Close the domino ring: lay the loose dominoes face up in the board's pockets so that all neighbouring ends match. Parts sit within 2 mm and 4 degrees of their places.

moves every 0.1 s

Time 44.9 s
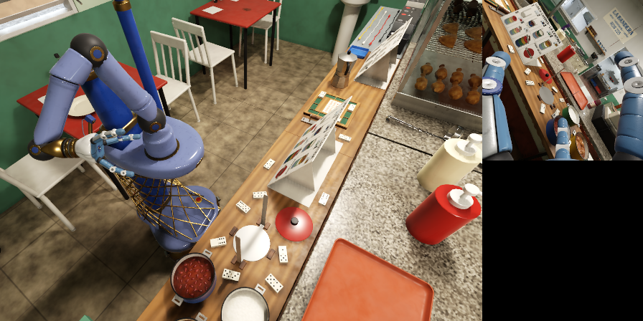C550 R413643385600508506508466406142t500418647i571541647m429541647e387590436

hold
B502504499
B507513495
B513525491
B520536487
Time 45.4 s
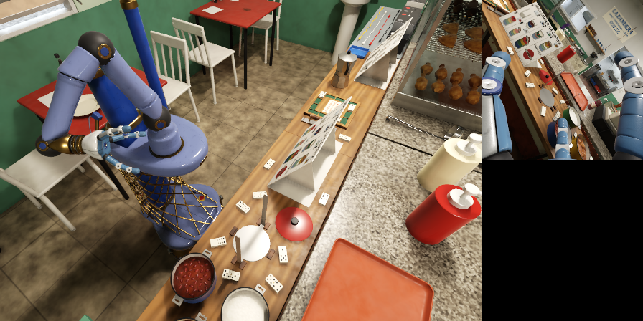C550 R418643390600507504506466406142t500418647i571541647m429541647e392590440

B525545484
B528551481
B530554480
B530553481
B527549482
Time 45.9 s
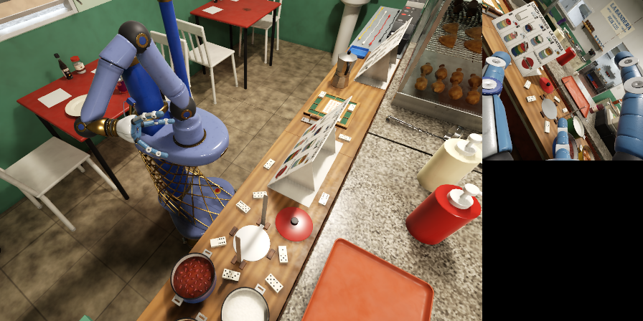C550 R439643406600508497500466406142t500418647i571541647m429541647e415590457

B523542485
B517532488
B511520493
hold
hold
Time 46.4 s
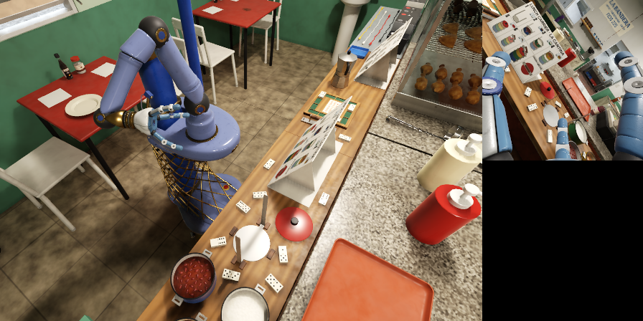C550 R448643412600508494497466406142t500418647i571541647m429541647e428590466

hold
hold
hold
hold
hold
hold
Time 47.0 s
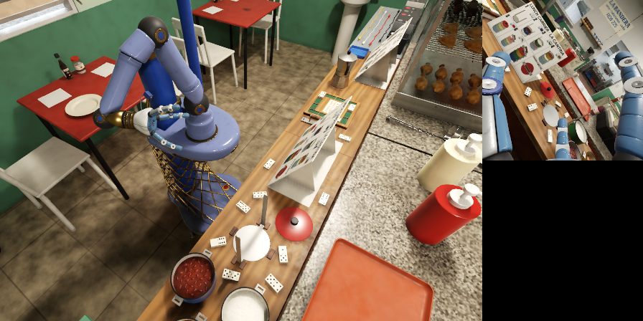C550 R448643412600507494497466406142t500418647i571541647m429541647e428590465

hold
hold
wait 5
R502506496501500499500t500504500i497498500m503498500
R505512490502500498500t500509500i492495500m508495500
R512519484503499499500t500512500i490494500m510494500
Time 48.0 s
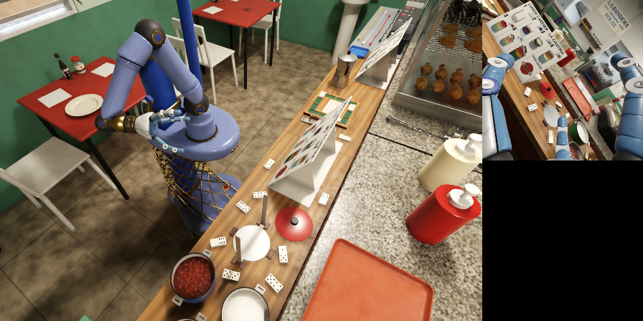C550 R449646409600506495497468405133t500425647i565537647m435537647e426591464

R520525480504499502500t500510500i491495500m509495500
R530532476504498505500t500507500i491495500m509495500
R537538474504498508500t500505500i491495500m509495500
R542542476504498511500t500505500i491495500m509495500
R544544480504498513500t500506500i491495500m509495500
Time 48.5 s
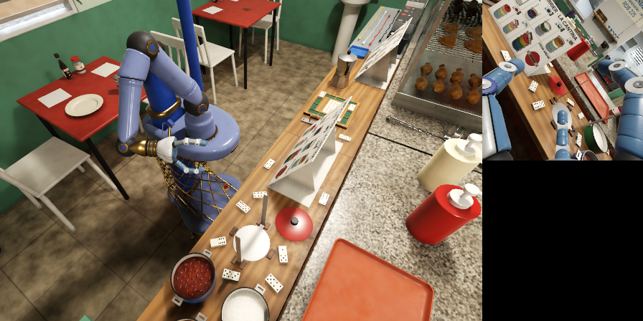C550 R467666397598517501505475403104t500437647i551529647m449529647e421595452

R545545484502497515500t500507500i491495500m509495500
R546546487500496517500t500508500i491495500m509495500
R547546491499495520500t500508499i490494498m510494498e514504481
R547546494497495522500t500508500i490494494m510494494
R546545497493494524500t500508500i490494490m510494490
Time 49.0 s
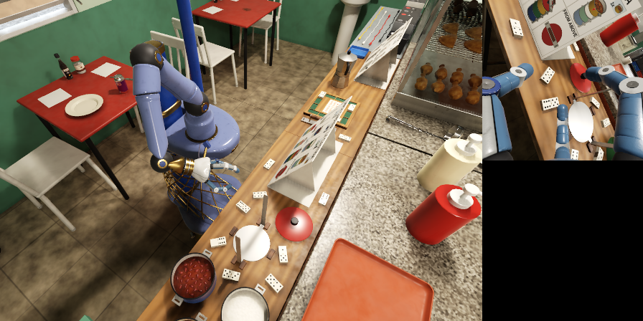C550 R492691392588547510523478405072t500449647i535520643m465520643e426599440

R545543500490493525500t500509499i490494488m510494488
R541536501488493524500t500511493i496498494m504498494
R535527501487494521500t500512490i497499496m503499496
R527517501487495516500t500511488
R519510501489496512500t500511496i492495495m508495495
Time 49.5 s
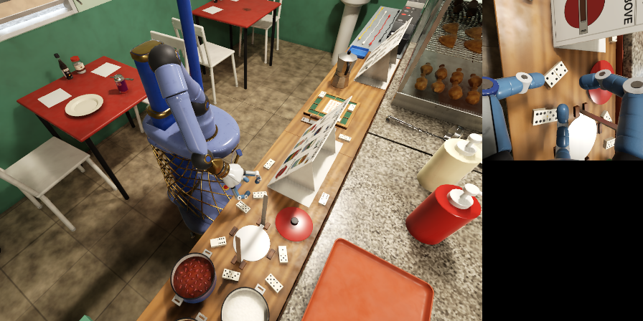C550 R509707393565576506543470415048t500467635i527516633m473516633e441598435

R510504501494498507500t500498502i500499499m500500499
Rt500499499
Rt500502497i498499499m502499499
Rt500510496i488494494m512493494
R501501499t500500499i501501501m499501501
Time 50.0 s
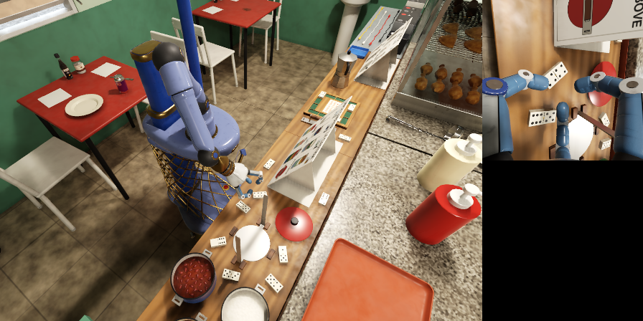C550 R511708393562579504545469416032t500473633i520511629m480511629e444597437

R504504499t500497499
R507508500
R510511500
R512514499
R512515499m499500500
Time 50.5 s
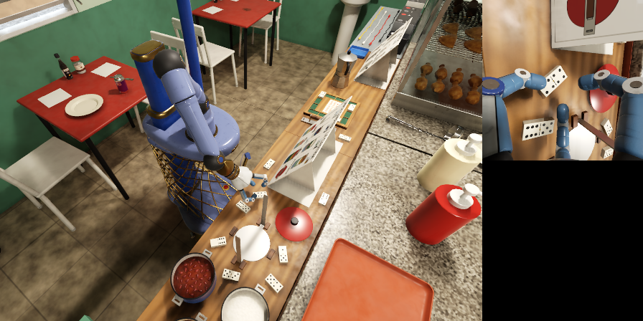C550 R516714392561579504545470416046t500468633i527515633m473516633e445600432

R511516499500501500500
R510516500
R508516500
R505513500
R502510500
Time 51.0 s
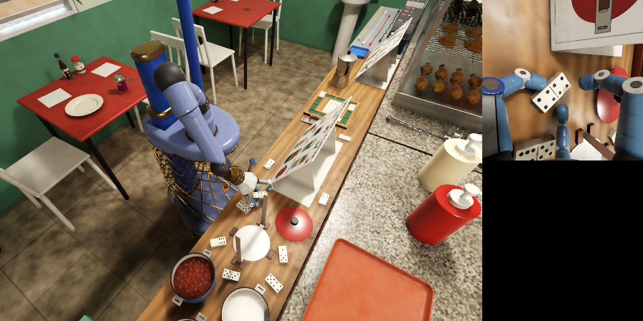C550 R520722392562579504544470416047t500468633i527515633m473516633e446606424

R500505500
hold
hold
R500500500t500505500i495497500m505497500
Rt500510500i490494500m510494500
Rt500510500i489494500m511494500
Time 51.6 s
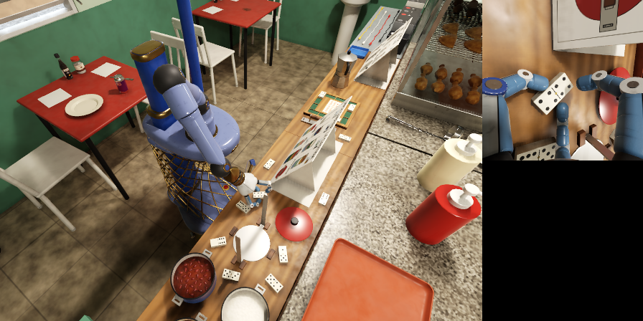C550 R520723392561579504544470416037t500473633i523513633m477513633e445607423

Rt500511500i495497500m509495500
Rt500498499i495497499m500500499
Rt500500498i498499498m503496496
Rt500501497i496498497m506493495
Rm505495497
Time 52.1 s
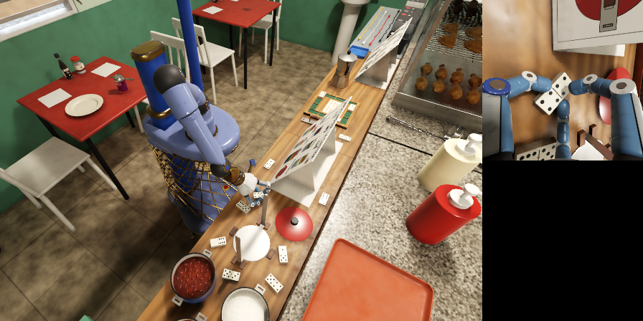C550 R520723392561579504544470416026t500475633i515509631m481512633e445607423

Rt500505498i497498499
Rt500505498
hold
Rm504494498
hold
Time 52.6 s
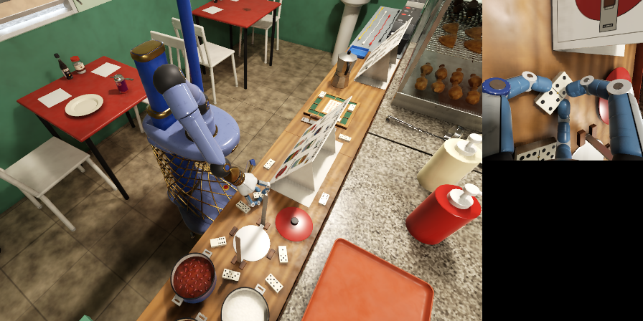C550 R520723392561579504544470416024t500476633i512507630m482512633e445607423

R499494500
R497485501
R494475506499498500500
R493466514499495500500
R500462525500492500500m503493497
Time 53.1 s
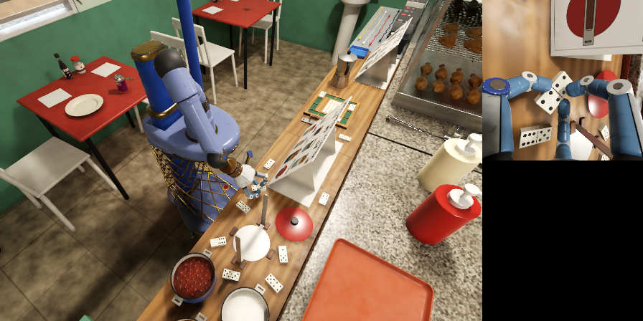C550 R517711396561579505548468418023t500476633i512507630m482512634e446600432

R512463537500491501500
R523468545500491501500
R530472548500491501500
R533476548500491501500
R534479549500491502500
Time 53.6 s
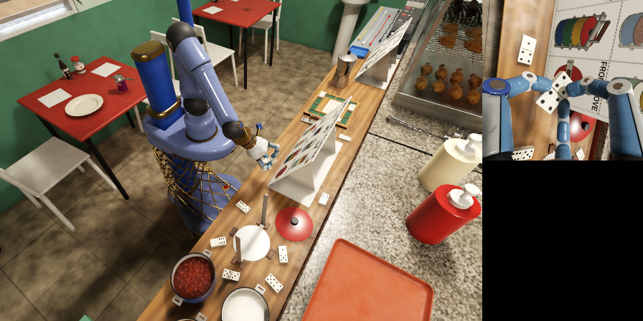C550 R531695420558580514561469427024t500476633i512507630m482512634e453590454

R534482549499491501500
R534485550499490500500
R534489551500491500500
R533492552500491500500
R532495553500492499500
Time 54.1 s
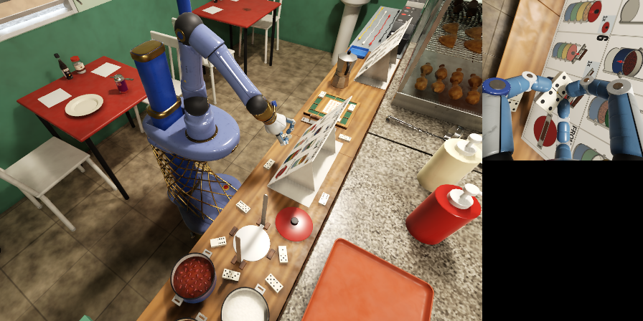C550 R548689447554582521572469438024t500476633i512507630m482512634e458587465

R530497553500492498500
R529500554501492498500
R529502554501492498500
R529504555501492498500
R528505555501492498500
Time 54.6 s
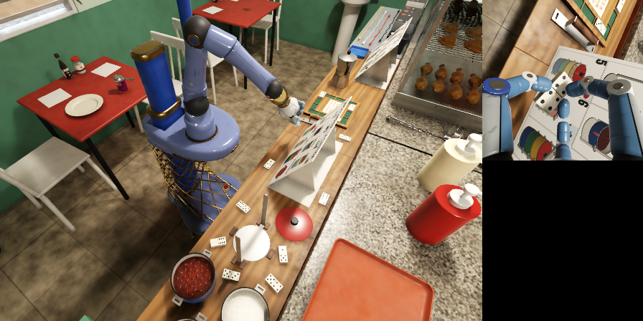C550 R564690476552580529579467449024t500476633i512507630m482512634e465589463

R528507554500492498500
R530509553500492499500
R531510553500491499500
R531511553499491499500
R531513552499491500500
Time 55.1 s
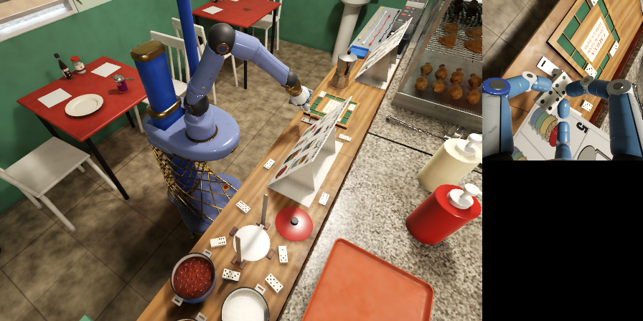C550 R579695505548580537586466463024t500476633i512507630m482512634e484595463

R532515551499491500500
R533516550498491501500
R532517550498491501500
R532519550497491501500
R533520549496491501500
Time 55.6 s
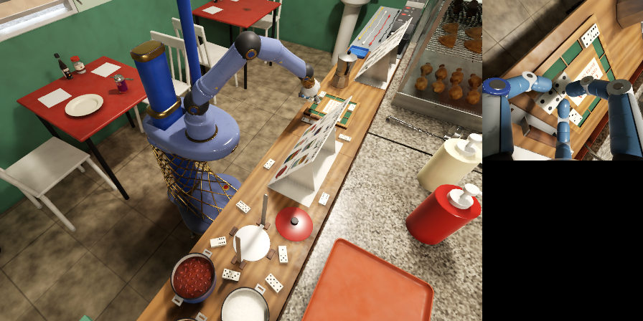C550 R596704533538583541592468479024t500476633i512507630m482512634e506607477

R531518546496491501500
R527516541496492501500
R521514530496495501500
R514514519497497501500
R508511509
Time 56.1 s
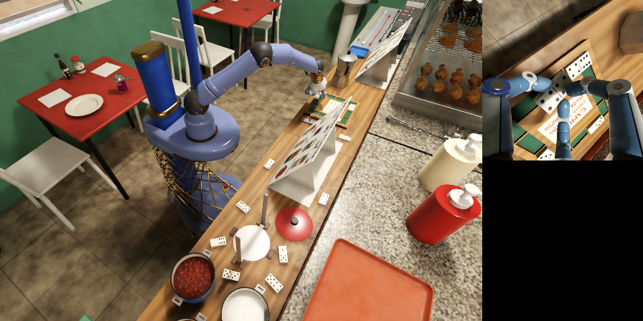C550 R606712550531587539595470492024t500476633i512507630m482512634e519624492

R503506503
hold
R500500499
hold
hold
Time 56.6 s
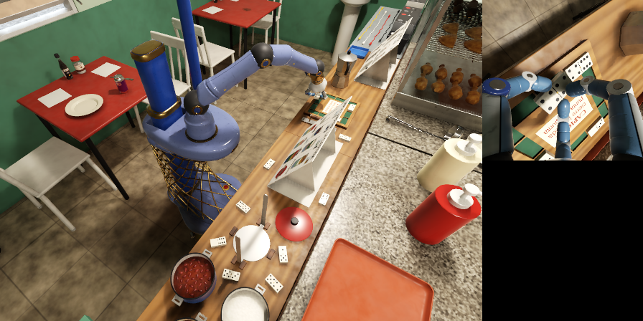C550 R607713550531586540595469492024t500476633i512507630m482512634e520625493

R504502498501503500500
R507505497501506501500
R507508497501505501500
R504509499501504500500
R502510499
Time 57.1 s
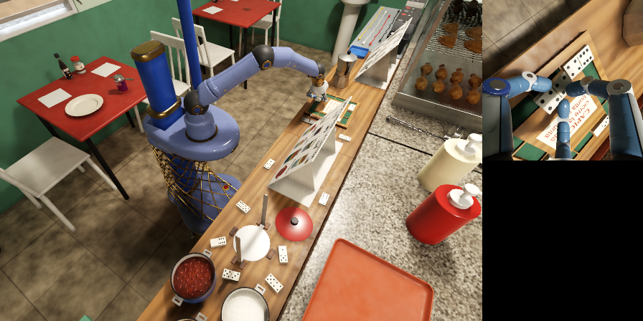C550 R610716549533586539594471484024t500476633i512507630m482512634e521628494

R501509500
R501505501
R501502503
R501502502
R500503501
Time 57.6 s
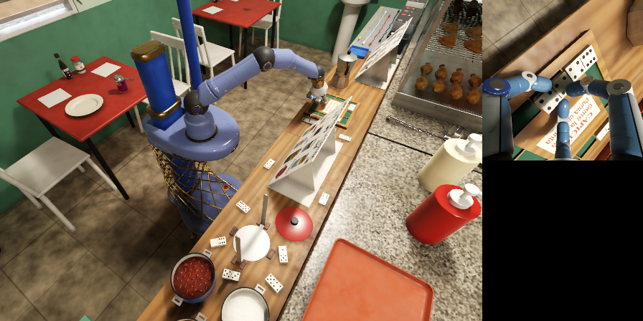C550 R610719549534586539594470484024t500475633i512507630m482512634e522629494

R498502501
R496502502500500501500
R497502501502500504500
R500502499504501506500
R501501498
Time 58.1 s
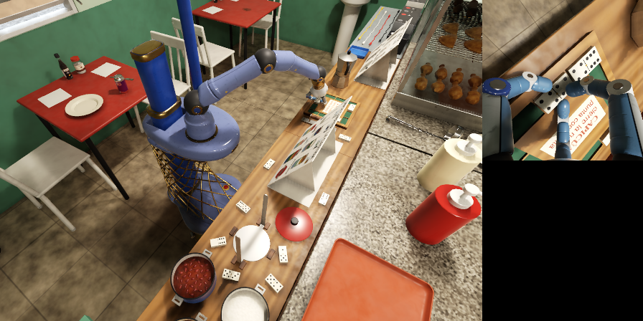C550 R609720550529586541595476482024t500476633i512507630m481512634e523631493

R501500498
R501500499
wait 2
Rt500503498m503495497
Rt500501499m501498499
Rt500499500m499500500
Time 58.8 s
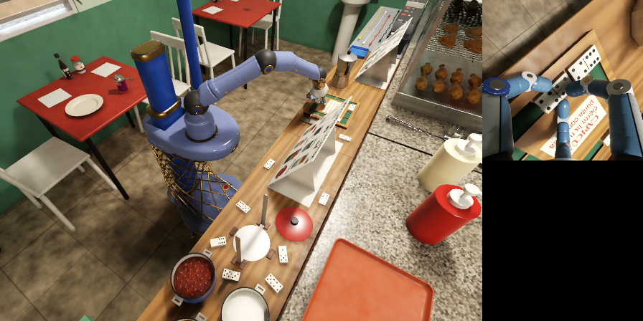C550 R609720549529586541595476482024t500476633i512507630m481512634e523632493

Rt500499500i501501500m499501500
Rt500498500i502501500m498501500
Rt500497500i503502500m497502500
Rt500495500i507504501m495502500
Rt500498500i509505502
Rt500501500m497501500
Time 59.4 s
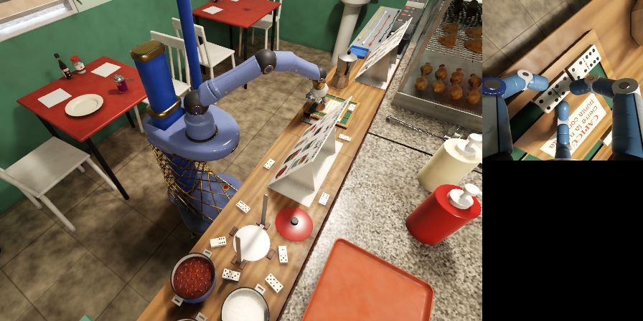C550 R609720549529586541595476482035t500471633i518510631m477514633e523632493

Ri505503501m498500499
hold
hold
Rm499499500
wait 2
R498492496501500500500
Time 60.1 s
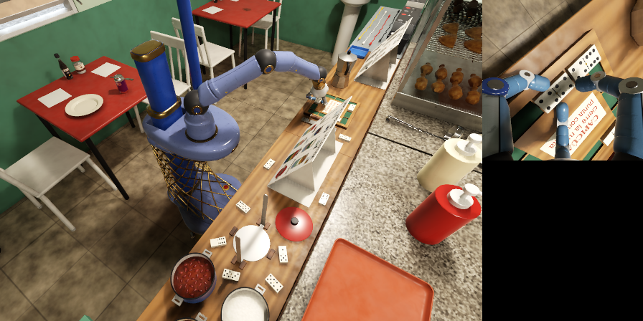C550 R609720549529586541596476482038t500473633i523513632m476514632e523632493

R494484489502501499500t500503499i498499500m502499500
R488480476503504498500t500505499i496498500m504498500
R481481464504506497500t500505500
R476481454504507497500i496498500m504498500
R474480449504508497500t500503500i496498500m504498500
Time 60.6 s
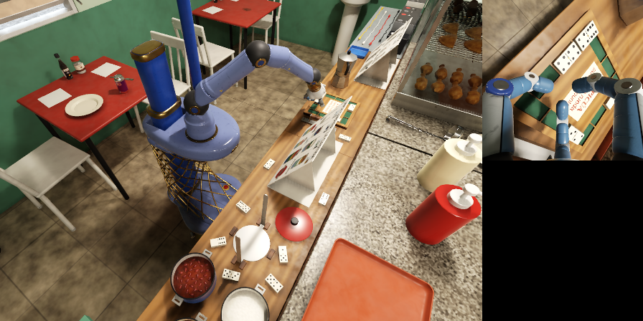C550 R601710532538582543592473471028t500478633i519511632m480511632e515617480

R473480448503508497500i496498500m504498500
R472480448503508498500t500503500i496498500m504498500
R473480447502508498500t500503500i496497500m504498500
R473480446502508498500t500504500i496497500m504498500
R474480447502508499500t500504500i496497500m504498500
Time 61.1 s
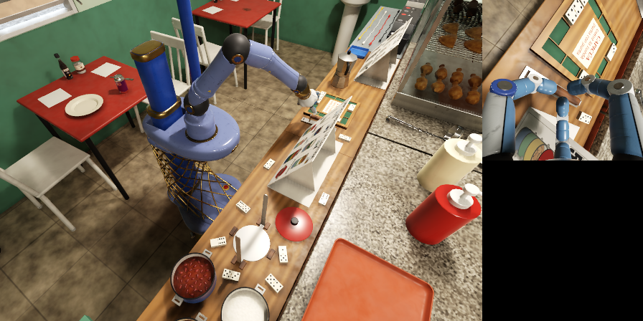C550 R587699504549578540585470456016t500483632i513507632m486508632e496602460

R474481447502508499500t500504500i496498500m504498500
R474482447501508499500t500504500i496498500m504498500
R473482446501508499500t500504500i496498500m504498500
R473482446501508499500t500504500i496498500m504498500
R474483446501508499500t500504500i496498500m504497500
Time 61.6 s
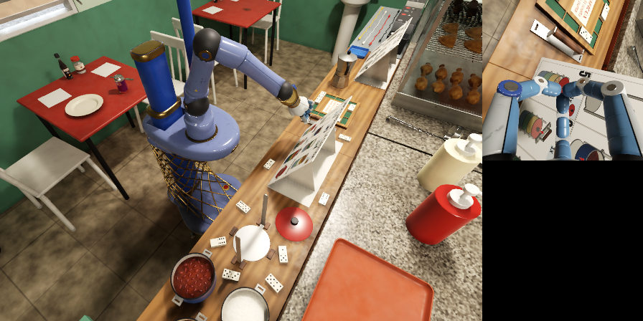C550 R573689475556576533576468443003t500490633i507504633m491505633e474594451

R474483446501508499500t500505500i496497500m504497500
R473483446501508500500t500505500i497498500m504497500
R473482446500508500500t500501499i498499499m502499499
R473483447500509499500t500504497i494497496m505497496
R473483446500509499500t500505497i493496495m507496495
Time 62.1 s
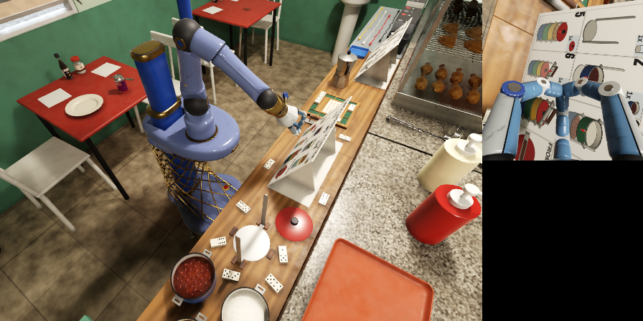C550 R559680447562575524565467432000t500492633i506503634m493504634e458589458

R474483446500508500500t500505497
R475484445500508500500
R476485444500509501500
R478486442500509501500e490502486
R481488441500509502500
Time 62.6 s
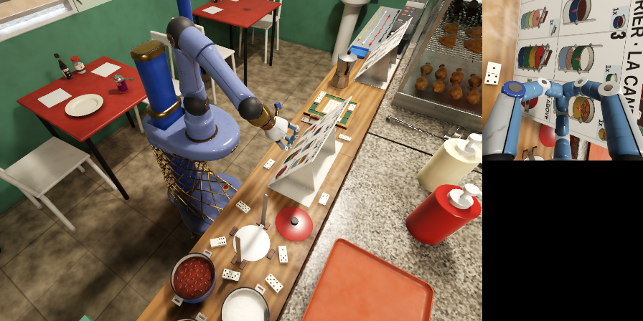C550 R546673417565575514554468422000t500493633i506503634m493503634e453588459

R484490439499509502500
R487492440499509503500
R491494439499509504500
R494497437499510505500
R497501437499510505500
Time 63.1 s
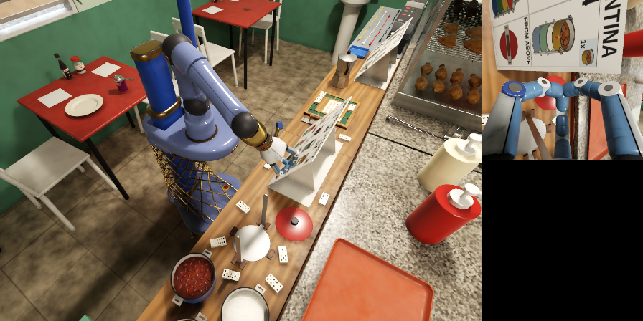C550 R540670384561579504543471415000t500493633i506503634m493503634e451594443

R499504438499510505500
R501509438499510505500
R503513439499510505500
R504519441499510505500
R504526444499510505500
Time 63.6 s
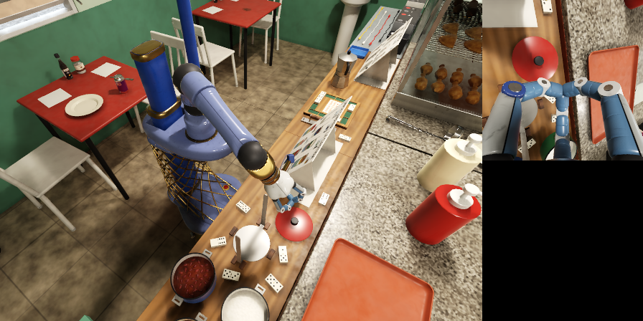C550 R541677352553585494531475408000t500493633i506503634m493503634e460607423

R502534449499510505500
R498541455500509506500
R491547465500507506500
R485551474500505505500
R482548484500504505500
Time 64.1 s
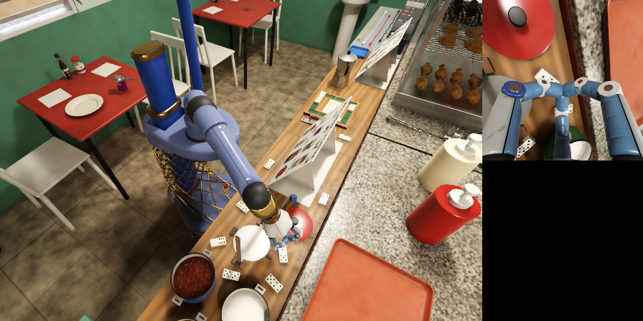C550 R536701333543590490522479405000t500493633i506503634m493503634e469626409

R483542491500503504500
R488531497
R492522499500500502500
R496511500500500501500
hold
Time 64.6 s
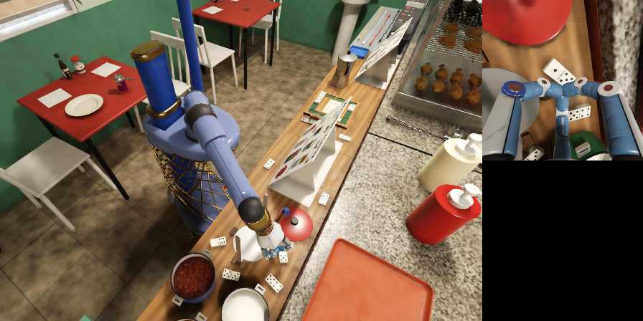C550 R531714332539591490521480404000t500493633i506503634m493503634e468631406

hold
hold
R502503499
R504507498
R506510497
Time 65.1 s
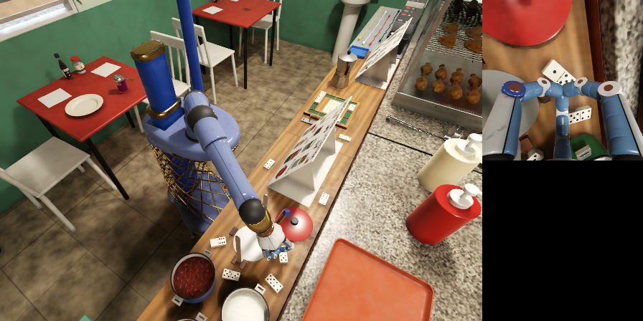C550 R532716331539591490521480404000t500493633i506503634m493503634e469632405

R507512497500499500500
R507513498
R506513499
R503511499
R501508500
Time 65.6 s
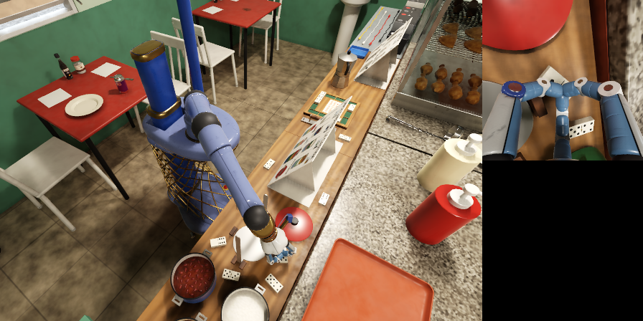C550 R535722330539591490522480405000t500493633i506503634m493503634e472638404

R502504500
R505502501m506497496
R510501502
R513501504
R515501504
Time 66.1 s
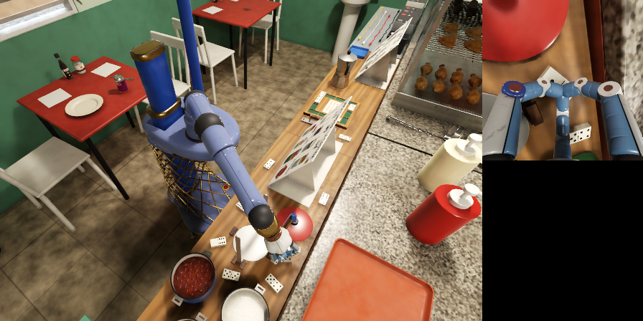C550 R539722331539591490522480405000t500493633i506503634m494504633e474639404

R516501504
R516501504
R514501503
R510501502
R507501502
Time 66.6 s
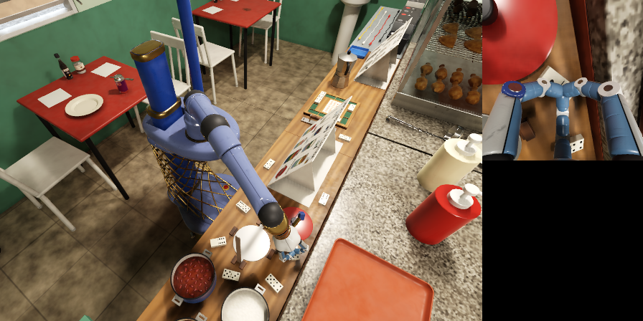C550 R545722333539591490522480405000t500493633i506503634m494504633e478641404

R504501501
hold
hold
hold
R500493499500502499500
R500485497499505498500
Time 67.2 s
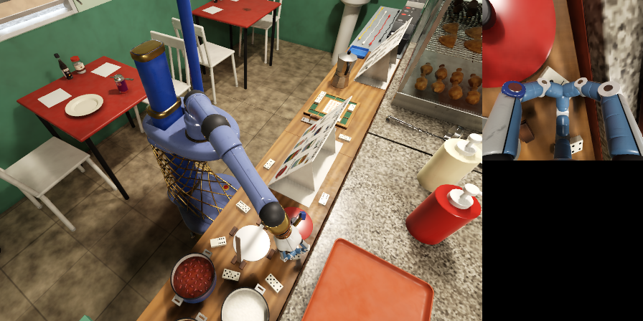C550 R546722333540591489521480404000t500493633i506503634m494504633e479641405

R501478492498513496500t500497499i500500497m500500498
R502475489498522495500t500486500i511506499m489506499
R503476489498527496500t500479500i519511499m482511499e504478513
R503479492498528497500t500482501m483510501e510479516
R502485497498528498500
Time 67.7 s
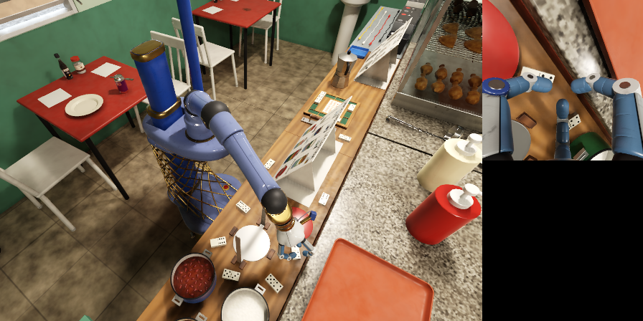C550 R547710327538588471482476404034t500474633i521512632m479512632e480631410

R502491502498528499500t500497500i505503500
R500496506498529500500m498501500
R499499509498529500500
R496503512498529500500
R493506514498528500500
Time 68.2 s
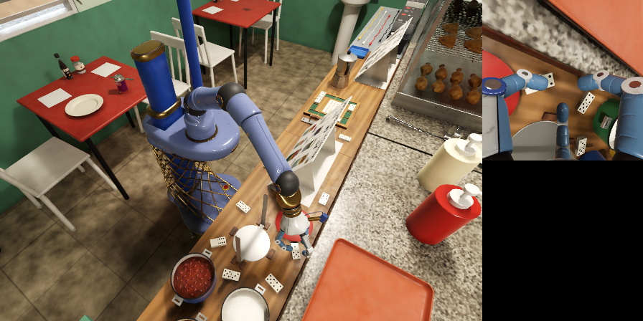C550 R546708330521586453437475427043t500471633i526515632m474515633e494623424

R492509516499528501500
R493510516500526501500
R498511511500519501500
R502511506500512502500
R503508503
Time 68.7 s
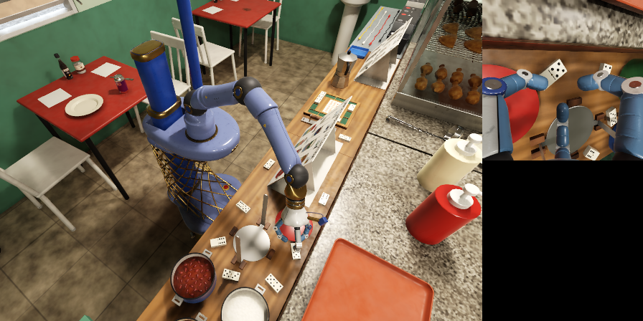C550 R543713336501586448414475456043t500471633i526515632m474515633e506626434

hold
R500500500500500500500
R500500500
R500501500
R500503497
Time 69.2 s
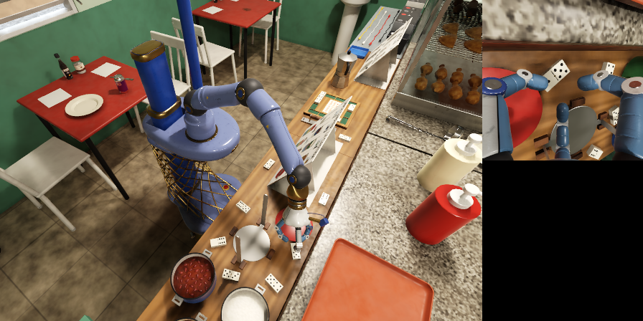C550 R544713336500586448413474457043t500471633i526515632m474515633e507627434

R502506494500499500500
R504509492500498500500
R505511492500497500500
R504513492
R502513492
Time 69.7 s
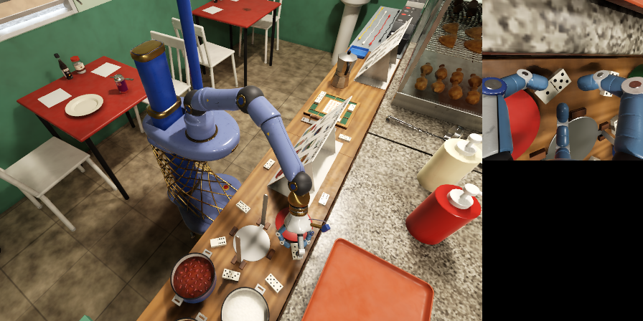C550 R546719332501586449415474454043t500471633i526515632m474515633e508633430

R501511495500499500500
R501508498
R500504500
R500501500
hold
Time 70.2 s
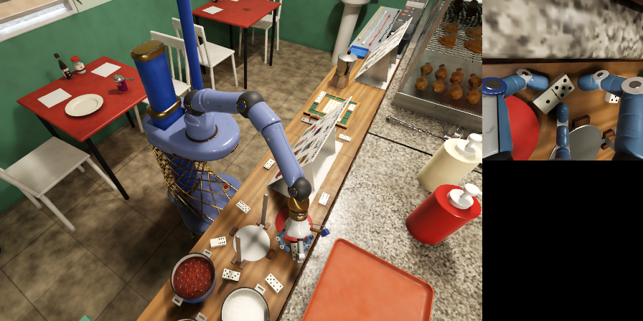C550 R546722331502586449415474454043t500471633i526515632m474515633e508636428

Rt500504500i498499500m503499500
Rt500510500i493496500m507496500
Rt500513500i490494500m511494500
Rt500506500i493496500m507496500
Rt500499498i499500498m502497497
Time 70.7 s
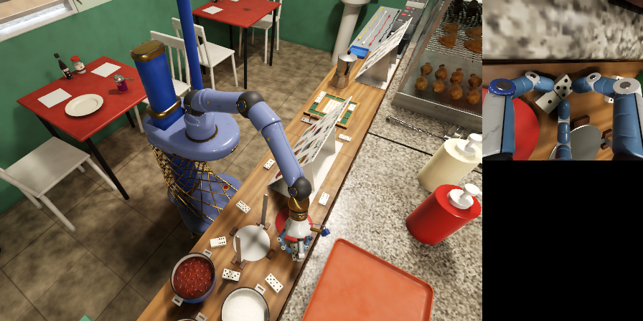C550 R546722331502586449415474454028t500479634i518510633m480514635e508635428

Rt500499497i500500498m503494495
hold
Rt500505498i497498499m505495497
Rt500506498m504496498
hold
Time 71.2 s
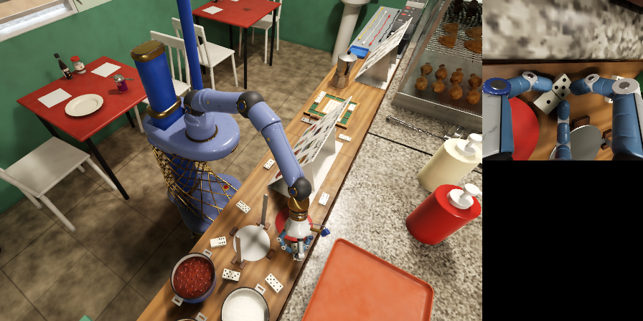C550 R546722331502586449415474454027t500477633i516509630m481513632e508636428

hold
R498490502m504493497
R497479504500499500500
R494466508500497499500
R492457512501495500500
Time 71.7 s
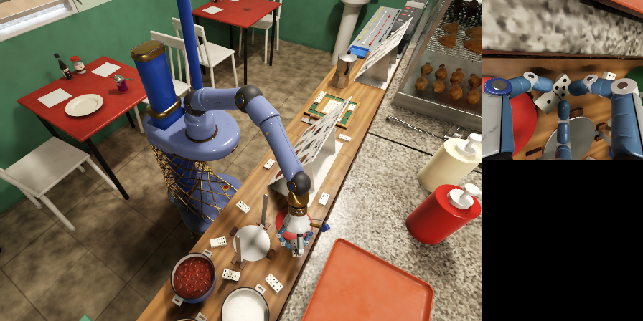C550 R545714333503586448416474452026t500477633i515509630m480513633e506629431

R492448515501493500500
R493442515500491500500
R497439515500489500500
R500439515500488500500
R500443521499487499500
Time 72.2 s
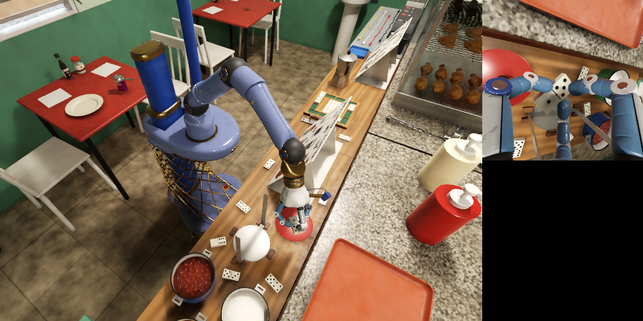C550 R543685341513585449425475438026t500477633i515509630m480513633e494610439

R498448530498485499500
R492459542497486498500
R487472551497487498500
R486484558498489498500
R488493561498490499500
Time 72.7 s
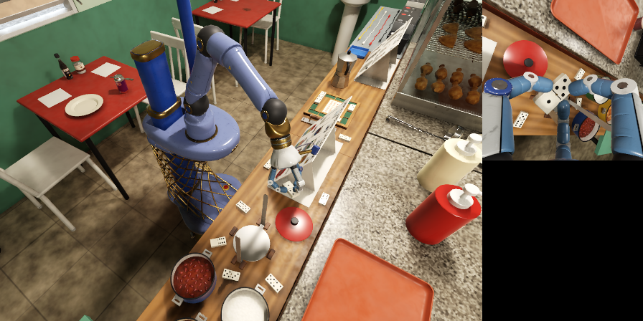C550 R539666363528582449441473424026t500477633i515509630m480513633e474592458

R494500562499491499500
R499504562499492499500
R506507561500494499500
R512510560500494500500
R517512559500495500500
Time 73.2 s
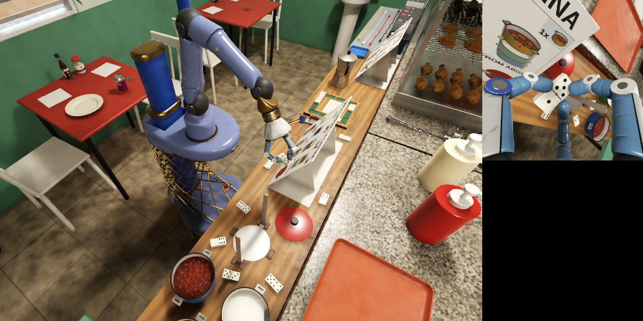C550 R540668396537579451451472417026t500477633i515509630m480513633e458586473

R520513557500495500500
R523514556500495499500
R525516555501495499500
R525516554501495500500
R525516554501495500500
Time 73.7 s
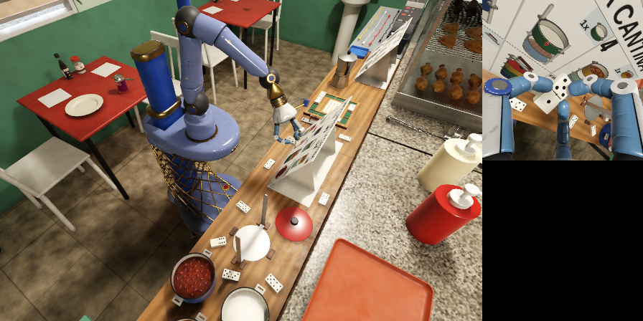C550 R552676426542579455459472413026t500477633i515509630m480513633e458586476

R526516554501495500500
R526516554502496500500
R525516554502496500500
R524516554502495501500
R524516555502494501500
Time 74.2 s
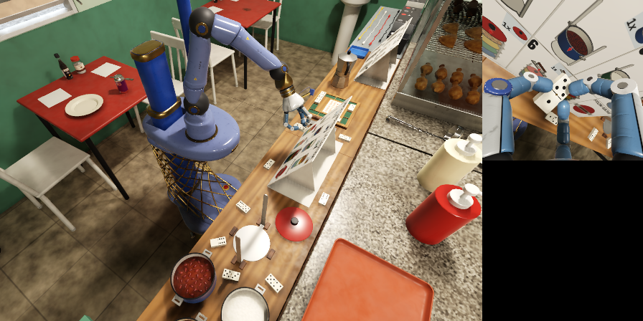C550 R565684455544580460466474410026t500477633i515509630m480513633e470588478

R524516554502495501500m503493497
R524515555503495501500
R525515555503495501500
R524515554503495502500
R524515555503495502500
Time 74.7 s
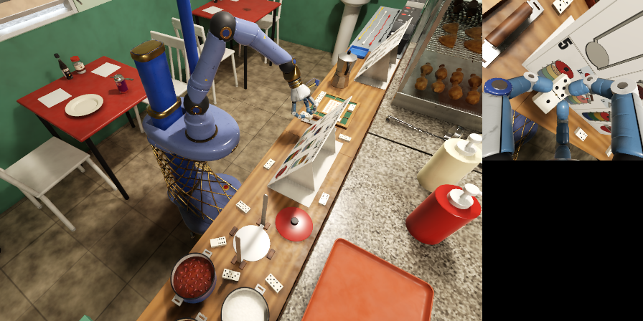C550 R578693484545583467475477406027t500477633i515509630m479512633e486594484

R524515554504495503500e533519511
R525516554504495503500
R527519551505495504500
R528522549505495505500
R526524539506495505500
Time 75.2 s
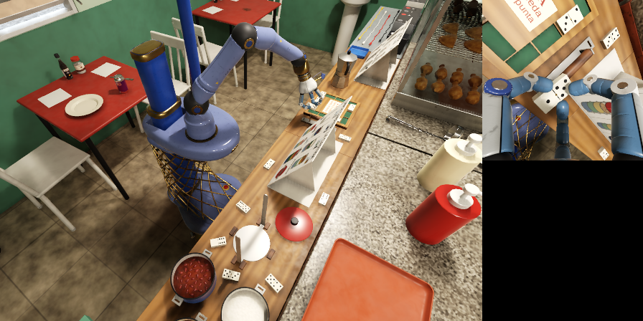C550 R592703513540588476484481403027t500477633i515509630m479512633e505607492

R523524529505495505500
R516521517504496503500
R510517508503497502500
R504509502
R502503500
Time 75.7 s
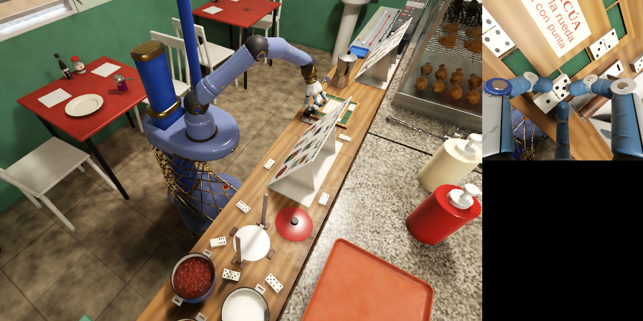C550 R599713522535592484490486401027t500477633i515509630m479512633e515618494

hold
hold
hold
hold
R500502501500499502500
R500506503500498503500
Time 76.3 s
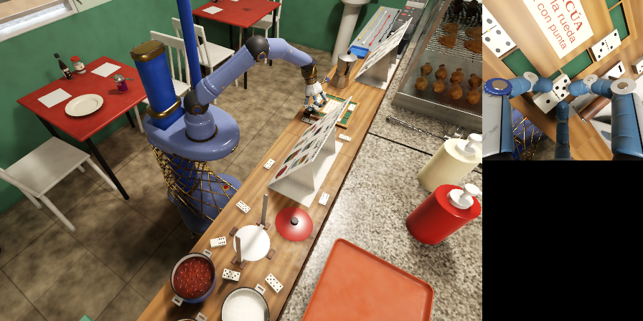C550 R599714522534593484492486401027t500477633i515509630m479512633e515619494

R500508503500498503500
R500507502
R500508500
R500508500
R502505499
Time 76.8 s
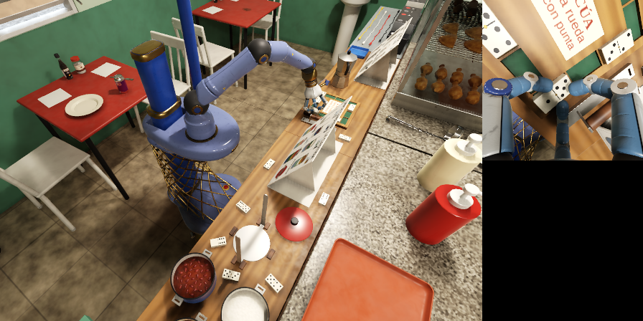C550 R599718523533593485493486401027t500477633i515509630m479512633e517622494

R503502498
R502502498
R500503499
R498502498
R497501496m507495497
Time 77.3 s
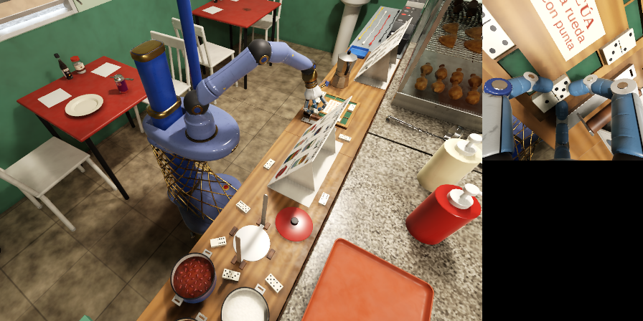C550 R599719522533593485493486401027t500477633i515509630m478512633e517622494

R498501498497500502500e503505499
R500502500494499504500e506511504
R500502501
R500500501
R500500501
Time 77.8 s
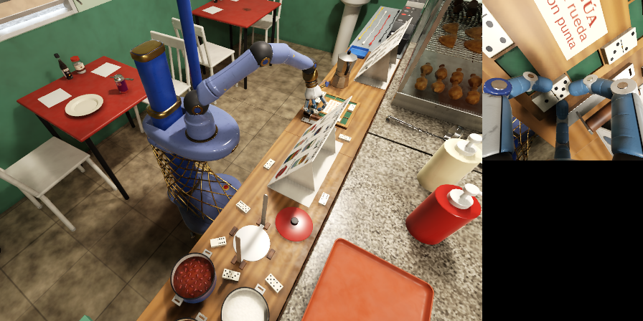C550 R599720522530593480495481402027t500477633i515509630m479512634e519625495

hold
hold
hold
Rt500502499m503497498
Rt500499500m500499500
Ri501501500m499500500
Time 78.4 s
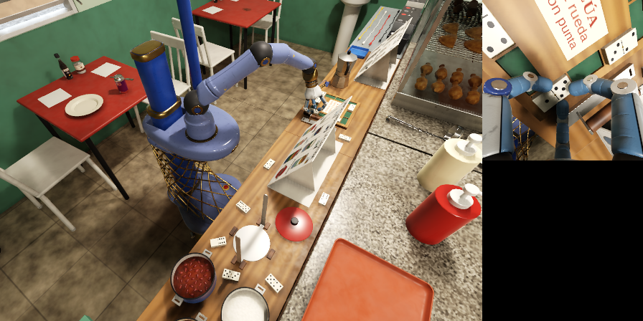C550 R599720522530593480495481402027t500476633i515509630m479512634e519625496

Rt500498500i502501500m498501500
Rt500497500i503502500m497502500
Rt500496500i506503501m497502500
Rt500498500i506503502
Rt500499499m500500499
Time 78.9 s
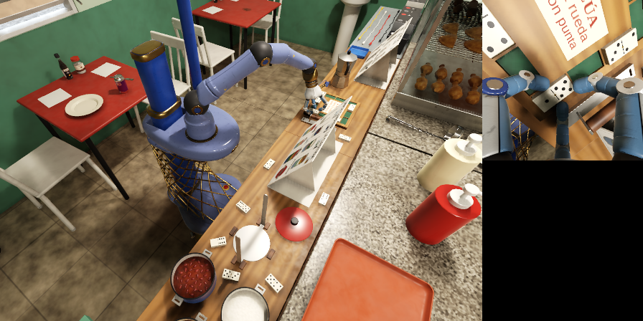C550 R599720523530593480495481402037t500473633i521512631m476514634e519625495

Rt500500499i503502501
Ri502501501
hold
hold
R496491500499500500500t500498500i502502500m498501500
R491481499498501499500
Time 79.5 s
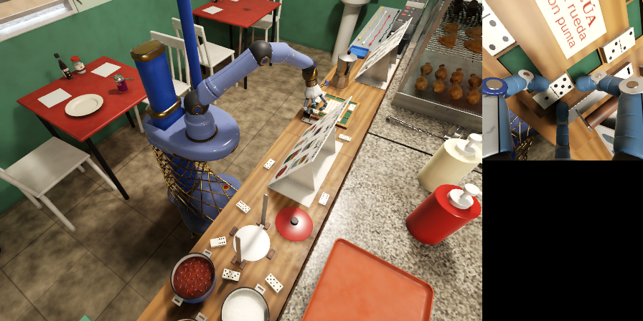C550 R598718522530593479495480402040t500472632i524514632m476514633e518624496

R481474494497501496500i502501500
R471471486497501494500
R466471473497501494500
R466475460496500495500
R469479451497499497500
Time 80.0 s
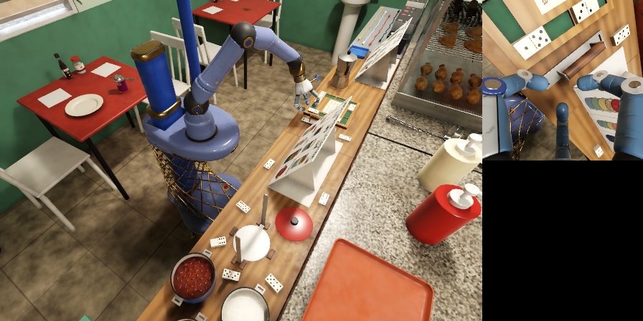C550 R583704509539588474492475403042t500471632i525514632m475514633e502605492

R471481447498498498500
R473482445498498499500
R474483444
R475484444499499500500
R474485445500498501500
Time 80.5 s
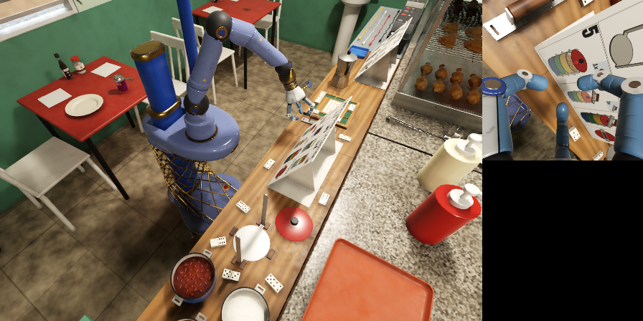C550 R570694480543587474495474404042t500471632i525514632m475514633e481592481

R473485445500498502500
R472485446501498502500
R471485447501498502500
R470486447500498502500
R470488447500498501500
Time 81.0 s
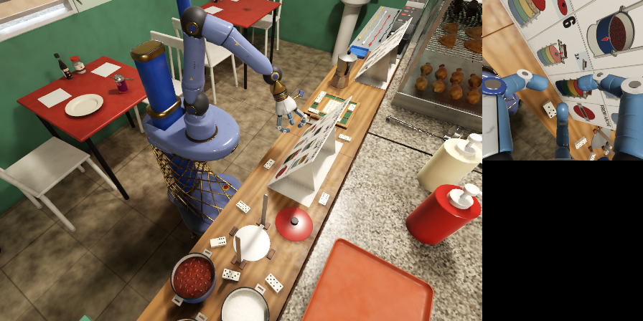C550 R554687452542588477499475403042t500471632i525514632m475514633e462587477

R470489448500498501500
R469490448500497500500
R468492448500497499500
R468494448499497499500
R468495448499496498500
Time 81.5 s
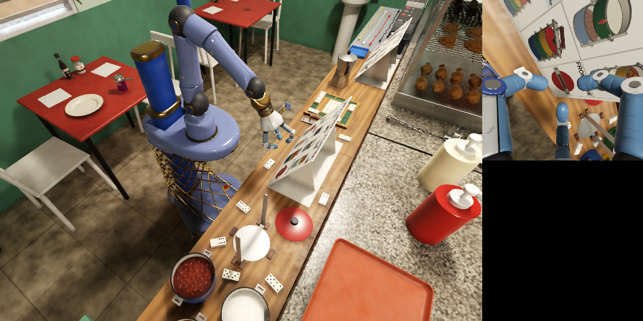C550 R538682424545587479503475403042t500471632i525514632m475514633e452586477

R467497448499496498500
R466498448498496497500
R465500449498496497500
R464501450498496497500
R464503450498496497500
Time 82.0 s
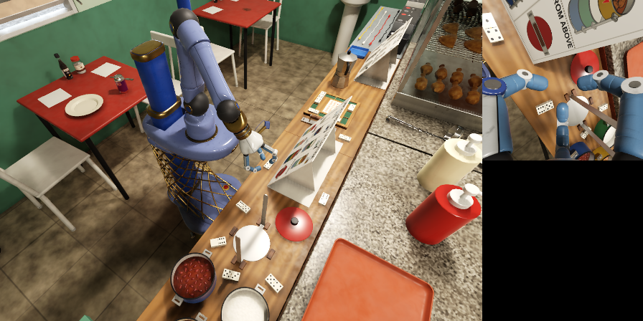C550 R519682397551584481509473404042t500471632i525514632m475514633e454586471

R463504450498496497500
R462505450498496497500
R461505451498496497500e515510462
R461506451499496498500
R461506451499496498500
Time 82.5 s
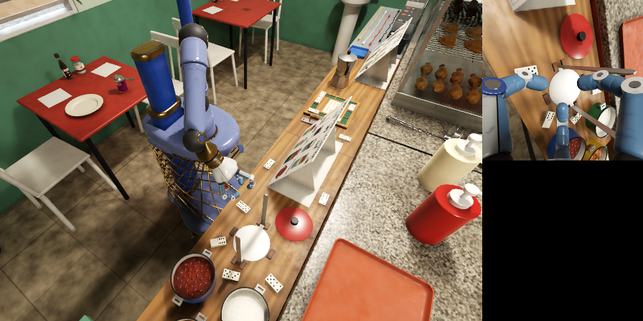C550 R498685370556581484515471405042t500471632i525514632m475514633e463591453

R463506451499495498500
R463505450499495499500
R465504448499496499500
R468502446499496500500
R473501444499495501500
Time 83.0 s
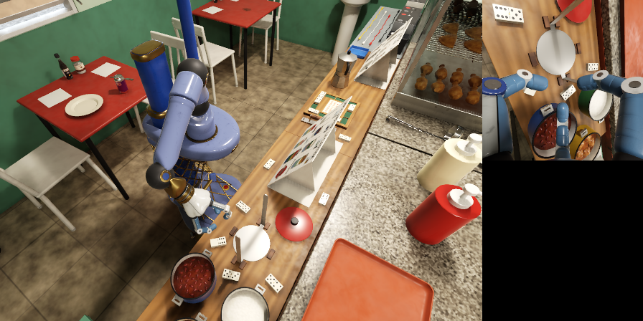C550 R480687343558581489524471407042t500471632i525514632m475514633e463605427

R478502443500495502500
R488509445500495504500
R497516447500495506500
R511529458500495508500
R523541470500495509500
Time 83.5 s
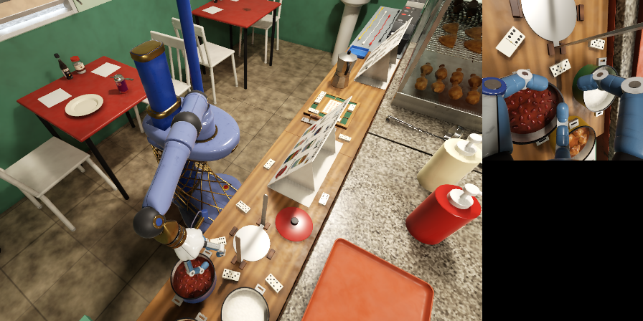C550 R478696318550587498537476410042t500471632i525514632m475514633e456636402

R528544482499496508500
R526540490499497507500
R520531496499499505500
R513522498499499503500
R507512499
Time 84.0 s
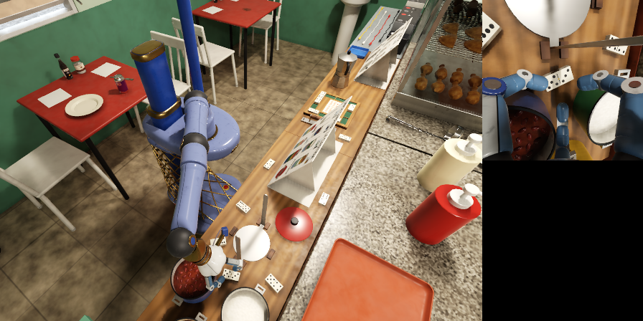C550 R488714314541591500543480412042t500471632i525514632m475514633e460654396

hold
hold
hold
hold
hold
R502503500
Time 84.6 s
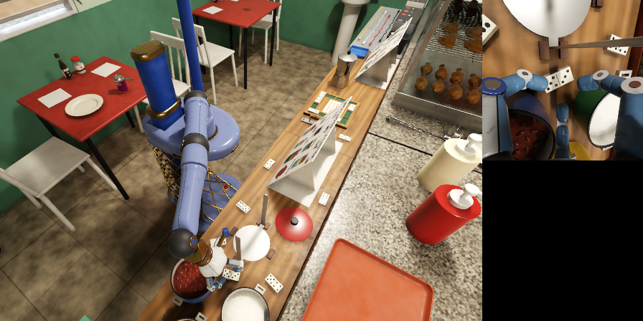C550 R488714314541591499543480412042t500471632i525514632m475514633e461654396

R504507500500500501500
R506510499500499502500
R507512499
R506514499500499501500
R505513500
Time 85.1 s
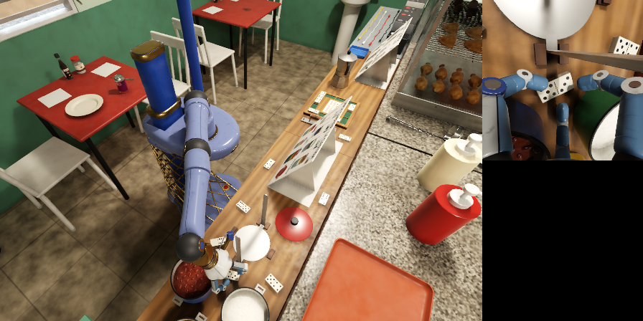C550 R491720314539592500545481413042t500471632i525514632m475514633e461660395

R503511500
R502507500
R500504500
hold
R500500500
Rt500504500i498499500m503499500
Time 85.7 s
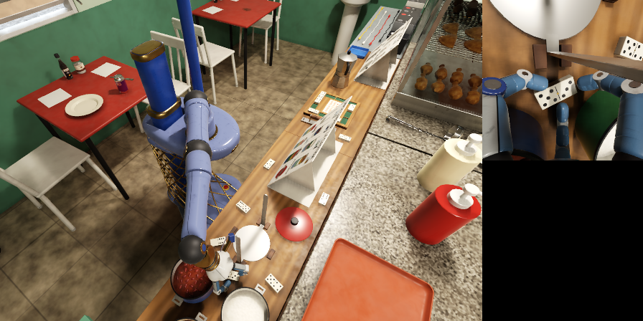C550 R492723314539592500545481413042t500471632i525514632m475514633e462661395

Rt500510500i493496500m508496500
R500499500t500513500i490494500m511494500
Rt500504500i495497500m504497499
R500500500t500499498i500500498m502496496
Rt500499497i500500498m504494495
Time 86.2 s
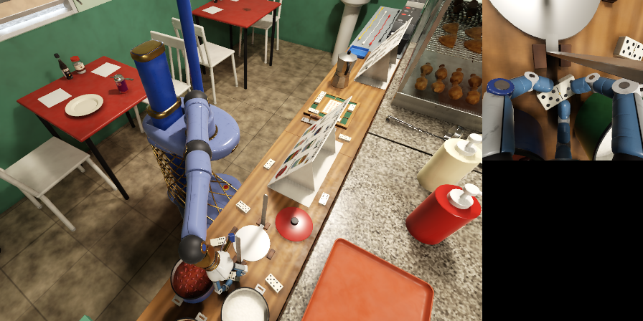C550 R492723314539592500545481413029t500477633i518510632m480513634e462661395

Rm503496496
Rt500505498i497499499m504496498
hold
hold
hold
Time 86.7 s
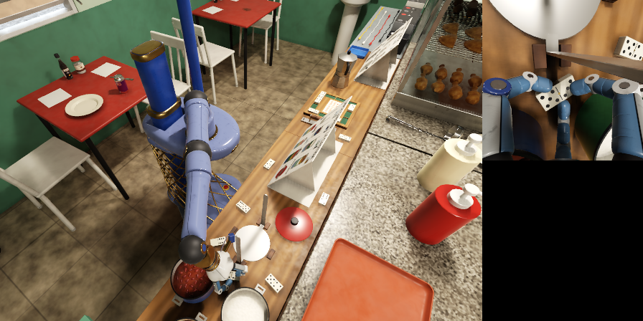C550 R492723314539592500545481413028t500477632i516510630m481513633e462661395

R499490500500500499500m504494497
R497479501500500497500
R493466502500502494500
R490456502500503491500
R487448504499503488500
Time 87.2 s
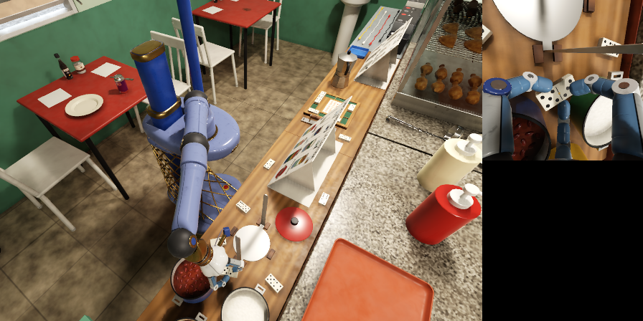C550 R490710314546589498541477412028t500477633i516510630m481513633e460652397

R484444506499504486500e489460511
R482442511500505486500
R480446516500505486500
R482463530500504490500m503493497
R488482545500504495500
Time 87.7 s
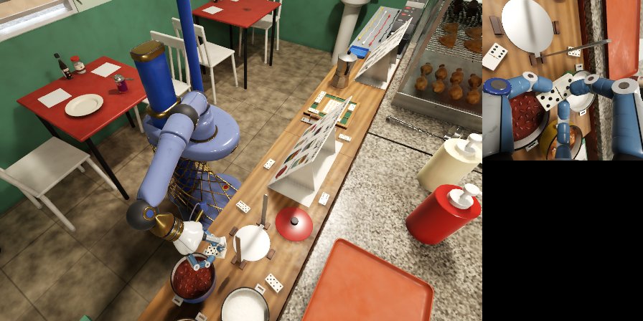C550 R480683322565575492527468409028t500477633i516510630m480513633e455627406

R503498555501503499500
R516506558502502502500
R526506556502501503500
R530502555502501503500
R533499553502501503500
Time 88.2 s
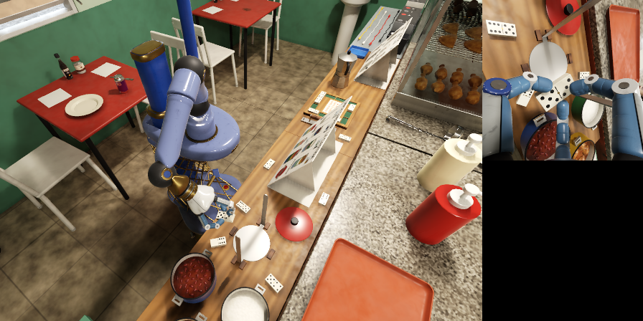C550 R489684351565576489522468408028t500477633i516510630m480512633e461602431

R534497552
R535496552502501502500
R535495551502501502500
R536496551502501503500
R535496551502501503500
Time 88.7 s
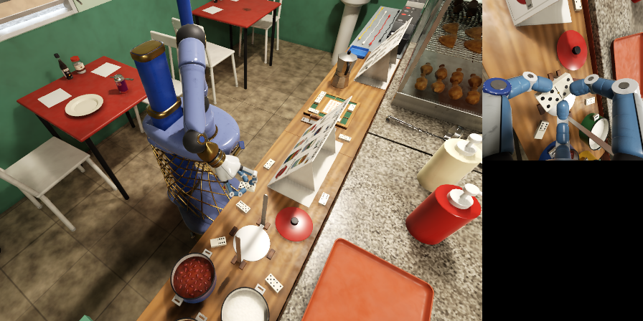C550 R507682378562578489520471407028t500477633i516510630m480512633e460590455

R535497551502501503500
R535498551502501504500
R535499551503501504500
R535499551503501504500
R534500551502501504500
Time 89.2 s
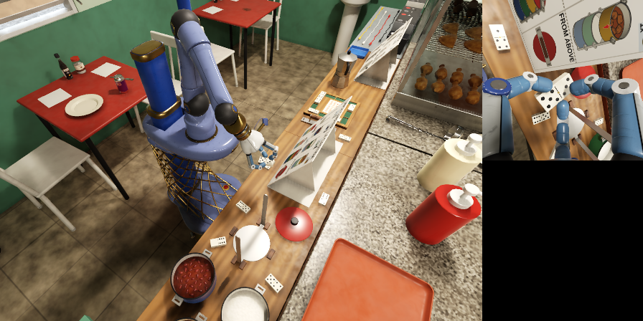C550 R525681405556582489519475405028t500477633i516510630m480512633e454587471

R534501551502502504500
R533502551502502504500
R533502551502502504500
R534502551502502503500
R534503551502502503500
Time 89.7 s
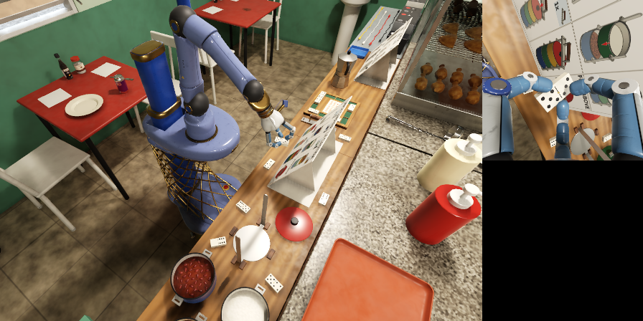C550 R543682433550586490517478404028t500477633i516510630m480512633e453586477

R534505551502502503500
R533505550502503502500
R534505550502503502500
R534506551502503502500
R535508550
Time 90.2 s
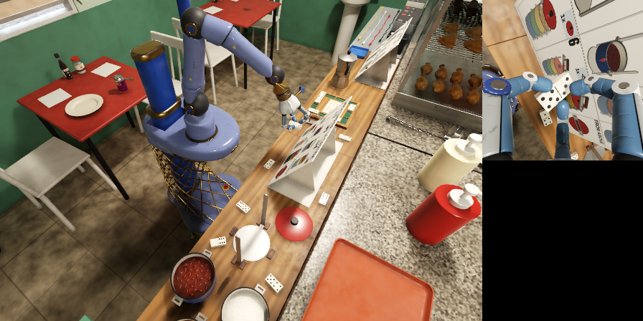C550 R561685460545589490514482403028t500477633i516510630m480512633e464587475

R535508550501503501500
R535509549502503501500e538509507
R536511548502503501500
R537512547502503501500
R537513546502503502500
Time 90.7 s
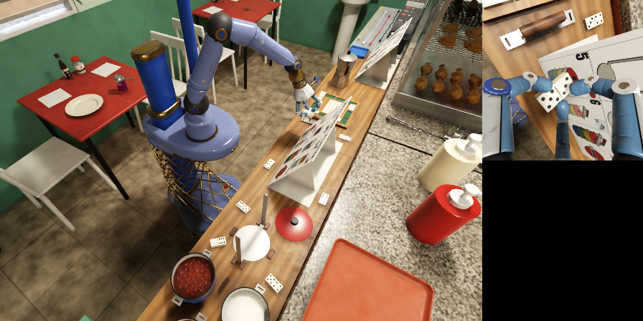C550 R580691486542590490510485402028t500477633i516510630m480512633e485593479

R538516545502503502500
R540518543502503502500
R541521540503503504500
R541523536504503505500
R537524528504503505500
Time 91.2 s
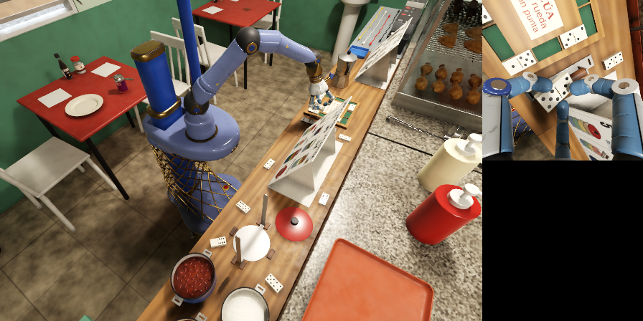C550 R601701509534594492506489401028t500477633i516510630m480512633e509611489

R532524521504503505500
R522521512504502504500
R513517505503500502500
R505509500
hold
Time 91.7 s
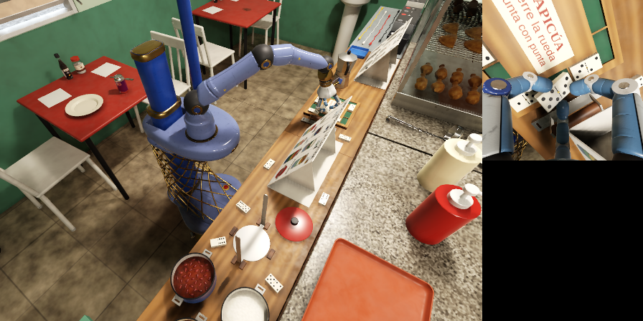C550 R611711516527596495504494400028t500477633i516510630m480512633e521626492

hold
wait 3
R500499500
hold
hold
R500501500498502498500
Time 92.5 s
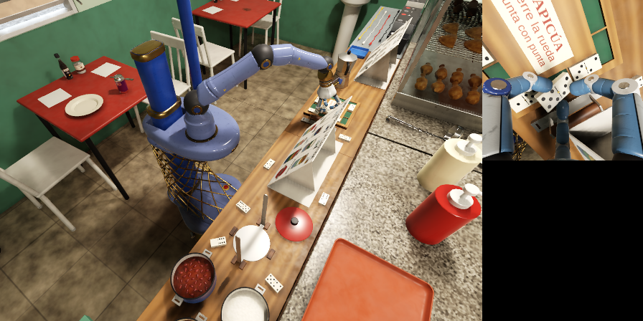C550 R611711515528596495504494400028t500477633i516510630m480512633e520626492

R500503500496503495500
R499504501495503493500
R499503500494503492500
R499504500494504492500
R499505501494504492500
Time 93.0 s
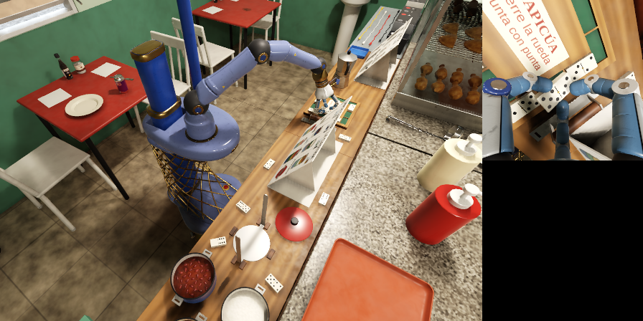C550 R611713515538591485497485401028t500477633i516510630m480512633e517623498

R499507500496502495500
R500509500
R500510499
R500510499e504505498
R501506499
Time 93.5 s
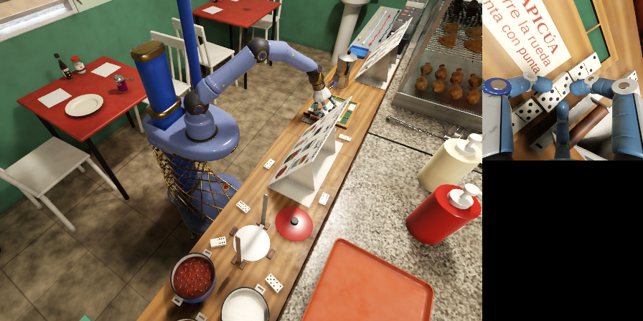C550 R611717515542589482494482402028t500477633i516510630m480512633e517624501

R503503498
R502502499
R501504499m505496498
R499503498
R497501497499500500500
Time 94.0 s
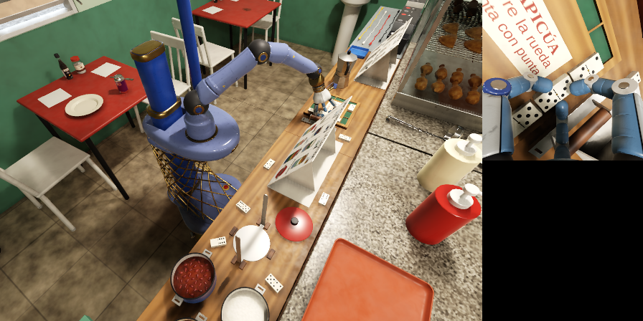C550 R612719515542589482495482402028t500477632i516510630m479512634e518625501

R498501498496500502500
R500502501494499504500
R500502502
R500501502
hold
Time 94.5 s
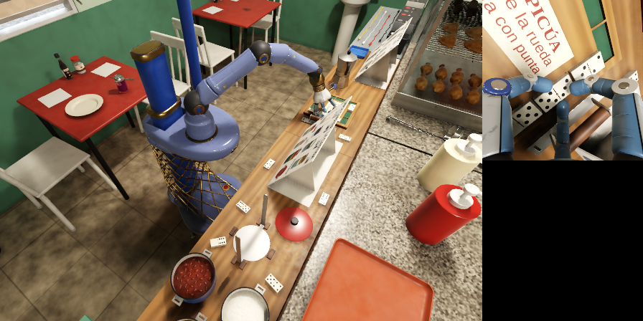C550 R611720515539589477496476403028t500477633i516510630m480512633e518628503

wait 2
Rt500503498m503496498
Rt500501499m501499499
Rt500499500m499500500
Rt500498500i501501500m499501500
Rt500497500i502501500m498501500
Rt500497500i503502500m497502500
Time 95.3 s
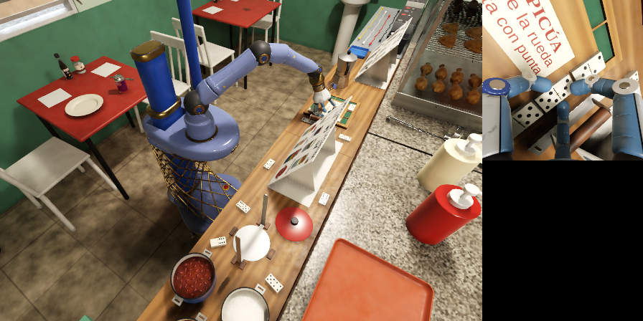C550 R611720515539589477496476403030t500475633i517510630m479513633e518628503

Ri505502501m497501500
Ri505502501
Ri504502501
Ri503502501m500499499
Ri502501501
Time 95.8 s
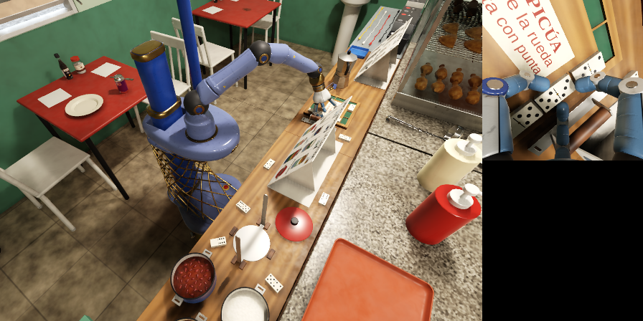C550 R611720515539589477496476403038t500473632i523513632m476513633e518628503

hold
hold
R500489500t500497500i502501501m498502500
R498478499500501501500
R490469494500504501500t500498500
R479465488501508502500i501501500m499500500
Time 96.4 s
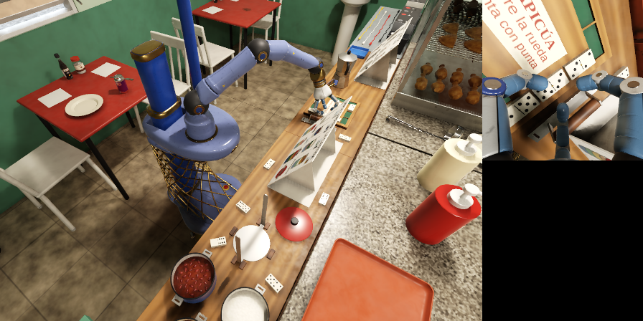C550 R610712514538589476494477403042t500470632i525514633m475515633e516623502

R465470480501511502500
R454480473502513503500
R447489470502515503500
R445494469502516503500
R446498467502517504500
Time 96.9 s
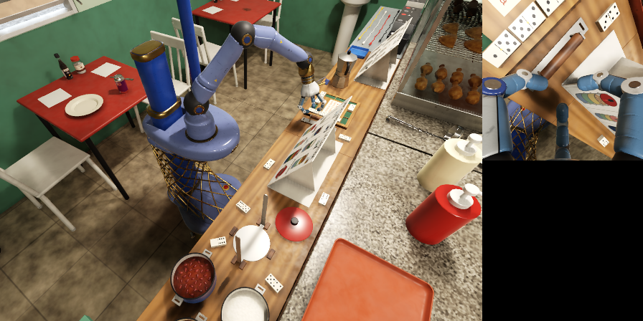C550 R586702500529591472472480406043t500470632i525515633m474515633e500605496

R447500465502518504500
R449500462503519504500
R450500461503519503500
R452501459503520503500
R453501457503521503500
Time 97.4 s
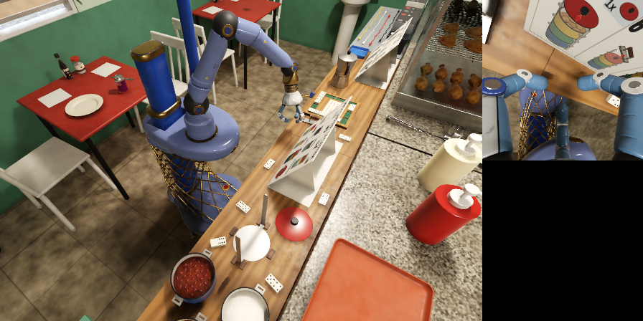C550 R559702480515594470443483419043t500470632i525515633m474515633e485594489

R455500455503521503500
R456500454503521502500
R456500453502522501500
R457500452502522501500
R458501451502522501500
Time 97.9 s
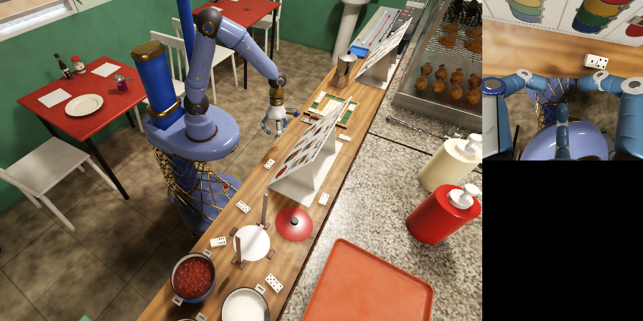C550 R536702456502596472417486446043t500470632i525515633m474515633e472589480

R459501451502522501500
R460500451502522501500
R461500450501522501500
R461500450500523500500
R462500449500523500500
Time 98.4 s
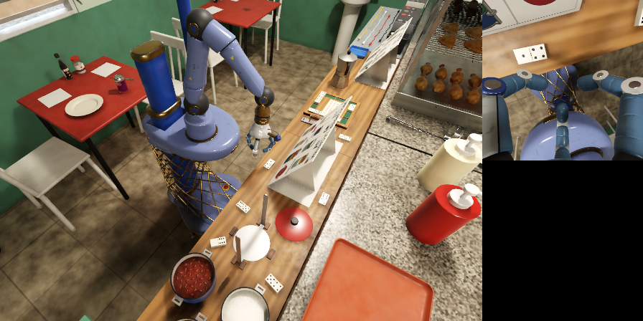C550 R514703430492597477402488482043t500470632i525515633m474515633e466588474

R463500448500522500500
R465500447499521501500
R466500446499521501500
R467499445499521501500
R469499443498521501500
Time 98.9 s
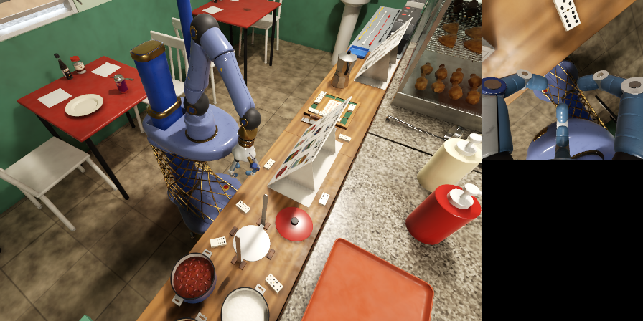C550 R496703403484597483403487521043t500470632i525515633m474515633e472590466

R471500442498520501500
R474500441498519501500e522516465
R477500440498519501500e521520460
R481500438498518502500e521525457
R484501437498517502500
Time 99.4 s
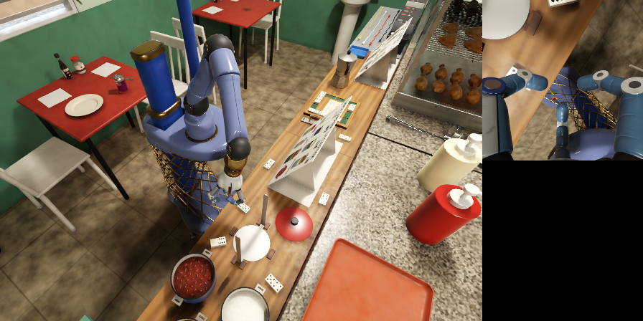C550 R482703372476596489417486553043t500470632i525515633m474515633e483599447

R486504437498516501500
R487509439498515501500
R489516449498512501500
R492523461498509501500
R496523478499506501500
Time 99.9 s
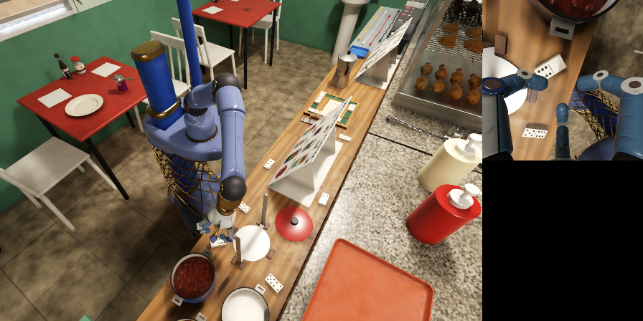C550 R476709344472596494433485573043t500470632i525515633m474515633e488619424

R499521491499504500500
R500512498
hold
hold
hold
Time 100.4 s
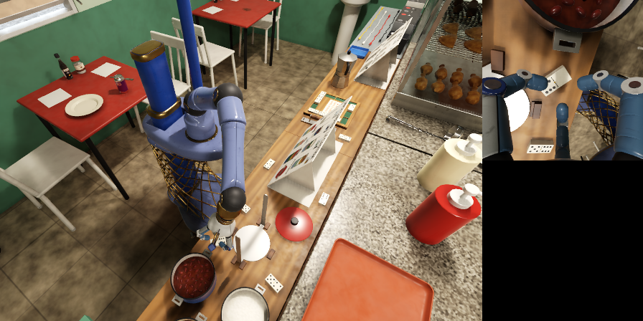C550 R476714342472596494435485575043t500470632i525515633m474515633e489623421

R499505499
R498511499
R497515499
R497516499
R498514500
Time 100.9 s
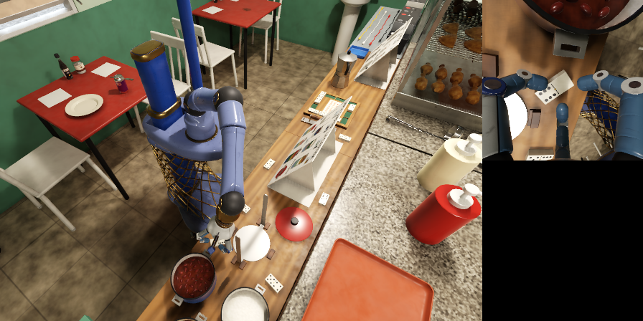C550 R474720342471596494435485575043t500470632i525515633m474515633e490625419

R500511500
R500506500
R500502500
hold
Rt500504500i498498500m503499500
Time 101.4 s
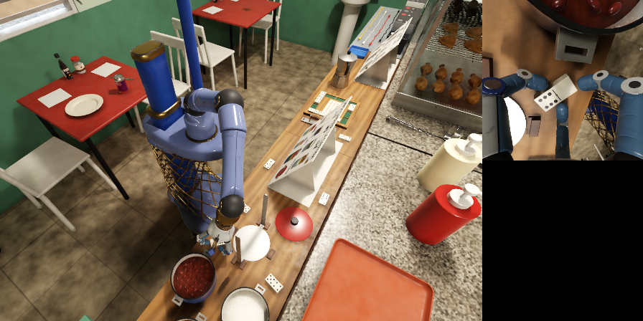C550 R474723342472596494435485575043t500471632i525515633m474515633e490627418

Rt500509500i493496500m507496500
Rt500512500i490494500m510494500
Rt500501500i497499500m503498500
Rt500500498i498499498m503497497
Rt500501497i499499497m504496495
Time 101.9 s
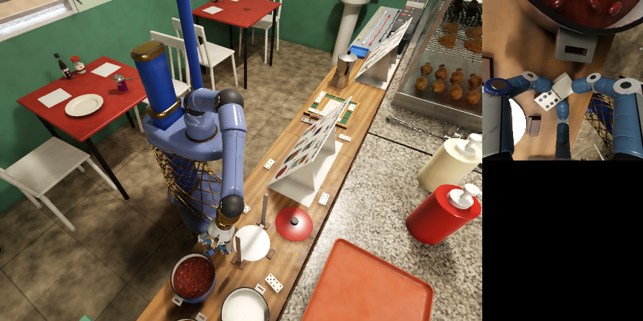C550 R474723342472596494435485575030t500476632i518511632m480512632e490627418

Rt500504498i497498498m504496497
hold
Rm503496499
hold
hold
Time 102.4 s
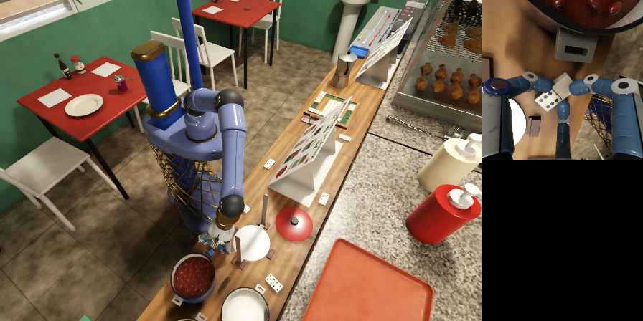C550 R474723342472596494435485575027t500477632i516509630m480513633e490627418

R500490500
R500479500
R500466500
R499456500
R499447500m503495497
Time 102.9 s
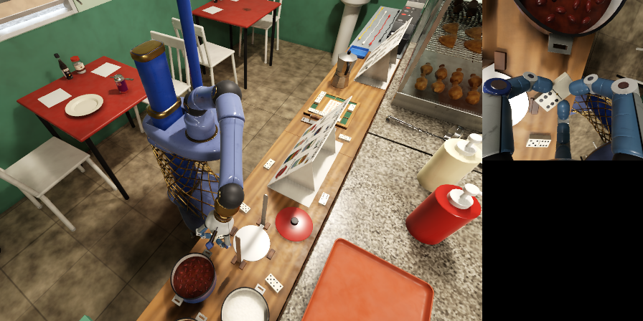C550 R474707342472596494435486575027t500477633i516509630m480513633e488621422

R500442500
R500440500
R500440502500498500500
R505443509501492500500
R513448518501484499500
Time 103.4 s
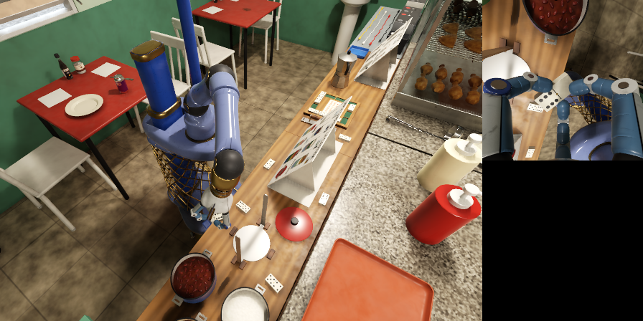C550 R476676344473596492429486569027t500477633i516509630m480513633e484611429

R522464529501477498500e488469535
R527481537502472497500
R529492539502470498500
R530497538502470498500
R529499537502470498500m502494498
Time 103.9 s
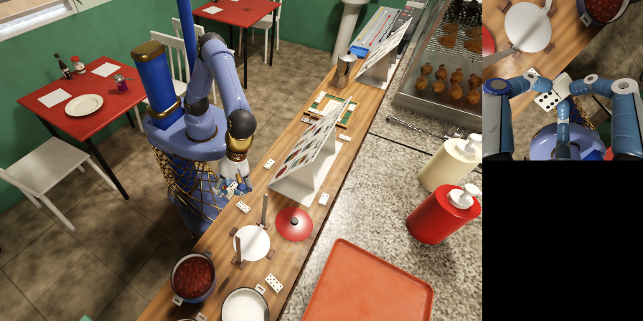C550 R491669363484597482404488524027t500477633i516509630m480513633e476596449

R527500535502469499500
R526500534502469499500
R526500533501470500500
R525499533500470500500
R525499533499469500500
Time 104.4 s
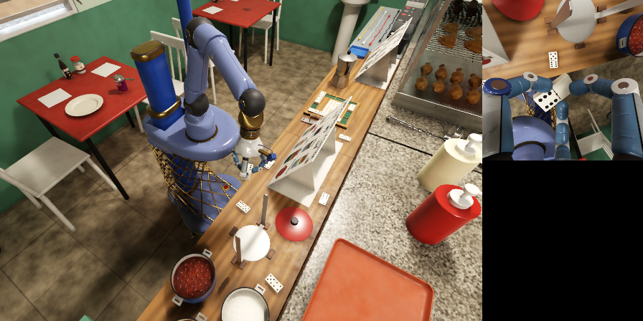C550 R505669381495597477406488469028t500477633i516509630m479512633e467590462

R525499533499469500500
R524500532498470500500
R525500533497470499500
R524499533495470498500
R524499533495470497500
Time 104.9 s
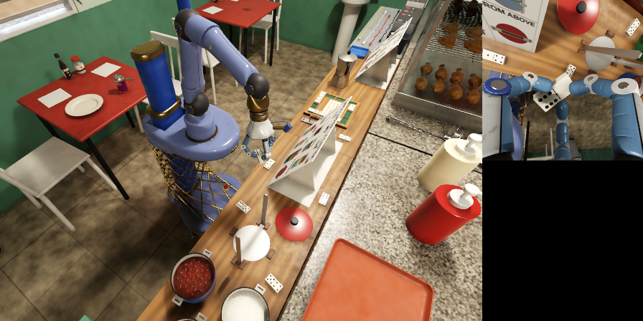C550 R519668398511595471437484424028t500477633i516509630m479512633e458587471

R523499533495470497500
R523499534494471496500
R524499535494471494500
R523499535494471493500
R524499536494471492500
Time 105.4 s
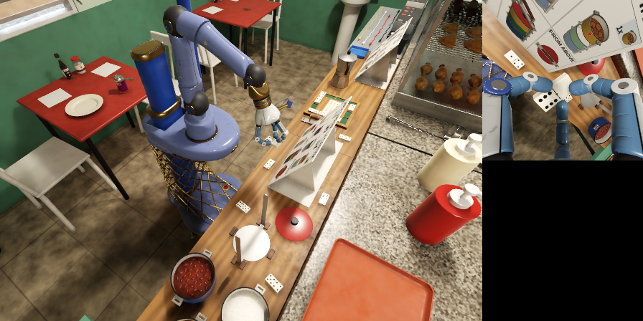C550 R532668417535590472483477404028t500477633i516509630m479512633e447586477

R524499537495471491500
R525499538496471490500m505495497
R526500540498471489500
R528502543499471488500
R529509544500472488500
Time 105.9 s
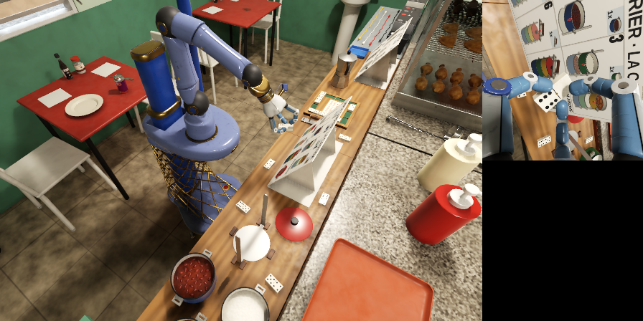C550 R547668439560579492528469409027t500477633i516509630m479511633e441587477

R527518542500476489500
R520528530501485493500
R512533516
R505529506501499498500
R501521501
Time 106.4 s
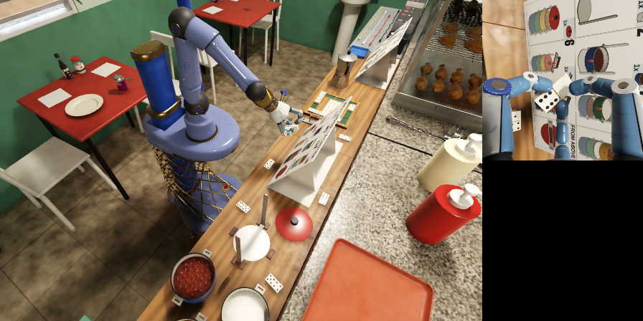C550 R554683450567574504542467415027t500477633i516509630m479511633e452586473

R500511499
hold
hold
hold
B500502500
R500500500 B500506500
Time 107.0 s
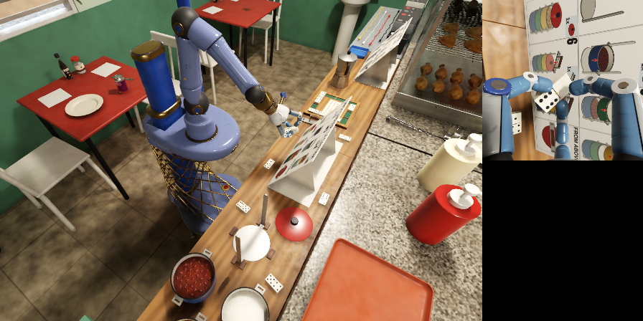C550 R554685450567574504541467415027t500477633i516509630m479512633e455586474

B500511500
B500517500
B500523500
B500529500
B500534500
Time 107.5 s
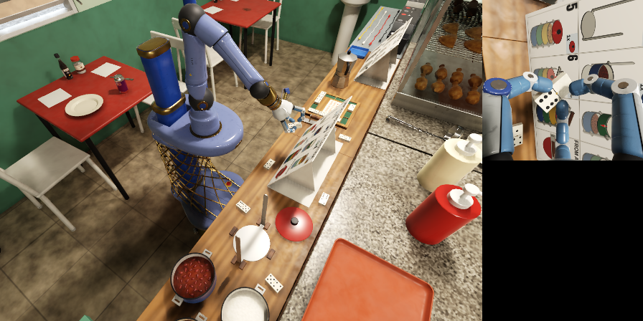C550 R560685459567574504541467415027t500477633i516509630m479512633e460586483

B500538500
B500542500
B500546500
B500550500
B500552500
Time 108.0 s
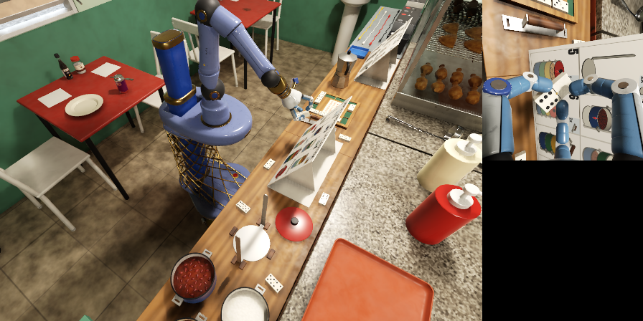C550 R572685478567574504541467415027t500477633i516509630m479512633e472586502

B500554500
B500555500
B500555500
B500554500
B500554500
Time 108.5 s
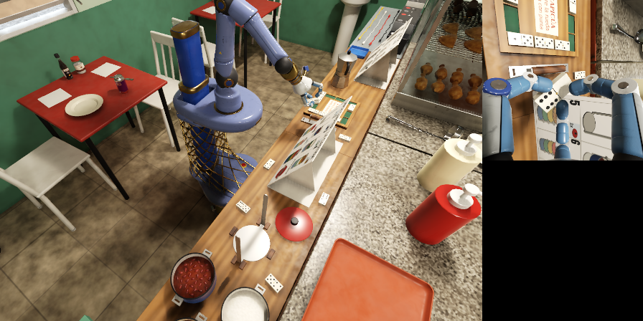C550 R587685502567574504541467415028t500477633i516509630m479512633e488586526

B500552500
B500549500
B500546500
B500543500
B500539500
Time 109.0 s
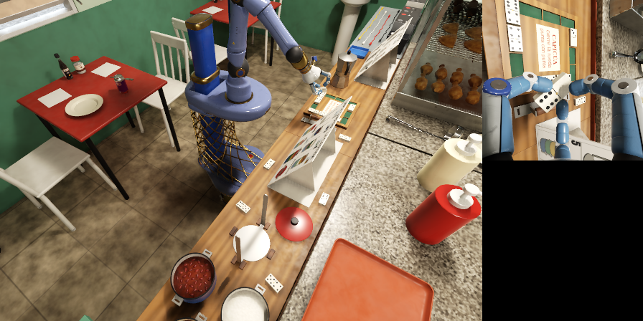C550 R601685524567574504541467415028t500477633i516509630m479512633e501586548

B500534500
B500529500
B500523500
B500517500
B500512500
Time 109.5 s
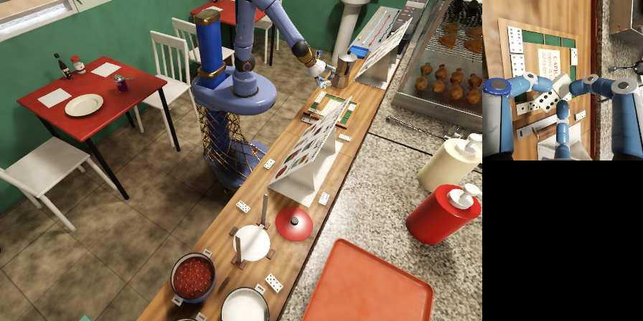C550 R608685536567574504541467415028t500477633i516509630m479512633e509586560

hold
hold
hold
hold
hold
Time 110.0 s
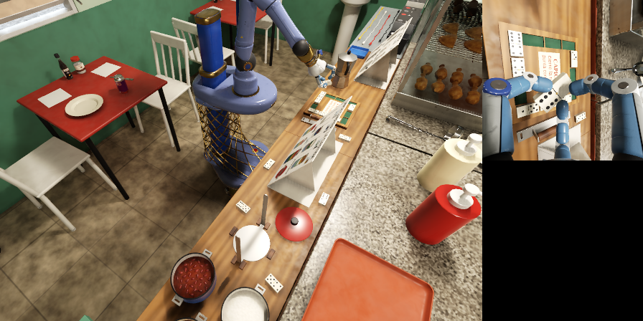C550 R609685537567574504541467415028t500477633i516509630m479512633e510586561

hold
R506493497500497502500
R514487492500493504500
R528487484500487508500
R539491478499482511500
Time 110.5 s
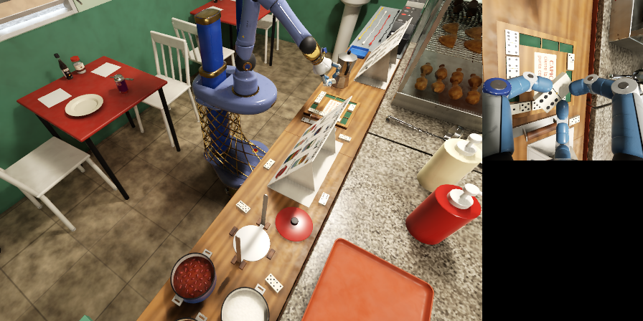C550 R615680534562578510552469420027t500477633i516509630m479512633e518587563

R546497474497477513500
R547504474496474514500
R543516477495473515500
R538528480494473515500
R529541486492473513500
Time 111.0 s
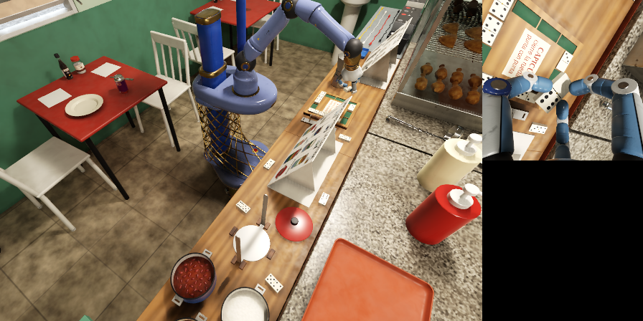C550 R637686522528593525588485455027t500477633i516509630m479512633e559606558

R521550491491473512500e547551487
R513550496491477509500e535543495
R507546499492483507500e523532500
R502534500495489504500e513520502
R500522500497494501500
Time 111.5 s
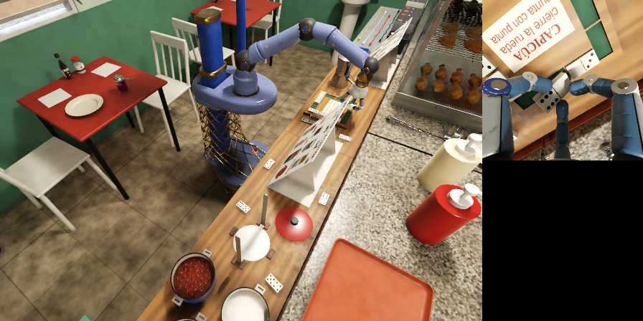C550 R642711520503598518600498492027t500477633i516509630m479512633e576627554

R500511501
R500504501
R500500500
hold
hold
R500500499502500497500
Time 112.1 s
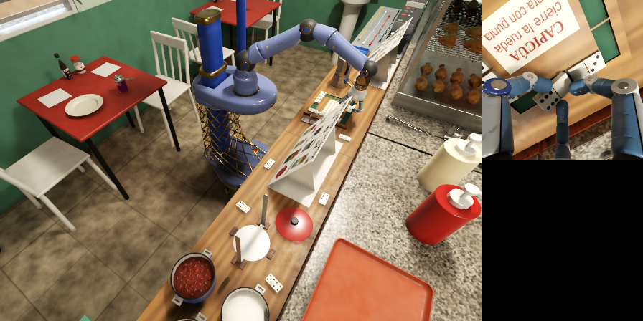C550 R642714520503599517600498494027t500477633i516509630m479512633e577628555

R499500498505501494500
R499500497507501491500
R499500497507501490500
R499502497506501491500
R499503497504500493500
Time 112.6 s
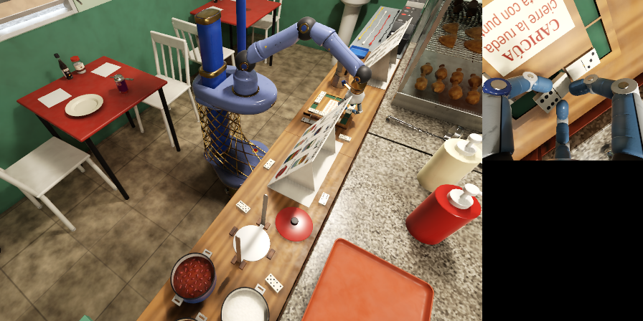C550 R642714519517595527598484491027t500477633i516509630m479512633e573624550

R499506499502500496500
R499507500
R500507500
R500506500
R501504502
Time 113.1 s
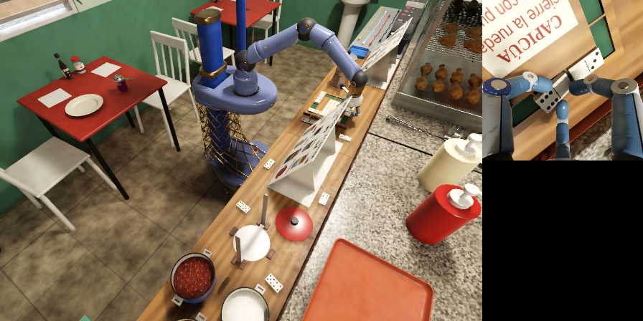C550 R642718518521594528598481491027t500477633i516509630m479512633e573624548

R502502503
R501502502
R500503500
R501502498
R503501497
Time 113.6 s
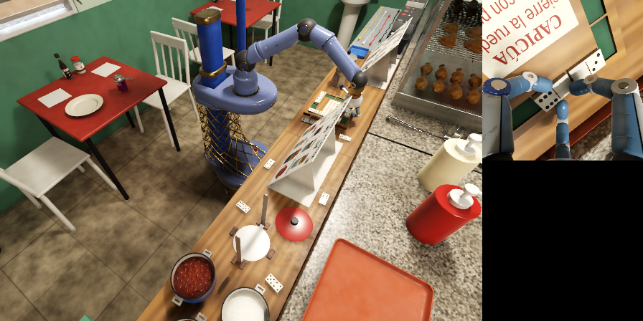C550 R643719519521594528598481491027t500476633i516509630m479512633e574625548

R502501498498499496500
R500501499497499494500
R499501499497499495500
R499501499
Rt500504498m503497497
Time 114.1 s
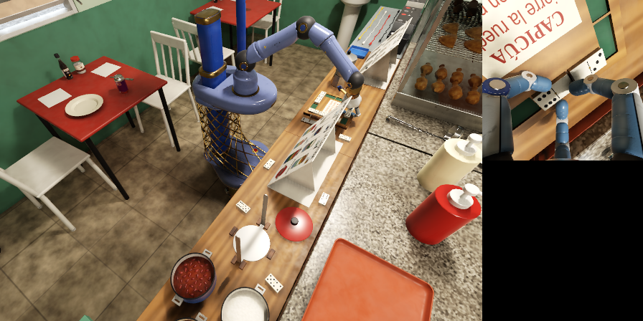C550 R643720519526593526597475493028t500475633i516509630m480511633e572622549

Rt500504498m504496497
R500500500
hold
Rt500503499m503497498
Rt500501499m501499499
Rt500499500m499500500
Rt500498500i501501500m499501500
Rt500497500i502501500m498501500
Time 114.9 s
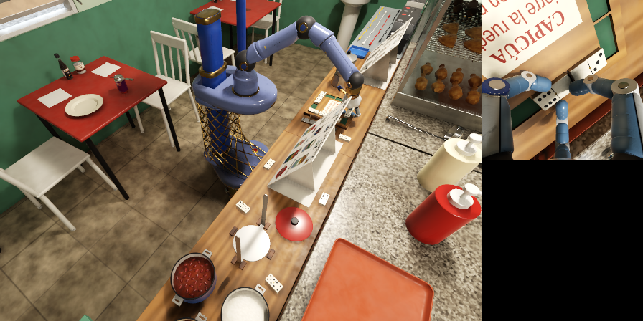C550 R643720518526593526597475493029t500475633i516509630m479511633e572622549

Rt500497500i506503501m497502500
Rt500499500i506503502
Ri505503502
Rm500501500
Ri502501501
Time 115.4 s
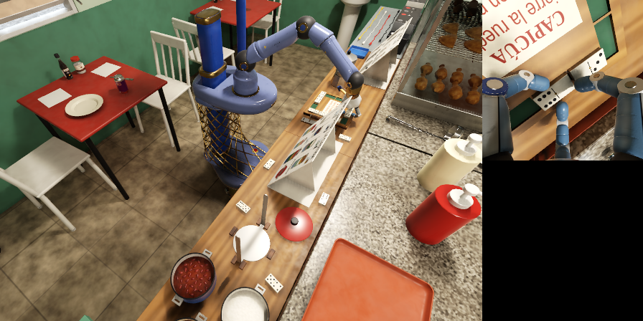C550 R643720518526593526597475493038t500472633i523513632m477514633e572622549

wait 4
R499500500
hold
hold
hold
R496491500501501500500t500498500i502502500m498501500
R490482500502501499500
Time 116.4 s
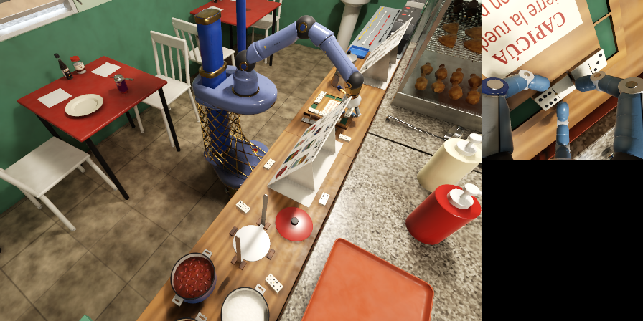C550 R642719519526593526597475492039t500472633i524513633m476514633e571621549

R477476499504502497500e482478501
R463476498507502496500
R451477498508503496500i501500500
R444479497507504496500
R440480495506504497500
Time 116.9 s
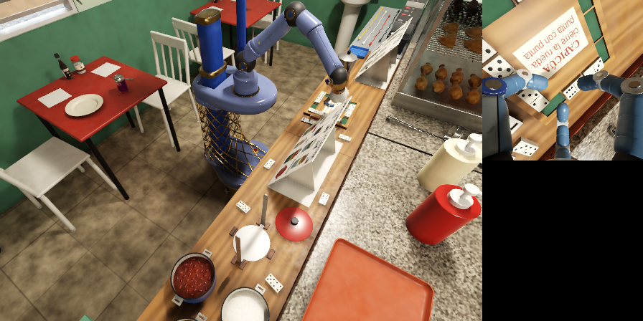C550 R622707518534588533594469484043t500470633i525515633m475515633e556606548

R439482493506504498500
R439485489505504499500
R441488485504503500500e473486497
R443491478504503500500
R445495471503503500500
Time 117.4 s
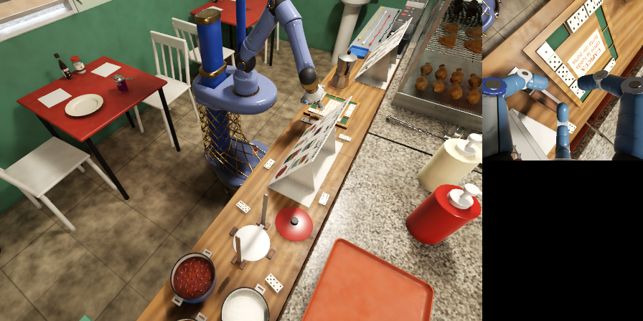C550 R591699511540584537591467475043t500470633i526515633m475515633e538596546

R449500462503503501500
R455504456502502501500
R460508451501502501500
R462509450501502501500e508520464
R463510450500502502500
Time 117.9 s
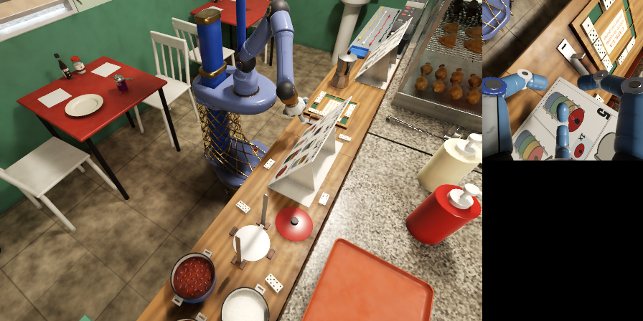C550 R567701488542582538590469470043t500470633i526515633m475515633e538602530

R464510450499502503500
R464510450498502504500
R464509450497502504500
R464509451496503505500e494524469
R463510451495503506500e493525471
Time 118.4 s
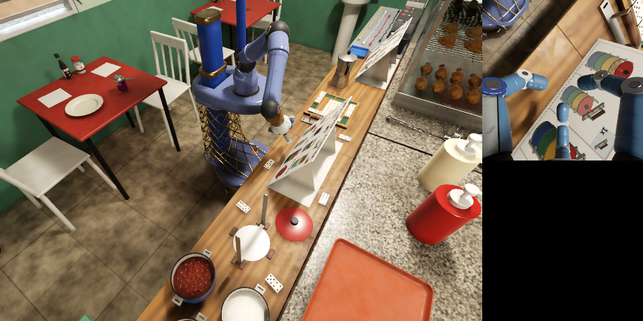C550 R548706462537586535591474467043t500470633i526515633m475515633e536614511

R464511452494503507500e491525473
R465511452493503508500e490525475
R471510456492502509500e493523480
R479509461492501508500e495519486
R488510472493501506500e499514491
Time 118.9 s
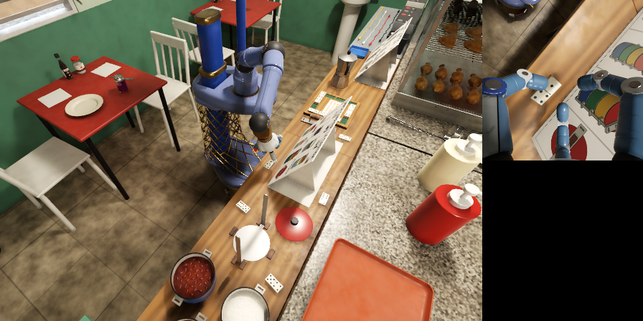C550 R531712438526594524593483467043t500470633i526515633m475515633e532628498

R494511483495501504500
R498507492497501503500
hold
hold
hold
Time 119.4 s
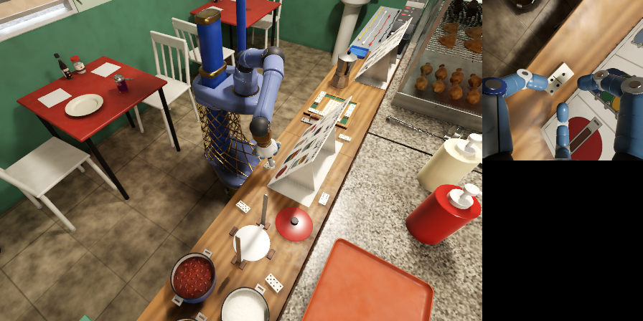C550 R530715433522596520593486467043t500470633i526515633m475515633e532631497

hold
R502505502
R504510504500499500500
R505514505500498500500
R504516505
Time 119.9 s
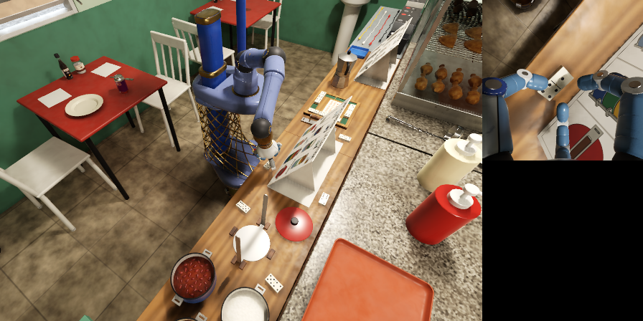C550 R531718434521596520594486468043t500470633i526515633m475515633e533631497

R503514503
R502510501
R500505501
R500502501
hold
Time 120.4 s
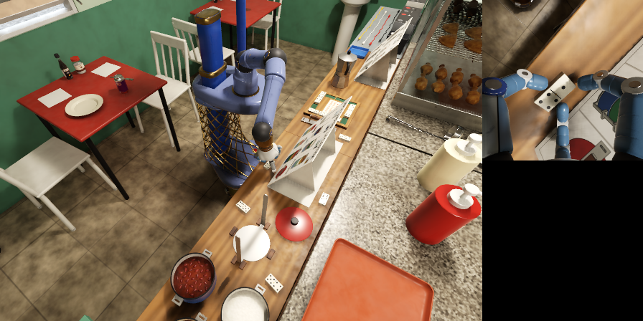C550 R532723435521596520594486468043t500470633i526515633m475515633e534632497

R500500500t500504500i497499500m503498500
Rt500510500i492496500m508496500
Rt500512500i489494500m511494500
Rt500500499i499499499m501499499
Rt500499497i499499497m502496496
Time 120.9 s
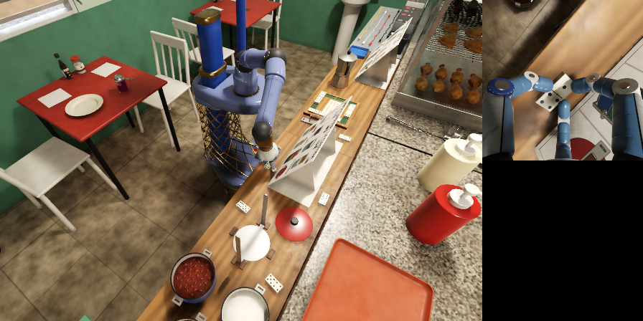C550 R532723435521596520594486468030t500477633i519511632m480513634e534632497

Rt500500496m503495495
Rt500504498i497498498m504497497
Rm503497499
Ri498499500
hold
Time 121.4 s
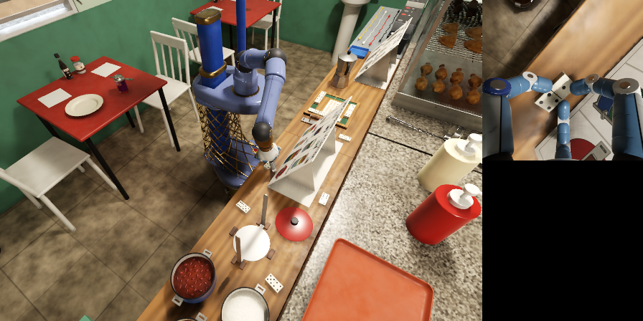C550 R532723435521596520594486468028t500477632i516509630m480513633e534632497

Rm503495498
R500498500
R500490500
R501479501500501499500
R506468508501509499500
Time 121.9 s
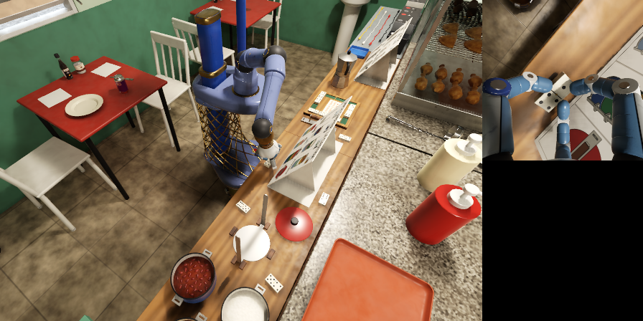C550 R532717436522595520593485466028t500477632i516509630m480513633e534630498

R512463516502517498500
R521466528503524497500e512466532
R527473536504529496500
R530481540504531496500
R529487539503531496500
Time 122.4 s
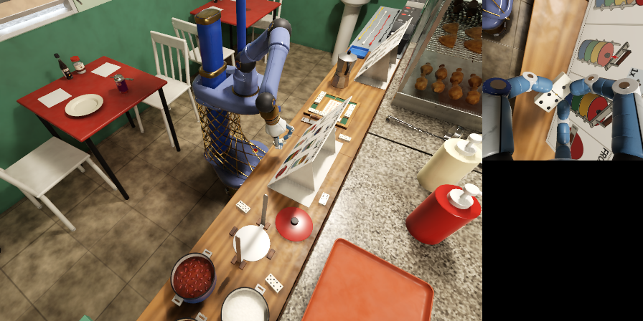C550 R545703452536593509565482426028t500477632i516509630m480513633e539612516

R528491537502531496500
R527494536502531497500e503472548
R525495536502531498500e500475549
R525496535502531498500e493477549
R524498534501531499500e488480548
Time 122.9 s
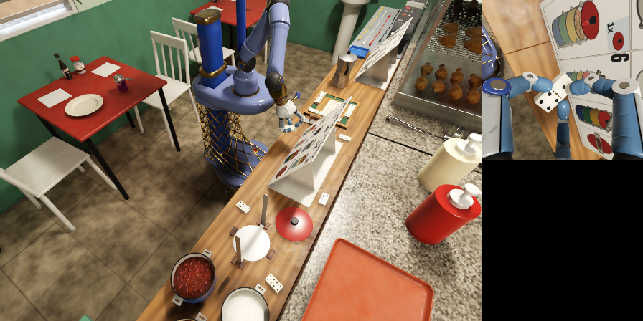C550 R559700470540591488512481403028t500477632i516509630m480513633e538597542

R523499534502531500500e485483546
R523499534502531501500e487487543
R523500534502532501500m503494497e495493541
R524502534503532502500e511501545
R524502535504531502500e530513553
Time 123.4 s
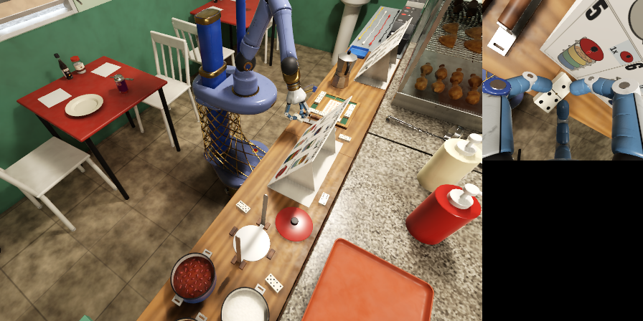C550 R570700487526592471457484411028t500476633i516510630m480512633e535592565

R524501535504531502500
R524501536505532502500
R524502536506532502500
R524503536506531501500
R525504538507531500500
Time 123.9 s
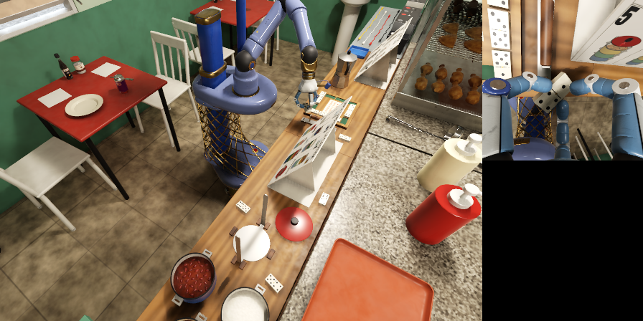C550 R582701506507595469415489448028t500476633i516509630m480512633e555610596

R525505540508531499500
R527507542508531499500
R527510543508530498500
R525515540508526498500e508525517
R521519534507521497500e507521512
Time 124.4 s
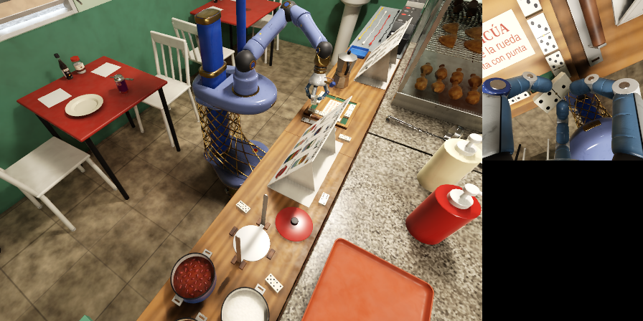C550 R595706528497598479400496496028t500476633i516509630m480512633e561627611

R513520520505514498500
R505519508503508498500
R501512501502504499500
hold
hold
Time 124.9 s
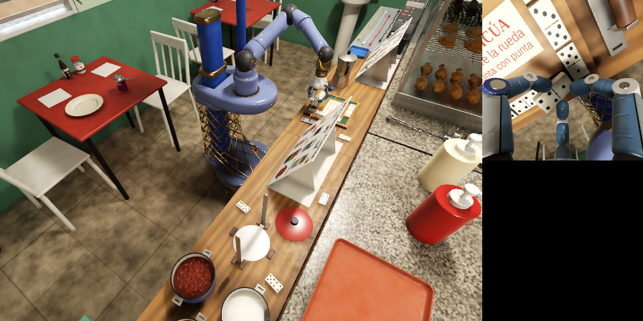C550 R598712532497598483400498508028t500476633i516509630m480512633e564632613

hold
R500501501497501502500
R501503502494502504500
R501503502491503506500
R501503501490504507500
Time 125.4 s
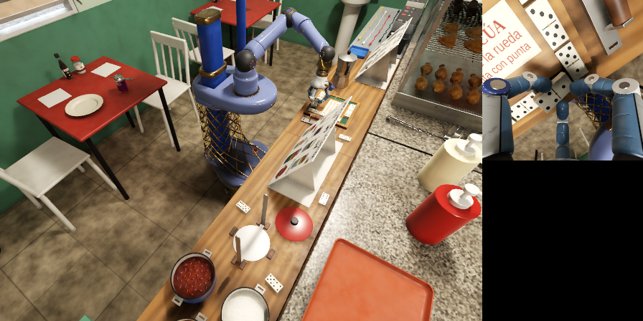C550 R598713532490596474401493511028t500476633i516509630m480512633e564637617

R501505501492503506500
R501508501495502504500
R500509500
R500509500
R499506498
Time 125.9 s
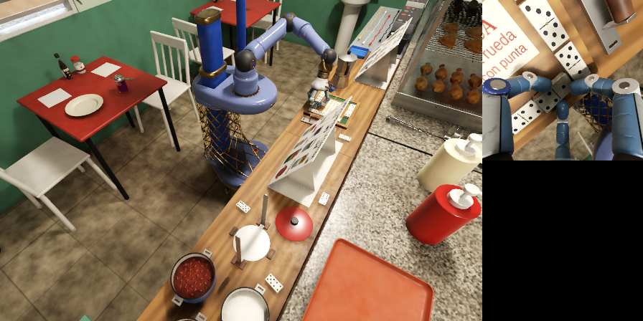C550 R598717532485594468402489514028t500476633i516509630m480512633e565644620

R498502497
R498501498
R499503500
R498503502
R497502503500500501500
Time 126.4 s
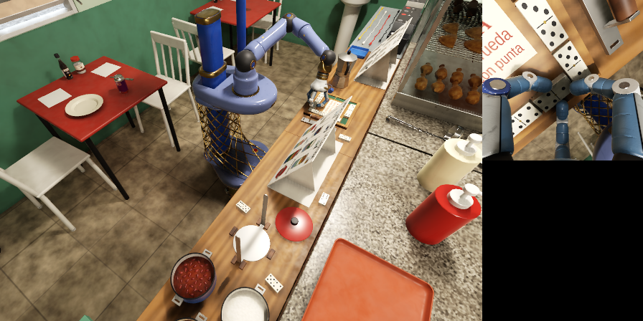C550 R597719532485594468402489514028t500476632i516509630m479511633e565644620

R499501502502500503500
R501501500504499506500
R502501499
R502501500501500502500
R501500500
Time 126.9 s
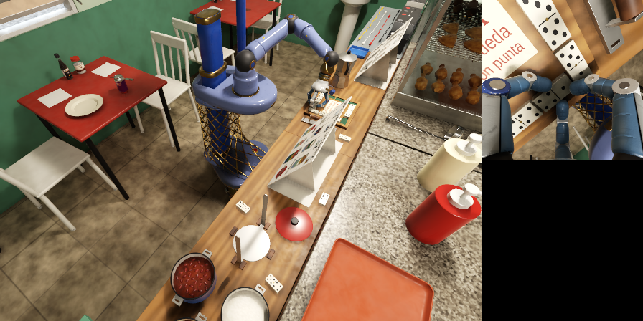C550 R598719532479593471403482513028t500476633i516509630m480512632e567645617

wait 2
Rt500502499m501497499
Rt500500499m500499500
Rt500499500i501501500m499500500
Rt500498500i502501500m498501500
Rt500497500i503502500m497502500
Ri505503501
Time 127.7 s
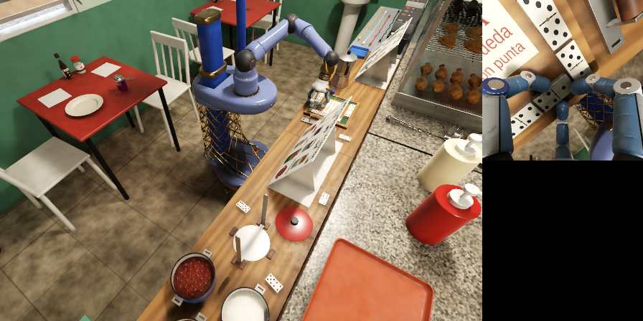C550 R598719532479594471402482513032t500474633i518511630m478512632e567645617

Ri505502502
Ri504502502
hold
hold
R500491500t500504500i498499500m502499500e499499501
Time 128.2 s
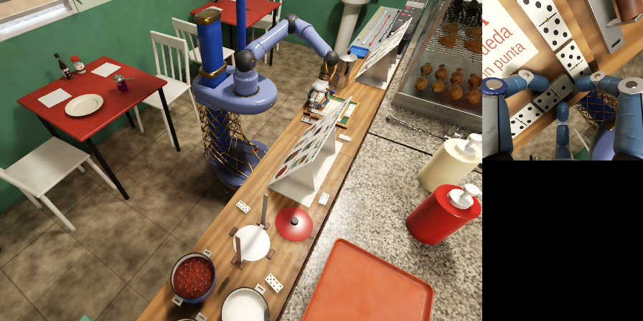C550 R598719532479593471402482513038t500472632i523513632m477513632e567645617

R500481499500499500500t500506500i496498500m504498500e496494502
R500470499499495501500t500506500e492488503
R500461498497490502500t500504500i496498500m504498500e488483504
R500452498495485503500t500503500i496498500m504497500e484481507
R501446496494481503500t500503500i496498500m504497500e481479508
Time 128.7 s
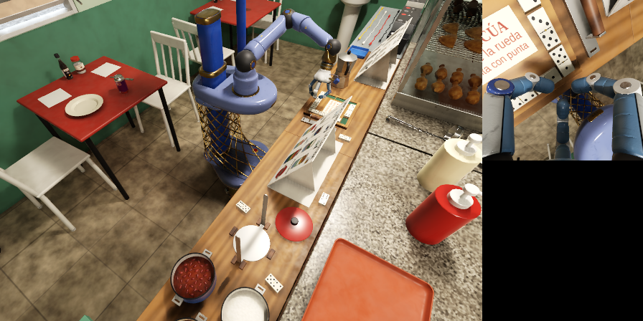C550 R598702531482592465402481501025t500480633i518510632m482511632e562638619

R501444493493478503500t500503500i496498500m504497500e479477506
R501444490492476503500t500503500i496498500m504498500e477476505
R500445485492474502500t500504500i496497500m504498500e476474502
R500447480491473501500t500504500i496497500m504498500e475471498
R500452471491473500500t500504500i496497500m504498500
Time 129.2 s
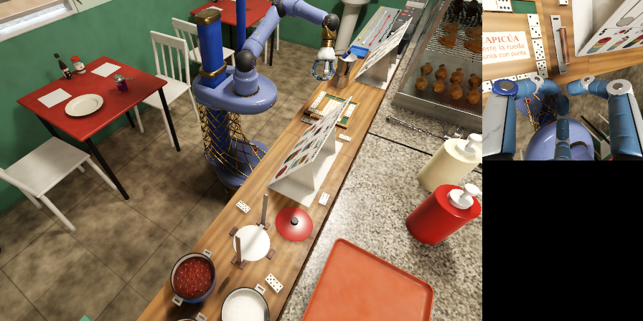C550 R599672525498586448411475462013t500485633i512507632m488507633e549624620

R499459463491472500500t500504500i496498500m504498500
R498472453492472499500t500504500i496498500m504497500
R497484447493473498500t500505500i496498500m504497500
R498495443494475497500t500505500i496498500m504497500
R497502444494477497500t500505500i496498500m504498500
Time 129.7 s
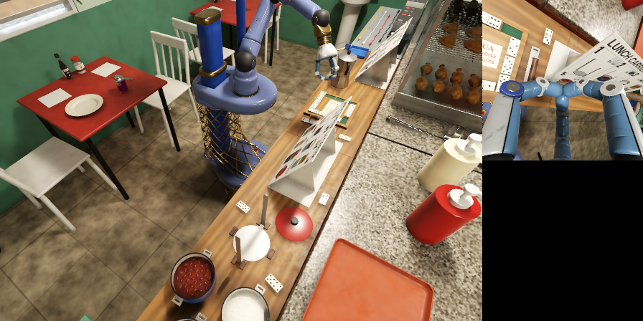C550 R599659500526579444438469428000t500491633i507504633m493504633e538602602

R497507451495481497500t500501499i498499499m502499499
R498509461497485497500t500504497i494497496m506497496
R499511474498490498500t500505497i493496495m507496495
R499512486498494498500t500505497
R500508495
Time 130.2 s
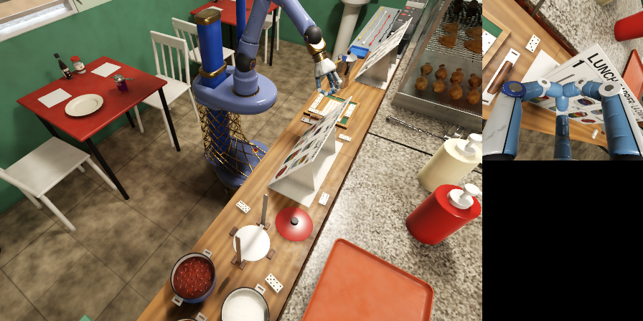C550 R598664482541575448456467417000t500493633i506504634m493503634e528590577

hold
hold
hold
hold
B500497500
B500492500
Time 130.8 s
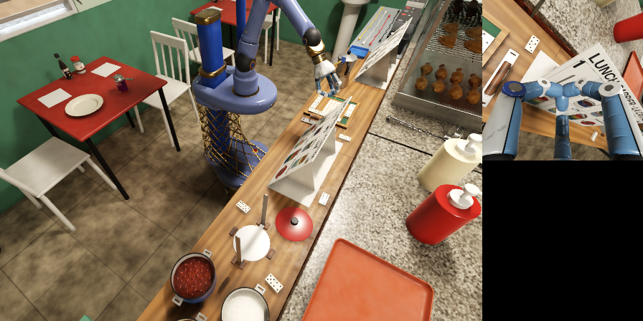C550 R598665481542574448456467417000t500493633i506504634m493503634e527590576

B500486500
B500479500
B500473500
B501468500
B501463500
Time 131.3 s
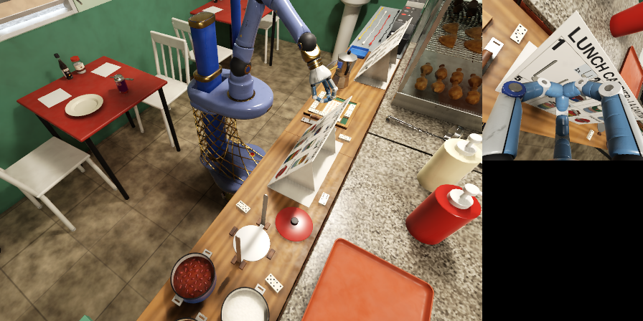C550 R591665470542574448456467417000t500493633i506504634m493503634e521590566

B501457500
B500453500
B500449500
B501445500
B501442500
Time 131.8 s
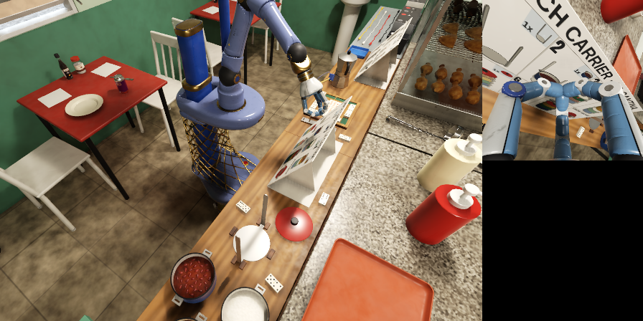C550 R577665447542574448456467417000t500493633i506504634m493503634e508590544

B501439500
B500438500
B500437500
B501436500
B501435500
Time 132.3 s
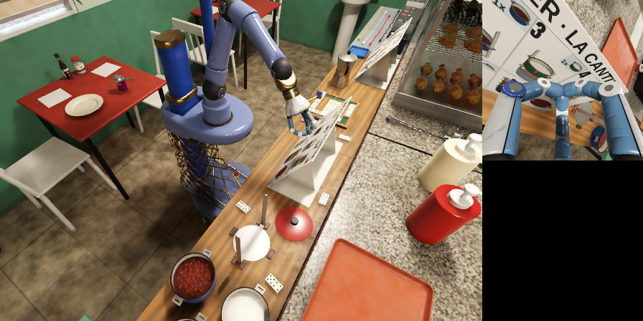C550 R560665419542574448456467417000t500493633i506504634m493503634e491590516

B501436500
B501438500
B501439500
B500441500
B500444500
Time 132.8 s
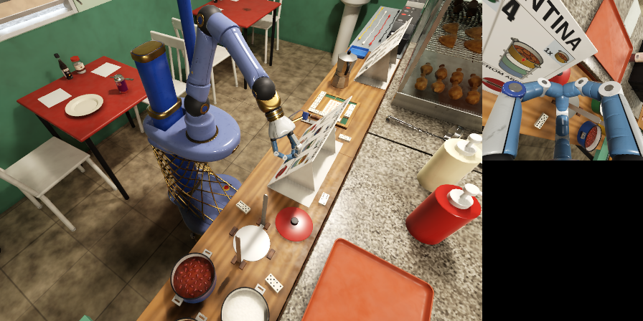C550 R543665391542574448456467417000t500493633i506504634m493503634e474590488

B501448500
B501452500
B501457500
B500461501
B500466500
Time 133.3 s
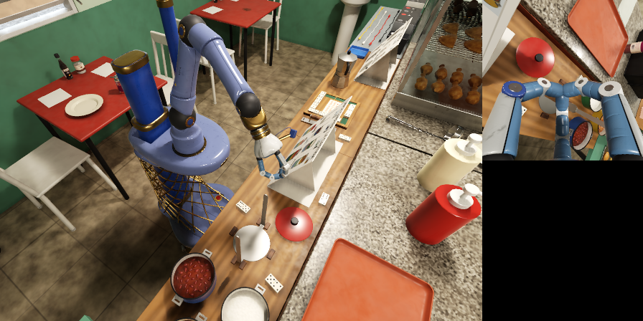C550 R531665371542574448456467417000t500493633i506504634m493503634e461590467

B500472500
B501478500
B500484500
B500490500
hold
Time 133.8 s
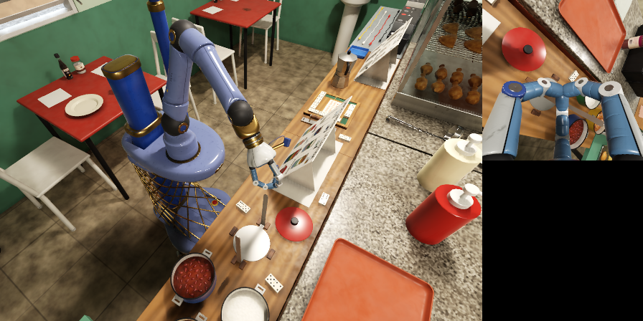C550 R526665363542574448456467417000t500493633i506504634m493503634e455590458

hold
hold
hold
hold
hold
R500493494500501500500
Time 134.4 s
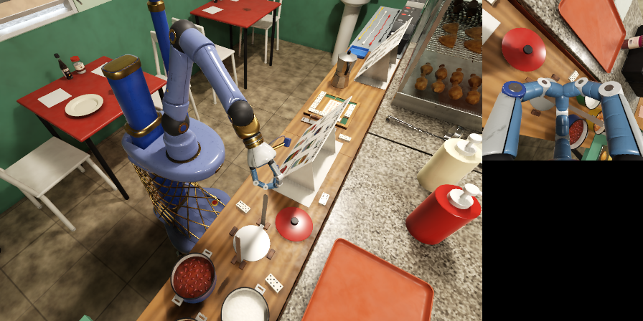C550 R526665363542574448456467417000t500493633i506504634m493503634e455590458

R499486486501502501500
R499485472502504501500
R499488459502505501500
R498492447502507502500
R498497442503509502500
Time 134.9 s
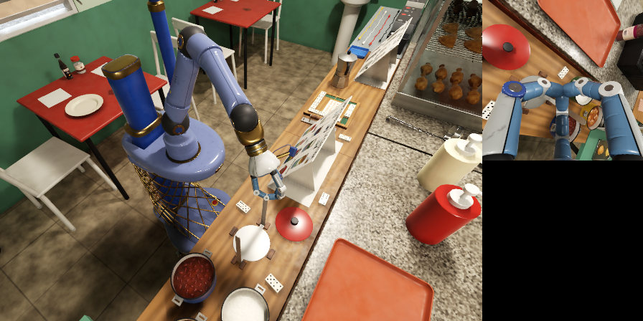C550 R525659346536577447450468419000t500493633i506504634m493503634e465593449

R498508442504509503500
R498520445505510503500
R498535453505510502500
R499546463506510502500
R499553473506510502500e530535470
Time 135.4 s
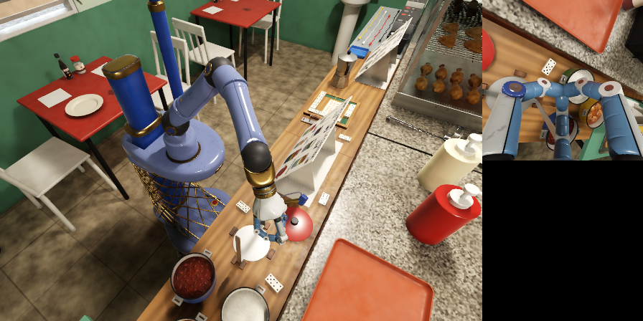C550 R524673320522584451438473426000t500493633i506504634m493503634e485608428

R500557481506510502500
R500559488506510502500
R499559492506509502500
R500553496505507502500
R500545498504505501500
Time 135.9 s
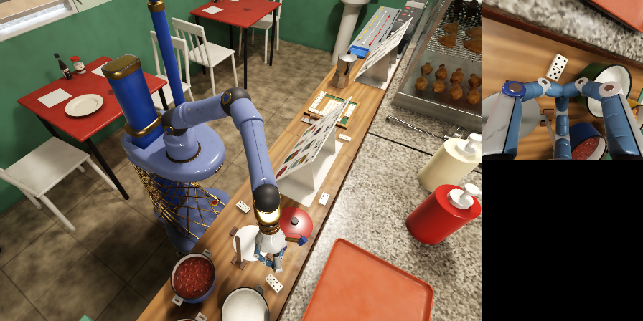C550 R523703314510590458427478435000t500493633i506504634m493503634e496625416

R500533500502503500500
R500522500501502500500
R500511500
hold
hold
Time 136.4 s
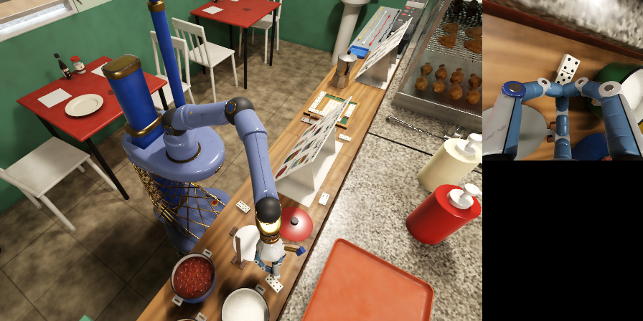C550 R523714313509591460425480437000t500493633i506504634m493503634e498631413

hold
R501502496
R502505491
R503509487500499500500
R503510485
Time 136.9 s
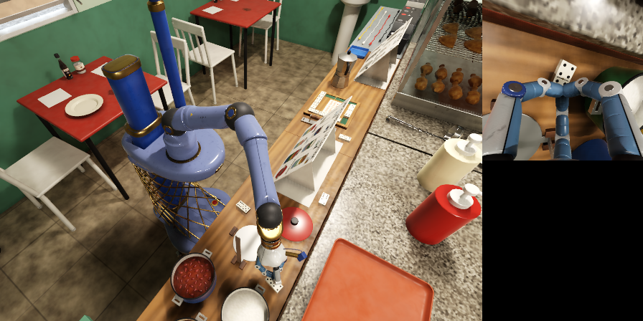C550 R524717309509591460426480436000t500493633i506504634m493503634e498633410

R503511485500499500500
R503511486
R502511491
R501509496
R500505500
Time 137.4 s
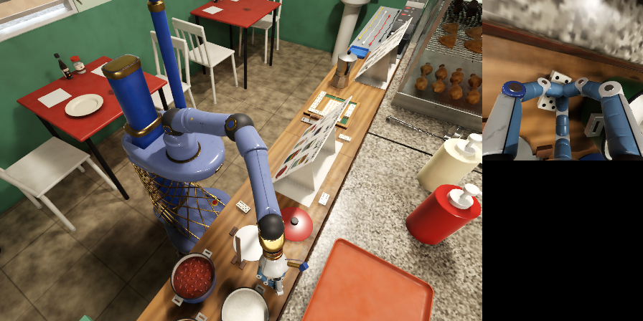C550 R525722305509591460426479436000t500493633i506504634m493503633e498640404

R499502504
R498502509
R497501513
R497501515
R497501516
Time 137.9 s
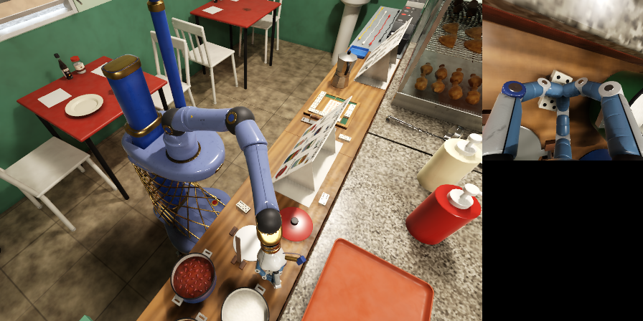C550 R524722310509591460426480436000t500493633i506504633m494504633e499636408

R496501516e503492514
R496502515e503494513
R497502511
R498501508
hold
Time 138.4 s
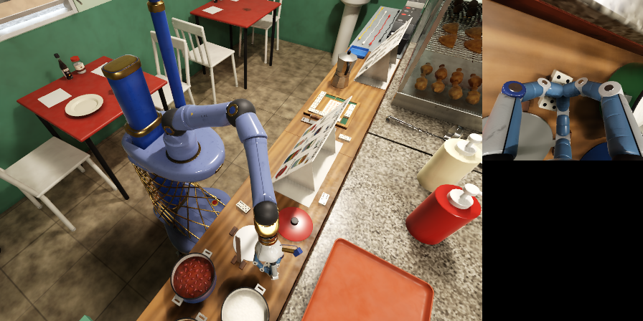C550 R523722316509591460426479436000t500493633i506504633m494504633e500633413

hold
hold
R504493500500499500500
R507485499499498500500i494496496
R509480498496492499500t500497499i500500497m500500498
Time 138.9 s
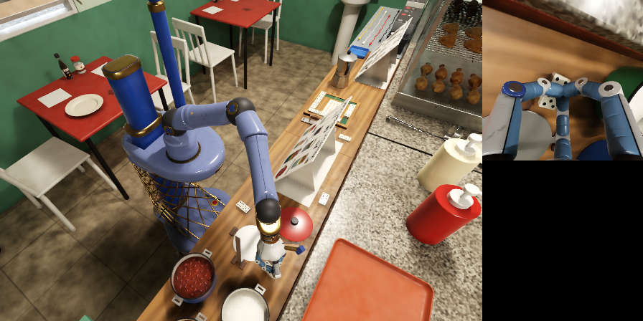C550 R525718315510591459428479434000t500493633i506504634m494503633e499632414

R508481498494484498500t500486500i511506499m489506499
R506485502497477498500t500479500i518511499m482511499
R503490505502474500500t500482501i517510501m483510501
R498494504508475504500
R494496502512480508500t500497500
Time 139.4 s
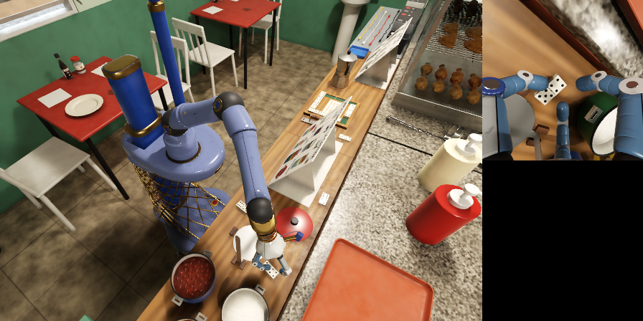C550 R526712317523592470460480410041t500471633i524514633m476514633e490623409

R491501499510487508500t500499500i502501500m498501500
R489505497506494504500
R493505498502498501500
R497502499501499500500
hold
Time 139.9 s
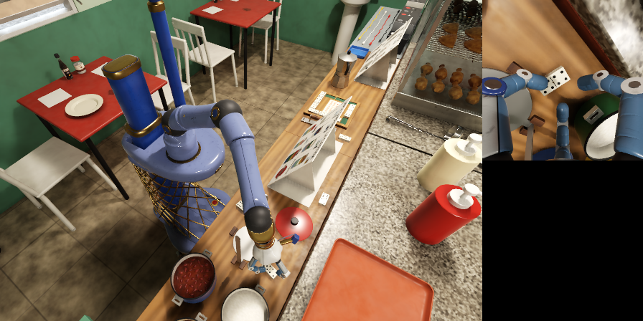C550 R523714316520596479470485406043t500470633i525515633m475515633e489626403

hold
hold
hold
R502505499500501500500
R503511498
R504516497500501500500
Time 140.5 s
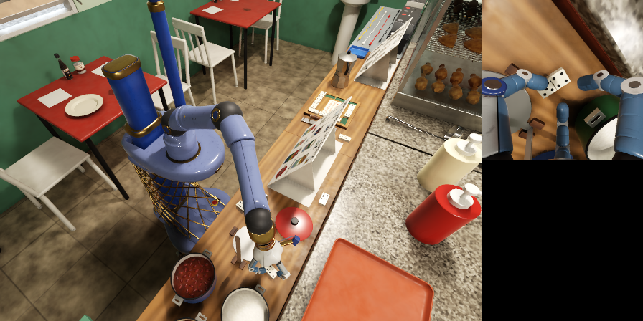C550 R524716316520596479469486406043t500470633i525515633m475515633e489628402

R503517496500501500500
R502516497
R501512499
hold
hold
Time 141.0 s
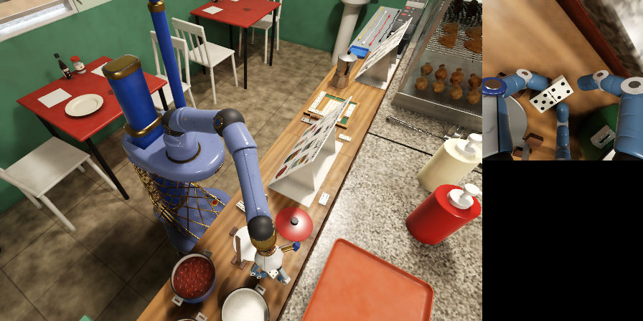C550 R525723315520596479468486406043t500470633i525515633m475515633e490632400

R500500500
Rt500504500i497498500m503498500
Rt500510500i492495500m508496500
R500499500t500513500i489494500m511494500
Rt500501499i498499499m502499499
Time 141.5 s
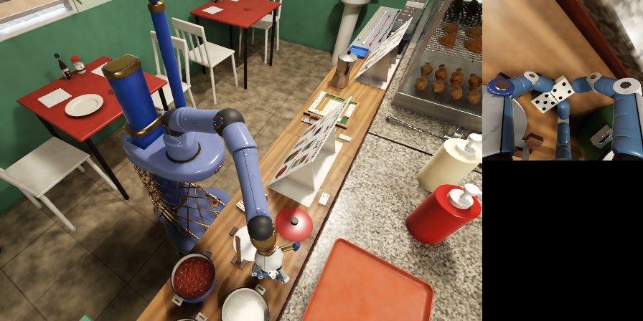C550 R525723315520596479468486406028t500478634i518510633m480514635e490632400

Rt500501497i498499497m504496496
Rm503495495
Rt500504498i497498498m504495497
Rt500505498
hold
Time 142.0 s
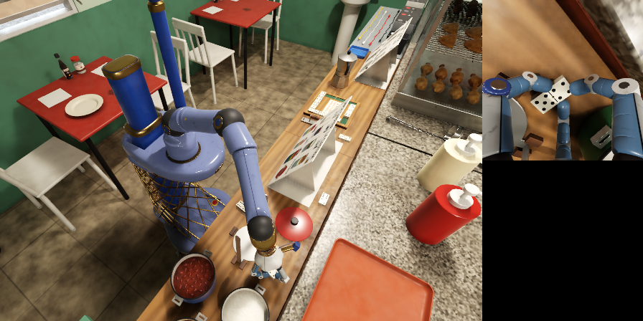C550 R525723315520596479468486406027t500476633i516509630m481513632e490632400

Rm503495498
hold
R500498500
R500490500
R500479501e500492507
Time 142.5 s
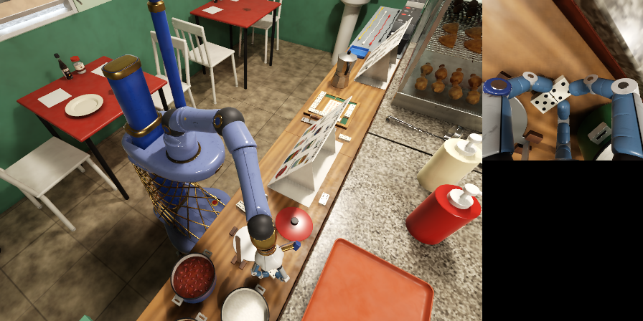C550 R525720315520596479468486406027t500477633i515509630m481513633e490631401

R500466502499500499500
R500456503498499498500
R499447504497498498500
R499441508496498497500
R500439513496498497500
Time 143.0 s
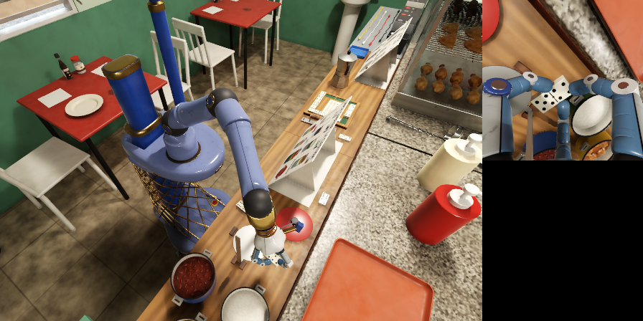C550 R525694317525593474469482407027t500477633i515509630m481513633e486618408

R499441518497498497500
R500444524497497497500e485470530
R501447531497497496500e482470535
R501453539497497497500
R500459545497497497500m503494497
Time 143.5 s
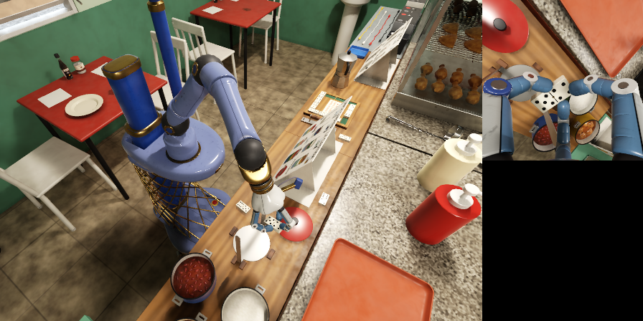C550 R525666333532590469473478406027t500477633i515509630m481513633e476602425

R501467551497497497500
R501474556498497498500
R501483559499497499500
R501490561500497500500
R501497562500497500500
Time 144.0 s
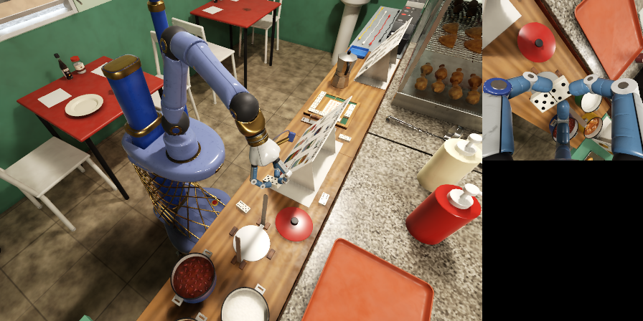C550 R526656364538587468477475406027t500477633i515509630m480512633e452588443

R501503562500496501500
R501508561
R501512560501497502500
R502519558501497502500
R502526555502497502500
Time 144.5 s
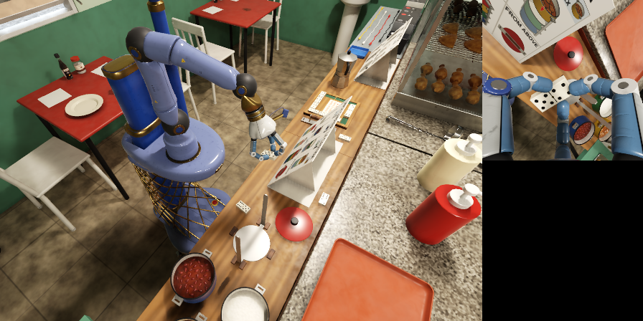C550 R527662395539587470483475405027t500477633i515509630m480512633e428587438

R501536549502497502500
R501543542502497502500
R501550533503497503500
R501554524503497503500
R501551515502497502500
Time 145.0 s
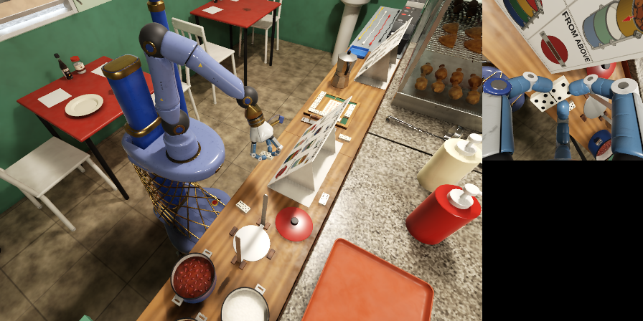C550 R527688414536590475489478403027t500477633i515509630m480512633e436586443

R500545509502498501500
R500534504
R500523501501499500500
R500511500
hold
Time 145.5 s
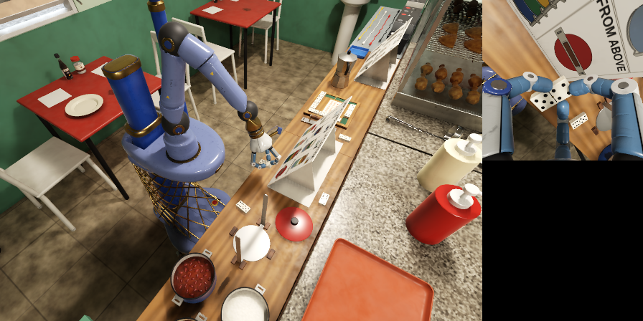C550 R527701415536591477491479403027t500477633i515509630m480512633e449588448

hold
hold
B500501500
B500505500
B500512500
R500500500 B500519500
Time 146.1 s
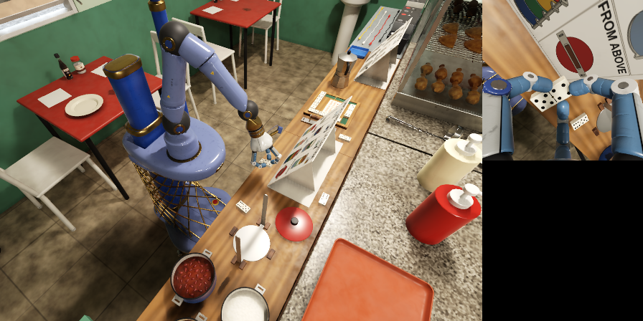C550 R528701417536591477491479403027t500477633i515509630m480512633e450588450

B500525500
B500530500
B500536500
B499541501
B499545501
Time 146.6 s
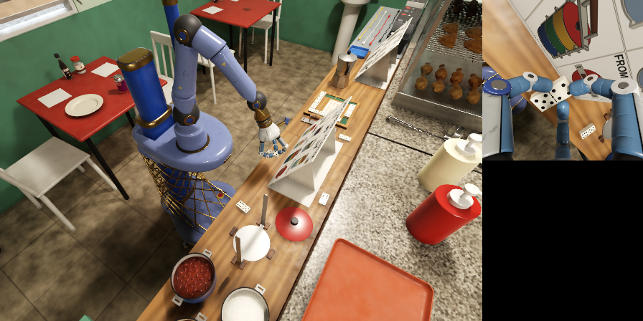C550 R538701432536591477491479403027t500477633i515509630m480512633e459588465

B500547500
B500550500
B500553500
B499554500
B499553500
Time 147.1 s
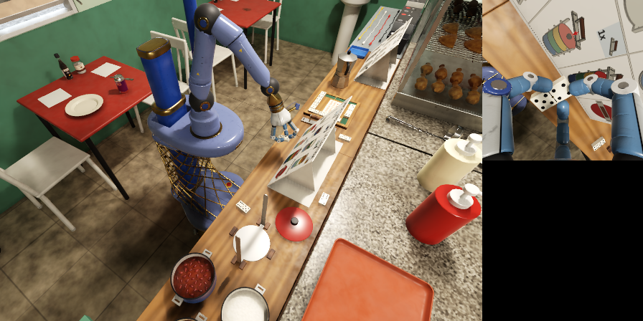C550 R552701455536591477491479403027t500477633i515509630m480512633e473588488

B500552501
B500551501
B500549500
B500545500
B500541500
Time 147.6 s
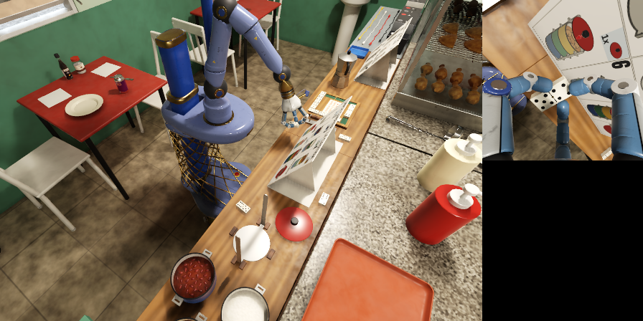C550 R565701477536591477491479403027t500477633i515509630m480512633e487588510

B499537500
B499532500
B500526500
B500520500
B500514500
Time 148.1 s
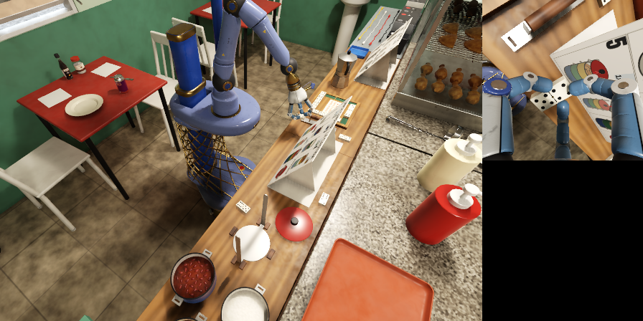C550 R574701491536591477491479403027t500477633i515509630m480512633e495588524

B500508500
hold
hold
hold
hold
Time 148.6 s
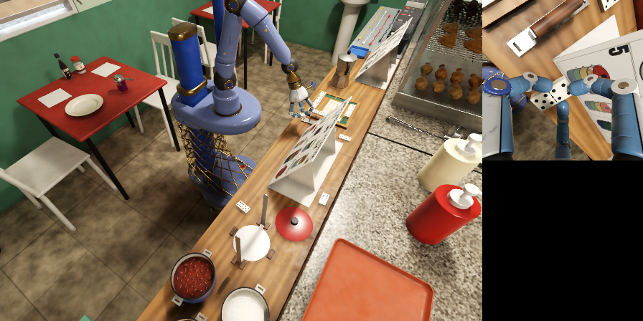C550 R575701492536591477491479403027t500477633i515509630m480512633e496588525

R504493503
R509486507499500499500
R518483514498500498500
R527485522497500497500
R537488529497500497500
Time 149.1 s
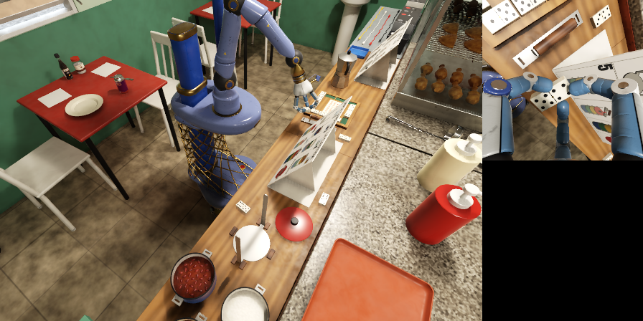C550 R582695498538589475490477403027t500477633i515509630m480512633e496588527

R542491533497500497500
R544494535497500497500
R545496536497500497500
R546498536497500497500
R546500537498500498500
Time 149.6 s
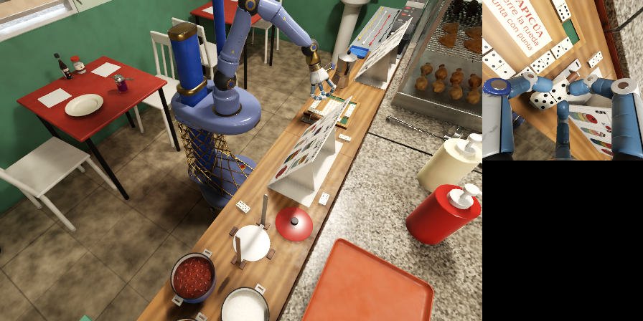C550 R605692516541586470489472405027t500477633i515509630m480512633e511594540

R545501536499500500500
R546502535500500502500
R546505535501500503500
R545508535502499503500
R543514533502499503500
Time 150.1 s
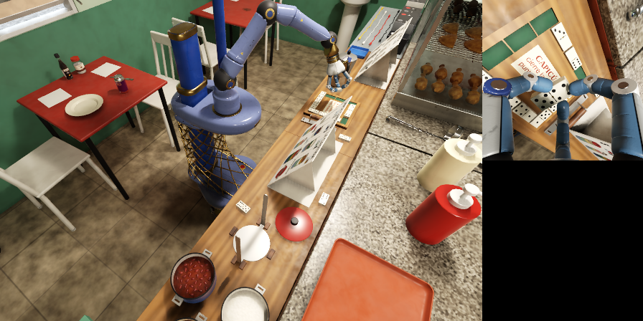C550 R629694536537588469490471405027t500477633i515509630m480512633e530608550

R540520530502500504500
R531526522502500503500
R520529514502499502500
R509525506501499501500
R504519501
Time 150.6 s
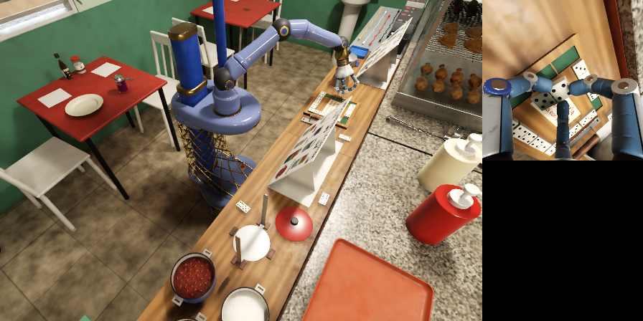C550 R643707546532590471491473404027t500477633i515509630m480512633e546627553

R501510499
hold
hold
hold
R500503500503500502500
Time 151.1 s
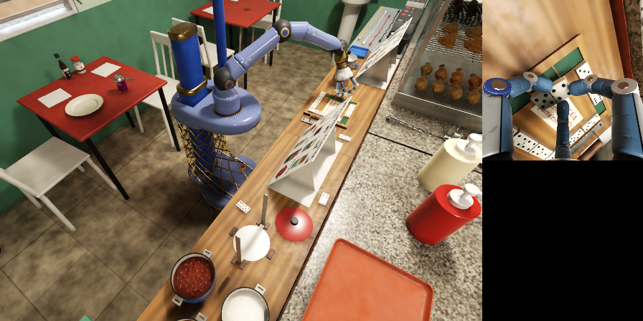C550 R643710546532590472492473404027t500477633i515509630m480512633e546628554

R501506501505501505500
R502508500507501507500
R501509500507501507500
R501510500505500505500
R500511501502500502500
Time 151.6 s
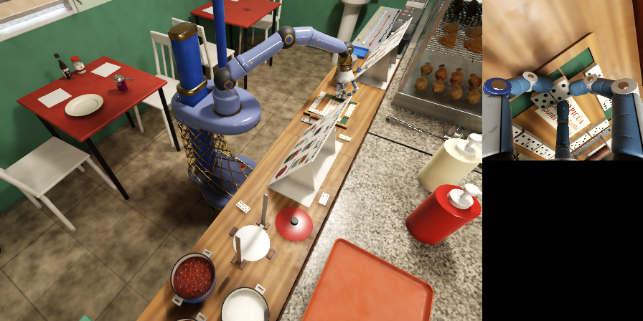C550 R643715547522595480493482402027t500477633i515509630m480512633e551633548

R500511500
R499510500
R498506501
R497503502501500501500
R499502501504500506500
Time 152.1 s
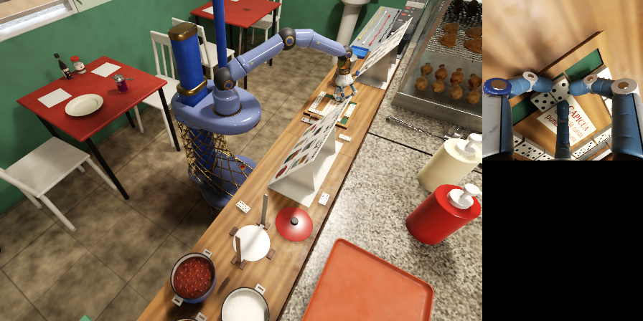C550 R643719547522596481492482402027t500477633i515509630m480512633e552634548

R502504500508500511500
R504503500506500509500
R503502501503500504500
R501501501504500499500
R500502499506500496500
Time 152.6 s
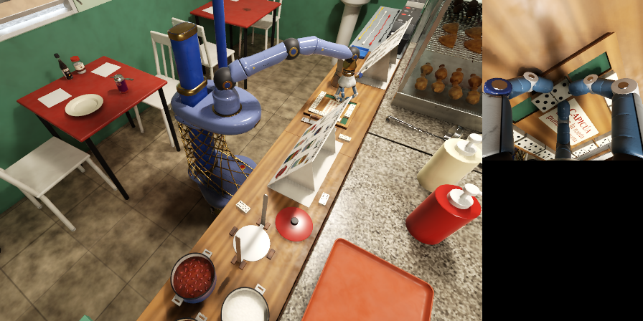C550 R644720548512599490494490401027t500478632i515509630m480513633e557643543

R499501499505500497500
R499500499
R500500499
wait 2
Rt500502499m502497499
Rt500501500m501500500
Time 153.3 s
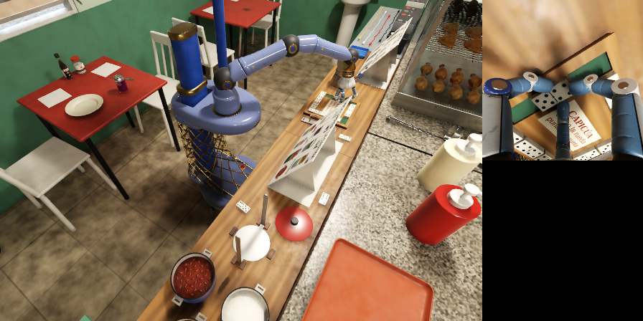C550 R643721547514599494494495400027t500477633i515509630m480513633e556639542

Rt500499500i501501500m499501500
Rt500498500i502501500m498501500
Rt500497500i503502500m497501500
Rt500496500i505503501m497501500
Ri505503502m499500500
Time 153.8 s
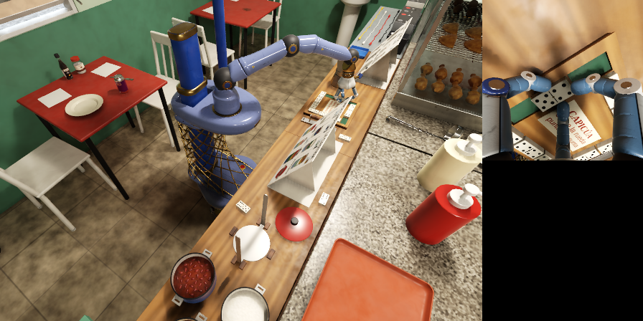C550 R643721547514599494494495400033t500474633i518511630m477514633e556639542

Ri504502502
Ri503502502m500499500
Ri502501501
hold
hold
R497492495500500499500
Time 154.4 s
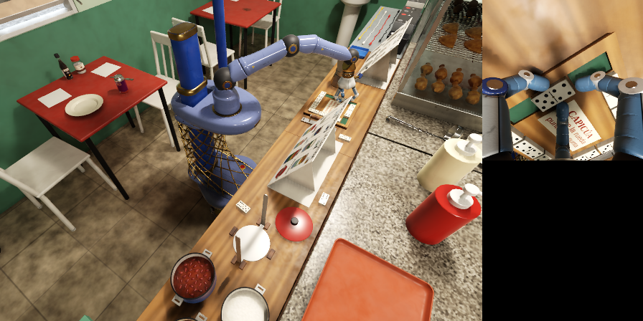C550 R643721547514599494494495400038t500472633i523513632m477513633e556639542

R494484489499500498500t500498500i503501500m498501500
R487478479498500496500
R481476470496500495500i502501500
R474475462495499494500
R469475458494499493500
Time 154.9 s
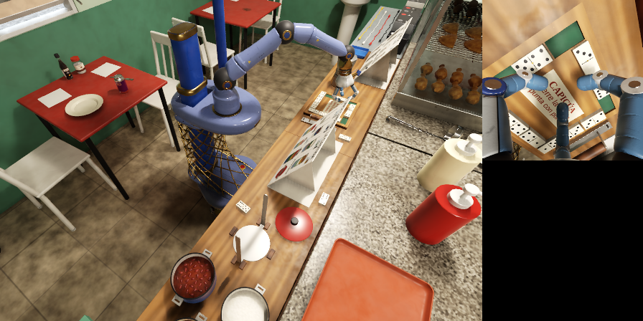C550 R636710535522597490494491401042t500471633i525514633m475514633e546620539

R463476458494500492500
R459476461494500491500
R455477465493500492500
R452478467494500494500
R452480467495501496500
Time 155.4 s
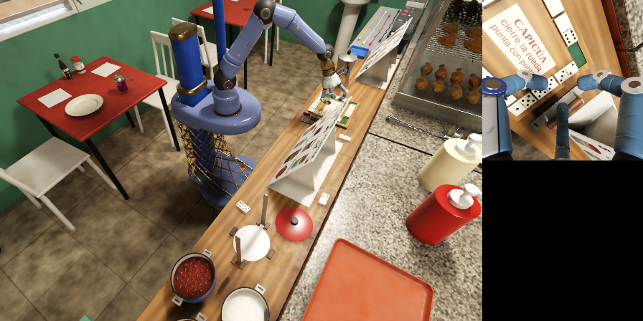C550 R614698514537591480493482402042t500471633i525514633m475514633e522598535

R453481465497501497500
R455483463498501498500
R456484460
R457486458498500501500
R458487457
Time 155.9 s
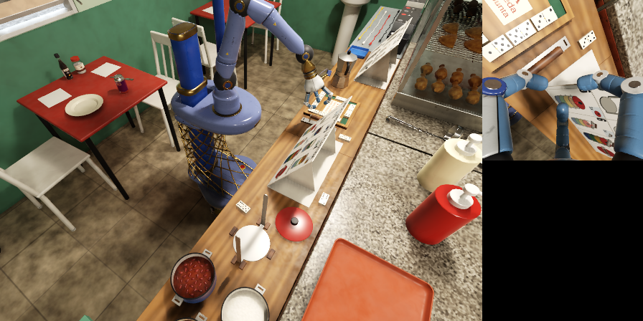C550 R590689494541588477491479403042t500471633i525514633m475515633e499588525

R459490456
R461492454500501501500
R461494453
R461497453
R462499453
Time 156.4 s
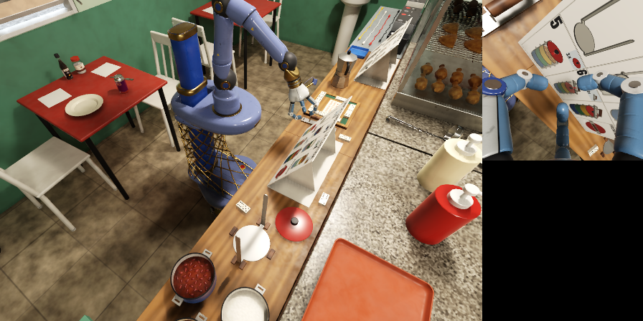C550 R569685470541588477491478403042t500471633i525514633m475515633e484586519

R463502453499501500500
R463504453499502499500
R462506452498502499500
R463509452498502498500
R463511453497502497500
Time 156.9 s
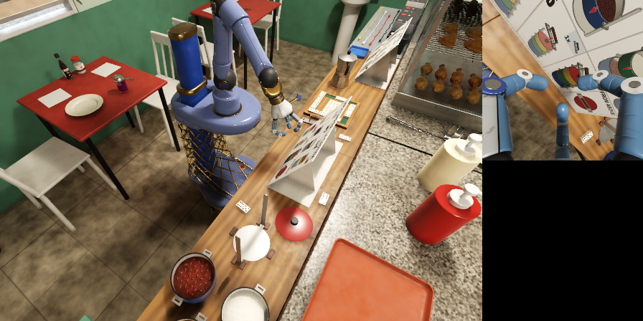C550 R549688445542587474487477403042t500471633i525514633m475515633e485587517

R463512454496502497500
R463513454496503497500
R463515454496503496500
R463516454496503496500
R463517455496504496500
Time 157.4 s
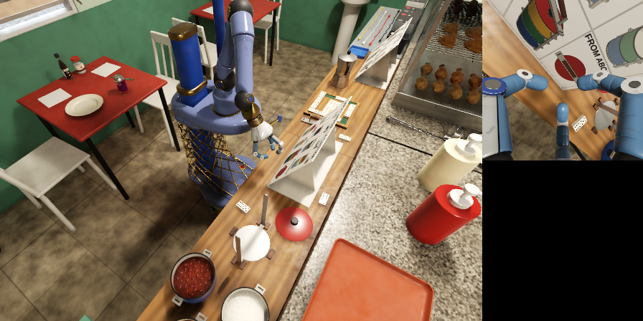C550 R528695421545583468481473405042t500471633i525514633m475515633e501591504

R463517455496504497500e521521456
R463518455496504498500
R464519455497504498500
R463519456498504498500
R464518458498504499500
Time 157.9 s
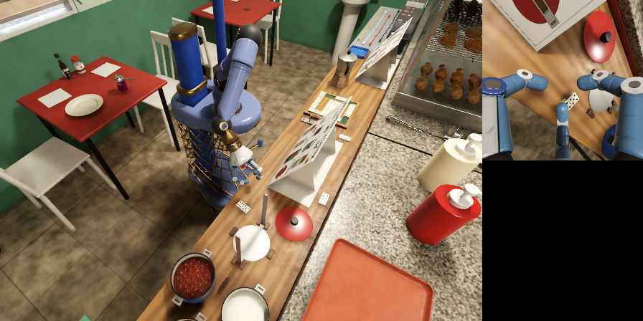C550 R509705397546580461473471408043t500471633i525514633m475515633e507605479

R469516463498504499500
R475514468499504500500
R483513478
R491512487
R497507495499501500500
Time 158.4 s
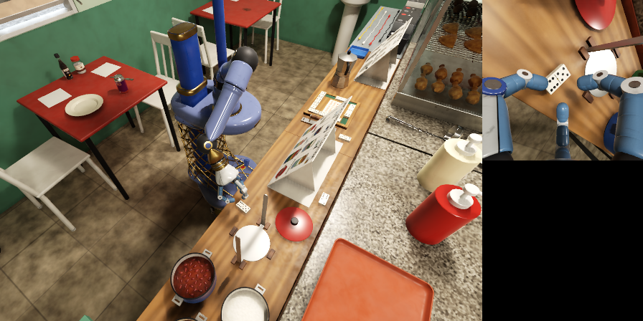C550 R496713382545579458469470410043t500471633i525514633m475515633e503616464

R500502499
hold
hold
hold
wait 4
R503502498
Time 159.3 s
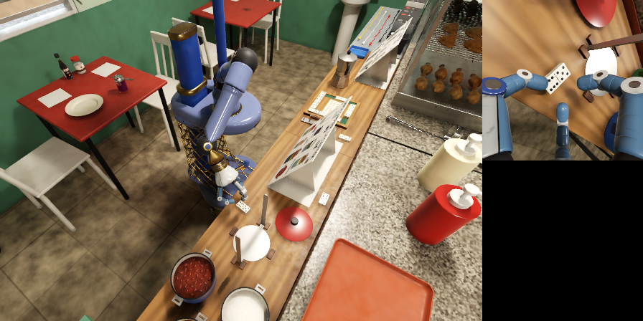C550 R496714382544579457468469410043t500471633i525514633m475515633e503616464

R506506495500499500500e505508496
R508510493e506511493
R508512492500499500500
R507512492
R506513493
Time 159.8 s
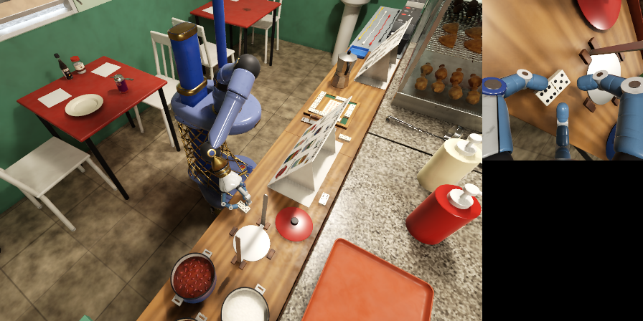C550 R500719378545579458470470410043t500471633i525514633m475515633e505621461

R505511495
R502509498
hold
R500501500
hold
Rt500507500i495497500m505497500
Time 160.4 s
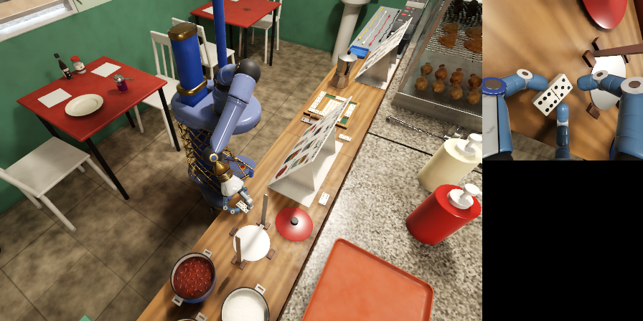C550 R501722377545579458470469410043t500471633i525514633m475515633e505623459

Rt500513500i490495500m510494500
Rt500512500i489494500m510494500
Rt500499499i499500499m501499498
Rt500499497i500500498m503495495
Ri501501498m503495495
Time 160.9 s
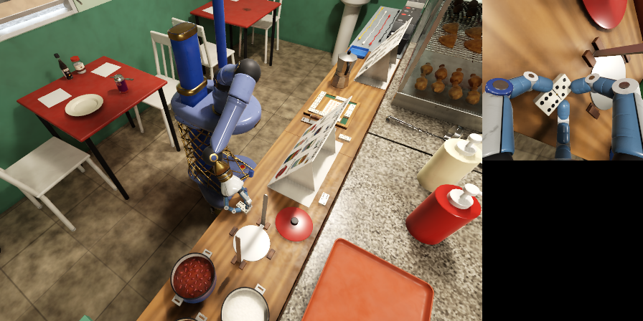C550 R501722377545579458470469410029t500476633i518510632m480513633e505623459

Rt500505498i497498499m505495498
Ri497498499m504496499
hold
Rm504495497
hold
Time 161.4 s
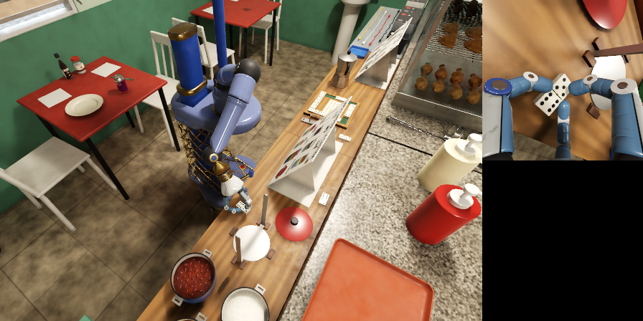C550 R501722377545579458470469410026t500477633i515509630m480513633e505623459

R501495502500499500500
R503487505
R509481514500499500500
R517480525500498501500
R524479534500497501500m504493497
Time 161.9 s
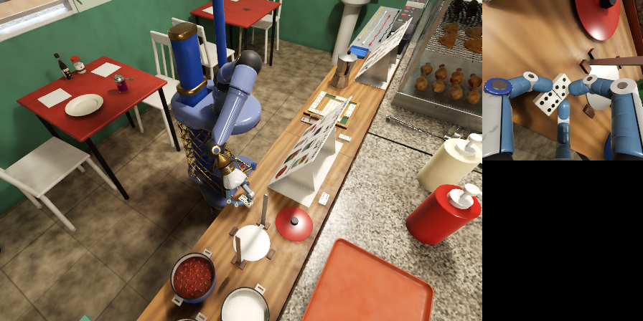C550 R505716383545579459471469409026t500477633i515509630m481513633e507616465

R529477540501496501500e511470538
R532475544502495502500
R533474546503495503500
R532475546503495504500
R532475545503496504500
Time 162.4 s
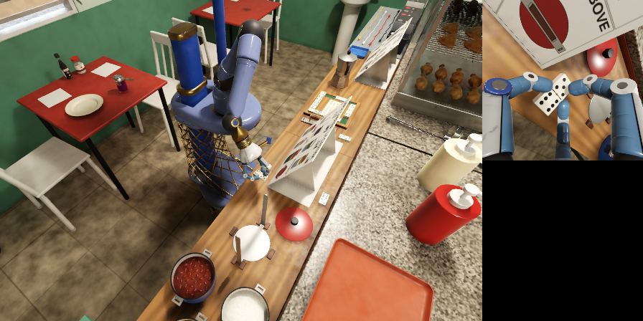C550 R521703405545581463479470407026t500477633i515508630m480513633e509600489

R534477546504496504500
R534478547504496505500e484480547
R534480547504497505500e480483543
R534482547503498505500e474486537
R534484547503498504500
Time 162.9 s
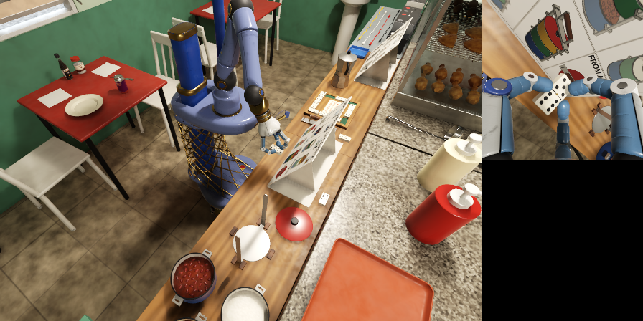C550 R539692430540586470487473405026t500477633i515508630m480513633e498589513

R534486547503498504500
R534489548502498504500
R534491548501499503500
R534493548501500502500
R535495548
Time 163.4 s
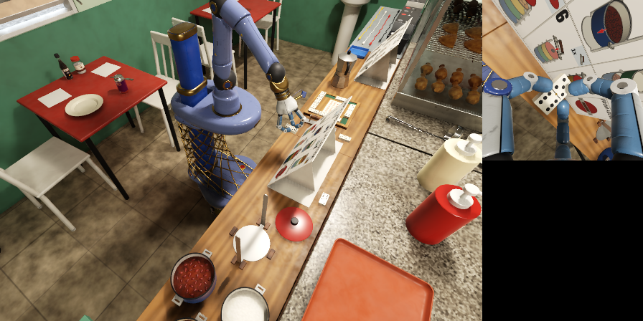C550 R557686455537589473491474404026t500477633i515508630m480512633e482586517

R535498549500500500500
R535501549499500499500
R534503549
R535505548499500498500
R535507548498500498500
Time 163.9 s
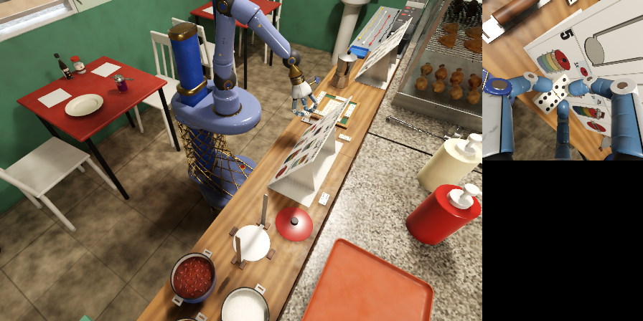C550 R576687481537588471490473404026t500477633i515508630m480512633e489587522

R534508549498500497500
R534510549498500497500
R533512548498500497500m503494497e529508529
R534513548498499497500e530511534
R534514548498499497500
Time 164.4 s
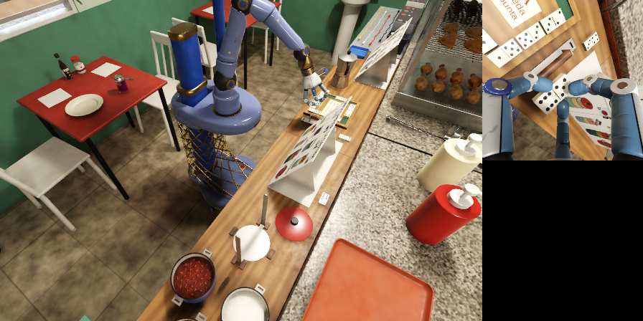C550 R594693507541585467490469406027t500477633i515508630m480512633e504590535

R533515547499499497500
R533516547499499497500
R533516547
R533516547500499500500
R533516547
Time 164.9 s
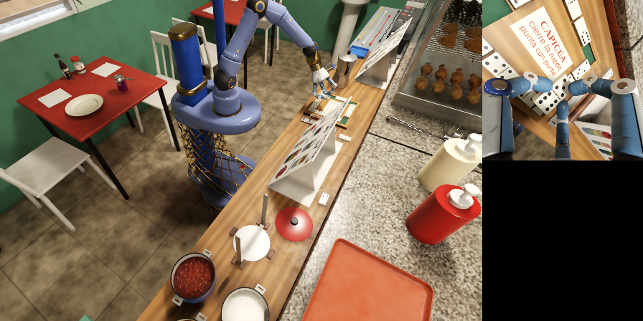C550 R612702533543583466490467406027t500477633i515508630m479512633e519601552

R534516546501499501500
R533515542502499502500
R529513535502499503500
R523512526502500502500
R515511517502500501500
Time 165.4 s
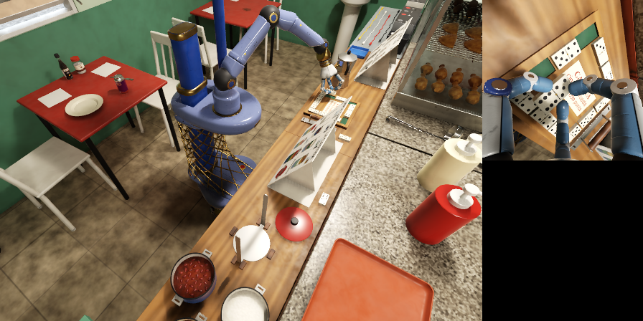C550 R628710553540586467491468406027t500477633i515508630m479512633e533616561

R508508508
R503504502501499500500
hold
hold
hold
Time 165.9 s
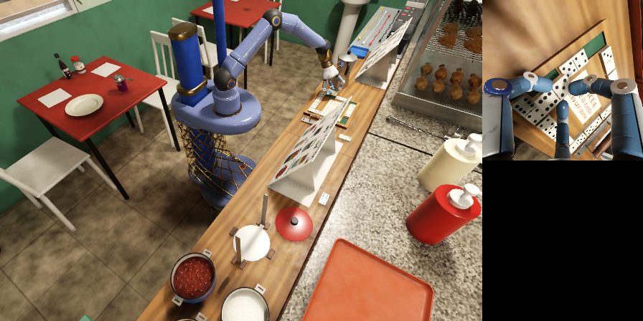C550 R630712556539586469492469405027t500477633i515508630m479512633e535618561

hold
hold
hold
R499499500
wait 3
R500501500498500497500
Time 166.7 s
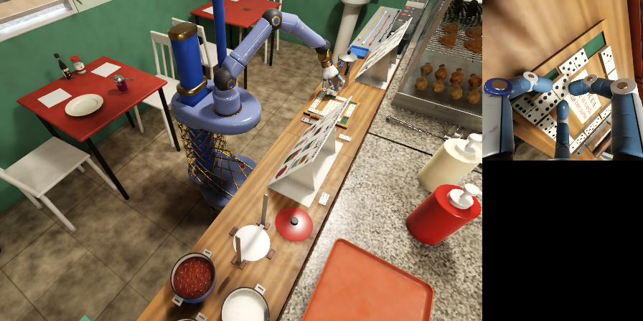C550 R630712555540586469492469405027t500477633i515508630m479512633e535618561

R499502500496500493500
R498502501494500490500
R499502501494500489500
R499502501493500488500
R499502501493500489500
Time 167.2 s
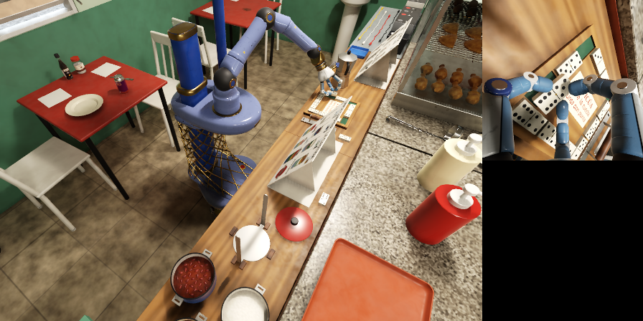C550 R629713556555574461486462409027t500477633i515508630m479512633e528621572

R499503502495499491500
R500506501497499494500
R500508499498500497500
R500508500
R500506500
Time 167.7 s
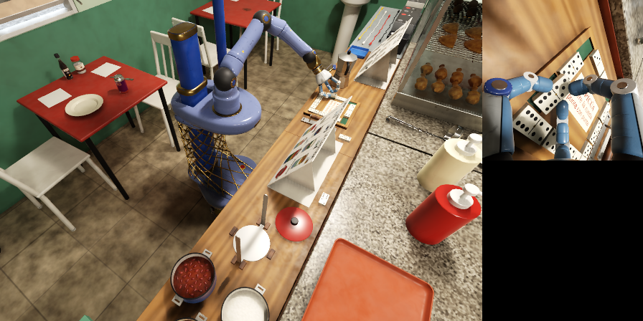C550 R630716556560568458483459410027t500477633i515508630m479512633e525627581

R499503500
R498502501
R497502502500500501500
R499503501504500507500
R501503499507500512500
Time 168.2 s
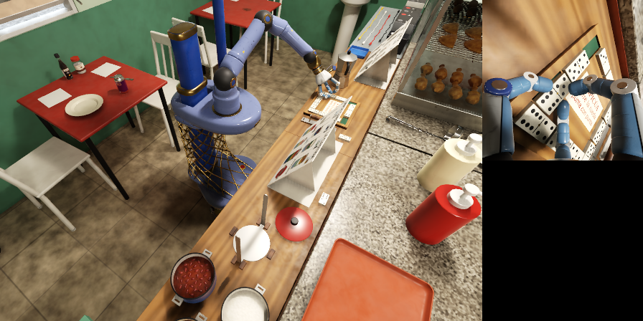C550 R629718556556573460486461409027t500477633i515508630m480513633e526626579

R503501500506500509500
R504500502504500503500
R502501501505500499500
R500501498506499496500
R499501498505500497500
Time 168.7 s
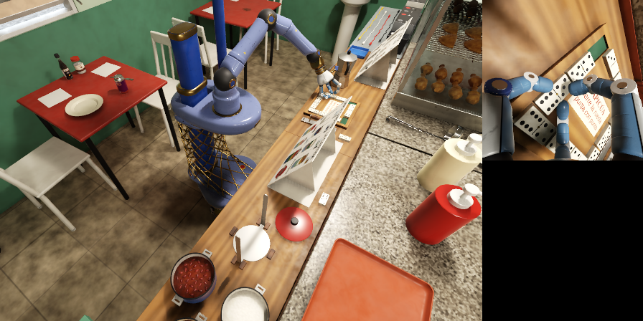C550 R630719557554577468487469406027t500477633i515508630m479512633e530622571

hold
R500501499
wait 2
Rt500502499m502497499
Rt500500501m501500500
R500500499t500499500i501501500m499500500
Rt500498500i502501500m498501500
Rt500497500i503502500m497501500
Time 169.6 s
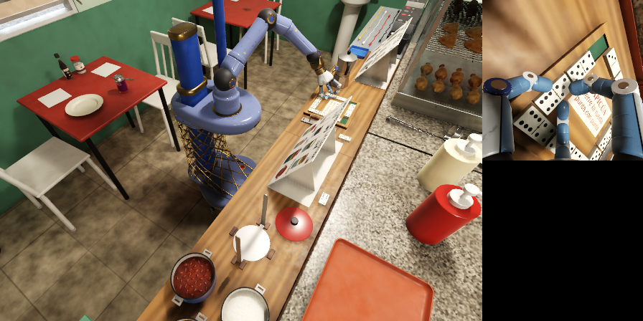C550 R630719556554578468487470405029t500476633i516509630m478513633e530621571

Rt500497500i503502500m496502500
Rt500497500i503502500m496502500
Ri502501500m496502500
Rm496502500
hold
Rm497501501
hold
Rm497500501
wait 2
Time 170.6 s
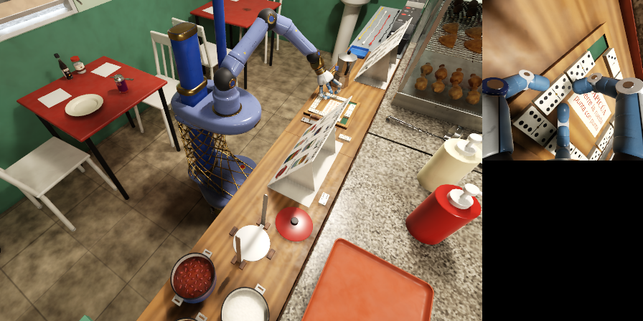C550 R630719556554578468487470405037t500472633i519511630m475516633e530621571

R500492500
R500482499500499499500
R499470499499498499500i502501501m501499501
R498461500499496499500i503502502m504498500e487476484
R495452499499493499500i503502502m504498499
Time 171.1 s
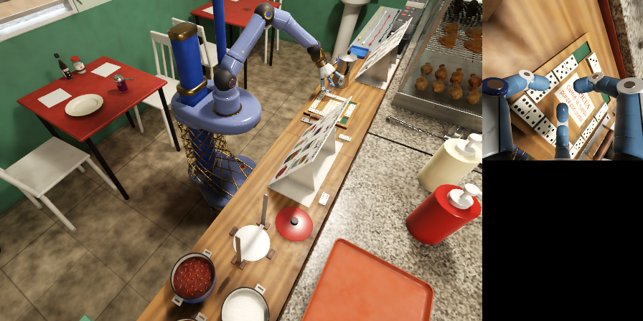C550 R629705556557577470491470405038t500472633i521512632m474515634e526615567

R490448496498491498500
R479454493498490498500
R469464491498490498500i501501500
R465481489498492498500
R466497489498495499500
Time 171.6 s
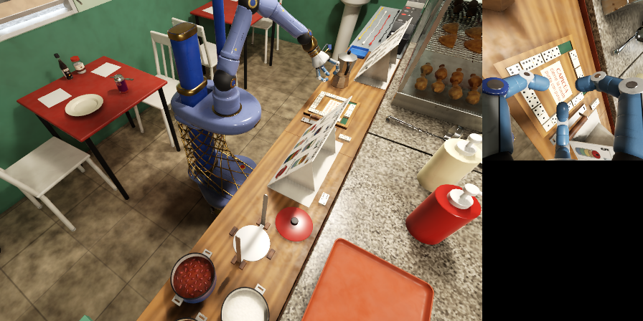C550 R616687552564573478506467406039t500472633i523514632m476514633e509598556

R475508492499497500500
R484510495499498500500
R493507498
R498503500500500500500
hold
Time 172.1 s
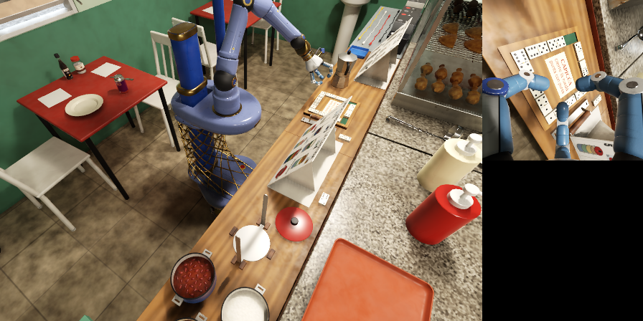C550 R610690551565573479508466406039t500472633i523514632m476514633e503596556

hold
Ri501500501
Rt500494505i506503506m495503505
Rt500477513i520511514m480511513
Rt500462514i532518514m468518514
Rt500455507i536521508m464521508
Ri526515501m475515502
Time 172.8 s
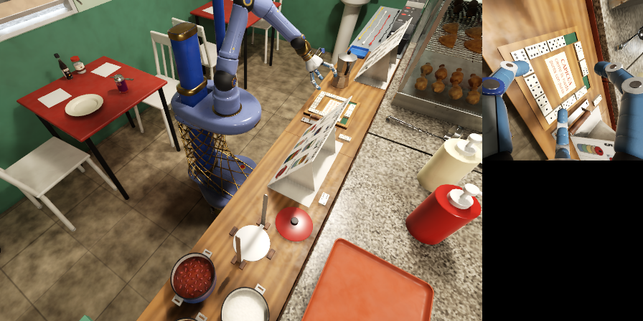C550 R610690551565573479508466406112t500434649i554531649m445531648e503596556

Rt500484498i517510498m484510498
hold
hold
Rm498501500
B500498500
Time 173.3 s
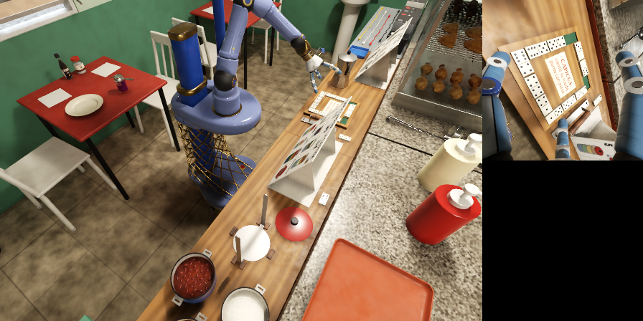C550 R610690551565573479508466406142t500418647i571541647m429541646e503596556

B500489499
B501476499
B501464498
R499499498 B502454497
B502447497
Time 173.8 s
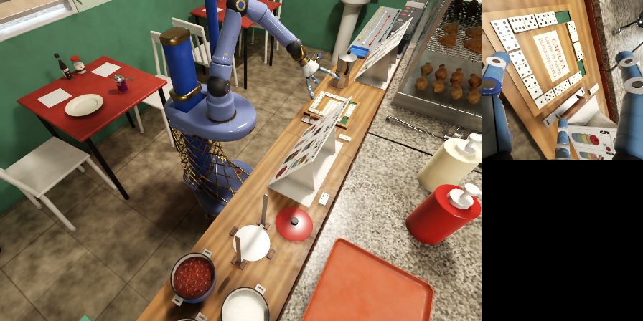C550 R601690535565573478507466406142t500418647i571541647m429541647e496596543

B502443497
B501443496
B502447497
B502453497
B501463498
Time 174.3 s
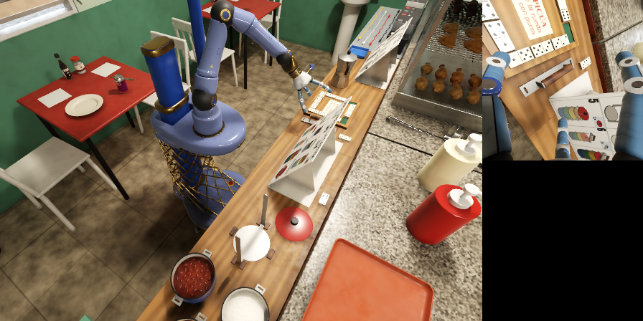C550 R588690509565573478506466406142t500418647i571541647m429541647e482596519

B500476498
hold
hold
hold
hold
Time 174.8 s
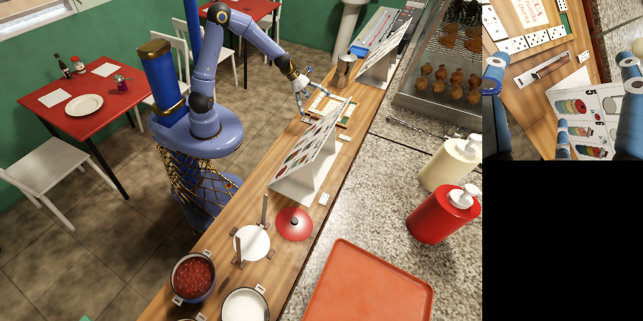C550 R585690506564573478506466406142t500418647i571541647m429541647e479596513

hold
hold
R500493494500499500500t500503500i497498500m503498500
R501484486t500509500i492495500m508496500
R502476476500498500500t500512500i490494500m510494500
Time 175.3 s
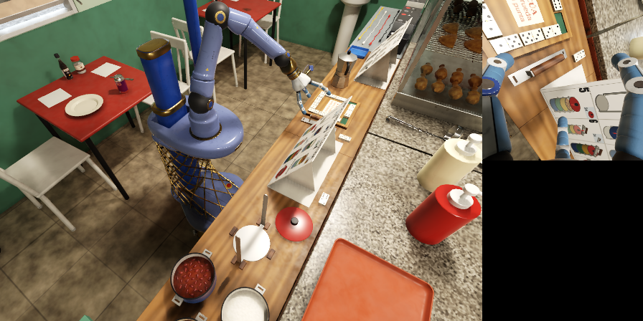C550 R586685502565573479507466406135t500425647i565538647m435538647e478594510

R503470469500497501500t500510500i490495500m509495500
R503465461500496501500t500507500i490495500m509495500
R503461457501496501500t500505500i490495500m509495500
R503459456501496501500t500505500i491494500m509495500
R503459456500495500500t500506500i491494500m509495500
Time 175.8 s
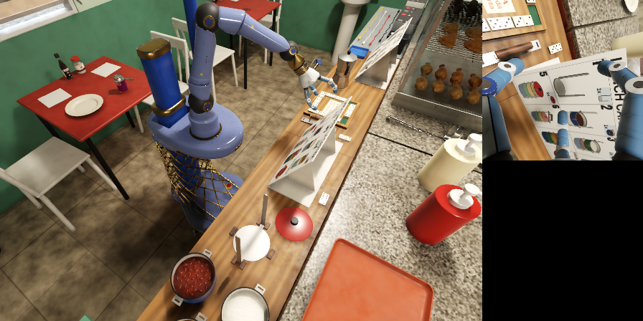C550 R588666481565574484514467407105t500436647i550529647m449530647e472588490

R503460455500493499500t500507500i491494500m509495500
R502462453500492499500t500508500i490494500m509494500
R504465450499492499500t500508500i490494500m509494500
R506469449499491498500t500508500i490494500m510494500
R510476446500491499500t500508500i489494500m510494500
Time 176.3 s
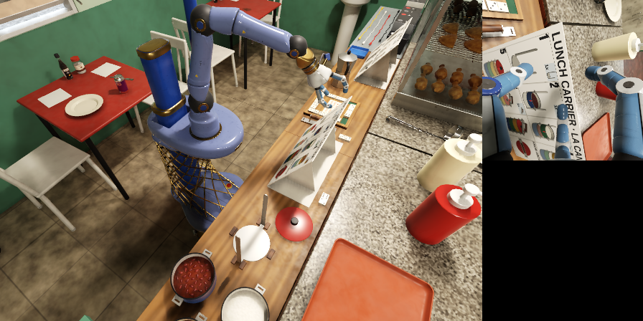C550 R590648455568573492526466410074t500449647i536520647m463521647e469587482

R512483444500491499500t500508500i489494500m511494500
R515492443500491500500t500511500i489494500m511494500
R516499442500492500500t500512499i489494499m512493499
R515507441500492500500t500513499i489493499m512493499
R513513442499491500500t500513500i489494500m511493500
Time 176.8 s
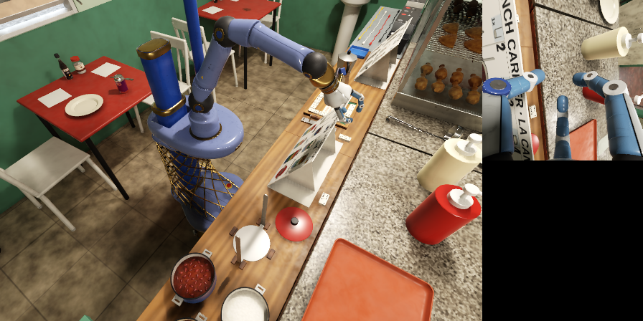C550 R597647424567574503540467415037t500466646i519511646m480512647e488594474

R509520444499491500500t500511500i490494500m511494500
R506527445500491499500t500512500i496498500m505497500
R503532448500491498500t500512500i495497500m506497500
R501536450500491498500t500512500m503498500
R502538453500493498500t500503498i493496497m507496497
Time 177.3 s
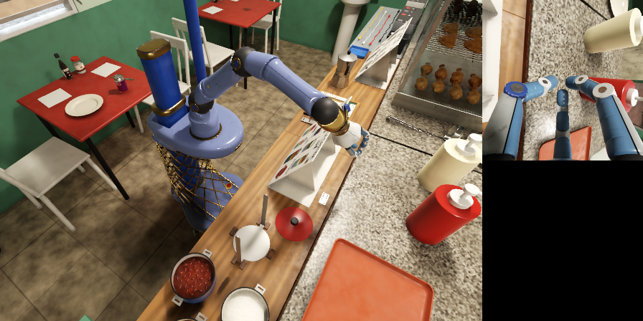C550 R600663396566574514554467423011t500485647i511506647m489506647e504609451

R504540454500494497500t500512493i482490488m518489488
R503543457500495496500t500502500i499500499m501500499
R500546461501494496500t500507498i492496496m508496496
R491549470501491497500t500513494i482491488m518491488
R480550480500486498500t500517489i477488482m523488482
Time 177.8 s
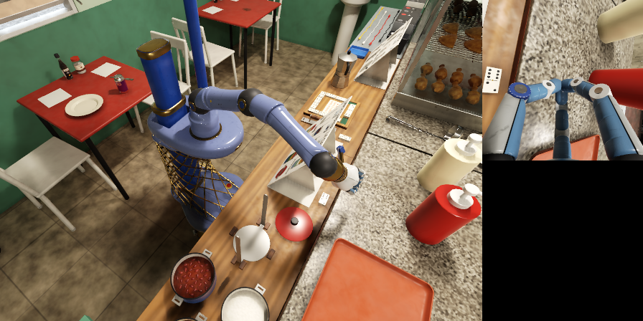C550 R598687377566571525563465431000t500491644i505501643m494501644e508633429

R469546492499482499500t500497503i505504503m495504503
R463543501499480500500m495505503
R465537506500481501500
R470530508500484501500e498512493
R478523507499489502500
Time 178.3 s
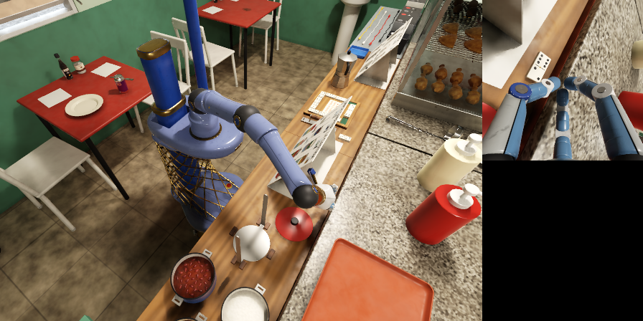C550 R581707379555571543582464454007t500488647i510505646m490506646e505644420

R487516505500493502500
R494509502500496501500
hold
hold
hold
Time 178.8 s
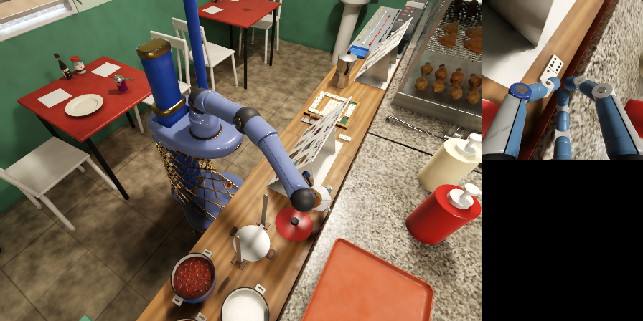C550 R578710380552572546584465459008t500488647i510505646m490506646e505646419

R502503503
R504507507
R505510511
R505512513
R506513512
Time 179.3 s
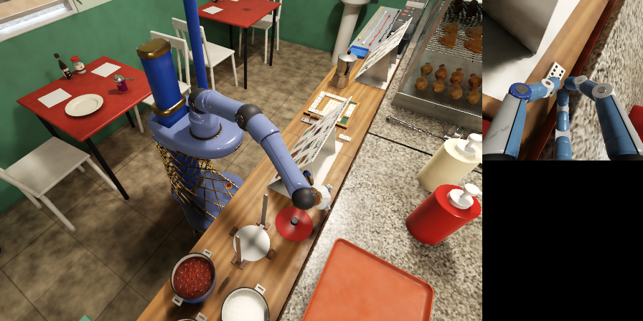C550 R581715385552572546584465459008t500488647i510505646m490506646e507644421

R506514509
R504513505
R502510502500501500500
R500505500500503500500
R498503498499505501500
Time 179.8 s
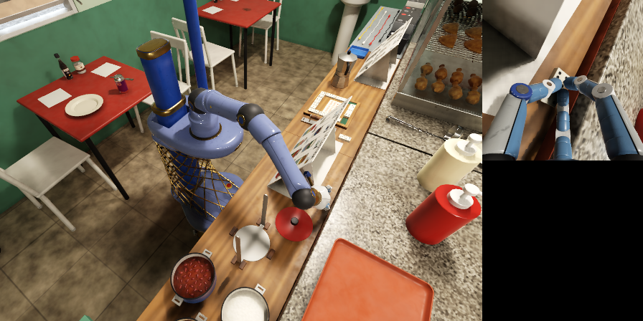C550 R582719386554572544583465456006t500490645i510505646m490506646e508644422

R496502496499508502500
R494502494499511502500t500496502
R493502492499513502500m498499501
R493502492499515503500t500494502
R493502492499516504500t500494503
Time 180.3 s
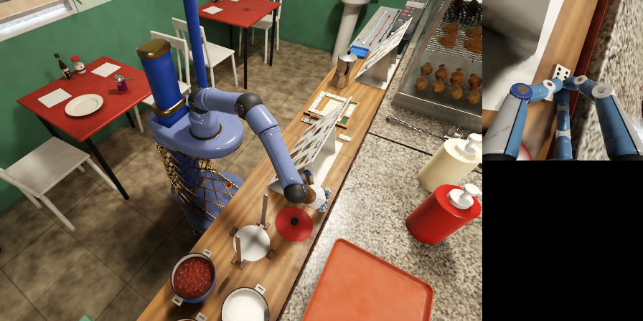C550 R579719383559574531573467440005t500491645i510505646m491506646e507636426

R492502492498516504500t500494503m497499501
R492502492498515503500t500493503
R493503493499513503500t500493503m497500501
R495503494499509502500t500493503m496500501e502493508
R496502495499507502500t500493503
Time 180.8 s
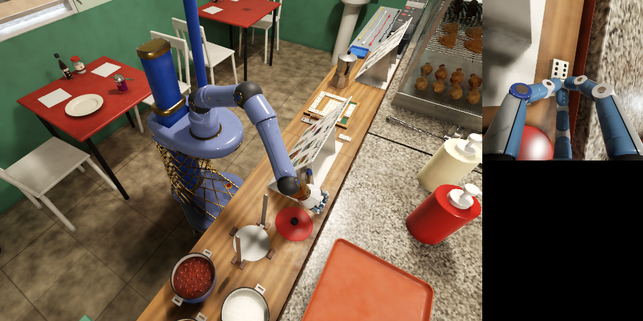C550 R576719379562577516559468426006t500490646i510505646m490505646e506628431

R498497497t500492503
R499492499500500501500t500489503i503502500m494502501
R500487500500492500500t500485502i508505500m492505500
R499483498500486499500t500487499i512507500m490508500
R498486494500482499500i513508500m490508500
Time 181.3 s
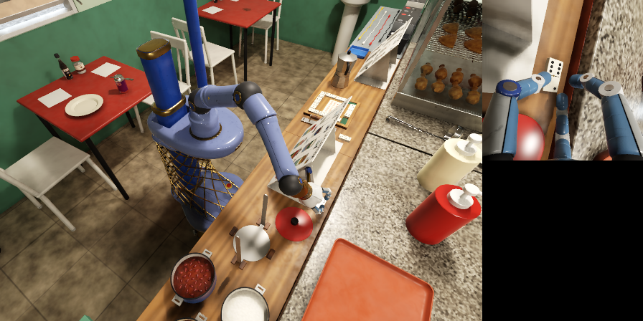C550 R575713378559577523567468433032t500472648i519511646m480511647e505628430

R497491491501482499500t500497498
R498497490501485499500
R497501490500488499500
R498502494500493499500
hold
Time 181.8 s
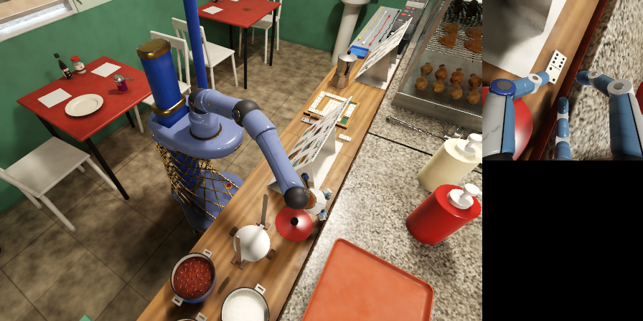C550 R574713375554577535580468449043t500470646i526515646m475515647e504639421

hold
R500500500500500500500
hold
hold
R502502503t500498500i502501500m498501500
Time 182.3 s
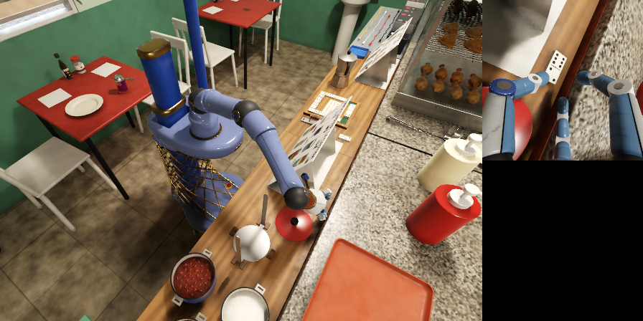C550 R574713375554577535580468449043t500470646i526515646m475515647e504640421

R504505506
R505506510500499499500
R505507511
R505508511501499499500
R505509511
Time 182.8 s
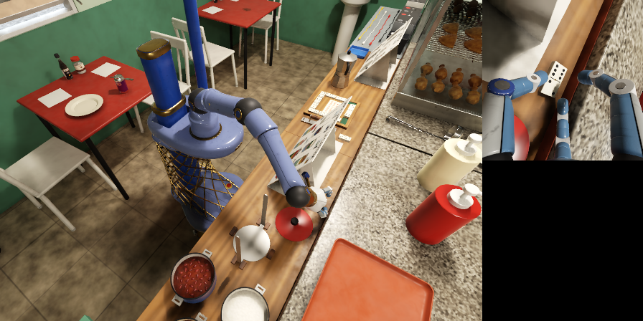C550 R577717380554576537580467450047t500469646i528516646m473516647e506639423

R506510509
R506510507500499500500
R504509503
R502507501
hold
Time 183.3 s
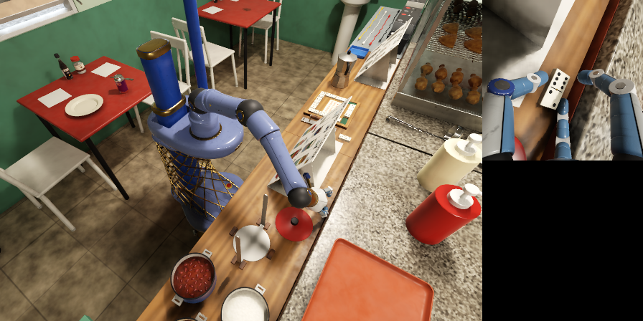C550 R579721382554575537580467450047t500469646i528516646m473516647e507641423

R501502500
R501502500t500501501i498499501m503498500
Rt500507501i493496500m507495500
Rt500511501i490494500m510493500
Rt500512500i489493500m510494500
Rt500501499i498499499m503498498
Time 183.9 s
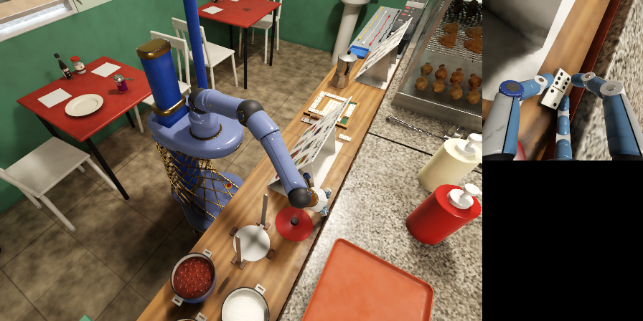C550 R579721382554576538580467450029t500478648i518510647m479514649e507641423

Rt500502497i497499497m507494495
Ri499499497m506493495
R499499499500501500500t500501499i502501500m502495498
R498492496498503502500m500496499
R495485490496507505500
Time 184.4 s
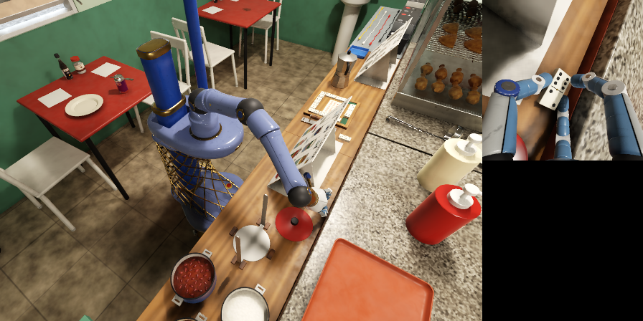C550 R579719381553577534579468448031t500475646i519511645m479512646e507640424

R490482481494513511500
R484483472493519515500
R478484465493521517500t500504499i499499500m504497499e507491513
R472484462494521517500
R465482463497516511500i498499500m505497499
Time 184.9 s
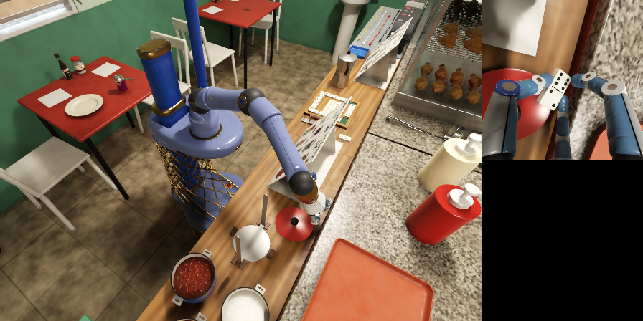C550 R567711364539592510565480427031t500476646i519510645m479513647e509633429

R459478467499510504500t500505499i497499499m506495498
R460468478500501497500t500504499i498499499m505495498
R467459492501493493500i500500499m503496499
R478454511501489495500i501500500
R486455527500488499500m503495498
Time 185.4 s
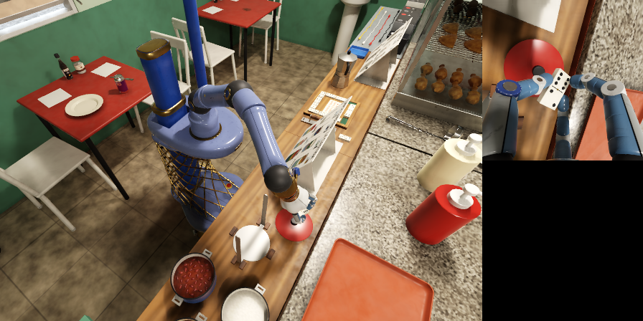C550 R551691359543589512568477430029t500476647i517510645m479513647e498624427

R484462539500489500500m504495497e491463529
R474472543501490499500t500504498i499500500m505494497e487461533
R465482544502490498500t500505498i498499500m506494498
R460490543503490497500t500506498i497499499m506494498
R458502541504490495500
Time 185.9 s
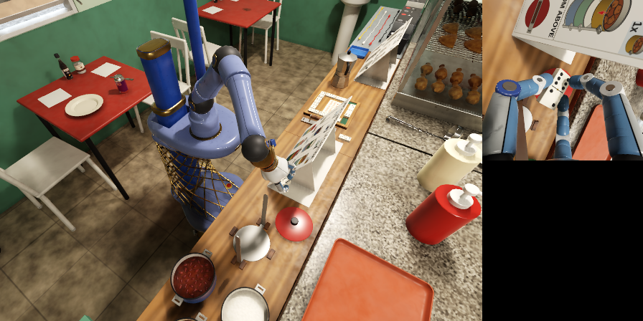C550 R537681379544588520577475441028t500476646i516509645m480512647e489604443

R457514535505489493500
R457526522506489492500
R458534507506490492500
R462534497506491494500
R467528493505493495500
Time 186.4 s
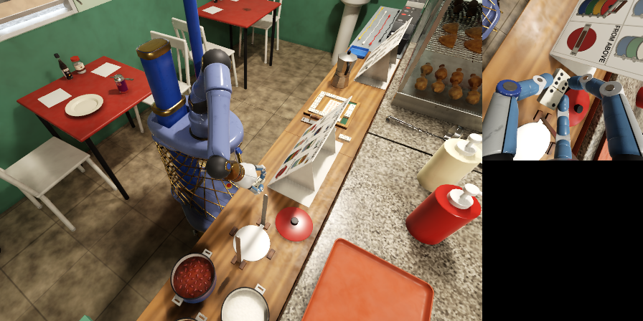C550 R513695389551578537583468454027t500477646i515509644m480512647e480603438

R476521494503495496500
R484515497502497498500
R493508499t500504499i502501501m503495498
Ri503501501m502495498
R500500500
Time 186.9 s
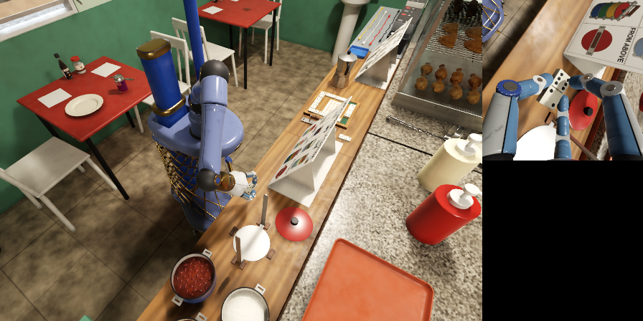C550 R507700387551575541583467456028t500476647i516510645m479512647e479608430

hold
Rt500503498
hold
hold
B500503500
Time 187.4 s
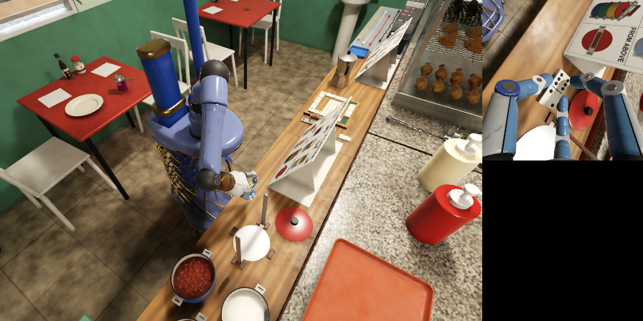C550 R507700387551576541583467456029t500476646i517510645m479512646e479608430

B500508500
B500514500
B500518500
B500522500
B500527500
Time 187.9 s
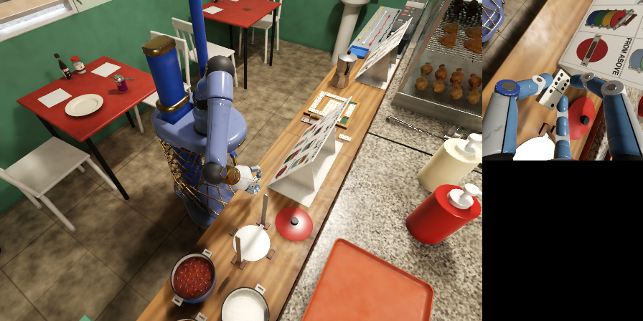C550 R512700395551576541583467456029t500476646i517510645m479512646e483608437

B500531500
Rm504497499 B500535500
B500539500
B500543500
B500546501
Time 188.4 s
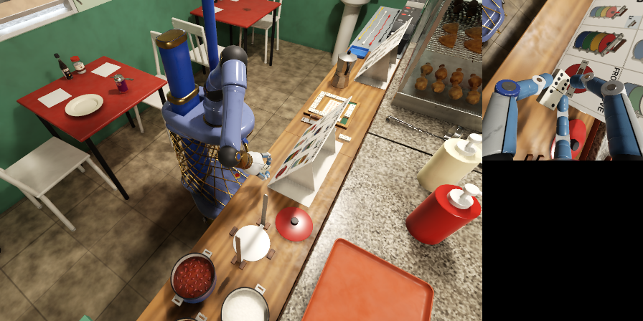C550 R523700412551576541584467456029t500476646i517510645m479512647e494608453

B499549501
B499552500
B500555500
B500557500
B500559500
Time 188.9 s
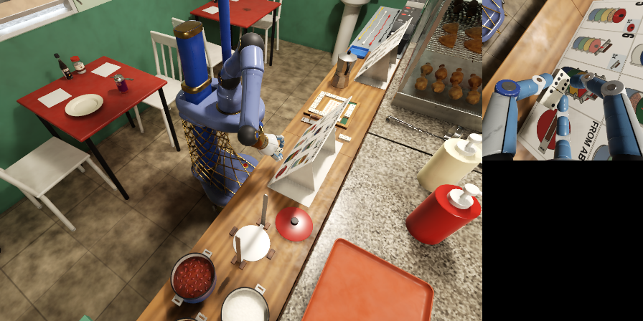C550 R539700436551576541584467456029t500476646i517510645m479512647e509608477

B500560500
B500562501
B500563501
B500564500
B500564500
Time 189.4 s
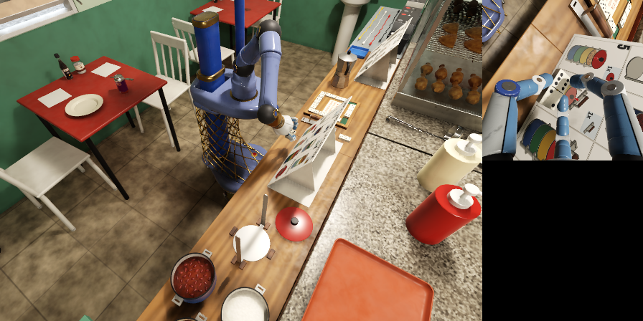C550 R557700464551576541584467456029t500476646i517510645m479512647e527608504

B500564500
B500564500
B499564500
B499562501
B500561501
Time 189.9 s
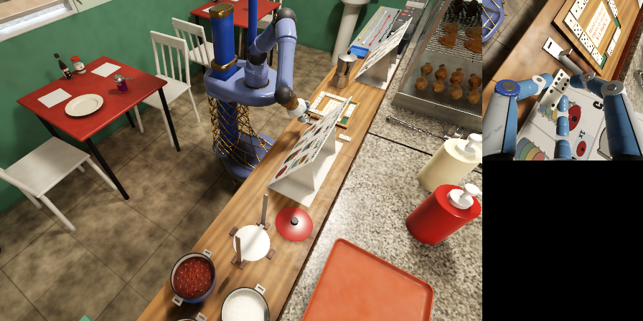C550 R575700493551576541584467456029t500476646i517510645m479512647e545608533

B500559500
B500557500
B500555500
B500553500
B500549500
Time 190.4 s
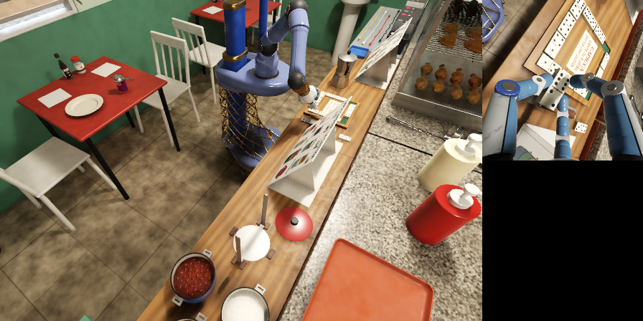C550 R591700517551576541584467456029t500476646i517510645m479512647e561608558

B500546500
B500543500
B500540501
B499535501
B499531500
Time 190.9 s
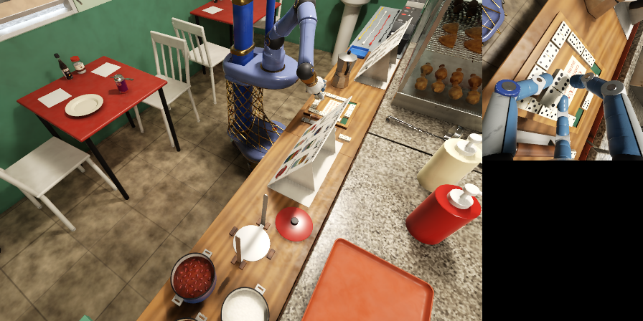C550 R603700535551576541584467456029t500476646i517510645m479512647e573608577

B500527500
B501523500
B500518500
B500514500
B500509500
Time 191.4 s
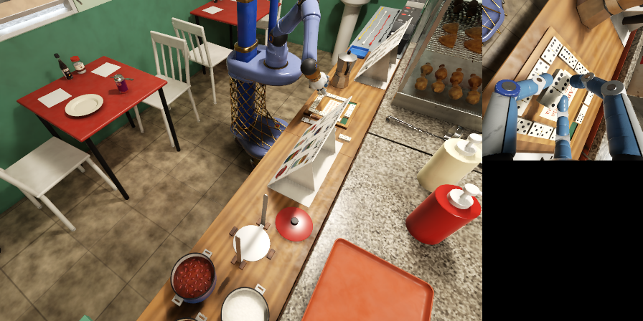C550 R608700544551576541584467456029t500476646i517510645m479512647e579608586

B500505500
hold
hold
Rt500503500m505496498
hold
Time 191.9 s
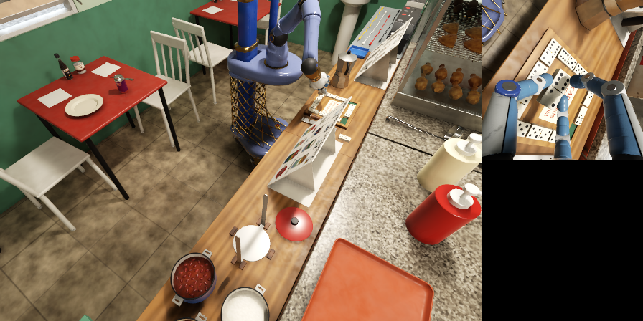C550 R609700544551576541584467456029t500476647i517510645m480512647e580608587

hold
hold
R504495497
R509491494500499500500
R518491489501498500500
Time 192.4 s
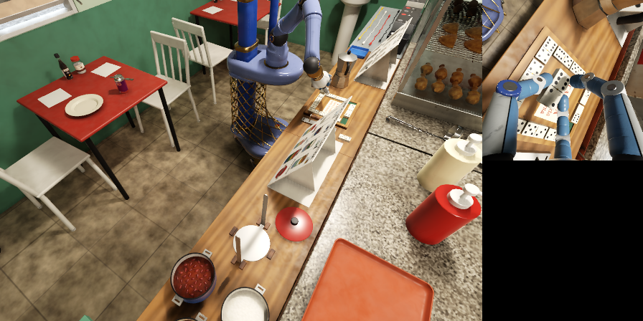C550 R611698542550576542584467457029t500476647i517510645m480512647e580609587

R525495483501497500500
R531503480501497500500
R531511479501497500500t500504498m503496498
R523520485501497500500
R512525491501498500500t500505498i499500500m504495498
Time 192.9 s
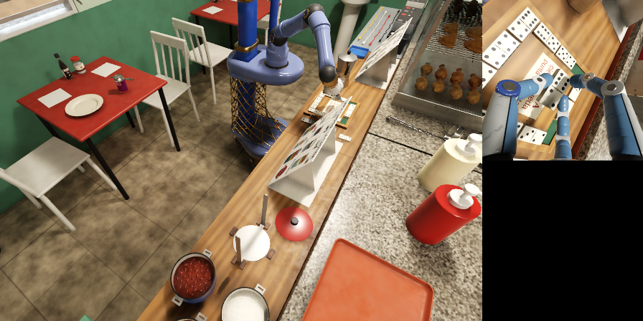C550 R625703534547575547587470462029t500476646i517510645m480512646e586620578

R505522497i498499500m505494498
R501516499t500504499i499500500m504495498
R500508500t500503499i501500501m503495499
R500503500500500500500
Ri501501500
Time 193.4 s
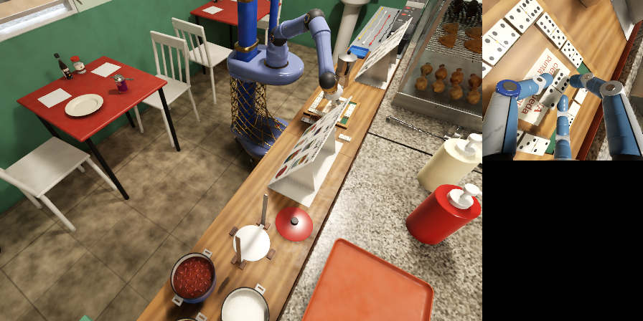C550 R626709533547575547587469462029t500476647i517510645m479512647e587624576

hold
R499500500
R498504499499499499500
R497510499498499498500
R497514499498499498500
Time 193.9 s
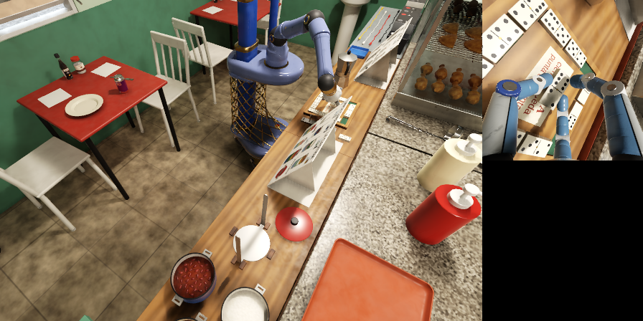C550 R625712533548574547587467463029t500476647i517510645m479512647e587625575

R497515499499499498500
R498512499
R499509499e504506498
R500505500
hold
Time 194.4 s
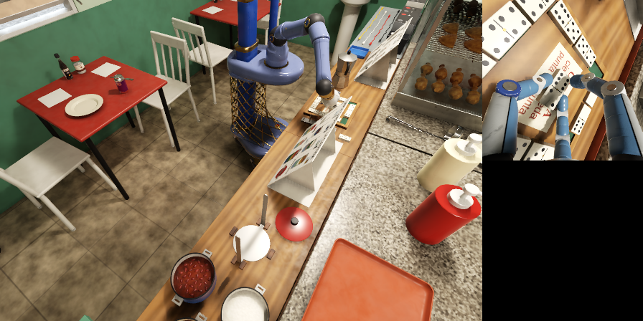C550 R624717533548574547587466464029t500476647i517510645m479512647e588628573

hold
hold
Rt500503499m503497498
Rt500501500m501499500
Rt500499500m499500500
Rt500498500i501501500m499500500
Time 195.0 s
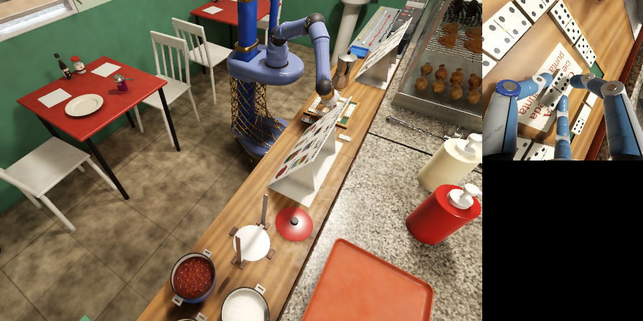C550 R624717533548574547587466464031t500475647i517510645m478513647e588628573

Rt500498500i502501500m498501500
Rt500497500i503502500m498501500
Rt500495500i504502500m496502500
Rt500494500
hold
Rt500495501
Rt500496501
Rt500496501
hold
Rt500496501
hold
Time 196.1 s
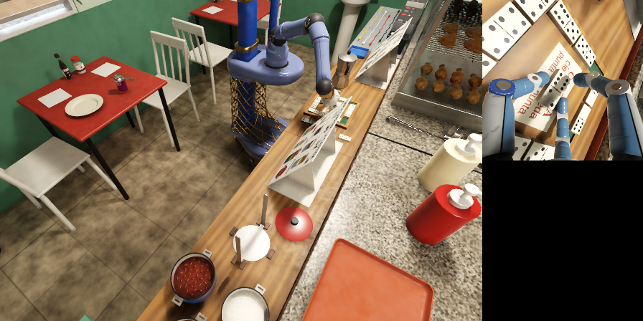C550 R624716532548574547587466464040t500471646i522513645m474515647e588628573

R499499500
R499495500
R500489501
R500482501t500501501i501501501
R500480500t500503500i502501501
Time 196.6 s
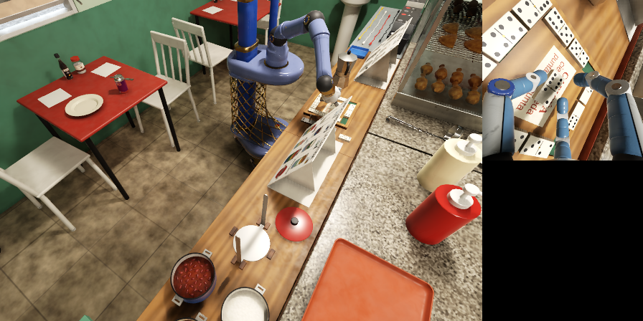C550 R624711533548574546587466464043t500468647i522513645m474515647e587626574

R500483499i503501501
R500487500
Ri502501501
hold
R500500500m500500499
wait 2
Rt500493502i507504502m494504502
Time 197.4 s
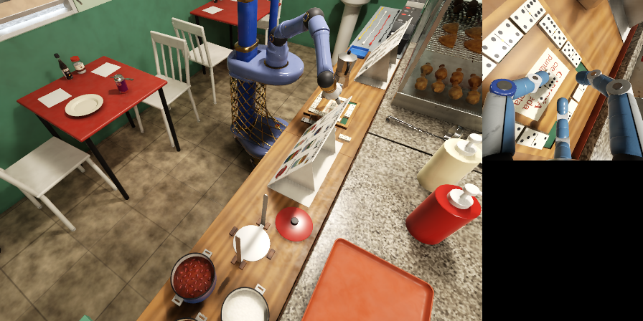C550 R624707533548574547587466464043t500470647i525515647m474515646e586623576

Rt500476504i521512504m479512505
Rt500460502i536521502m465521503
Rt500461498i537522498m463522498
Rt500472495i526515495m474515495
hold
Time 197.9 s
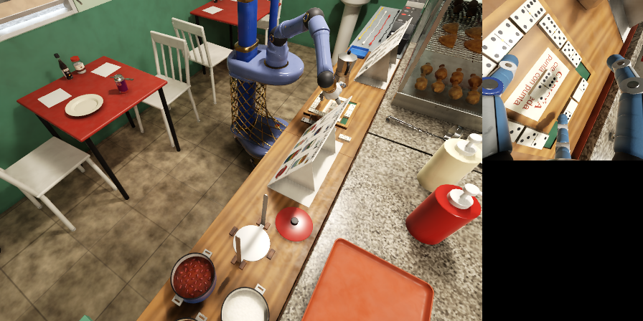C550 R624707533548574547587466464137t500423648i566538649m434539649e586623576

hold
hold
hold
hold
R501496500500507501500t500508500i495497500m504498500
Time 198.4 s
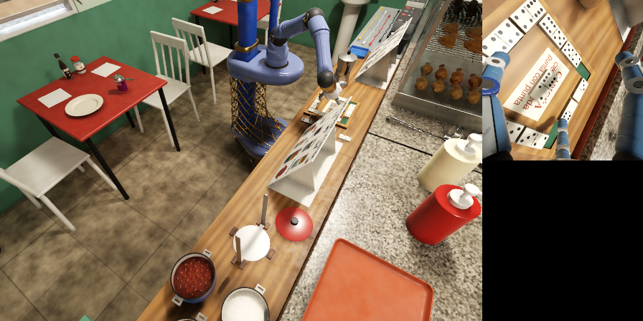C550 R624707533548574547587466464142t500418646i571541646m429541647e586623576

R503492499499515501500t500514500i490494500m509495500
R504491499499523501500t500512500i489494500m510494500
R505491499499528502500t500508500i490494500m509494500
R505491499499530503500t500506500i490494500m509494500
R505490499499531504500i490494500m510495500e501473532
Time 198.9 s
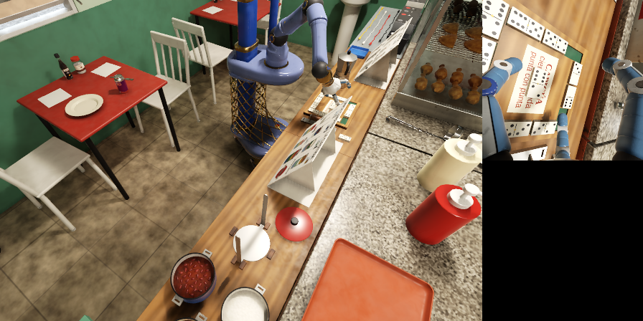C550 R627703531561576522566467432115t500434647i556532647m443533647e585611586

R505491499499531505500t500505500i490494500m510495500e503476534
R505491499499530505500t500506500i490494500m510495500
R505491499500530506500t500508500i490494500m510494500
R505492498501530507500t500508500i489494497m510494500
R505493498502530507500t500508500i489494493m510494496
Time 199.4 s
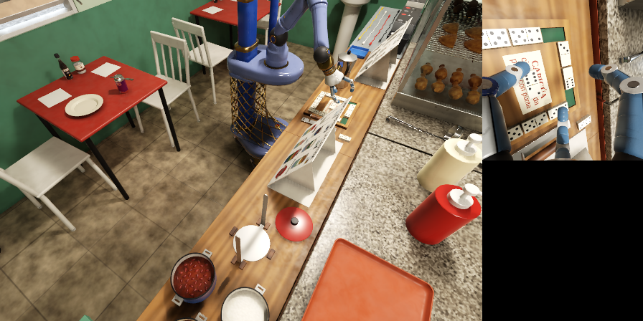C550 R629698529556582488522472407084t500444647i540523646m458524647e586600603

R505494499503530507500t500508500i489494489m510494491
R504494499503530507500t500508500i490494489m510494487
R504496499503531507500t500511495i497498494m509495490e519499525
R503498500504531505500t500512491i497498497m504498494e525503524
R503500501503531504500t500511488m503498498
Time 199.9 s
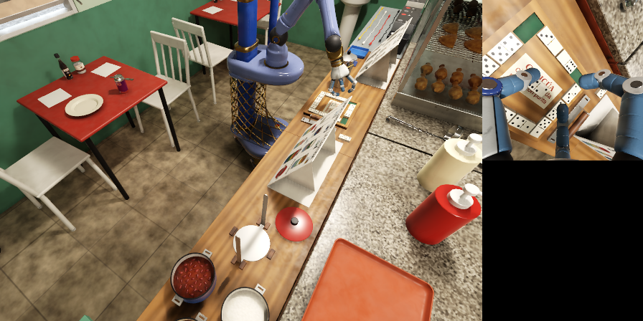C550 R630696528534588468471477407052t500460642i528516634m473516633e593598616

R501502502502531503500t500511492i497499498m502499498
R500505504500531501500t500512498i487493493m513493494
R499508505498531500500t500498501i499500500m501500500
R498511506497531500500t500498498
R498512507496531501500t500499497m495502502e544534533
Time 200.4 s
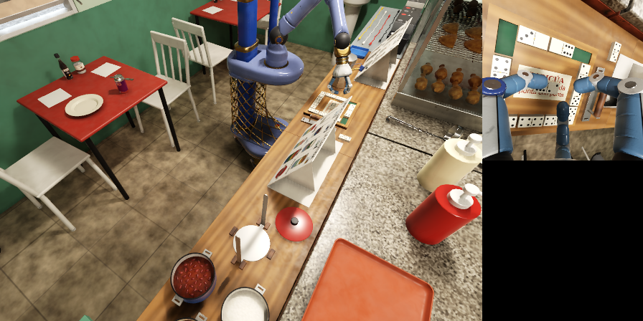C550 R629698530511588454426477437040t500469635i522513632m477513631e609605630

R498513508495531501500m497501501e546543534
R498514509495531501500t500501499e544550531
R497515508497532501500i501500500
R497514508499531501500
R497513508500529501500
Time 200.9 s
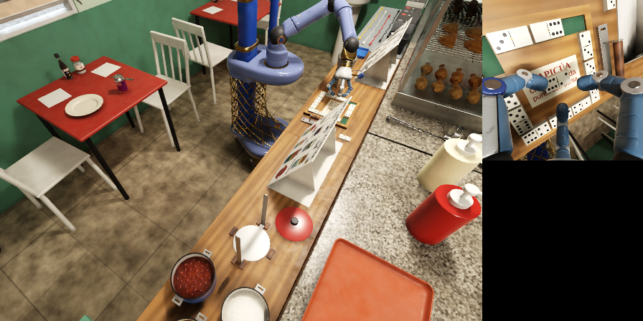C550 R627705534483585450404474488042t500470632i525514633m475514632e629630643

R497513506501523500500
R498513503501515500500
R499508501501507500500
R500503501
hold
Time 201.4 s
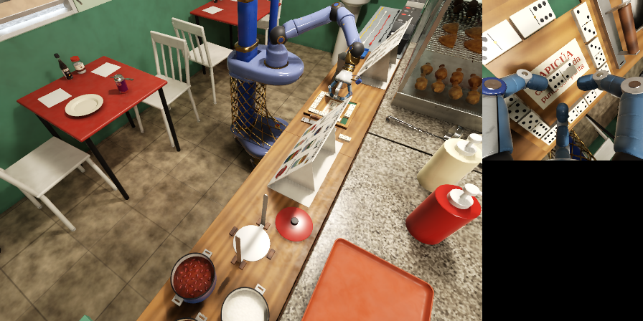C550 R626710536472586457404474511043t500470632i525514633m475514632e634640642

hold
R498502497
R496505494
R496508492
R496510491
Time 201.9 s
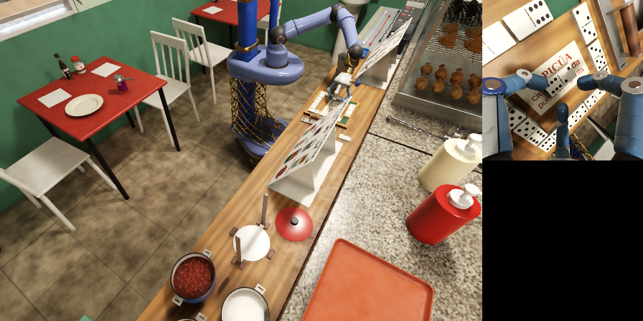C550 R625712533472586457404474511043t500470632i525514633m475514632e634640640

R496511491
R496510492
R497508495
R498507498
hold
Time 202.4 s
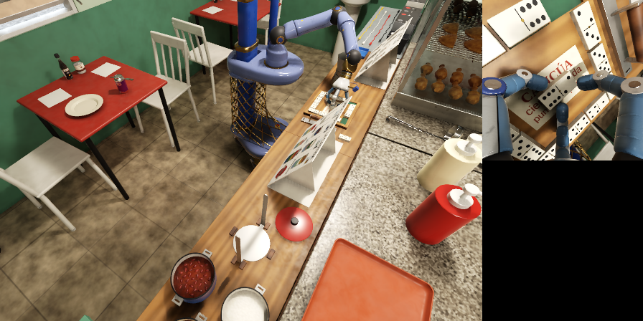C550 R623717531472586457404474511043t500470632i525514633m475514632e635642636

R500501500
hold
Rt500506500i495497500m505498500
Rt500512500i490495500m509495500
Rt500512500i489494500m510494500
Rt500499500i498499499m501499500
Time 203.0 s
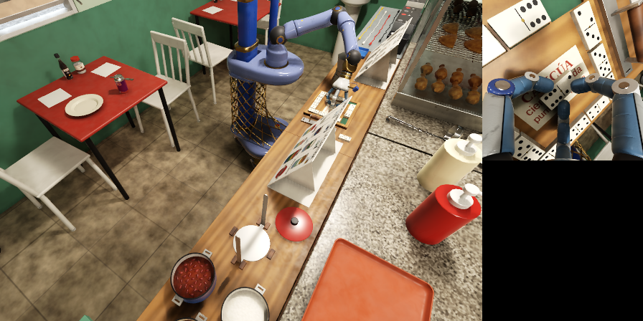C550 R623717531472586457404474511027t500479634i516510633m480514634e635642636

Rt500500497i499499497m503495496
hold
Rt500504498i497498498m505496497
Ri498499500m504496498
hold
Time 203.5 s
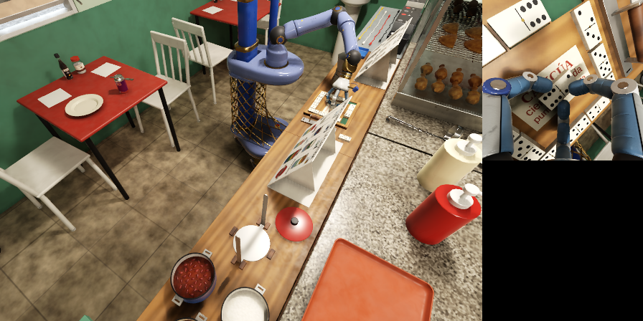C550 R623717531472586457404474511027t500477632i515509630m481513632e635642636

hold
hold
R500492500
R500483499
R501474495501500499500
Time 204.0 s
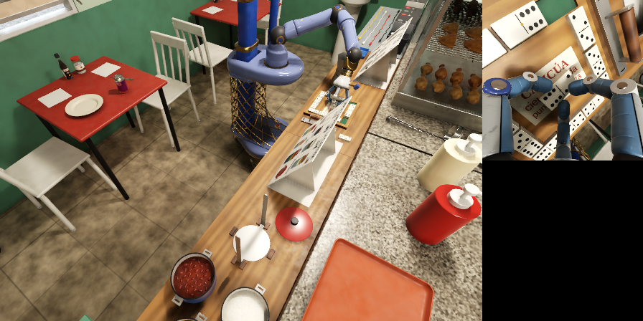C550 R624713530472586457404474511026t500477632i515509630m481513633e634641636

R503470489502500498500m503494498
R507474474502500496500
R511482461503500495500e494499458
R514491453504500494500
R514500453503500494500
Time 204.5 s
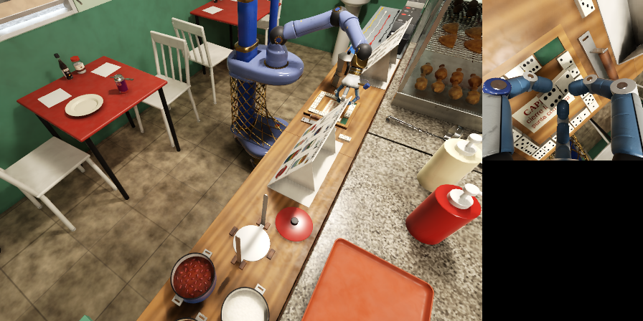C550 R629703513479590462402481510027t500477633i515509630m480512633e631638620

R511508461502500494500
R508513471501500495500
R505515484501500497500
R502515495
R501509500
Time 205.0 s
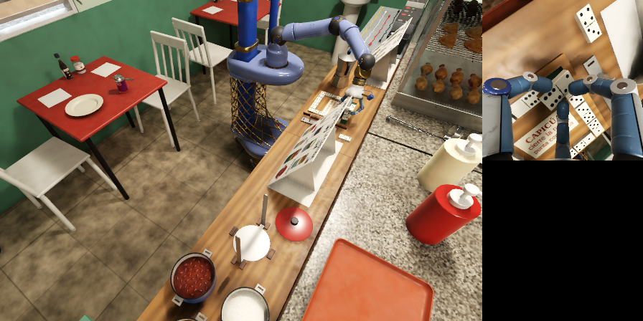C550 R632710503483592465402485510027t500477633i515509630m480512633e628643605

hold
Rm504494496
R500500500
R500501500499500500500
R500503500497501502500
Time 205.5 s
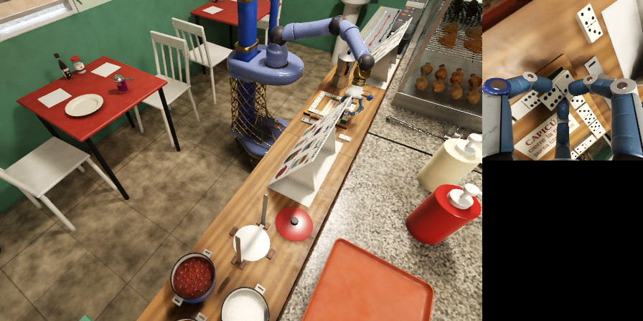C550 R632710503483591463402486510027t500477633i515509630m480512633e628643605

R501505500495501504500
R502506501493502506500
R501506501492502507500
R501508501
R501510500
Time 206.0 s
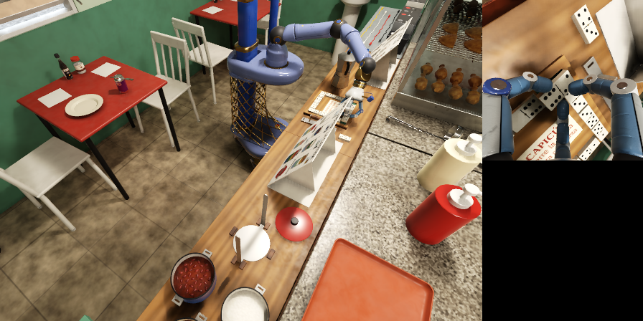C550 R633714503474586455403479514027t500477633i515509630m480512633e632649610

R500510500
R499509500
R499505498
R498502497
R499503498
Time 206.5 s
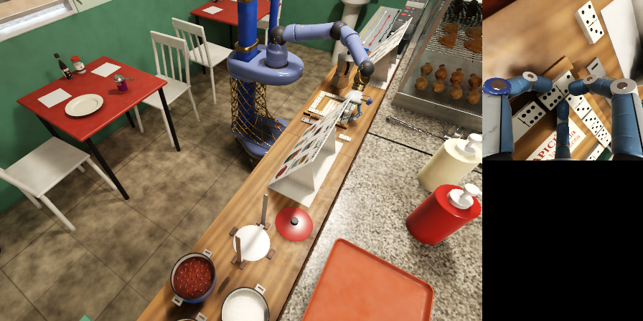C550 R632717502474586455403478514027t500477633i515509630m480512633e632651609

R499504500
R498503502
R498502503500500501500
R499502502502500504500
R501501500503499506500
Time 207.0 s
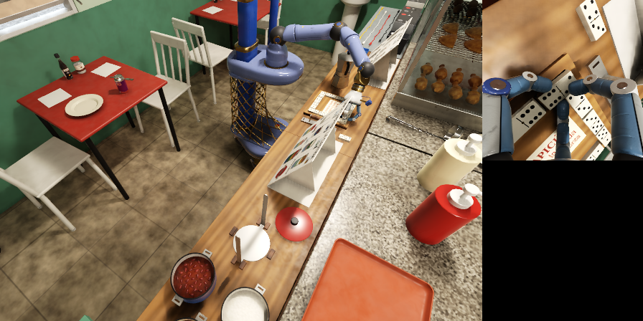C550 R632718503471585456404475514027t500476633i515509630m480512632e632652609

R501501499503500504500
R502501500
hold
hold
hold
R500495500m503494498
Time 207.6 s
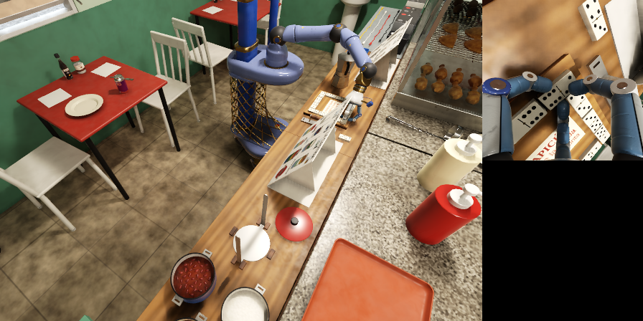C550 R632719503469585458405472513027t500476633i515509630m480512632e632654607

R500490500
R500488499503500497500
R500491499506500494500e493490489
R500493499508500492500
R500494499508500492500
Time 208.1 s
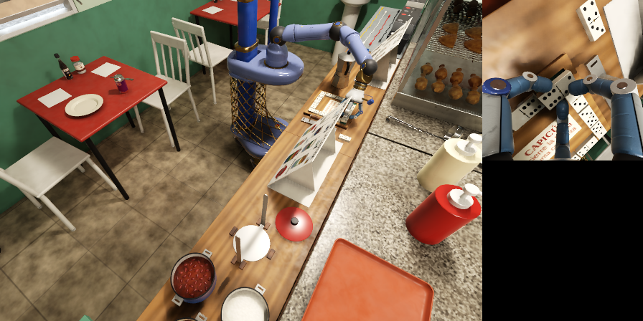C550 R632715503475590464403478512027t500476633i515509630m480512633e629649604

R500494499508500492500
R499495499507500493500
R500496500
R500498500
hold
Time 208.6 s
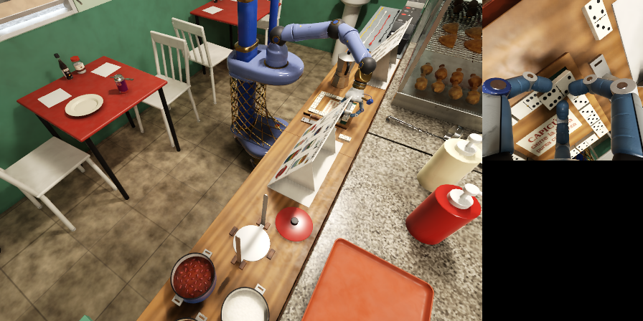C550 R633713503484595473402486510027t500476633i515509630m480512633e625645599

hold
R500502500499499502500
R500505501497498504500
R500507501496498504500
R500508500497499503500
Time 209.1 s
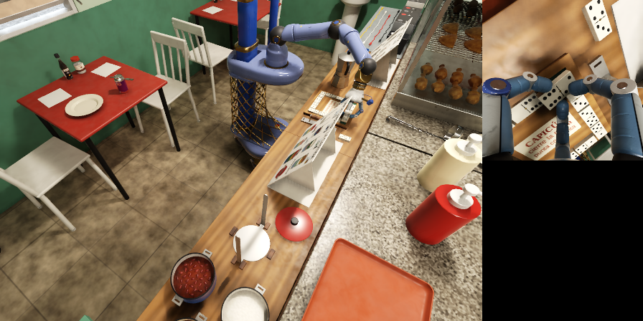C550 R632714503480593469402482509027t500476633i515509630m480512633e627647601

R500509500
R500508500499500501500
R499505499
R498502497
R498503497
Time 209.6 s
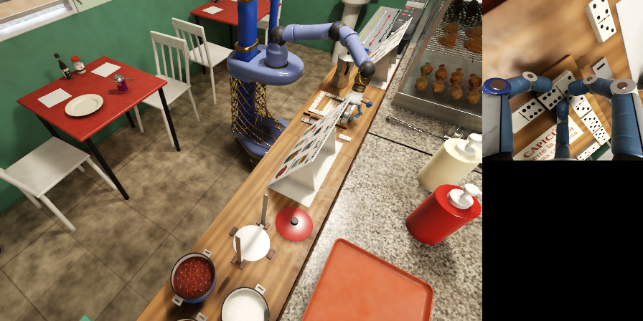C550 R632718502479592468402481509027t500476633i515509630m479512633e628649601

R499504500
R498503502
R497502503
R499501501502499503500
R501501500504499506500
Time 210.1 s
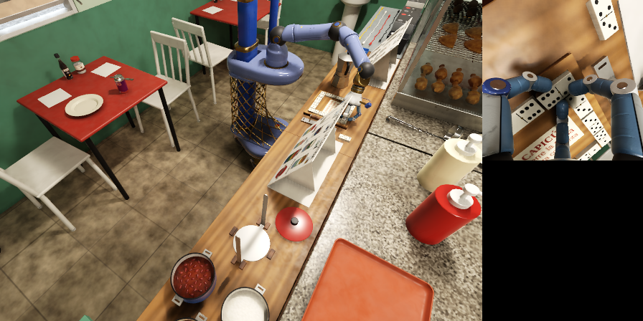C550 R632719503478592468403479508027t500476633i515509630m479511633e628650601

R501501499
R501500500501500502500
R501500500
hold
hold
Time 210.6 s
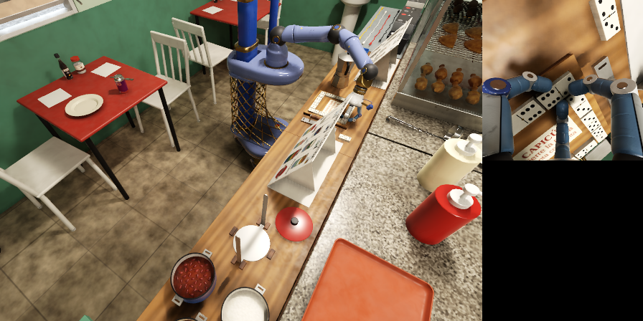C550 R632719503474592471404475507027t500476633i515509630m479512633e627652599

hold
Rt500502499m502497499
Rt500499500m500499500
Ri501501500m499500500
Rt500498500i502501500m498501500
Rt500497500i503502500m497502500
Rt500496500i505503501m497502500
Rt500498500i506503502
Rm500501500
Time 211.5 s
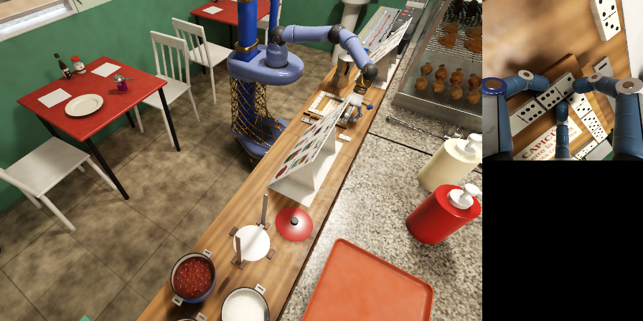C550 R632719503474592471404475507037t500472633i521512632m476513633e627652599

hold
hold
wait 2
R500491500t500496500i505503500m496502500
R500481499t500493504i510506506m491505505
R499471494496499502500t500488511i514508513m488507512
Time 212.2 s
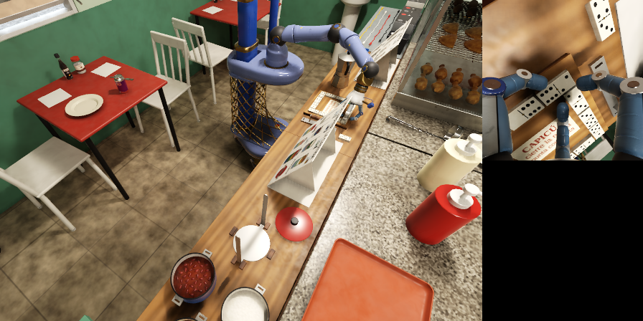C550 R632716503474592471404475507046t500468634i526515634m473516634e627650599

R497468485490499504500t500487513m489506512
R496475469484498506500i507504508m493504508
R495487456480498508500t500496503i503502503
R495500455481498508500e500529488
R496509463485498506500e499531488
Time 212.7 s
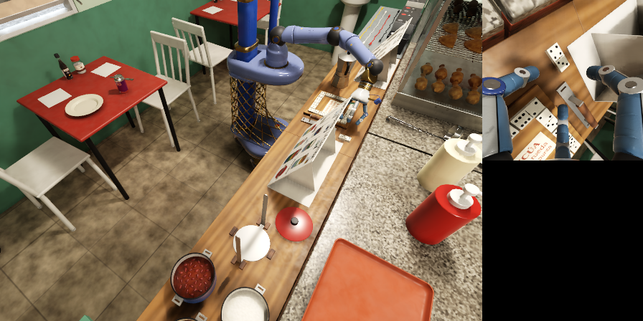C550 R630705485466578447406467512073t500456647i539522647m461523647e627655596

R498514479490498504500t500499500
R499516492494498502500
R500511499497499501500
hold
hold
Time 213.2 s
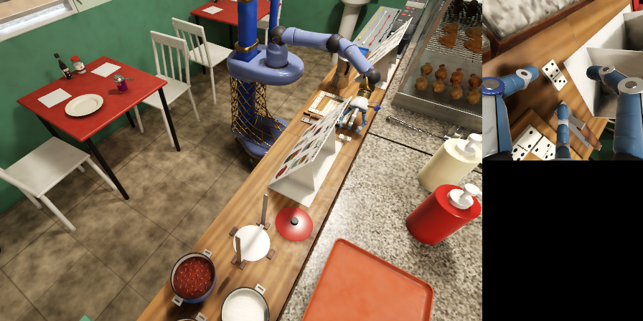C550 R630711480464571439408464513074t500455647i539522647m461523647e627662595

hold
R498503496
R495506492
R493508488500499500500
R493509487
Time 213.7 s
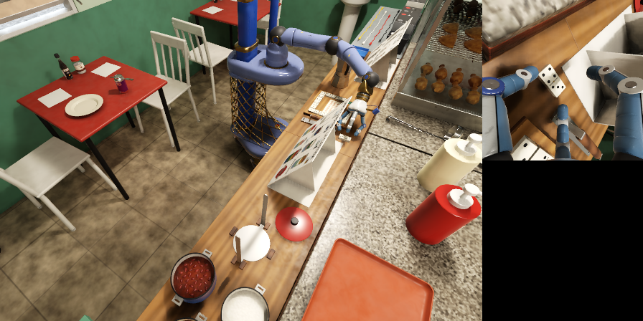C550 R627713476464571439408464513074t500455647i539522647m461523647e626664592

R493511487
R494511488
R496510492
R497508496t500503498i498499498m503498497
R499506499t500507493i493496491m507495490
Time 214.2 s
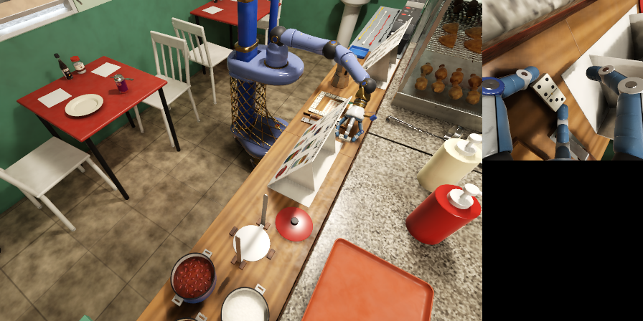C550 R625718472465571439407464512069t500457645i537521645m464521645e622667587

R499504499i495497494m504497494
R500502499i496498494m502499496
Rt500502500i499500500m502499500
Rt500504500i496498500m506496499
Rt500506500i495497501m507495499
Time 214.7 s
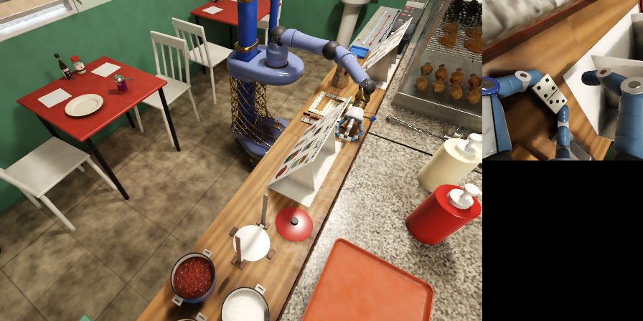C550 R625719471465571439407464512060t500460641i530518639m467520640e622668587

R500498501t500506499i495497499m507494498
R500491502500499499500t500506498
R500481504501497499500m505494498
R500471510503492499500
R500467515504487498500
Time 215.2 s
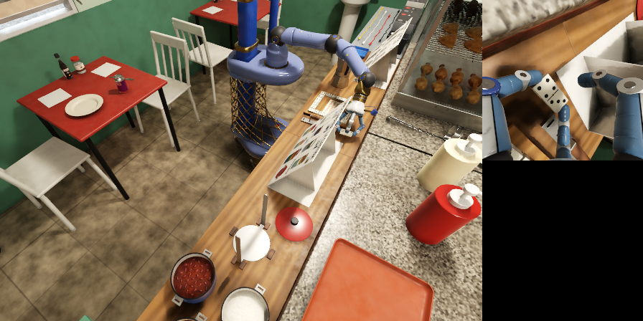C550 R625710474471573438406466504056t500461641i527516639m468521640e624661591

R500474518505480497500
R500484519506474498500
R500489519506471499500e485443513
R500489520507470499500m504492498e475444505
R500489520508470500500e466448499
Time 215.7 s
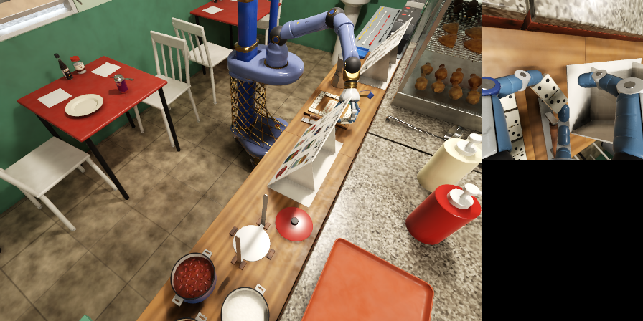C550 R626703485503580440415470456056t500461641i527516639m468520640e620632600

R499488521508471501500
R499488522507470501500
R499490524505470501500
R497494526503470501500
R496497528501470500500
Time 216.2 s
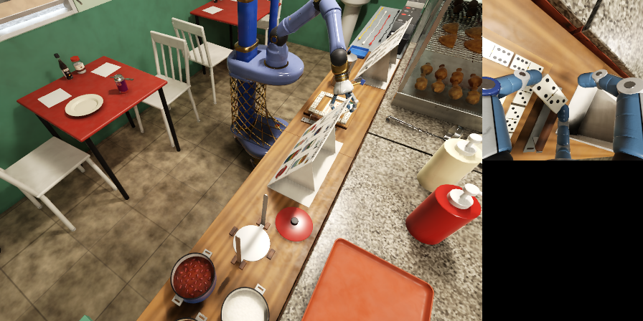C550 R626699498528585455451472417056t500461641i527515639m468520640e600611599

R494499532499470497500
R494503537496471495500
R496510543494476492500
R499516547493483490500e469485503
R501516545494491490500e481490505
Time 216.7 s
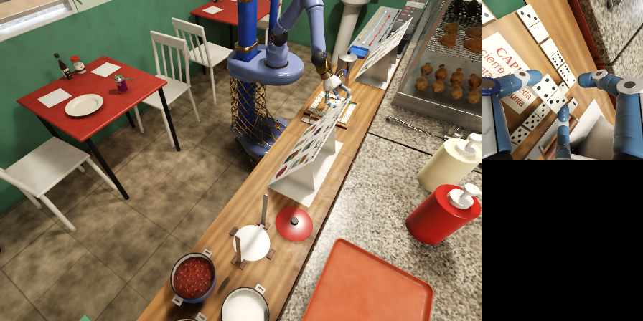C550 R625704520554576464485467407056t500461641i527515639m468520640e580600600

R503515538495497492500
R502514525497499495500
R501513514499500497500
R500508505
R500503501
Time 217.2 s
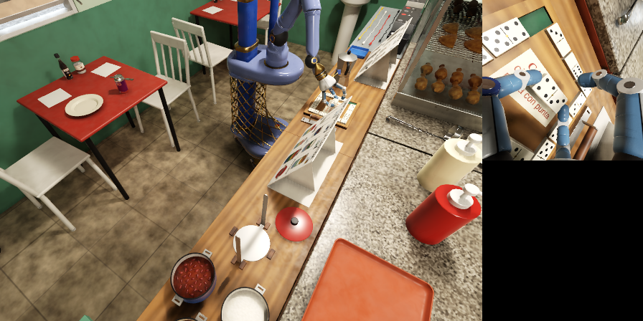C550 R626709530559571462483465408056t500461641i527515639m468520640e579599601

hold
R500500500
R500500500
R500504501501501502500
R501509501502501504500
R501513501502501505500
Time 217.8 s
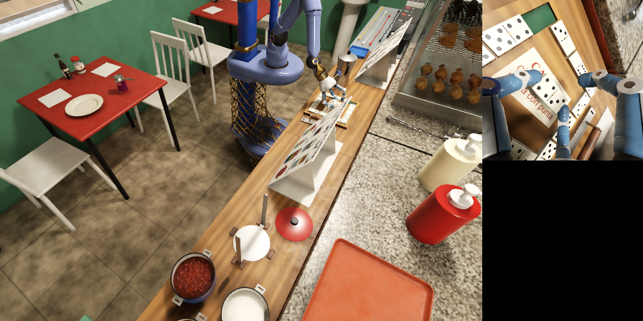C550 R626712531556574463484466407056t500461641i527515639m468520640e580599600

R500514501502501504500
R500512501501501503500
R500509500
hold
hold
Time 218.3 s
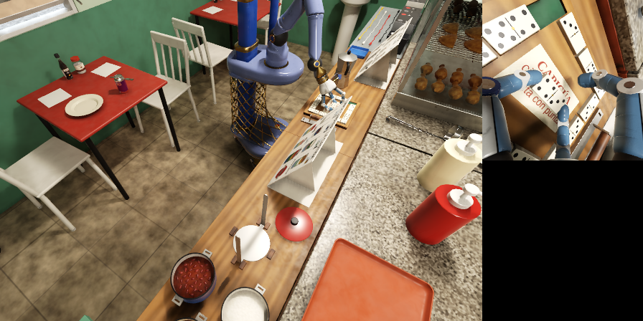C550 R626717531553576463484466407056t500461641i527515639m467520640e582601598

Rt500504499m504494498
Rt500501500m501498500
Rt500499501i500500501m500500501
Rt500499502i501501502m499500502
Rt500499502i502501503m499500503
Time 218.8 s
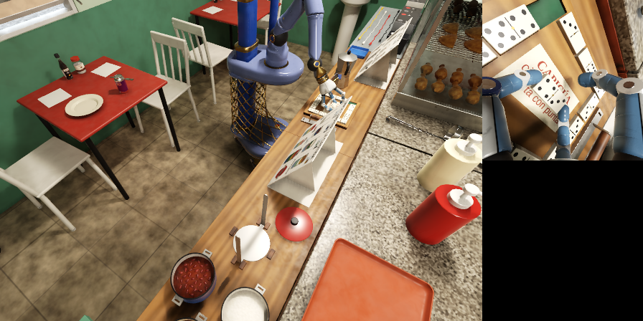C550 R626717531553576463484466407058t500461641i527516640m466522642e582601598

Rt500498503i503501504m498500504
Rt500494506i506503506m495502505
Rt500492506i507504505m494501504
Rt500489505i507504503m493501503
Rt500488503m493500502
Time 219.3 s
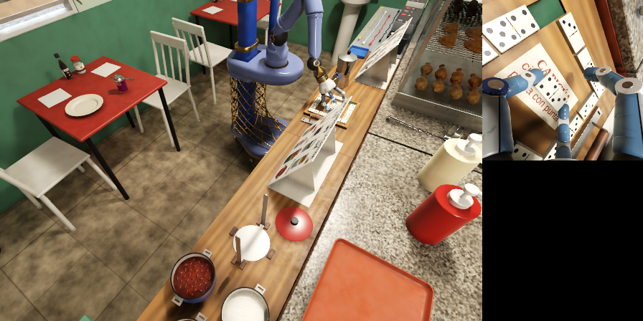C550 R626716531553576463484467407066t500462646i536521647m464523647e582601599

Rt500486502i503502500m492500501
Rt500485502m492500501
Rt500484502m491500501
Rt500483501i501501500m490501501
Rt500483501
R502504500t500493498i497499497m497499497
R500497499500499500500t500503493i492495490m505496490
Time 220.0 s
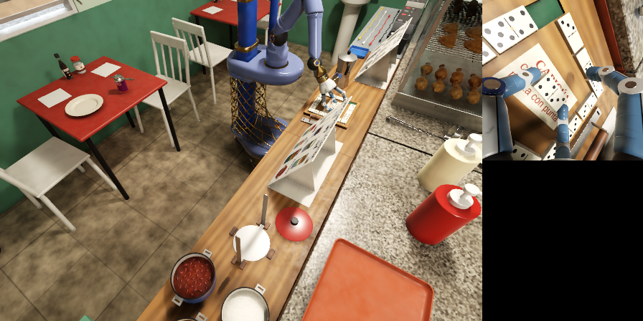C550 R626716531553576463484467407069t500458645i536521645m463522645e582601599

R499487497501497501500t500508489i490494487m509494486
R496474492504498505500t500512489i491495490m511494489e494491512
R494468487507500510500t500507497i499499500m502499500
R496470488509510513500t500496504i500500499m501500499
R500475493509520512500t500497500i498499498m502499498
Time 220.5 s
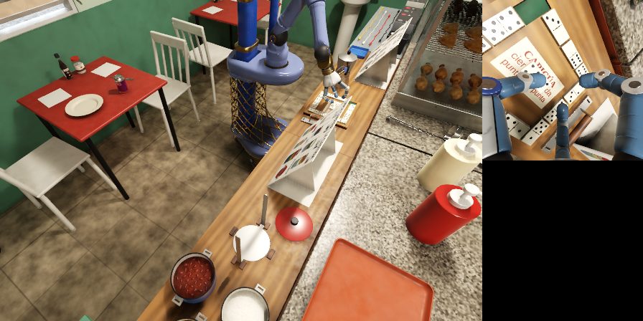C550 R624702526541586469481474405050t500466638i528516635m472516635e581597606

R505482499507527508500t500500496i498499497
R507491503504530505500t500506495
R506498505502531503500t500504497i498499499m502499499
R505502507500531501500t500500499i500499500m501500500
R504505509497531500500t500498501i498499500m501499500
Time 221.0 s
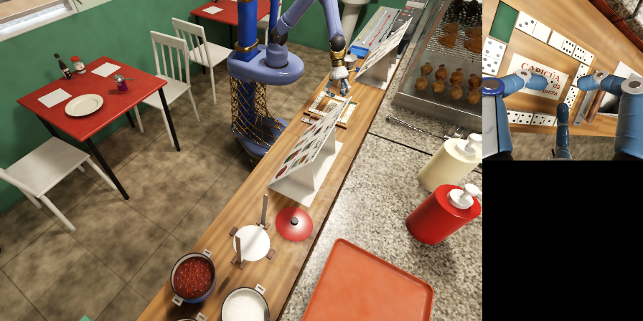C550 R626699528517589458436477427044t500469633i525514633m475515632e596599619

R503507510496531500500t500501500i496498498m504498498e543521536
R502508510495531500500t500499500i500501500m499500500e548530538
R501510510495530500500t500502498i498499499m502499499e549538538
R501511510495530501500t500502500i502501501m498501501e548545535
R501512510496531501500t500502500
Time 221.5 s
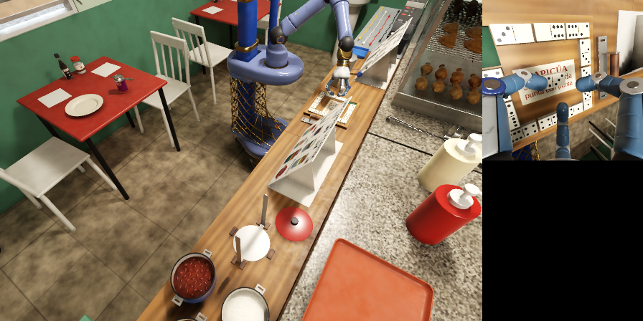C550 R626704533491585448407474473041t500470632i524514632m476514632e619615637

R501513511499530501500i502501501m498501501
R500512510501528501500
R500511507501522500500
R500511504501514500500
R499507502501507500500
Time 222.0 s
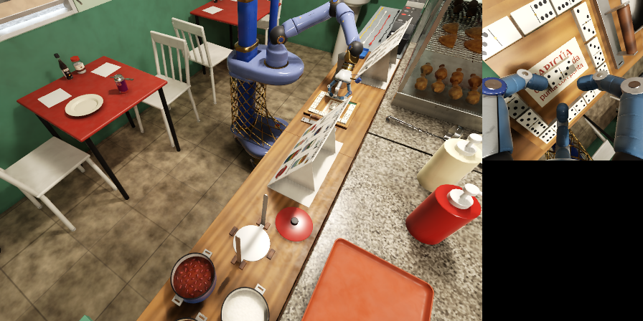C550 R626710537472585456404474510043t500471633i525515633m475515632e631634642

hold
hold
hold
R499502497
R498505494500501499500
R499508490500502499500
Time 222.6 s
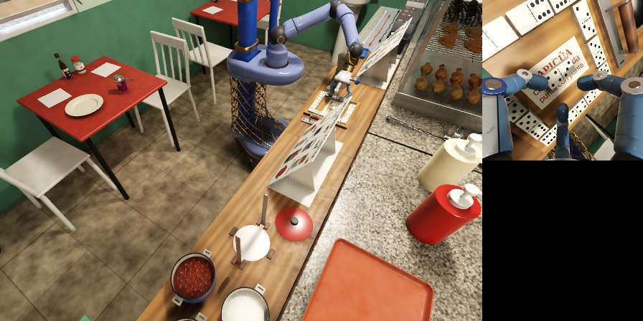C550 R625711536472586457404474511043t500471633i525515633m475515632e632635640

R499509488500503500500
R498511489
R497511491500501500500
R497509495
R498507497
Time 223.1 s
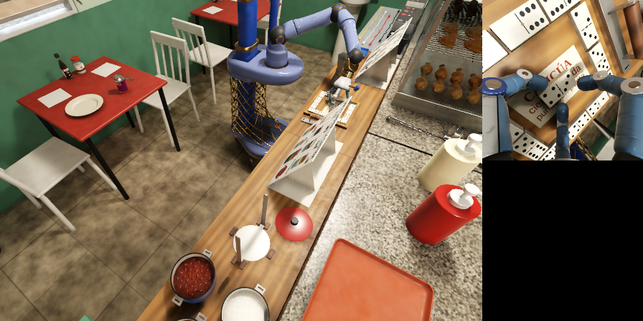C550 R624716531470586458405474515043t500471633i525515633m475515632e634639635

R499504499
hold
hold
Rt500504500i498498500m502499500
Rt500509500i493496500m507496500
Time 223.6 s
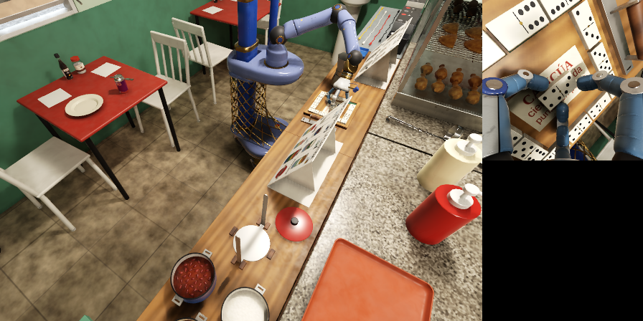C550 R624717530470586458404474514040t500473633i524514633m476514632e634639634

Rt500512500i490494500m510494500
Rt500504500i495497500m505497500
Rt500499498i499499498m502498497
Rt500500497i499500497m503496495
R500500500m502496497
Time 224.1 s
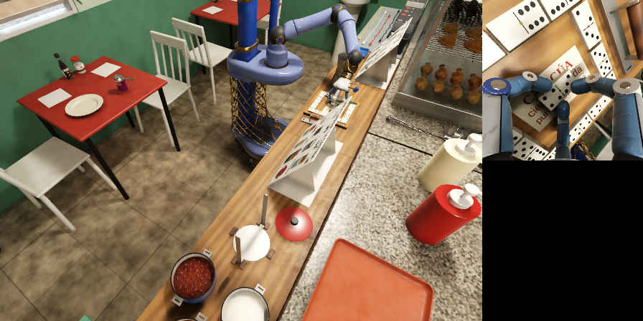C550 R624717530470586458404474514029t500476632i517510631m480513631e634639634

Rt500505499i497499499m503496499
hold
hold
Rm505495497
R500498500
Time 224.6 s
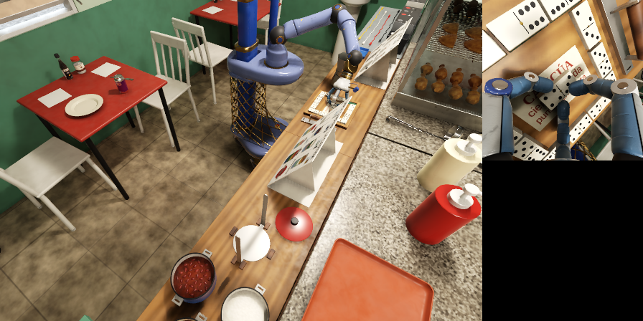C550 R624717530470586458404474514027t500478633i515509630m480513633e634639634

R500491500
R501482500500498500500
R503476501501488499500
R506475502502477498500
R510479504502472497500
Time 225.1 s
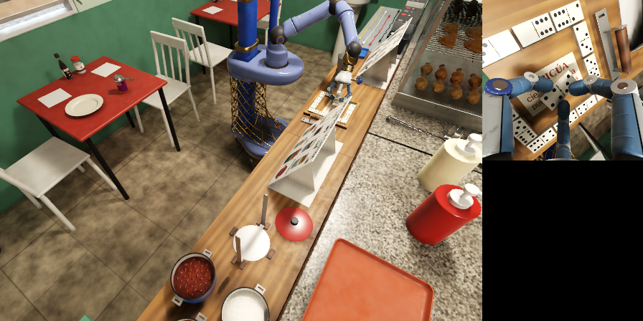C550 R626707531482587454403476492026t500478633i515509630m480513633e629629636

R515485506502470498500
R518490506502470498500m504494497
R518493506502470498500
R518496506502470498500
R518497507503470498500
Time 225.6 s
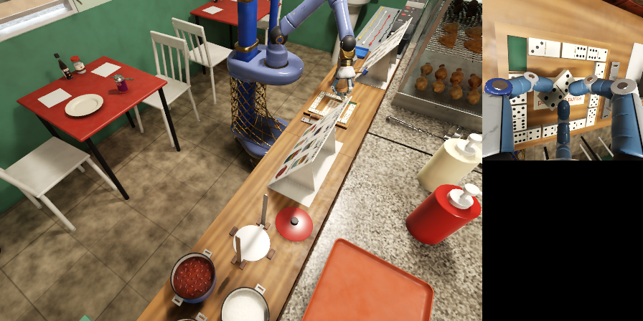C550 R636704534510589455421479442026t500478633i515509630m480513633e613609632

R519498508503470498500
R519499508503469499500
R519500508503469499500e479491476
R520502508504470499500
R520506508504470500500
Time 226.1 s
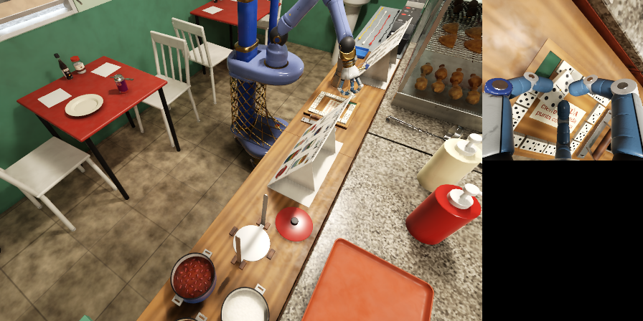C550 R647704539530591472464483408026t500478633i515509630m480513633e601602620

R518509508503472500500t500503497m503493497
R512513505502479499500
R505515502502487499500
R500511501
R499504501501498500500
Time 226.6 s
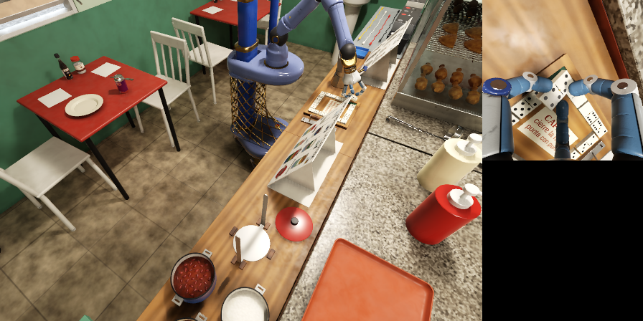C550 R652710541536592483490486401027t500477633i515509630m479512633e600604611

hold
R500500500
hold
hold
R501502500497501497500
R502504499494502494500
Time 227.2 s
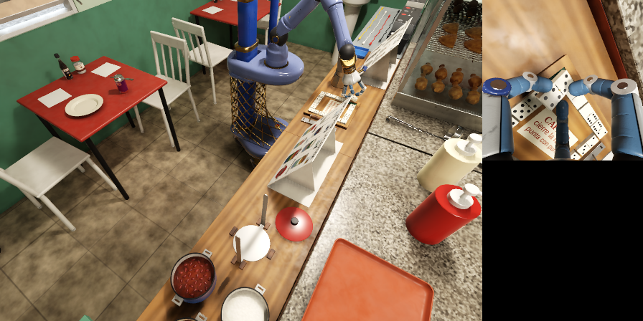C550 R652711541539590481489484402027t500477633i515509630m479512633e599604610

R501504499492502491500
R500504499492502491500
R500507499494501493500
R501510499
R501510499499500499500
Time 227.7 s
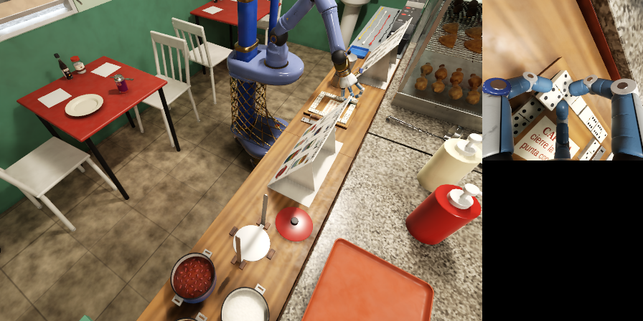C550 R653715541547583472485476404027t500477633i515509630m479512633e592602605

R500508499
R501505499
R502502498
R502502499
R501504500
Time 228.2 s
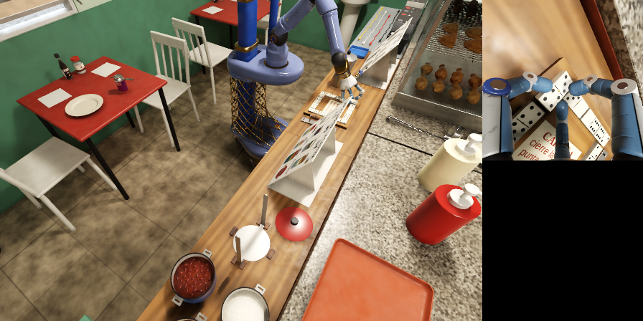C550 R653717540547583472485476404027t500477632i515509630m478511633e592604603

R499504498
R498502497499500500500
R499500498496500501500
R500501501494499503500
R500501502496499503500
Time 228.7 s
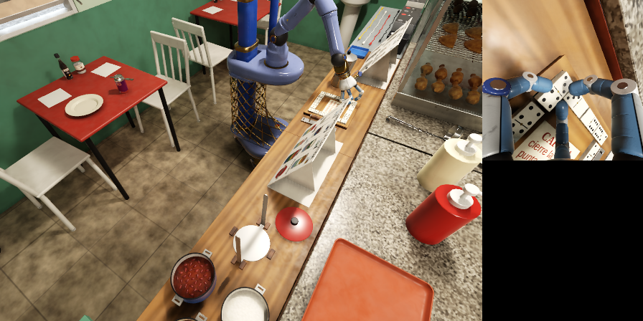C550 R653718540545583468487471405027t500477632i515509630m478511633e592604602

R500501502
hold
hold
hold
Rt500502499m503498498
Rt500500499m501500500
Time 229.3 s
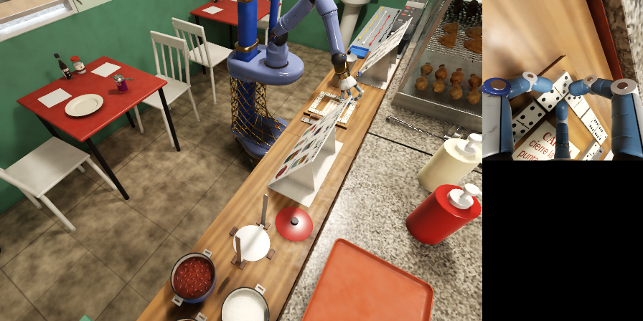C550 R653719540545583467487470405027t500477632i515509630m478511633e592604602

Rt500499500i501501500m499500500
Rt500498500i502501500m498501500
Rt500497500i503502500m497501500
Rt500497500i506503501m498502500
Ri506503502
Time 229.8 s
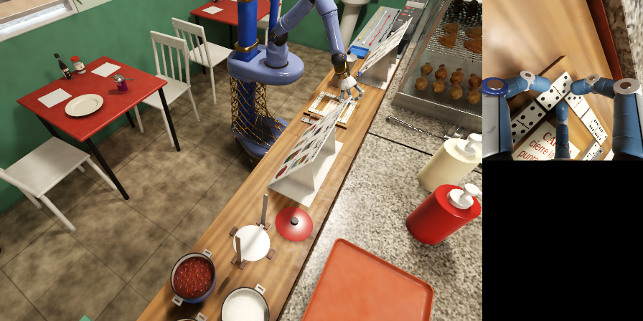C550 R653719540545583467487470405034t500474632i518511630m476513633e592604602

Ri505502502m500501500
hold
Ri502501501
hold
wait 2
R500490500t500495501i505503501m496503500
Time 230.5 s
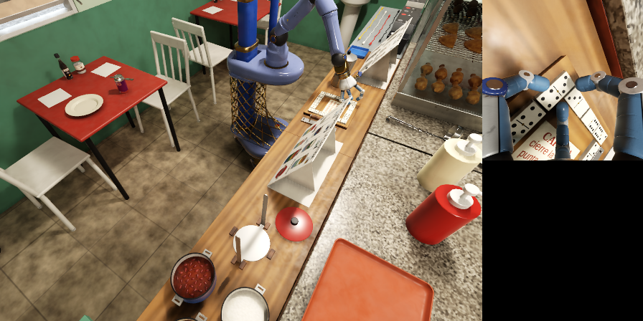C550 R653719540545583467487470405038t500473632i523513633m476514633e592604602

R499479499t500492505i510506507m491505506
R490469499498498498500t500487512i511507512m489507512
R479464500497496496500t500490511i510506511m490505511
R466462505498494495500i505503506m495503506
R457462511498492495500
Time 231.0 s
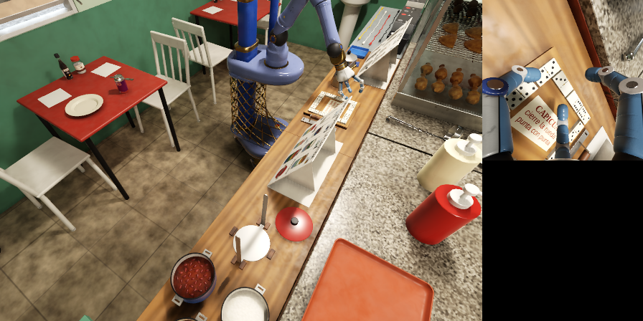C550 R645703541551580467490468406069t500459645i537522645m463521645e581595610

R452464515498491495500
R451465515498491495500
R451465515499491496500t500499500
R451465516500491498500
R451465516501490499500
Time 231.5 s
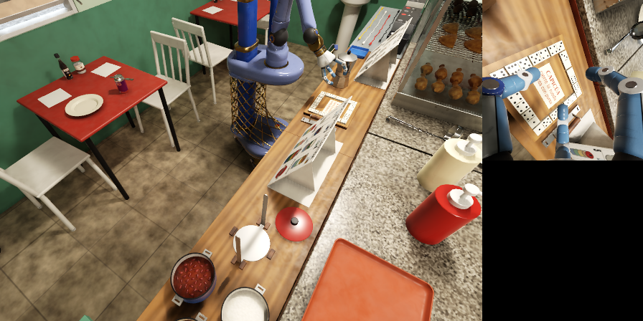C550 R620683549562574473502465406070t500458645i537522646m463522645e560587627

R453466514501490499500
R457470512502491500500
R464474510502492501500
R473481507501494501500
R482487504501496501500
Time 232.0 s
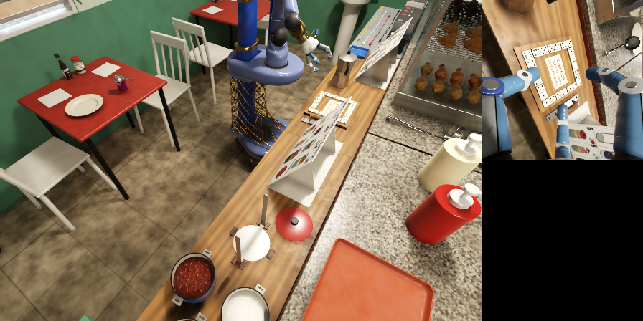C550 R599668555566574483515466407070t500458645i537522646m463522645e552586638

R491494502
hold
hold
hold
hold
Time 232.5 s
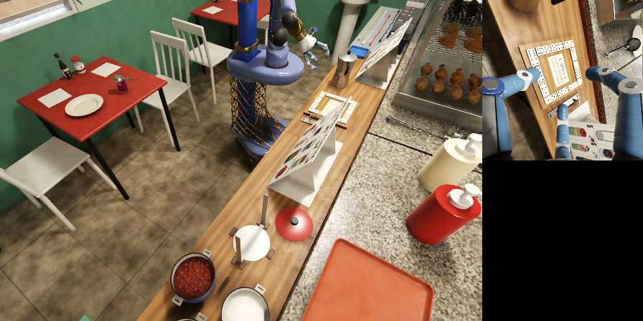C550 R597667556565574485517467407070t500458645i537522646m463522645e551586639

hold
hold
hold
hold
hold
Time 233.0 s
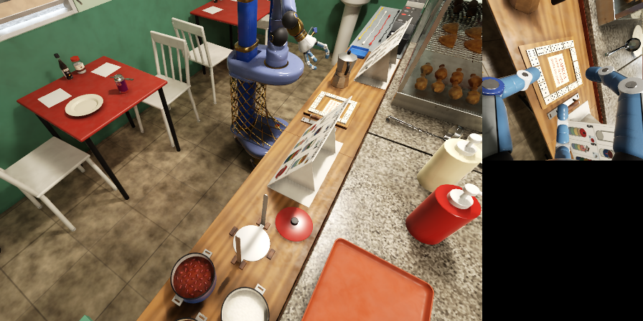C550 R597667556565574485517467407070t500458645i537522646m463522645e551586639

done
